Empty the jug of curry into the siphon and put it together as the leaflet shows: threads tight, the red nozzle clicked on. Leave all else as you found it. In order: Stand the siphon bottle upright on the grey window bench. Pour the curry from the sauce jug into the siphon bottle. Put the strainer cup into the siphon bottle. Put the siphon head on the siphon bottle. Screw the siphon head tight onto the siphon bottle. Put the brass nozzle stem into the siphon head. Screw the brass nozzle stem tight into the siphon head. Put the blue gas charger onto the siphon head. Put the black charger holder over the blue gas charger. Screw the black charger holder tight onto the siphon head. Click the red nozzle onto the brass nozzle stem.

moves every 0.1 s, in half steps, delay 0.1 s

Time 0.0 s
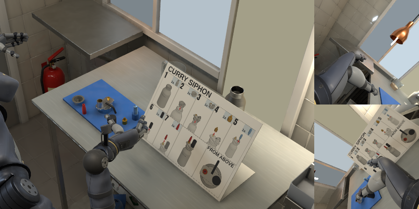C541 R484746518484508598597517514096t515488623i521606624m504606625r487607622l472604602e473810429 L371757633599512493491520402096t515512623i521394624m504394625r487393622l472396602e332825572

hold
R500498500 L500498500
R500492500e500492500 L500492500e500492500
R500484500e500484500 L500484500e500484500
R500476500e498476498 L500476500e500476498
R500470498e498470498 L500470500e500468498
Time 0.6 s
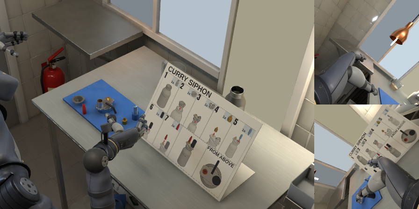C541 R484744518484508598597517514096t515488623i521606624m504606625r487607622l472604602e473808430 L371755633599512493491520402096t515512623i521394624m504394625r487393622l472396602e332823572

R500462498e498462500 L500462500e502462500
R500456500e502456502 L500456498e500458502
R500448500e508450504 L500448498e496454506
R500448500e508450504 L500448500e494454506
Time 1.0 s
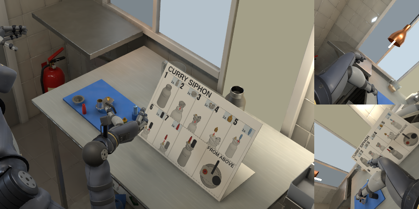C541 R484736518484508598598517514096t515488623i521606624m504606625r487607622l472604602e474800430 L371747633599512493491520402096t515512623i521394624m504394625r487393622l472396602e332815572

R500452500e504454502 L500452500e498454504
R500458500e500458500 L500458500e500458500
R500460500e500460500 L500458500e500460500
R500462500e498462498 L500462500e500460498
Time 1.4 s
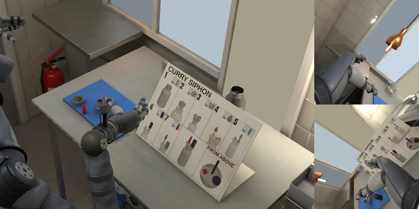C541 R484726518484508598597517514096t515488623i521606624m504606625r487607622l472604602e475790430 L371736633599512493491520402096t515512623i521394624m504394625r487393622l472396602e331805573

R500460500e498460500 L500460500e502460498
R500456500e500458500 L500458500e500458500
R500458500e500458500 L500458500e500458500
R500458500e500458500 L500458500e500458500
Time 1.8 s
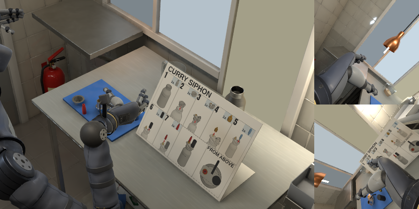C541 R484717518484508598597517514096t515488623i521606624m504606625r487607622l472604602e475781430 L371727633599512493491520402096t515512623i521394624m504394625r487393622l472396602e331796573

R500460498e498460500 L500458500e502458500
R500460498e498460498 L500460500e502460498
R498458500e500458500 L500458500e500458500
R500458500e500458500 L500458498e500458500
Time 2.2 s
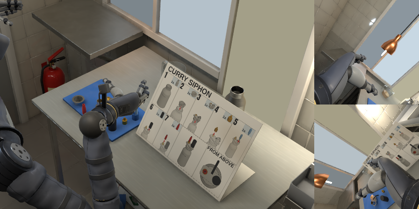C541 R484708518484508598597517514096t515488623i521606624m504606625r487607622l472604602e474772430 L371718633599512493491520402096t515512623i521394624m504394625r487393622l472396602e332787573

R500458500e500460500 L498458498e500460500
R500460500e498460498 L498460500e500460498
R500458500e500458500 L500458500e500458500
R500456500e502456500 L502456500e500458502
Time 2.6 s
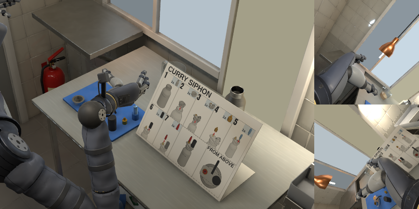C541 R484699518484508598597517514096t515488623i521606624m504606625r487607622l472604602e475763430 L370709633599512493491520402096t515512623i521394624m504394625r487393622l472396602e331778573

R500458500e500458500 L500458500e500458500
R500460500e498460500 L500458500e500458498
R500458500e498460500 L500458500e500458498
R500458498e500458500 L500458500e502458500
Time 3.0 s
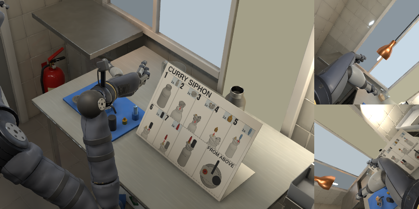C541 R484689518484508598597517514096t515488623i521606624m504606625r487607622l472604602e475751430 L371699633599512493491520402096t515512623i521394624m504394625r487393622l472396602e331767573

R500458500e500458498 L500460500e502460500
R500458500e500458500 L500458500e500460500
R500458500e500458500 L500458500e500458500
R500458500e500458500 L500456500e500458500
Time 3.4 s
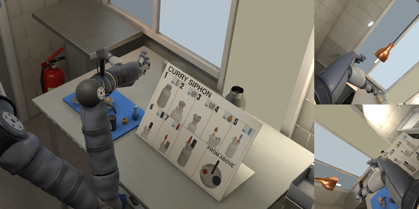C541 R484681518484508598597517514096t515488623i521606624m504606625r487607622l472604602e475745430 L371691633599512493491520402096t515512623i521394624m504394625r487393622l472396602e332760573

R500458500e500458500 L500458498e500458500
R500458498e500458500 L500458498e500460500
R500460498e500460500 L500460500e500460498
R500464500e496464498 L500464500e502462496
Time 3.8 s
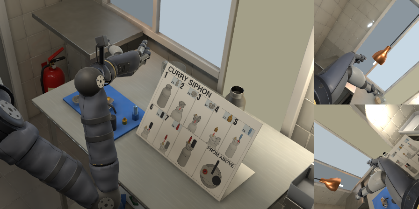C541 R484672518484508598597517514096t515488623i521606624m504606625r487607622l472604602e475736430 L371682633599512493491520402096t515512623i521394624m504394625r487393622l472396602e332751573

R500472500e490470495 L500472500e506466492
R500480500e492478494 L500480500e506474492
R500488500e496486498 L500488500e502486496
R500494500 L500494500
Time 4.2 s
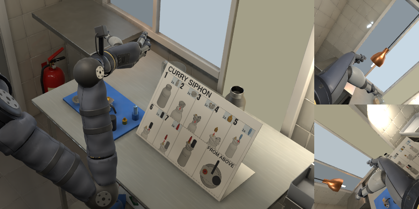C541 R484666518484508598597517514096t515488623i521606624m504606625r487607622l472604602e473729429 L371676633599512493491520402096t515512623i521394624m504394625r487393622l472396602e332744572

hold
hold
hold
hold
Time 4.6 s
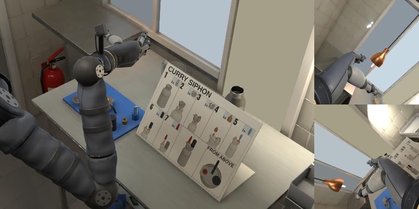C541 R484665518484508598597517514096t515488623i521606624m504606625r487607622l472604602e473728429 L371675633599512493491520402096t515512623i521394624m504394625r487393622l472396602e332743572

B500500499
B501500492
B504500479
R502500498 B506500464
B508500452
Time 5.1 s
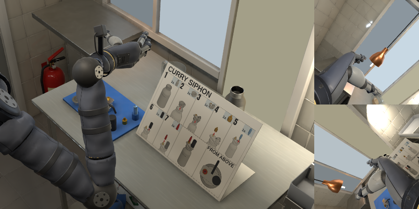C541 R485665515487508599598517512096t515488623i521606624m504606625r487607622l472604602e472728427 L374675634599512490488520403096t515512623i521394624m504394625r487393622l472396602e335743573

L508498498 B510499442
R502500496 B511499433
B512499428
B513499426
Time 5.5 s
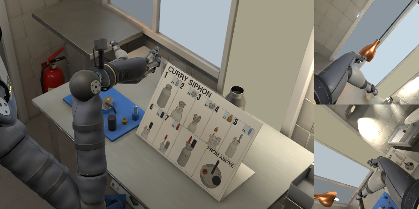C541 R494665497504508600598517495096t515488623i521606624m504606625r487607622l472604602e465728412 L405675632596512474472520406096t515512623i521394624m504394625r487393622l472396602e355743579

L500500498 B513499425
B512499428
B511499433
L498498500 B510499442
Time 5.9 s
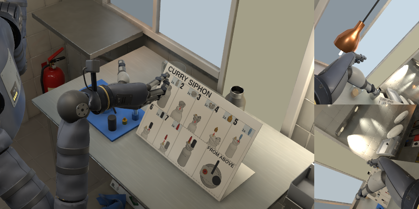C541 R499665472525508596595517473096t515488623i521606624m504606625r487607622l472604602e453728395 L442676623588512453452520415096t515512623i521394624m504394625r487393622l472396602e382743582

B508499451
R498498502 B506500464
L496500502 B504500477
hold
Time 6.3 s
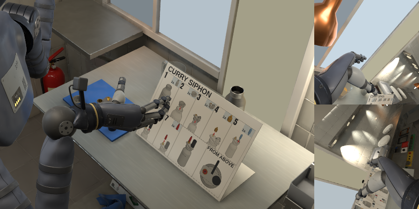C541 R499665454540508591590517460096t515488623i521606624m504606625r487607622l472604602e442728385 L466675612580512441440520423096t515512623i521394624m504394625r487393622l472396602e400743581

R498498504 L494500504
hold
hold
hold
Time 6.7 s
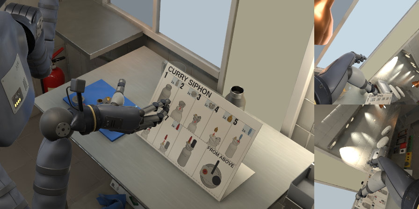C541 R499665452541508591589517458096t515488623i521606624m504606625r487607622l472604602e442728385 L468675611579512440438520424096t515512623i521394624m504394625r487393622l472396602e402743581

hold
hold
Lr500502500
Li501500500m501500500r500520501l501508504
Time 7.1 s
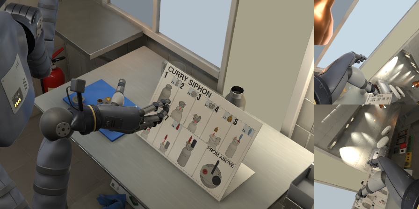C541 R499665452541508591589517458096t515488623i521606624m504606625r487607622l472604602e442728385 L468675611579512440438520424096t515512623i521394624m504394625r487393622l472396602e402743581

Li502500500m502500500r501551487l503537506
Li502500500r502562457l507561486
Lr502540448l506552460
Lr502514464l504525456
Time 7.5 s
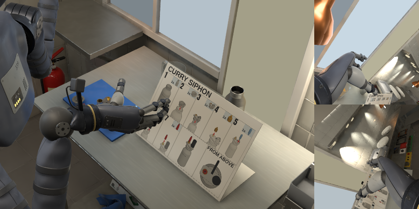C541 R499665452541508591589517458096t515488623i521606624m504606625r487607622l472604602e442728385 L468675611579512440438520424096t515512623i523395624m506394625r488447605l475437607e402743581

Lr501501488l500503471
Lr500500498l500500492
L502502500t500496501i500507501m500504500r500499496l500499496
L514506495502500504500t500488501i500513501m500512500
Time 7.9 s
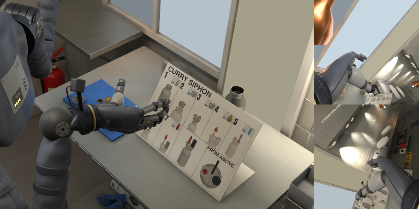C541 R499665452541508591589517458096t515488623i521606624m504606625r487607622l472604602e442728385 L468675611579512440438520424096t515512623i523394624m506394625r490460570l478461561e402743581

L529514489504498508500t500492501i501507500m500512500
L553526479507498512500t500494500i501504500m500505500
L573536472509498518500i500501500
L585540468511496519500t500485501i499509501m500506500r500500498l501500499
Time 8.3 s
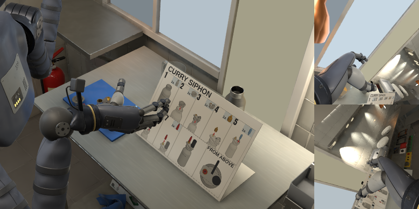C541 R499665452541508591589517458096t515488623i521606624m504606625r487607622l472604602e442728385 L474679609578518441438519424082t515502624i524405625m506405625r490460566l478460560e402744581

L588544468513496521500t500497500i500502500m500503500r500500499l501500500
L590546467513496523500t500486500i500506500m500507499r500500499l500500499
L592544467513496523500t500505500i500497500m501499500r500500501l500501501
L592544465513496521500i500497500
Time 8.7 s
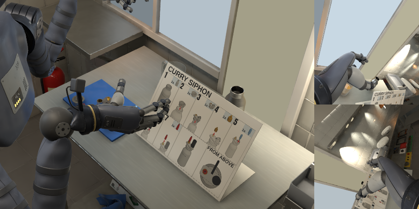C541 R499665452541508591589517458096t515488623i521606624m504606625r487607622l472604602e442728385 L493689602575535445437516424068t515493625i524411626m506409625r490460565l479460559e404743583

L592546465513496521500t500508499l500500501
L592546467511496521500t500503499m500499500
L592546467511496521500
L592546467513496523500
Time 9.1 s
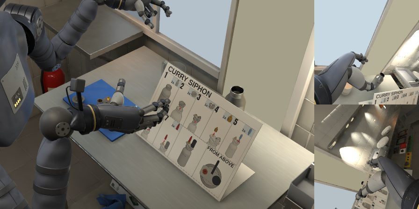C541 R499665452541508591589517458096t515488623i521606624m504606625r487607622l472604602e442728385 L512699595570552450436512424076t515498624i524408626m507408625r490460566l479461560e411739588

L592546467513496523500
L592546467513494521500e578478504
L592548467511494521500
L594548465511496523500
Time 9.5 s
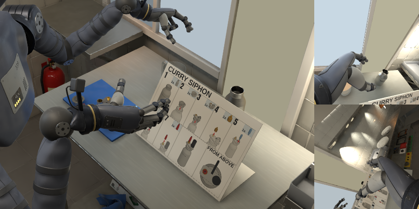C541 R499665453541508591589517458096t515488623i521606624m504606625r487607622l472604602e442728385 L532710588561567458437509423076t515499624i524408626m507408625r490460566l479461560e426734591

L592548465513496523500
L592548467513496521500
L592550467511496521500
L592550467511496523500
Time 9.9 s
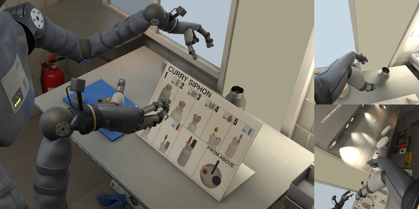C541 R499665452541508591589517458096t515488623i521606624m504606625r487607622l472604602e442728385 L551721581550580466437506422076t515499624i524408626m507408625r490460566l479461560e444729587

L592552465511496523500
L590552465511496521500
L587552468511496519500
L575550472511496517500
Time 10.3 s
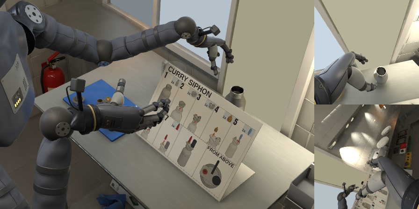C541 R499665452541508591589517458096t515488623i521606624m504606625r487607622l472604602e442728385 L570733574536590474439502421076t515499624i524408626m507408625r490460566l479461560e463722575

L559544477509496516500
L539532486507498512500
L520518493
L506508498
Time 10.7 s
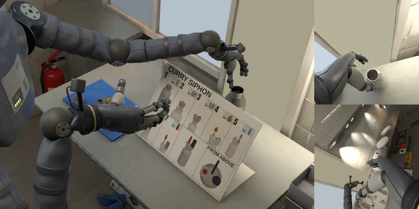C541 R499665452541508591589517458096t515488623i521606624m504606625r487607622l472604602e442728385 L583742570526595481440500420076t515499624i524408626m507408625r490460566l479461560e476712563

L500502500500498500500
L500500500
hold
L500502498
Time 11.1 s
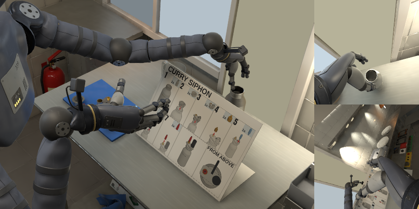C541 R499665453541508591589517458096t515488623i521606624m504606625r487607622l472604602e442728385 L584743569525595482441500420076t515499624i524408626m507408625r490460566l479461560e477711562

L500512498
L500524500
L500538500
L500544500500502500500
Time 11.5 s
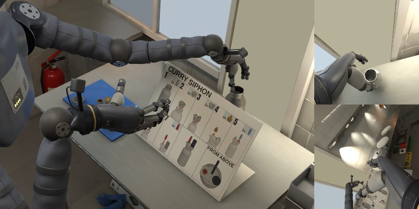C541 R499665452541508591589517458096t515488623i521606624m504606625r487607622l472604602e442728385 L584746569525595482441500419076t515499624i524408626m507408625r490460566l479461560e477712561

L500542500
L500530500t500495500i500503500m500504500
L500518498t500487500i500511500m500512500
L500510500t500487500i500511500m500512500
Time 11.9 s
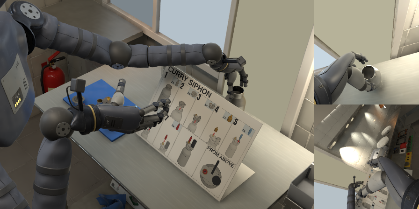C541 R499665452541508591589517458096t515488623i521606624m504606625r487607622l472604602e442728385 L584754569525595481440500420074t515498624i524408626m507409625r490460566l479461560e476714560

Lt500488500i500511500m500512500
Lt500491500i500511500
Lt500494499i500502499m500502499r500500499l500500499
Lt501481497i499505499m499507498r500500497l500500497
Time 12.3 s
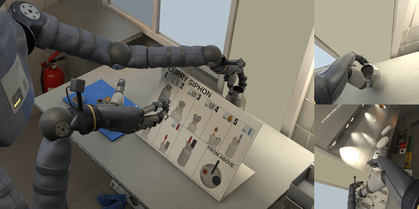C541 R499665452541508591589517458096t515488623i521606624m504606625r487607622l472604602e442728385 L584755569525595481440500420047t515485624i524423626m507423625r490460566l479461560e476714560

Lt503467491i499512497m499514495l501500497
Lt503466490i499515497m499516495r500500497
Lt503463487i498521495m500522493r500500497l501499498
Lr500500497l501500498
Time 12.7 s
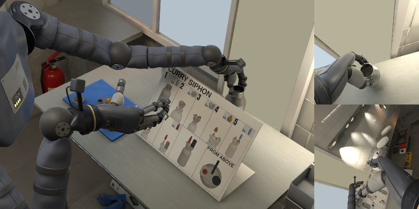C541 R499665452541508591589517458096t515488623i521606624m504606625r487607622l472604602e442728385 L584755569525595481440500420043t516481624i524423625m506423625r490460563l479461557e476714560

Lm500522493r500500497l500500498
Lt502462487r500500497l500500498
hold
Lt502465489i498517496m500519494r500499497l500499498
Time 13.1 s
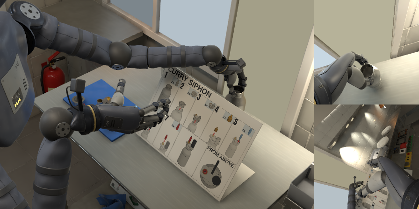C541 R499665452541508591589517458096t515488623i521606624m504606625r487607622l472604602e442728385 L584755569525595481440500420043t516482624i524425625m506424625r490460559l479460554e476714560

Lt501473493i499513498m500515496l500499498
Lt500477494i499511498m500513497l500499498
Lt500477495r499499499
Lt500478495i499511498l500499499
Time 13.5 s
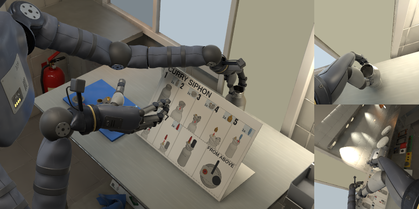C541 R499665452541508591589517458096t515488623i521606624m504606625r487607622l472604602e442728385 L584755569525595481440500420043t515482624i524424625m506424625r491459557l478459552e476714560

L498498500t501471493i498514498m500516496r499498499
L498488500t502464489i498516496m500518494
L498472500t503460487i498518496m499520494
L500444500500500500500m499521493
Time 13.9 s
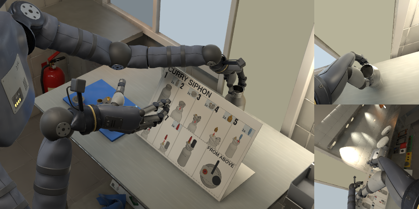C541 R499665452541508591589517458096t515488623i521606624m504606625r487607622l472604602e442728385 L584755569524595482440500420043t514482624i524425625m506424625r490457556l478458551e476714560

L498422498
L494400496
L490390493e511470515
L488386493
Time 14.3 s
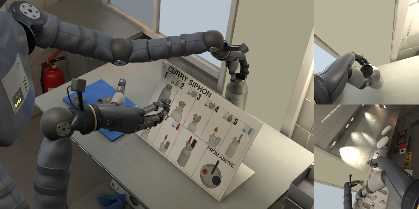C541 R500665453541508591589517458096t515488623i521606624m504606625r487607622l472604602e442728385 L583738569525595482440500420042t514482624i524426625m506424625r490457556l478458551e477711562

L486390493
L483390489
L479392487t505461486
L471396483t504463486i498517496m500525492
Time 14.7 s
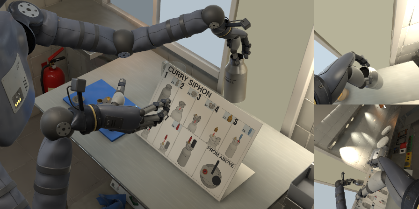C541 R500665453541508591589517458096t515488623i521606624m504606625r487607622l472604602e442728385 L581714567525595482440500420008t516460619i523437623m506436622r490457556l478458551e480704564

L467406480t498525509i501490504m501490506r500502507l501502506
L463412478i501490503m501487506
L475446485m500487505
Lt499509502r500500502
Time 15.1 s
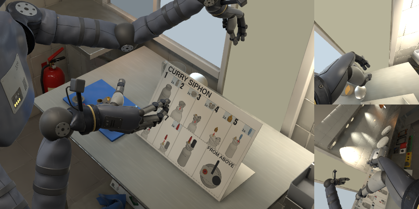C541 R499665452541508591589517458096t515488623i521606624m504606625r487607622l472604602e441728385 L573694563525595482440500420027t515473624i523431625m506432625r490459562l479460557e482697564

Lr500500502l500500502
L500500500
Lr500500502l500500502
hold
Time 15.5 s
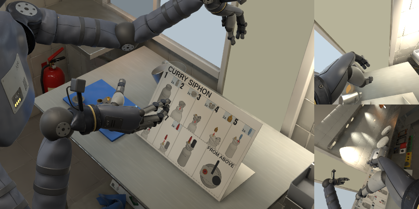C541 R499665452541508591589517458096t515488623i521606624m504606625r487607622l472604602e442728385 L573694562524595482440500420031t515476625i523431625m506430625r490459564l478460558e483697564

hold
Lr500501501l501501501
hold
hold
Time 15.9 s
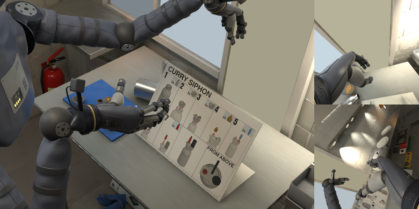C541 R499665452541508591589517458096t515488623i521606624m504606625r487607622l472604602e442728385 L573694562524595482440500420031t515476625i523431625m506430625r490460566l479461560e483697564

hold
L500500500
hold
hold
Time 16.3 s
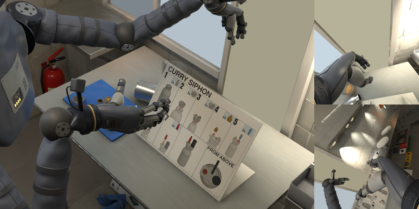C541 R499665452541508591589517458096t515488623i521606624m504606625r487607622l472604602e442728385 L573694562524595482440500420031t515476625i523431625m506430625r490460566l479461560e483697564

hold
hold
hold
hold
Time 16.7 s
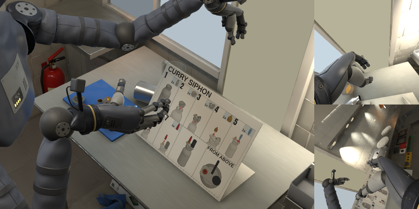C541 R499665452541508591589517458096t515488623i521606624m504606625r487607622l472604602e442728385 L573694562524595482440500420031t515476625i523431625m506430625r490460566l479461560e483697564

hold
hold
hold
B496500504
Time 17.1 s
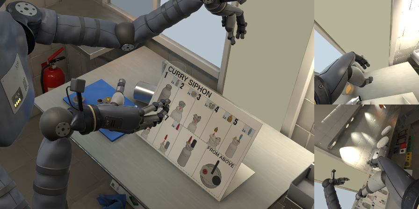C541 R499665452541508591589517458096t515488623i521606624m504606625r487607622l472604602e442728385 L573694562524595482440500420031t515476625i523431625m506430625r490460566l479461560e483697564

B485500517
B470499534
R486496507 L486492509 B459498546
B460498545
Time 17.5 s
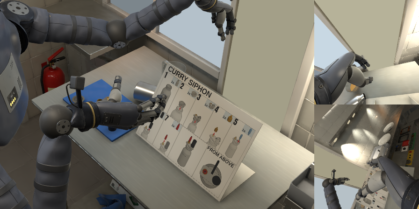C541 R495666459535508593591518464096t515488623i521606624m504606625r487607622l472604602e440728388 L562695574525596484445500416031t515476625i523431625m506430625r490460566l479461560e473697568

B471499532
R500498496 L500498496 B487500514
L525510485
R535512486
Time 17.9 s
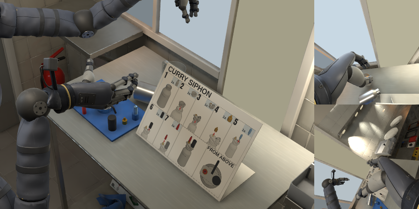C541 R480664471528508596594516471096t515488623i521606624m504606625r487607622l472604602e437728395 L537692591528595485452500412031t515476625i523431625m506430625r490460566l479461560e451697578

hold
R490496504
hold
hold
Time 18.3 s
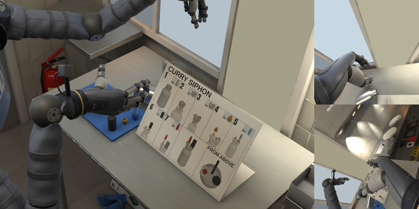C541 R486665469528508596594518471096t515488623i521606624m504606625r487607622l472604602e437728394 L543694588526595485452500412031t515476625i523431625m506430625r490460566l479461560e452697577

hold
hold
hold
Li500499500
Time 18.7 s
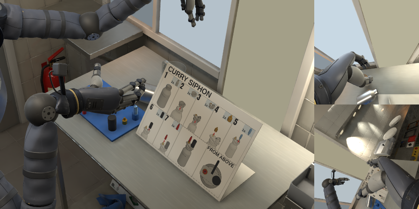C541 R485665469528508596594518471096t515488623i521606624m504606625r487607622l472604602e436728394 L542694588527595485452500412031t515476625i523431625m506430625r490460566l479461560e452697577

Lt500508501i501489500m500495500r500500502
Lt500528500i500473498m500483500r499497518l501502506
L498498500t500546492i498456491m499458493r497471543l498492530
Lt500547483i497453482m498451486r495430542l494456544
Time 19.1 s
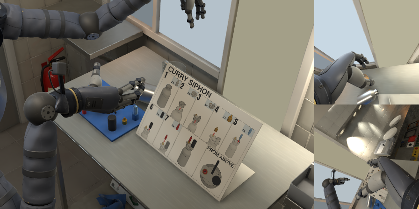C541 R483665469528508596594517471096t515488623i521606624m504606625r487607622l472604602e436728394 L541693589527595485452500412064t515494626i524411625m506418626r489460579l480463565e452697577

Lt499533482i498469485m498460483r499422520l488420521
Li499485490r501441495l492425491
Lt500506494l497462482
Lt501502498r500489493l502490491
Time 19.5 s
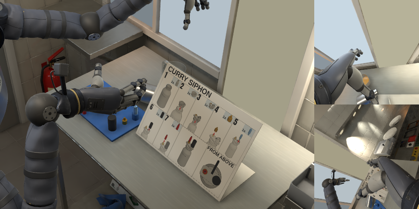C541 R484665469528508596594517471096t515488623i521606624m504606625r487607622l472604602e436728394 L542694589527595485452500412096t514535608i521371608m504371609r488376609l469383592e452697577

L498502500t501497504i500505505m500505505r500503504l503504504
L492514502t500488510i500512510m500512510r500510509l503507507
L482528505t500488509i500512510m500512510r500511509l501509508
L465548512498498500500t500489507i500514509m500513509r500513509l500510508
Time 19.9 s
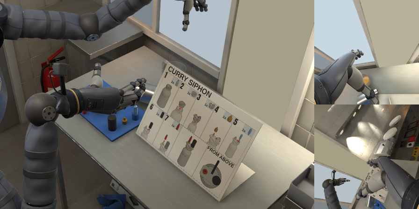C541 R484665469528508596594517471096t515488623i521606624m504606625r487607622l472604602e436728394 L540695589527595485452500412096t515529613i521378614m504378616r488378613l472385594e451698577

L451564518i500514508m500513507r500513508l500510508
L445576521496498500500t500496502i500512506m500512506r500511505l500505504
L445580519496498500500t500497502i500505503m500505503l500504503
L445582517498498500500t500495503i500503501m500503501
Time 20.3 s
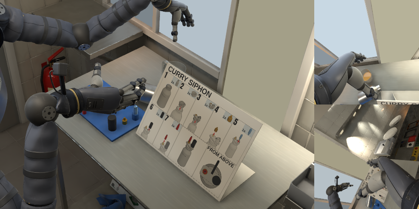C541 R484665469528508596594517471096t515488623i521606624m504606625r487607622l472604602e436728394 L530710592527595484453498412096t515520619i521394624m504393625r488393621l472395602e443711582

L447580517498496500500t500492504
L447582517t500494502
L447584517496498500500t500481505i500509503m500506501e429548518
L449584517496498500500t500498501i500499500m500501500
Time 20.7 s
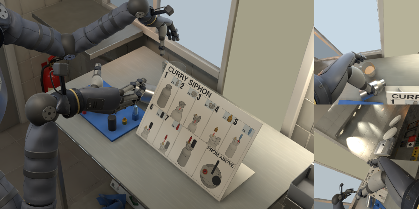C541 R484665469528508596594517471096t515488623i521606624m504606625r487607622l472604602e436728394 L519727596528594483455497411096t515512623i521396624m504395625r488394621l472397603e428724586

L451584516m500499500
L455588514498498500500i500496499
L459588512496496500500
L462588510
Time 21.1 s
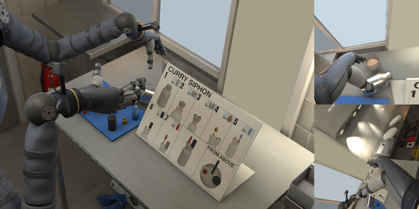C541 R484665469528508596594517471096t515488623i521606624m504606625r487607622l472604602e436728394 L509746600528594481456495410096t515510624i521397625m504395625r488394621l472397603e412734588

L468588508498498500500
L476580505498498500500
L486566503e472512493
L494544500
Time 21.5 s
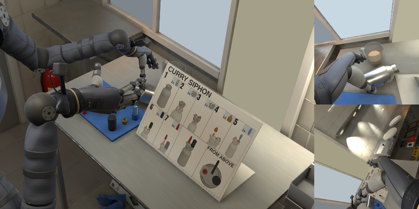C541 R484665469528508596594517471096t515488623i521606624m504606625r487607622l472604602e436728394 L503764601529594480458493410096t515511623i521396625m504395625r488394621l472397603e401740586

L498526500
hold
hold
hold
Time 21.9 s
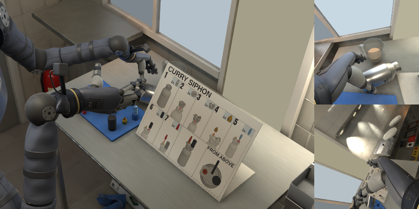C541 R484665469528508596594517471096t515488623i521606624m504606625r487607622l472604602e436728394 L502768601529594480458494410096t515511623i521396625m504395625r488394621l472397603e398741585

hold
L502516498
L506536496498498502500
L510558492
L512570491
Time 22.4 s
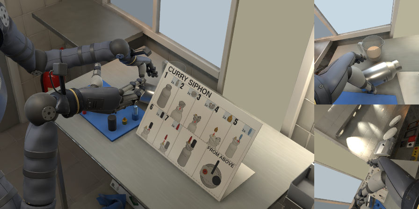C541 R484665469528508596594517471096t515488623i521606624m504606625r487607622l472604602e436728394 L503775600528594479459492409096t515511623i521396625m504395625r488394621l472397603e399742583

L510566494
L506552496t500498501i500506501m500504500r500505500l501503502
L504532496t500490501i500514501m500512500r500513500l501509504
L502516498t500488501i500513500m500512500r500513500
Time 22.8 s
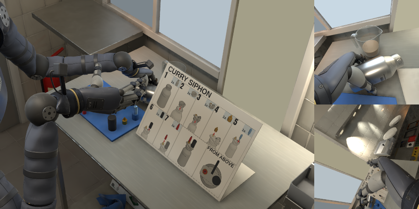C541 R484665469528508596594517471096t515488623i521606624m504606625r487607622l472604602e436728394 L505786599528594479459492409096t515510624i521400626m504398625r488398621l472399604e400743580

L500504500i500510500m500512500r500513500l500503502
Lt500500501i500497500m500512500r500513500l499491495
Lt499494502i500506501m500502500r500502500l500505502
L500502500t500472502i499516500m500505499r500504500l500498499
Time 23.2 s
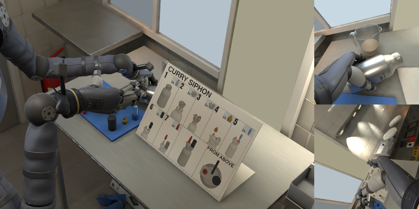C541 R484665469528508596594517471096t515488623i521606624m504606625r487607622l472604602e436728394 L505788599528594480459493409080t515505625i521407626m504413625r488414621l472399604e400744579

Lt502446497i499528498m500508499r500499500l500495498
Lt503442493i499530496m500514498r500509500l500509504
Lt502447492i500533495m500517497r500511500l500498499
Lt502448490i500534495m500518497l500502501
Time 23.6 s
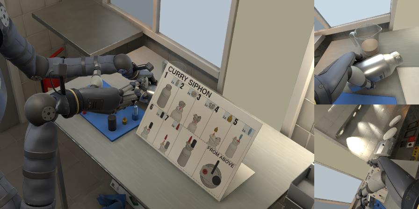C541 R484665469528508596594517471096t515488623i521606624m504606625r487607622l472604602e436728394 L505788599528594480459493409072t517497626i520410626m504411625r487412621l472403606e400744579

Lt499447491i500534495m501518497r501511499l501501500
Lt499448491m501517497r501510499l500503501
hold
Ll500511504
hold
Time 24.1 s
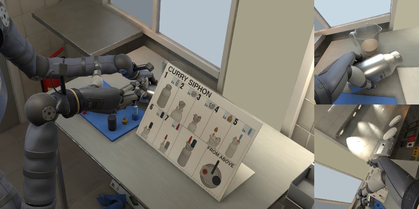C541 R484665469528508596594517471096t515488623i521606624m504606625r487607622l472604602e436728394 L505788599528594480459492409072t517498626i521411626m504412625r488413621l472406607e400744579

Lt498447491r501511499
Ll501504501
hold
L498496500t495446491m501515498
L494488502
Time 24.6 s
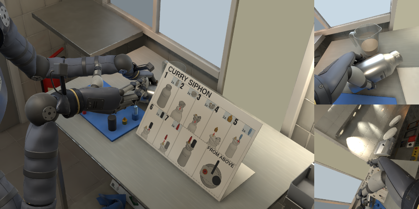C541 R484665469528508596594517471096t515488623i521606624m504606625r487607622l472604602e436728394 L505788599528594480459492409072t518498626i520411626m504413625r488414621l472410609e400744579

L488478507
L480458509
L472442507e475492527
L462430504
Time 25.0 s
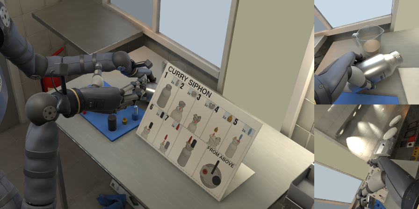C541 R484665469528508596594517471096t515488623i521606624m504606625r487607622l472604602e436728394 L503784600528594479459492409072t517499626i520411626m504413625r488414621l472409608e398744581

L452426500t495446491
L445428491
L443436479
L440446465
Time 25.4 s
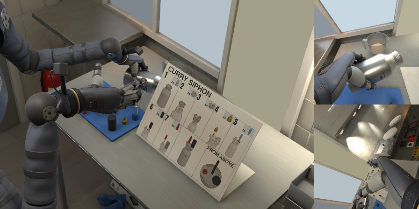C541 R484665469528508596594517471096t515488623i521606624m504606625r487607622l472604602e437728394 L493769600528594480459493409072t516499626i520412626m504413625r488414621l472409608e390742586

L438456455
L439468445e456504494
L441476437e457504490
L448482428498504500500e465508484
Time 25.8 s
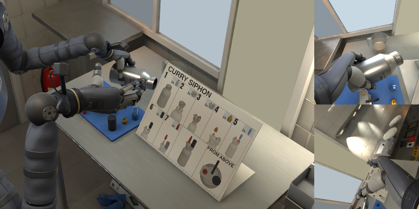C541 R484665469528508596594517471096t515488623i521606624m504606625r487607622l472604602e437728394 L481760591528594480459493409072t515499626i520412626m504413625r488414621l472409608e381743586

L458486422500506500500e475512479
L470490415500510500500e487512479
L480492415498512500500e499512478
L494494414498516500500e513514477
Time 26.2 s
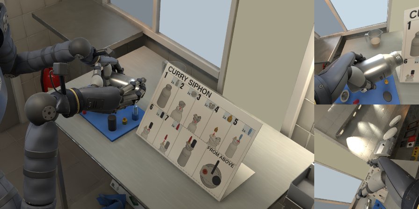C541 R484665469528508596594517471096t515488623i521606624m504606625r487607622l472604602e436728394 L471758575528594479455493411072t515499626i520412626m504413625r488414621l472409608e375745582

L506496414500518500500e525514477
L518496413500520500500e537514474
L526498415500520500500e545514472
L532504418500518500500e547512470
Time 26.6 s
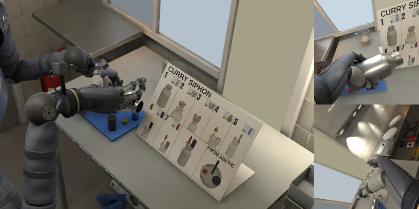C541 R484665469528508596594517471096t515488623i521606624m504606625r487607622l472604602e437728394 L472757556524594476444493417072t515499626i520412626m504413625r488414621l472409608e380748577

L536508420498518500500e546510468
L538516424498520500500e542510468
L538526428500520500500e537508470
L537538434500518500500e527506475
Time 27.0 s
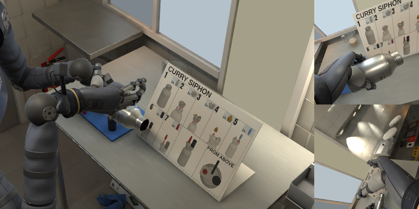C541 R484665469528508596594517471096t515488623i521606624m504606625r487607622l472604602e436728394 L479760539520594472433493426072t515499626i520412626m504413625r488414621l472409608e390750570

L535546440498518498500
L532556450498518498500
L526560461500516500500
L521558471500512500500t496447491i501532495l500503501
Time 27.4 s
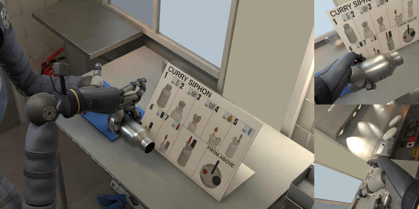C541 R484665469528508596594517471096t515488623i521606624m504606625r487607622l472604602e436728394 L487770526516594470424493436072t515499626i520412626m504413625r488414621l472409608e394751564

L517552479500508498500
L509540488
L504528494498502500500
L502516496t498446491i499530496m500514498r500510500
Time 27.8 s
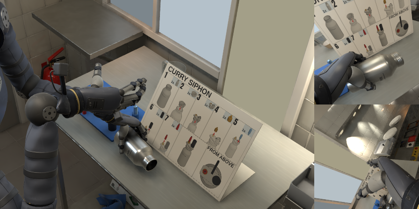C541 R484665469528508596594517471096t515488623i521606624m504606625r487607622l472604602e436728394 L491782521514594469420493441072t514500625i522413626m505413625r488414621l473408608e395752562

L502508498
hold
Lt499446492
hold
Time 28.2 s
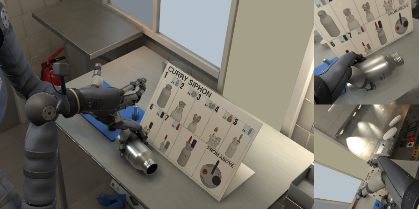C541 R484665469528508596594517471096t515488623i521606624m504606625r487607622l472604602e436728394 L491785520514594468419492442072t514499625i521412626m504413625r487414622l472408608e395752561

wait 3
L498496502t500446492l499503501
hold
hold
L498498500
hold
hold
L498498500t501446492i500531496
L498500500
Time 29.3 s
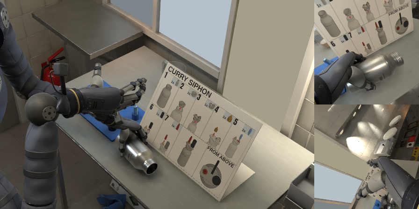C541 R484665469528508596594517471096t515488623i521606624m504606625r487607622l472604602e436728394 L491785520514594468419492441072t514499626i521412626m504413625r487414622l472408608e395752561

L498504500502500500500
L500508500
L500508498
L498506500500500500500
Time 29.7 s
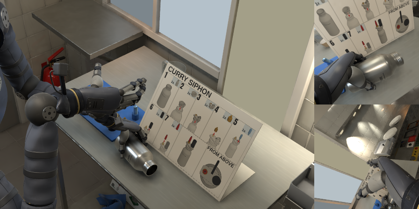C541 R484665469528508596594517471096t515488623i521606624m504606625r487607622l472604602e436728394 L491787520514594469419493441072t514499626i521412626m504413625r487414622l472408608e394752561

L498504500e504498506
L500502500t501459497i499524498m500511499r501508500l500502501
L500500500500500500500t500486501i500508500m500504500r500503500l500501500
Lt500501500i500499500m500499500r500499500l500499500
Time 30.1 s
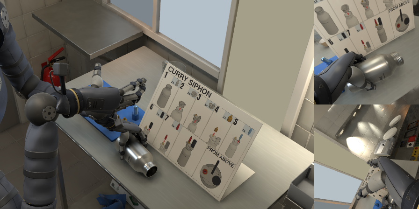C541 R484665469528508596594517471096t515488623i521606624m504606625r487607622l472604602e436728394 L491788520514594469419493441072t515500626i521412626m504413625r488414622l472407608e395752562

Lt499502500i501498500m500498500r500498500l501500500
Lt499502500i500497500m500497500r500496500l500497499
Lt499502500i500496500m500496500r500495500l500497499
Lt500508498i500489500m500486500r500485500l500490495
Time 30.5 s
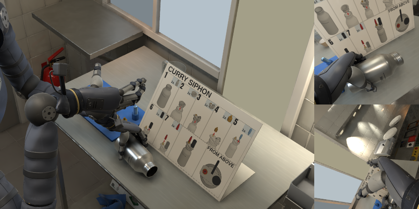C541 R484665469528508596594517471096t515488623i521606624m504606625r487607622l472604602e436728394 L491788520514594469419493441082t515506625i521408626m504410625r487410622l472404607e395752562

Lt500509497i500489500
Lt500509497l500494496
Lt500503499l500499499
Lt500498501
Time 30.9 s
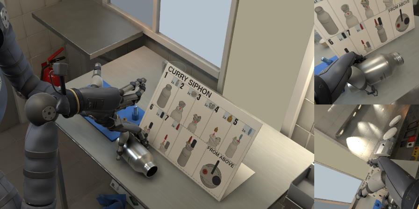C541 R484665469528508596594517471096t515488623i521606624m504606625r487607622l472604602e436728394 L491788520513594469419493441096t515515622i521399626m504397625r487397622l473398603e395752562

Lt500494502l499499500
Ll499498499
hold
hold
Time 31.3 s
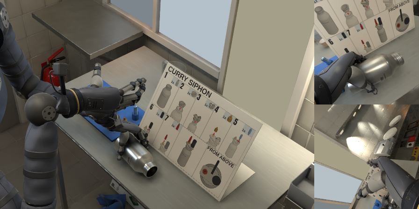C541 R484665469528508596594517471096t515488623i521606624m504606625r487607622l472604602e436728394 L491788520513594469419493441096t515510624i521399626m504397625r487397622l472398604e395752562

hold
L500500500502500500500t500501500i500497499m500499500r500499500l500499500
L502498498506500504500
L504498494510500507500
L507500488517502511500t500499500
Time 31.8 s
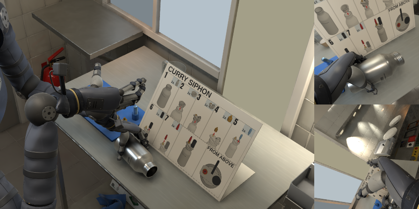C541 R484665469528508596594517471096t515488623i521606624m504606625r487607622l472604602e437728394 L491788520513595471419493441096t515511623i521398626m504396625r487396622l472398603e396752561

L511500483523502517500e555490481
L511500483529502519500e571482484
L513500483531502520500e571482474
L513502485531502520500e564484461
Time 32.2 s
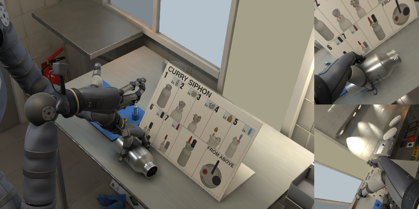C541 R484665469528508596594517471096t515488623i521606624m504606625r487607622l472604602e436728394 L492788517500599490419494441096t515510623i521398625m504396625r487396622l472399604e410749556

L513500483531502520500e558482453
L511502483531502520500t501499501e556478451
L511502483531502520500
L511502483531502520500
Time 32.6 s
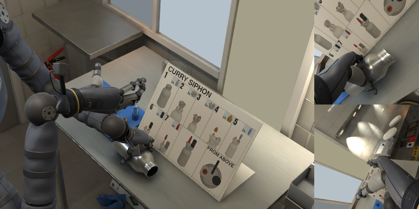C541 R484665469528508596594517471096t515488623i521606624m504606625r487607622l472604602e436728394 L494788515487599510419495441096t515510623i521398625m504396625r487396622l472399604e419746548

L511502483527502519500t500494500i500502500m500504500r500503500l500504502
L509502488521502513500t500487500i500510500m500512500r500511500l500510505
L506500492514500507500t500495501i500501500m500512500r500511500l500511505e527482483
L502500496506500504500t501501500i500496499m500512500r500511500l500511503
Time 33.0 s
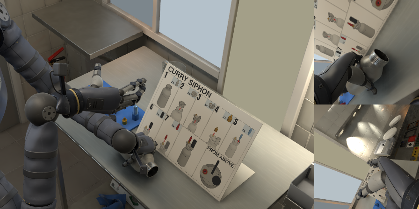C541 R484665469528508596594517471096t515488623i521606624m504606625r487607622l472604602e436728394 L496788513475592530419497441091t514507624i521401626m504401625r487401622l473404606e428741538

Lm500512500r500511500l500511501
Lt500480502i500512502m500504500r500501500l500496499
Lt502452498i499526502m500506499r500499500
Lt504436489i499534500m501512498
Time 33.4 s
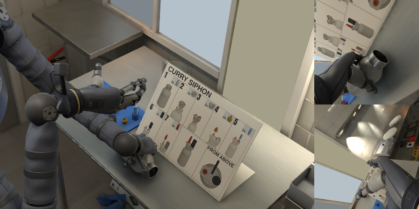C541 R484665469528508596594517471096t515488623i521606624m504606625r487607622l472604602e437728394 L497788512473591532419497441085t515506625i521401626m504411626r487412622l473415610e430739537

Lt503446489i499526499m501518497r501511500l500499500
L502500502t502448488i500526499m501521497l500502501
hold
Lt502448488i500524499r501511499l500501500
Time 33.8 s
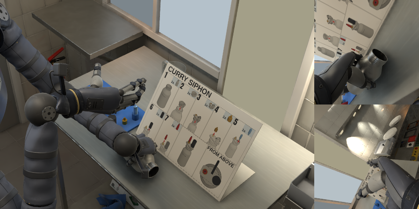C541 R484665469528508596594517471096t515488623i521606624m504606625r487607622l472604602e437728394 L496788512473591532419497441071t516495626i520410626m504409625r487409622l473409609e430739537

hold
hold
Lm500519497r500512500
hold
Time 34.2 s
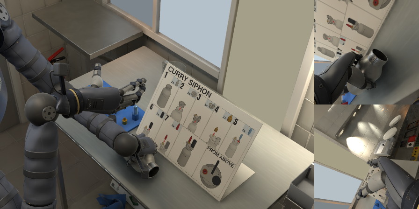C541 R484665469528508596594517471096t515488623i521606624m504606625r487607622l472604602e437728394 L496789512473591532419497441071t517496626i521411626m504410625r487410622l474413610e430739537

hold
L498494500
L498486500496500496500
L498476502492500492500t499447488l499497499
L498468502487498489500
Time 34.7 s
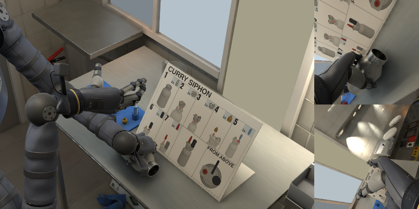C541 R484665469528508596594517471096t515488623i521606624m504606625r487607622l472604602e437728394 L496787512475592530419497441071t518496626i520411626m504410625r487410622l474413610e430740538

L496464504481498483500
L496458504477498479500
L496458506475498477500
L494464504475498475500
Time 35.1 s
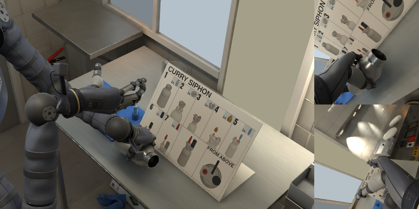C541 R484665469528508596594517471096t515488623i521606624m504606625r487607622l472604602e437728394 L496779513489599513420499440071t517496626i520411626m504410625r487410622l473413610e423744547

L494470504473498475500t498448488r501511499
L494472504473498477500
L494474504475498477500
L494476504475498477500
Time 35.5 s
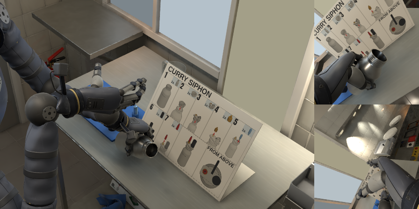C541 R484665469528508596594517471096t515488623i521606624m504606625r487607622l472604602e437728394 L496774513505600495421501439071t515496625i520411626m504410625r487410622l473413610e417747552

L494480504473498475500e458510534
L494482504473496475500e456508534
L494486504475496475500
L494486504475498477500
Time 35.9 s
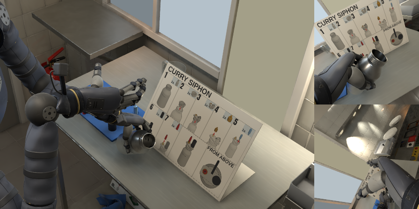C541 R484665469528508596594517471096t515488623i521606624m504606625r487607622l472604602e436728394 L496770513523594476422503437071t514496625i520411626m504410625r487410622l473413610e408749559

L494490504473498477500
L494492506473498475500
L494496504475498475500
L494496504475498475500
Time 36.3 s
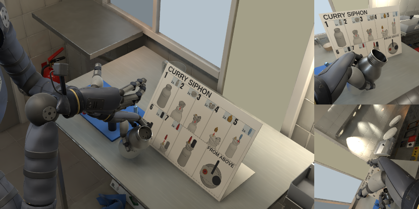C541 R484665469528508596594517471096t515488623i521606624m504606625r487607622l472604602e436728394 L495768513539582459424504435071t513496625i520411626m504410625r487410621l473413610e396751565

L494500502473498475500
L494504504473498475500
L494508504473498477500t503448488i500522499r501512500e452502500
L496508502475498477500e454504492
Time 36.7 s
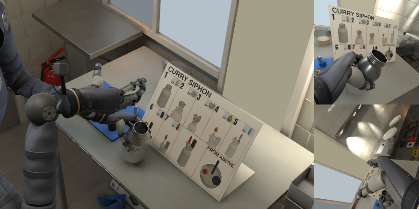C541 R484665469528508596594517471096t515488623i521606624m504606625r487607622l472604602e436728394 L495768513553564444425504434071t513496625i520411626m504410625r487409621l473412610e385751567

L496508502477498477500e457504480
L496508500479498481500e461506474
L496506500485498487500t504448489
L498504500492498492500
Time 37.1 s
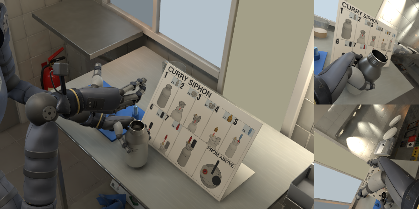C541 R484665469528508596594517471096t515488623i521606624m504606625r487607622l472604602e436728394 L495770514562546436427504432071t513496625i520411626m504410625r487409622l473412610e376752564

L498500500496500496500
hold
hold
hold
L500502500t505448489
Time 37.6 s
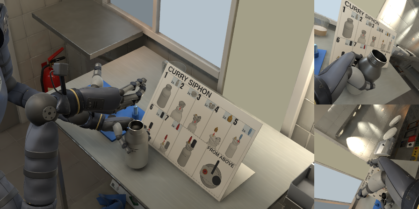C541 R484665469528508596594517471096t515488623i521606624m504606625r487607622l472604602e437728394 L495770514563542435427504432071t513496625i520411626m504410625r487410622l473412610e373753561

L500506500498500502500
L500510502
L500510504496500502500
L500508504
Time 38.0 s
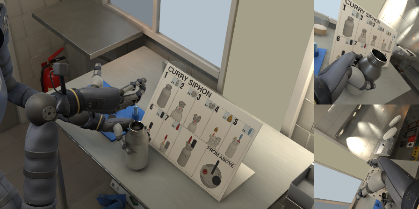C541 R484665469528508596594517471096t515488623i521606624m504606625r487607622l472604602e437728394 L495772514563542434427502432071t515496625i520411626m504410625r487410622l473412609e373753561

L500504502498500502500
hold
hold
hold
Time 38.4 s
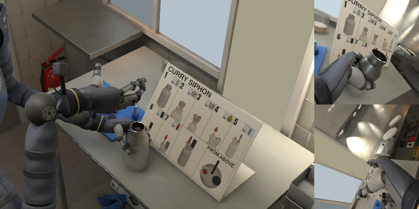C541 R484665469528508596594517471096t515488623i521606624m504606625r487607622l472604602e437728394 L495773514562542434427500432071t515496625i521411626m504410625r487410622l473412609e374753561

hold
L500502502t501472498i500511500m500509499r500506500l500499500
Lt499500500i500500501m500500501r500499500l500500501
Lt499501500i500499500m500498500r500498500l500499500
Lt499502500i500498500m500497500r500497500l500498499
Lt500501500i500497500m500496499r500496500l500496498
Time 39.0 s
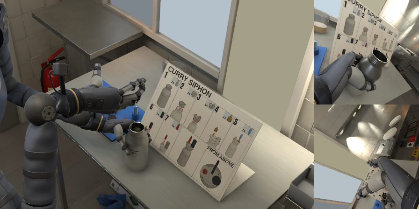C541 R484665469528508596594517471096t515488623i521606624m504606625r487607622l472604602e437728394 L495773514562542434427501432076t515500625i521410627m504409626r487409622l473411609e374753561

Lt500505500i500492500m500491500r500490500l499490496
Lt501507500i500493500m500492500
Lt500507499i500495499
Lt501504499i500497499l500497498
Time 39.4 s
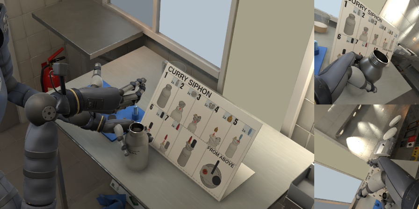C541 R484665469528508596594517471096t515488623i521606624m504606625r487607622l472604602e437728394 L495773514562542434427500432094t515509624i521401626m504399625r487399622l472401605e374753561

hold
L498498500t500505498i500490496m500494499r500494499l500494496
L492494506t500503499i500488496l500495497
L479486519l500497499
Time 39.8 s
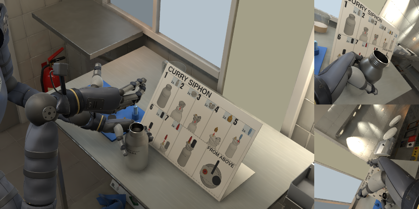C541 R484665469528508596594517471096t515488623i521606624m504606625r487607622l472604602e437728394 L495773515562542434427500432096t515512623i521399626m504396625r487395621l472397602e374753561

L466478536i500496498
L455470554t500507496i500494496m500492496r500492496l500493495
L449464569t500509495i500494496m500491496r500491496l500494495e454462574
L454462580t500507496l499493495e458452584
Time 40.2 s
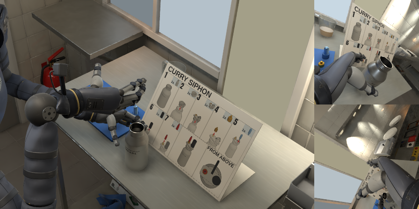C541 R484665469528508596594517471096t515488623i521606624m504606625r487607622l472604602e437728394 L487768524562542434427500432096t515517621i521389621m504389622r487388619l473393600e367749569

L466464588502500500500l499496497e468446586
L485470593502500502500l499496497e484442585
L501476598502500504500e500440584
L515482599504498504500e512440580
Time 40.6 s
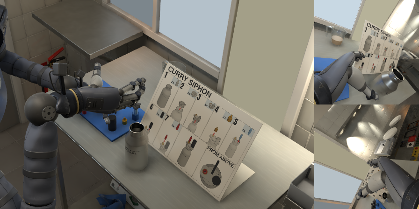C541 R484665469528508596594517471096t515488623i521606624m504606625r487607622l472604602e436728394 L481760546562544434427500432096t515521618i521386619m504384620r487384617l472387596e361735592

L525488601504498504500
L531490601
L533492600504500504500
L533494598
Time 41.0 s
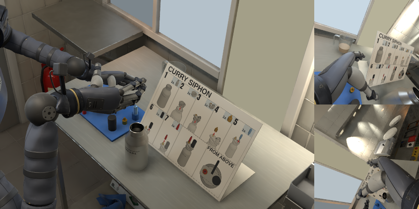C541 R484665469528508596594517471096t515488623i521606624m504606625r487607622l472604602e437728394 L487758565561546436427500431096t515521618i521386619m504384620r487384617l472387596e364725603

L535496598504498504500
L535498598504498504500
L535500598504498504500
L535500598504498504500
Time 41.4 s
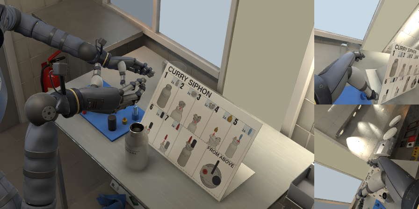C541 R484665469528508596594517471096t515488623i521606624m504606625r487607622l472604602e437728394 L494758586560550437428500431096t515521618i521386619m504384620r487384617l472387596e372713613

L535500598504498504500
L535500598504500504500
L535500598504500504500
L537500598504498504500
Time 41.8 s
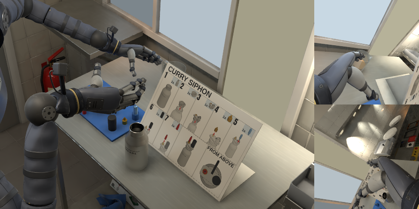C541 R484665469528508596594517471096t515488623i521606624m504606625r487607622l472604602e437728394 L502758607559553439428500431096t515521618i521386619m504384620r487384617l472387596e382702619

L539504594504498504500e560482499
L540506586504498504500
L540514570
L537512552504498502500
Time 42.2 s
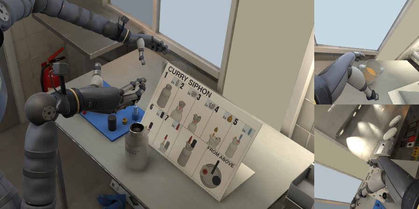C541 R484665469528508596594517471096t515488623i521606624m504606625r487607622l472604602e436728394 L510759627558556441429500430096t515521618i521386619m504384620r487384617l472387596e395697619

L526510531
L515506515502498502500
hold
L502498502
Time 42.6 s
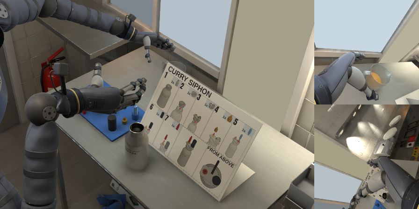C541 R484665469528508596594517471096t515488623i521606624m504606625r487607622l472604602e436728394 L515761633558557442429500430096t515521618i521386619m504384620r487384617l472387596e405700616

hold
L500500500
hold
L500500498
L507508490
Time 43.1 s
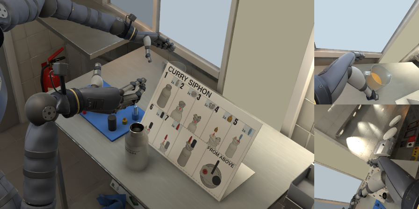C541 R484665469528508596594517471096t515488623i521606624m504606625r487607622l472604602e436728394 L516761633558557442429500429096t515521618i521386619m504384620r487384617l472387596e405700616

L519518481
L534532466
L544540456t500497502i500503502m500503502r500503501l500503502
L542540456t500491503i500504502m500503501
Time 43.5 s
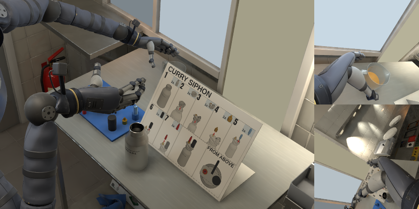C541 R484665469528508596594517471096t515488623i521606624m504606625r487607622l472604602e436728394 L520766628558557442429500430096t515521618i521386619m504384620r487384617l472387596e409703614

L534532466500500500500t500496502i500503502m500503502r500504502
L521520479t500491504i500509504m500510503r500511504l500507505
L511512487t500492504i500511505m500512504r500512504l500510507
Lt500491503i500511503m500511502r500510502l500510506
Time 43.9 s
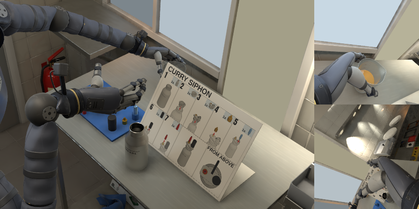C541 R484665469528508596594517471096t515488623i521606624m504606625r487607622l472604602e436728394 L527773621558557442429500430096t515511623i521395624m504395625r487395621l472395602e417709607

Lt500491501i500509501m500510501r500511500l501508504
Lt500504499i500501500m500512500r500512500
Lt500494502i500504502m500501501r500503500
Lt500477503i500512503m500502500
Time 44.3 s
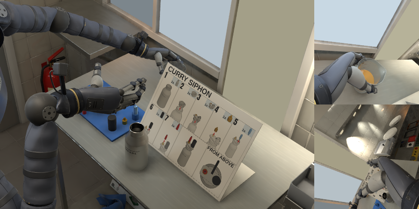C541 R484665469528508596594517471096t515488623i521606624m504606625r487607622l472604602e436728394 L527773621558557442429500430093t515511623i521400625m504405625r487408621l473403606e417709607

Lt501460503i500519503m500503500
Lt501465502i500521503m500506500
Lt502465502i500526501m501512500r500504500l500504502
hold
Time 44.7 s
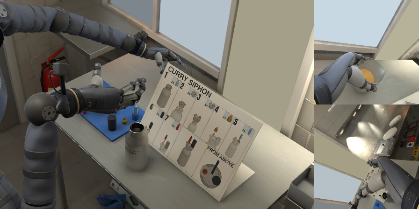C541 R484665469528508596594517471096t515488623i521606624m504606625r487607622l472604602e436728394 L527773621558557442429500430088t514504625i521400626m504403626r487405622l473403606e417709607

Li499524500
Lt502464501i499522501r500505500l500501500
hold
hold
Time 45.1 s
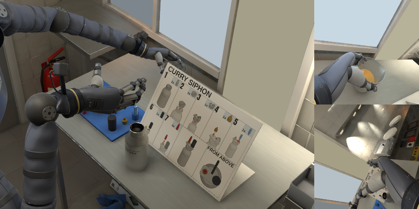C541 R484665469528508596594517471096t515488623i521606624m504606625r487607622l472604602e436728394 L527773621558557442429500430086t516504625i521402625m504403626r487408621l473407608e417709607

L498488498500498500500
L496476494500496500500
L490458491500488500500t500465501i499523501m500512499
L483442483500482500500
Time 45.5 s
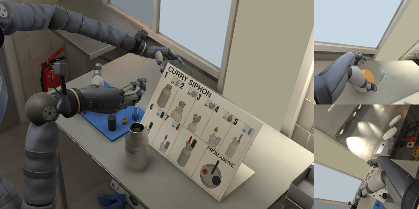C541 R484665469528508596594517471096t515488623i521606624m504606625r487607622l472604602e436728394 L527770620559558443431500428086t516504625i521402625m504403626r487408621l473407607e415708609

L477426473502476502500
L472420465504470504500e454438538
L468420462506472506500
L468422460506478510500
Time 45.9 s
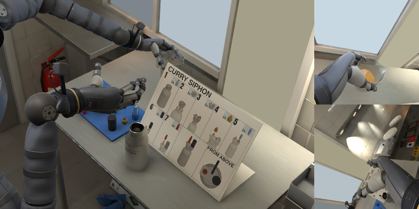C541 R484665469528508596594517471096t515488623i521606624m504606625r487607622l472604602e436728394 L522755615568560458447500415086t515504625i520402625m503403625r487408621l473406607e405696617

L468420460508488510500
L468420458508502510500
L468420458509516512500
L470418455511528511500t500466501m501512500r501504500
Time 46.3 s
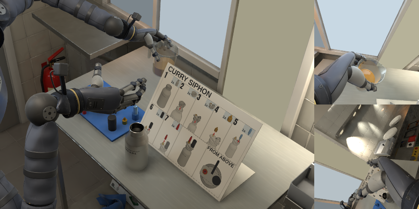C541 R484665469528508596594517471096t515488623i521606624m504606625r487607622l472604602e436728394 L515739607565567465451502413086t515504625i520402625m503403625r487408621l473407607e398686622

L469422449510534509500
L467426444510536509500
L467432438512536509500
L469440431512536507500
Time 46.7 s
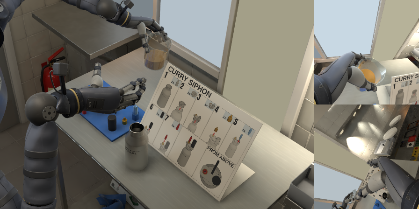C541 R484665469528508596594517471096t515488623i521606624m504606625r487607622l472604602e436728394 L507723596550575458432504427086t515504625i521402625m504403625r487408621l473406607e391678624

L470454425512534507500
L474466419514534505500
L478482413514536505500
L479496409514536505500
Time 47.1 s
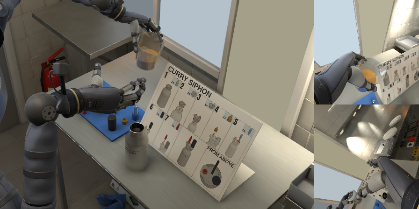C541 R484665469528508596594517471096t515488623i521606624m504606625r487607622l472604602e436728394 L500715580535582455416507447086t515504625i521402625m504403625r487408621l473406607e389676624

L485510409514534503500
L490522410514534503500
L494534412514534503500e552514489
L498542416514534501500t499467501i500524501
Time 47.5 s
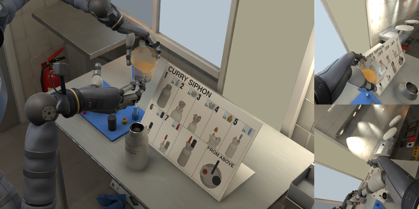C541 R484665469528508596594517471096t515488623i521606624m504606625r487607622l472604602e436728394 L497719560521588457405508471086t515504625i521402625m504403625r487408621l473406607e396679623

L504546420516534499500
L506552422516532499500
L507550430514530497500
L507548440512528497500
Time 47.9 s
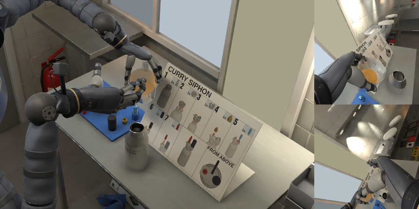C541 R484665469528508596594517471096t515488623i521606624m504606625r487607622l472604602e437728394 L497729543511592463401510496086t515504625i521402625m504403625r487409621l473406607e409683619

L506540454510522498500
L504528466506516498500
L503518480504510500500
L502508490502506500500
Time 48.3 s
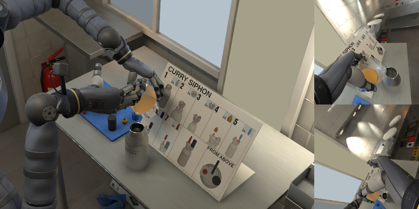C541 R484665469528508596594517471096t515488623i521606624m504606625r487607622l472604602e437728394 L498738534507594467401511512086t515504625i521402625m504403625r487409621l473406607e417688614

L500500496
L498498498t501467502r501503501
hold
hold
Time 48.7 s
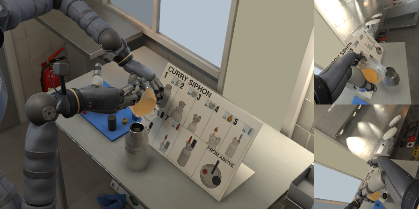C541 R484665469528508596594517471096t515488623i521606624m504606625r487607622l472604602e437728394 L498739533506594468402511514087t515504625i521402625m504403625r488409622l473406607e419689614

L500496498506498498500
L500496496512498495500
L498496494518498495500
L496496492522498495500e521496489
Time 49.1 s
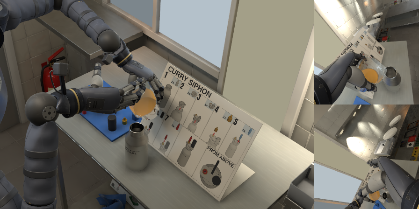C541 R484665469528508596594517471096t515488623i521606624m504606625r487607622l472604602e437728394 L498739533509596473402513514087t516504625i521402625m504404625r488409622l473406607e420689613

L495494488524500493500e525496487
L497492488524500493500e527498485
L497492488522500493500
L498492490520500495500
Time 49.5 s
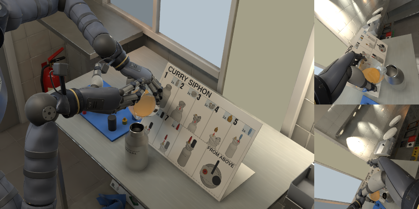C541 R484665469528508596594517471096t515488623i521606624m504606625r487607622l472604602e437728394 L498738531513599489402515515087t516504625i521402625m504404625r488409622l473406607e424689610

L496494492516500495500
L496494494512500497500
L498494494510500498500
L498494494510500498500
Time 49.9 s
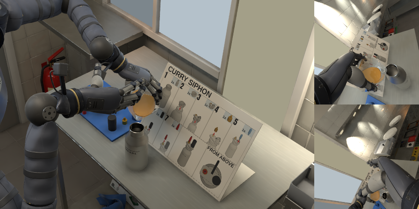C541 R484665469528508596594517471096t515488623i521606624m504606625r487607622l472604602e437728394 L498737530516599499403516517087t516505625i521402625m504404625r488409622l473406607e428689607

L498494494512500495500
L498494494512500495500
L498494494510500498500
L498496494510500498500t499468502i499524501m500511500
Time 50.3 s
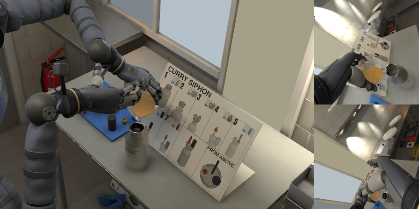C541 R484665469528508596594517471096t515488623i521606624m504606625r487607622l472604602e437728394 L497736529519598507403517518087t516505625i521402625m504404625r488409622l473406607e431690605

L498496494510500498500
L498496494512500497500
L498494494512500497500
L498494492510500498500
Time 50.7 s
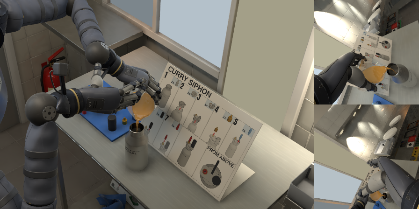C541 R484665469528508596594517471096t515488623i521606624m504606625r487607622l472604602e437728394 L497735529520597514403517519087t516505625i521402625m504404625r488409622l473406607e434690603

L498496494510500498500
L498496494512500495500
L496496492512500495500
L496496492510500498500
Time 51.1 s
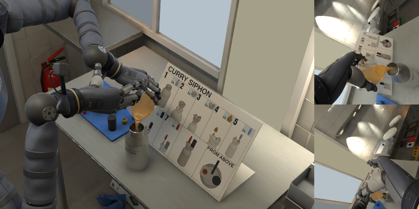C541 R484665469528508596594517471096t515488623i521606624m504606625r487607622l472604602e437728394 L497735527523595522404518520087t516505625i521402625m504404625r488409622l473406607e437690600

L498496492510500498500
L498496494510500498500
L498496494512500497500
L498496492512500497500
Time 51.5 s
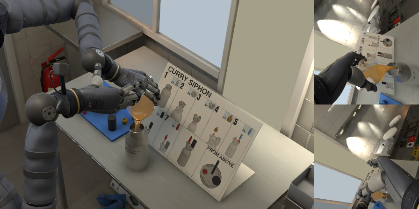C541 R484665469528508596594517471096t515488623i521606624m504606625r487607622l472604602e437728394 L497734526524593528404519522087t516505625i521402625m504404625r488409622l473406607e440690597

L498498492510500498500e515494485
L498498492510500498500e515492485
L498496494512500497500
L496498492512500495500
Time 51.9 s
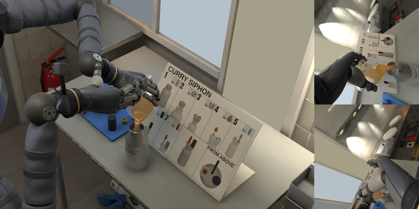C541 R484665469528508596594517471096t515488623i521606624m504606625r487607622l472604602e437728394 L496734525526590535404519523087t516505625i521402625m504404625r488409622l473406607e443689594

L496498492510500496500
L498498492510500498500
L498498492510500498500t498469502i499525501
L498498494512500497500
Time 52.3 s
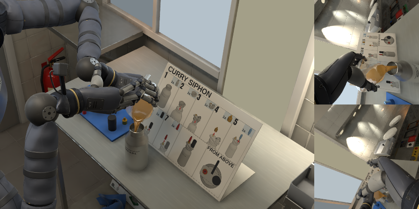C541 R484665469528508596594517471096t515488623i521606624m504606625r487607622l472604602e436728394 L496733524528586542405519525087t516505625i521402625m504404625r488409622l473406607e446689590

L498498492512500497500
L498498492510500498500
L498500492510500498500
L498500492512500497500
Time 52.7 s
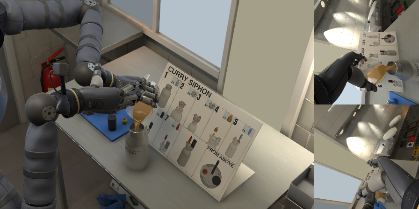C541 R484665469528508596594517471096t515488623i521606624m504606625r487607622l472604602e436728394 L495733523530582548405519526087t516505625i521403625m504404625r488409622l473406607e449689586

L496498492512500497500
L496498492512500495500
L498498490512500495500
L497498488514500495500
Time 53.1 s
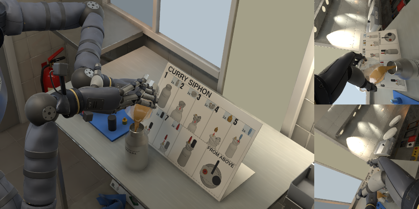C541 R484665469528508596594517471096t515488623i521606624m504606625r487607622l472604602e436728394 L495733521532577555406519528087t516505625i521403625m504404625r488409622l473406607e451690582

L495500486518500495500
L495500486520500495500
L495500484520500495500
L495500486520500495500e518492463
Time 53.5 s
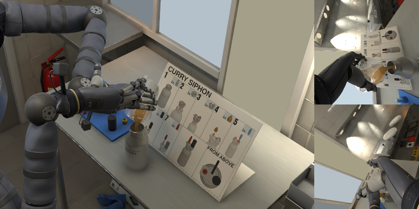C541 R484665469528508596594517471096t515488623i521606624m504606625r487607622l472604602e436728394 L494733519535568565407519530087t516505625i521403625m504404625r488409622l473406607e455690576

L496502490516500497500
L498500494510500498500
hold
hold
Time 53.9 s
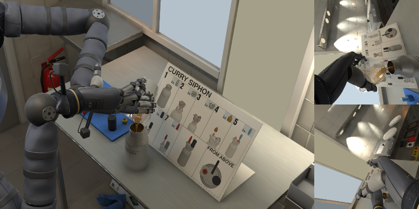C541 R484665469528508596594517471096t515488623i521606624m504606625r487607622l472604602e437728394 L494733517536560571407518532087t516505625i521403625m504404625r488409622l473406607e457689569

hold
hold
hold
L500500498
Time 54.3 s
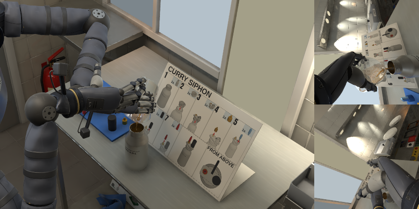C541 R484665469528508596594517471096t515488623i521606624m504606625r487607622l472604602e437728394 L494733517536561571407518532087t516505625i521403625m504404625r488409622l473406607e458689569

hold
hold
hold
hold
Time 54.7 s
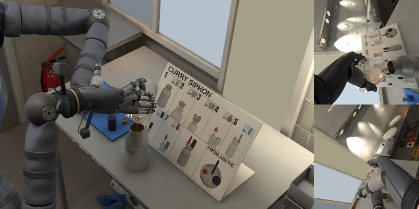C541 R484665469528508596594517471096t515488623i521606624m504606625r487607622l472604602e437728394 L494733517536561571407518532087t516505625i521403625m504404625r488409622l473406607e458689569

hold
hold
hold
Li499526501r499502500
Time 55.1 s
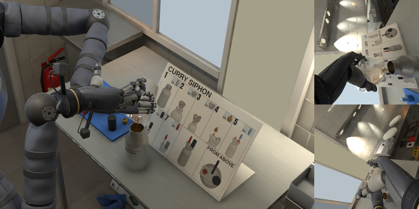C541 R484665469528508596594517471096t515488623i521606624m504606625r487607622l472604602e437728394 L494733517536561571407518532087t516505625i521403625m504404625r488409622l473406607e458689569

hold
hold
hold
hold
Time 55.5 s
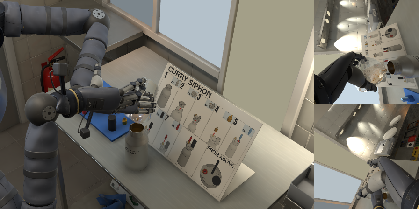C541 R484665469528508596594517471096t515488623i521606624m504606625r487607622l472604602e437728394 L494733517536561571407518532087t516505625i521403625m504404625r487409622l473406607e458689569

hold
hold
hold
hold
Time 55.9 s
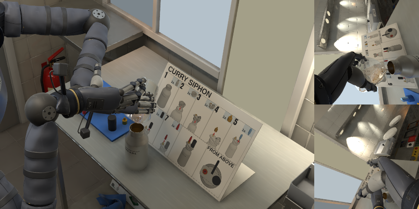C541 R484665469528508596594517471096t515488623i521606624m504606625r487607622l472604602e437728394 L494733517536561571407518532087t516505625i521403625m504404625r487409622l473406607e458689569

hold
hold
hold
hold
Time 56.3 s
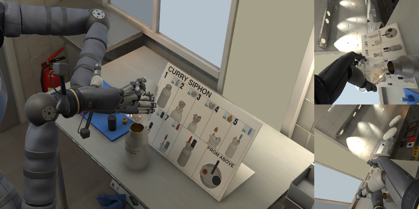C541 R484665469528508596594517471096t515488623i521606624m504606625r487607622l472604602e437728394 L494733517536561571407518532087t516505625i521403625m504404625r487409622l473406607e458689569

hold
hold
hold
hold
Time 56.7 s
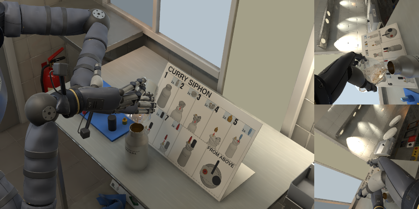C541 R484665469528508596594517471096t515488623i521606624m504606625r487607622l472604602e437728394 L494733517536561571407518532087t516505625i521403625m504404625r487409622l473406607e458689569

hold
Lt498470502i499527501r501503500
hold
hold
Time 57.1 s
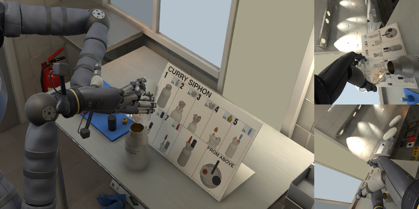C541 R484665469528508596594517471096t515488623i521606624m504606625r487607622l472604602e437728394 L494733517536561571407518532087t515505625i521403625m504404625r487409622l473406607e458689569

hold
hold
hold
hold
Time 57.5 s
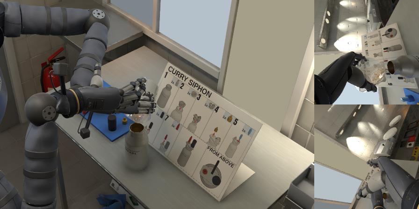C541 R484665469528508596594517471096t515488623i521606624m504606625r487607622l472604602e437728394 L494733517536561571407518532087t515505625i521403625m504404625r488409622l473406607e458689569

hold
hold
hold
hold
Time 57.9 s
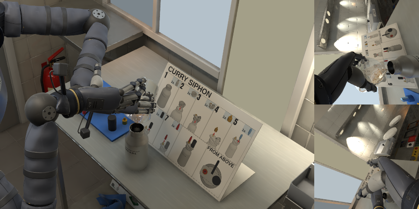C541 R484665469528508596594517471096t515488623i521606624m504606625r487607622l472604602e437728394 L494733517536561571407518532087t515505625i521403625m504404625r488409622l473406607e458689569

hold
hold
hold
hold
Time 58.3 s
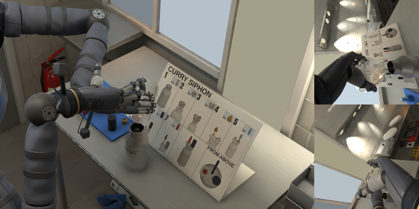C541 R484665469528508596594517471096t515488623i521606624m504606625r487607622l472604602e437728394 L494733517536561571407518532087t515505625i521403625m504404625r488409622l473406607e458689569

hold
hold
hold
hold
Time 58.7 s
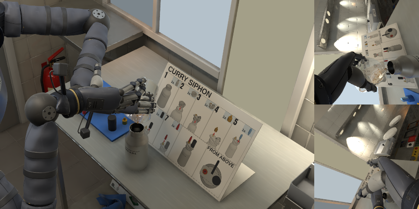C541 R484665469528508596594517471096t515488623i521606624m504606625r487607622l472604602e437728394 L494733517536561571407518532087t515505625i521403625m504404625r488409622l473406607e458689569

hold
hold
hold
hold
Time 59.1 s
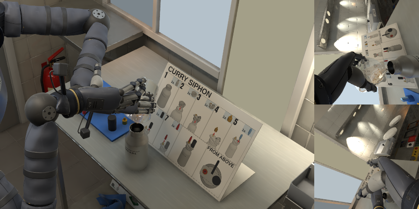C541 R484665469528508596594517471096t515488623i521606624m504606625r487607622l472604602e437728394 L494733517536561571407518532087t515505625i521403625m504404625r488409622l473406607e458689569

hold
hold
hold
Lt500469502i499526501
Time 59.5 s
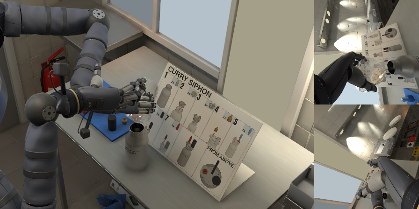C541 R484665469528508596594517471096t515488623i521606624m504606625r487607622l472604602e437728394 L494733517536561571407518532087t515505625i521403625m504404625r488409622l473406607e458689569

hold
hold
hold
hold
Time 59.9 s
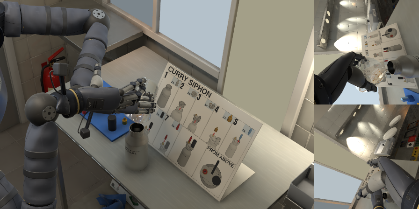C541 R484665469528508596594517471096t515488623i521606624m504606625r487607622l472604602e437728394 L494733517536561571407518532087t515505625i521403625m504404626r488409622l473406607e458689569

hold
hold
hold
hold
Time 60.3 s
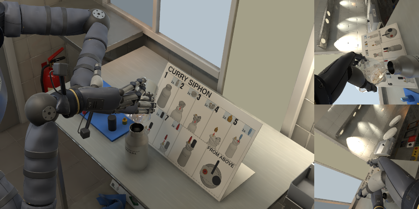C541 R484665469528508596594517471096t515488623i521606624m504606625r487607622l472604602e437728394 L494733517536561571407518532087t515505625i521403625m504404626r488409622l473406607e458689569

hold
L500498504494498500500
L500498508488498503500
L503498516478500505500
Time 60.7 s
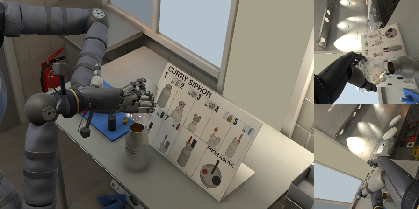C541 R484665469528508596594517471096t515488623i521606624m504606625r487607622l472604602e437728394 L494733517536563569407519531087t515505625i521403625m504404626r488409622l473406607e457689570

L505498524470500507500
L505498528466500510500
L505500528464500510500
L507500526462500510500
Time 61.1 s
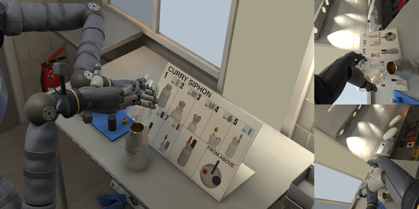C541 R484665469528508596594517471096t515488623i521606624m504606625r487607622l472604602e437728394 L495733521531578554406519527087t515505625i521403625m504404626r488409622l473406607e452690581

L507500526462500510500e455496564
L507502526462500510500e453494560
L507504524462500510500e451498557
L505506524462500510500e449500553
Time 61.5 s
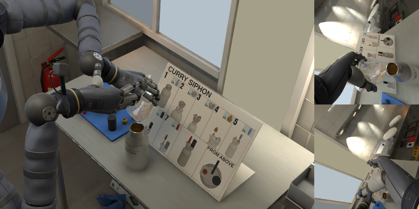C541 R484665469528508596594517471096t515488623i521606624m504606625r487607622l472604602e437728394 L496734526524592530404519521087t515505625i521403625m504404626r488409622l473406607e443689594

L505508524462500510500e448500547
L505510524464500510500e448500545
L505510522464500510500e448502541
L505510520462500510500e452500534
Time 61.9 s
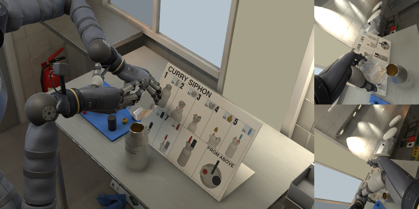C541 R484665469528508596594517471096t515488623i521606624m504606625r487607622l472604602e437728394 L497736530517599503403516517087t515505625i521403625m504404626r488409622l473406607e432689605

L505508520462500508500e453496530
L503502524464496508500
L499490530468492508500
L494476542472486505500
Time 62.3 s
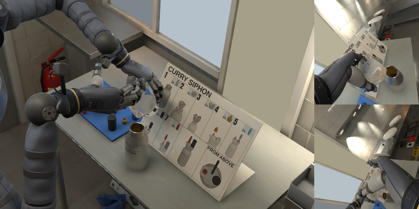C541 R484665469528508596594517471096t515488623i521606624m504606625r487607622l472604602e436728394 L498737534510597477401513511087t515505625i521403625m504404626r488409622l473406607e422689612

L491458555476478503500
L487448567482470503500
L486444575484466503500
L490444579486464501500
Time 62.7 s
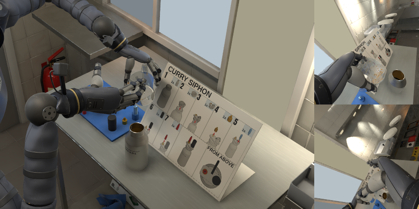C541 R484665469528508596594517471096t515488623i521606624m504606625r487607622l472604602e436728394 L496728546513592464401511491087t515505625i521403625m504404626r488409622l473406607e410685618

L496448582486464499500
L502454584486466499500
L508460586486466497500
L516468589486464497500
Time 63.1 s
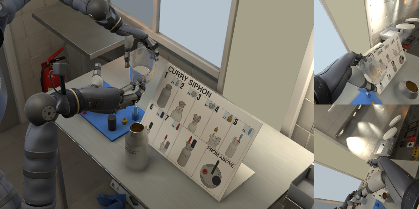C541 R484665469528508596594517471096t515488623i521606624m504606625r487607622l472604602e436728394 L496718563524588459407509464087t515505625i521403625m504404626r488409622l473406607e397679623

L522478589486464495500
L530490587486466495500
L536502586486466493500
L538518584488464493500
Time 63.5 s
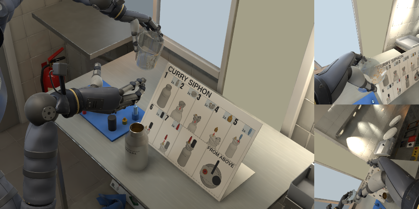C541 R484665469528508596594517471096t515488623i521606624m504606625r487607622l472604602e436728394 L502713582539582457420507441087t515505625i521403625m504404626r488409622l473406607e391676624

L538530578488464493500
L538542570490464491500
L537554566489464489500
L535566558489466489500e526520495
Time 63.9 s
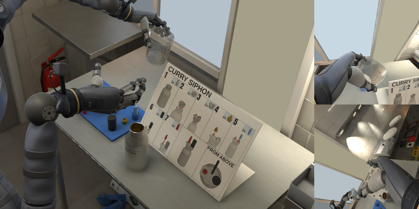C541 R484665469528508596594517471096t515488623i521606624m504606625r487607622l472604602e436728394 L511720599554575462439505421087t515505625i521403625m504404626r488409622l473406607e393679623

L533576550489470489500
L530582547491482488500
L528592545491496488500
L528594543489512487500
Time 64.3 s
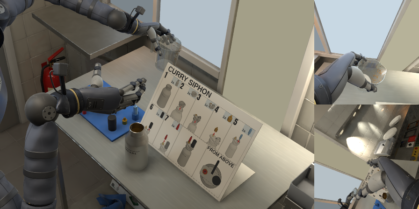C541 R484665469528508596594517471096t515488623i521606624m504606625r487607622l472604602e436728394 L519737610566567467453503412087t515505625i521403625m504404626r488409622l473406607e399685622

L528598541489524489500
L526598537492530490500
L524594531494530492500
L517578523496524496500
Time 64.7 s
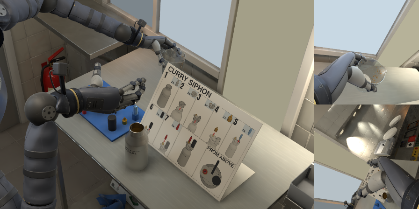C541 R484665469528509596594517471096t515488623i521606624m504606625r487607622l472604602e437728394 L525758618564559450438501421087t515505625i521403625m504404626r488409622l473406607e406695617

L513560517498518498500
L506538510500510498500
L502524504502504500500
L500516502
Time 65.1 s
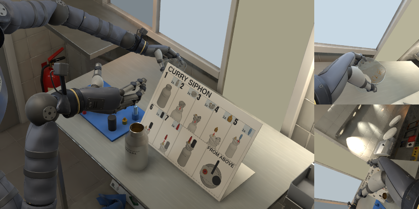C541 R484665469528508596594517471096t515488623i521606624m504606625r487607622l472604602e437728394 L527769621558557442429500429087t515505625i521403625m504404626r488409622l473406607e416704610

L500512502500500500500
L500508500
L502504502
L500502500
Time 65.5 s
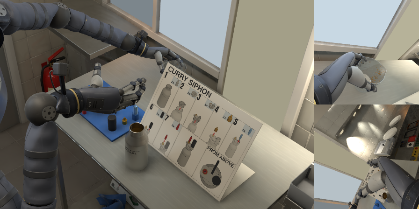C541 R484665469528508596594517471096t515488623i521606624m504606625r487607622l472604602e436728394 L527772621558557442429500429087t515505625i521403625m504404626r488409622l473406607e418706608

hold
hold
hold
L500502500
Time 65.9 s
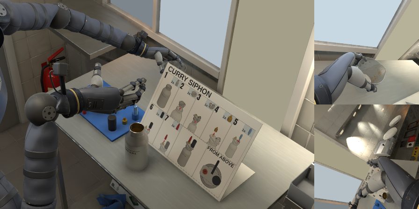C541 R484665469528508596594517471096t515488623i521606624m504606625r487607622l472604602e436728394 L527772621558557442429500429087t515505625i521403625m504404626r488409622l473406607e418706608

Lt500477503i500519502m501508501r500502500l500501501
L500502500t500492501i500506501m500503500r500501500l500500501
Lt500501500i500499500m500499500r500499500l500499500
Lt500501500i500498500m500498500r500498500l500498499
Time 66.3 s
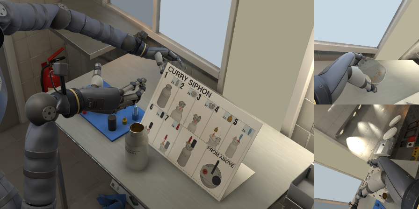C541 R484665469528508596594517471096t515488623i521606624m504606625r487607622l472604602e436728394 L527773621558557442429500429089t516507624i521403625m504404626r488409622l473407608e418706608

Lt500502500i500497500m500496500r500496500l500496498
Lt500502499i500497500m500496500r500495500l500495498
Lt500504498i500494499m500492500r500490500l500490495
Lt499505498r500490500
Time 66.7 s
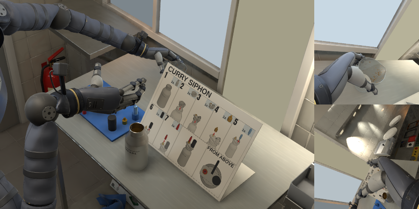C541 R484665469528508596594517471096t515488623i521606624m504606625r487607622l472604602e436728394 L527773621558557442429500429096t516511623i521397625m504399626r487404622l473404606e418707608

Lt500503499r500491499l499493496
Lt500499500i499500500
Lt500502499i500496498m500495497r500493497l499494496
L496494504t500506497i500494497m500493496r500492496l499493495
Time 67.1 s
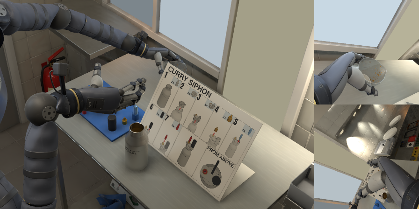C541 R484665469528508596594517471096t515488623i521606624m504606625r487607622l472604602e436728394 L527773621558557442429500429096t515513622i521393624m504394626r487393621l473396603e418706608

L489488511m500494496
L475474523i500497498
L462462536l499496497
L452452546l500497498
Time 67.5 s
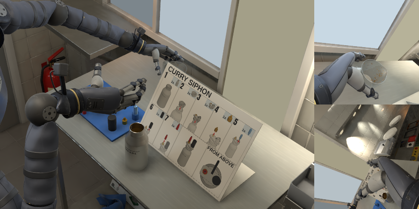C541 R484665469528508596594517471096t515488623i521606624m504606625r487607622l472604602e436728394 L524769625558557442429500429096t515519620i521388621m504387621r487386618l472393600e415704610

L452452546l499496497
L462462538
L475474523l500499499
L489486511l500498499
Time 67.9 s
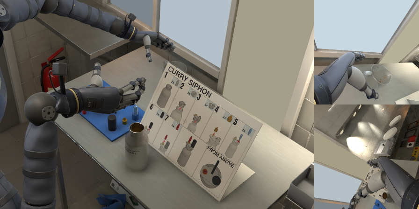C541 R484665469528508596594517471096t515488623i521606624m504606625r487607622l472604602e436728394 L515760634558557442430500429096t515519619i521387620m504387621r487386618l472390599e406696617

hold
hold
L500500500
hold
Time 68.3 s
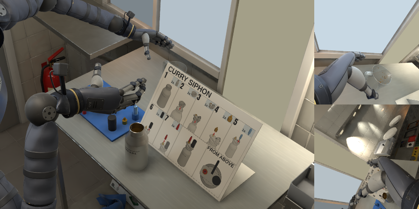C541 R484665469528508596594517471096t515488623i521606624m504606625r487607622l472604602e436728394 L514759634558557442429500429096t515520619i521387620m504387621r487386618l472389597e405694618

Lt500499500i499501500m500507501r500502501
Lt500497502i497503502m500533498r500522503l500509505
Lt500495503i496505503m501557480r501554492l503539510
Lt500494503i496506503m502556460r502567461l506566490
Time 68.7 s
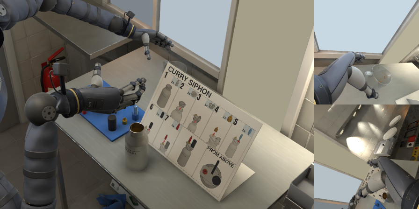C541 R484665469528508596594517471096t515488623i521606624m504606625r487607622l472604602e436728394 L514759635558557442429500429096t515518620i519389621m504410621r487401620l472395601e405694618

Lt500495502m502533462r502545450l506559461
Lr502518464l505530457
Li499501500r501503487l501505473
Lm500501494r500500497
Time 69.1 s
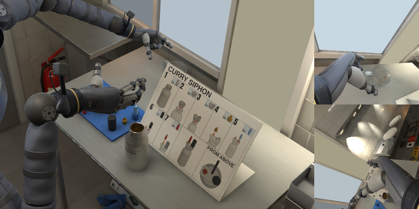C541 R484665469528508596594517471096t515488623i521606624m504606625r487607622l472604602e436728394 L514759635558557442429500429073t515512623i516394624m506456580r490460572l479462566e405694618

Lr500500498l500499497
Rt500497499i500504498m500502499 Lr500500498l500500498
Rt500489495i500513494m500508496r500505498l500502499 Lr500500498
Rt500482489i500520487m500515490r500513492l499507495 Lr500500498
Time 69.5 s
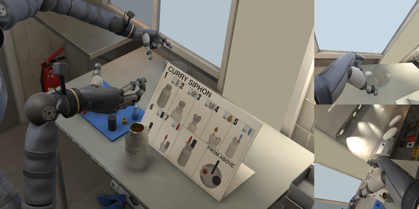C541 R484665469528508596594517471096t515486622i521607624m504608625r487607622l472604602e436728394 L514759635558557442429500429072t515512623i515395624m506456575r490460569l479461560e405694618

Rt500481486i500520485m500515489r500516489l499514489 Lr500500498
Rt500487489i500515488m500515488r500515489l498515486
Rt498493494i500506494m500510492r500509493l499511489
Rt498497497m500506495r500508493
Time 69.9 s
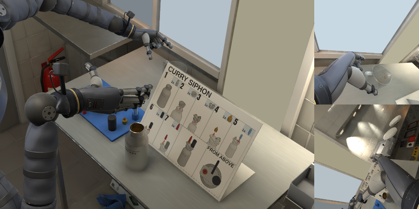C541 R484665469528508596594517471096t515465608i521630608m504626611r487625610l471618591e436728394 L514759635558557442429500429072t515512623i515395624m506456575r490460567l479461560e405694618

Rl499504495
Rt501500499i500500499
Rt502500499
Rl499504496
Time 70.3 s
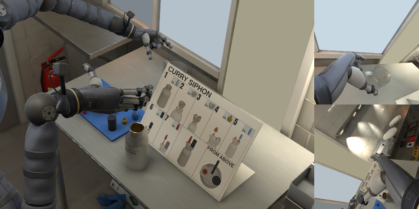C541 R484665469528508596594517471096t514464606i521629607m504630608r487631604l471620589e436728394 L514759635558557442429500429072t515512623i515395624m506456575r490460567l479461560e405694618

hold
Rl499504495
hold
hold
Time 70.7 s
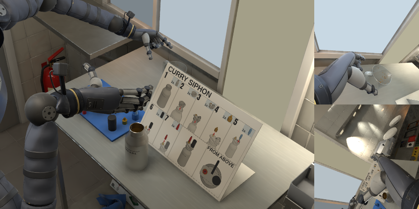C541 R484665469528508596594517471096t515464606i521629607m504630608r487631604l469624584e436728394 L514759635558557442429500429072t515512623i515395624m506456575r490460567l479461560e405694618

hold
hold
hold
R500514504498498500500t500502503i500498503m500498503r500497503l501498503 L488504493502496500500t500494501i500506501
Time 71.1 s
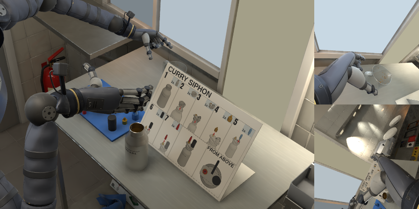C541 R484665469528508596594517471096t515464606i521629607m504630608r487631604l469625583e436728394 L514759635558557442429500429072t515512623i515395624m506456575r490460567l479461560e405694618

R502528508496496498500t500509508i500489509m500489509r500489509l502491510 L473508485502490500500t500484502i500517502
R502534508496496498500t500512510i500488510m500488510r500488510l502491510 L467508482500488502500t500484501i500517501
R502534508498496498500i500487509m500487509r500488509l502490510 L467506482500488502500t500488500i500513500
R504536510498496498500t500507505i500488508m500488508r500488508l501489509 L469508482502488502500t500496500i500505500
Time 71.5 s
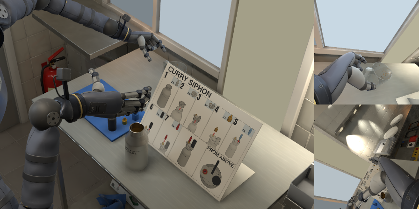C541 R485671471526511596595516473096t515473614i521619616m504620617r487620613l471617593e433731393 L509760632562558447434500425048t515497625i515412625m506456575r490460567l479461560e398694620

R506536510496496498500t500505503i500489507m500489507r500489507l500490508 L469512480502488502500t500498500i500502500
R504536510496496500500t500504502i500495503m500495503r500495503l500496503 L469510480500488502500t500491500i500509500m501500498r500499498l500499499
R504538510496496500500t500504502i500496502m500497501r500497502l500497502 L465510480500488502500t500497500i500501500m501500500r500500499l500499500
R505540512496494498500t500506504 L461508480502486502500t500490500i501510500m500500499r500500499l500500499e441542485
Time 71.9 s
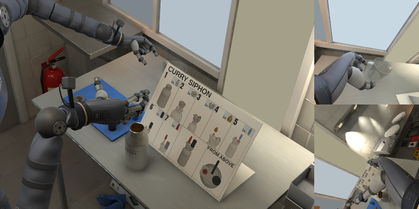C541 R486679473523513597596514476096t515480619i521607624m504609624r487609620l472607601e427735392 L502763628565560453441500419037t515490625i515419625m506456574r490460566l478461559e387699620

R505542512496494498500t500504502i500497501m500497501 L459510482502484502500t500502500i500496500m500500501r500500501l501500501e445540483
R505544512494494498500t500497498i500501499m500499500r500499500 L461508480502484502500
R509560516492494496500t500502501i500501499e466518500 L450514470502480502500
R511580521492490496500m500501500e458520500 L432520459502474504500
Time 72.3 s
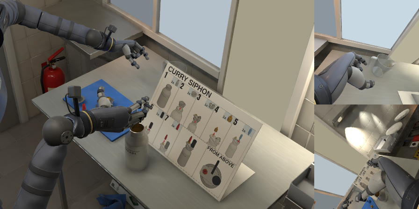C541 R487688476518516597597512480096t515482620i521605624m504606625r487608621l472605602e421737391 L494765624569562462451501413038t515490625i515417625m506456574r490460566l479461560e375708616

R511592525492488496500i500501500 L416524454500468506500
R511594525490488497500 L414524452502466506500
R511594525490490497500 L415524450502466504500
R513594525490490497500 L419524448500468504500
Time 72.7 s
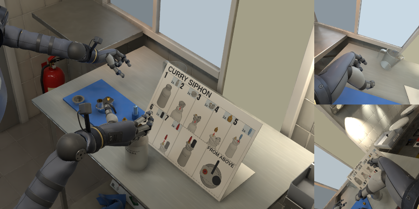C541 R489708482510523597599508487096t515486622i521607624m504607625r487608621l472604602e413741391 L476770615573566480473501404040t515491625i515416625m506456575r490460567l479461560e357722603

R513594527490488497500 L419526448500468506500
R513596527488488497500 L419526450500468506500e447542401
R511594527488488497500 L419526448500470506500e451530404
R511594525490488497500 L421528448498472504500e451520406
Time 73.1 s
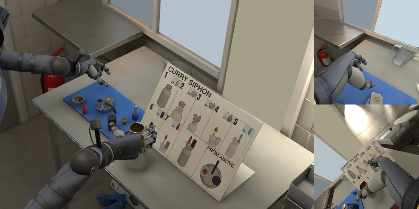C541 R492729488503530595600505496096t515486622i521607624m504607625r487608621l472604602e411741390 L458775606573569498497501400040t515491625i515416625m506456575r490460567l479461560e343734582

R513594525490488497500 L421526450498478504500e448506414
R513594527490488497500 L422526452500486502500e442488425
R511590527490490497500 L428524458
R511586525490490497500 L436522465e450468462
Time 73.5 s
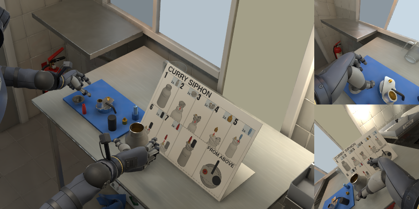C541 R494750493495537593600502505096t515486622i521607624m504607625r487608621l472604602e415740390 L440781596571570508511501401040t515491625i515416625m506456575r490460567l479461560e332735564

R509570520492492496500 L453514474e465472486
R507548514494494496500 L473508485e480482493
R504526508 L488504493
hold
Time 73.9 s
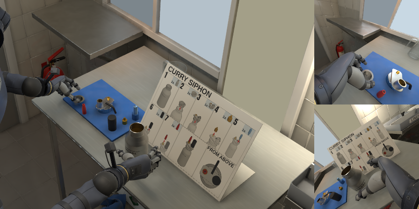C541 R495763497491542590599500510096t515486622i521607624m504607625r487608621l472604602e421738392 L432783591571570508511501401040t515491625i515416625m506456575r490460567l479461560e323729558

R500502500
hold
hold
hold
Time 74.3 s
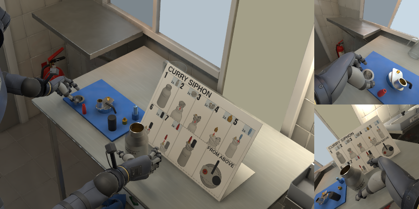C541 R496764497491542590599500510096t515486622i521607624m504607625r487608621l472604602e422738392 L431783591571570508511500401040t515491625i515416625m506456575r490460567l479461560e323729558

hold
L502502500
hold
hold
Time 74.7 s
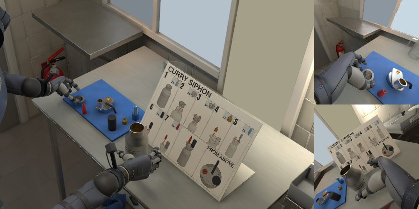C541 R496764497491542590599500510096t515486622i521607624m504607625r487608621l472604602e422738392 L431784591571570508511500401040t515491625i515416625m506456575r490460567l479461560e323729558

L500508500
L500518500498500502500
L500526498
L500530498t500496500i500504500
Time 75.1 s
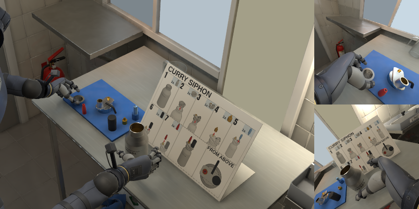C541 R496764497491542590599500510096t515486622i521607624m504607625r487608621l472604602e422738392 L432786591570571508511500401040t515491625i515416625m506456575r490460567l479461560e324730558

L500524498500498500500t500488500i500512500
L500512500i500512500
L500506500t500490500i500511500
Lt500501500i500501500
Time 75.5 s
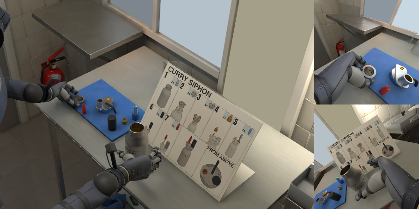C541 R496764497491542590599500510096t515486622i521607624m504607625r487608621l472604602e422738392 L432790591570571508512500401025t515481625i515427625m506456575r490460567l479461560e325732555

Lt500498499i500503499m500500498r500500498l500500499
Lt501493498i501507498m500500497r500500497l500500497
Lm500500497r500500497
Lt500490499i501510499m500500497r500500497l501500497
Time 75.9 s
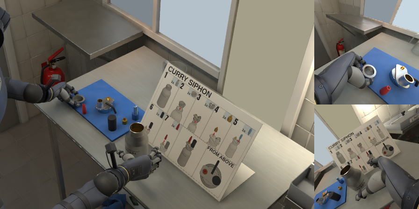C541 R496764497491542590599500510096t515486622i521607624m504607625r487608621l472604602e422738392 L432791591570571508512500401023t515480624i515429625m507456572r490460564l479461558e325732555

Lt500494499i500506499m500500497r500500497
Lt500496500i500504500m500500497r500500497l500500498
Lm500500497r500500497l500500498
Lm500500497r500499498l500499498
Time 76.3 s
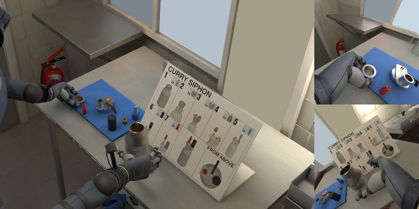C541 R496764497491542590599500510096t515486622i521607624m504607625r487608621l472604602e422738392 L432791591570571508512500401023t515480624i515428625m507456568r490460561l479460555e325732555

hold
hold
hold
L500488500500502500500
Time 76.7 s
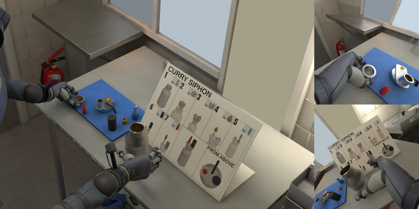C541 R496764497491542590599500510096t515486622i521607624m504607625r487608621l472604602e422738392 L432791591570571508512500401023t515480625i515428625m507456566r490459559l479459553e325732555

L502474500500506500500e491486524
L508452500500512500500e488476543
L520432497500518500500e491470557
L534422490500524500500e501470570
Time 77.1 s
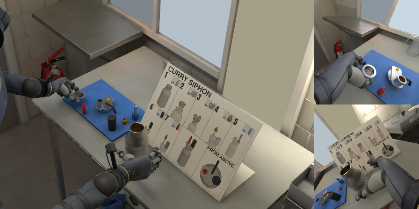C541 R496763497491542590599500510096t515486622i521607624m504607625r487608621l472604602e422738392 L433783590570571504506500400023t515480625i515428625m507456566r490459559l479459553e323729560

L549422484500528500500e516476581
L565430479500528500500t500495499i501506499r499499500e536488586
L579440476500530500500t500493499i501507499r499499499
L587454472498530500500t500495499i501506499
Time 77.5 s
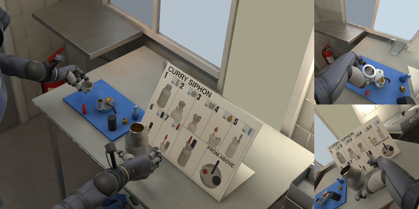C541 R496763497491542590599500510096t515486622i521607624m504607625r487608621l472604602e422738392 L444767586570571490486500401023t515480624i515428625m507456566r490459559l479459553e327724576

L590462467498530500500t501494499i501507499m500499499l500500499e584512574
L590468463500530500500t501496499i501504499e591510568
L588470460500530500500t501495499i501506499e593508559
L584472452500530500500t501493499e592508545
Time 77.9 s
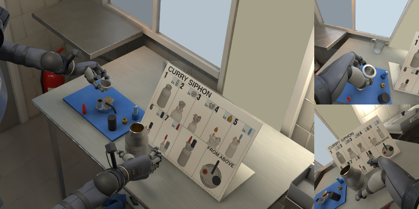C541 R496764497491542590599500510096t515486622i521607624m504607625r487608621l472604602e422738392 L466759577565571472461499408024t515480624i515429625m507455565r490458559l478459553e349727595

L579472444500530500500t500492499i500508499m500500499r500499499l500499499e592508535
L571472436500530500500t501491499i501509498r500499498e589510524
L563472429500530498500t501490499i501510498m500500498e585512514
L554470419498530498500t501489498e580512504
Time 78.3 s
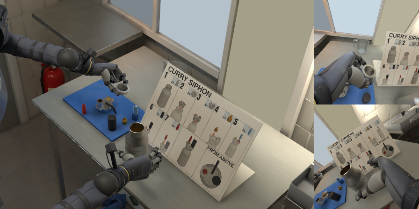C541 R496764497491542590599500510096t515486622i521607624m504607625r487608621l472604602e422738392 L480754565558571461444499417023t515480624i515429625m507455564r490458557l478458552e364729600

L546470414498530500500i501510498r500499499l500500499e576514496
L536472410500530500500e572516488
L529474406500530500500e569516483
L525476405498530500500e567516479
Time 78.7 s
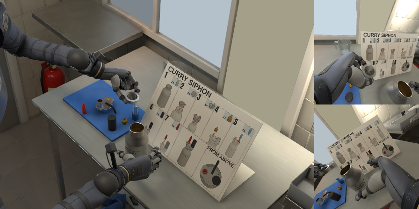C541 R496764497491542590599500510096t515486622i521607624m504607625r487608621l472604602e422738392 L488748545548571449428500431023t515480624i515429625m507455563r490457556l478458551e381732599

L521480405498530500500e565516475
L519486409500528500500e559516471
L518492419500524498500e553512471
L513502437500520500500t501491498i501509498e537508476
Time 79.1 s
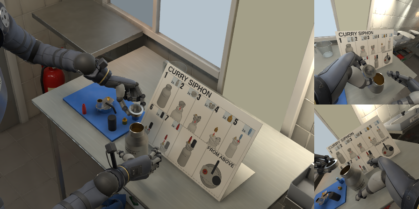C541 R496763497491542590599500510096t515486622i521607624m504607625r487608621l472604602e422738392 L493744525536571440415499448023t515480624i515429625m507455563r490457556l478458551e395736593

L508510456498516500500t501490498i501510498e523506483
L505510474498510500500t501491499i501508498
L501508486500506500500t500495499i501505499
L502504496t500496499i500504499m500500502r500501501l501500501
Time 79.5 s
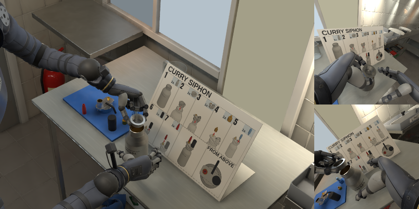C541 R496764497491542590599500510096t515486622i521607624m504607625r487608621l472604602e422738392 L494746516530571436410499457023t515480624i515429625m507455563r490457556l478458551e401737589

Lr500501502l501501502
L500500500m500501503r500501502
Lt500495500l501501502
hold
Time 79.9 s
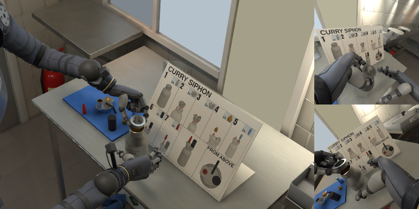C541 R496764497491542590599500510096t515486622i521607624m504607625r487608621l472604602e422738392 L494746516529571436410499457023t515480624i514429625m507456566r490458558l478459553e401737589

L498502500496500496500
L496506500492500494500
L494514502490500491500
L496516502487500489500
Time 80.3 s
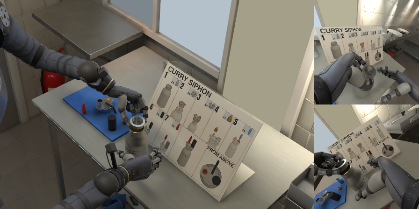C541 R496764497491542590599500510096t515486622i521607624m504607625r487608621l472604602e422738392 L494747516531568433410500457023t515480624i514429625m507456566r490458559l479460553e399738589

L496516500488500491500
L498514500492500494500
L500512500
hold
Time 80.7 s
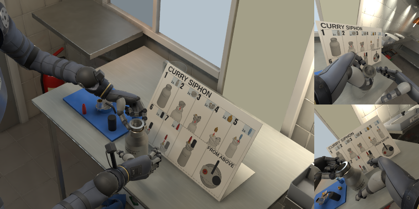C541 R496763497491542590599500510096t515486622i521607624m504607625r487608621l472604602e422738392 L493750516535561429410502457023t515480624i514429625m507456566r490458559l479460553e392740589

L500502500
hold
hold
L500502500t500498500i501502500
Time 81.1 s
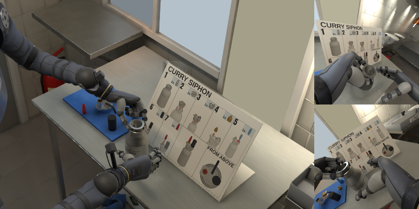C541 R496764497491542590599500510096t515486622i521607624m504607625r487608621l472604602e422738392 L493751516535561429410502457023t515480624i514429625m507456566r490458559l479460553e392740589

L500504500t499500500i500501500
Lt500501500i500498500
L500506500t500503500i500497500
Lt500504500i500496500
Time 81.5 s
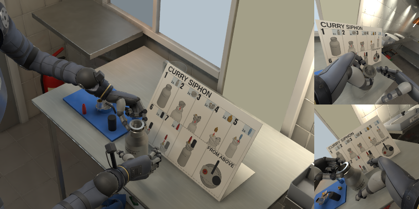C541 R496763497491542590599500510096t515486622i521607624m504607625r487608621l472604602e422738392 L493751516535561429410502457025t516482625i515428625m507456566r490458559l479460553e392740589

L500506500t499508500i500490500m500500502r500500502l500500502
Lt499510500i500487500m500500505r500502503l500501504
Lt499507500i500490500m500500506r500502504
L500494498t500502500i500497500m500500505r500502503l501501504
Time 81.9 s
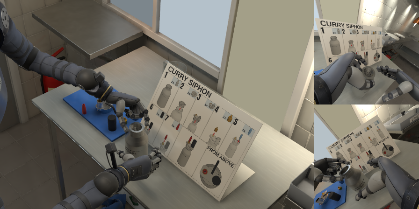C541 R496764497491542590599500510096t515486622i521607624m504607625r487608621l472604602e422738392 L493752516535561429410502457040t515491625i515416625m507456570r490459561l478461556e391740589

L500490498t500499500i500501500r500500502l501500502
L500480500r500500502l500500502
L500474502i500501500m500500501r500500502l500500501
L500474500r500500502
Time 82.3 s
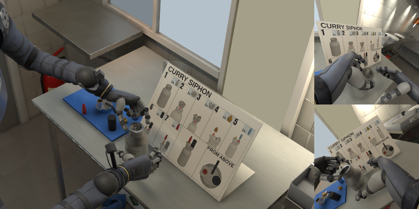C541 R496763497491542590599500510096t515486622i521607624m504607625r487608621l472604602e422738392 L493749516535561429410502457041t515491625i515415625m507456573r490460564l478461559e392740589

L500480500
hold
L500496500
hold
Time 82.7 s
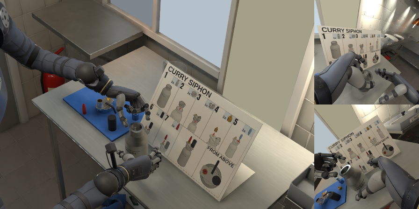C541 R496764497491542590599500510096t515486622i521607624m504607625r487608621l472604602e422738392 L493746516535561429410502457041t515491625i515415625m507456574r490460566l479461560e394739589

hold
hold
Lt500502500i501497501m499500504
Lt500508500i503490501m499496522
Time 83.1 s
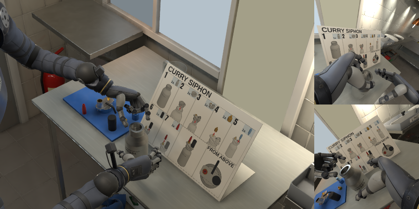C541 R496764497491542590599500510096t515486622i521607624m504607625r487608621l472604602e422738392 L493746516535561429410502457041t515491625i515415625m507456574r490460566l479461560e394739589

Lt500516500i506484500m498473543
Lt500518498i506484498m500448543
Li506490498m499445526
Lm502466506
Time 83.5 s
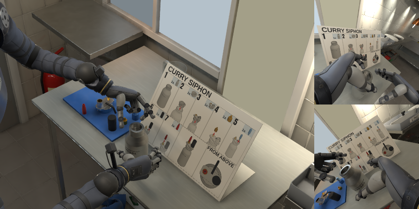C541 R496764497491542590599500510096t515486622i521607624m504607625r487608621l472604602e422738392 L493746516535561429410502457085t515508624i521397625m504419623r490460566l479461560e394739589

Lm501484500
Lt500501500i500499500
Lm501497500
hold
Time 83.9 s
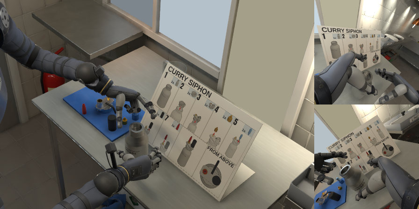C541 R496764497491542590599500510096t515486622i521607624m504607625r487608621l472604602e422738392 L493746516535561429410502457096t515512623i524394624m506394625r490460566l479461560e394739590

L498500500t500496501i500503501m500503500
L494502508502498502500t500493502i500502500m500502500
L489508523508494504500t500497501i500502501m500502500e491490514
L478516541514490507500i500501500m500502500
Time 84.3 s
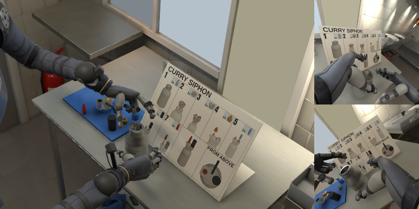C541 R496764497491542590599500510096t515486622i521607624m504607625r487608621l472604602e422738392 L492747518536563431410502456096t515507624i524396625m506396625r490460566l479461560e393738591

L469522556521488511500
L463526566523486515500
L462526572525484517500
L462528572525482517500
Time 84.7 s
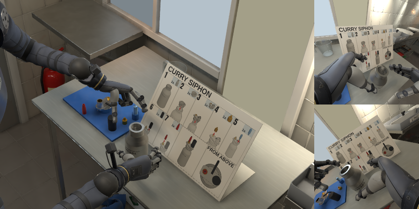C541 R496764497491542590599500510096t515486622i521607624m504607625r487608621l472604602e422737392 L486752530535575444414501448096t515508624i524398625m506398625r490460566l479461560e388735595

L462528572525482517500e479474529
L462530572525484519500
L464530572523484519500
L464530572521484521500
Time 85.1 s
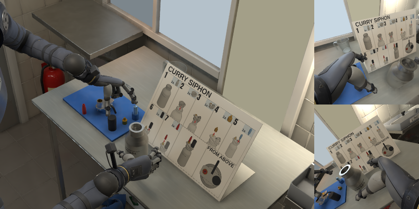C541 R496764497491542590599500510096t515486622i521607624m504607625r487608621l472604602e422738392 L478758547531588463422501438096t515508624i524398625m506398625r490460566l479461560e383730602

L464528572523484521500
L464530572523484521500
L464530572521484523500e493474520
L464530572519482523500e497476518
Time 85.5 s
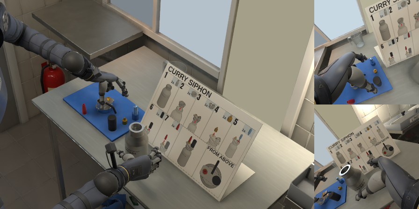C541 R496764497491542590599500510096t515486622i521607624m504607625r487608621l472604602e422738392 L469765563520596481429501429096t515508624i524398625m506398625r490460566l479461560e380725606

L466530572519482523500e497480514
L469528564517486521500e498484510
L473524555515488519500e498488508
L480518539511492513500e500492506
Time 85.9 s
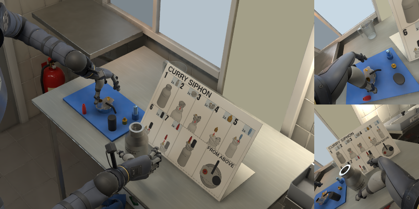C541 R496764497491542590599500510096t515486622i521607624m504607625r487608621l472604602e422737392 L462771578506600495438500421096t515508624i524398625m506398625r490460566l479461560e379720610

L489510525506494508500
L495504510
L498500504502498502500
hold
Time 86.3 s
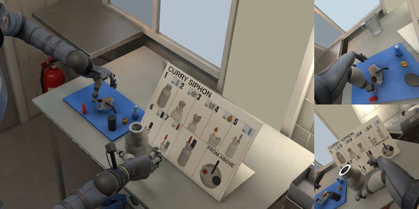C541 R496764497491542590599500510096t515486622i521607624m504607625r487608621l472604602e422738392 L459773583501600499441500419096t515508624i524398625m506398625r490460566l479461560e378718611

L500500498
L500502498
L500512500500502500500
L500524500
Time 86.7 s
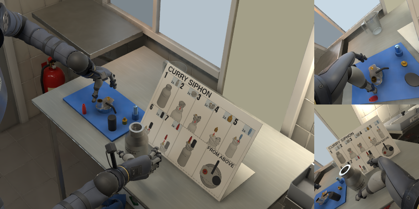C541 R496764497491542590599500510096t515486622i521607624m504607625r487608621l472604602e422738392 L459774583500600500441500419096t515508624i524398625m506398625r490460566l479461560e379719610

L500538500
L502548500
L502544500500502500500
L500534498t500496500i500505500m500503500
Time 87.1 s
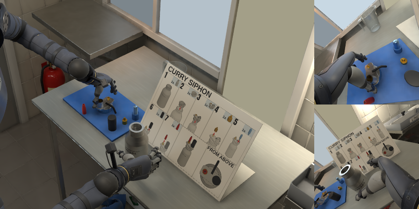C541 R496764497491542590599500510096t515486622i521607624m504607625r487608621l472604602e422738392 L460782583500600500441500419096t515508624i524398625m506398625r490460566l479461560e378722608

L500522500t500488500i500513500m500512500
L500512498t500488500i500513500m500512500
L500504500t500489500i500512500m500512500
Lt500497501i500503501m500501500
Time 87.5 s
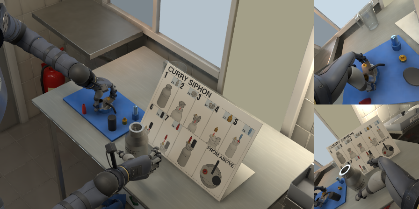C541 R496764497491542590599500510096t515486622i521607624m504607625r487608621l472604602e422738392 L460786583500600500440500420079t515501624i524408625m506407625r490460566l479461560e377724607

Lt501488501i500505501m500503500r500500498l500499498
Lt501478501i499509501m500506500r500500497l501500497
Lt501476500i499511500m500509499r500500497l501499497
Li499512500m500510499r500500497l501499497
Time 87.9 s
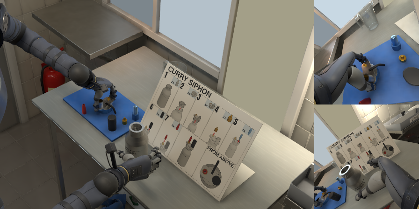C541 R496764497491542590599500510096t515486622i521607624m504607625r487608621l472604602e422738392 L460786583500600500440500420077t515500624i524408625m506407625r490460564l479461557e377724607

Lr500500497
Lr500500497l500500498
Lr500500497l500500498
hold
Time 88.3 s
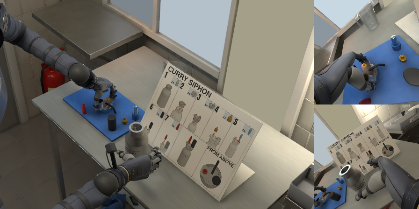C541 R496764497491542590599500510096t515486622i521607624m504607625r487608621l472604602e422738392 L460786583500600500440500420077t515500624i524408625m506408625r490460560l479460554e377724607

Lr500499498l500499498
hold
hold
R498504510 L500490498500502500500t502478500r500499499l500499498
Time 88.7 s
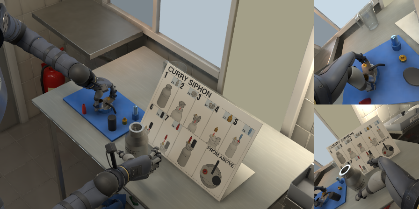C541 R496764497491542590599500510096t515486622i521607624m504607625r487608621l472604602e422738392 L460786583500600500440500420077t515500624i524408625m506408625r490459558l478459552e377724607

R497510524 L502476494500506500500
R494520542 L509456484500514500500
R493526556 L517438471500522500500r499499499e519476517
R491528561 L524430457500530500500e529478515
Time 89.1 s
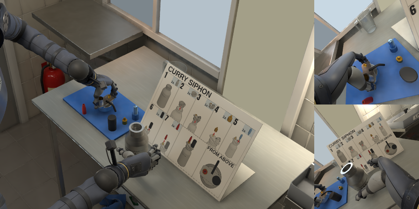C541 R495767504491542590599500510096t515486622i521607624m504607625r487608621l472604602e422740397 L461780580500600500435500424077t515500625i524408625m506408625r490458557l478458551e378722608

R493526554 L527430443500536500500
R496522540 L531434434500538500500
R497514528t500505501i500497501m500496500r500496500l500497502 L533436430500538500500
R497508516t500513502i500489502m500488501r500488500l500491505 L535438430500538500500
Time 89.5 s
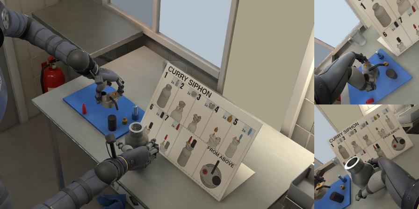C541 R494772515491542590599500510096t515488623i521606624m504606625r488606621l472604603e421745409 L468764566500600500415500447077t516500625i524408625m506408625r490458556l478458550e387720609

R498504508t500511501m500489500r500487500l500491505 L537440430498538500500
R500502504t500512500i500490500m500488500r500487500l501491504 L536442428498538500500
Rt500512500i500489500m500488500r500487500l501489503 L534444426500538500500
Rt500513500i500489500m500488500r500492501l500488502 L536446426500536500500
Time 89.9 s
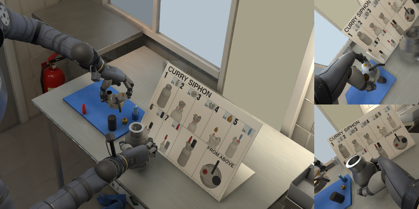C541 R494773516491542590599500510076t515502624i521593625m504593625r488592621l473592608e421745411 L475753553500600500405500470077t516500625i524408625m506408625r490458556l478458550e397723606

Rt500501500i500494500m500501500r500501500l500489500 L536446426498536500500
Rt501525499i500493500m500496499r500497500l500504499 L536448424498538498500
R498500498498500502500t502547492i499483499m500491499r500495500l500505499 L536452424500538498500
Rt504562482i499473497m500484498r500492500 L538456422500538500500e574492462
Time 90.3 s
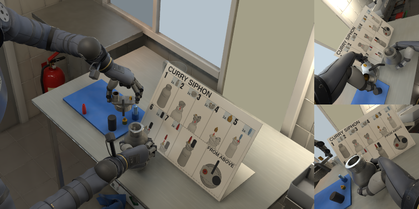C541 R493773516491543590599500510069t516505624i521588625m504591625r487591621l473589609e421746411 L483741535500600500400500501077t516500625i524408625m506408625r490458556l478458550e416725596

Rt504558482i499472497l500496501 L540464422498536500500
R502500498t504558481i500470496m501481497r501490500l500495501 L540480424498536500500
Ri500469496 L535498430498534500500t500477500r500499499
Rt502558481 L525516447498528500500
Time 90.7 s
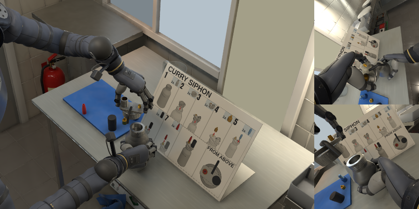C541 R493773516491543590599500510068t518506624i521588625m504591625r487591621l472587609e421746411 L491737520499600500403499524077t516500625i524408625m506408625r490458556l478458550e426723589

L516526465500522498500
L507524484500514498500
L502516496498508500500
hold
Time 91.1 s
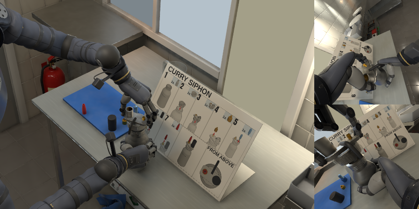C541 R493773516491543590599500510068t518506624i521588625m504591625r487591621l472587609e420746411 L494741514500600500408500538077t515500625i524408625m506408625r490457556l478458550e430724585

L500500500
Rt500558481l501497501
hold
hold
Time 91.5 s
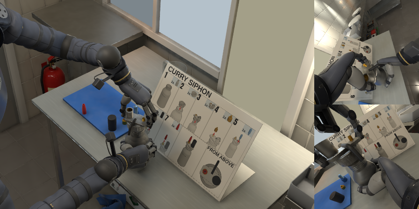C541 R493773516491543590599500510068t517506624i521588625m504591625r487591621l473587609e420746411 L494742514499600499408500539077t515500625i524408625m506408625r490457556l478458550e429725585

L502500500
L504500500
Rl501498500 L504502500
L504506500500498502500
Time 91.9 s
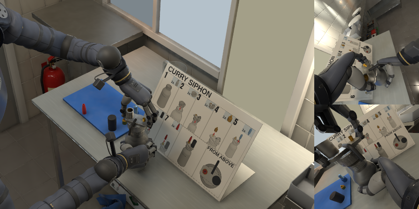C541 R493773516491543590599500510068t516506624i521588625m504591625r488591621l473588609e420746411 L494742514499600499408500539077t515500625i524408625m506408625r490457556l478458550e429725585

L502510500
L502512500
Rl500496501 L502514500500500502500
L500516500
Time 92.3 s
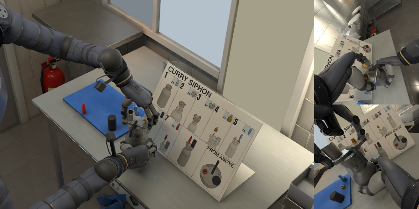C541 R493773516491543590599500510068t516506624i521588625m504591625r488592621l473588609e420746411 L495745514498600499407499538077t515500625i524408625m506408625r490457556l478458550e429725584

L500512500
L500512500
L502512500
hold
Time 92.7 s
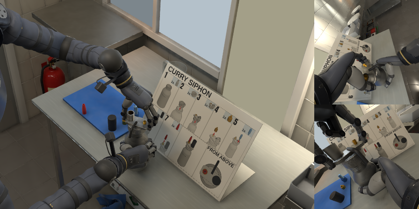C541 R493773516491543590599500510068t515506624i521588625m504591625r488592621l473588609e420746411 L494745514498600499407498538077t515500624i524408625m506408625r490457556l478458550e429725584

hold
hold
L498508504
L498502504
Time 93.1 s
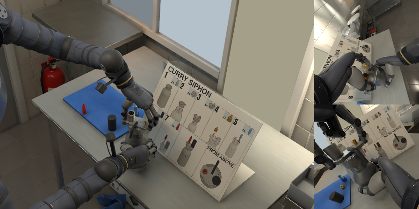C541 R494773516491543590599500510068t515506624i521588625m504591625r488592621l473588609e421746411 L495745513498600499408498538077t515500624i524408625m506408625r490457556l478458550e429725584

L498490502t502478500
L498480502
L498472502
L498474500
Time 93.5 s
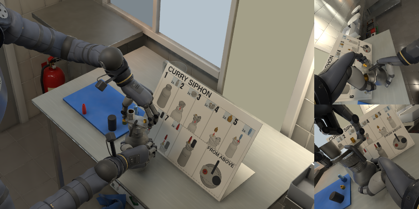C541 R493773516491543590599500510068t515506624i521588625m504591625r488592621l473588609e420746411 L495742514498600499407498538077t516500625i524408625m506408625r490457556l478458550e430724584

hold
hold
L500498500
hold
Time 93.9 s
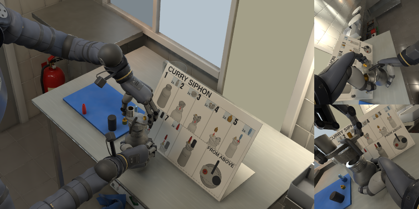C541 R493773516491543590599500510068t515506624i521588625m504591625r488592621l473588609e421746411 L494740514498600499407498538077t516500625i524408625m506408625r490457556l478458550e430724584

hold
L500500500
L500502500
L500506500
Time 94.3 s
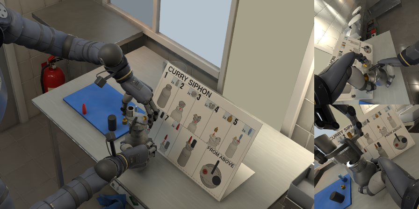C541 R493773516491543590599500510068t515506624i521588625m504591625r488592621l473588609e420746411 L494740514498600499407498538077t516500625i524408625m506408625r490457556l478458550e430724584

L498508500502500500500
Rt504558481 L498510500
L498510500
L500510500500500498500
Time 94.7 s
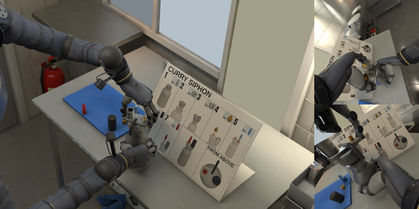C541 R493773516491543590599500510068t515506624i521588625m504591625r488592621l473588609e421746411 L494742514498600500408498538077t516500625i524408625m506408625r490457556l478458550e430724584

L500512500
L500514500
L500516500
L500512500
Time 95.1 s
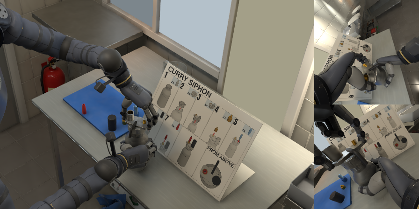C541 R493773516491543590599500510068t515506624i521588625m504591625r488592621l473588609e421746411 L494745514499600500408499538077t516500625i524408625m506408625r490457556l478458550e428725584

L500506500t500477500
hold
hold
L500502500502542500500
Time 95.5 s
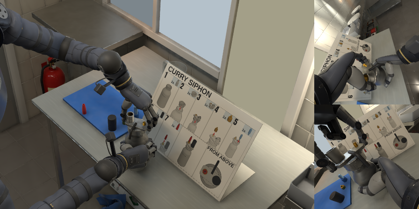C541 R493773516491543590599500510068t515506624i521588625m504591625r488592621l473588609e421746411 L494747514499600500408499538077t516500625i524408625m506408625r490457556l478458550e427726585

L500502500502584502500
L500502502500600502500
Rm500481498r501490500l501497501 L502502502500602502500
L502502502500604500500
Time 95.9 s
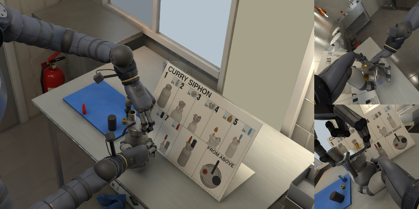C541 R493773516491543590599500510068t516506624i521588625m504591625r488592621l473588609e420746411 L494747514499600502451498587077t516499625i524408625m506408625r490457556l478458550e431719589

L500502500500604502500
L500502500500604502500t498477500i500513501
L500502500502604500500
L502502500502604500500
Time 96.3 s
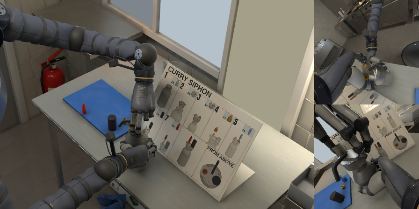C541 R493773516491543590599500510068t516506624i521588625m504591625r488592621l473588609e420746411 L494747514500600501515499599077t516499625i524407625m506407625r490457556l478458550e438715584

L502504500502598502500t499483500i500511501m500509500
L500504498502568502500t500495500i500504500m500503500
L500502500502534500500t500501500i500499500m500499500
Rm500480497l501498500 Lt500502500i500498500m500498500
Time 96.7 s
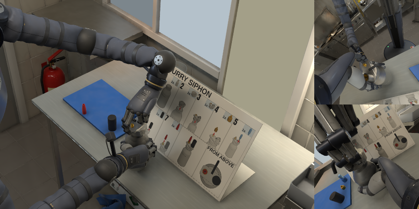C541 R493773516491543590599500510068t516506624i521588625m504591625r488592621l473588609e420746411 L494747514501600501566499575078t516500625i524406625m507407625r490457556l478458550e449709572

L500502502502504500500t500503500i500497500m500497500
Lt500504500i500497500m500496500
Lt500505500i499494500m500495500r500502504l500502504
Lt499503500i499496500r500501504l500501503
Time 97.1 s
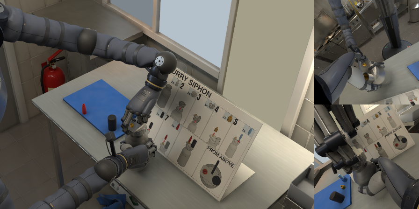C541 R493773516491543590599500510068t516506624i521588625m504591625r488592621l473588609e420746411 L494747514501600502569498573087t516504625i524402625m507402625r490457556l478458550e450709571

Lt499502500i500499500r500502507l501502506
L500490500l501501503
L500474500r500500504
L500470500500476500500r500500502l500500502
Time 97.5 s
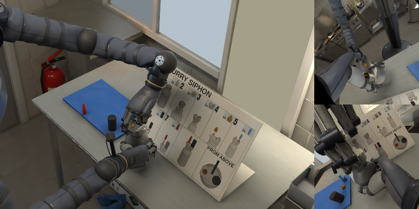C541 R493773516491543590599500510068t516506624i521588625m504591625r488592621l473588609e420746411 L494746514501600502569498573092t515507625i524399625m507399625r490460563l479461556e450708571

L500484500500436500500r500500502
L500496500498406500500
L500498502498396498500r500500501l500500502
Rl501496501 L500498502498394498500r500500501
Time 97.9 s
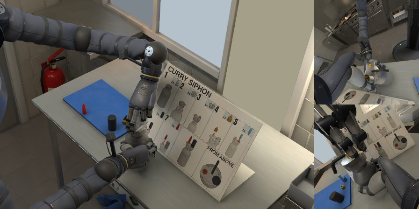C541 R493773516491543590599500510068t516506624i521588625m504591625r488592621l473588609e421746411 L494743514500600502525498597092t515507625i524399625m507399625r490459565l478461558e444711579

L500500500498394500500l501500501
L500500498498394500500
L500500498498394500500
L498498500498394498500
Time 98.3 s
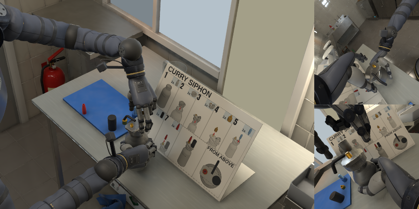C541 R493773516491543590599500510068t515506624i521588625m504591625r488592621l473588609e421746411 L494742514499600501450499586092t515507625i524399625m507399625r490459566l479461559e433716589

L498500500500394498500
L500500498500394500500
L502500498500394500500
L502500498500394500500
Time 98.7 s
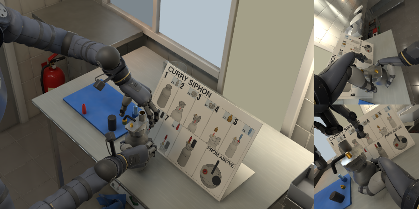C541 R493773516491543590599500510068t515506624i521588625m504591625r488592621l473588609e421746411 L494742515500600500403500526092t515507625i524399625m507399625r490459566l479461559e430722587

L500500500502392500500
L498500498502406500500
L500500494502434502500e550466467
L500500494502452502500e579390524
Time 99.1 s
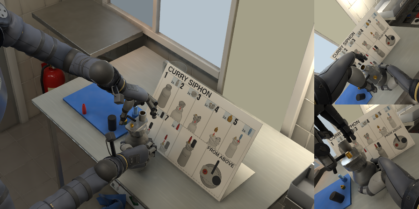C541 R493773516491543590599500510068t515506624i521588625m504591625r488592621l473588609e420746411 L494742514501600499410501457092t515507625i524399625m507399625r490459566l479461559e435729570

L500500504502454502500e584360534
L500502510500454502500e567374513
L500510506500466502500e542414500
Rl500497501 L500526500i500502501m500502501e520456497
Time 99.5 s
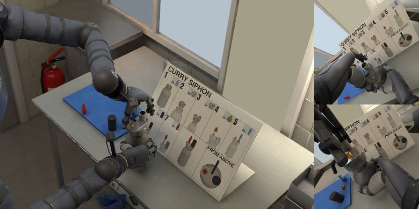C541 R493773516491543590599500510068t515506624i521588625m504591625r488592621l473588609e420746411 L494742514502600500428501431092t515507625i524399625m507399625r490459566l479461559e451705573

L500530500500492502500t500492500i500511501m500510501e508482496
L500516500500490502500t500489500i500513500m500512500e506490494
L500504500500492500500t500490499m500511499e506492494
L500500500500496500500t500498501i499498500m500499500
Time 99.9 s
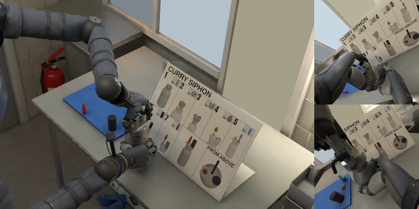C541 R493773516491543590599500510068t515506624i521588625m504591625r488592621l473588609e421746411 L494747514501600500434501425078t515501624i524409625m507408625r490459566l479461559e453698572

Lt501489502i499501501m500502500r500500498l500500498
Lt502480502i499506501m500506500r500500497
L500500500500528500500t502479501i499509501m499509499r500500497l501500497e495482524
L502502500500570500500t502479500i499510500m499511499r500500497
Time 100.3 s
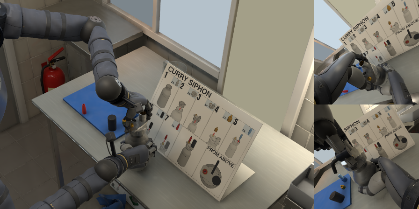C541 R493773516491543590599500510068t516506624i521588625m504591625r488592621l473588609e421746411 L494747514500600500433500426077t515499625i524408626m506408625r490460564l479461558e454698572

L502502502500596500500m500511499r500500497l501499498
L500502504500604500500t500479500r500500497l500500498
L500502502500608500500t499479500m501509499r500500497l500500498
L500502500500608500500i500509501l500500498
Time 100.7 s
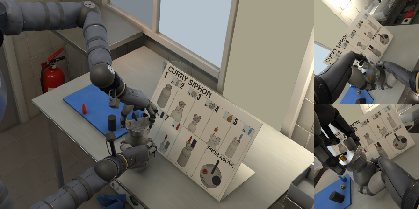C541 R493773516491543590599500510068t516506624i521588625m504591625r488592621l473588609e420746411 L494747514500600500401500485076t517499625i523409625m506409625r490460560l479460555e448692586

L502502500500604498500t498479500r500499497l500499498e459468556
L502502500500596500500
L500502500500588500500
L502502502498580500500t498480500r500499499l500499499
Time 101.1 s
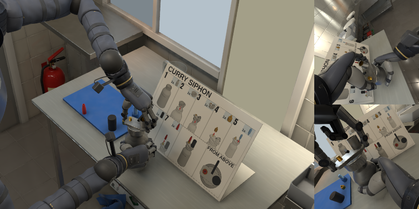C541 R493773516491543590599500510068t516506624i521588625m504591625r488592621l473588609e420746411 L494747514500600501417499555076t516499625i524408626m506408625r490459557l479459552e440685599

L502502502498572500500
L502502502500570500500
L502502500500572500500m500511499r499499499l500500499
L504500498500574500500e515528479
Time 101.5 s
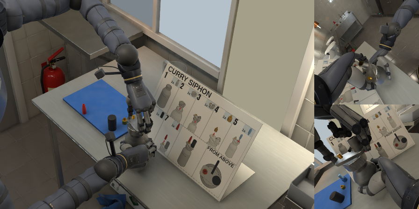C541 R493773516491543590599500510068t516506624i521588625m504591625r488592621l473588609e420746411 L494747515500600501457500590076t516498625i524408626m506408625r490458557l478458551e439682600

Ri499469496l501498500 L502502500500578500500e518548469
L502502500500590500500
L500502500500602500500
L502502498502608500500
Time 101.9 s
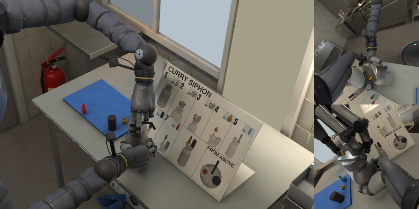C541 R493773516491543590599500510068t516506624i521588625m504591625r488592621l473588609e420746411 L494747514501600500516500599076t516498625i524408626m506408625r489457556l478459551e444689593

L502502498502596500500t498488501i499507501m500507500e552498419
L502500500502562502500t500497500i500502500m500502500
L500500500502530502500t500501500i500499500m500499500
Lt500502500i500498500m500498500
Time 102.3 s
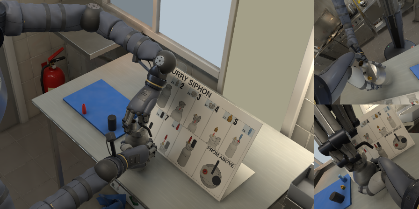C541 R494773516491543590599500510068t516506624i521588625m504591625r488592621l473588609e420746411 L494747514500600500567500575078t516499625i524407626m506407625r489457556l478459551e453690579

Lt499503500i500497500m500497500
Lt499504500i500496500m500494500r500500501l500500501
Li500496500m500494500r500500503l500501504
Lt499503500r500501503l500501503
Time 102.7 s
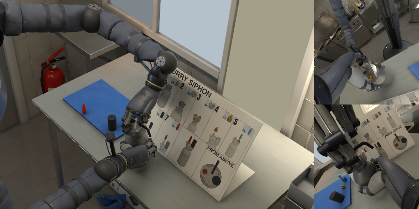C541 R493773516491543590599500510068t516506624i521588625m504591625r488592621l473588609e420746411 L494747514500600500568500573088t516504625i524401626m506401625r490458557l478459552e454690577

L500500500i500498500m500499500r500502506l501502505
L500488502l501500503
L500470500t500501500r500500504l500499503
L500470500500470498500i499500500r500500502l500500502
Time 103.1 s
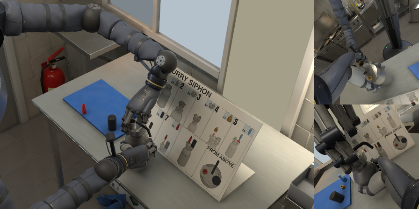C541 R493773516491543590599500510068t516506624i521588625m504591625r488592621l473588609e420746411 L494746514500600500568500573092t515506625i524399626m506399625r490460563l478460557e454689578

L500486500500426498500r500500502e463494566
L498500504498400500500e448494583
L498500504498394500500r500500502l501500501
L500498500498400500500l501500501
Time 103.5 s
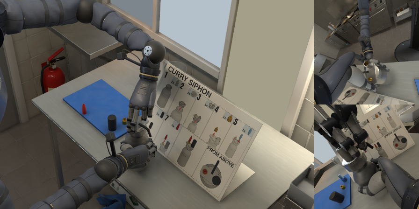C541 R493773516491543590599500510068t515506624i521588625m504591625r488592621l473588609e421746411 L494743515501600501521499598092t515507625i523399626m506399625r490459565l478460558e447687589

L500498496498412500500
L500500496498420500500l500501501
L498500498498422500500
L498500500498424500500
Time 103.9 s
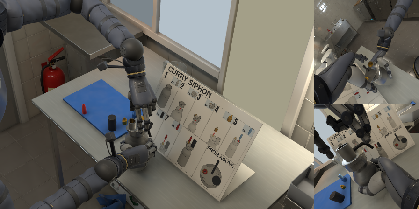C541 R493773516491543590599500510068t515506624i521588625m504591625r488592621l473588609e420746411 L494743514500600501458499591093t515507625i523399626m506399625r490460566l478461560e440684599

L500502502500426500500
L502500500500422500500
L502500498500416500500
Rl500497501 L502500498500408498500
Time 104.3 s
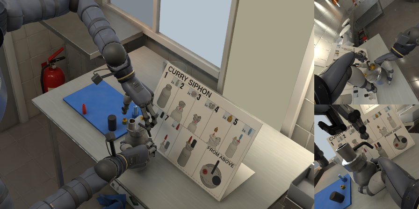C541 R493773516491543590599500510068t515506624i521588625m504591625r488592621l473588609e420746411 L494743514500600500416500554093t515507625i523399626m506399625r490460566l478461560e438684600

L502498498500398498500
L502498498500394500500e551526431
L500500498500392500500
L502500500502392500500
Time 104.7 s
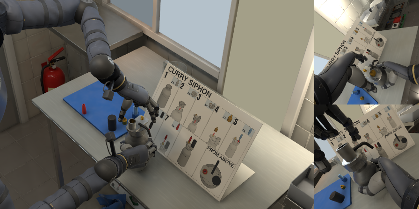C541 R493773516491543590599500510068t515506624i521588625m504591625r488592621l473588609e420746411 L494742514501600499401500483093t515507625i523399626m506399625r490460566l478461560e445690591

L500502500502392502500e550508409
L498512500502420502500e541478432
L500528500502462500500m500501500e522476465
L500530502500486502500t500492500i500509500m500509500e509486486
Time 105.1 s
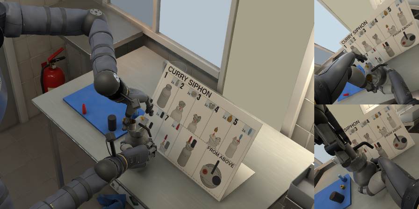C541 R493773516491543590599500510068t515506624i521588625m504591625r488592621l473588609e420746411 L494744514501600500432501427093t515507625i523399626m506399625r490460566l478461560e455692574

L498516502500490502500t500489500i500511500m500512500e507490488
L500504500500492500500t500499500i500510499m500512500e505492490
Li500498500m501500500
L500500498500498502500t501490501i500501500m500502500r500500498l501500499
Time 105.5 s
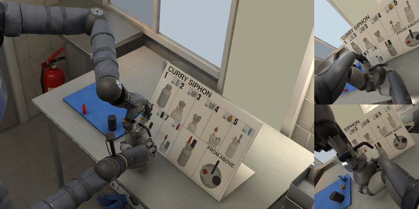C541 R493773516491543590599500510068t515506624i521588625m504591625r488592621l473588609e420746411 L494747515501600500437501423080t514504624i524409625m506409625r490460566l478461560e456690572

Lt502479501i500504501m500505500r500500497l501500497
L500502500500528500500t501476501i499510501m500510500e497480518
L502502500500570500500t501479500i499510501m500512499r500500497l501499497
L500502502500598500500i500512501m500513499r500500497l501499497
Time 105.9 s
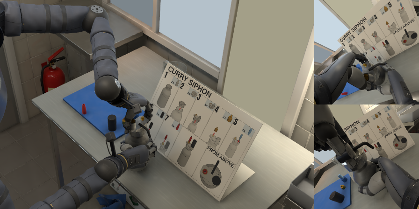C541 R493773516491543590599500510068t516506624i521588625m504591625r488592621l473588609e421746411 L494747514501600500426501433077t516499625i523407626m506407625r490460564l479461557e456688573

L500502504500606500500
L500502504500608500500m500512499r500500497l500500498
L502502500500608500500t499478500i500510500m500511499l500500498e450472575
L502502500500602500500
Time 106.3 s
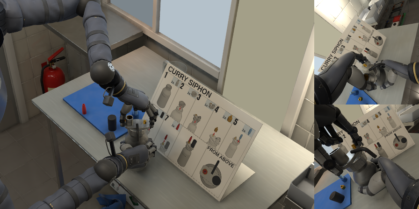C541 R493773516491543590599500510068t515506624i521588625m504591625r488592621l473588609e420746411 L494748514500600500400500503077t516500625i524408626m506408625r490460560l479460554e448683589

L500502500500594500500r500499497l500499498
L500502502500586502500
L502502502500574502500e495460510
L502502500498564500500
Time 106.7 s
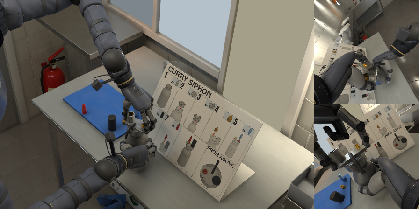C541 R493773516491543590599500510068t515506624i521588625m504591625r488592621l473588609e420746411 L494748514500600501424500565077t516499625i524407625m506408625r490459557l478459552e441676598

L502502500500560500500t498479500r500499499l500499499
L502502502500560500500
L504500502500562500500e504542494
Re506496496 L502502500500564502500r500499499e504566492
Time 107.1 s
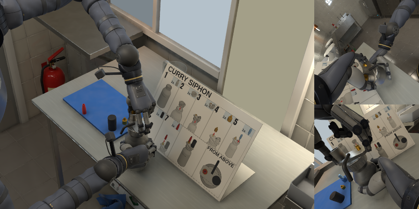C541 R493773516491543590599500510068t516506624i521588625m504591625r488592621l473588609e420746411 L494748514501600500459500591077t516499625i524407625m506408625r490458556l478458551e442672598

L500502500500568502500e511570479
L500502500502584502500
L502502500502598500500
Ri499469496l502498500 L502502500502606500500
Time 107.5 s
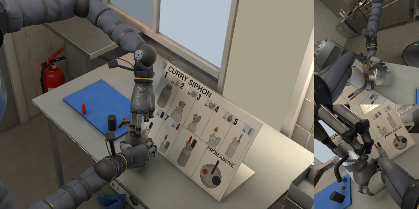C541 R493773516491543590599500510068t516506624i521588625m504591625r488592621l473588609e420746411 L494748514501600500514500599077t516499625i524407625m506408625r490457556l478458551e445685593

L500502500502600502500t499486501i500508501m500509500e550504419
L500502500502566502500t500496500i500502500m500503500
L502500500502532500500t500501500i500499500m500499500
L500500502502512500500t500502500i500498500m500498500
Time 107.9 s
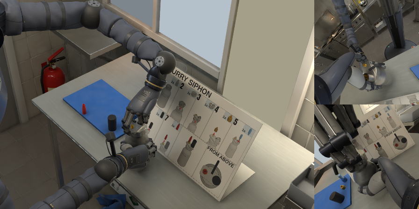C541 R493773516491543590599500510068t516506624i521588625m504591625r488592621l473588609e420746411 L494748514500600499566500575078t516500625i524407625m506407625r490457556l478458551e453687579

Rl500497501 Lt499503500i500497500m500497500
Lt499504500i500495500m500495500r500500501
Li500495500m500494500r500503503l500501501
Lt500502500m500496500r500502506l501502505
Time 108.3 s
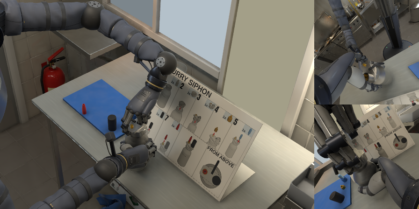C541 R493773516491543590599500510068t516506624i521588625m504591625r488592621l473588609e421746411 L494748514500600500569500573088t515504625i524401625m506402625r490458556l478458551e454687578

L500496500t500501500r500501504l500501504
L500480500t500501500r500500503l501502504
L500468500500490500500i500501500r500500502l501502503
L500478500500452500500r500500502l501501503
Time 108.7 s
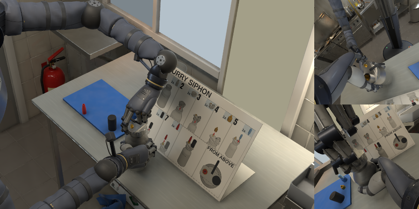C541 R493773516491543590599500510068t516506624i521588625m504591625r488592621l473588609e421746411 L494745514501600500568500573092t515506625i524399625m506400625r490460562l479461556e454686578

L500494500500414500500r500500502e458490572
L500500502500396500500r500500502
L500498502498396500500r500500502l500500501
L500498500498408498500r500500502e461468554
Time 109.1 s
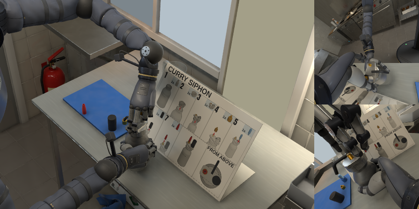C541 R493773516491543590599500510068t516506624i521588625m504591625r488592621l473588609e421745411 L494744514500600501514499599092t515506625i524400625m506400625r490460564l479461558e447684590

L502498498498420498500
L502500498498428500500l500499501e483456523
L500500498498432500500
L498500500500436500500
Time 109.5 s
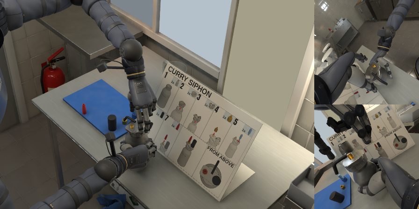C541 R493773516491543590599500510068t516506624i521588625m504591625r488592621l473588609e421746411 L494743514501600501457500590092t515506625i524400625m506400625r490460566l479461559e441676599

L498500500500438502500
L500500500500432500500
L502500500500424500500e509514490
L504498498498418498500
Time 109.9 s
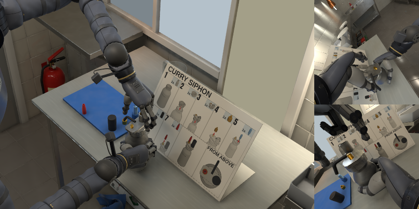C541 R493773516491543590599500510068t516506624i521588625m504591625r488592621l473588609e421746411 L494743515500600501420500559092t515506625i524400625m506400625r490460566l479461560e440674599

L502498498500408498500
L502498498500398500500e545522444
L502500500500394500500
L502500498500394500500e552524417
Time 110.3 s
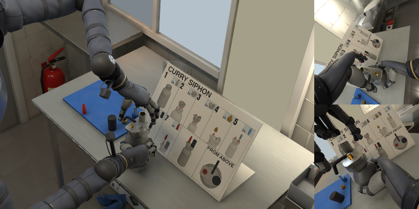C541 R493773516491543590599500510068t516506624i521588625m504591625r488592621l473588609e421745411 L494743514501600500401501485092t515506625i524400625m506400625r490460566l479461560e449680588

L500502498500394500500
L500504500500402502500e540516418
L498522500502440502500e525500447
L500532500502478500500t500497500i500506500m500505500e511500475
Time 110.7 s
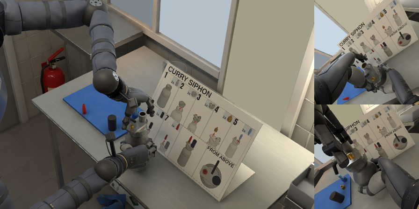C541 R493773516491543590599500510068t516506624i521588625m504591625r488592621l473588609e421746411 L494744514501600499429500430092t515506625i524400625m506400625r490460566l479461560e456684576

L498524500500490502500t500490500i500513500m500512500e503506490
L500510502500490502500t500490499i500512500m500512500
L500502500t500497500i500505500m500505500
L500502498500498500500t501497501m500501500
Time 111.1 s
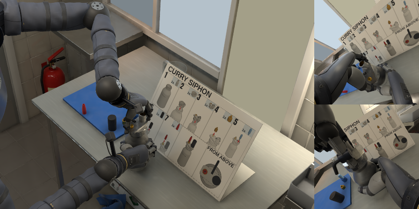C541 R493773516491543590599500510068t515506624i521588625m504591625r488592621l473588609e421745411 L494748515501600500434500424078t515502624i524409625m506409625r490460566l479461560e457684572

Lt501487502i499506501m500505500r500500498l500500498
L500500500500510500500t502478501i499510500m500509499r500500497
L502502500500548500500t502477500i498512500m500510499l501500497
L502502502500584500500t501477500m500511499r500500497e473474565
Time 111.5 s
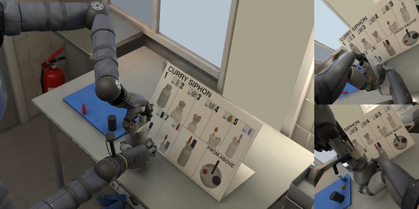C541 R493773516491543590599500510068t516506624i521588625m504591625r488592621l473588609e421745411 L494748514501600500430501429076t516500625i524410625m506409625r490460564l478461558e457684572

L500502504500602500500i499512500r500500497l501499498
L500502502500606500500l500500498e456470578
L500502500502606500500t499477500r500500497l500500498
L500502500502606500500e455470562
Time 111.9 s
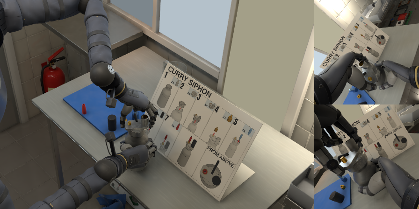C541 R493773516491543590599500510068t515506624i521588625m504591625r488592621l473588609e421746411 L494748514500600500400500495076t516500625i524410625m506410625r491460561l479460555e450678587

L500502500500598500500r500500497l500499498
L500502502498590502500e479450523
Re504498498 L502502502498576502500t498478500r499499498l500499498
L502502502500560500500
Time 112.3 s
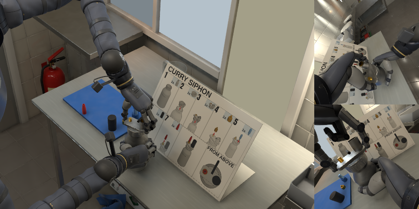C541 R493773516491543590599500510068t515506624i521588625m504591625r488592621l473588609e420745411 L494748514500600501421500561076t516500625i524409625m506409625r491460558l479459553e443670596

L502502500500550500500
L504502502500548500500r500499499l500499499
L504502504500550500500e500528502
L502502502502554502500e495570514
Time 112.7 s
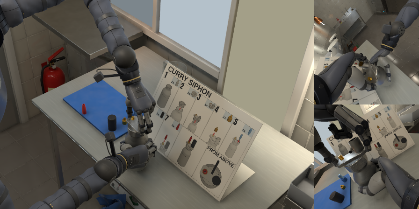C541 R493773516491543590599500510068t516506624i521588625m504591625r488592621l473588609e420746411 L494748514501600500449500586076t516500625i524410625m506409625r490459556l478458552e444664595

L500502502502560502500t498478500r500498499e496586506
L502502502500564502500e504580492
L500502502500578502500e517572471
L500502502502596502500
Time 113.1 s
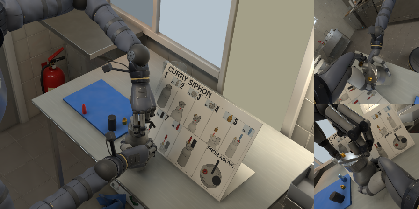C541 R493773516491543590599500510068t516506624i521588625m504591625r488592621l473588609e421746411 L494748514501600500500500600076t516500625i524409625m506409625r490457555l478458551e444683594

L502502500502604502500
L502502500502604502500t498482500i499511500m500510499
L502502500502578502500t499493501i499505501m500504500e537502434
Rt501557481m501480497l500498500 L502502502502542502500t500501500i500499500m500499500
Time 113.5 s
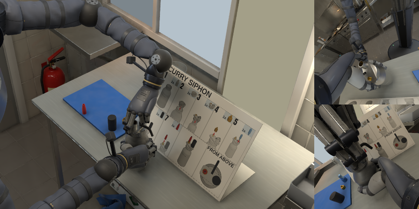C541 R493772516491543590599500510068t516506624i521588625m504591625r488592621l473588609e421746411 L494748514501600499560500580076t516500625i524409625m506409625r490457555l478458551e452687583

L500502502502516500500t500502500i500498500m500498500
Lt500503500i500498500m500498500
Rl501497501 Lt499504500i500497500m500497500
L502500500t500505500i500492500m500493500r500502504l501502502
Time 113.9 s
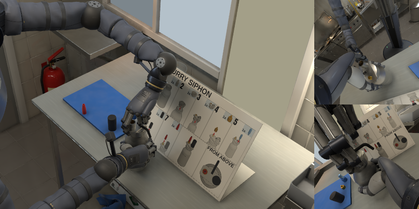C541 R493773516491543590599500510068t515506624i521588625m505591625r488592621l473589608e421746411 L494748514501600500569500573084t516503625i524405625m506405625r490457555l478458551e454687578

Lt499503500l500501503
Li499497500r500502507l500502505
L500488500m500499500
L500472500i499502500
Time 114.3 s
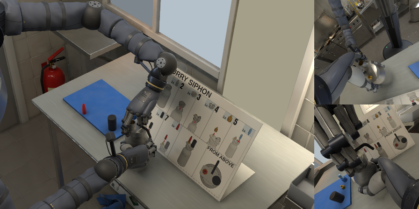C541 R493773516491543590599500510068t515506624i521588625m505591625r488592621l473589609e421746411 L494748514501600500569500573093t515506625i524398625m506399625r490459562l478460555e454687577

L500470500500472500500m500501500r500500502l501500502
L500486500500430500500r500500502e467486562
L498498502500402500500r500500502l500500502e452482580
L498498504498394500500r500500502l500500502
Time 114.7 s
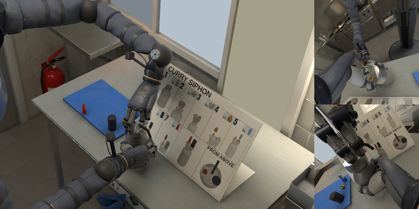C541 R493773516491543590599500510068t515506624i521588625m505591625r488592621l473589609e421745411 L495744514501600501541499591092t515506625i523400625m506400625r490459565l479461558e451684584

L498498502498402500500e455472562
Rt504557481l500497501 L500498498498416498500
L500500496500424498500e477458529
L498500498498430500500
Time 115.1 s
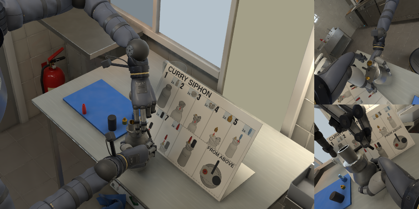C541 R493773516491543590599500510068t515506624i521588625m505591625r488592621l473589609e421746411 L494744515501600501475499597091t515506625i523400625m506400625r490459566l478461560e442679597

L498500500498436500500e494462506
L500500500498438502500
L500500498500438502500
L500500498500430500500
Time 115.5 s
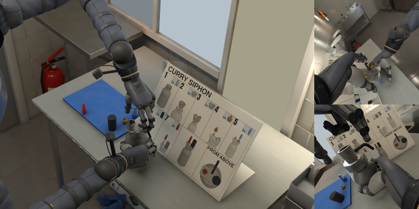C541 R493773516491543590599500510068t515506624i521588625m505591625r488592621l473589609e421746411 L494744515500600500429499571091t515506625i523400625m506400625r490459566l478461560e441672599

L502500498500424498500
L502500500500414498500e523526475
L502500500500404500500
L502498498500396500500e549520437
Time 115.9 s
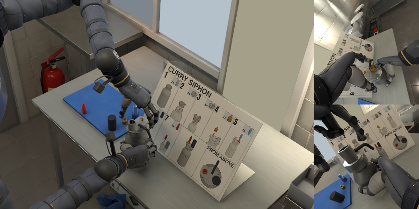C541 R493773516491543590599500510068t515506624i521588625m505591625r488592621l473589609e421746411 L494744515500600500403500525091t515506625i523400625m506400625r490459566l478461560e443676597

L502500496500392500500
L502500498500392500500e552524413
L500500498500392500500
L500508498502412500500e536510422
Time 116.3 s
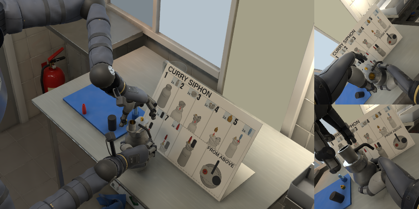C541 R493773516491543590599500510068t515506624i521588625m505591625r488592621l473589609e421746411 L494743514501600499414500449091t515506625i523400625m506400625r490459566l478461560e453681582

Rt505557481l500498500 L498526498502454502500e522498451
L500530500502484502500t500494499i500509500m500508500
L500520502500490502500t500490499i500514500m500513500
L500508502500490500500t500491499i500512500m500512500
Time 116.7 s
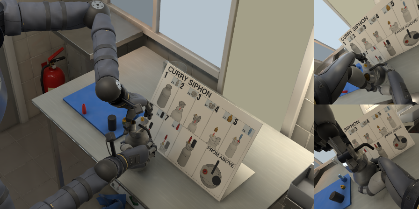C541 R493773516491543590599500510068t516506624i521588625m505591625r488592621l473589609e421746411 L494748514501600500434501424082t515502625i523406625m506405625r490459566l478461560e458683571

Rl501497501 Lt500499500i500502500m500501500
Lt501491502i500504501m500502500r500500499l500500499
Lt502482502i499508501m500507500r500500497l500500497
L500502500500520502500t503475501i499513501m500511500l501500497
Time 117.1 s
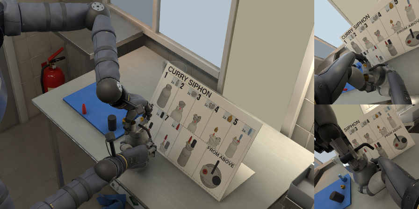C541 R493773516491543590599500510068t516506624i521588625m505591625r488592621l473588609e421746411 L494748514501600500437501422078t514501624i524408625m506408625r490459566l478461559e458684570

L500502500500560502500m500511499r500500497
L500504502500594500500t501477500r500500497l501499498e471466570
L500504502500608500500t500477500l501500498
L500504502500608500500t499477500r500500497l500500498
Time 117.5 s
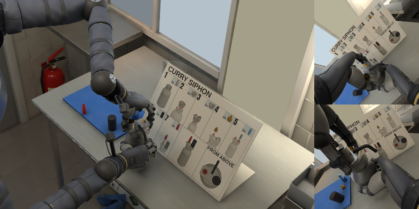C541 R493773516491543590599500510068t516506624i521588625m505591625r488592621l473588609e421746411 L494748514501600500408501460077t516500625i523408625m506409625r490459562l479460556e455680578

L500504500500608500500r500500497l500500498e450476577
L500504500500606500500
L500504500500600500500r500499497l500499498e466460540
L500504500500590502500e483444519
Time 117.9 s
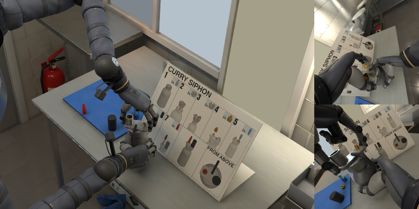C541 R493773516491543590599500510068t516506624i521588625m505591625r488592621l473588609e420746411 L494749514500600501407500536077t516500625i523408625m506408625r491460559l479460553e446674594

L500504500500572500500
L500502500500556500500r499499499l500499499e503456490
L500502500500548500500
L502504502500544500500e506490492
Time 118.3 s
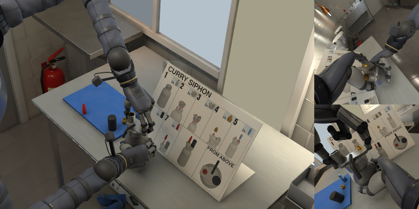C541 R493773516491543590599500510068t516506624i521588625m505591625r488592621l473588609e420746411 L494748514501600501435500576077t515499625i523408625m506408625r490458557l478459552e444664595

L502502502500544500500e498530506
L502502502500550502500e495566514
L502504502500556502500e493586510
L500504502500560500500e500580500
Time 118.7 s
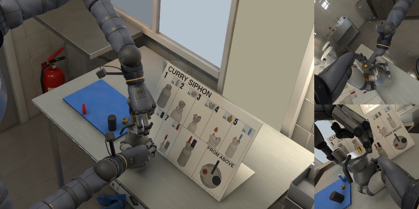C541 R493773516491543590599500510068t516506624i521588625m505591625r488592621l473588609e420746411 L494749514500600500465500594077t515500625i523408625m506408625r490458556l478458551e444668595

L500502502502570500500e509578482
L500504500502588500500
L500504500502602502500
L500504500502608500500e556510417
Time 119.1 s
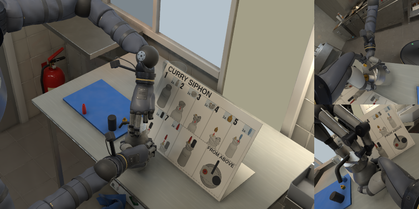C541 R493773517491543590599500510068t516506624i521588625m505591625r488592621l473588609e420745411 L494749514501600500521500598077t515499625i523408625m506408625r490458556l478458551e446684592

L502504500502588500500t499489501i500507501m500506500
L502502500502552500500t501500500i500500501m500500501
L502502502502522500500t500501500i500499500m500498500
Lt500502500i500497500m500497500
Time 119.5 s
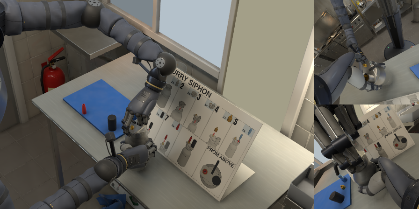C541 R493773516491543590599500510068t516506624i521588625m505591625r488592621l473588609e420746411 L494749514500600499568501574079t516501625i523406626m506407626r490458556l478458551e454686579

Rt502557481i499468496m500481497r501489500l500498500 Lt499503500i500497499m500496499
Lt499505500i500494500m500494500r500501502l500501501
Lt500503500l500502504
Lr500501506l500501503
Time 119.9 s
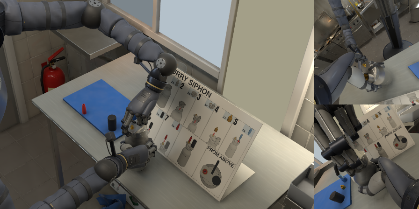C541 R493773516491543590599500510068t516506624i521588625m504591625r488592621l473588608e421746411 L494749514500600500569500573090t515506625i524400625m506401625r490459557l478459552e455686578

Rl501497501 L500496500r500501504l501501506
L500482500t500501500l501501504
L500468500500492500500r500500502l501501504
L500476500500456500500r500500502
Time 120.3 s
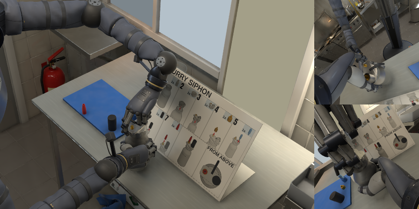C541 R493773516491543590599500510068t516506624i521588625m504591625r488592621l473588609e421746411 L494746514500600500568500573092t515507625i523399625m506400625r490460562l479461558e455685578

L500492500500414500500r500500502e460486572
L500500502500392500500r500500502
L500498502498392498500r500500502
L500498500498406498500e462462550
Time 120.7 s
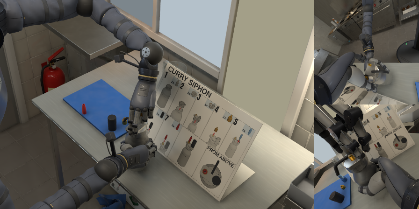C541 R493773516491543590599500510068t516506624i521588625m504591625r488592621l473588609e421746411 L494744514500600501513499599092t515507625i523399625m506400625r490460565l479461560e448682590

Re502496500 L500498498498422500500
L502500496498432500500e489456517
L500502498500434500500
L500498500500436500500e493490510
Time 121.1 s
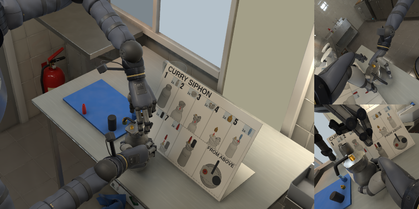C541 R493773516491543590599500510068t515506624i521588625m504591625r488592621l473589609e421746411 L494744514500600501457500590092t515507625i523399625m506400625r490460566l479461560e442674598

L498500500498436500500
L500500502498434500500
L502498500500426500500
L504500498500418500500
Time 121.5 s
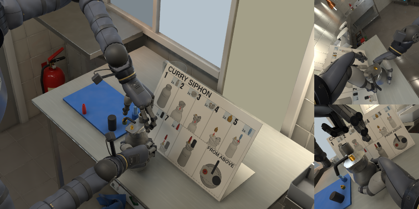C541 R493773516491543590599500510068t515506624i521588625m504591625r488592621l473589609e421746411 L494744515500600500420500560092t515507625i523399625m506400625r490460566l479461560e441674599

L504500498500408498500
L502500498500396498500e545528442
L500500500500390500500
L502498500500388500500e554522415
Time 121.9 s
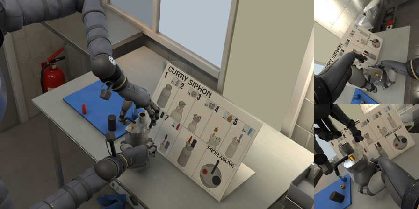C541 R493773516491543590599500510068t515506624i521588625m504591625r488592621l473589609e421746411 L494744514501600499400501494092t515507625i523399625m506400625r490460566l479461560e446680592

L500500498502388502500
L498502498502390502500e545508408
L498512498502418502500e534482428
L500526500502460500500t500501500m500501500e520474459
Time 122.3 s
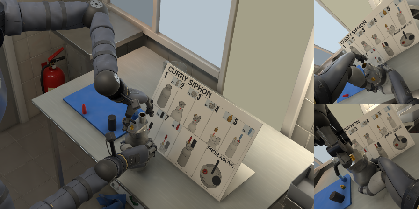C541 R493773516491543590599500510068t515506624i521588625m504591625r488592621l473589609e421746411 L494744514501600499434500425092t515507625i523399625m506400625r490460566l479461560e456684574

L500530502502486500500t500492500i500509500m500509500e509490480
L500518502500490502500t500489500i500512500m500512500e503502490
L500506500500492502500i500510500m500512500
Lt500505500m500512500
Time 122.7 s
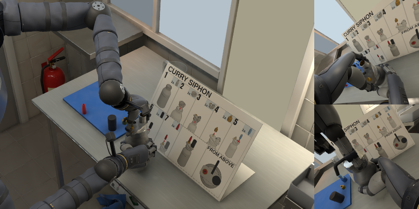C541 R493773516491543590599500510068t515506624i521588625m504591625r488592621l473589609e421746411 L494749514501600500445500416078t515502624i524408626m506409625r490460566l479461560e459682568

Lt501487502i500504501m500505500r500500499l500500499
Lt503461498i499514500m500513498r500500497l500500498
Lt505440489i498524498m500522495l501500497
Lt505440486i498528497m500527493r500500497
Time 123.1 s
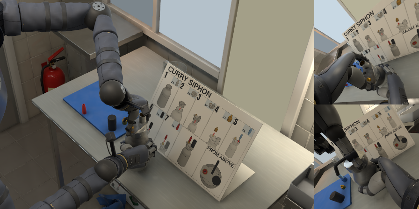C541 R493773516491543590599500510068t515506624i521588625m504591625r488592621l473589609e421746411 L494749514500600500445501416075t514500625i524409626m506410626r490460564l479461558e459682568

Li497529497m500528493r500500497l501499497
Lr500500497
Lr500500497l500500498
R500500500502500500500 Lr500499497l500500498
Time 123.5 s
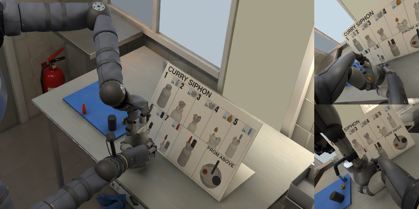C541 R493773516490543590599500511068t515506624i521588625m504591625r488592621l473589609e421746411 L494749514500600500445501416074t514499625i524409626m506410625r490460560l479460555e459682568

hold
Rt504557481l500498501 Lr500499498l500499498
hold
L502500502500526500500
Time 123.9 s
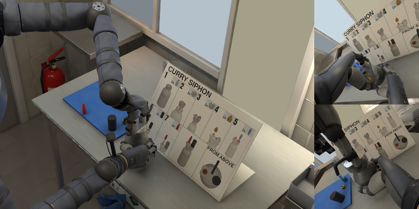C541 R493773516490542590599500511068t516506624i521588625m504591625r488592621l473589609e421745411 L494749514500600500445501416074t514499625i524409626m506410625r490459558l479460552e459682568

L502500502500570500500t506443487i497530497r500499499l500499499
Rl500499500 L500502502500598500500e472468574
L498502502500608500500
L500502502500610500500t503442487r499499499e456466582
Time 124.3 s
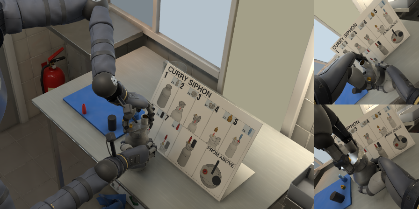C541 R493773516490542590599500510068t516507624i521588625m504591625r488592621l473589609e421745411 L494749514500600500411500454074t517499625i523409626m505411625r490458557l478459551e456678576

L500502500500610500500
L500500500500590498500
L502500500500560498500t501442487r500499500e476482531
L502500500500540498500
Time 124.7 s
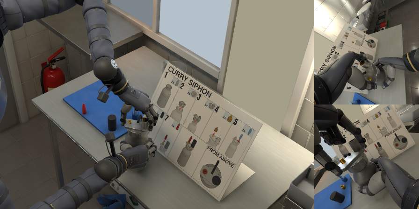C541 R493773516491542590599500510068t516507624i521588625m504591625r488592621l473589609e421746411 L494749515500600500402500522074t518499625i523409626m505411625r490458556l478459551e447673592

L502500498500532498500
L500500500500530500500
L500500500500532500500t499442487
L500500500500532498500
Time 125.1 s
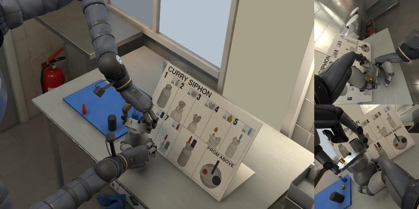C541 R493773516491542590600500510068t516506624i521588625m504591625r488592621l473589609e421746411 L494749514500600500410500544074t519499625i523409626m505411625r490457556l478459551e445670594

L500500500500532500500
Rt502557481l501498500 L500500500500532500500e498474500
L500500500500532500500t498443487i499530497
L500500500500524500500
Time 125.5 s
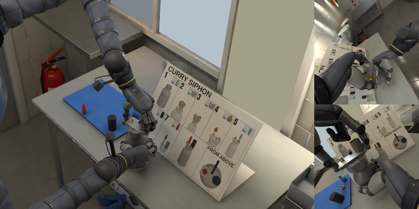C541 R494773516492542590600500509068t517506624i521588625m504591625r488592621l473589609e420746411 L495749514501600500424500565074t520499625i523409626m504411625r490457556l478459551e444665595

Lt494443487
Rm500481497l501497501
hold
Lt492443486m502527494
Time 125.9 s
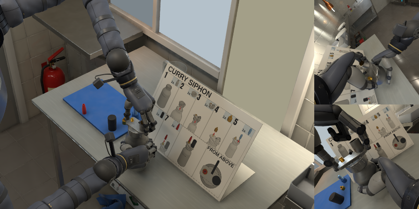C541 R494773516492542590600499509067t517506624i521588625m504590625r488591621l473588609e419747412 L495749514501600500426500568074t520498625i523409626m504411625r490457556l478459551e444664594

hold
Lt494445488i499529498
Rt500557481l500499500 Lt494473498i499514500m501513498
Lt501500500i499500500m499500500
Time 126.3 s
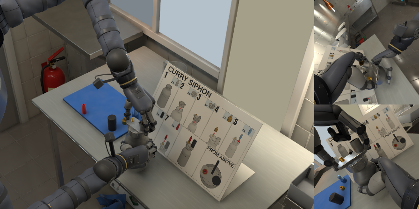C541 R494773516493542590600499508067t517506624i521588625m504590625r488591621l473588609e419747412 L495749514501600500426500568074t520499625i523408626m505411625r490457556l478459551e444664594

Lt500502500i500499500m500499500
Lt499503500i501498500m500498500
Rl501497501 Lt499503500i501497500m500497500
Lt498505500i500495500m501491500r500501502l500501501
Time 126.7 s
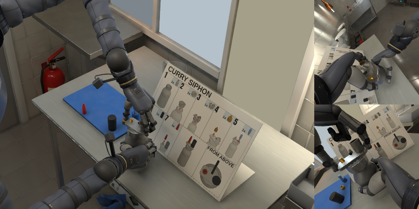C541 R493773516491542590600500510067t514507624i521588625m504591625r488592621l473589608e420746411 L495749514501600500427500569080t520502625i523405625m504408625r490457556l478459551e444664594

Lt497503500r500503504l501503503
Lt496500500i500498500m502496500r500502506l501502505
L500494500t497502499i500497500m501496500r500500504
L500486500t498503499m501497500r500500503
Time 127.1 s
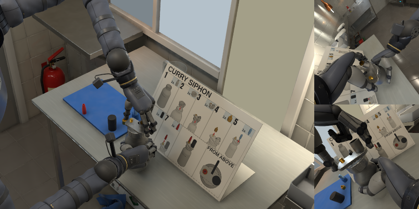C541 R493773516491542590599500510067t514507624i521588625m504591625r488592621l473589609e421745410 L495749514501600500428500569090t516505625i523400625m506400626r490459562l479461556e444663594

L500470500r500500502l500500502
L500452500r500500502
L500446500r500500502l500500502
Rt504557481r500489501l500497501 L498456500r500500502e490466502
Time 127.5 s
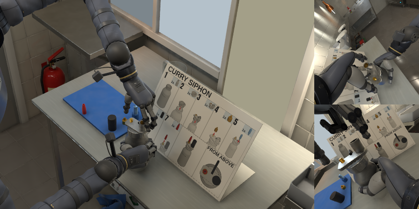C541 R493773516491542590599500510067t514507624i521588625m504591625r488592621l473589609e421745410 L495741514501600500428500569095t515508624i523398625m506398626r490459564l478461558e443660595

L500472500l501500502
hold
Rr500490500l500498501
hold
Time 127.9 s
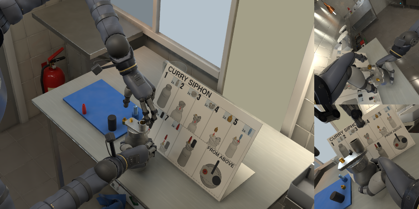C541 R493772516491542590599500511067t515507624i521588625m504591625r488592622l473589609e421745411 L494736514501600500428500569095t515508624i523398625m506398626r490459566l479461560e442655595

hold
Rl500499500 Lt500501500i500499500m500502500
Li498498500m499517498
L500500500t500502499i495498499m499546481
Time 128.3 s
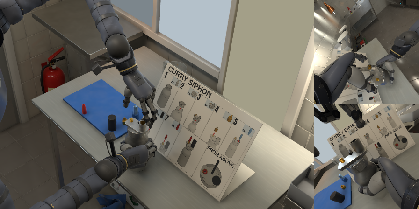C541 R493772516491542590599500510067t514507624i521588625m504591625r487592622l473590609e421745411 L494736514501600500428500569096t515509624i523397625m506400625r490459566l479461560e442655595

Lt500503499i493498499m500550462
Li494497498m500535459
Lm501513473
Li499498499
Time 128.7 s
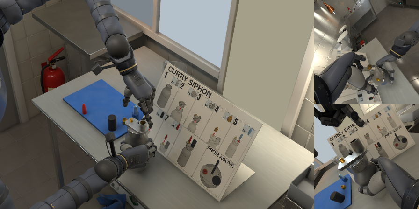C541 R493772516491542590599500510067t514507624i521588625m504591625r487592622l473590609e421745411 L494736514501600500428500569071t515512623i516397625m506454585r490459566l479461560e442655595

Lm501502493
Lm500501495
hold
hold
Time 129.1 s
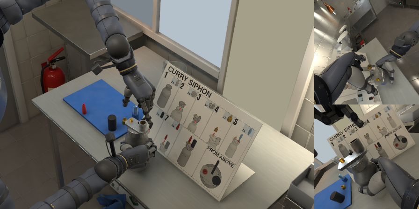C541 R493772516491542590599500510067t514507624i521588625m504591625r487592622l473590609e421745411 L494736514501600500428500569070t515512623i515398625m506457575r490459566l479461560e442655595

hold
hold
hold
hold
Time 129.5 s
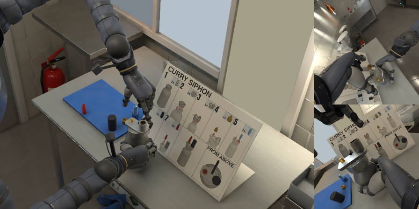C541 R493772516491542590599500510067t514507624i521588625m504591625r487592622l473590609e421745411 L494736514501600500428500569070t515512623i515398625m506457575r490459566l479461560e442655595

hold
Rt505557481l500498501 L497496514500506500500t500489502i500506501
L492494530500510500500t500483502i500512501e474510531
L485492555500518500500t500485501e454520550
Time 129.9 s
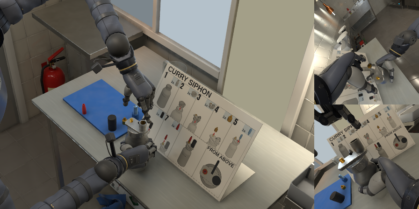C541 R493772516491542590599500510067t515507624i521588625m504591625r487592622l472590609e421745411 L494736516501600500430500571061t515506624i515403626m506457575r490459566l479461560e441655596

Rl500501500 L478494577500524500500t500490500
L476504589500528500500t500491500i500506499
L474518589500532500500t500489499i500509499
L476538583500532500500t500490500i500510500
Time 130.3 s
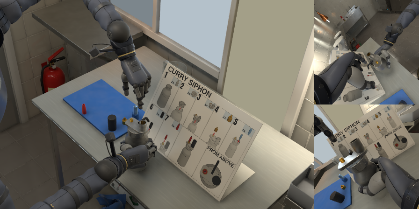C541 R493773516491542590599500510067t515507624i521588625m504591625r487592622l473590609e421745411 L489736533501600500443500582041t515491625i515413626m506457575r490459566l479461560e429659608

L480554577500532500500t500491500i500512500
L483568567500532502500t500499500i500505500
L485576559500532500500t501488498i501513498m500500498r500500499l500500499
L487584551502532500500t500499500i500504500m500499500r500501500e500538500
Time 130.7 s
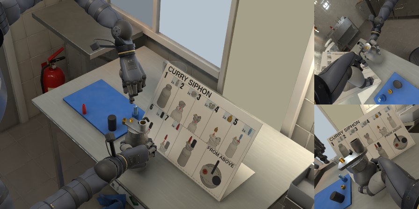C541 R493773516491542590599500510067t515507624i521588625m504591625r487592622l473590609e421745411 L485748548500600499463501593026t515482625i516425625m506457574r490459566l479461560e420670615

L488588547502532500500t499497500i499503500e510538494
L490588543500532500500t500489498i500511498m501500500e515542489
L490588539500530500500t503468490i504530489m500500497r500500498l500499498e515546487
L492580530500528498500t501494499i501506499m500501500r500499500l500499500e517542485
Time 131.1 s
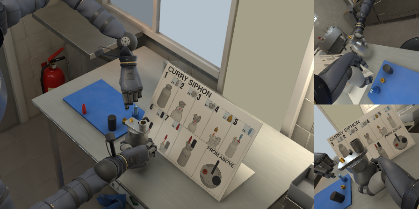C541 R493773516491542590599500510067t515507624i521588625m504591625r487592622l473590609e421745411 L482767558500600499486501599009t515471623i516437624m506456574r490460566l479461559e421679614

L493570524500524498500t499512503i498486504m500500502r500500501l500500501e519536483
L497548514502516500500m500500502
L498528506502510500500t499510502
L500512502
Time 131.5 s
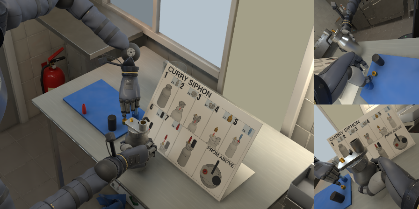C541 R493773516491542590599500510067t515507624i521588625m504591625r487592622l473590609e421745411 L481780563500600500501500600016t515474624i515431626m506457574r490460566l478461559e424687611

hold
hold
hold
L500508498
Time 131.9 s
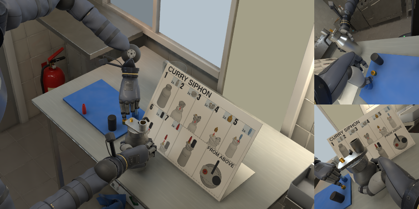C541 R493773516491542590599500510067t515507624i521588625m504591625r487592622l473590609e421745411 L481781563500600500502500600018t515476624i515430626m506457574r490460566l478461559e425688610

L500520498
L500530498
L500536498
L500534498
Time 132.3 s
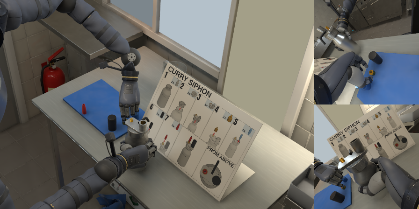C541 R493773516491542590599500510067t515507624i521588625m504591625r487592622l473590609e421745411 L481785563500600500502500600018t515476624i515430626m506457574r490460566l478461559e426690609

L502526498t500495500i500506500
L502516498t500494500i500507500
L500508500t500494500i500507500
Lt500495500i500506500
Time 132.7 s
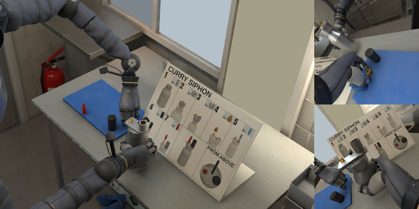C541 R493773516491542590599500510067t515507624i521588625m504591625r487592622l473590609e421745411 L481790562500600500502500600011t515472624i515435626m506457574r490460566l478461559e427694607

L500500500t500496500
Lt500496499i501506498
Lt501493498i502510497m500500497r500499498l500500498
Lt501492498r500500497l501500497
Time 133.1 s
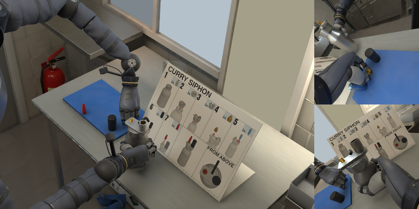C541 R493773516491542590599500510067t515507624i521588625m504591625r487592622l473590609e421745411 L481790562500600500502500600006t515469625i516440626m506457574r490460566l478461559e427694607

Lt500490497i501509497m500500497r500500497
Lt500489497i501510497m500500497r500500497l501499497
Lm500500497r500500497
Lt501491497m500500497r500500497l500500498
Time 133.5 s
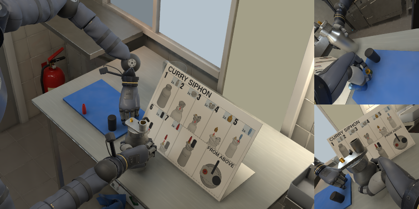C541 R493773516491542590599500510067t515507624i521588625m504591625r487592622l473590609e421745411 L481791562500600500502500600005t515468624i516440626m506456570r490460562l479460556e427694607

Lt501492498i501509497m500500497r500500497l500500498
Lt501493498i501507497m500500497l500500498
Lt501494499i501507498m500500497r500499498l500499498
Lt501491498i501508498m500500497
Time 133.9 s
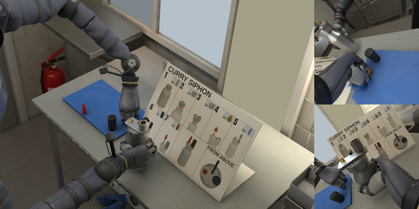C541 R493773516491542590599500510067t515507624i521588625m504591625r487592622l473590609e421745411 L481790562500600500502500600005t515469624i516440625m506456566r490460559l479460553e427694607

L500490500500498500500t501490497i502510497m500499498r500499498l500499499
L502476498500494500500m500499498l500499499
L502452492500484500500t500493498i501508497r499499499e487464519
L501432486500476500500t501494498i501507498r499498499e479452525
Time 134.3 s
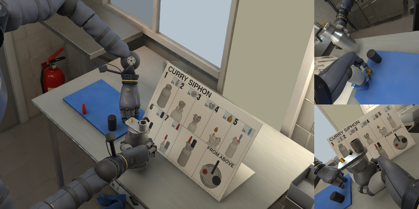C541 R493773516491542590599500510067t515507624i521588625m504591625r487592622l473590609e421745411 L481787562500600500498500600006t515468624i516440626m506455563r490459557l478459551e426693608

L505418480500468500500t501491497i501509497e473448527
L505414472500464500500t501489497i501510497e475446523
L506412468498462502500i502511496
L508414464498462502500
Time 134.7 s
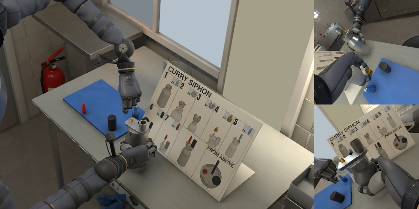C541 R493773516491542590599500511067t515507624i521588625m504591625r487592622l473590609e421745411 L482767556500600500471500596005t516468624i516440625m507455563r490457556l478458551e420679615

L508416460500462500500
L508418456500462500500
L510422449498460502500e502456498
L511428443498460502500e510470494
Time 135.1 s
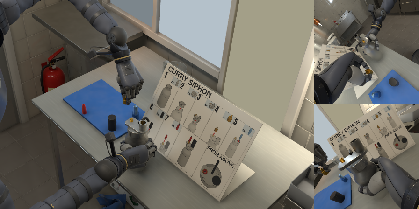C541 R493773516491542590599500511067t515507624i521588625m504591625r487592622l473590609e421745411 L484752549501600500449500586006t516468624i516441625m507455563r490457556l478458551e418671616

L515440433500460502500e523480487
L516454425500460500500e541484476
L518470419500460500500
L520484417500462500500
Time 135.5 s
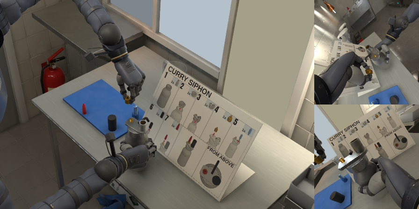C541 R493772516491542590599500510067t515507624i521588625m504591625r487592622l473590609e421746411 L486740534500600500426500568006t516468624i516441625m507455563r490457556l478458551e423665613

L516498425498468500500
L513504439498474500500
L508506462500482500500
L505504480500490500500
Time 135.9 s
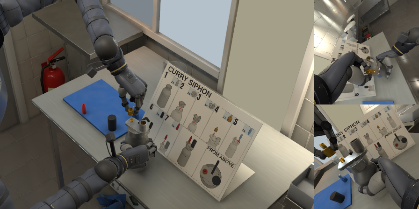C541 R493772516491542590599500510067t515507624i521588625m504591625r487592622l473590609e421746411 L489739519500600499414500550006t516468624i516441625m507455563r490457556l478458551e436666603

L502502492
L500502498500498500500
hold
L500500500
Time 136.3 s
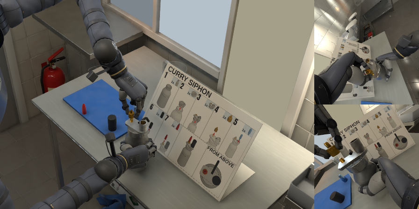C541 R493773516491542590599500510067t515507624i521588625m504591625r487592622l473590609e421746411 L490740517500600500412500548006t516468624i516441625m507455563r490457556l478458551e439667601

Lt502489497i501510497
L500502502
L500506504500500498500
L500514504
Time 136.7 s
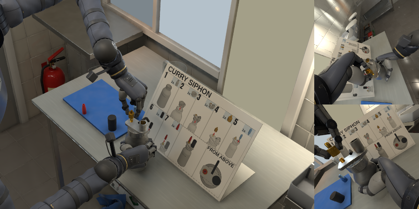C541 R493773516491542590599500510067t515507624i521588625m504591625r487592622l473590609e421746411 L490740518500600500412500548005t516468624i516440625m507455563r490457556l478458551e439668601

L500518504500500498500
L500520502500500498500
L500518500
L500512500
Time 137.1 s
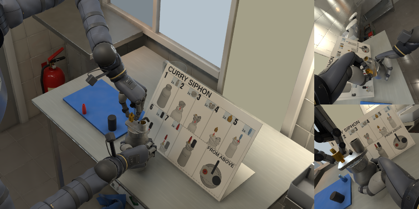C541 R493773516491542590599500510067t515507624i521588625m504591625r487592622l473590609e421746411 L490744518502600500412502547005t517468624i516440625m507455563r490457556l478458551e438670602

L500508500
hold
hold
L502502500
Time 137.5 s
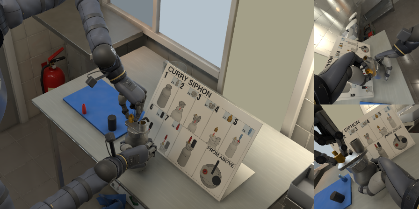C541 R493773516491542590599500510067t515507624i521588625m504591625r487592622l473590609e421746411 L490745518502600500412502548005t517468624i516440625m507455563r490457556l478458551e438671601

hold
L502502500500504500500t501487496i502513496
L500504500500526500500t500485495i502514495e500474498
L500504500500548500500i502515495
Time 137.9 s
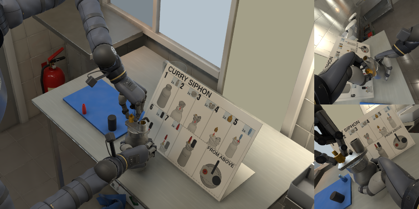C541 R493773516491542590599500510067t515507624i521588625m504591625r487592622l473590609e421746411 L490745518502600499414502551005t517468624i516441625m507455563r490457556l478458551e438671602

L500504498500560500500i502514495
L502502498500558500500t500486496
L504502500500550500500
L504502500500546500500e502512500
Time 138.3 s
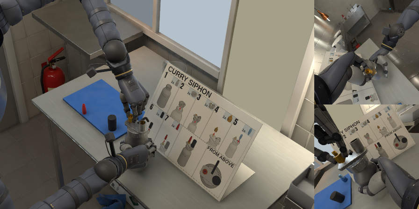C541 R493773516491542590599500510067t515507624i521588625m504591625r487592622l473590609e421745411 L490745518502600499441502581005t516468624i516441625m507455563r490457556l478458551e439662600

L504502500500544500500e498550508
L502502502500546500500t500487496i502512496e498566508
L500504500500558500500t500488496e502578500
L500504500500576500500e513586485
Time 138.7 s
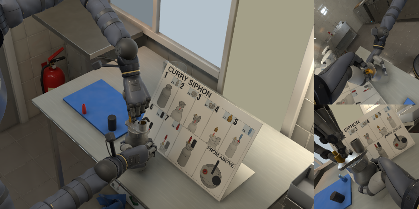C541 R493772516491542590599500510067t515507624i521588625m504591625r487592622l473590609e421746411 L490745518502600499471502596005t516468624i516441625m507455563r490457556l478458551e439669601

L500502500500590502500
L500502500500600502500t500486496i502514495
L500504498500606500500i502515495
L498502498500608500500t500485496e560510415
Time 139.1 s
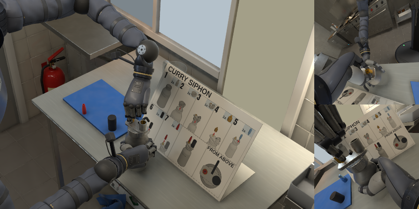C541 R493772516491542590599500510067t515507624i521588625m504591625r487592622l473590609e421746411 L490745518501600498538502593005t516468624i516440625m507455563r490457556l478458551e444682594

L498502500502594502500t500491497i502509497
Rt505557481i500468496l499501500 L500502500502560502500t500499500i500502500
L500502500502528500500t500502500i500499500
Lt500503500i500498500
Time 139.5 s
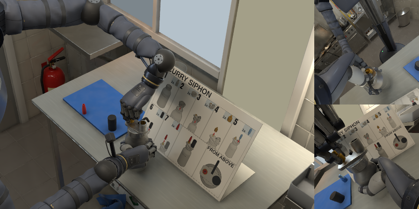C541 R493773516491542590599500510067t515507624i521588625m504591625r487592622l472591609e421745411 L489745517499600498581502558006t517468624i515439626m507455563r490457556l478458551e454684580

Ri500469496r500491500l501497501 Lt500504499i500497499
Lt499505500i499494500m500500502r500501501l500501501
L500500500t499503500m500500504r500502504l500502504
L500500500500492500500m500501504r500501503l500501503
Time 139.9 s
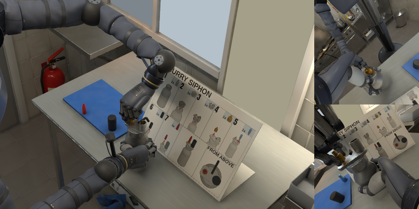C541 R493773516491542590599500510067t515507624i522588625m504591625r487592622l472590609e421745411 L489745517499600498582502557014t516473624i515434626m507455564r490458557l478459552e454684579

L500500502500458500500i500499500m500503505r500501506l501501505
L500500502500420500500m500502505r500501505e461496566
L500498504500400500500m500500503r500501505l501501504
L500498504500396500500m500500502r500500502e442488579
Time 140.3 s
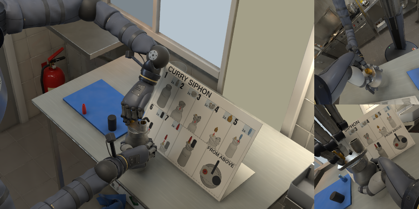C541 R493773516490542590599500510067t515507624i522588625m504591625r487592622l472589609e421745411 L490745517500600499554501584014t516474624i515432626m507458570r490460564l479461557e450684586

L500498502500396500500m500500502r500500502
L500498500498400500500l500500501e455458554
L500498500498414498500m500499502
L498498500500430500500
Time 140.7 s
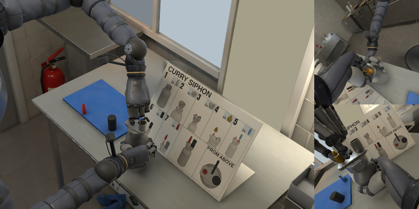C541 R493773516491542590599500511067t515507624i522588625m504591625r487592622l472589609e421745411 L490745518501600499483501599014t516474624i515432626m507458572r490460566l479461559e440679600

Rt505557481i499469496r501491500l500499500 L498498500500440500500e492462506
L500500500498442500500m499499501
L498500500498442500500
L498500500500442502500
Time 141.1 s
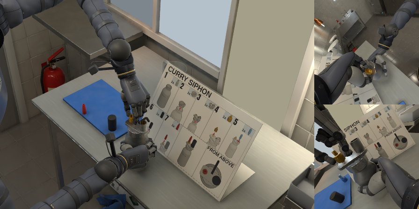C541 R493773516491542590599500510067t516507624i522588625m504591625r488592621l472589609e421746411 L489745518501600499442501582015t516474624i515432626m506457573r490460566l478461560e437670603

L500498500500440502500m500500501
Re500498500 L500498498500428500500e511524489
L502498498500414500500
L502498498500404500500
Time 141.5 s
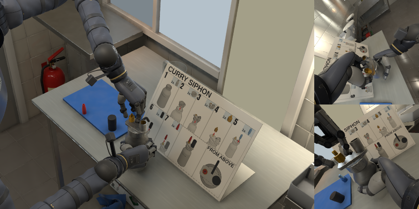C541 R493773516491542590599500511067t516507624i522588625m504590625r488592621l472589609e421746411 L489745518500600500410500545015t516474624i515432626m506457574r490460566l478461560e437674602

L502500498500400500500e551524443
L500500498500396500500
L500500500502396502500i500503500
L500500500502422502500t499497501i500506500e541520438
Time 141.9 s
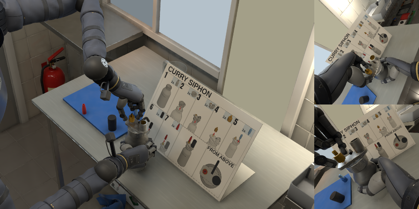C541 R493773516491542590599500511067t516507624i522588625m504590625r488592621l472589609e421745411 L489745518501600499404500472015t516474624i515432626m506457574r490460566l478461560e447679592

L500500498502458500500i500507500
L498500500502484500500t499496500
Lt500497500
L498500500500500502500t501495499i501506498m500500499r500500499l500500499
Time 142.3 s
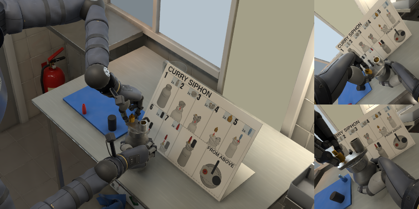C541 R493773516491542590599500511067t517506624i522588625m504590625r488592621l472588609e421746411 L489745518501600500416501446008t515470625i515438626m506457574r490460566l478461560e452682583

Lt501491497i502511496m500500497r500500497l501500498
L500500498500530500500t502486495i503516494l501500497
L500500500500572500500m500500497r500500497e467476554
L498500502500596500500t501486496i502515495m500500497r500500497l501499497
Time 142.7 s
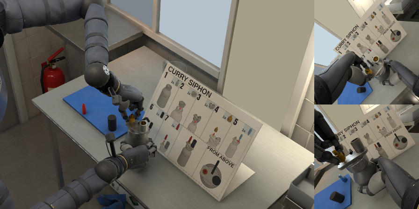C541 R493773516491542590599500511067t517507624i522588625m504590625r488592621l472588609e421746411 L489745518500600500408500460004t516468624i516440625m506456572r490460563l479461557e451682585

L498500502500602500500t501487496m500500497r500500497
L498500500500604500500m500500497r500500497l500499498e445474565
L500500498498604500500m500500497r500499497l500500498e458458548
L500500498498592500500
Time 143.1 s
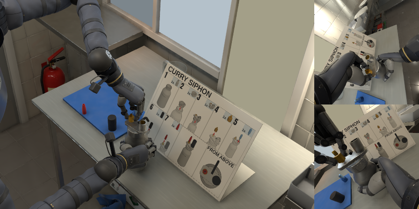C541 R493773517491542590599499511067t516506624i522588625m504590625r488592621l472589609e421745411 L489745518500600501406500533005t515468624i516440625m506456568r490460560l479460554e441676599

L500498500498574500500m500500497r500499497l500499498e487460511
L500500500498562500500
L500500500500558500500m500500497r500499498l500499498
L502498500500556500500
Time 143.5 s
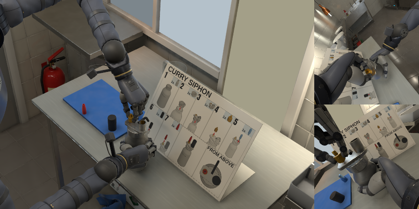C541 R493773517491542590599499511067t516506624i522588625m504590625r488592621l473589609e421746411 L489745518500600500436500577005t515468624i516440625m506456565r490459557l478459552e437668602

L502498498500556500500e504526498
Re500504500 L500498498500556500500m500499499r499498499l500499500e500556502
Rt502557481m500481498r500490500l500501500 L498500500500566500500e504574496
L498500502500580500500e515576479
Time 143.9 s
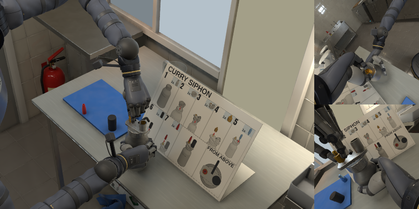C541 R493773516491542590599500510067t517506624i522588625m504590625r488592621l473589609e420747411 L490745518500600500473500596005t516468624i516440625m506455563r490457556l478458551e438672601

L498500500500592500500
L500500498500600498500
L500500498500604498500e557508429
L498500500502604500500
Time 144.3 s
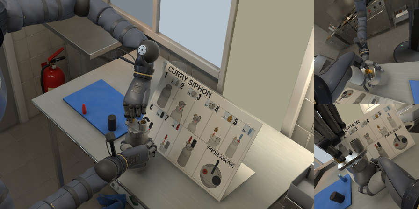C541 R493773516491542590599500510067t515507624i522588625m504591625r488592621l472590609e421745411 L489745518500600499540501592005t516468624i516440625m506455563r490457556l478458551e444684594

L500498500502590500500t500492498i501509497
L500498500502556500500t500499500i500502500
L498498502502524500500t500501500i500499500
L498500504500508500500t500502500i500498500
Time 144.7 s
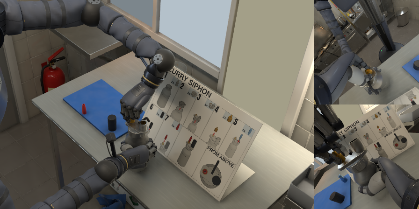C541 R494773516491542590599500510067t515507624i522588625m504591625r488592621l472590609e421746411 L490745517500600499581500558007t515469624i515439626m506455563r490457556l478458551e454685580

Lt500503500i500497500
Lt500505500i500494500m500500502r500501501l500501501
Lt500503500i500494499r500501502l500500503
Lt500502500i500497499m500501507r500502506l500501504
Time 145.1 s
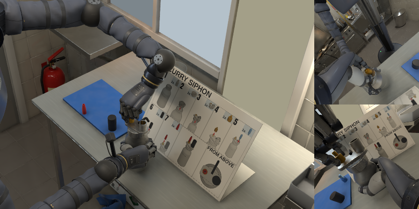C541 R493773516491542590599500510067t515507624i522588625m504591625r488592621l472590609e421746411 L489745518500600499582501557013t515473624i515434626m506455564r490457556l478458552e454685579

L500498500502492500500m500500506r500501504l501502506
L500500500502458500500m500501504r500501506e480496535
L500500500500420498500m500500502r500501505l501500502
L498500502498402500500m500500502l500500502e446496581
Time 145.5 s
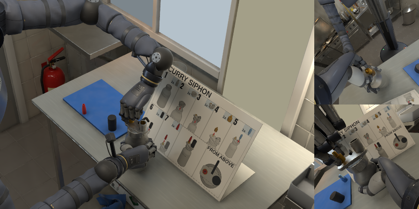C541 R493773516490542590599500511067t515507624i522588625m504591625r488592621l472590609e421746411 L490745518500600501569499573015t515474624i515432625m506456570r490459563l478460558e453685582

L498498502498398500500m500500502
L500498502500398500500m500500502
Rt505557481r500490500 L500498498498402500500m500500502l501501501e451474557
L498500498498414498500m500500502e466456540
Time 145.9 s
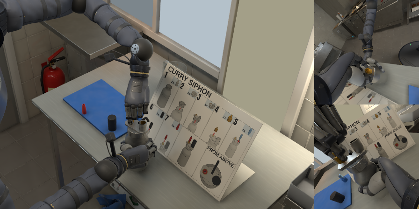C541 R493773516491542590599500510067t515507624i522588625m504591625r488592621l472590609e421746411 L490745518500600501501499600015t515474624i515432625m507456572r490460566l478460559e442683597

L498500498498426500500
L498500500498432500500
L500500500500436500500e494472506
L500500498500438500500
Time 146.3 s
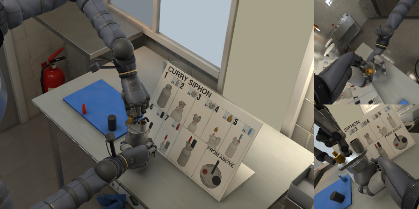C541 R493773516491542590599500511067t515507624i522588625m504591625r488592621l472590609e421746411 L489745518500600500449500586015t515474624i515432625m507456574r490460566l479461560e436675603

L500498498500438500500
L500500500500430500500
L502500500500420500500
L502500498498410500500e530526468
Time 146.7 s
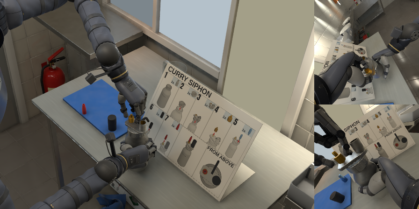C541 R493773516491542590599500510067t515507624i522588625m504591625r488592621l472590609e421746411 L489745518500600500415500552015t515474624i515432625m507456574r490460566l479461560e436676603

L502500500500404500500
L502498500500400500500
L500500498500396500500e556532425
L500502498502406500500t500496500i500503500
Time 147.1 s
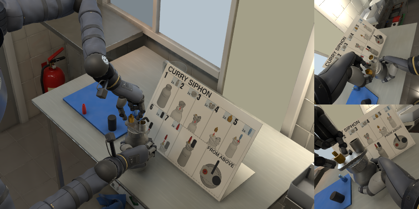C541 R493773516491542590599500511067t515507624i522588625m504591625r488592621l472590609e421745411 L489745518500600499401500484015t515474624i515432625m507456574r490460566l479461560e444682595

L500502500502440502500
Rt506557481m500481497l499499500 L500500500502472502500t500496500i500503500
Lt500497500i500503500
Lt500497500i500503500
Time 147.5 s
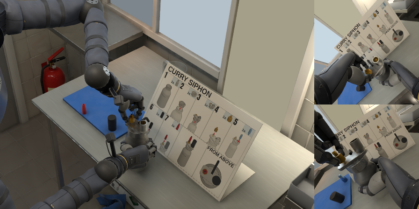C541 R493773516491542590599500510067t516507624i522588625m504591625r488592621l472589609e421746411 L489745518501600499414500448009t515470624i516435625m507456574r490460566l479461560e451686584

Li500503500
L500500500500512500500t499500500
L500500500500550500500t500495499i500505499l500500499e478478539
L500502502500584500500t501489497i502510497m500500497r500500497l501500497
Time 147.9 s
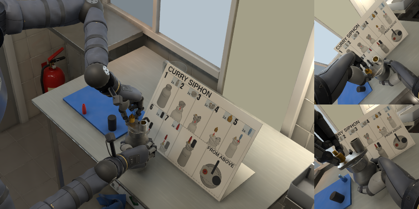C541 R493773516491542590599500511067t517507624i522588625m504590625r488592621l472588609e421745411 L489745518500600500407500462007t515468624i515437625m507456574r490460566l479461560e449684587

L498500502500600500500t501485495i502513495
L498500502500604500500m500500497r500500497l501499497e445472567
L500500500500604500500t501486496i502514496m500500497r500500497l501500497
L500500498498600500500m500500497l500500498e466454538
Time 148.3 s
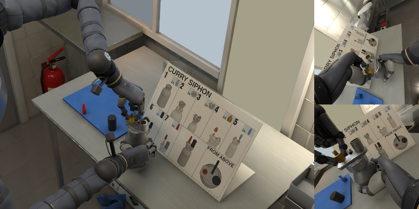C541 R493773516491542590599500510067t517507624i522588625m504590625r488591621l472588609e421746411 L489745518500600501403500526004t515466624i515438624m507456571r490460562l479461556e441680598

Rt503557481i499468496l500502499 L500500498498584500500m500500497r500500497l500500498
L502500500498568500500i502514495m500500497r500499497l500500498
L502500500498562500500
L502500500500562498500t502486495m500500497r500499498l500499498
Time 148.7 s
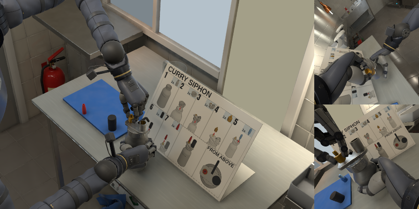C541 R493773516491542590599500510067t516507624i521588625m504590625r488592621l472589609e421746411 L489745518500600500434500575004t515467624i516439625m507456567r490460559l479461553e437672603

L502500500500562498500
L500500498500560500500e506540494
L500500498500568500500m500499498r500499499l500499499e507568490
L498500500500582500500
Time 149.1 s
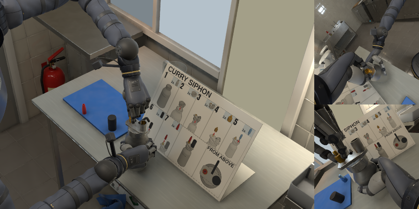C541 R493773516491542590599500510067t516507624i521588625m504590625r488592621l472589609e421746411 L489745518500600500473500596004t515467624i516439625m507456564r490459557l478460552e438674602

L498500500500592500500
L500500498500598500500i502513496r500499499l500499499
L500500496500602500500
L500500498500604500500
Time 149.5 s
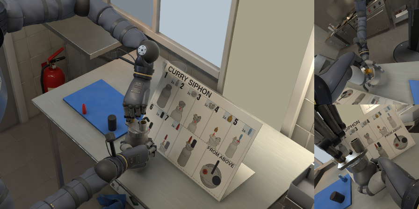C541 R493773516491542590599500510067t516507624i521588625m504590625r488592621l472589609e421745411 L489745518500600500540500592005t515467624i515439625m507455563r490458556l478458551e445684594

L500500498500590500500t501491498i501508498e546496428
L500498500502556500500t500498500i500501500
L498498500502526498500t500501500i500499500
Lt500502500i500497500
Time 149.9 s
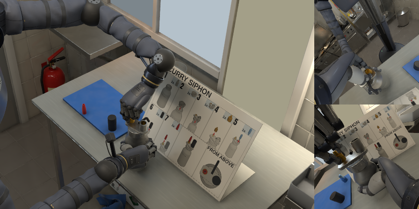C541 R493773516491542590599500510067t516507624i521588625m504590625r488592621l472589609e421746411 L489745517500600499581501559007t516468625i515438625m507455563r490457556l478458550e454685580

Lt500503499i500496499
Li500497500
Lt500502500
L502502500502484500500t500502500m500501502r500501502l500501502
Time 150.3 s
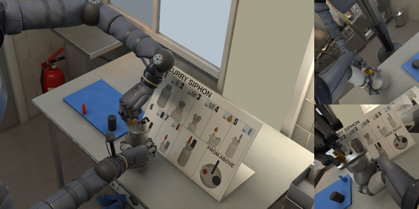C541 R493773516491542590599500511067t516507624i521588625m504590625r488592621l472589609e421746411 L489745518500600499582500557012t516471624i515434625m507455563r490457556l478458550e454684579

L502502500502446500500t500502500i500499500m500501506r500501504
L500500502500414500500r500503505l501502505e457502568
Rt502557481r501490500 L500498504498400500500i500499500m499499505r500501506l501501503
L500498502498398500500i500499500m499499504l501501505e446488573
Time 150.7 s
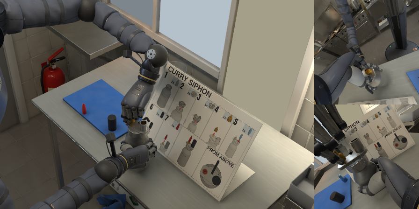C541 R493773516491542590599500510067t516507624i521588625m504590625r488592621l472589609e421745411 L490745518500600501542499591014t515473624i515433625m507456569r490460562l478460555e447685591

L500500500498400500500r500499503l500501504
L500500498498406500500m500500502r500500502e458464550
L500498498498418498500m500500502r500500502
L500498500500430500500l501500501
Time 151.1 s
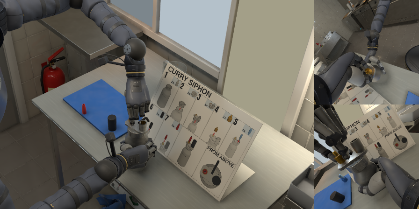C541 R493773516491542590599500510067t515507624i521588625m504590625r488592621l472589609e421746411 L490745518500600500481500598015t515473624i515432625m506456571r490460565l478461559e439680600

L500500500500434500500m500500502e489466513
L500500500500436500500
L500500500498438500500m500501501
L500500500500438502500
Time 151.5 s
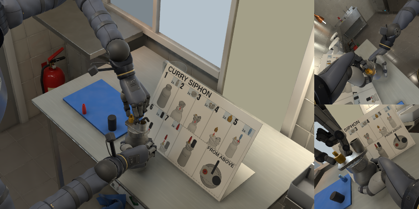C541 R493773516491542590599500510067t515507624i521588625m504590625r488592621l472589609e421746411 L490745518500600500438500579015t515473624i515432625m506456573r490459566l479461559e436674603

L500500500500428500500
L502498500500418500500e517524483
L502500500500410500500
L502500498500402500500e546524452
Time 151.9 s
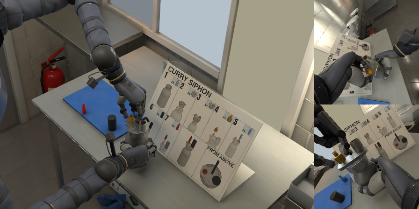C541 R493773516491542590599500510067t515507624i521588625m504590625r488592621l472590609e421746411 L489745518499600500406500535014t515473624i516432625m506457574r490459566l479461559e438678602

L502502498500398500500
L502500498502398500500
L500500500502416500500t500497500i500503500e545524434
L498500500502452500500
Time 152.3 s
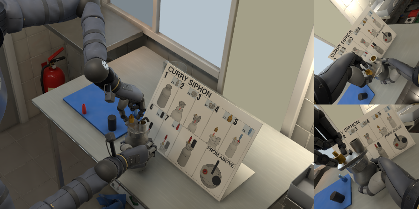C541 R493773516491542590599500510067t515507624i521588625m504590625r488592621l472590609e421746411 L490745518500600499407500464014t515473624i516432625m506457574r490459566l479461559e448684590

L498500500502480500500i500504500
Lt500497500i500504500
L500500500500498502500i500504500
Lt500500501i500503500
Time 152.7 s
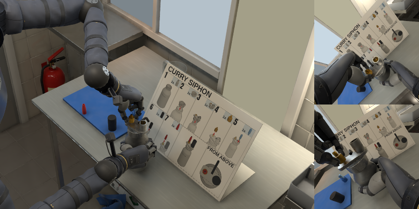C541 R493773516491542590599500510067t515507624i521588625m504590625r488592621l472590609e421746411 L489745518501600500413501450009t515470624i516437625m506457574r490459566l479461559e451686584

L502500500500522500500t500497499i500503499
L502502502500562500500t501491497i501508497m500500497r500500497l500500498e470480548
L500502502500592500500t501485495i502513495
L498500504500602500500i502511496m500500497l501500497e445472571
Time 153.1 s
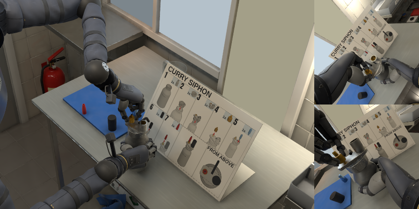C541 R493773516491542590599500510067t515507624i521588625m504590625r488592621l472590609e421746411 L490745518500600500401500487005t517469624i516440624m506457572r490459564l479461558e446683593

L498498502500602500500i502511496m500500497r500500497
L500500500498602500500m500500497l501500497e456460548
L500500500498594500500m500500497r499500497
L500498502498578500500i502512496m500500497r499500497l500500498e489458515
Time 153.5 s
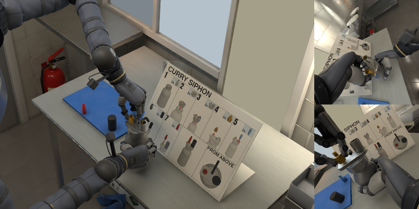C541 R493773516491542590599500510067t515507624i522588625m504590625r488592621l472590609e421746411 L489745518500600500413499549005t517468623i516440624m506456568r491460561l480461555e438677601

L500498502498566500500t499488496m500500497l500500498
L502498502498562498500m500500497r500499497
L502500500500562498500m500500497l500499498
Rt505557481m501481497r500490500 L502498500500560500500e508522494
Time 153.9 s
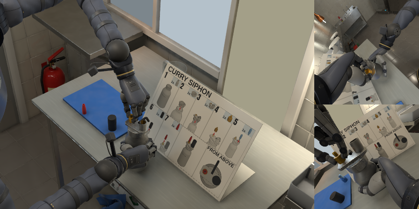C541 R493773516491542590599500510067t515507624i522588625m504590625r488592621l472590609e421745411 L489745518500600500447500585004t517467623i517440624m506456565r490459558l479461553e437670603

L502498500500560502500t499488497m500499499r500499499l500499499e506552494
L500500500500574500500e511570485
L500500500498588500500
L500500500498596502500r500499499l500499499
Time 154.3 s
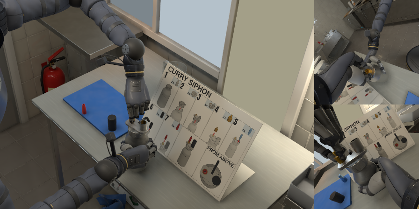C541 R493773516491542590599500510067t516507624i522588625m505590625r488592621l472590609e420746411 L489745518501600500494500600005t516467624i517440624m506456563r490458557l479460551e439679601

L502500498500600500500
L500500498500602500500
L500500498502602500500t499489496i501512496e554498419
L500500500502576500500t500495499i501505499
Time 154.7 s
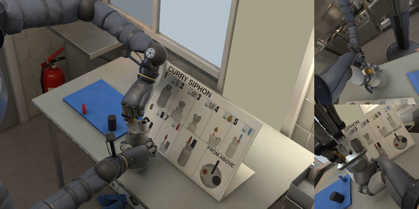C541 R493773516491542590599500510067t516507624i522588625m505590625r488592621l472590609e420746411 L489745518500600499563501578005t516467624i516440625m506456563r490458556l478459551e448686588

L500498500502542500500t500501500i500499500
L500500502500516500500t500502500i500498500
Lt500503500i500497500
Lt500503500
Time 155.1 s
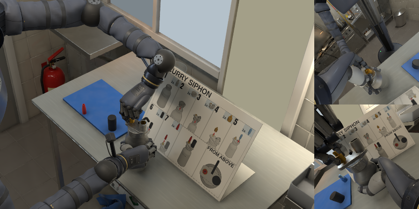C541 R493773516491542590599500510067t516507624i522588625m505590625r488592621l472590609e420746411 L490745518500600499582501557008t516469624i516437625m506455563r490458556l478459551e454685579

L500500500502500500500
L500500498t500503500i500499500m500501504r500501502l500500502
L500500498500470500500t499502500i499498500m500501507r500502506l500501503
L500500500500428500500t499502500i499498500m500501507r500501505l501502506e467498558
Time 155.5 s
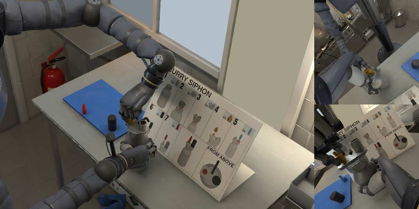C541 R493773516490542590599500511067t516507624i522588625m505590625r488592621l472590609e420746411 L490745518500600500581500559012t516472624i516435625m506456566r490458557l478459552e454685579

L500500504500404500500i499498500m500500505l500501503
L500498504500396500500m500500504r500500502
L498500502498396500500r500500502l500500502e442488573
L500500500498400498500m500500502
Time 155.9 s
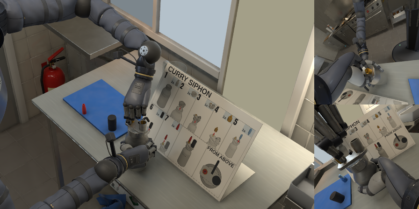C541 R493773516491542590599500510067t516507624i522588625m505590625r488592621l472590609e421746411 L490745518500600501524499597014t515474624i515432625m507457573r490459562l478460556e445684593

Rt503557481i498468496l501501499 L500498498498410498500r500500502e462462544
L498498498498426500500r500500502l500500502
L500498500500434500500
L500500500500436500500r500500502l501500501e493462510
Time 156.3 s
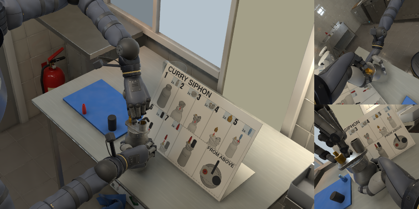C541 R493773516491542590599500511067t516507624i521588625m505590625r488592621l473589609e421746411 L490745518500600500464500593014t515474624i515432625m507457574r490459565l478460558e437678602

L498500500498438500500l501501501
L498500500500438500500
L500500500500436500500
L502500498500426500500
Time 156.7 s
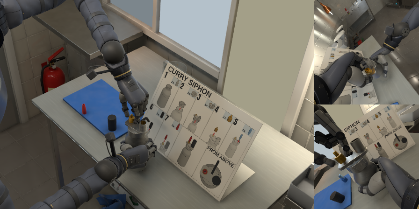C541 R493773516491542590599500510067t516507624i521588625m505590625r487592621l473589609e421746411 L489745518500600500426500568014t515474624i515432625m507457574r490459566l479461560e436674604

L502500500500414500500
L502498498500406500500e538526460
L502498498500400500500
L502500498500396500500
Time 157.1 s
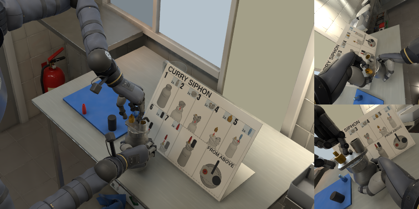C541 R493772516491542590599500510067t515507624i521588625m505590625r487592621l473589609e421746411 L489745518500600499401500511014t515474624i515433625m507457574r490459566l479461560e440680599

Rl499502499 L500502500500396500500e556530419
L500502500502422500500t500496500i500503500
L500500500502458502500
L500500500502484502500i500504500
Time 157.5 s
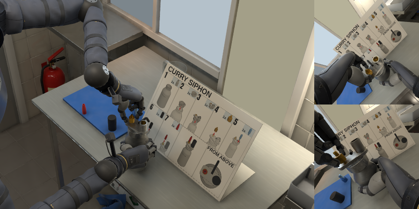C541 R493772516491542590599500510067t516507624i521588625m505590625r487592621l472589609e421746411 L489745518501600499414500450012t515472624i515434625m507457574r490459566l479461560e450686585

Lt500497500i500504500
Li500504500
Lt500501500i500499500
L500502500500530500500t500497499i500503499r500500499l500499499
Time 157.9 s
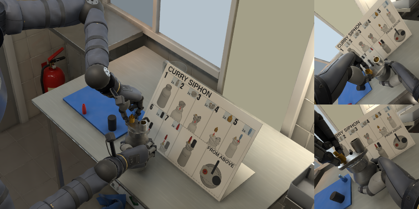C541 R493772516491542590599500510067t516507624i520588625m505590625r487592621l472589609e421746411 L489745518501600500416500447007t515470624i515438625m507457574r490459566l479461560e451686583

L500502500500572500500t500491497i501509497m500500497r500500497l500500498e467474556
L500500504500596500500t501485496i502515496l501500497
L500498504500602500500i502513496m500500497r500500497l501500497
L500498502500604500500m500500497r499500497
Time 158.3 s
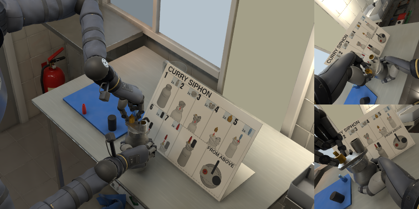C541 R493772516491542590599500510067t516507624i520588625m505590625r487592621l472589609e421746411 L489745518500600500400500496004t516467623i516440625m507457571r491459563l479461557e446682593

L500500500500606500500i502513495m500500497l500500498e456460548
L500500500498594500500m500500497r500500497l500500498e473450529
L500498500498576500500m500500497l500500498
L502498502498566500500
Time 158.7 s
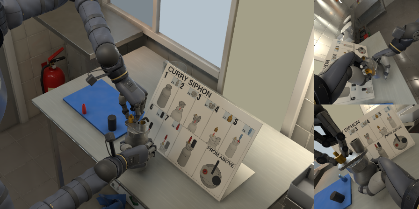C541 R493773516491542590599500510067t515507624i521588625m505590625r487592621l472590609e420746411 L489745518500600500421500562004t516467624i516440625m507457568r490460560l479461554e437675603

L502498502498562500500m500500497r500499497l500499498
L502498502500560500500
L502498500500560498500e506522494
L502498500500564500500m500499498r499499499l500499499e506552494
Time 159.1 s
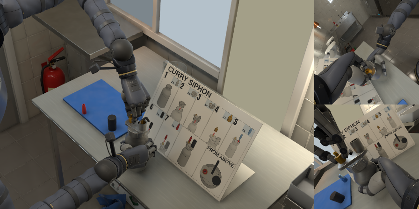C541 R493773516491542590599500510067t516507624i521588625m505590625r487592621l472590609e420746411 L490745518500600501456499590004t516467624i516439625m507457564r490459557l479460552e437671602

L500500500500576500500e511572483
L500500500498588500500
L500500500498596500500m500499500r500499499l500499499
L500500500500602500500
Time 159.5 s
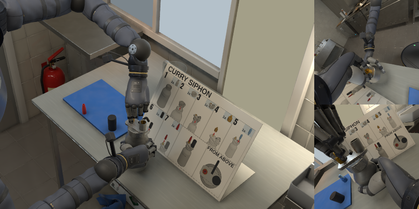C541 R493772516491542590599500510067t515507624i520588625m505590625r487592621l472590609e420745411 L490745518500600499513501599004t516467624i516439625m507456563r490458557l478459551e440683598

L500500498502604500500e558506423
L500498500502602500500t500489497i502512496
L500498502502574500500t500495499i501505499
L500498502500538500500t501500500i500499500
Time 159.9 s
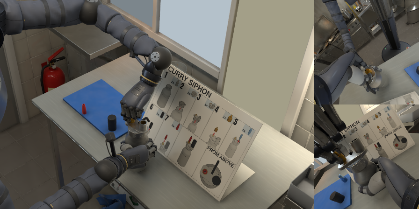C541 R493773516491542590599500510067t516507624i520588625m505590625r487592621l472590609e420746411 L490745518500600499576500565005t515467624i516440625m507455563r490457556l478458551e452685583

L498500502500514500500t501502500i500498500e505494490
Ri500468496m500481497r502489500l498502499 Lt500503500i500497500
L500500502t500503500i500497500
hold
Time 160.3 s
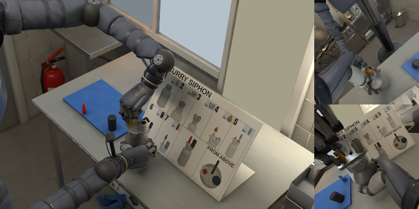C541 R493773516491542590599500510067t515507624i521588625m505590625r488592621l472590609e420746411 L489745518500600499582501557010t516470624i515436625m507455563r490457556l478458551e454685579

L502500500502496500500t500502500m500501502r500501502l500501501
L500500500502466500500t500502500i500499500m500501505l501502503
L500500500500426500500t500502500i500498500m499502507r500502506l501502506e463498562
L498500502498402500500t500502500m499501507r500501504l500500504
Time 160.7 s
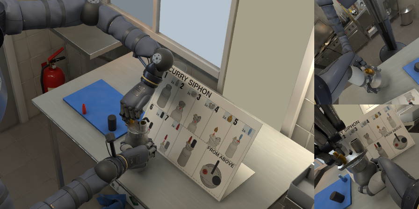C541 R493773516490542590599500511067t515507624i521588625m505590625r488592621l472590609e421746411 L490745518500600500571500570012t515472624i515434625m507456566r490458558l478460553e453685581

L498500504498396500500l500500503
L498500502500396500500r500500502l500500502e443484571
Rr500490500l500502499 L500500498500398500500m500500502e453462558
L500498496498410498500r500500502l501500502
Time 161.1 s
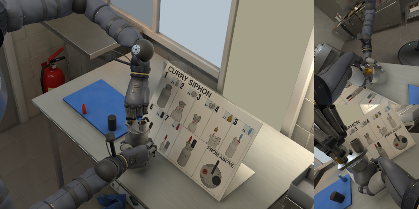C541 R493773516491542590599500510067t515507624i521588625m505590625r488592621l472590609e421746411 L489746518500600501503499600014t515474624i516432625m506457572r490459562l478460557e442683597

L498498498498426498500m500499502r500500502
L498498500498434500500r500500502e487468513
L500500500498436502500r500500502l500501501e496464506
L500500498500438500500
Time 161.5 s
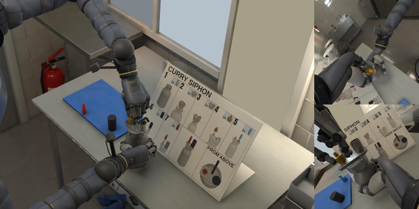C541 R493773516490542590599500511067t515507624i521588625m505590625r488592621l472590609e421746411 L489745518500600500451500587015t515474624i516432625m506456574r490459565l479460559e436676603

L500500498500438500500
L502498498500432500500
L502500500500420500500
L502500500500410500500
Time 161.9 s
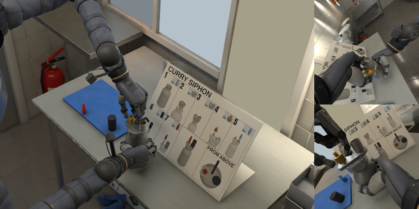C541 R493773516491542590599500510067t515507624i521588625m505590625r488592621l472590609e420746411 L489745518500600500416500554015t515474624i516432625m506456574r490459566l478461560e437675603

L504500500500402500500i499500500
L502500498500398500500e553528437
L502500500500396500500
L500500500502402500500t500497500i500503500e552524423
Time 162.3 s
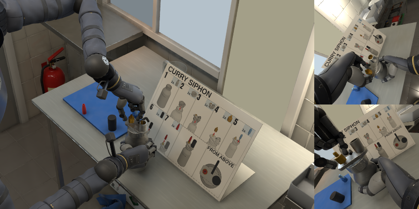C541 R493773516490542590599500510067t515507624i521588625m505590625r488592621l472590609e421746411 L489745518500600499401500485015t515474624i515432625m506456574r490459566l478461560e444682594

L498502500502432500500t500496500i500504500
L500500500502466500500i500504500
L500502500500488502500t499497500i500504500
Lt499497500i500504500
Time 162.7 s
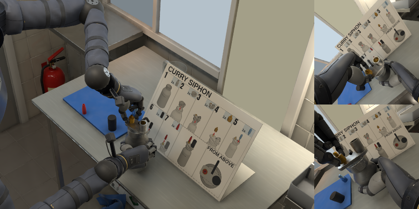C541 R493773516491542590599500510067t515507624i521588625m505590625r488592621l472590609e421746411 L489745518501600499416500446009t515470624i515436625m506456574r490459566l478461560e451687583

Lt500498499i500503499
L500500500502506500500t501493498i501507498m500500497r500500498l501499498
L500500500500542500500t501487496i502512496r500500497
L500500502500582500500t501487496i502512496m500500497l501499497e461472564
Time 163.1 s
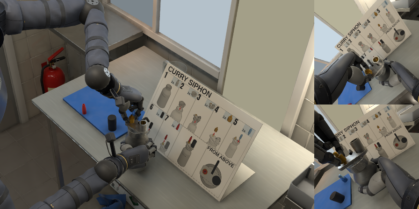C541 R493773516491542590599500510067t515507624i521588625m505590625r488592621l472590609e421746411 L489745518500600500413500450006t515468624i516439625m506456573r490459565l479461558e451687583

L498500504500600500500t501486496i502513496m500500497r500500497
L500500502500604500500m500500497r500500497l500500498
L500500500500604500500m500500497r500500497l500500498e447470563
L500500500500602500500m500500497r500500497l500500498e460452546
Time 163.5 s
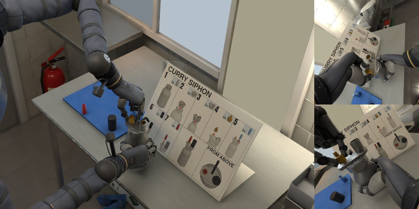C541 R493773516491542590599500510067t515507624i521588625m505590625r488592621l472590609e420746411 L489746518500600500402500520005t515468624i516440625m506456569r490459561l479460556e442681597

L500500500498588500500
L502500502498572500500m500500497r500499497l500499498
Re502500502 L502500502498564500500e500468500
Rt505557481m499481497r501489500l500502499 L502500502498562500500m500500497l500499498
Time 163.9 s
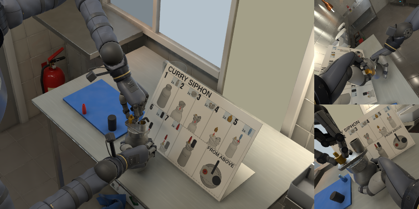C541 R493773516491542590599500510067t515507624i521588625m505590625r488592621l472590609e420746411 L489746518500600500435500576005t515467624i516440625m506456565r490459557l478459553e437671603

L502500502500560500500
L502500500500558500500i502513495m500499498r499499499l500499499e504534496
L500500500500564500500e504566494
L500500502500578500500e513570481
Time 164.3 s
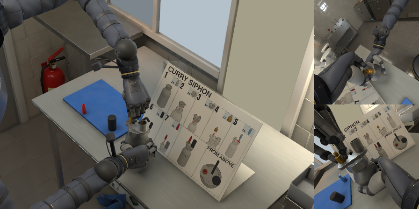C541 R493773516491542590599500510067t516507624i521588625m504590625r488592621l472590609e420746411 L490746518500600500469500595005t515467624i516440625m506455563r490458556l478458551e438673602

L500500500500590500500
L500500498500598500500
L502500498500602500500e553514433
L500500498500604500500
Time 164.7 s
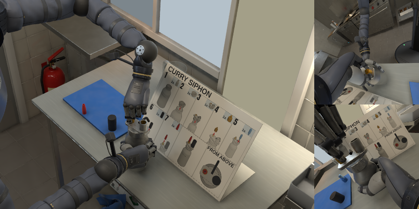C541 R493773516491542590599500510067t516507624i521588625m504590625r488592621l472590609e420745411 L489746518500600500534500594005t515467624i516440625m506455563r489458556l478458551e444684595

L500500500500598500500t500490497i501510497r500499500
L500500500502568500500t500497499i500503499e533494444
L500500500502534498500t500501500i500499500r500501500
L500500502502512498500t500502500i500498500r500501500
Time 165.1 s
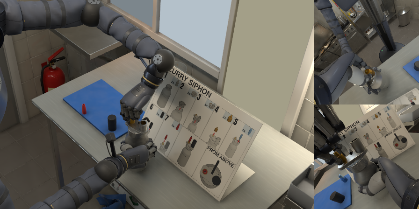C541 R493773516491542590599500510067t516507624i521588625m504590625r488592621l472590609e420746411 L489745517500600499581501559007t516468624i516439625m506455563r490457556l478458551e453685580

Lt500503500i500497500
Lt500503500i500497500
hold
L500500500500492500500t500502500i500498500m500499503r500501502l500500502
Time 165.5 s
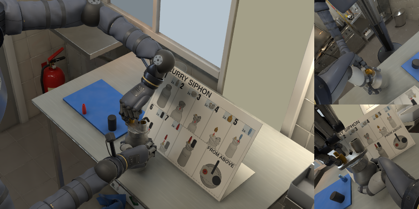C541 R493773516491542590599500510067t516507624i521588625m504590625r488592621l472590609e420746411 L489745518500600500582500557012t516472624i516436625m506455563r490458556l478458551e454685579

L500500500500456500500i500498500m500502507r500501506l501502505
L500500502500416500500t500502500m500501506l500501503e459498568
L500500504500394500500i500499500m500501506l501502505
L500498504498392500500m500500505r500500502
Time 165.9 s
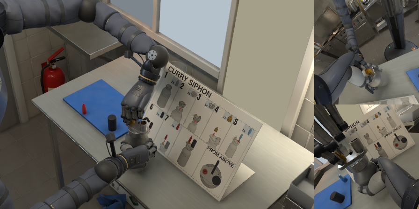C541 R493773516491542590599500510067t516507624i521588625m504590625r488592621l472590609e420746411 L490746518500600501553499585014t515473624i516433625m506456569r490459562l478459555e450685586

L500500500498400500500m500501504r500500502e447482565
L500500498498408500500t500500501m500500502r500500502l500500502e458462550
L500498498500416500500m500500501r500500502
L498500500500426500500r500500502
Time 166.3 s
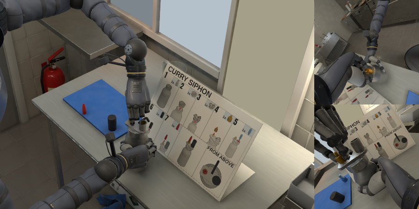C541 R493773516491542590599500511067t516507624i521588625m504590625r488592621l472590609e420746411 L490746518500600500483500599015t515474624i516433625m507457573r490459564l478461559e440680600

L498500500498432500500
L498500500498434500500e485508513
L500500500500430500500e484546509
L500500500500426500500e486568503
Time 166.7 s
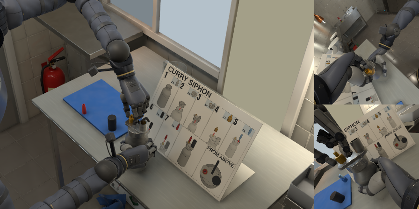C541 R493773516491542590599500510067t516507624i521588625m504590625r488592621l472590609e420746411 L489746518500600500438500578014t515474625i516433625m507457574r490460566l478460560e436677604

L502498502500420500500e496570490
L502500502500408500500
L502500500500398498500
Rt503557481m501481497l499503499 L504500498500394498500i499499501
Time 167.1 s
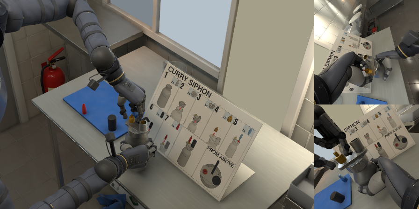C541 R493773516491542590599500510067t516507624i521588625m504590625r488592621l472590609e420746411 L489746518500600499404500527014t515474625i516433625m507457574r490459566l478460560e435690602

L502500498502402500500t499494500i499502501e553532429
L500500498502436502500i500504500
Ri499469496m500482497r500490500l501497501 L500500500502470502500t500494500i501507500
L500502502t501497499i501504499
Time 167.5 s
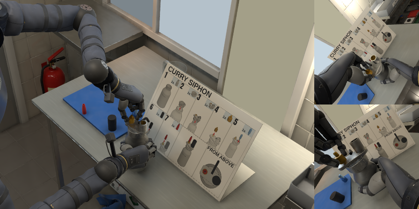C541 R493773516490542590599500510067t516507624i521588625m505590625r488592621l472591609e420746411 L489745518500600499405500470009t515470625i515435626m507457574r490459566l478460560e444697590

Lt501492497i501508497m500500499r500500498l501500498
Lt501488496i501511496m500500497r500500497
L500500500500512500500i501510497r500500497l501500497
L500500500500546500500t501489497m500500497r500500497
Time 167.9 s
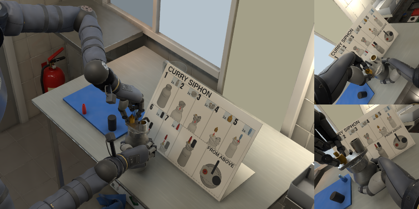C541 R493773516490542590599500510067t516507624i521588625m504590625r487592621l472590609e420746411 L489746518500600499405500469005t515468624i516439625m507456572r490460564l479460558e444698589

L500500500500576500500t502488497m500500497r500500497l501500498
L500500502500590500500t501487496i502511496m500500497r500500497l500500498e457466560
L500500502500594498500t500485495i502513495m500500497r500500497l500500498
L500500500500594500500t500485495i502514495m500500497l500500498
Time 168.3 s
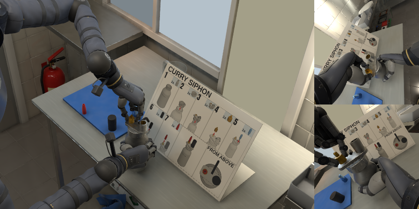C541 R493773516491542590599500510067t515507624i521588625m504590625r487592621l472590609e420746411 L489746518500600500403500523004t516467624i516439625m507456568r490460560l479460555e438693598

L502500498500592500500m500500497r500499497l500499498e481460527
L502500500498584500500m500500497l500499498
L502500502498578500500l500499498e502466506
Rl500499500 L502500502498574500500m500499498r500499499
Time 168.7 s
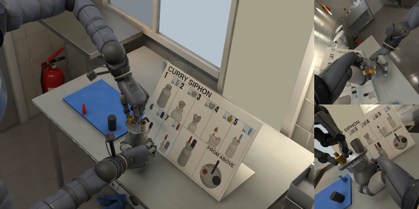C541 R493773516491542590599500510067t515507624i521588625m504590625r487592621l472590609e420746411 L489746518500600501436499577004t516466624i516439625m507456564r490459557l478459552e434686604

L502500500498574500500
L502500500500576500500
L500500500500584500500i503515495r499499499l500499499
L500498498500586500500t499489497i502512497
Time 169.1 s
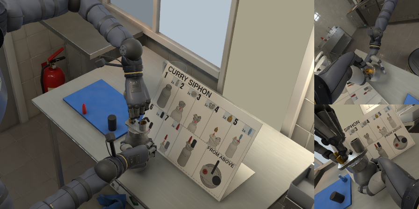C541 R493773516491542590599500510067t516507624i521588625m504590625r487592621l472589609e420746411 L490746518500600500486500599004t516466624i516439625m507455563r490458557l478459551e437685602

L500498498498574500500t499491497i502510497r500499499
L500500500500562500500t498495498i501506498
L500500500500556498500r500499500e532500460
L500500500500554498500t497494498i501508498l501500501
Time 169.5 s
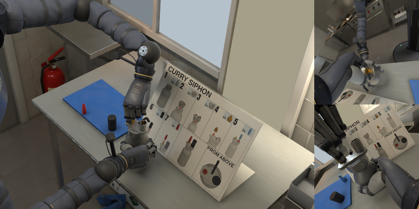C541 R493773516491542590599500510067t516507624i521588625m504590625r487592621l472589609e420746411 L490746518500600499542501591005t516467624i516438625m507455563r490457556l478458550e446688591

L500500500502554500500t497495499i501507498
L500500500502548500500t497493498i501509497
L500500500500528500500t497491497i502511496
L502500500500508500500t498489496i502512496
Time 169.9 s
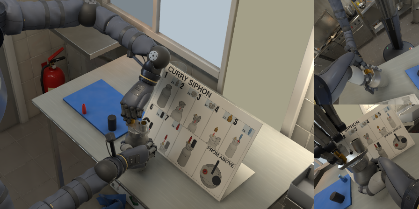C541 R494772516491542590599500510067t516507624i521588625m504590625r487591621l472589609e420746411 L489746518500600499568500573005t515467624i516439625m507455563r490457556l478458551e450688585

hold
Lt498493498i501508498l500500499
Lt498491498i502510498
Rt502557481r501490500l500501500 Lt498490497i502512496
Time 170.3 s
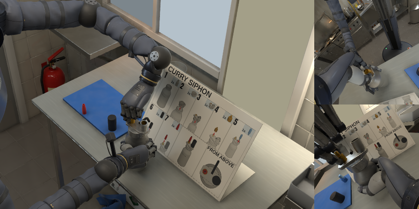C541 R493772516491542590599500510067t516507624i521588625m504590625r487591621l472589609e420746411 L489746518500600499569500573005t515467624i516439625m507455563r490457556l478458551e451689584

L502500498500502500500t499493498i501508498
L502500500500506500500t500498499i500502499
L502500500500510500500t500501500i500498500
Lt500502500i500497500
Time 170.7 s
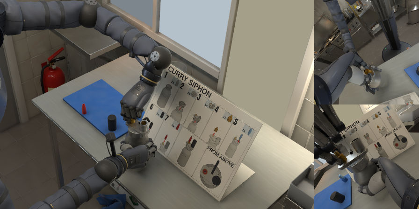C541 R493772516490542590599500510067t516507624i521588625m504590625r488591621l472590609e420746411 L489746518500600499571501571006t516467624i516438625m507455563r490457556l478458550e451688583

L500500498500492500500t499504500i500497500
L500500498500460500500e480496533
L500502500500432500500
L500500504500420500500t500502500i500499500m500501505r500501502l501502502
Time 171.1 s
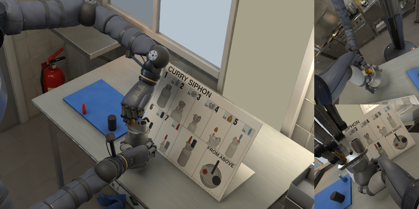C541 R493773516490542590599500511067t515507624i521588625m504590625r488592621l472590609e420746411 L490746518500600500557500582011t516471624i516435625m507455563r490457556l478458550e450688585

L498500504500418500500t500502500i500498500m500501506r500502506l501502505e453492560
L500500500500418500500t499503500m499500506r500501504l500501504
L500500498498428500500t500497500i500503500m499500507r500502508l500501507
L500498498498452500500
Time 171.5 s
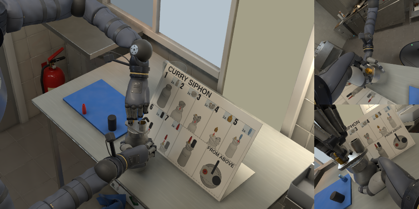C541 R493773516491542590599500510067t515507624i521588625m504590625r488592621l472590609e420746411 L490746518500600500501500600014t515473624i516433625m506456569r490458561l478460555e441687597

L500498500498476500500
L500500500500492500500t500497500i500504500
L500502500e500492502
Lt500501500i500501500
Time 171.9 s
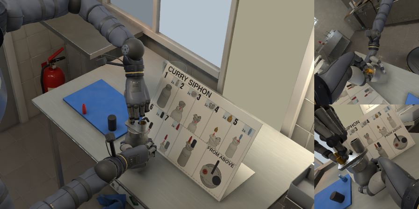C541 R493773516491542590599500510067t515507624i521588625m504590625r488592621l472590609e420746411 L490745518500600499485501599007t516469624i516437625m506456574r490460566l478461560e437686601

L500500500500506500500t500496499i500505498m500500499r500500498l501500499
L500502500500522500500t500495499i501506498m500500497r500500497l501500497
L500502502500536500500t500494499i501507498r500500497
L500500502500544500500m500500497r500500497l501500497
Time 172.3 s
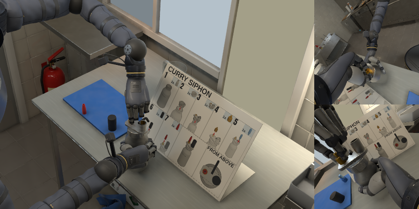C541 R493773516491542590599500510067t515507624i521588625m504590625r488592621l472590609e420746411 L490746518501600499496501600006t516468624i516438625m506456572r490460564l479461558e438685600

L500500500500540500500i501507498m500500497r500500497
L500500500500522500500t500495498m500500497r500500497l500500498
Lm500500497r500500497l500500498
Lm500500497l500500498
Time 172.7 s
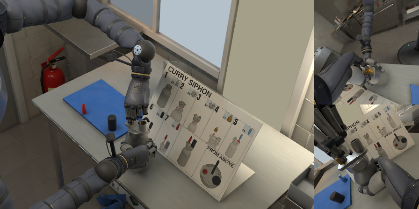C541 R494773516491542590599500510067t515507624i521588625m504590625r488592621l472590609e420746411 L490746518501600499518501598005t516467624i516438625m506456568r490460561l479461555e442687596

L500500502500500500500t499495499m500500497r500499498l500499498
hold
Lm500499498r500499499l500499499
L500500500502506500500
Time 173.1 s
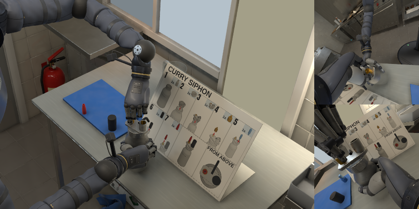C541 R493773516491542590599500510067t515507624i521588625m504590625r488592621l472590609e420746411 L490746518500600499518501598005t516467624i516438625m506456565r490459558l479460553e442688596

L500500500502526500500r500499499l500499499
L500500500500538500500
L500500500500526500500
Lr499499499
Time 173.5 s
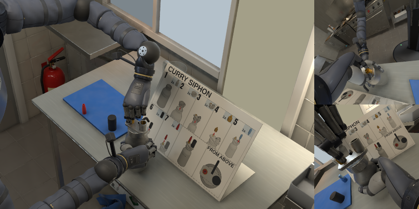C541 R493773516491542590599500510067t515507624i521588625m504590625r488592621l472590609e420746411 L490746518501600499535500594006t516467624i515438625m506455564r490459557l478459552e444688593

hold
hold
hold
hold
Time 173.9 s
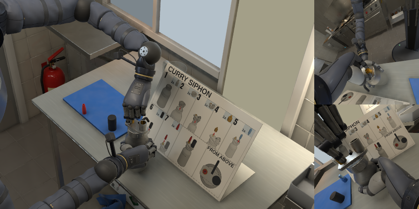C541 R493772516491542590599500510067t515507624i521588625m504590625r488592621l472590609e420746411 L490746518501600500536500593006t516467624i515438625m506455564r490458557l478459552e445688592

L500500500500522500500e513492485
L500500502500540500500
L500498500500530500500
hold
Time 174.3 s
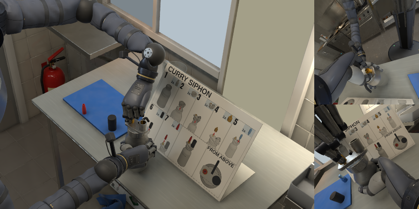C541 R493772516491542590599500510067t515507624i521588625m504590625r488592621l472590609e420746411 L490746518501600500552500585006t516467624i515438625m506455564r490458557l478459552e447688589

Lt498493498i501509498m500500499
Lt499491497i502510497r500499499
Rt505557481m499482497l501500500 L500500502t499490497i502512497
Lt499488496i502514495
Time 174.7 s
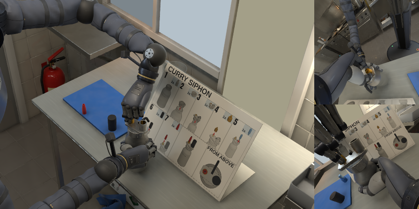C541 R493772516491542590599500510067t515507624i521588625m504590625r488592621l472590609e420746411 L490746518501600500553500585005t516467624i515438625m506455563r490457556l478459552e448688588

Lt499484494i503518493
Lt501476490i505525489
L498500502500504500500t501475490i505525489
L498500502500516500500t500475490i505526489
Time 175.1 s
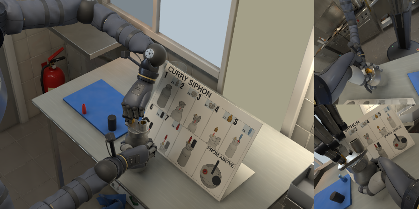C541 R493772516491542590599500510067t515507624i521588625m504590625r488592621l473591609e420746411 L490746518501600500553500585004t517466623i515439625m506455563r490457556l478459551e448688588

L500500500500528500500l500500499
L500500500500534500500
L500500500502534500500
Rm500482498l499500500 L500500500502534500500
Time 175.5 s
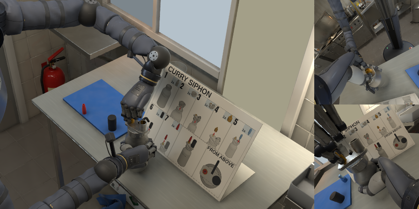C541 R493772516491542590599500510067t515507624i521588625m504590625r488592621l473591609e420746411 L490746518501600499569500572004t517466624i515439625m506455563r490457556l478459551e450688585

L500500502500532500500t499477491i504524490
L500500502500520500500
Lt498478491i502523490
L498500506502502500500t505484494i496517493
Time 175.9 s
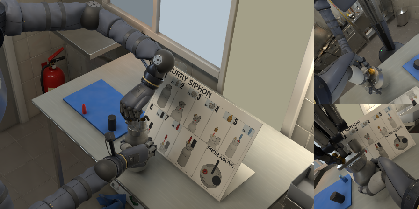C541 R494772517491542590599499510067t517507624i521588625m503590625r488592621l472590609e420746412 L490746517500600499581500559000t512453619i524448623m506455563r490457556l478459551e453688579

Lt505501501i496506497m500500499
L500498502t505504503i497503499
Lt506506504i498501500
Lt506509504i498498501
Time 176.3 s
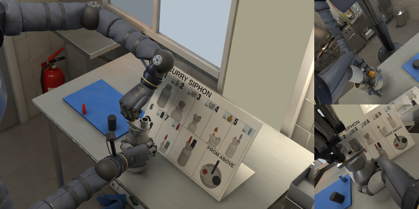C541 R494772517491543590599500510066t519507624i521589625m503590625r488591621l472590609e420746412 L489746517500600500582500558000t509451618i518450622m506455562r490457556l478459551e453688579

Rt500556481i500467496r501490500 L502494502t506511504i498496501m500500502r500500501l501500501
L502488500t503515505i498491502m500501511r500503509l501502508
L500480498e502486502
Rt499556481m501482497 L500484500t505511504e502486502
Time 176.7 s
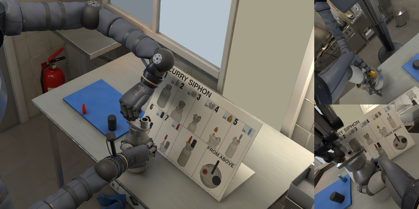C541 R494772516491543590599500510066t519507624i521588625m503590625r488591621l472590609e420746412 L489744517500600500582500558000t510459622i516443625m506456569r490459561l479460555e453688579

Lt507509503
Lt507506502m500500502r500500502l500500501
R502500502500500500500 L502500502500500500500
Lt504501500
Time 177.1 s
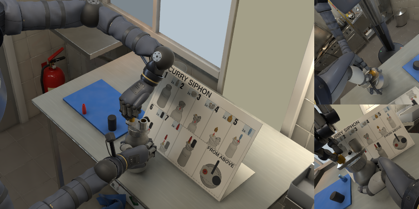C541 R493772516491542590599500510066t516507624i521588625m504590625r488591621l472591609e420746411 L489742517501600500581500558007t516469625i516440625m506456574r490460566l478461559e454686579

R500500502 L500500500t502500500
Rt500556481i500468496 Lt501499499
Lt500498499
Lt498500499i500497500
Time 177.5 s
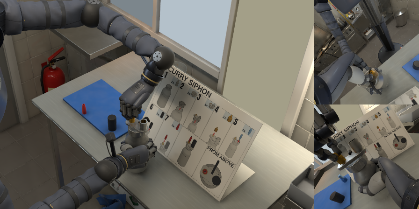C541 R493772516491542590599500510066t515507624i522588625m504590625r488592621l472591609e420746411 L489742517501600500582500558007t518469625i516440625m506456574r490460566l478461559e454686579

Lt497506500i499492500
hold
hold
hold
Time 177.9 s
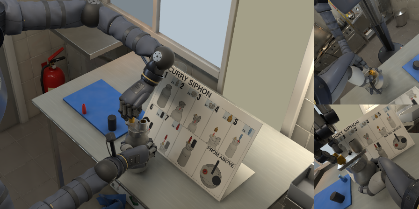C541 R494772516491542590599500510066t514507624i522588625m504590625r488592621l472591609e420746411 L489742517501600500581500558015t516474625i515433625m506456575r490460566l478461559e454686579

hold
Lt500501500i500499500
L500496500t500503500i500497500
L500488500500498500500
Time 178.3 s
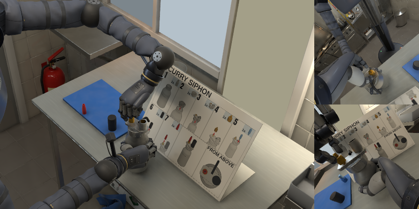C541 R493772516491542590599500510066t514508624i522588625m504590625r488592621l472591609e420746411 L489742517501600500581500558017t515476625i515431625m506456575r490460566l478461559e454686579

L500480502502492502500
L500472504504484504500
Rt503556481m501482497r499489501l501499500 L500472506504476504500
L500474508504468506500
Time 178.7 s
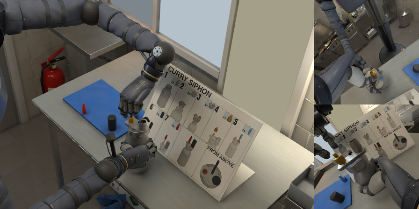C541 R493772516491542590599500510066t514508624i522588625m504590625r488592621l472591608e420746411 L489737518499600502575500567020t515478625i515429625m506456575r490460566l478461559e453683581

L501482514506464508500
L501486520506464508500
Rt504556481r500490500 L501494522506464510500e483490527
L501500524504464510500
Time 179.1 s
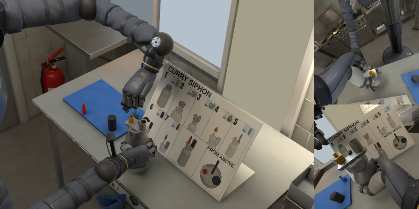C541 R494772516491542590599500510066t514507624i522588625m505590625r488592622l472591608e420746411 L489734521491599506554500584020t515478625i515429625m506456575r490460566l478461559e450682587

L501504526504464510500
L501508526504464510500
L501510526502462510500
L501512524502462510500
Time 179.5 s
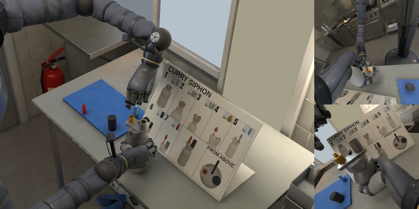C541 R494772516491542590599500510066t515507624i522588625m505590625r488592622l472591609e420746411 L490735526483598506533500595020t515478625i515429625m506456575r490460566l478461559e447682591

L501512524502464510500
L501514524502464510500e477500525
L501514524500464510500e477498525
L501514524498464510500
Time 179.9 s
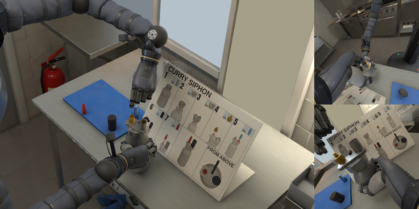C541 R493772516491542590599500510066t515507624i522588625m505590625r488592622l472591609e420746411 L490738531475597501505500600020t515478625i515429625m506456575r490460566l478461559e442683597

L501516524498464510500
L501516524498464510500
L501516524498464510500
L501516524498462510500
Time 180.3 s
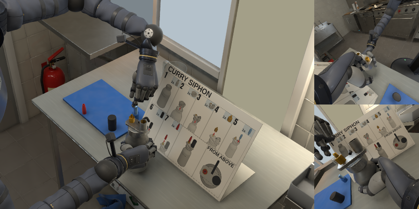C541 R494772516491542590599500510066t515507624i522588625m505590625r488592622l472591609e420745411 L490741536468594491475500597020t515478625i515429625m506456575r490460566l478461559e435685603

L499516524496462508500
L499516524496464508500
L499518524494464508500e469496524
L499518524494464508500e469500522
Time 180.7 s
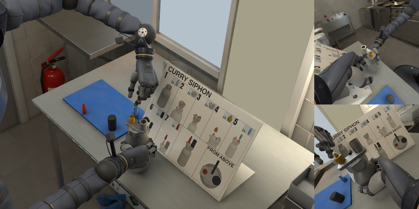C541 R493772516491542590599500510066t515507624i522588625m505590625r488592622l472591609e420745411 L490744540465592481453500588020t515478625i515429625m506456575r490460566l478461559e430686607

Rt505556481i498468496l500499500 L499516524494464508500e465504522
L499518522494464508500e467502520
L499518524492462508500
L497518524492462506500
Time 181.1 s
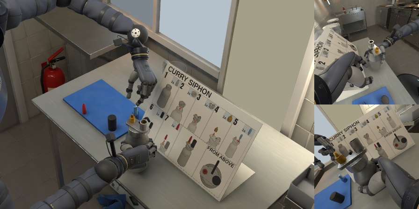C541 R494772516491542590599500510066t516507624i521588625m504590625r488592622l472590609e420746411 L490748545466588468430500572020t515478625i515429625m506456575r490460566l478461559e423686612

L497518522492464506500
L497518522490464506500
L499518522490464504500
L497518522490464504500
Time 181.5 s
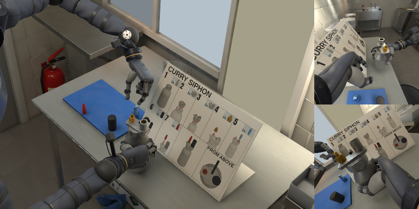C541 R493772516491542590599500510066t516507624i521588625m504590625r488592622l472590609e420746411 L490752549473584453413500550020t515478625i515429625m506456575r490460566l478461559e416686616

L497518522490464504500
L497518522490462502500
L495520522492462502500
L495520520490464502500
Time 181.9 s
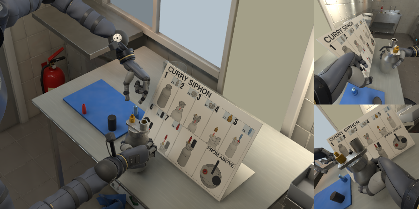C541 R493772516491542590599500510066t516507624i520588625m504590625r488592622l472590609e420746411 L490756554485580442403500525020t515478625i515429625m506456575r490460566l478461559e408687618

Rt502556481i500468496 L497520520490464500500
L497518520490464500500
L495518520490464500500
L495520520490462498500
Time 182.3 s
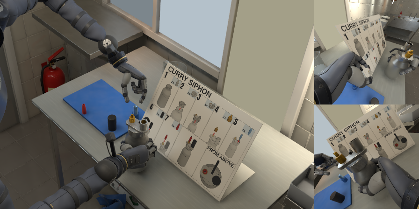C541 R493772516491542590599500510066t516507624i521588625m504590625r488592622l472590609e420746411 L490760558501575434400500498020t515478625i515429625m506456575r490460566l478461559e403686620

L497520518490462498500
L497518518490464498500e512480499
L497520520490464497500e504494500
L493524522492464496500e504506498
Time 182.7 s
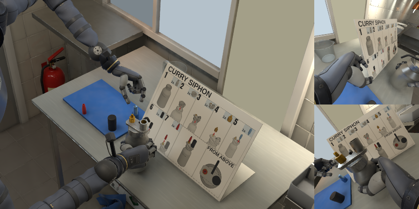C541 R493772516491542590599500510066t516507624i521588625m504590625r488592622l472590609e420746411 L490763562521570431404500470020t515478625i515429625m506456575r490460566l478461559e404682621

L495520518492464496500e504510498
L495522518492462496500
L495520516492462494500
L495518516492464494500
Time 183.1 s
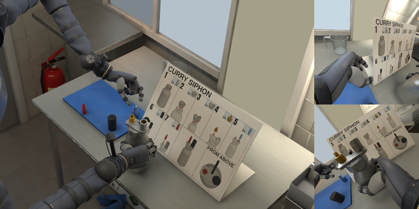C541 R493772516491542590599500510066t516507624i521588625m504590625r488592622l472590609e420746411 L490768566542564436416500445020t515478625i515429625m506456575r490460566l478461559e404684620

L497518514492464494500
L497518514494466492500
L497516510496474494500
L498512508496482496500
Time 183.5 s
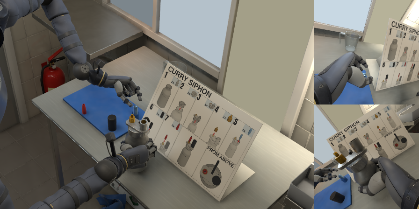C541 R493772516491542590599500510066t516507624i521588625m504590625r488592622l472590609e420746411 L490772570560559445433500426020t515478625i515429625m506456575r490460566l478461559e407688619

L498506504498488498500
hold
hold
L500498500
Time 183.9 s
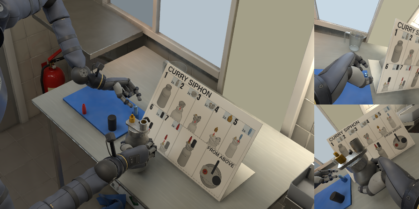C541 R493772516491542590599500510066t516507624i521588625m504590625r488592622l472590609e420746411 L490773571564557449438500421020t515478625i515429625m506456575r490460566l478461559e408691618

hold
Rt501556481l501500500
L502498500
hold
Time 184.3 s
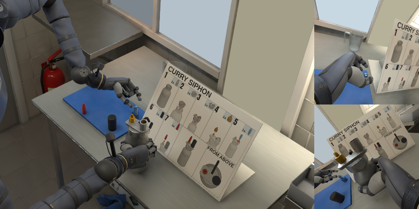C541 R493772516491542590599500510066t515507624i521588625m504590625r488592622l472590609e420746411 L490773571564557449438500422020t515478625i515429625m506456575r490460566l478461559e408691618

hold
Rt502551486i500471497m500483498r500491500
Rt500524497i500487500m500492499r500496500
Rt500499500i500500501m500501500r500501500l500501500
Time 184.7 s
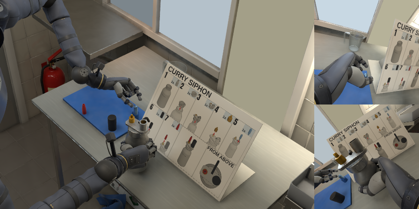C541 R494772516491542590599500510067t514507624i521588625m504590625r488592622l472591609e420746411 L490772571564557449438500422020t515478625i515429625m506456575r490460566l478461559e408690618

Rt500499500i500502500m500502500r500502500l500502499
Rt500498500i500502500m500503500r500503500l500503499
Rt501498500i500503500m500504500r500504500l500504499
Rt501489499i500508500m500509500r500509500l500507497
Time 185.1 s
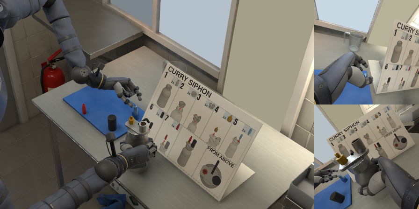C541 R494772516491542590599500510073t514504624i521592625m504593625r488595622l472594608e420746411 L490772571564557449438500422020t515478625i515429625m506456575r490460566l478461559e408690618

Rt501486500i500512500m500513500r500513499l500509496
Rt500491500m500508500r500508500l500507497
Rt500498501i500506499m500501500r500501500l500502499
Rt500503501i500503499m500499500r500498500
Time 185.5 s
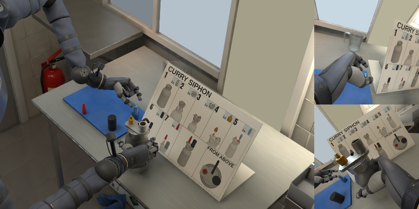C541 R494772516491542590599500510096t515491624i521606624m504605625r487607621l472601604e420746411 L490772571564557449438500422020t515478625i515429625m506456575r490460566l478461559e408690618

Rt500510502i500496501m500498500r500493500l500498501
Rt501531503i499483505m500493501r500495500
Rt502549498i499472505m500487501
Rt503551494i499472504m500487500
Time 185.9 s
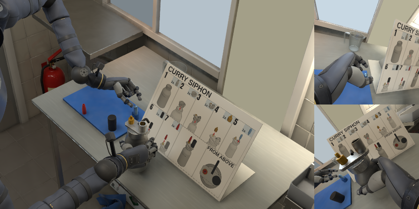C541 R493772516491542590599500510086t515500626i521604625m504599626r488600621l472599605e420746411 L490772571564557449438500422020t515478625i515429625m506456575r490460566l478461559e408690618

Rt502538497i499476504m500495500
Rt501526500i498481504m500503500
Rt500516501i498486503m500506500
Rt499506502i499491503m500508500
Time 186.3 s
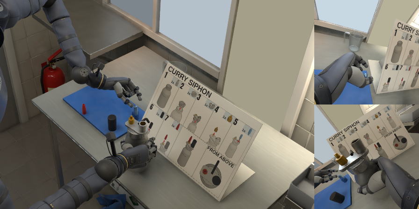C541 R494772516491543590599500510080t515503625i522604625m504593626r488600622l472599605e420746411 L490772571564557449438500422020t515478625i515429625m506456575r490460566l478461559e408690618

Rt500503501m500507499
R498502494t501524501i499484503m500499500
R499500488t502549497i499474504m500491501
R499500486t503557491i499469503m500488500
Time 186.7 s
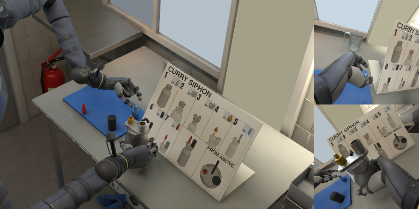C541 R494772515490543590599500511083t516501625i522602626m504596626r488600622l472599605e420745410 L490772571564557449438500422020t515478625i515429625m506456575r490460566l478461559e408690618

Ri499468503m500491500
Ri498470503
Rt502550492
hold
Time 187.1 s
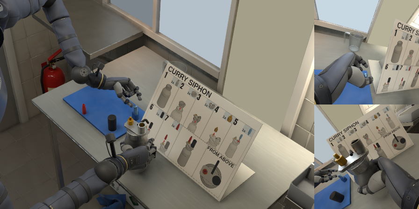C541 R493772515490542590599500510076t515505625i522602625m504590626r488600622l472599605e420745410 L490772571564557449438500422020t515478625i515429625m506456575r490460566l478461559e408690618

hold
hold
hold
hold
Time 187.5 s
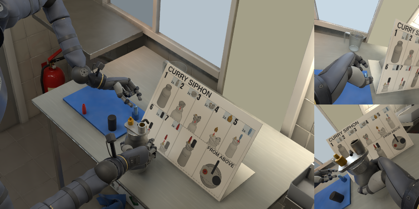C541 R494772515490543590599500510076t515504625i522602625m504590626r488600622l472599605e420745409 L490772571564557449438500422020t515478625i515429625m506456575r490460566l478461559e408690618

hold
hold
L498508500
L498518500
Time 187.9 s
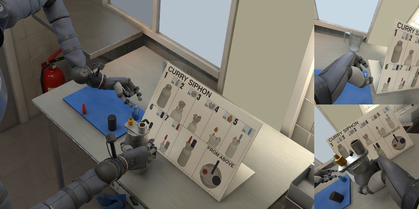C541 R494772514490543590599501510076t515505625i522602625m504590626r488600622l472599605e420745409 L490773571564557449438500422020t515478625i515429625m506456575r490460566l478461559e408691618

L498526500
L500532500
L500530498
L500524500t500494500i500503500e514510491
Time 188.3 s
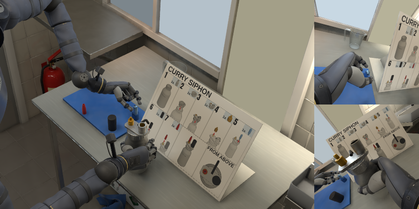C541 R494772514490543590599501510076t515505625i522602625m504590626r488600622l472599605e420745409 L490779571564557449438500422020t515478625i515429625m506456575r490460566l478461559e410694616

L498516500i501510500e512506493
Lt500494500
L498502500t500495500i500505500
L500500500t500496500i500503500
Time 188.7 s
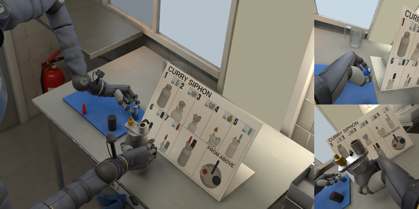C541 R494772514490543590599501510076t515505625i522602625m504590626r488600622l472599605e420745409 L490781571564557449438500422009t515471625i516438625m506456575r490460566l478461559e412695615

Lt500499500i500501500
Lt500495498i501506498m500500499r500500499
Lt500491497i501510497m500500497r500500497l501500497
Lt500489497i501511497
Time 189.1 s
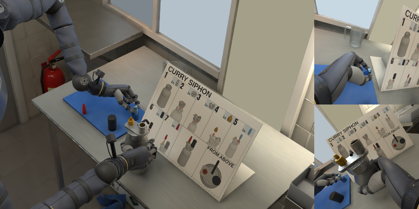C541 R494772514490543590599501510076t515505625i522602625m504590626r488600622l472599605e420745409 L490781571564557449438500422006t515469624i516440625m506456574r490460566l478461559e412695615

Lt501490497m500500497r500500497
Lt501489497m500500497r500500497l501499498
Lm500500497l501499498
Rt504550492i498471503 Lm500500497r500500497l500500498
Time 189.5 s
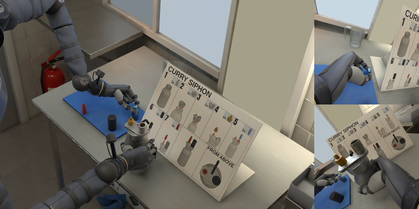C541 R494772514490543590599501510076t515505625i522602625m504590626r488600622l472599605e420745409 L490781571564557449438500422005t515468624i516440625m507456570r490460562l479460555e412695615

Lm500500497l500500498
Lm500500497r500499497l500500498
hold
Lm500500497r500499498l500499498
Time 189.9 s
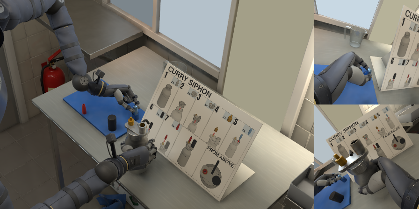C541 R494772514490543590599501510076t515505625i521602625m504590626r488600622l472599605e420745409 L490781571564557449438500422005t515468624i516440625m507456566r490460559l479460553e412695615

hold
hold
Lm500499498r500499499l500499499
L498502500
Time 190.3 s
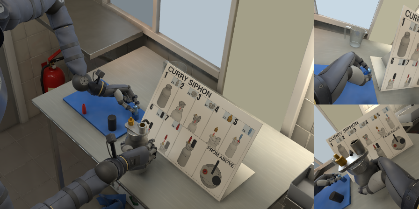C541 R494772514490543590599501510076t515505625i521602625m504590626r488600622l472599605e420745409 L490781571564557449438500422005t515468624i516440625m507456564r490459557l478459551e412695615

hold
Lr499498499
hold
hold
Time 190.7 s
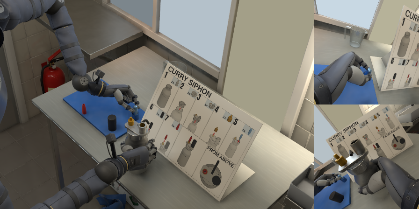C541 R494772514490543590599501510076t515505625i521602625m504590626r488600622l472599605e420745409 L490782571564557449438500422006t515468624i516440625m507455562r490457556l478458551e412695615

L498492498
L498482498500502500500
L502466496500504498500
L502452490500506498500
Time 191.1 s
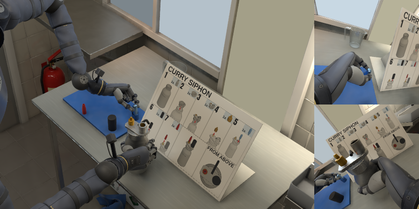C541 R494772514490543590599501510076t515505625i521602625m504590626r488600622l472599605e421745409 L489779571564557449437500422006t514468624i516440625m507455562r490457556l478458551e411694616

L505444476500514500500
L506442464500524500500t503490497
L510442453500530500500
L511442449500534500500
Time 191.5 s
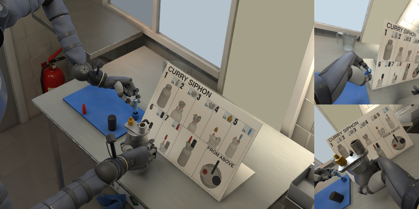C541 R494772514490543590599501510076t515505625i521602625m504590626r488600622l472599605e421745409 L490766563555557439426500433006t516468624i516440625m507455562r490457556l478458551e406687619

L513442445500536500500
L511442443500538500500
L511442443500536500500e506474502
L511442443500536500500e514470499
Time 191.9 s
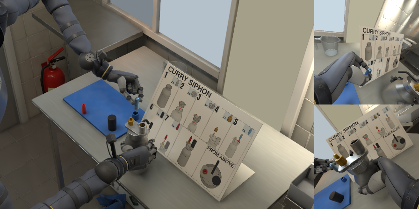C541 R494772514490543590599501510076t515505625i521602625m504590626r488600622l472599605e421745409 L492755552539557428412500452006t516468624i516440625m507455562r490457556l478458551e406683620

L513442441502536500500t500490497i502511496
L513444441502536500500
L513446439500536500500
L513446439500536500500
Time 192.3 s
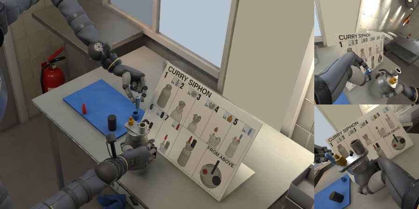C541 R494772514490543590599501510076t515505625i521602625m504590626r488600622l472599605e421745409 L494743540519558421403500477006t516468624i516440625m507455562r490457556l478458551e410677619

L513446439500536500500
L513446437500536500500
Re498500498 L513448435500536500500e539504480
L513454433500536500500e539518478
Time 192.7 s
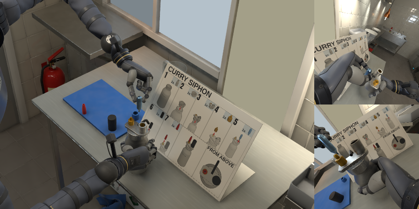C541 R494772514490543590599501510076t515505625i521602625m504590626r488600622l472599605e420745409 L496732526497558419400500504006t516468624i516440625m507455562r490457556l478458551e418672616

L513464435500534500500e545518474
L513470433500534500500
L511488443500530500500
L510502455500524500500
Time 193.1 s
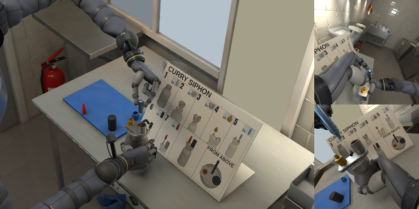C541 R494772514490543590599501510076t515505625i521602625m504590626r488600622l472599605e420745409 L498725512476559423404500530006t516468624i516440625m507455562r490457556l478458551e428675610

L505510474500514500500
L502510490500508498500
hold
hold
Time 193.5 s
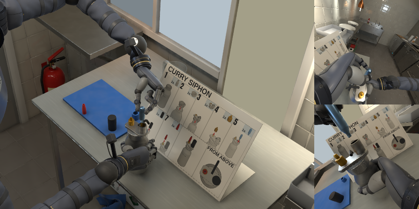C541 R494772514490543590599501510076t515505625i521602625m504590626r488600622l472599605e421745409 L499727508468559426408500539006t516468624i516440625m507455562r490457556l478458551e434679605

hold
L500500498
hold
L500504500
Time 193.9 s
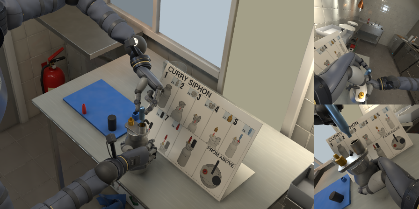C541 R494772514490543590599501510076t515505625i521602625m504590626r488600622l472599605e421745409 L499727507469559425408500539006t516468624i516440625m507455562r490457556l478458551e434680605

L500508502498500500500
L500516502
Rt503549492i499472503m501497501 L500524502498500498500e492536500
L500530500e492542498
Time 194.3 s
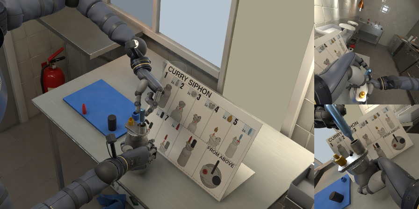C541 R494772514490543590599501510076t515505625i521602625m504590626r488600622l472599605e421745409 L499729508469558425408501539006t516468624i516440625m507455562r490457556l478458551e434682605

L500534500
L500528500
L500520500
L500514500
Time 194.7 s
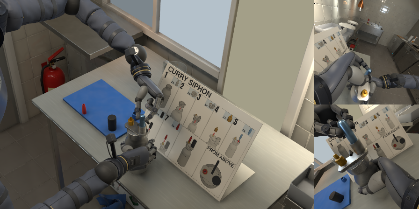C541 R494772514490543590599501510076t515505625i521602625m505589627r488600622l472599605e421745409 L499736508469558425408502539006t516468624i516440625m507455562r490457556l478458551e433689604

L500506500
hold
L498502500
hold
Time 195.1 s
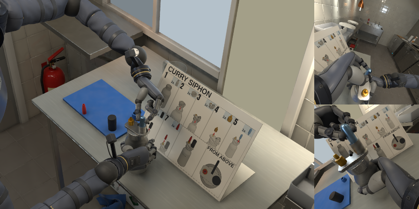C541 R494772514490543590599501510076t515505625i521602625m505589627r488600622l472599605e421745409 L499737508469558425408502539006t516468624i516441625m507455562r490457556l478458551e433690604

hold
Lt500495499i500505499
Lt499500500i499500500
Lt500502500i500499500
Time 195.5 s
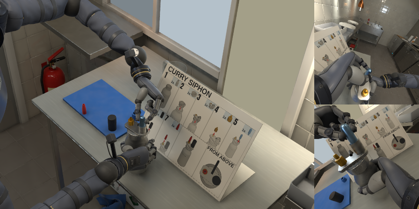C541 R494772514490543590599501510076t515505625i521602625m505589627r488600622l472599605e421745409 L499737508469558425408502539006t516469624i516440625m507455562r490457556l478458551e433690604

Lt500503500i500498500
Lt500503500i500496500
Lt500504500i500494500m500500502r500501502l500501501
L500498500498500500500m500503504r501503503l501503503
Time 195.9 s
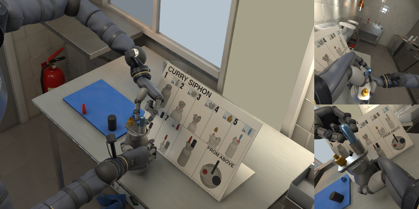C541 R494772514490543590599501510076t515505625i521602625m505589627r488600622l472599605e421745409 L499737508469558425408502539012t516472624i516437625m507455562r490457556l478458551e433690604

Li500497500m500501506r500501505l500501504
L500500500t499501500m499500506r500501503l500501503
Li499499500m499500506r500499505l501501506
L498496498t499503500i499496500m500500505
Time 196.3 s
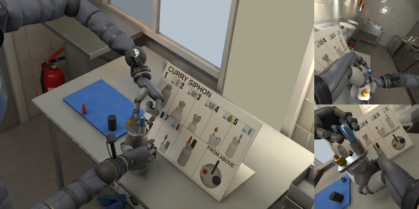C541 R494772514490542590599501510076t515505625i521602625m505589627r488600622l472599605e421745409 L499737508469557424408502539016t515475624i516432625m506456569r490459561l478460555e433691604

L498490498t500503500m500501503
Rm499497500 L500478500i500498500m500500502r500500502
L500464502r500501501
L500458500r500501501
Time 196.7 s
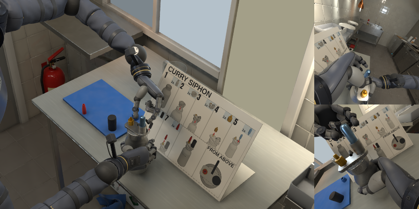C541 R494772514490542590599501510076t515505625i521602625m504589627r488600622l472599605e421745409 L499734508469557424408502539020t515477624i515429625m506457574r490458565l479461559e433689604

L498464500r500501501
L498476500
hold
hold
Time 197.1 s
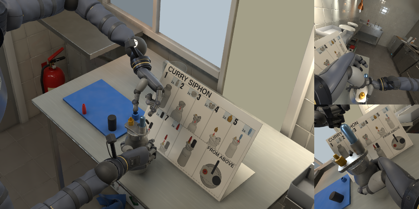C541 R494772514490542590599501510076t515505625i521602625m504589627r488600622l472599605e421745409 L499727508469557424408502539020t515478624i515429625m506457574r490460566l479461559e433685605

hold
Lt500501500i500498500m500500501
Lt500508502i501490502m499499512
Lt500520502i502479502m499489533
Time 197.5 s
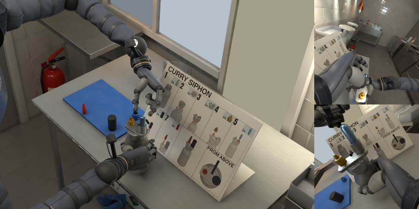C541 R494772514490542590599501510076t515505625i521602625m504589627r488600622l472599605e421745409 L499727508469557424408502539021t515478624i515427626m506457575r490460566l479461559e433685605

Lt500529499i505475499m498460546
Lt500525497i507479497m500441536
Lt500516497i506486497m501456516
Lm502473502
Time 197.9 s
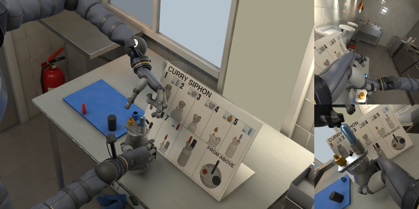C541 R494772514490542590599501510076t515505625i521602625m504589627r488600622l472599605e421745409 L499727508469557424408502539089t515508624i521398625m505410625r490460566l479461559e433685605

hold
hold
L492504508504498498500t500492501i500508501m500511500
L485510519510494496500t500488501i500512501e487474515
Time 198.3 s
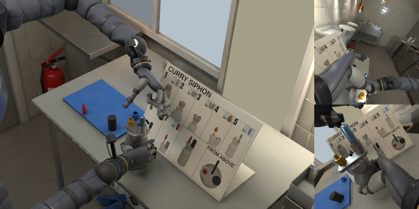C541 R494772514490542590599501510076t515505625i521602625m504589627r488600622l472599605e421745409 L499728508469558424408502539096t515512623i524394624m507394625r490460566l479461559e433685605

L474520535518490493500t500485501i500513501m500512500
L466528548524486493500t500487500i500512500m500512500
L461534556528484493500t500487500i500512500m500512500
L461534556530484493500t500487500i500510500m500512500
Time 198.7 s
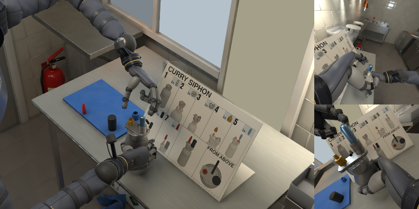C541 R494772514490542590599501510076t515505625i521602625m504589627r488600622l472599605e421745409 L494733517479569431405502531067t515494624i523412626m506412625r490460566l479461559e428678610

L468528546524488493500t500498500i500499500m500501500e484426507
L476522533518492497500t500494500i500502500m500502500r500500499l500499499e490452502
L479520527516494499500t500497500i500504500m500504500r500500501l500499500e486484507
L481518527514492497500i500504500m500505500l500500501
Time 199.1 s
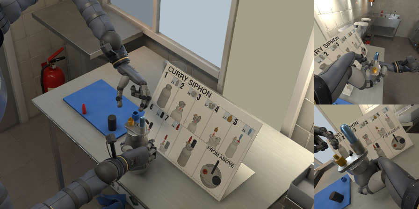C541 R494772514490542590599501510076t515505625i521602625m504589628r488600622l472599605e421745409 L488739526487580441403501523053t515486624i523417626m506419626r490460565l479461559e424664612

L474528533518490497500t500501500i500501500m500501500r500500501
L466536546526486497500t500496499i500502499m500502499r500500499l500500499
L465542554530484497500t500501500i500501500m500501500r500500499l500500499
L465544556532482494500t500496500i500502500m500503500
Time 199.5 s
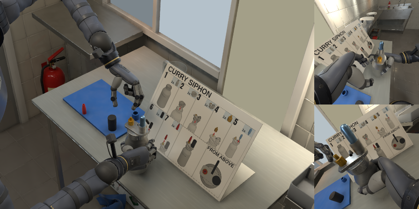C541 R494772514490542590599501510076t515505625i521602625m504589628r488600622l472599605e421744409 L482746535493588454401500515046t515483624i523421625m506423625r490460566l479461559e416670617

L465548552532484496500t500501500m500499500l500500501
L464552550532484498500t500501500m500499500
L468556546532484500500
L470560542532482500500
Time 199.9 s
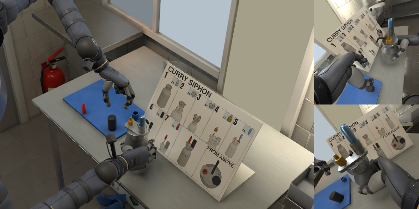C541 R494772514490542590599501510076t515505625i521602625m504589628r488600622l472599605e421744409 L474758548500598478400500501046t515483624i523422625m506423625r490460566l478461560e408677620

L476562533530484501500e527520489
L483560525526486501500
L491548514520490501500
L492534506514494503500
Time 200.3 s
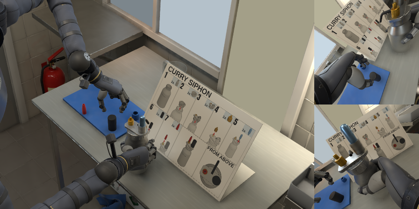C541 R494772514490542590599501510076t515505625i521602625m504589628r488600622l472599605e421745409 L470770554501600495400501491046t515484624i523422625m506423625r490460566l478461560e412681618

L496518502508496502500
hold
hold
L500500500
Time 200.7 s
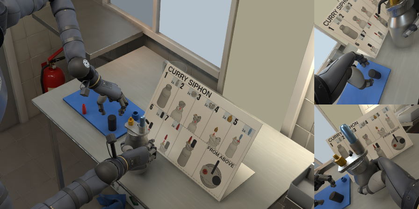C541 R494772514490542590599501510076t515505625i521602625m504589628r488600622l472599605e421745409 L470773555501600500401501488046t515484624i523422625m506423625r490460566l478461560e416684616

L498508500
L498518502
L498530502
L498536500500500502500
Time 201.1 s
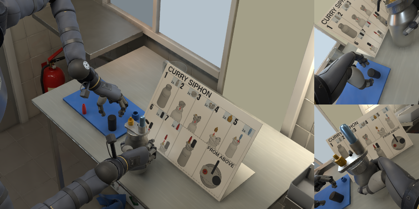C541 R494772514490542590599501510076t515505625i521602626m504590628r488600622l472599605e421745409 L469776555501600500401501488046t515484624i523422625m506423625r490460566l478461560e416684616

L500532500
Rt504549492i500473503m499497500 L500524500t500496500i500504500m500504500
L500516500t500488500i500512500m500512500
L498510500i500512500m500512500
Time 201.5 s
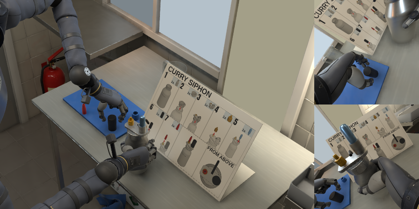C541 R494772514490542590599501510076t515505625i522602626m504590628r488600622l472599605e421745409 L469782555500600500401500488042t515482624i523425625m506425625r490460566l478461560e418688614

Lt500493500i500504500m500504500
Lt501494499i500503499m500502499l501500499
Lt502483495i499508497m500507497r500500497l501500497
Lt503474491i498514496m499512495
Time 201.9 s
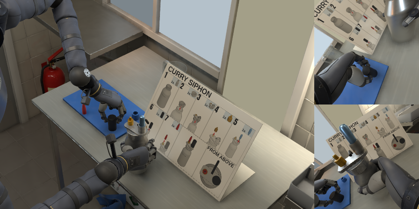C541 R494772514490542590599501510076t515505625i522602626m504590628r488600622l472599605e421745409 L469783555500600500401500488025t515473624i524432625m506433625r490460565l479461559e418689614

Lm499512495r500500497l501500497
Lt502475491i498516496m499514495r500500497l501500498
Ll500500498
Lm500513495r500500497l500500498
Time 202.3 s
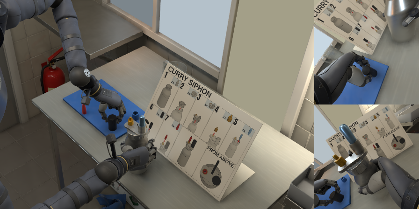C541 R494772514490542590599501510076t515505625i522602626m504590628r488600622l472599605e421745409 L469783555500600500401500488024t515472624i524433625m505434625r490460561l479461556e418689614

hold
Lr500499497l500499498
hold
hold
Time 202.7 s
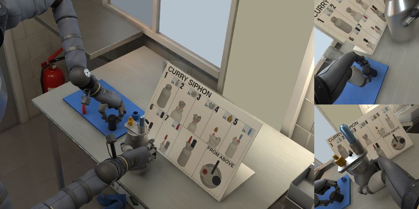C541 R494772514490542590599501510076t515505625i522602626m504590628r488600622l472599605e421745409 L469783555500600500401500488024t515472624i524433626m506434625r491459558l479460553e418689614

L500488498500498500500r499499498l500499498
L502474496500496500500e504484502
L507452488500488500500
L513432477500480500500r500498499l500499499
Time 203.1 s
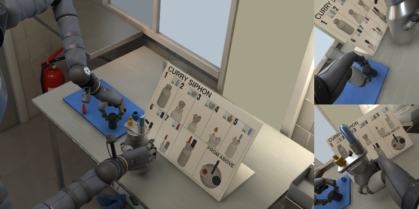C541 R494772514490542590599501510076t515505625i522602626m504590628r488600622l472599605e421745409 L470779555500600500401500486024t515472624i524433626m506434625r490458556l478459551e418687614

L518418467500474500500
L524412457500468500500e551480473
L530412450500466500500e566478461
L531414448500466500500e570476454
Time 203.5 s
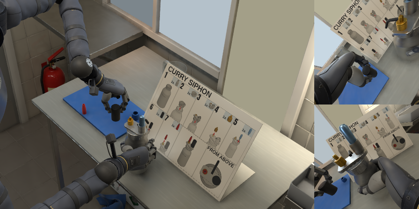C541 R494772514490542590599501510076t515505625i522602626m504590628r488600622l472599605e421745409 L474761547500600500406500466024t515472624i524433626m506434625r490457555l478458550e425683611

L531416446500466500500e571476446
L531416446500466500500e569472442
L533416444500468500500
L533418444500468500500
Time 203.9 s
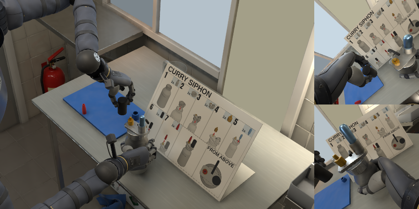C541 R494772514490542590599501510076t515505625i522602626m504590628r488600622l472599605e421745409 L481743536501600499418500443024t515472624i524433626m506434625r490457555l478458550e440678600

Re498500500 L533420442502468500500e560458423
L535420440502466500500e556426417
L537422438500466500500e546406410
L537428436500466500500e533404406
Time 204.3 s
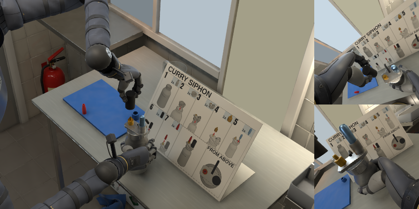C541 R494772514490542590599501510076t515505625i522602626m504590628r488600622l472599605e421745409 L488726523501600500434501425024t515472624i524433626m506434625r490457555l478458550e452668584

Ri498473503m500497500 L535444438500468500500e525418401
L533464440500472500500e517440407
L528490455500476498500e514476427
L520510469500482498500e513504449
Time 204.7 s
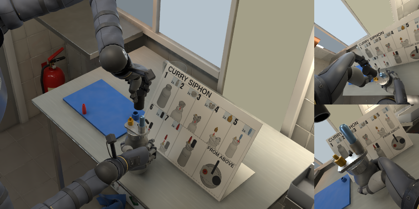C541 R494772514490542590599501510076t515505625i521602625m504590628r488600622l472599605e421745409 L496716510501600501453501412024t515472624i524433626m506434625r490457555l478458550e458651563

L509518486500488500500
L502516496500494500500
hold
Lt503474491i497516495m500512496
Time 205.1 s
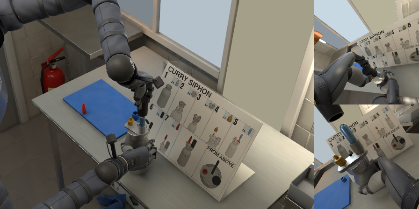C541 R494772514490542590599501510076t515505625i521602625m504590628r488600622l472599605e421745409 L498719507501600501460501408024t515472624i524433626m506434625r490457555l478458550e460652556

hold
L500500500
hold
L498504500498500498500
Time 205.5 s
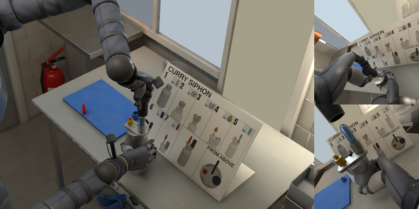C541 R494772514490542590599501510076t515505625i521602625m504590628r488600622l472599605e421745409 L498719507501600501460501408024t515472624i523433626m506434625r490457555l478458550e460652556

L498508500498498496500
L496516502498498496500
L496526500498500496500
L498534500
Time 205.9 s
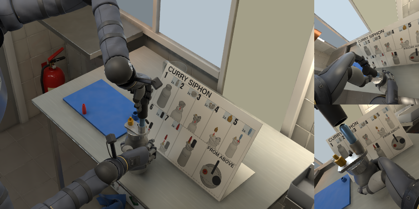C541 R494772514490542590599501510076t515505625i521602625m504590628r488600622l472599605e421745409 L497722507504600499461501408024t515472624i523433626m506434625r490457555l478458550e460653557

L500538502
L500538502
L498536500
L498528498
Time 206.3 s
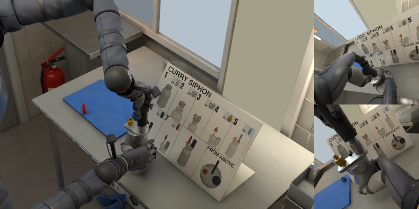C541 R494772514490542590599501510076t515505625i521602625m504590628r488600622l472599605e421745409 L498730507504600499461501408024t515472624i523433626m506434625r490457555l478458550e461658557

L498520500
L500512500
L500506500
L500502500
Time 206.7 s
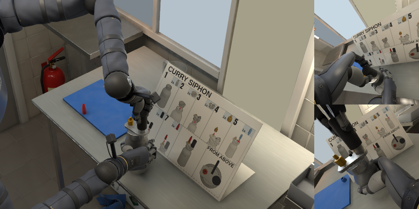C541 R494772514490542590599501510076t515505625i521602625m504590628r488600622l472599605e421745409 L498734507505600499461501408024t515472624i523433626m506434625r490457555l478458550e462661556

L498502500e500496498
Le500496498
L498502500498500500500
hold
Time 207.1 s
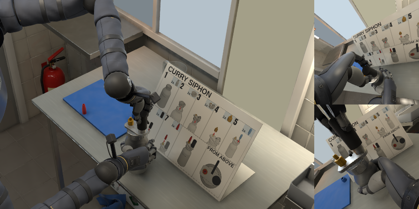C541 R494772514490542590599501510076t515505625i521602625m504590628r488600622l472599605e421745409 L497734507505600499461501408024t515472624i523433626m506434625r490457555l478458550e462660556

L500502500500506500500t502475491i499515495m500511495
L500502502500544500500t502476492m500511496
L500502502500584500500t502477492i498514495m500510496e481474563
L498502504500604500500t502478493i498513496
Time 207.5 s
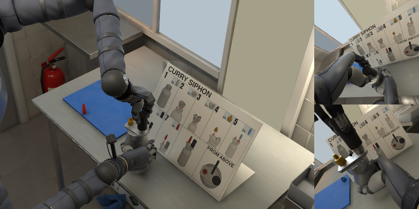C541 R494772514490542590599501510076t516505625i521602625m504590628r488600622l472599605e421745409 L498734507504600498442501418024t515473624i524434625m506434625r490457555l478458550e461659558

L498500504498608500500m500509497e464478590
L498502504498608500500
L500502502500608498500e454492590
L500502500500604498500
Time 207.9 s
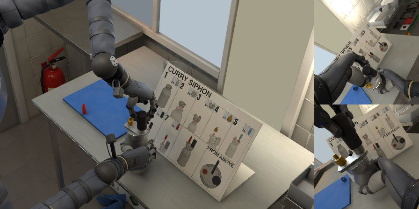C541 R494772514490542590599501510076t515505625i521602625m504590628r488600622l472599605e420745409 L498734507501600495401500484024t515473624i524433625m507434625r490457555l478458550e454655576

L500502500498600500500e461492558
L500502500498582500500
L500502500498562500500e484472509
L500502500500550500500
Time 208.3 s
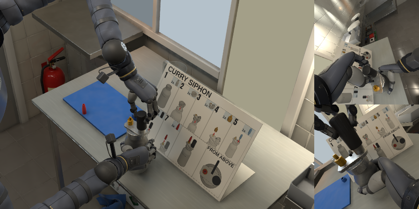C541 R494772514491542590599500510076t515505625i521602625m504590628r488600622l472599605e420745409 L498734508499600495412501548024t515473624i524433625m507434625r490457555l478458550e447653588

L500502500500546500500
L502502498500546500500e498508508
Rt502549492m500497500 L502502500500548500500e501546520
L502502502498548500500e499576530
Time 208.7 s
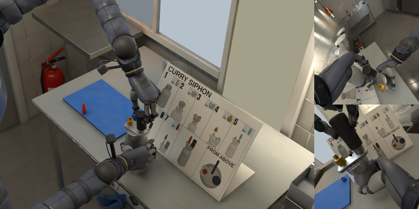C541 R494772514491542590599500510076t515505625i521602625m504590628r488600622l472599605e420745409 L498734507497600496434501575024t515473624i524433625m507434625r490457555l478458550e446649588

L500502502498548500500e501588524
L500502500500550500500e505586512
Re502500500 L500502498502566500500e512596495
L500502498500582500500e523594473
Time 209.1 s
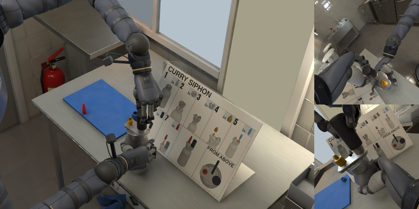C541 R494772514491542590599501510076t515505625i521602625m504590628r488600622l472599605e420745409 L498734507496600497465501594024t515473624i524433625m507434625r490457555l478458550e446666593

L500504500500594502500
L500504500500604500500
L500502498500608500500
L498502496502610500500e551502393
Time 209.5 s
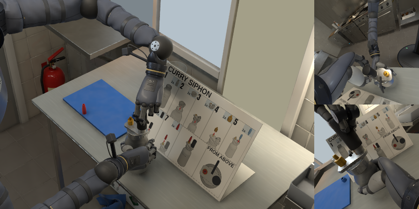C541 R494772514490542590599501510076t515505625i521602625m504590628r488600622l472599605e420746409 L498734507496600500534502594024t515473624i524433625m507434625r490457555l478458550e453680583

L498502496502588502500t501489497i499506498m500505498
L498502498502552502500t500501500i500501500m500501500
L498502502502522500500t500502500i500499500m500499500
Lt500502500i500497500m500497500
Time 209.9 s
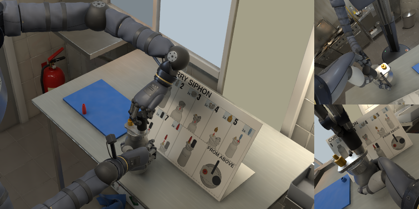C541 R494772514490542590599501510076t515505625i521602625m504590628r488600622l472599605e420745409 L498734506496600502577502563027t515475624i524432625m507434625r490457555l478458550e460680565

Lt500502500i500496500m500495500
Lt500504500i500496500m500495500r500501502l500501501
Lt500503500r500504504l501502505
L500500500500476500500r500501505l500501504
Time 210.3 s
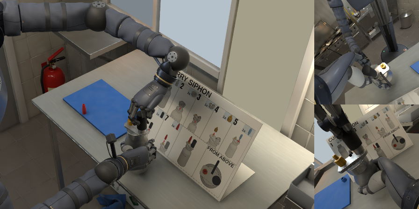C541 R494772514490542590599501510076t515505625i521602625m504590628r488600622l472599605e421745409 L498734507496600503578501563035t515478624i524428625m507429625r490458557l478459551e460680565

L500500504500434500500r500501503l500500504
L498498508500402500500r500499505l501501504e457498600
L498496508498390498500e449488605
L498496504498394498500l501501503e447482593
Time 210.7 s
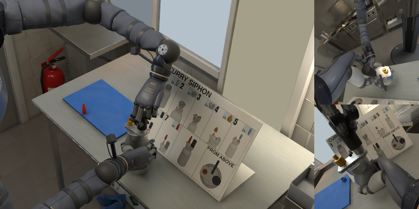C541 R494772514490542590599501510076t514505625i521602625m504590628r488600622l472599605e421745409 L498734508495600501537500593036t515479624i524428625m507428625r490459563l479460557e456681577

L498498500500400498500r500500502e456460572
Re496510502 L498498496500410498500e468424548
L498498498500424498500r500501501e481408521
L498496500500436498500r500501501e490416502
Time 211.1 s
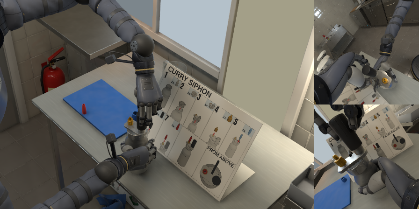C541 R494772514490542590599501510076t514505625i521602626m504590628r488600622l472599605e421746409 L498734508497600499468500595036t515479624i524427625m507428625r490459565l479461559e447672592

L498500502498442500500
L498500500498444500500
L498498500500444500500
L498498498502442500500
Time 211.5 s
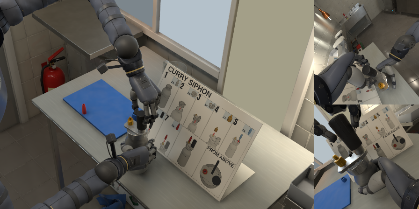C541 R494772514490542590599501510076t514505625i521602626m504590628r488600622l472599605e421745409 L498734508498600498431501573036t515479624i524427625m507428625r490460566l479461559e445657592

Rt504548493 L500500498502440500500
L500500498500432500500
L500498500500416500500
L500498498502400500500e541510440
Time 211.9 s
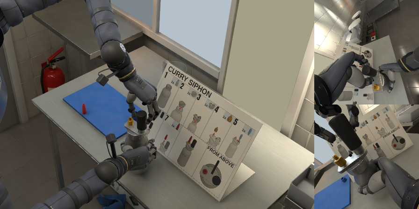C541 R494772514490542590599501510076t514505625i521602626m504590628r488600622l472599605e421745409 L497734508499600498406500533036t515479624i524427625m507428625r490460566l479461559e447657589

L502498496502392500500e548500418
L502498496502390500500
L500500498502390502500e541510408
L498500500502404504500t500494500i499507500m500507500
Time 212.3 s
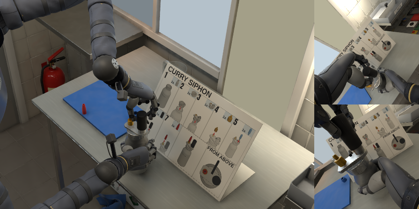C541 R494772514490542590599501510076t515505625i521602626m504590628r488600622l472599605e421745409 L498734507501600498410500457036t515479624i524427625m507428625r490460566l479461559e456659574

L498500500502440502500t500497500i499503500m500502500
L498500500502474502500t501492499i499504499m499504499r500500499l500500499
Lt501486497i499505499m499505498r500500497l500500497
L498500502500498500500t502479494i499509498m499509497
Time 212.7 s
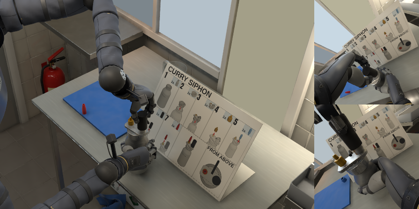C541 R494772514490542590599501510076t515505625i521602626m504590628r488600622l472599605e421745409 L498734507500600500433500426028t515474624i523432625m506432625r490460565l479461559e460661563

Li499510497m500508497r500500497l501500497
L500500500500516500500t503480494i499512497m500510497r500500497
L500500500500558500500r500500497l501499498
L500500502500594500500t502480494m500509497r500500497l500500498e472480572
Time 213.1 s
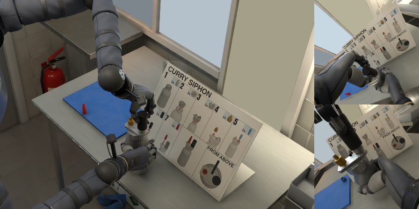C541 R494772514490542590599501510076t515505625i521602626m504590628r488600622l472599605e421745409 L498734507500600500426500433024t515473624i524433625m506434624r490460561l479461555e460661564

L498500504500608500500m500508497r500500497l500500498
L496500502498610500500e456490586
L498500500498612500500r500499498l500499498
L500500500500606500500e457492566
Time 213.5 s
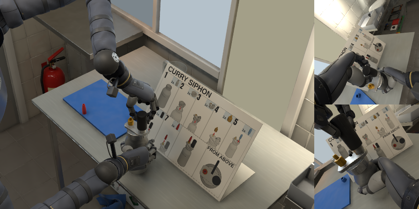C541 R494772514490542590599501510076t515505625i521601626m504590628r488600622l472599605e421745409 L498734508500600500400500504024t516473624i524433625m506435624r491460558l479460553e453658580

L500500500500588500500e470478538
L498500500498574500500t500479494r499499499l500499499
L498502498498568500500
L500502500498562500500
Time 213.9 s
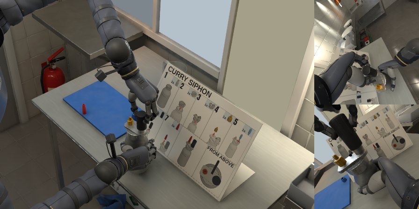C541 R494772514491542590599500510075t515505625i521601626m504590628r488600622l472599605e420745409 L498734508500600500422500563024t515472624i524433625m506434624r490459557l479459551e446655589

L502500500500556500500r500498499
L502500500500554500500e501552514
L500502500500558500500e503586516
L498500500500568500500e506602508
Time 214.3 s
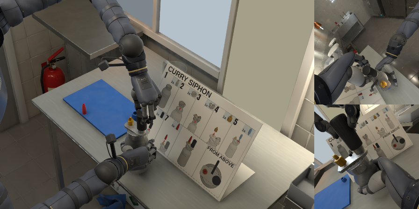C541 R494772514491542590599500510075t515505625i521601626m504590628r488600622l472599605e420745409 L498734507500600500454500589024t515472624i524433625m506434624r490457556l478459551e446659591

L498500500498580500500e513602487
L498502500498590500500
L500502498500600498500
L500502498500608498500
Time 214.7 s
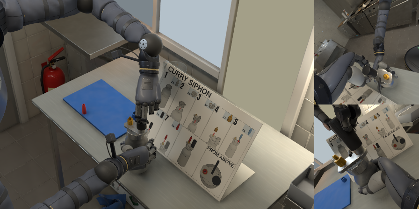C541 R494772514491543590599500510075t515505625i521601626m504590628r488600622l472599605e420745409 L498734508500600500513501599024t514472624i524433625m506434625r490457556l478459551e449678589

L500502498500610500500
L498502498500592500500t501489497i499507498m500505498e540500414
L498500500502556500500t500499500i500501500m500501500
L498500502502524500500t500501500i500499500m500499500
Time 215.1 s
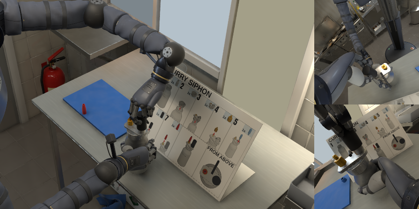C541 R494772514491542590599500510075t515505625i521601626m504590628r488600622l472599605e420745409 L498734507499600499576501565025t514473624i524432625m506434625r490457556l478459551e459681569

L498502504502508500500t500502500i500497500m500497500
Lt500503500i500496500m500496500
hold
Lt500502500
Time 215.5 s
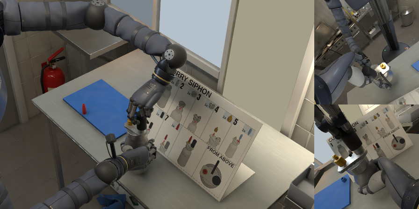C541 R494772514491542590599500510075t515505625i521601626m504590628r488600622l472599605e420745409 L498734507499600500578501563032t514476624i524429625m506430625r490457556l478459551e459681568

Lt500502500m500499500r500500503l501502502
L500498500500494498500t501502500m500499500r500501504l500502505
L500498500500460498500t501501500r500502507l500501504
L500500502500418500500m501499500r500501504l500500503e468496578
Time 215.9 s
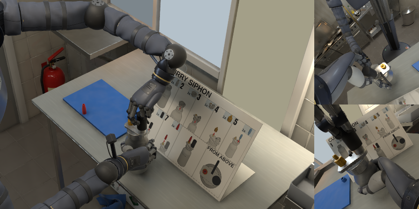C541 R494772514490542590599501510075t515505625i521601626m504590628r488600622l472599605e421745409 L498734507500600500575500566035t515478624i524428625m506429625r490458559l478461554e459681569

L498500504500396500500r500500503
L498498504498392500500r500500502l500500502
L498496500498398500500
L498498498498406500500r500500502l500500502e467446554
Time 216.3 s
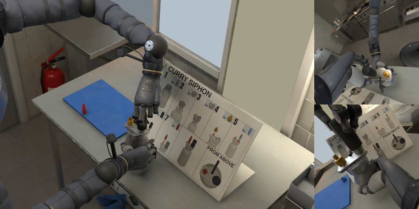C541 R494772514490543590599501510075t515505625i521601626m504590628r488600622l472599605e421745409 L498734508500600500511500599036t515478624i524428625m507428625r490459564l478460557e451680586

L500498496500416500500r500501501e478412531
L500498500500428500500r500501501l501500502e488406509
L498500500498438500500r500501501
L498500500498440500500
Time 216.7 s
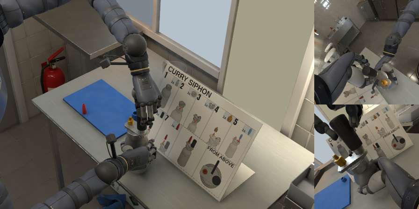C541 R494772514490542590599501510075t515505625i521601626m504590628r488600622l472599605e421745409 L498734508500600500454499589036t515478624i524428625m507428625r490460565l479461559e446665593

L498500500500440500500e500472494
L500498500500438500500
L500500498500436500500
L500498498500428500500
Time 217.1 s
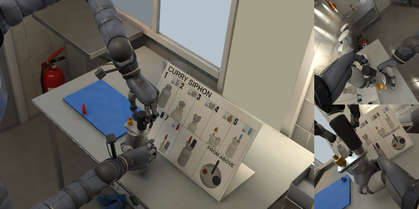C541 R494772514490542590599501510075t515505625i521601626m504590628r488600622l472599605e421745409 L497734508500600500420500560036t515478624i524428625m507428625r490460566l479461560e446658592

L502498500500414500500
L502500500500400500500e539508442
L500500498500392500500
L500500498500390500500e546504414
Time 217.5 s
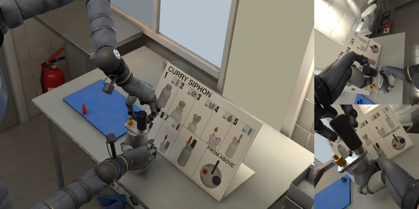C541 R494772514490542590599501510075t515505625i521601626m504590628r488600622l472599605e421745409 L498734508500600499400500499036t515478624i524428625m507428625r490460566l479461560e451661584

L500500498502390500500
L498500498502402502500t500494500i500505500m500505500
L498500500500438502500t500490500m500510500
L498500502500472502500t500496500i500505500m500505500e507502478
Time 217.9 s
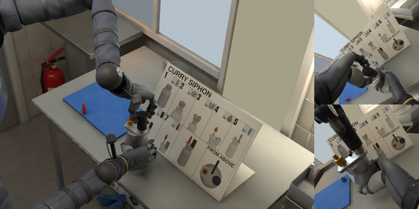C541 R494772514490542590599501510075t515505625i521601626m504590628r488600622l472599605e421745409 L498734507500600499426500432030t515476624i524431626m507431625r490460566l479461560e459663567

Lt500502500m500499500
L498500502500498500500t501493498i499504499m499503498r500500499
Lt502483496i498507498m499507497r500500497l500500497
L500502498500512500500t502483496
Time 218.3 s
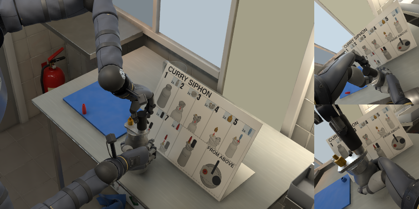C541 R494772514490542590599501510075t515505625i521601626m504590628r488600622l472599605e420745409 L498734508500600499431500428026t514474624i524433625m506434625r490460565l479460559e460664564

L500502500500552500500t502485496r500500497
L500500502500590500500t502485496i499508498m500507498r500500497l501499498e473484567
L498500504500608500500t501483495i499509497r500500497l501499498
L498500504500610500500t501481494i499511497m500508497r500500497l501499498e456486584
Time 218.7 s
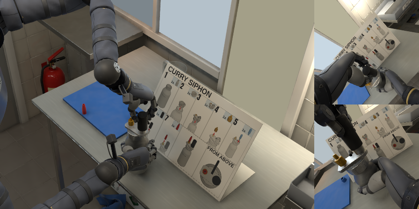C541 R494772514490542590599501510075t515505625i521601626m504590628r488600622l472599605e421745409 L498734507500600500406499465025t516473624i524432625m506434625r490460561l479460556e457662572

L498500502500610500500t501479493i499512497m500509497r500500497l500500498
L498500498498606498500t501479493l500500498e457494564
L500500498498590500500r500499498l500500498e468480542
L500500500498574500500l500499498
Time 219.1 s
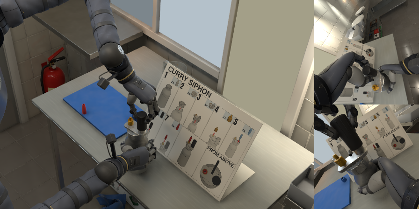C541 R494772514490542590599501510075t515505625i521601626m504590628r488600622l472599605e420745409 L498734507500600500409500541024t516472624i524432625m506434625r491460558l479459553e449660588

L500500500498566500500t500482495i498511497r499499498e490482506
L500500500500562500500t500486496i498509498m500506498r499499499
L500500500500560500500
L500500498500558498500t500486496r500498499e501550512
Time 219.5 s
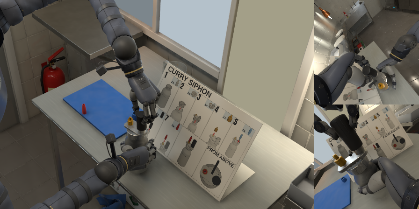C541 R494772514491542590599500510075t515505625i521601626m504590628r488600622l472599605e420745409 L498734508500600500438499578024t515473624i524432626m506434625r490459557l478458551e446656591

L500502500500560498500e501582516
L500500500500570500500e508598504
L500500500498580500500t500484496m501507498e515590483
L498502498498590500500
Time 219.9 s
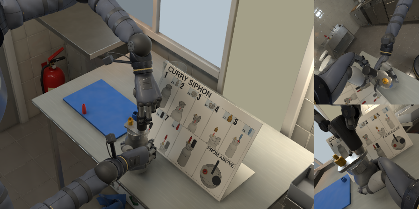C541 R494772514491542590599500510075t515505625i521601626m504590628r488600622l472599605e420746409 L498734508500600500488500599025t515473624i524433626m506434625r490457556l478458551e447675591

L498502498500600500500t500482495i499510497m500508497
L498502498502608500500t501480494i499511497m500509497
L500502498500610498500t501479493i498512496m500510496e549506403
L500500498500590500500t501489497i499506498m500505498
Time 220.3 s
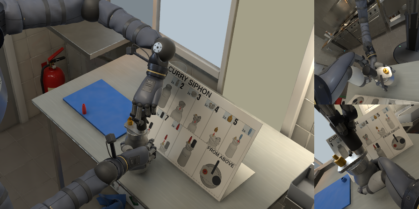C541 R494772514491542590599500510075t515505625i521601626m504590628r488600622l472599605e420746409 L498734507500600499552501585024t514473624i524433625m506434625r490457556l478458551e454681580

L498500500502552500500t501500500i499500500m499500500
L498500502502522500500t500501500i500498500m500498500
L498500504t500502500i500497500m500497500
Lt500503500i500496500m501496500
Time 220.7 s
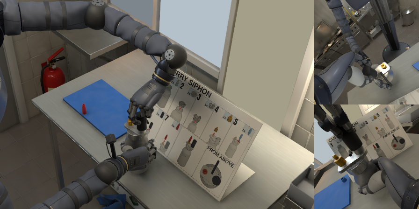C541 R494772514491542590599500510075t515505625i521601626m504590628r488600622l472599605e420745409 L498734507499600499578501563028t515475624i524431625m506433625r490457556l478458551e459681568

Lt500503500i500496500m500496500
Lt500503500
L500500500500476498500r500501502l500501502
L500500502502434498500t500501500r500502504e473500565
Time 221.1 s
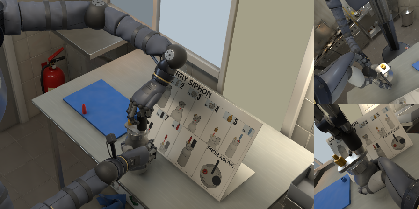C541 R494772514490542590599501510075t515505625i521601626m504590628r488600622l472599605e421745409 L498734507500600499577501564036t514478624i524427625m506428625r490457556l478458551e459681568

L498500504500402500500r500501503l500502505
L498498504498392500500i500501500r500501506l500501503e453486592
L498498502498396500500t501500500
L498498500500406500500r500501505l501500502e461466560
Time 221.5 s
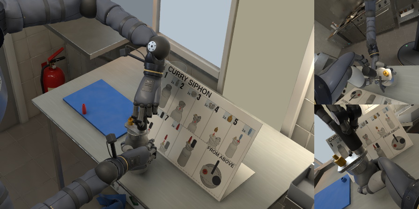C541 R494772514490543590599501510075t515505625i521601626m504590628r488600622l472599605e420745409 L498734508500600500518500598036t514479624i524427625m506428625r490459562l478460556e452680584

L498500498500414500500r500500502e472452543
L500498498498424500500r500500502
L498500500498432500500l500500502
L498500500500434500500e496450500
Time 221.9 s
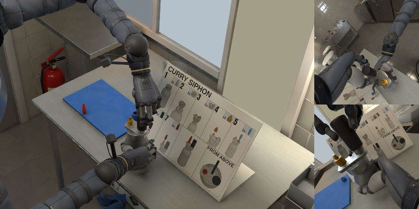C541 R494772514490542590599501510075t515505625i521601626m504590628r488600622l472599605e421745409 L498734508500600500459500591036t515479624i524428625m506428625r490460566l479461558e446671594

L498500500500434500500
L500498498500434500500
L500498498500432500500
L500498500500426500500e517504479
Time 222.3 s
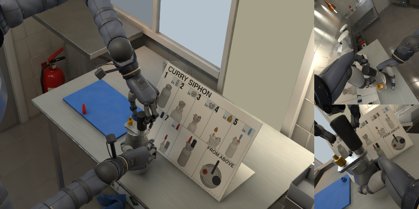C541 R494772514490542590599501510075t515505625i521601626m504590628r488600622l472599605e421745409 L497734507500600500421500562036t515479624i524428625m506428625r490460566l479461559e445664593

L500500500500412500500
L502500498500400500500e539504446
L502500498500394500500
L500500498500392500500e548510414
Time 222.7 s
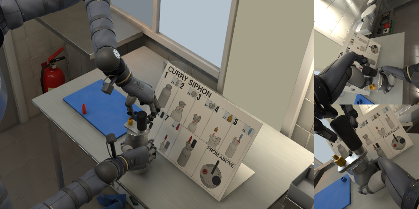C541 R494772514490542590599501510075t515505625i521601626m504590628r488600622l472599605e420745409 L498734508500600499400500500036t515479624i524428625m506428625r490460566l479461559e451665586

L500500498500390500500
L498500500502402502500t500495500i500506500m500505500e534516420
L496500500502438502500t500494500i500505500
Rt502549492i500474503m499496500 L498500500502470502500t500493499i499503499m500503499r500500499
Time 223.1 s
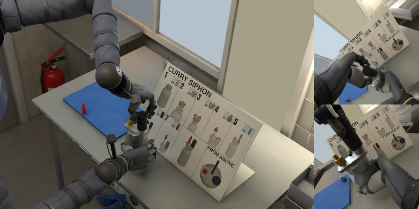C541 R494772514490542590599501510075t515505625i521601626m504590628r488600622l472599605e421745409 L498734507500600499425500434031t515476624i524431625m506431625r490460566l479461559e459668569

Lt501486497i499506498m500505498r500500497l500500498
Lt502479494i498510497m500508497l501500497
Lr500500497
L500500500500514500500t503484496i499510498r500500497l501499498
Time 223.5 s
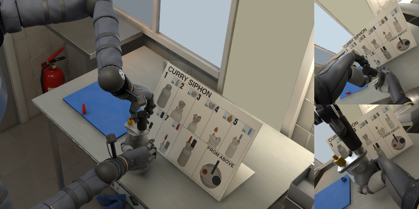C541 R494772514490542590599501510076t515505625i522602626m504590628r488600622l472599605e421745409 L497734507500600500430500428025t514472624i524432625m506433624r490460563l479461557e460669565

L500500500498554500500t503487497i499509499m500506499r500500497l500500498e484484543
L500500502498590500500i499509498r500500497l500500498
L498500504500606500500t501485495m500506498r500500497l500500498e460486586
L498500504500608498500t501482494i499510497m500507497l500499498
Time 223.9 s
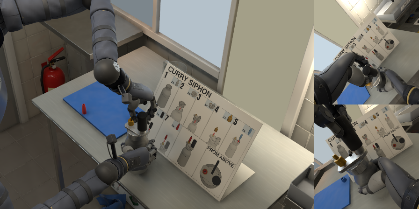C541 R494772514490542590599501510076t515505625i522602626m504590628r488600622l472599605e421745409 L498734507499600500406499466025t516473624i524432625m506434625r490460560l479460554e457667574

L498502500498608500500t501479494i499511497m500508497r500499498l500499498e452494580
L500500498498604500500t501479494l500499498
L500502498500590500500r499499498e470474538
L500502500500578500500r499499499l500499499
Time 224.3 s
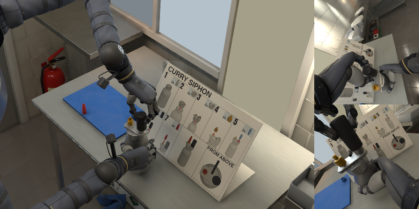C541 R494772514490542590599501510076t515505625i522602626m504590628r488600622l472599605e420745409 L498734508500600500409500542024t515473624i524433625m506435624r490459557l478459552e448665590

L498502500498570500500
L500502500498566500500r500498499
L502502500500564500500t502482495m500507498
L502502500500562500500t502480494m500508497e504540502
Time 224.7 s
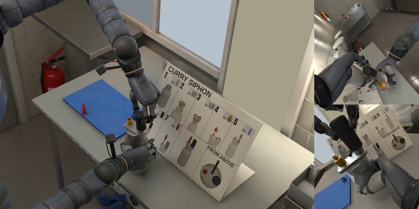C541 R494772514491542590599500510076t514505625i522602626m504590628r488600622l472599605e420745409 L498734508500600500441500581024t515473624i524433625m506435624r490457556l478458551e445661593

L500502498500568500500t501482495m500506498e506576502
L498500498500578500500t502480493i498511497m500508497e511600487
L498502500500586500500
L500502500500594500500
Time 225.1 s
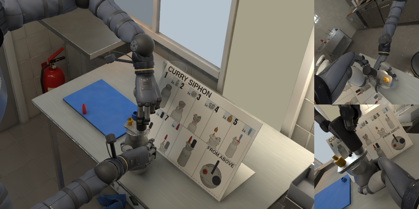C541 R494772514491542590599501510076t514505625i523602626m504590628r488600622l472599605e420745409 L498734507500600500489500599024t515472624i524433625m506434624r490457556l478458551e447675592

L500502498500604500500
Rt504549492i497473503m500496499 L498502496500610500500
L498502498500604500500t501485496i499509498m500506498
L498502500500570500500t500495499i500503499m500502499
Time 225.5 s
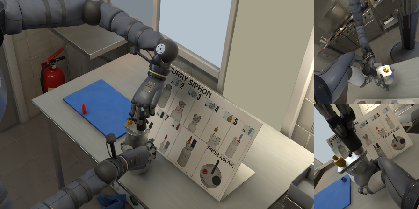C541 R494772514491542590599500510076t514505625i522602626m504590628r488600622l472599605e420745409 L498734507500600499560501580024t516472623i524432625m506435624r490457556l478458551e455682578

L498502500502534500500t500501500i500499500m500499500
L498502504502512500500t500502500i500498500m500498500
Lt500502500i500496500m500497500
L500500502t500502500m500497500
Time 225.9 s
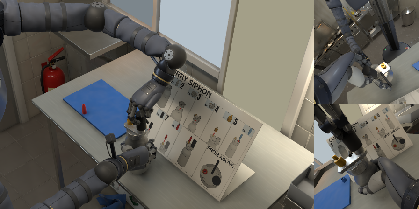C541 R494772514491542590599500510076t514505625i521602625m504590627r488600622l472599605e420745409 L497735507499600499578501563030t515476624i524430625m506432624r490457556l478458551e459683568

Li500498500
L500498498502494498500
L500500500502456498500e484496543
L500500504500416500500
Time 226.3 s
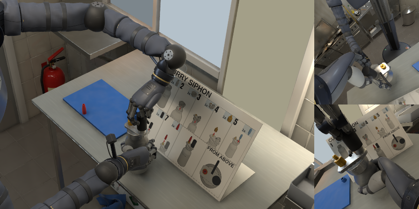C541 R494772514490542590599501510076t515505625i521602625m504590627r488600622l472599605e421745409 L498735507500600500574500567033t515477624i524428625m506430624r490457556l478458551e459683569

L498498506498396500500m500499500r500501501l500500501e453494596
L498498506498392500500t500501500m500498500r500503503l501502503
L498498502498396500500r500502506l501503504
L500498498500402500500m500499501r500500505l500501504e465442556
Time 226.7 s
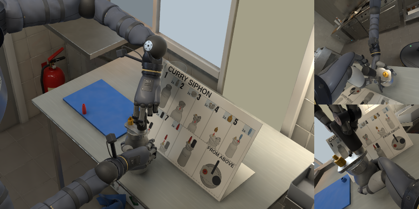C541 R494772514490543590599501510076t515505625i521602625m503590627r488600622l472599605e421745409 L498735508500600500509500600034t515477624i524428625m506429624r490459558l478459553e450681586

L498498498500414500500t500501501m500499501r500500503l500501503e476414535
L498498500498426500500r500500502
L498500500498432500500r500500502l500500502
L498500500500434500500r500500502l501500502e498460498
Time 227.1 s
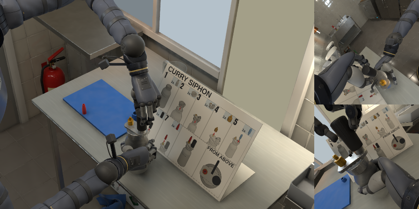C541 R494772514490542590599501510076t515505625i521602625m503590627r488600622l472599605e421745409 L497735508500600500451500587036t515479625i524428625m506428625r490459563l478461557e445668594

L498500500500434500500r500500502
L500500498500434500500r500500502l501500502
L500500500500428500500
L500498500500414500500r500501501l500500501
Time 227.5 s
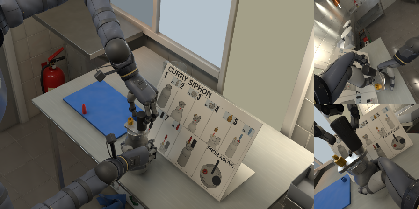C541 R494772514490542590599501510076t515505625i521602625m503590627r488600622l472599605e420745409 L497735508500600500416500554036t515479625i524428625m506428625r490459565l479461559e445664593

L500498500500402500500e537506448
L500498498500394500500
L502498498500392500500e548510418
Rm501497500 L502500498500392500500
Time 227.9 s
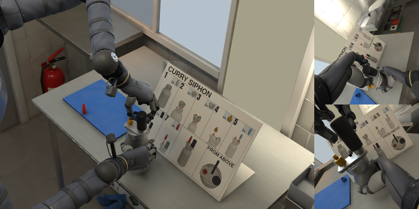C541 R494772514490542590599501510076t515505625i521602625m503590627r488600622l472599605e420745409 L497734508500600499401500484036t515479625i524428625m506428625r490460566l479461560e452666583

L500502498502400502500t500494500i500505500m500505500e538512414
L498502498502434502500i500510500m500510500
L498500500502468502500t500494500i500505500m500505500
L496500502t500499500i499499500m500506500
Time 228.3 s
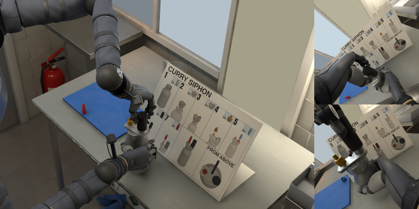C541 R494772514490542590599501510076t515505625i521602625m504590628r488600622l472599605e420745409 L497734507500600500427500432027t515475625i525433626m506434626r490460566l479461560e460668568

L498500502500498500500t501492498i499503499m500502499l500500499
Lt502483496i498509498m500506497r500500497l500500498
L500500500500510500500t502482495i499510497m499507496l501500497
L500500498500548500500r500500497
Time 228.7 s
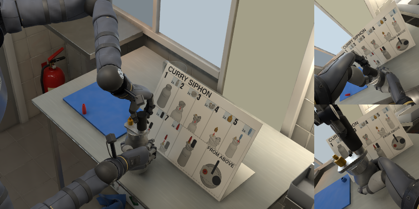C541 R494772514490542590599501510076t515505625i521602625m504590628r488600622l472599605e420745409 L497734508500600500428500431025t515473625i524433626m507435625r490460564l479461558e460669566

L500500500500586500500t502483495i499510497m500508497r500500497l501499497e472486572
L498500504500604500500t501482495i499511498r500500497
L498500504498608500500t501480494i498512497m500509497r500500497l500500498e454484584
L498500500498608500500t502478493i498514497m499510497r500500497l500500498
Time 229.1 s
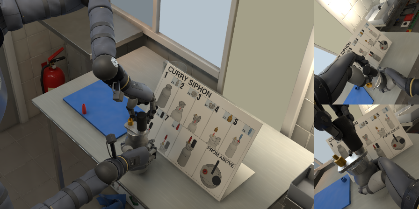C541 R494772514491542590599501510076t515505625i521602625m504590628r488600622l472599605e420745409 L497735508500600500401500485024t515473624i524433626m507435625r490460561l479460555e455667578

L498500498500606500500t502477492i498514496m499510496l500500498
L498500498500592500500r500499498l500499498e468482542
L498502500498578500500l500499498e481472519
L500502500498570500500
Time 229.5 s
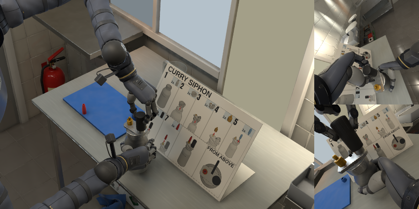C541 R494772514491542590599500510076t514505625i521602626m505590628r488600622l472599605e420745409 L497734508500600501416500554023t515472624i524433626m506435625r491460558l479460552e447664591

L500502500498566502500r499499499l500499499
L500502500498562502500
L502502500500562500500e502542504
L500500500500568498500r500499499e506578502
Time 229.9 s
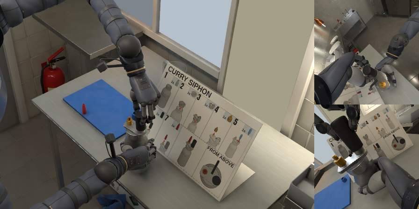C541 R494772514491542590599500510076t514505625i521602626m505590628r488600622l472599605e420746409 L497734508500600500455500589023t515472624i524433626m506435625r490459557l478459551e445665593

L498500500500578500500e511600487
Re504494498 L498502500500586500500e520586469
L500502500500596500500
L500502498500604500500
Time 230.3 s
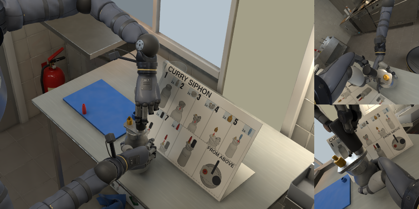C541 R494772514491542590599500510076t514505625i522602626m505590628r488600622l472599605e420744409 L497734508500600500506500600023t514472624i524433626m506435625r490458556l478458551e448679590

Rt506549492m499496500 L500502498500608500500
L498502498500602500500t502483495i498511497m500507497r500499500e544498410
L498502500500570500500t501494499i499504499m500503499
L498500502502536500500t500501500i500499500m500499500r500501500
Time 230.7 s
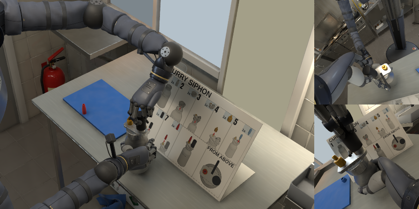C541 R494772514491542590599500510076t515505625i522602626m504590628r488600622l472599605e420745409 L497734507500600499572501570024t514473624i524433626m506435625r490458556l478458551e457683573

Lt500501500i500497500m500498500r500501500
Lt500502500i500496500m500496500
L500502502t501503500i500495500m500496500
Lt501504500m500495500r500500503l500501501
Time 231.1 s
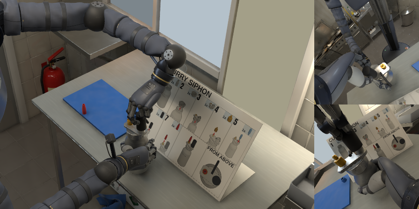C541 R494772514491543590599500510076t515505625i521602625m504590628r488600622l472599605e420745409 L497735507499600499578501563031t514476624i524429626m506432625r490458556l478458551e459682569

Li500499500r500501504l501502505
Lt501501500m501498500r500501507l500501504
L498498500500478498500l500501503
L500500500500438498500r500500504l500500502e475498561
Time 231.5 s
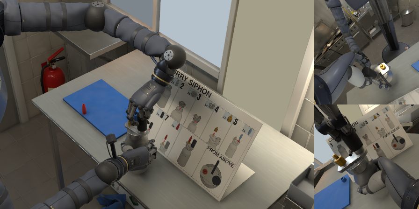C541 R494772514490542590599500510076t516505625i521602625m504590628r488600622l472599605e421745409 L497735507500600500577500564037t515479624i524427626m506428625r490460562l478460555e459682569

L500500502500410500500
L498498504498400500500r500500502l500500502
L498498502498398500500
Rt502549492m500497500 L500498500498400500500l500500502e459476564
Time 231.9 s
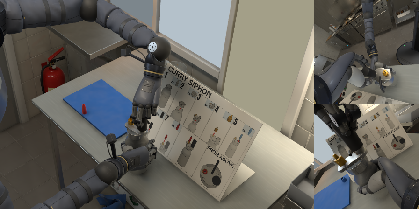C541 R494772514490543590599501510076t516505625i521602625m504590628r488600622l472599605e421745409 L497735508500600500522500597037t515479624i524428626m507428625r490460565l478460558e452682583

L500498498498408500500e468450550
L500498498498418500500l501500501
L498500498500426500500
L500498498500430500500e496462504
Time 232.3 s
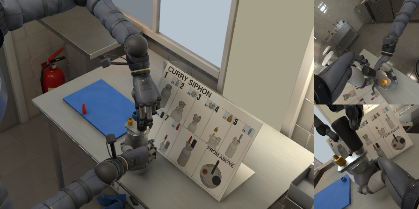C541 R494772514490542590599501510076t516505625i521602625m504590628r488600622l472599605e421745409 L497735507500600500459500591037t515479624i524428626m507428625r490460566l479460559e445675594

L500500500500432502500
L500500500500432500500
L500500500500426500500
L500500500498416500500e521506475
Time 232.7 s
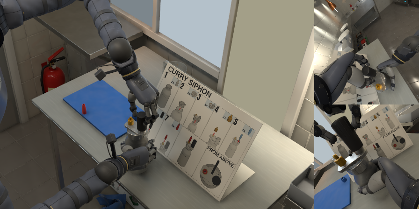C541 R494772514490542590599501510076t515505625i521602625m504590628r488600622l472599605e421745409 L497735507500600500420500560037t515479624i524428626m507428625r490460566l479460559e445669594

L502500500500408500500
L502498500500402500500
L500500498500398500500e544508428
Rt501549492i500473503 L500500498502398500500
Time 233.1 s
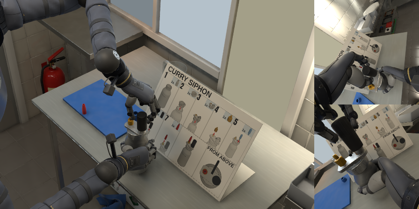C541 R494772514490542590599501510076t515505625i521602626m504590628r488600622l472599605e421744409 L497735508500600499400500496037t515479624i524428626m507428625r490460566l479460559e451672586

L500500500502412502500t500493500i500506500m500506500
L498500500502444502500t500489500m500510500
L498500502502474500500t500493500i500507499m500505500
Lt500498499i500503499
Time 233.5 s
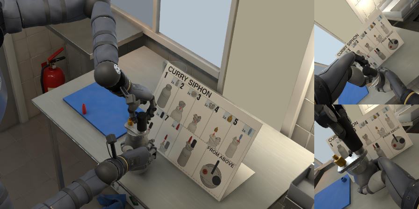C541 R494772514490542590599501510076t515505625i522602626m504590628r488600622l472599605e421745409 L497735507500600500416500446027t515474625i524432626m507433626r490460566l479460559e458674573

L498502502500498502500t502486496i499508498m499506497r500500498l500500499
Lt503474491i498513496m499512495r500500497l500500497
L500500498500516500500t504469488i497515495m499514494
L502500498500554500500t504470489i497515495r500500497l501500498e484484543
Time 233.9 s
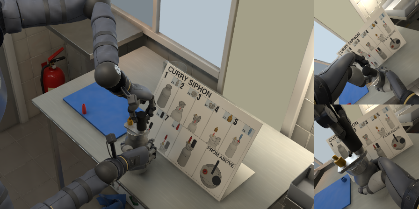C541 R494772514490542590599501510076t514505625i522602626m504590628r488600622l472599605e421745409 L497735507500600500416499445024t515473624i524434625m506434625r490460564l479460557e458674572

L500500502500586500500i498516495m500514494r500500497l501499498
L498500504498600500500l501499498
L498500504498602500500r500500497l500500498e454490574
L500500502498602500500i497516495l500500498
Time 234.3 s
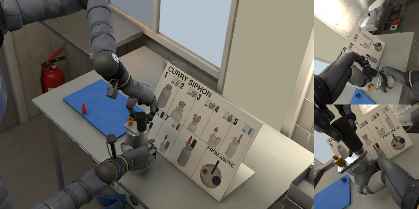C541 R494772514490542590599501510076t514505625i522602626m504590628r488600622l472599605e421745409 L497735507499600500400499504023t516473624i525434625m506435624r490460561l479459555e452672584

L500500498498598498500r500499497l500500498e464476546
L500500498498584498500
Rt504549492 L500500500500572500500l500499498
L500500500500568500500m499513495r499499498
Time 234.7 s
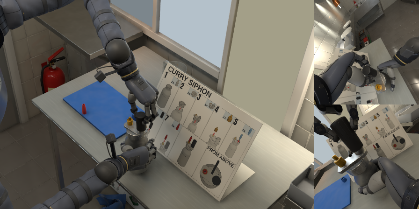C541 R494772514490542590599501510076t514505625i522602626m504590628r488600622l472599605e420746409 L497735507500600500424500564024t516473624i524434625m506435624r491459558l479460552e445668594

L502500500498568500500
L502500500498566500500e504538500
L500500498500568498500t502470489r500498499e506566494
L498500500500580498500e515574477
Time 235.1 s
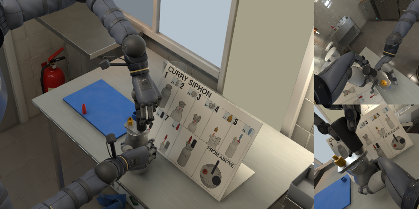C541 R494772514490542590599501510076t514505625i522602626m504590628r488600622l472599605e420745409 L498735507500600500463500593023t516472624i524434625m505435624r490458556l478459551e445671594

L498500500500586500500
L500500498498578500500
L500500498498564500500
L498500498500556500500
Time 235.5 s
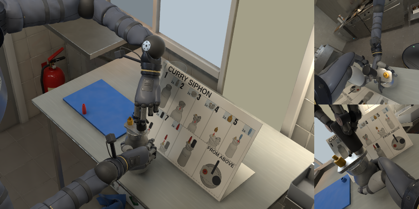C541 R494772514491542590599500510076t514505625i522602626m504590628r488600622l472599605e420745409 L498735507500600499519501598023t517472624i524433626m505435625r490457556l478459551e449682587

L498500500500554500500
L498500500500554500500t497471488i498518494m501512495e526498453
L498502500500552500500
L498502500500534500500
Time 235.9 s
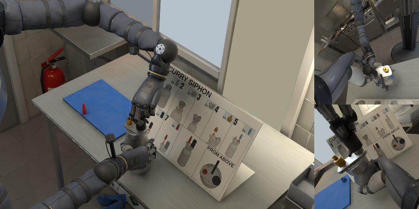C541 R494772514491542590600500510076t514505625i522602626m504590628r488600622l472599605e420745409 L498735507500600499555501584023t521472624i524433626m505436624r490457556l478459551e455684578

Lt494471488m500511495
Rt505549492i497473503
Lt491471489m500510496
hold
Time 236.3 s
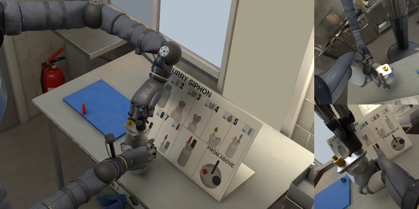C541 R494772514492542590600499509076t515505625i522602626m504590628r488600622l472599605e419746410 L497735507500600499563501578023t521472624i524433626m505437624r490457556l478459551e456683574

L500502500
Lt495478493i498513496m500508497
Lt497492498i499505499m500503499
Lt500501500i500499500m500499500
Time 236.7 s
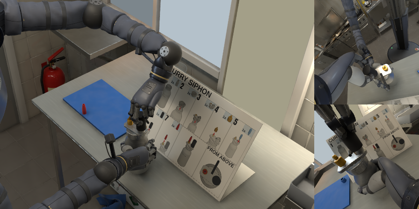C541 R494772514492542590600499509076t515505625i521602626m504590628r488600622l472599605e419746410 L498735507499600499563501578023t521473624i524433626m505437624r490457556l478459551e456683574

Lt500502500i501498500m500498500
Lt500503500i501497500m500496500
Lt500503500i500496500m500496500
Lt497505500i500496500m501493500r500502504l500500503
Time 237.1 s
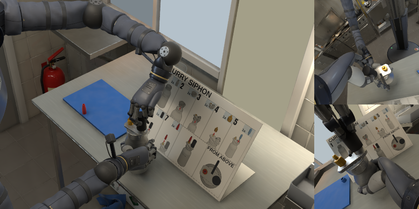C541 R494772514491542590600500510076t515505625i521602625m504590628r488600622l472599605e420745409 L498735507499600499563501578030t521476624i524430626m505433625r490457556l478459551e457683574

Lt496504500l500501503
Lt495502500r500502507l501502506
Lr500501504
L500498500t498504500i499496499m500496500r500500504l500500503
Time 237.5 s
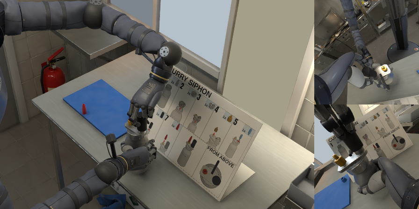C541 R494772514490542590599500510076t516505625i520602625m504590628r488600622l472599605e420745409 L497735507499600499563501578038t516480624i524427626m506427625r490459562l479460556e457684574

L500494500r500500502l500500502
Rt503549492 L500486500i500497500r500500502l500500502
L498474500r500500502
L498464500
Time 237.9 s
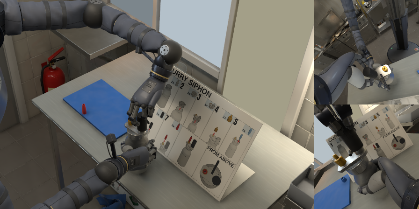C541 R494772514490542590599501510076t516505625i520602625m504590628r488600622l472599605e421745409 L498733507499600499563501578046t515484624i524423625m506423625r490459565l479461559e457683574

L500464502r500501501
L500472500
L500484500
Rt502549492i500473504
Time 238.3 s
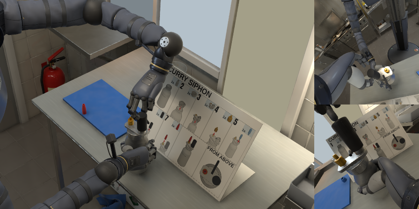C541 R494772514490542590599501510076t516505625i520602625m504590628r488600622l472599605e421745409 L498726507500600499563501578046t515484624i524423625m506423625r490460566l479461559e457680574

hold
hold
Li500499500
Lt500507501i498492501m500509497
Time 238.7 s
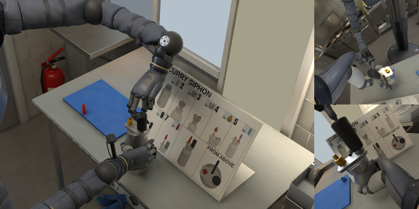C541 R494772514490542590599501510075t515505625i521601626m504590628r488600622l472599605e421745409 L498726507499600499563501578046t515484624i524423625m506423625r490460566l479461559e457680574

Lt500517501i495481501m499525480
Lt500524500i494476499m500531460
Lt500521498i494481497m501520461
Li496491497m501508475
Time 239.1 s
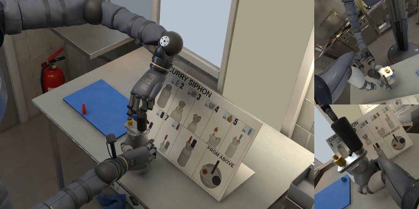C541 R494772514490542590599501510075t515505625i521601626m504590628r488600622l472599605e421745409 L498726507499600499563501578063t515504625i519400626m505453593r490460566l479461559e457680574

Lm500501489
Lm500501494
hold
hold
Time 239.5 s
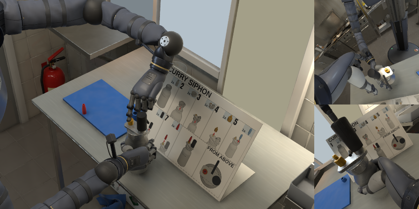C541 R494772514490542590599501510075t515505625i521601626m504590628r488600622l472599605e421745409 L498726507499600499563501578071t515512623i516395624m506457575r490460566l479461559e457680574

hold
Rt501548492m501496500
hold
L498500500t500498501i499506502
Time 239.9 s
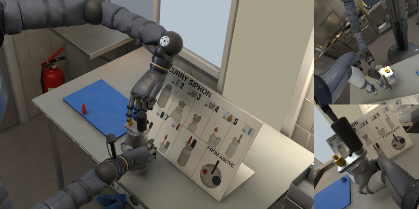C541 R494772514490542590599501510075t515505625i521601626m504590628r488600622l472599605e421745409 L498726507499600499563501578071t515512623i516395624m506457575r490460566l479461559e457680574

L492506508t500490501i499517502e497496510
L483514521500502498500t500488501i500517501
L470526538500504498500t500487501i500511500
L457540552500506500500i500510500
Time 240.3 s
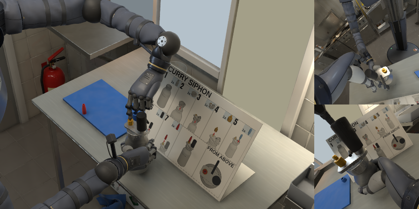C541 R494772514490542590599501510075t514505625i522601626m505590628r488600622l472599605e421745409 L495728510500600499564500577054t515503624i515412625m506457575r490460566l479461559e456680577

L445548565500508502500i500512500
L441550569500508500500t500498498i500511500e453516566
Rt503548492m499496500 L441550569502508500500t500493499i500511500
L441550569500508500500t500490500i500505500
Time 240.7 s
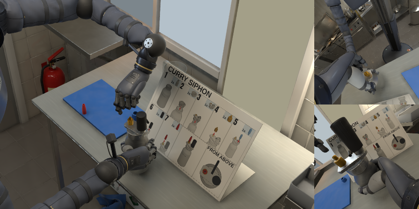C541 R494772514490542590599501510075t514505625i522601626m505590628r488600622l472599605e421745409 L484738524501600499568500573039t515495625i515424626m506457574r490460566l479461559e447684590

L441552569500506502500t500489500i500505500
L443550569500506500500t500489500m500499500
L443550569500508500500t500489500
L441550569500508500500t500496499i500507498m500500499r500500499e444504543
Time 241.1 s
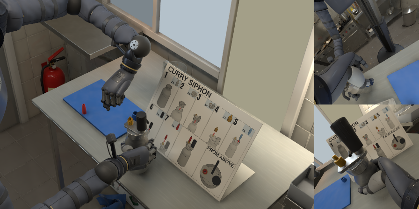C541 R494772514490542590599501510075t514505625i522601626m504590628r488600622l472599605e421745409 L470751541501600499572500569022t515480625i515430626m506457574r490460566l479461559e432688605

L441550569502508500500t500499500i500501500m500500501r500499500e444502539
L441552569502508500500t500497499i500503499m500500501e444504535
L441552569500506502500t501485497i502513497m500500498r500500498l500500498e444502533
Rt504548492i498474503 L441550569500506502500t500499500i500501500m500499500r500501500l500501500e445500529
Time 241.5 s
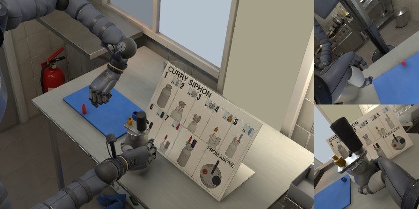C541 R494772514490542590599501510075t514505625i522601626m504590628r488600622l472599605e421745409 L457762556500600500576500565012t516473623i516437624m506457574r490459566l478460559e420689613

L443550567500508500500t499502501i499494501r500500501e449498525
L443550565500508500500m500500501
L449544561500506500500
L457538552502506500500t500501500
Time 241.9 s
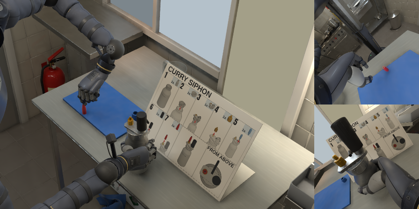C541 R494772514490542590599501510076t515505625i521602625m504590628r488600622l472599605e421745409 L447771568500600500579500561016t515475624i515432625m506456574r490460566l478461559e411688617

L470526538
L481516523500502500500
L491508510
hold
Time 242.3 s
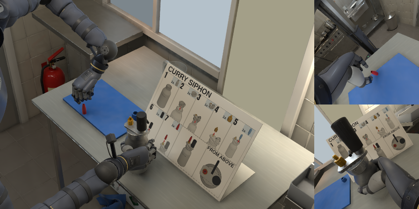C541 R494772514490542590599501510076t515505625i521602625m504590628r488600622l472599605e421745409 L441776575501600500580500559017t515475624i515431625m506456574r490460566l478461559e405688619

hold
L500510498
L500522496
L500534496
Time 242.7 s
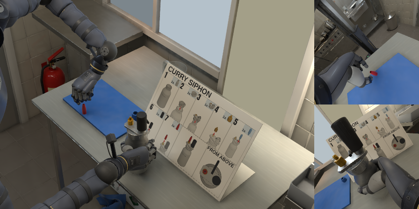C541 R494772514490542590599501510076t515505625i521602625m504590628r488600622l472599605e421745409 L441778575500600500580500559017t515476624i515431625m506456574r490460566l478461559e405688619

L498536498t500496500i500503500
L498528498t500495500i500504500
L500516500i500504500
Lt500496500i500504500
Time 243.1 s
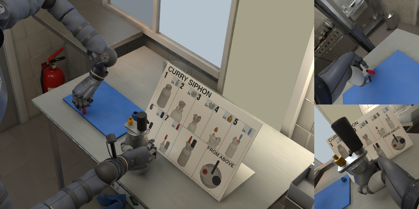C541 R494772514490542590599501510076t515505625i521602625m504590628r488600622l472599605e421745409 L441785575500600500580500559012t515472624i515434625m506457574r490460566l478461559e407692618

L500502500t500496500i500504500
Li500504500
Lt500496500i500504500
Lt500496500i500504500
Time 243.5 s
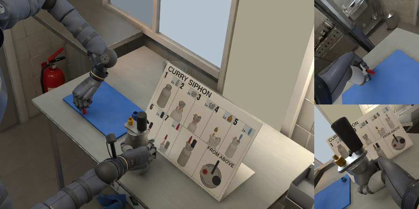C541 R494772514490542590599501510076t515505625i521602625m504590628r488600622l472599605e421745409 L441785575500600500580500559004t515467624i515439625m506457574r490460566l478461559e408692618

Lt500496500i501505500
Lt500499499i500502499
Lt501494498i501506498m500500499r500500498l501499499
Lt501489496i502510496m500500497r500500497l501499497
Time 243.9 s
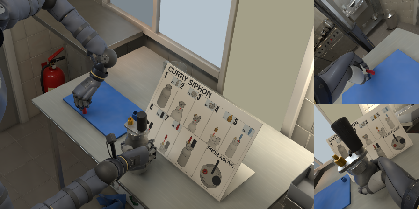C541 R494772514490542590599501510076t515505625i521602625m504590628r488600622l472599605e421745409 L441785575501600500580500559003t515466624i516441625m506457574r490460566l478461559e407692618

Lt501488496i502511496
Lt501488496i502512496m500500497r500500497l501500497
Lm500500497r500500497
Lt501488496m500500497r500500497l500500498
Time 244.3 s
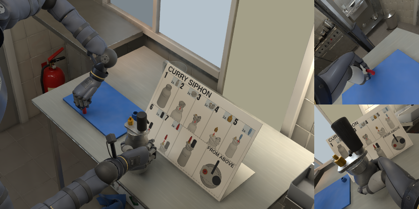C541 R494772514490542590599501510076t515505625i521602625m504590628r488600622l472599605e421745409 L441785575501600500580500560001t515465624i516441625m506456571r490460563l479461556e407692618

Li502512496m500500497r500500497l500500498
L500498500t501487496m500500497l500500498
L500488498m500500497r500499497l500499498
L504474494i501513495m500500497
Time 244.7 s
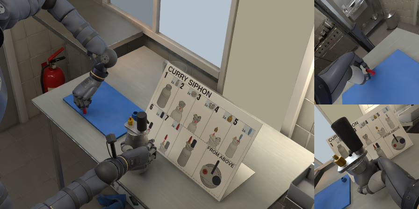C541 R494772514490542590599501510076t515505625i521602625m504590628r488600622l472599605e421745409 L441785575500600500580500559001t515464624i517441625m506456567r491460559l479460553e407692618

L513456483
L523438471500502500500m500499498r499499498l500499499
L536428456e526482495
Rt502549492i500473504 L543428444500502500500
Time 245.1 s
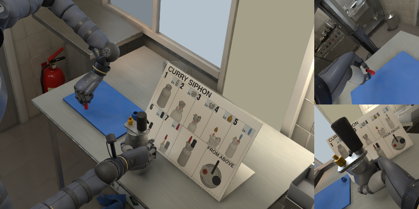C541 R494772514490542590599501510075t515505625i521602625m504590628r488600622l472599605e421745409 L444774570501600500581499559001t515465624i516442625m506455564r490458557l478459552e408690618

L549432437500502500500
L551434435500502500500m500500499r500499499
L555436433500502500500
L555440431500502500500
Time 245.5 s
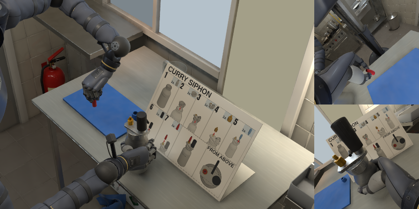C541 R494772514490542590599501510075t515505625i522601626m504590628r488600622l472599605e421745409 L455759557501600500582499558001t515465624i516442625m507455563r490458556l478459551e417688615

L555440429500502498500
L557442431500502498500e566488457
L557442431e566484453
L557444431500502498500e565484447
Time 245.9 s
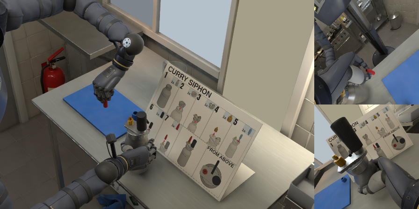C541 R494772514490542590599501510075t515505625i522601626m504590628r488600622l472599605e421745409 L469745540502600500582498557001t515465624i516442625m507455563r490457556l478459551e435686603

L555446429498504498500e563482443
L557448429
L555452431
L553458433500502498500
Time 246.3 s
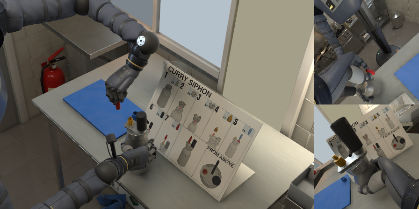C541 R494772514490542590599501510075t514505625i522601626m504590628r488600622l472599605e420745409 L479735527502600499584498555001t515465624i516442625m507455563r490457556l478459551e445683594

L543472444
L534484456
L521494473
L511500487
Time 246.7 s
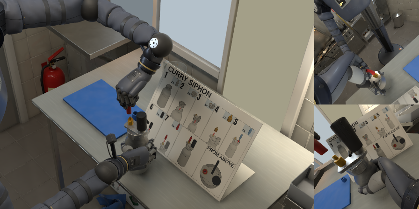C541 R494772514490542590599501510075t515505625i522601626m504590628r488600622l472599605e420745409 L488730515503600500584498554001t515465624i516442625m507455563r490457556l478459551e453681581

L504502496
L500502500
hold
hold
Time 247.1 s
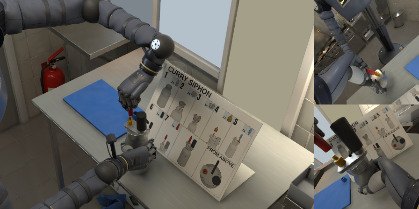C541 R494772514490542590599501510075t514505625i522601626m504590628r488600622l472599605e420745409 L489730514503600499584498554001t515465624i516442625m507455563r490457556l478459551e455681579

L500500500
Lt502484494i503515494
Rt504549492i498473503 L498504502t503476490i504523489m500500501
L498508502498502500500t504474489i505525488
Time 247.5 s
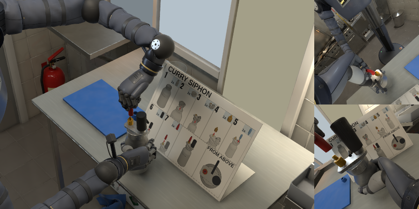C541 R494772514490542590599501510075t514505625i522601626m504590628r488600622l472599605e420745409 L489730514503600499584498554001t515464624i516442625m507455563r490457556l478459551e455681579

L498514504
L498518504498500500500i503525488m500500499
L498520502
L498520502e498502502
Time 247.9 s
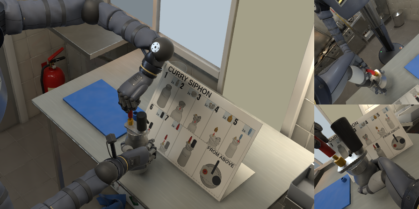C541 R494772514490542590599501510076t515505625i521602626m504590628r488600622l472599605e421745409 L489733515503600498584499554000t515464624i516442625m507455563r490457556l478459551e454683579

L500520502
L500524502
L500528500500500500500
L500532502
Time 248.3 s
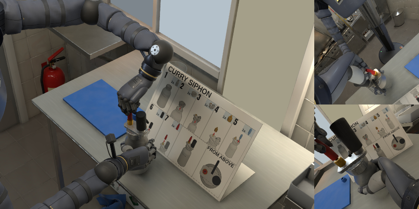C541 R494772514491542590599500510075t514505625i522602626m504590628r488600622l472599605e421745409 L488735515503600498584499554000t516464624i516442625m507455562r490457556l478459551e454683579

L502530504
L502528504
L502528504
L502528504
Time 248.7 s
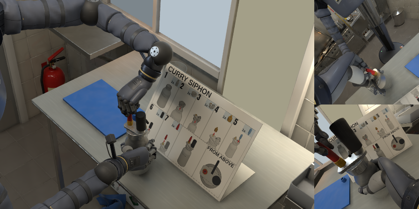C541 R494772513491542590599500510075t513505625i522602625m504590628r488600622l472599605e421744409 L488737514504600497584499554000t516463623i516442625m507455562r490457556l478459551e454684579

hold
hold
L502524504
Rt506548492i498472503 L502518504
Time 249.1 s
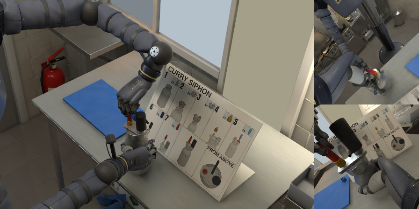C541 R494772513491542590599500510075t513505625i522602625m504590628r488600622l472599605e421745409 L488737514504600497584499554000t516463623i516442625m507455562r490457556l478459551e454684579

L502508504
L502500504
L500494504
L500492502
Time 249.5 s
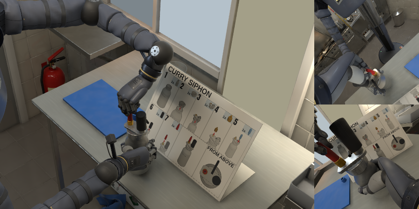C541 R494772514491542590599500510075t514505625i522602626m504590628r488600622l472599605e421745409 L488736515503600498584499554000t516464624i516442625m507455562r490457556l478459551e454684579

L498492500t502478491i504522491r500499500
L498492500t502476489i504524489l500499500
Lt503474489i505525488
Lt503473488i504526487
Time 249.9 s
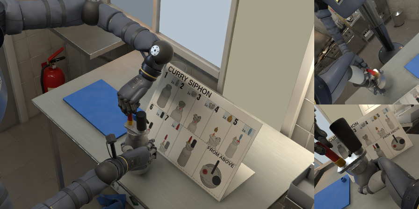C541 R494772514491543590599500510075t514505625i521602626m504590628r488600622l472599605e421745409 L488736515503600498584499554000t516464624i517442625m507455562r490457556l478458551e454684580

hold
hold
R498498500
hold
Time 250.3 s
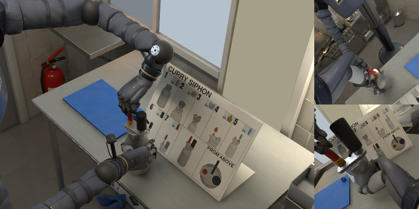C541 R494772514491543590599500510075t515505625i521602626m504590628r488600622l472599605e421745409 L488736515503600498584499554000t516464624i516442625m507455562r490457556l478458551e454684580

hold
hold
hold
Rt504535497i498481503m500498499 L498496500t502481493i503519492
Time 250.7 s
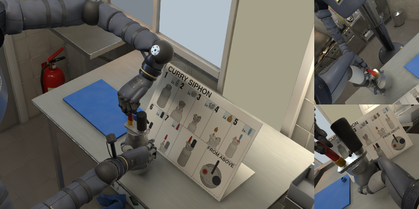C541 R494772514490543590599501510075t515505625i521601626m504590628r488600622l472599605e420745409 L489736515503600498584499554000t515464624i516442625m507455562r490457556l478458551e454684580

R500498498t501510501i500495502m500499500 Lt501494498i501506498
R500498494t500499500i500501500m500501500r500501500l500501500 L498490500t500501500i500499500
R499496488t500499500i501503499m500503500r500503500l500502499 L496482500
R501486470t500499500i500503498m500504500r500504500l500503498 L490470502t500501500i500499500
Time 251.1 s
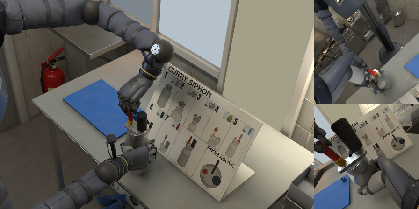C541 R494772513491542590599501510080t515501625i520603625m504591628r488601622l472600605e421745409 L489734515503600497584499554002t515465624i516441625m507455562r490457556l478458551e454683580

R504476452t500497501i500504498m500506500r500505500l500504497 L482460505t501503500i500498500
R505470436t500487498i501515492m500513498r500507498l499511493 L462454508t500509500i499491500m500500502r500501502l500501501
R506466428i501512494m500513497r500504499l499508495 L442454511t500515500i499486500m500501507r500502506l501502505
R506466428t500491498i501506497m500508498r500501500l499503498 L425464518m500501505r500501504l500501503e467482554
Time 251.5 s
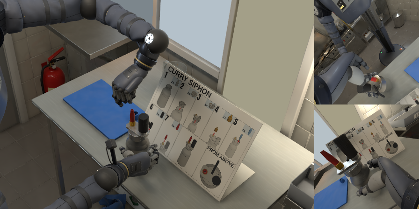C541 R495767502491543590599500510096t515493624i521609623m503602627r487608621l472606601e421741400 L483726516503600498584498554010t515471624i515435625m507455564r490457557l478458552e452680583

R505468436i500498501l500497502 L413472522m500501507r500502506l501502505
R506474450i500497501m501500499 L407480525m500500506r500501505l500500503
R504482468i500498501l500499501 L405484525i500499500r500502503l500500502
R501492484 L409490523r500500502l500500502e452494550
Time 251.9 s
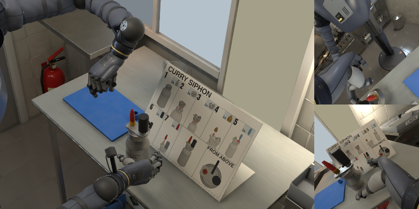C541 R496761489491543590599500510096t515487623i521608623m504607625r487608621l472605602e422734386 L464720521504600498584498554024t515481624i515426625m507457572r490460565l478460557e444678595

L417492520l501501502
L437494515
L458496510m500500501
L480498505
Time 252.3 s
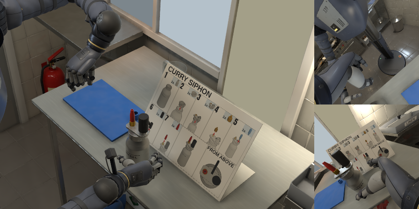C541 R496760488491542590599500510096t514487623i521607624m504607625r487608621l472605602e422732384 L448718525504600498584498554025t515481624i515426625m507456574r490460566l479461559e435677604

hold
hold
hold
hold
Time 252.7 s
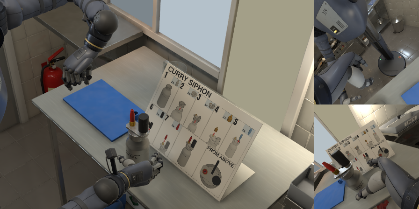C541 R496760488491542590599500510096t514487623i521607624m504607625r487608621l472605602e422732384 L447718525503600498584499554025t515481624i515426625m507456574r490460566l479461559e433677606

hold
hold
hold
hold
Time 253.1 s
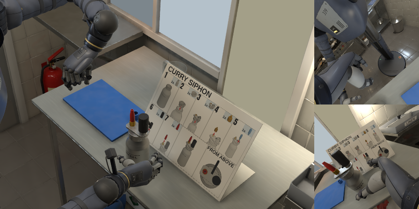C541 R496760488491542590599500510096t514487623i521607624m504607625r487608621l472605602e422732384 L447718526503600498584499554025t515481624i515426625m507456574r490460566l479461559e433677606

hold
hold
hold
hold
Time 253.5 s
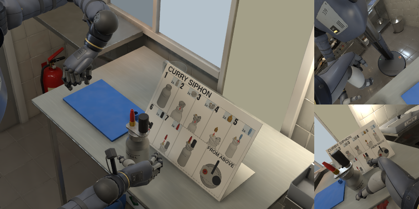C541 R496760488491542590599500510096t514487623i521607624m504607625r487608621l472605602e422732384 L447718525503600498584499554025t515481624i515426625m507456574r490460566l479461559e433677606

hold
hold
hold
hold
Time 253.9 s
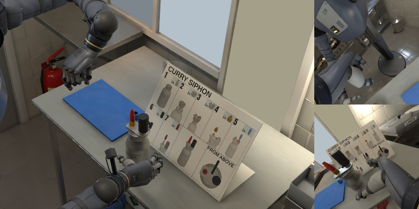C541 R496760488491542590599500510096t514487623i521607624m504607625r487608621l472605602e422732384 L447718525503600498584499554025t515481624i515426625m507456574r490460566l479461559e433677606

done
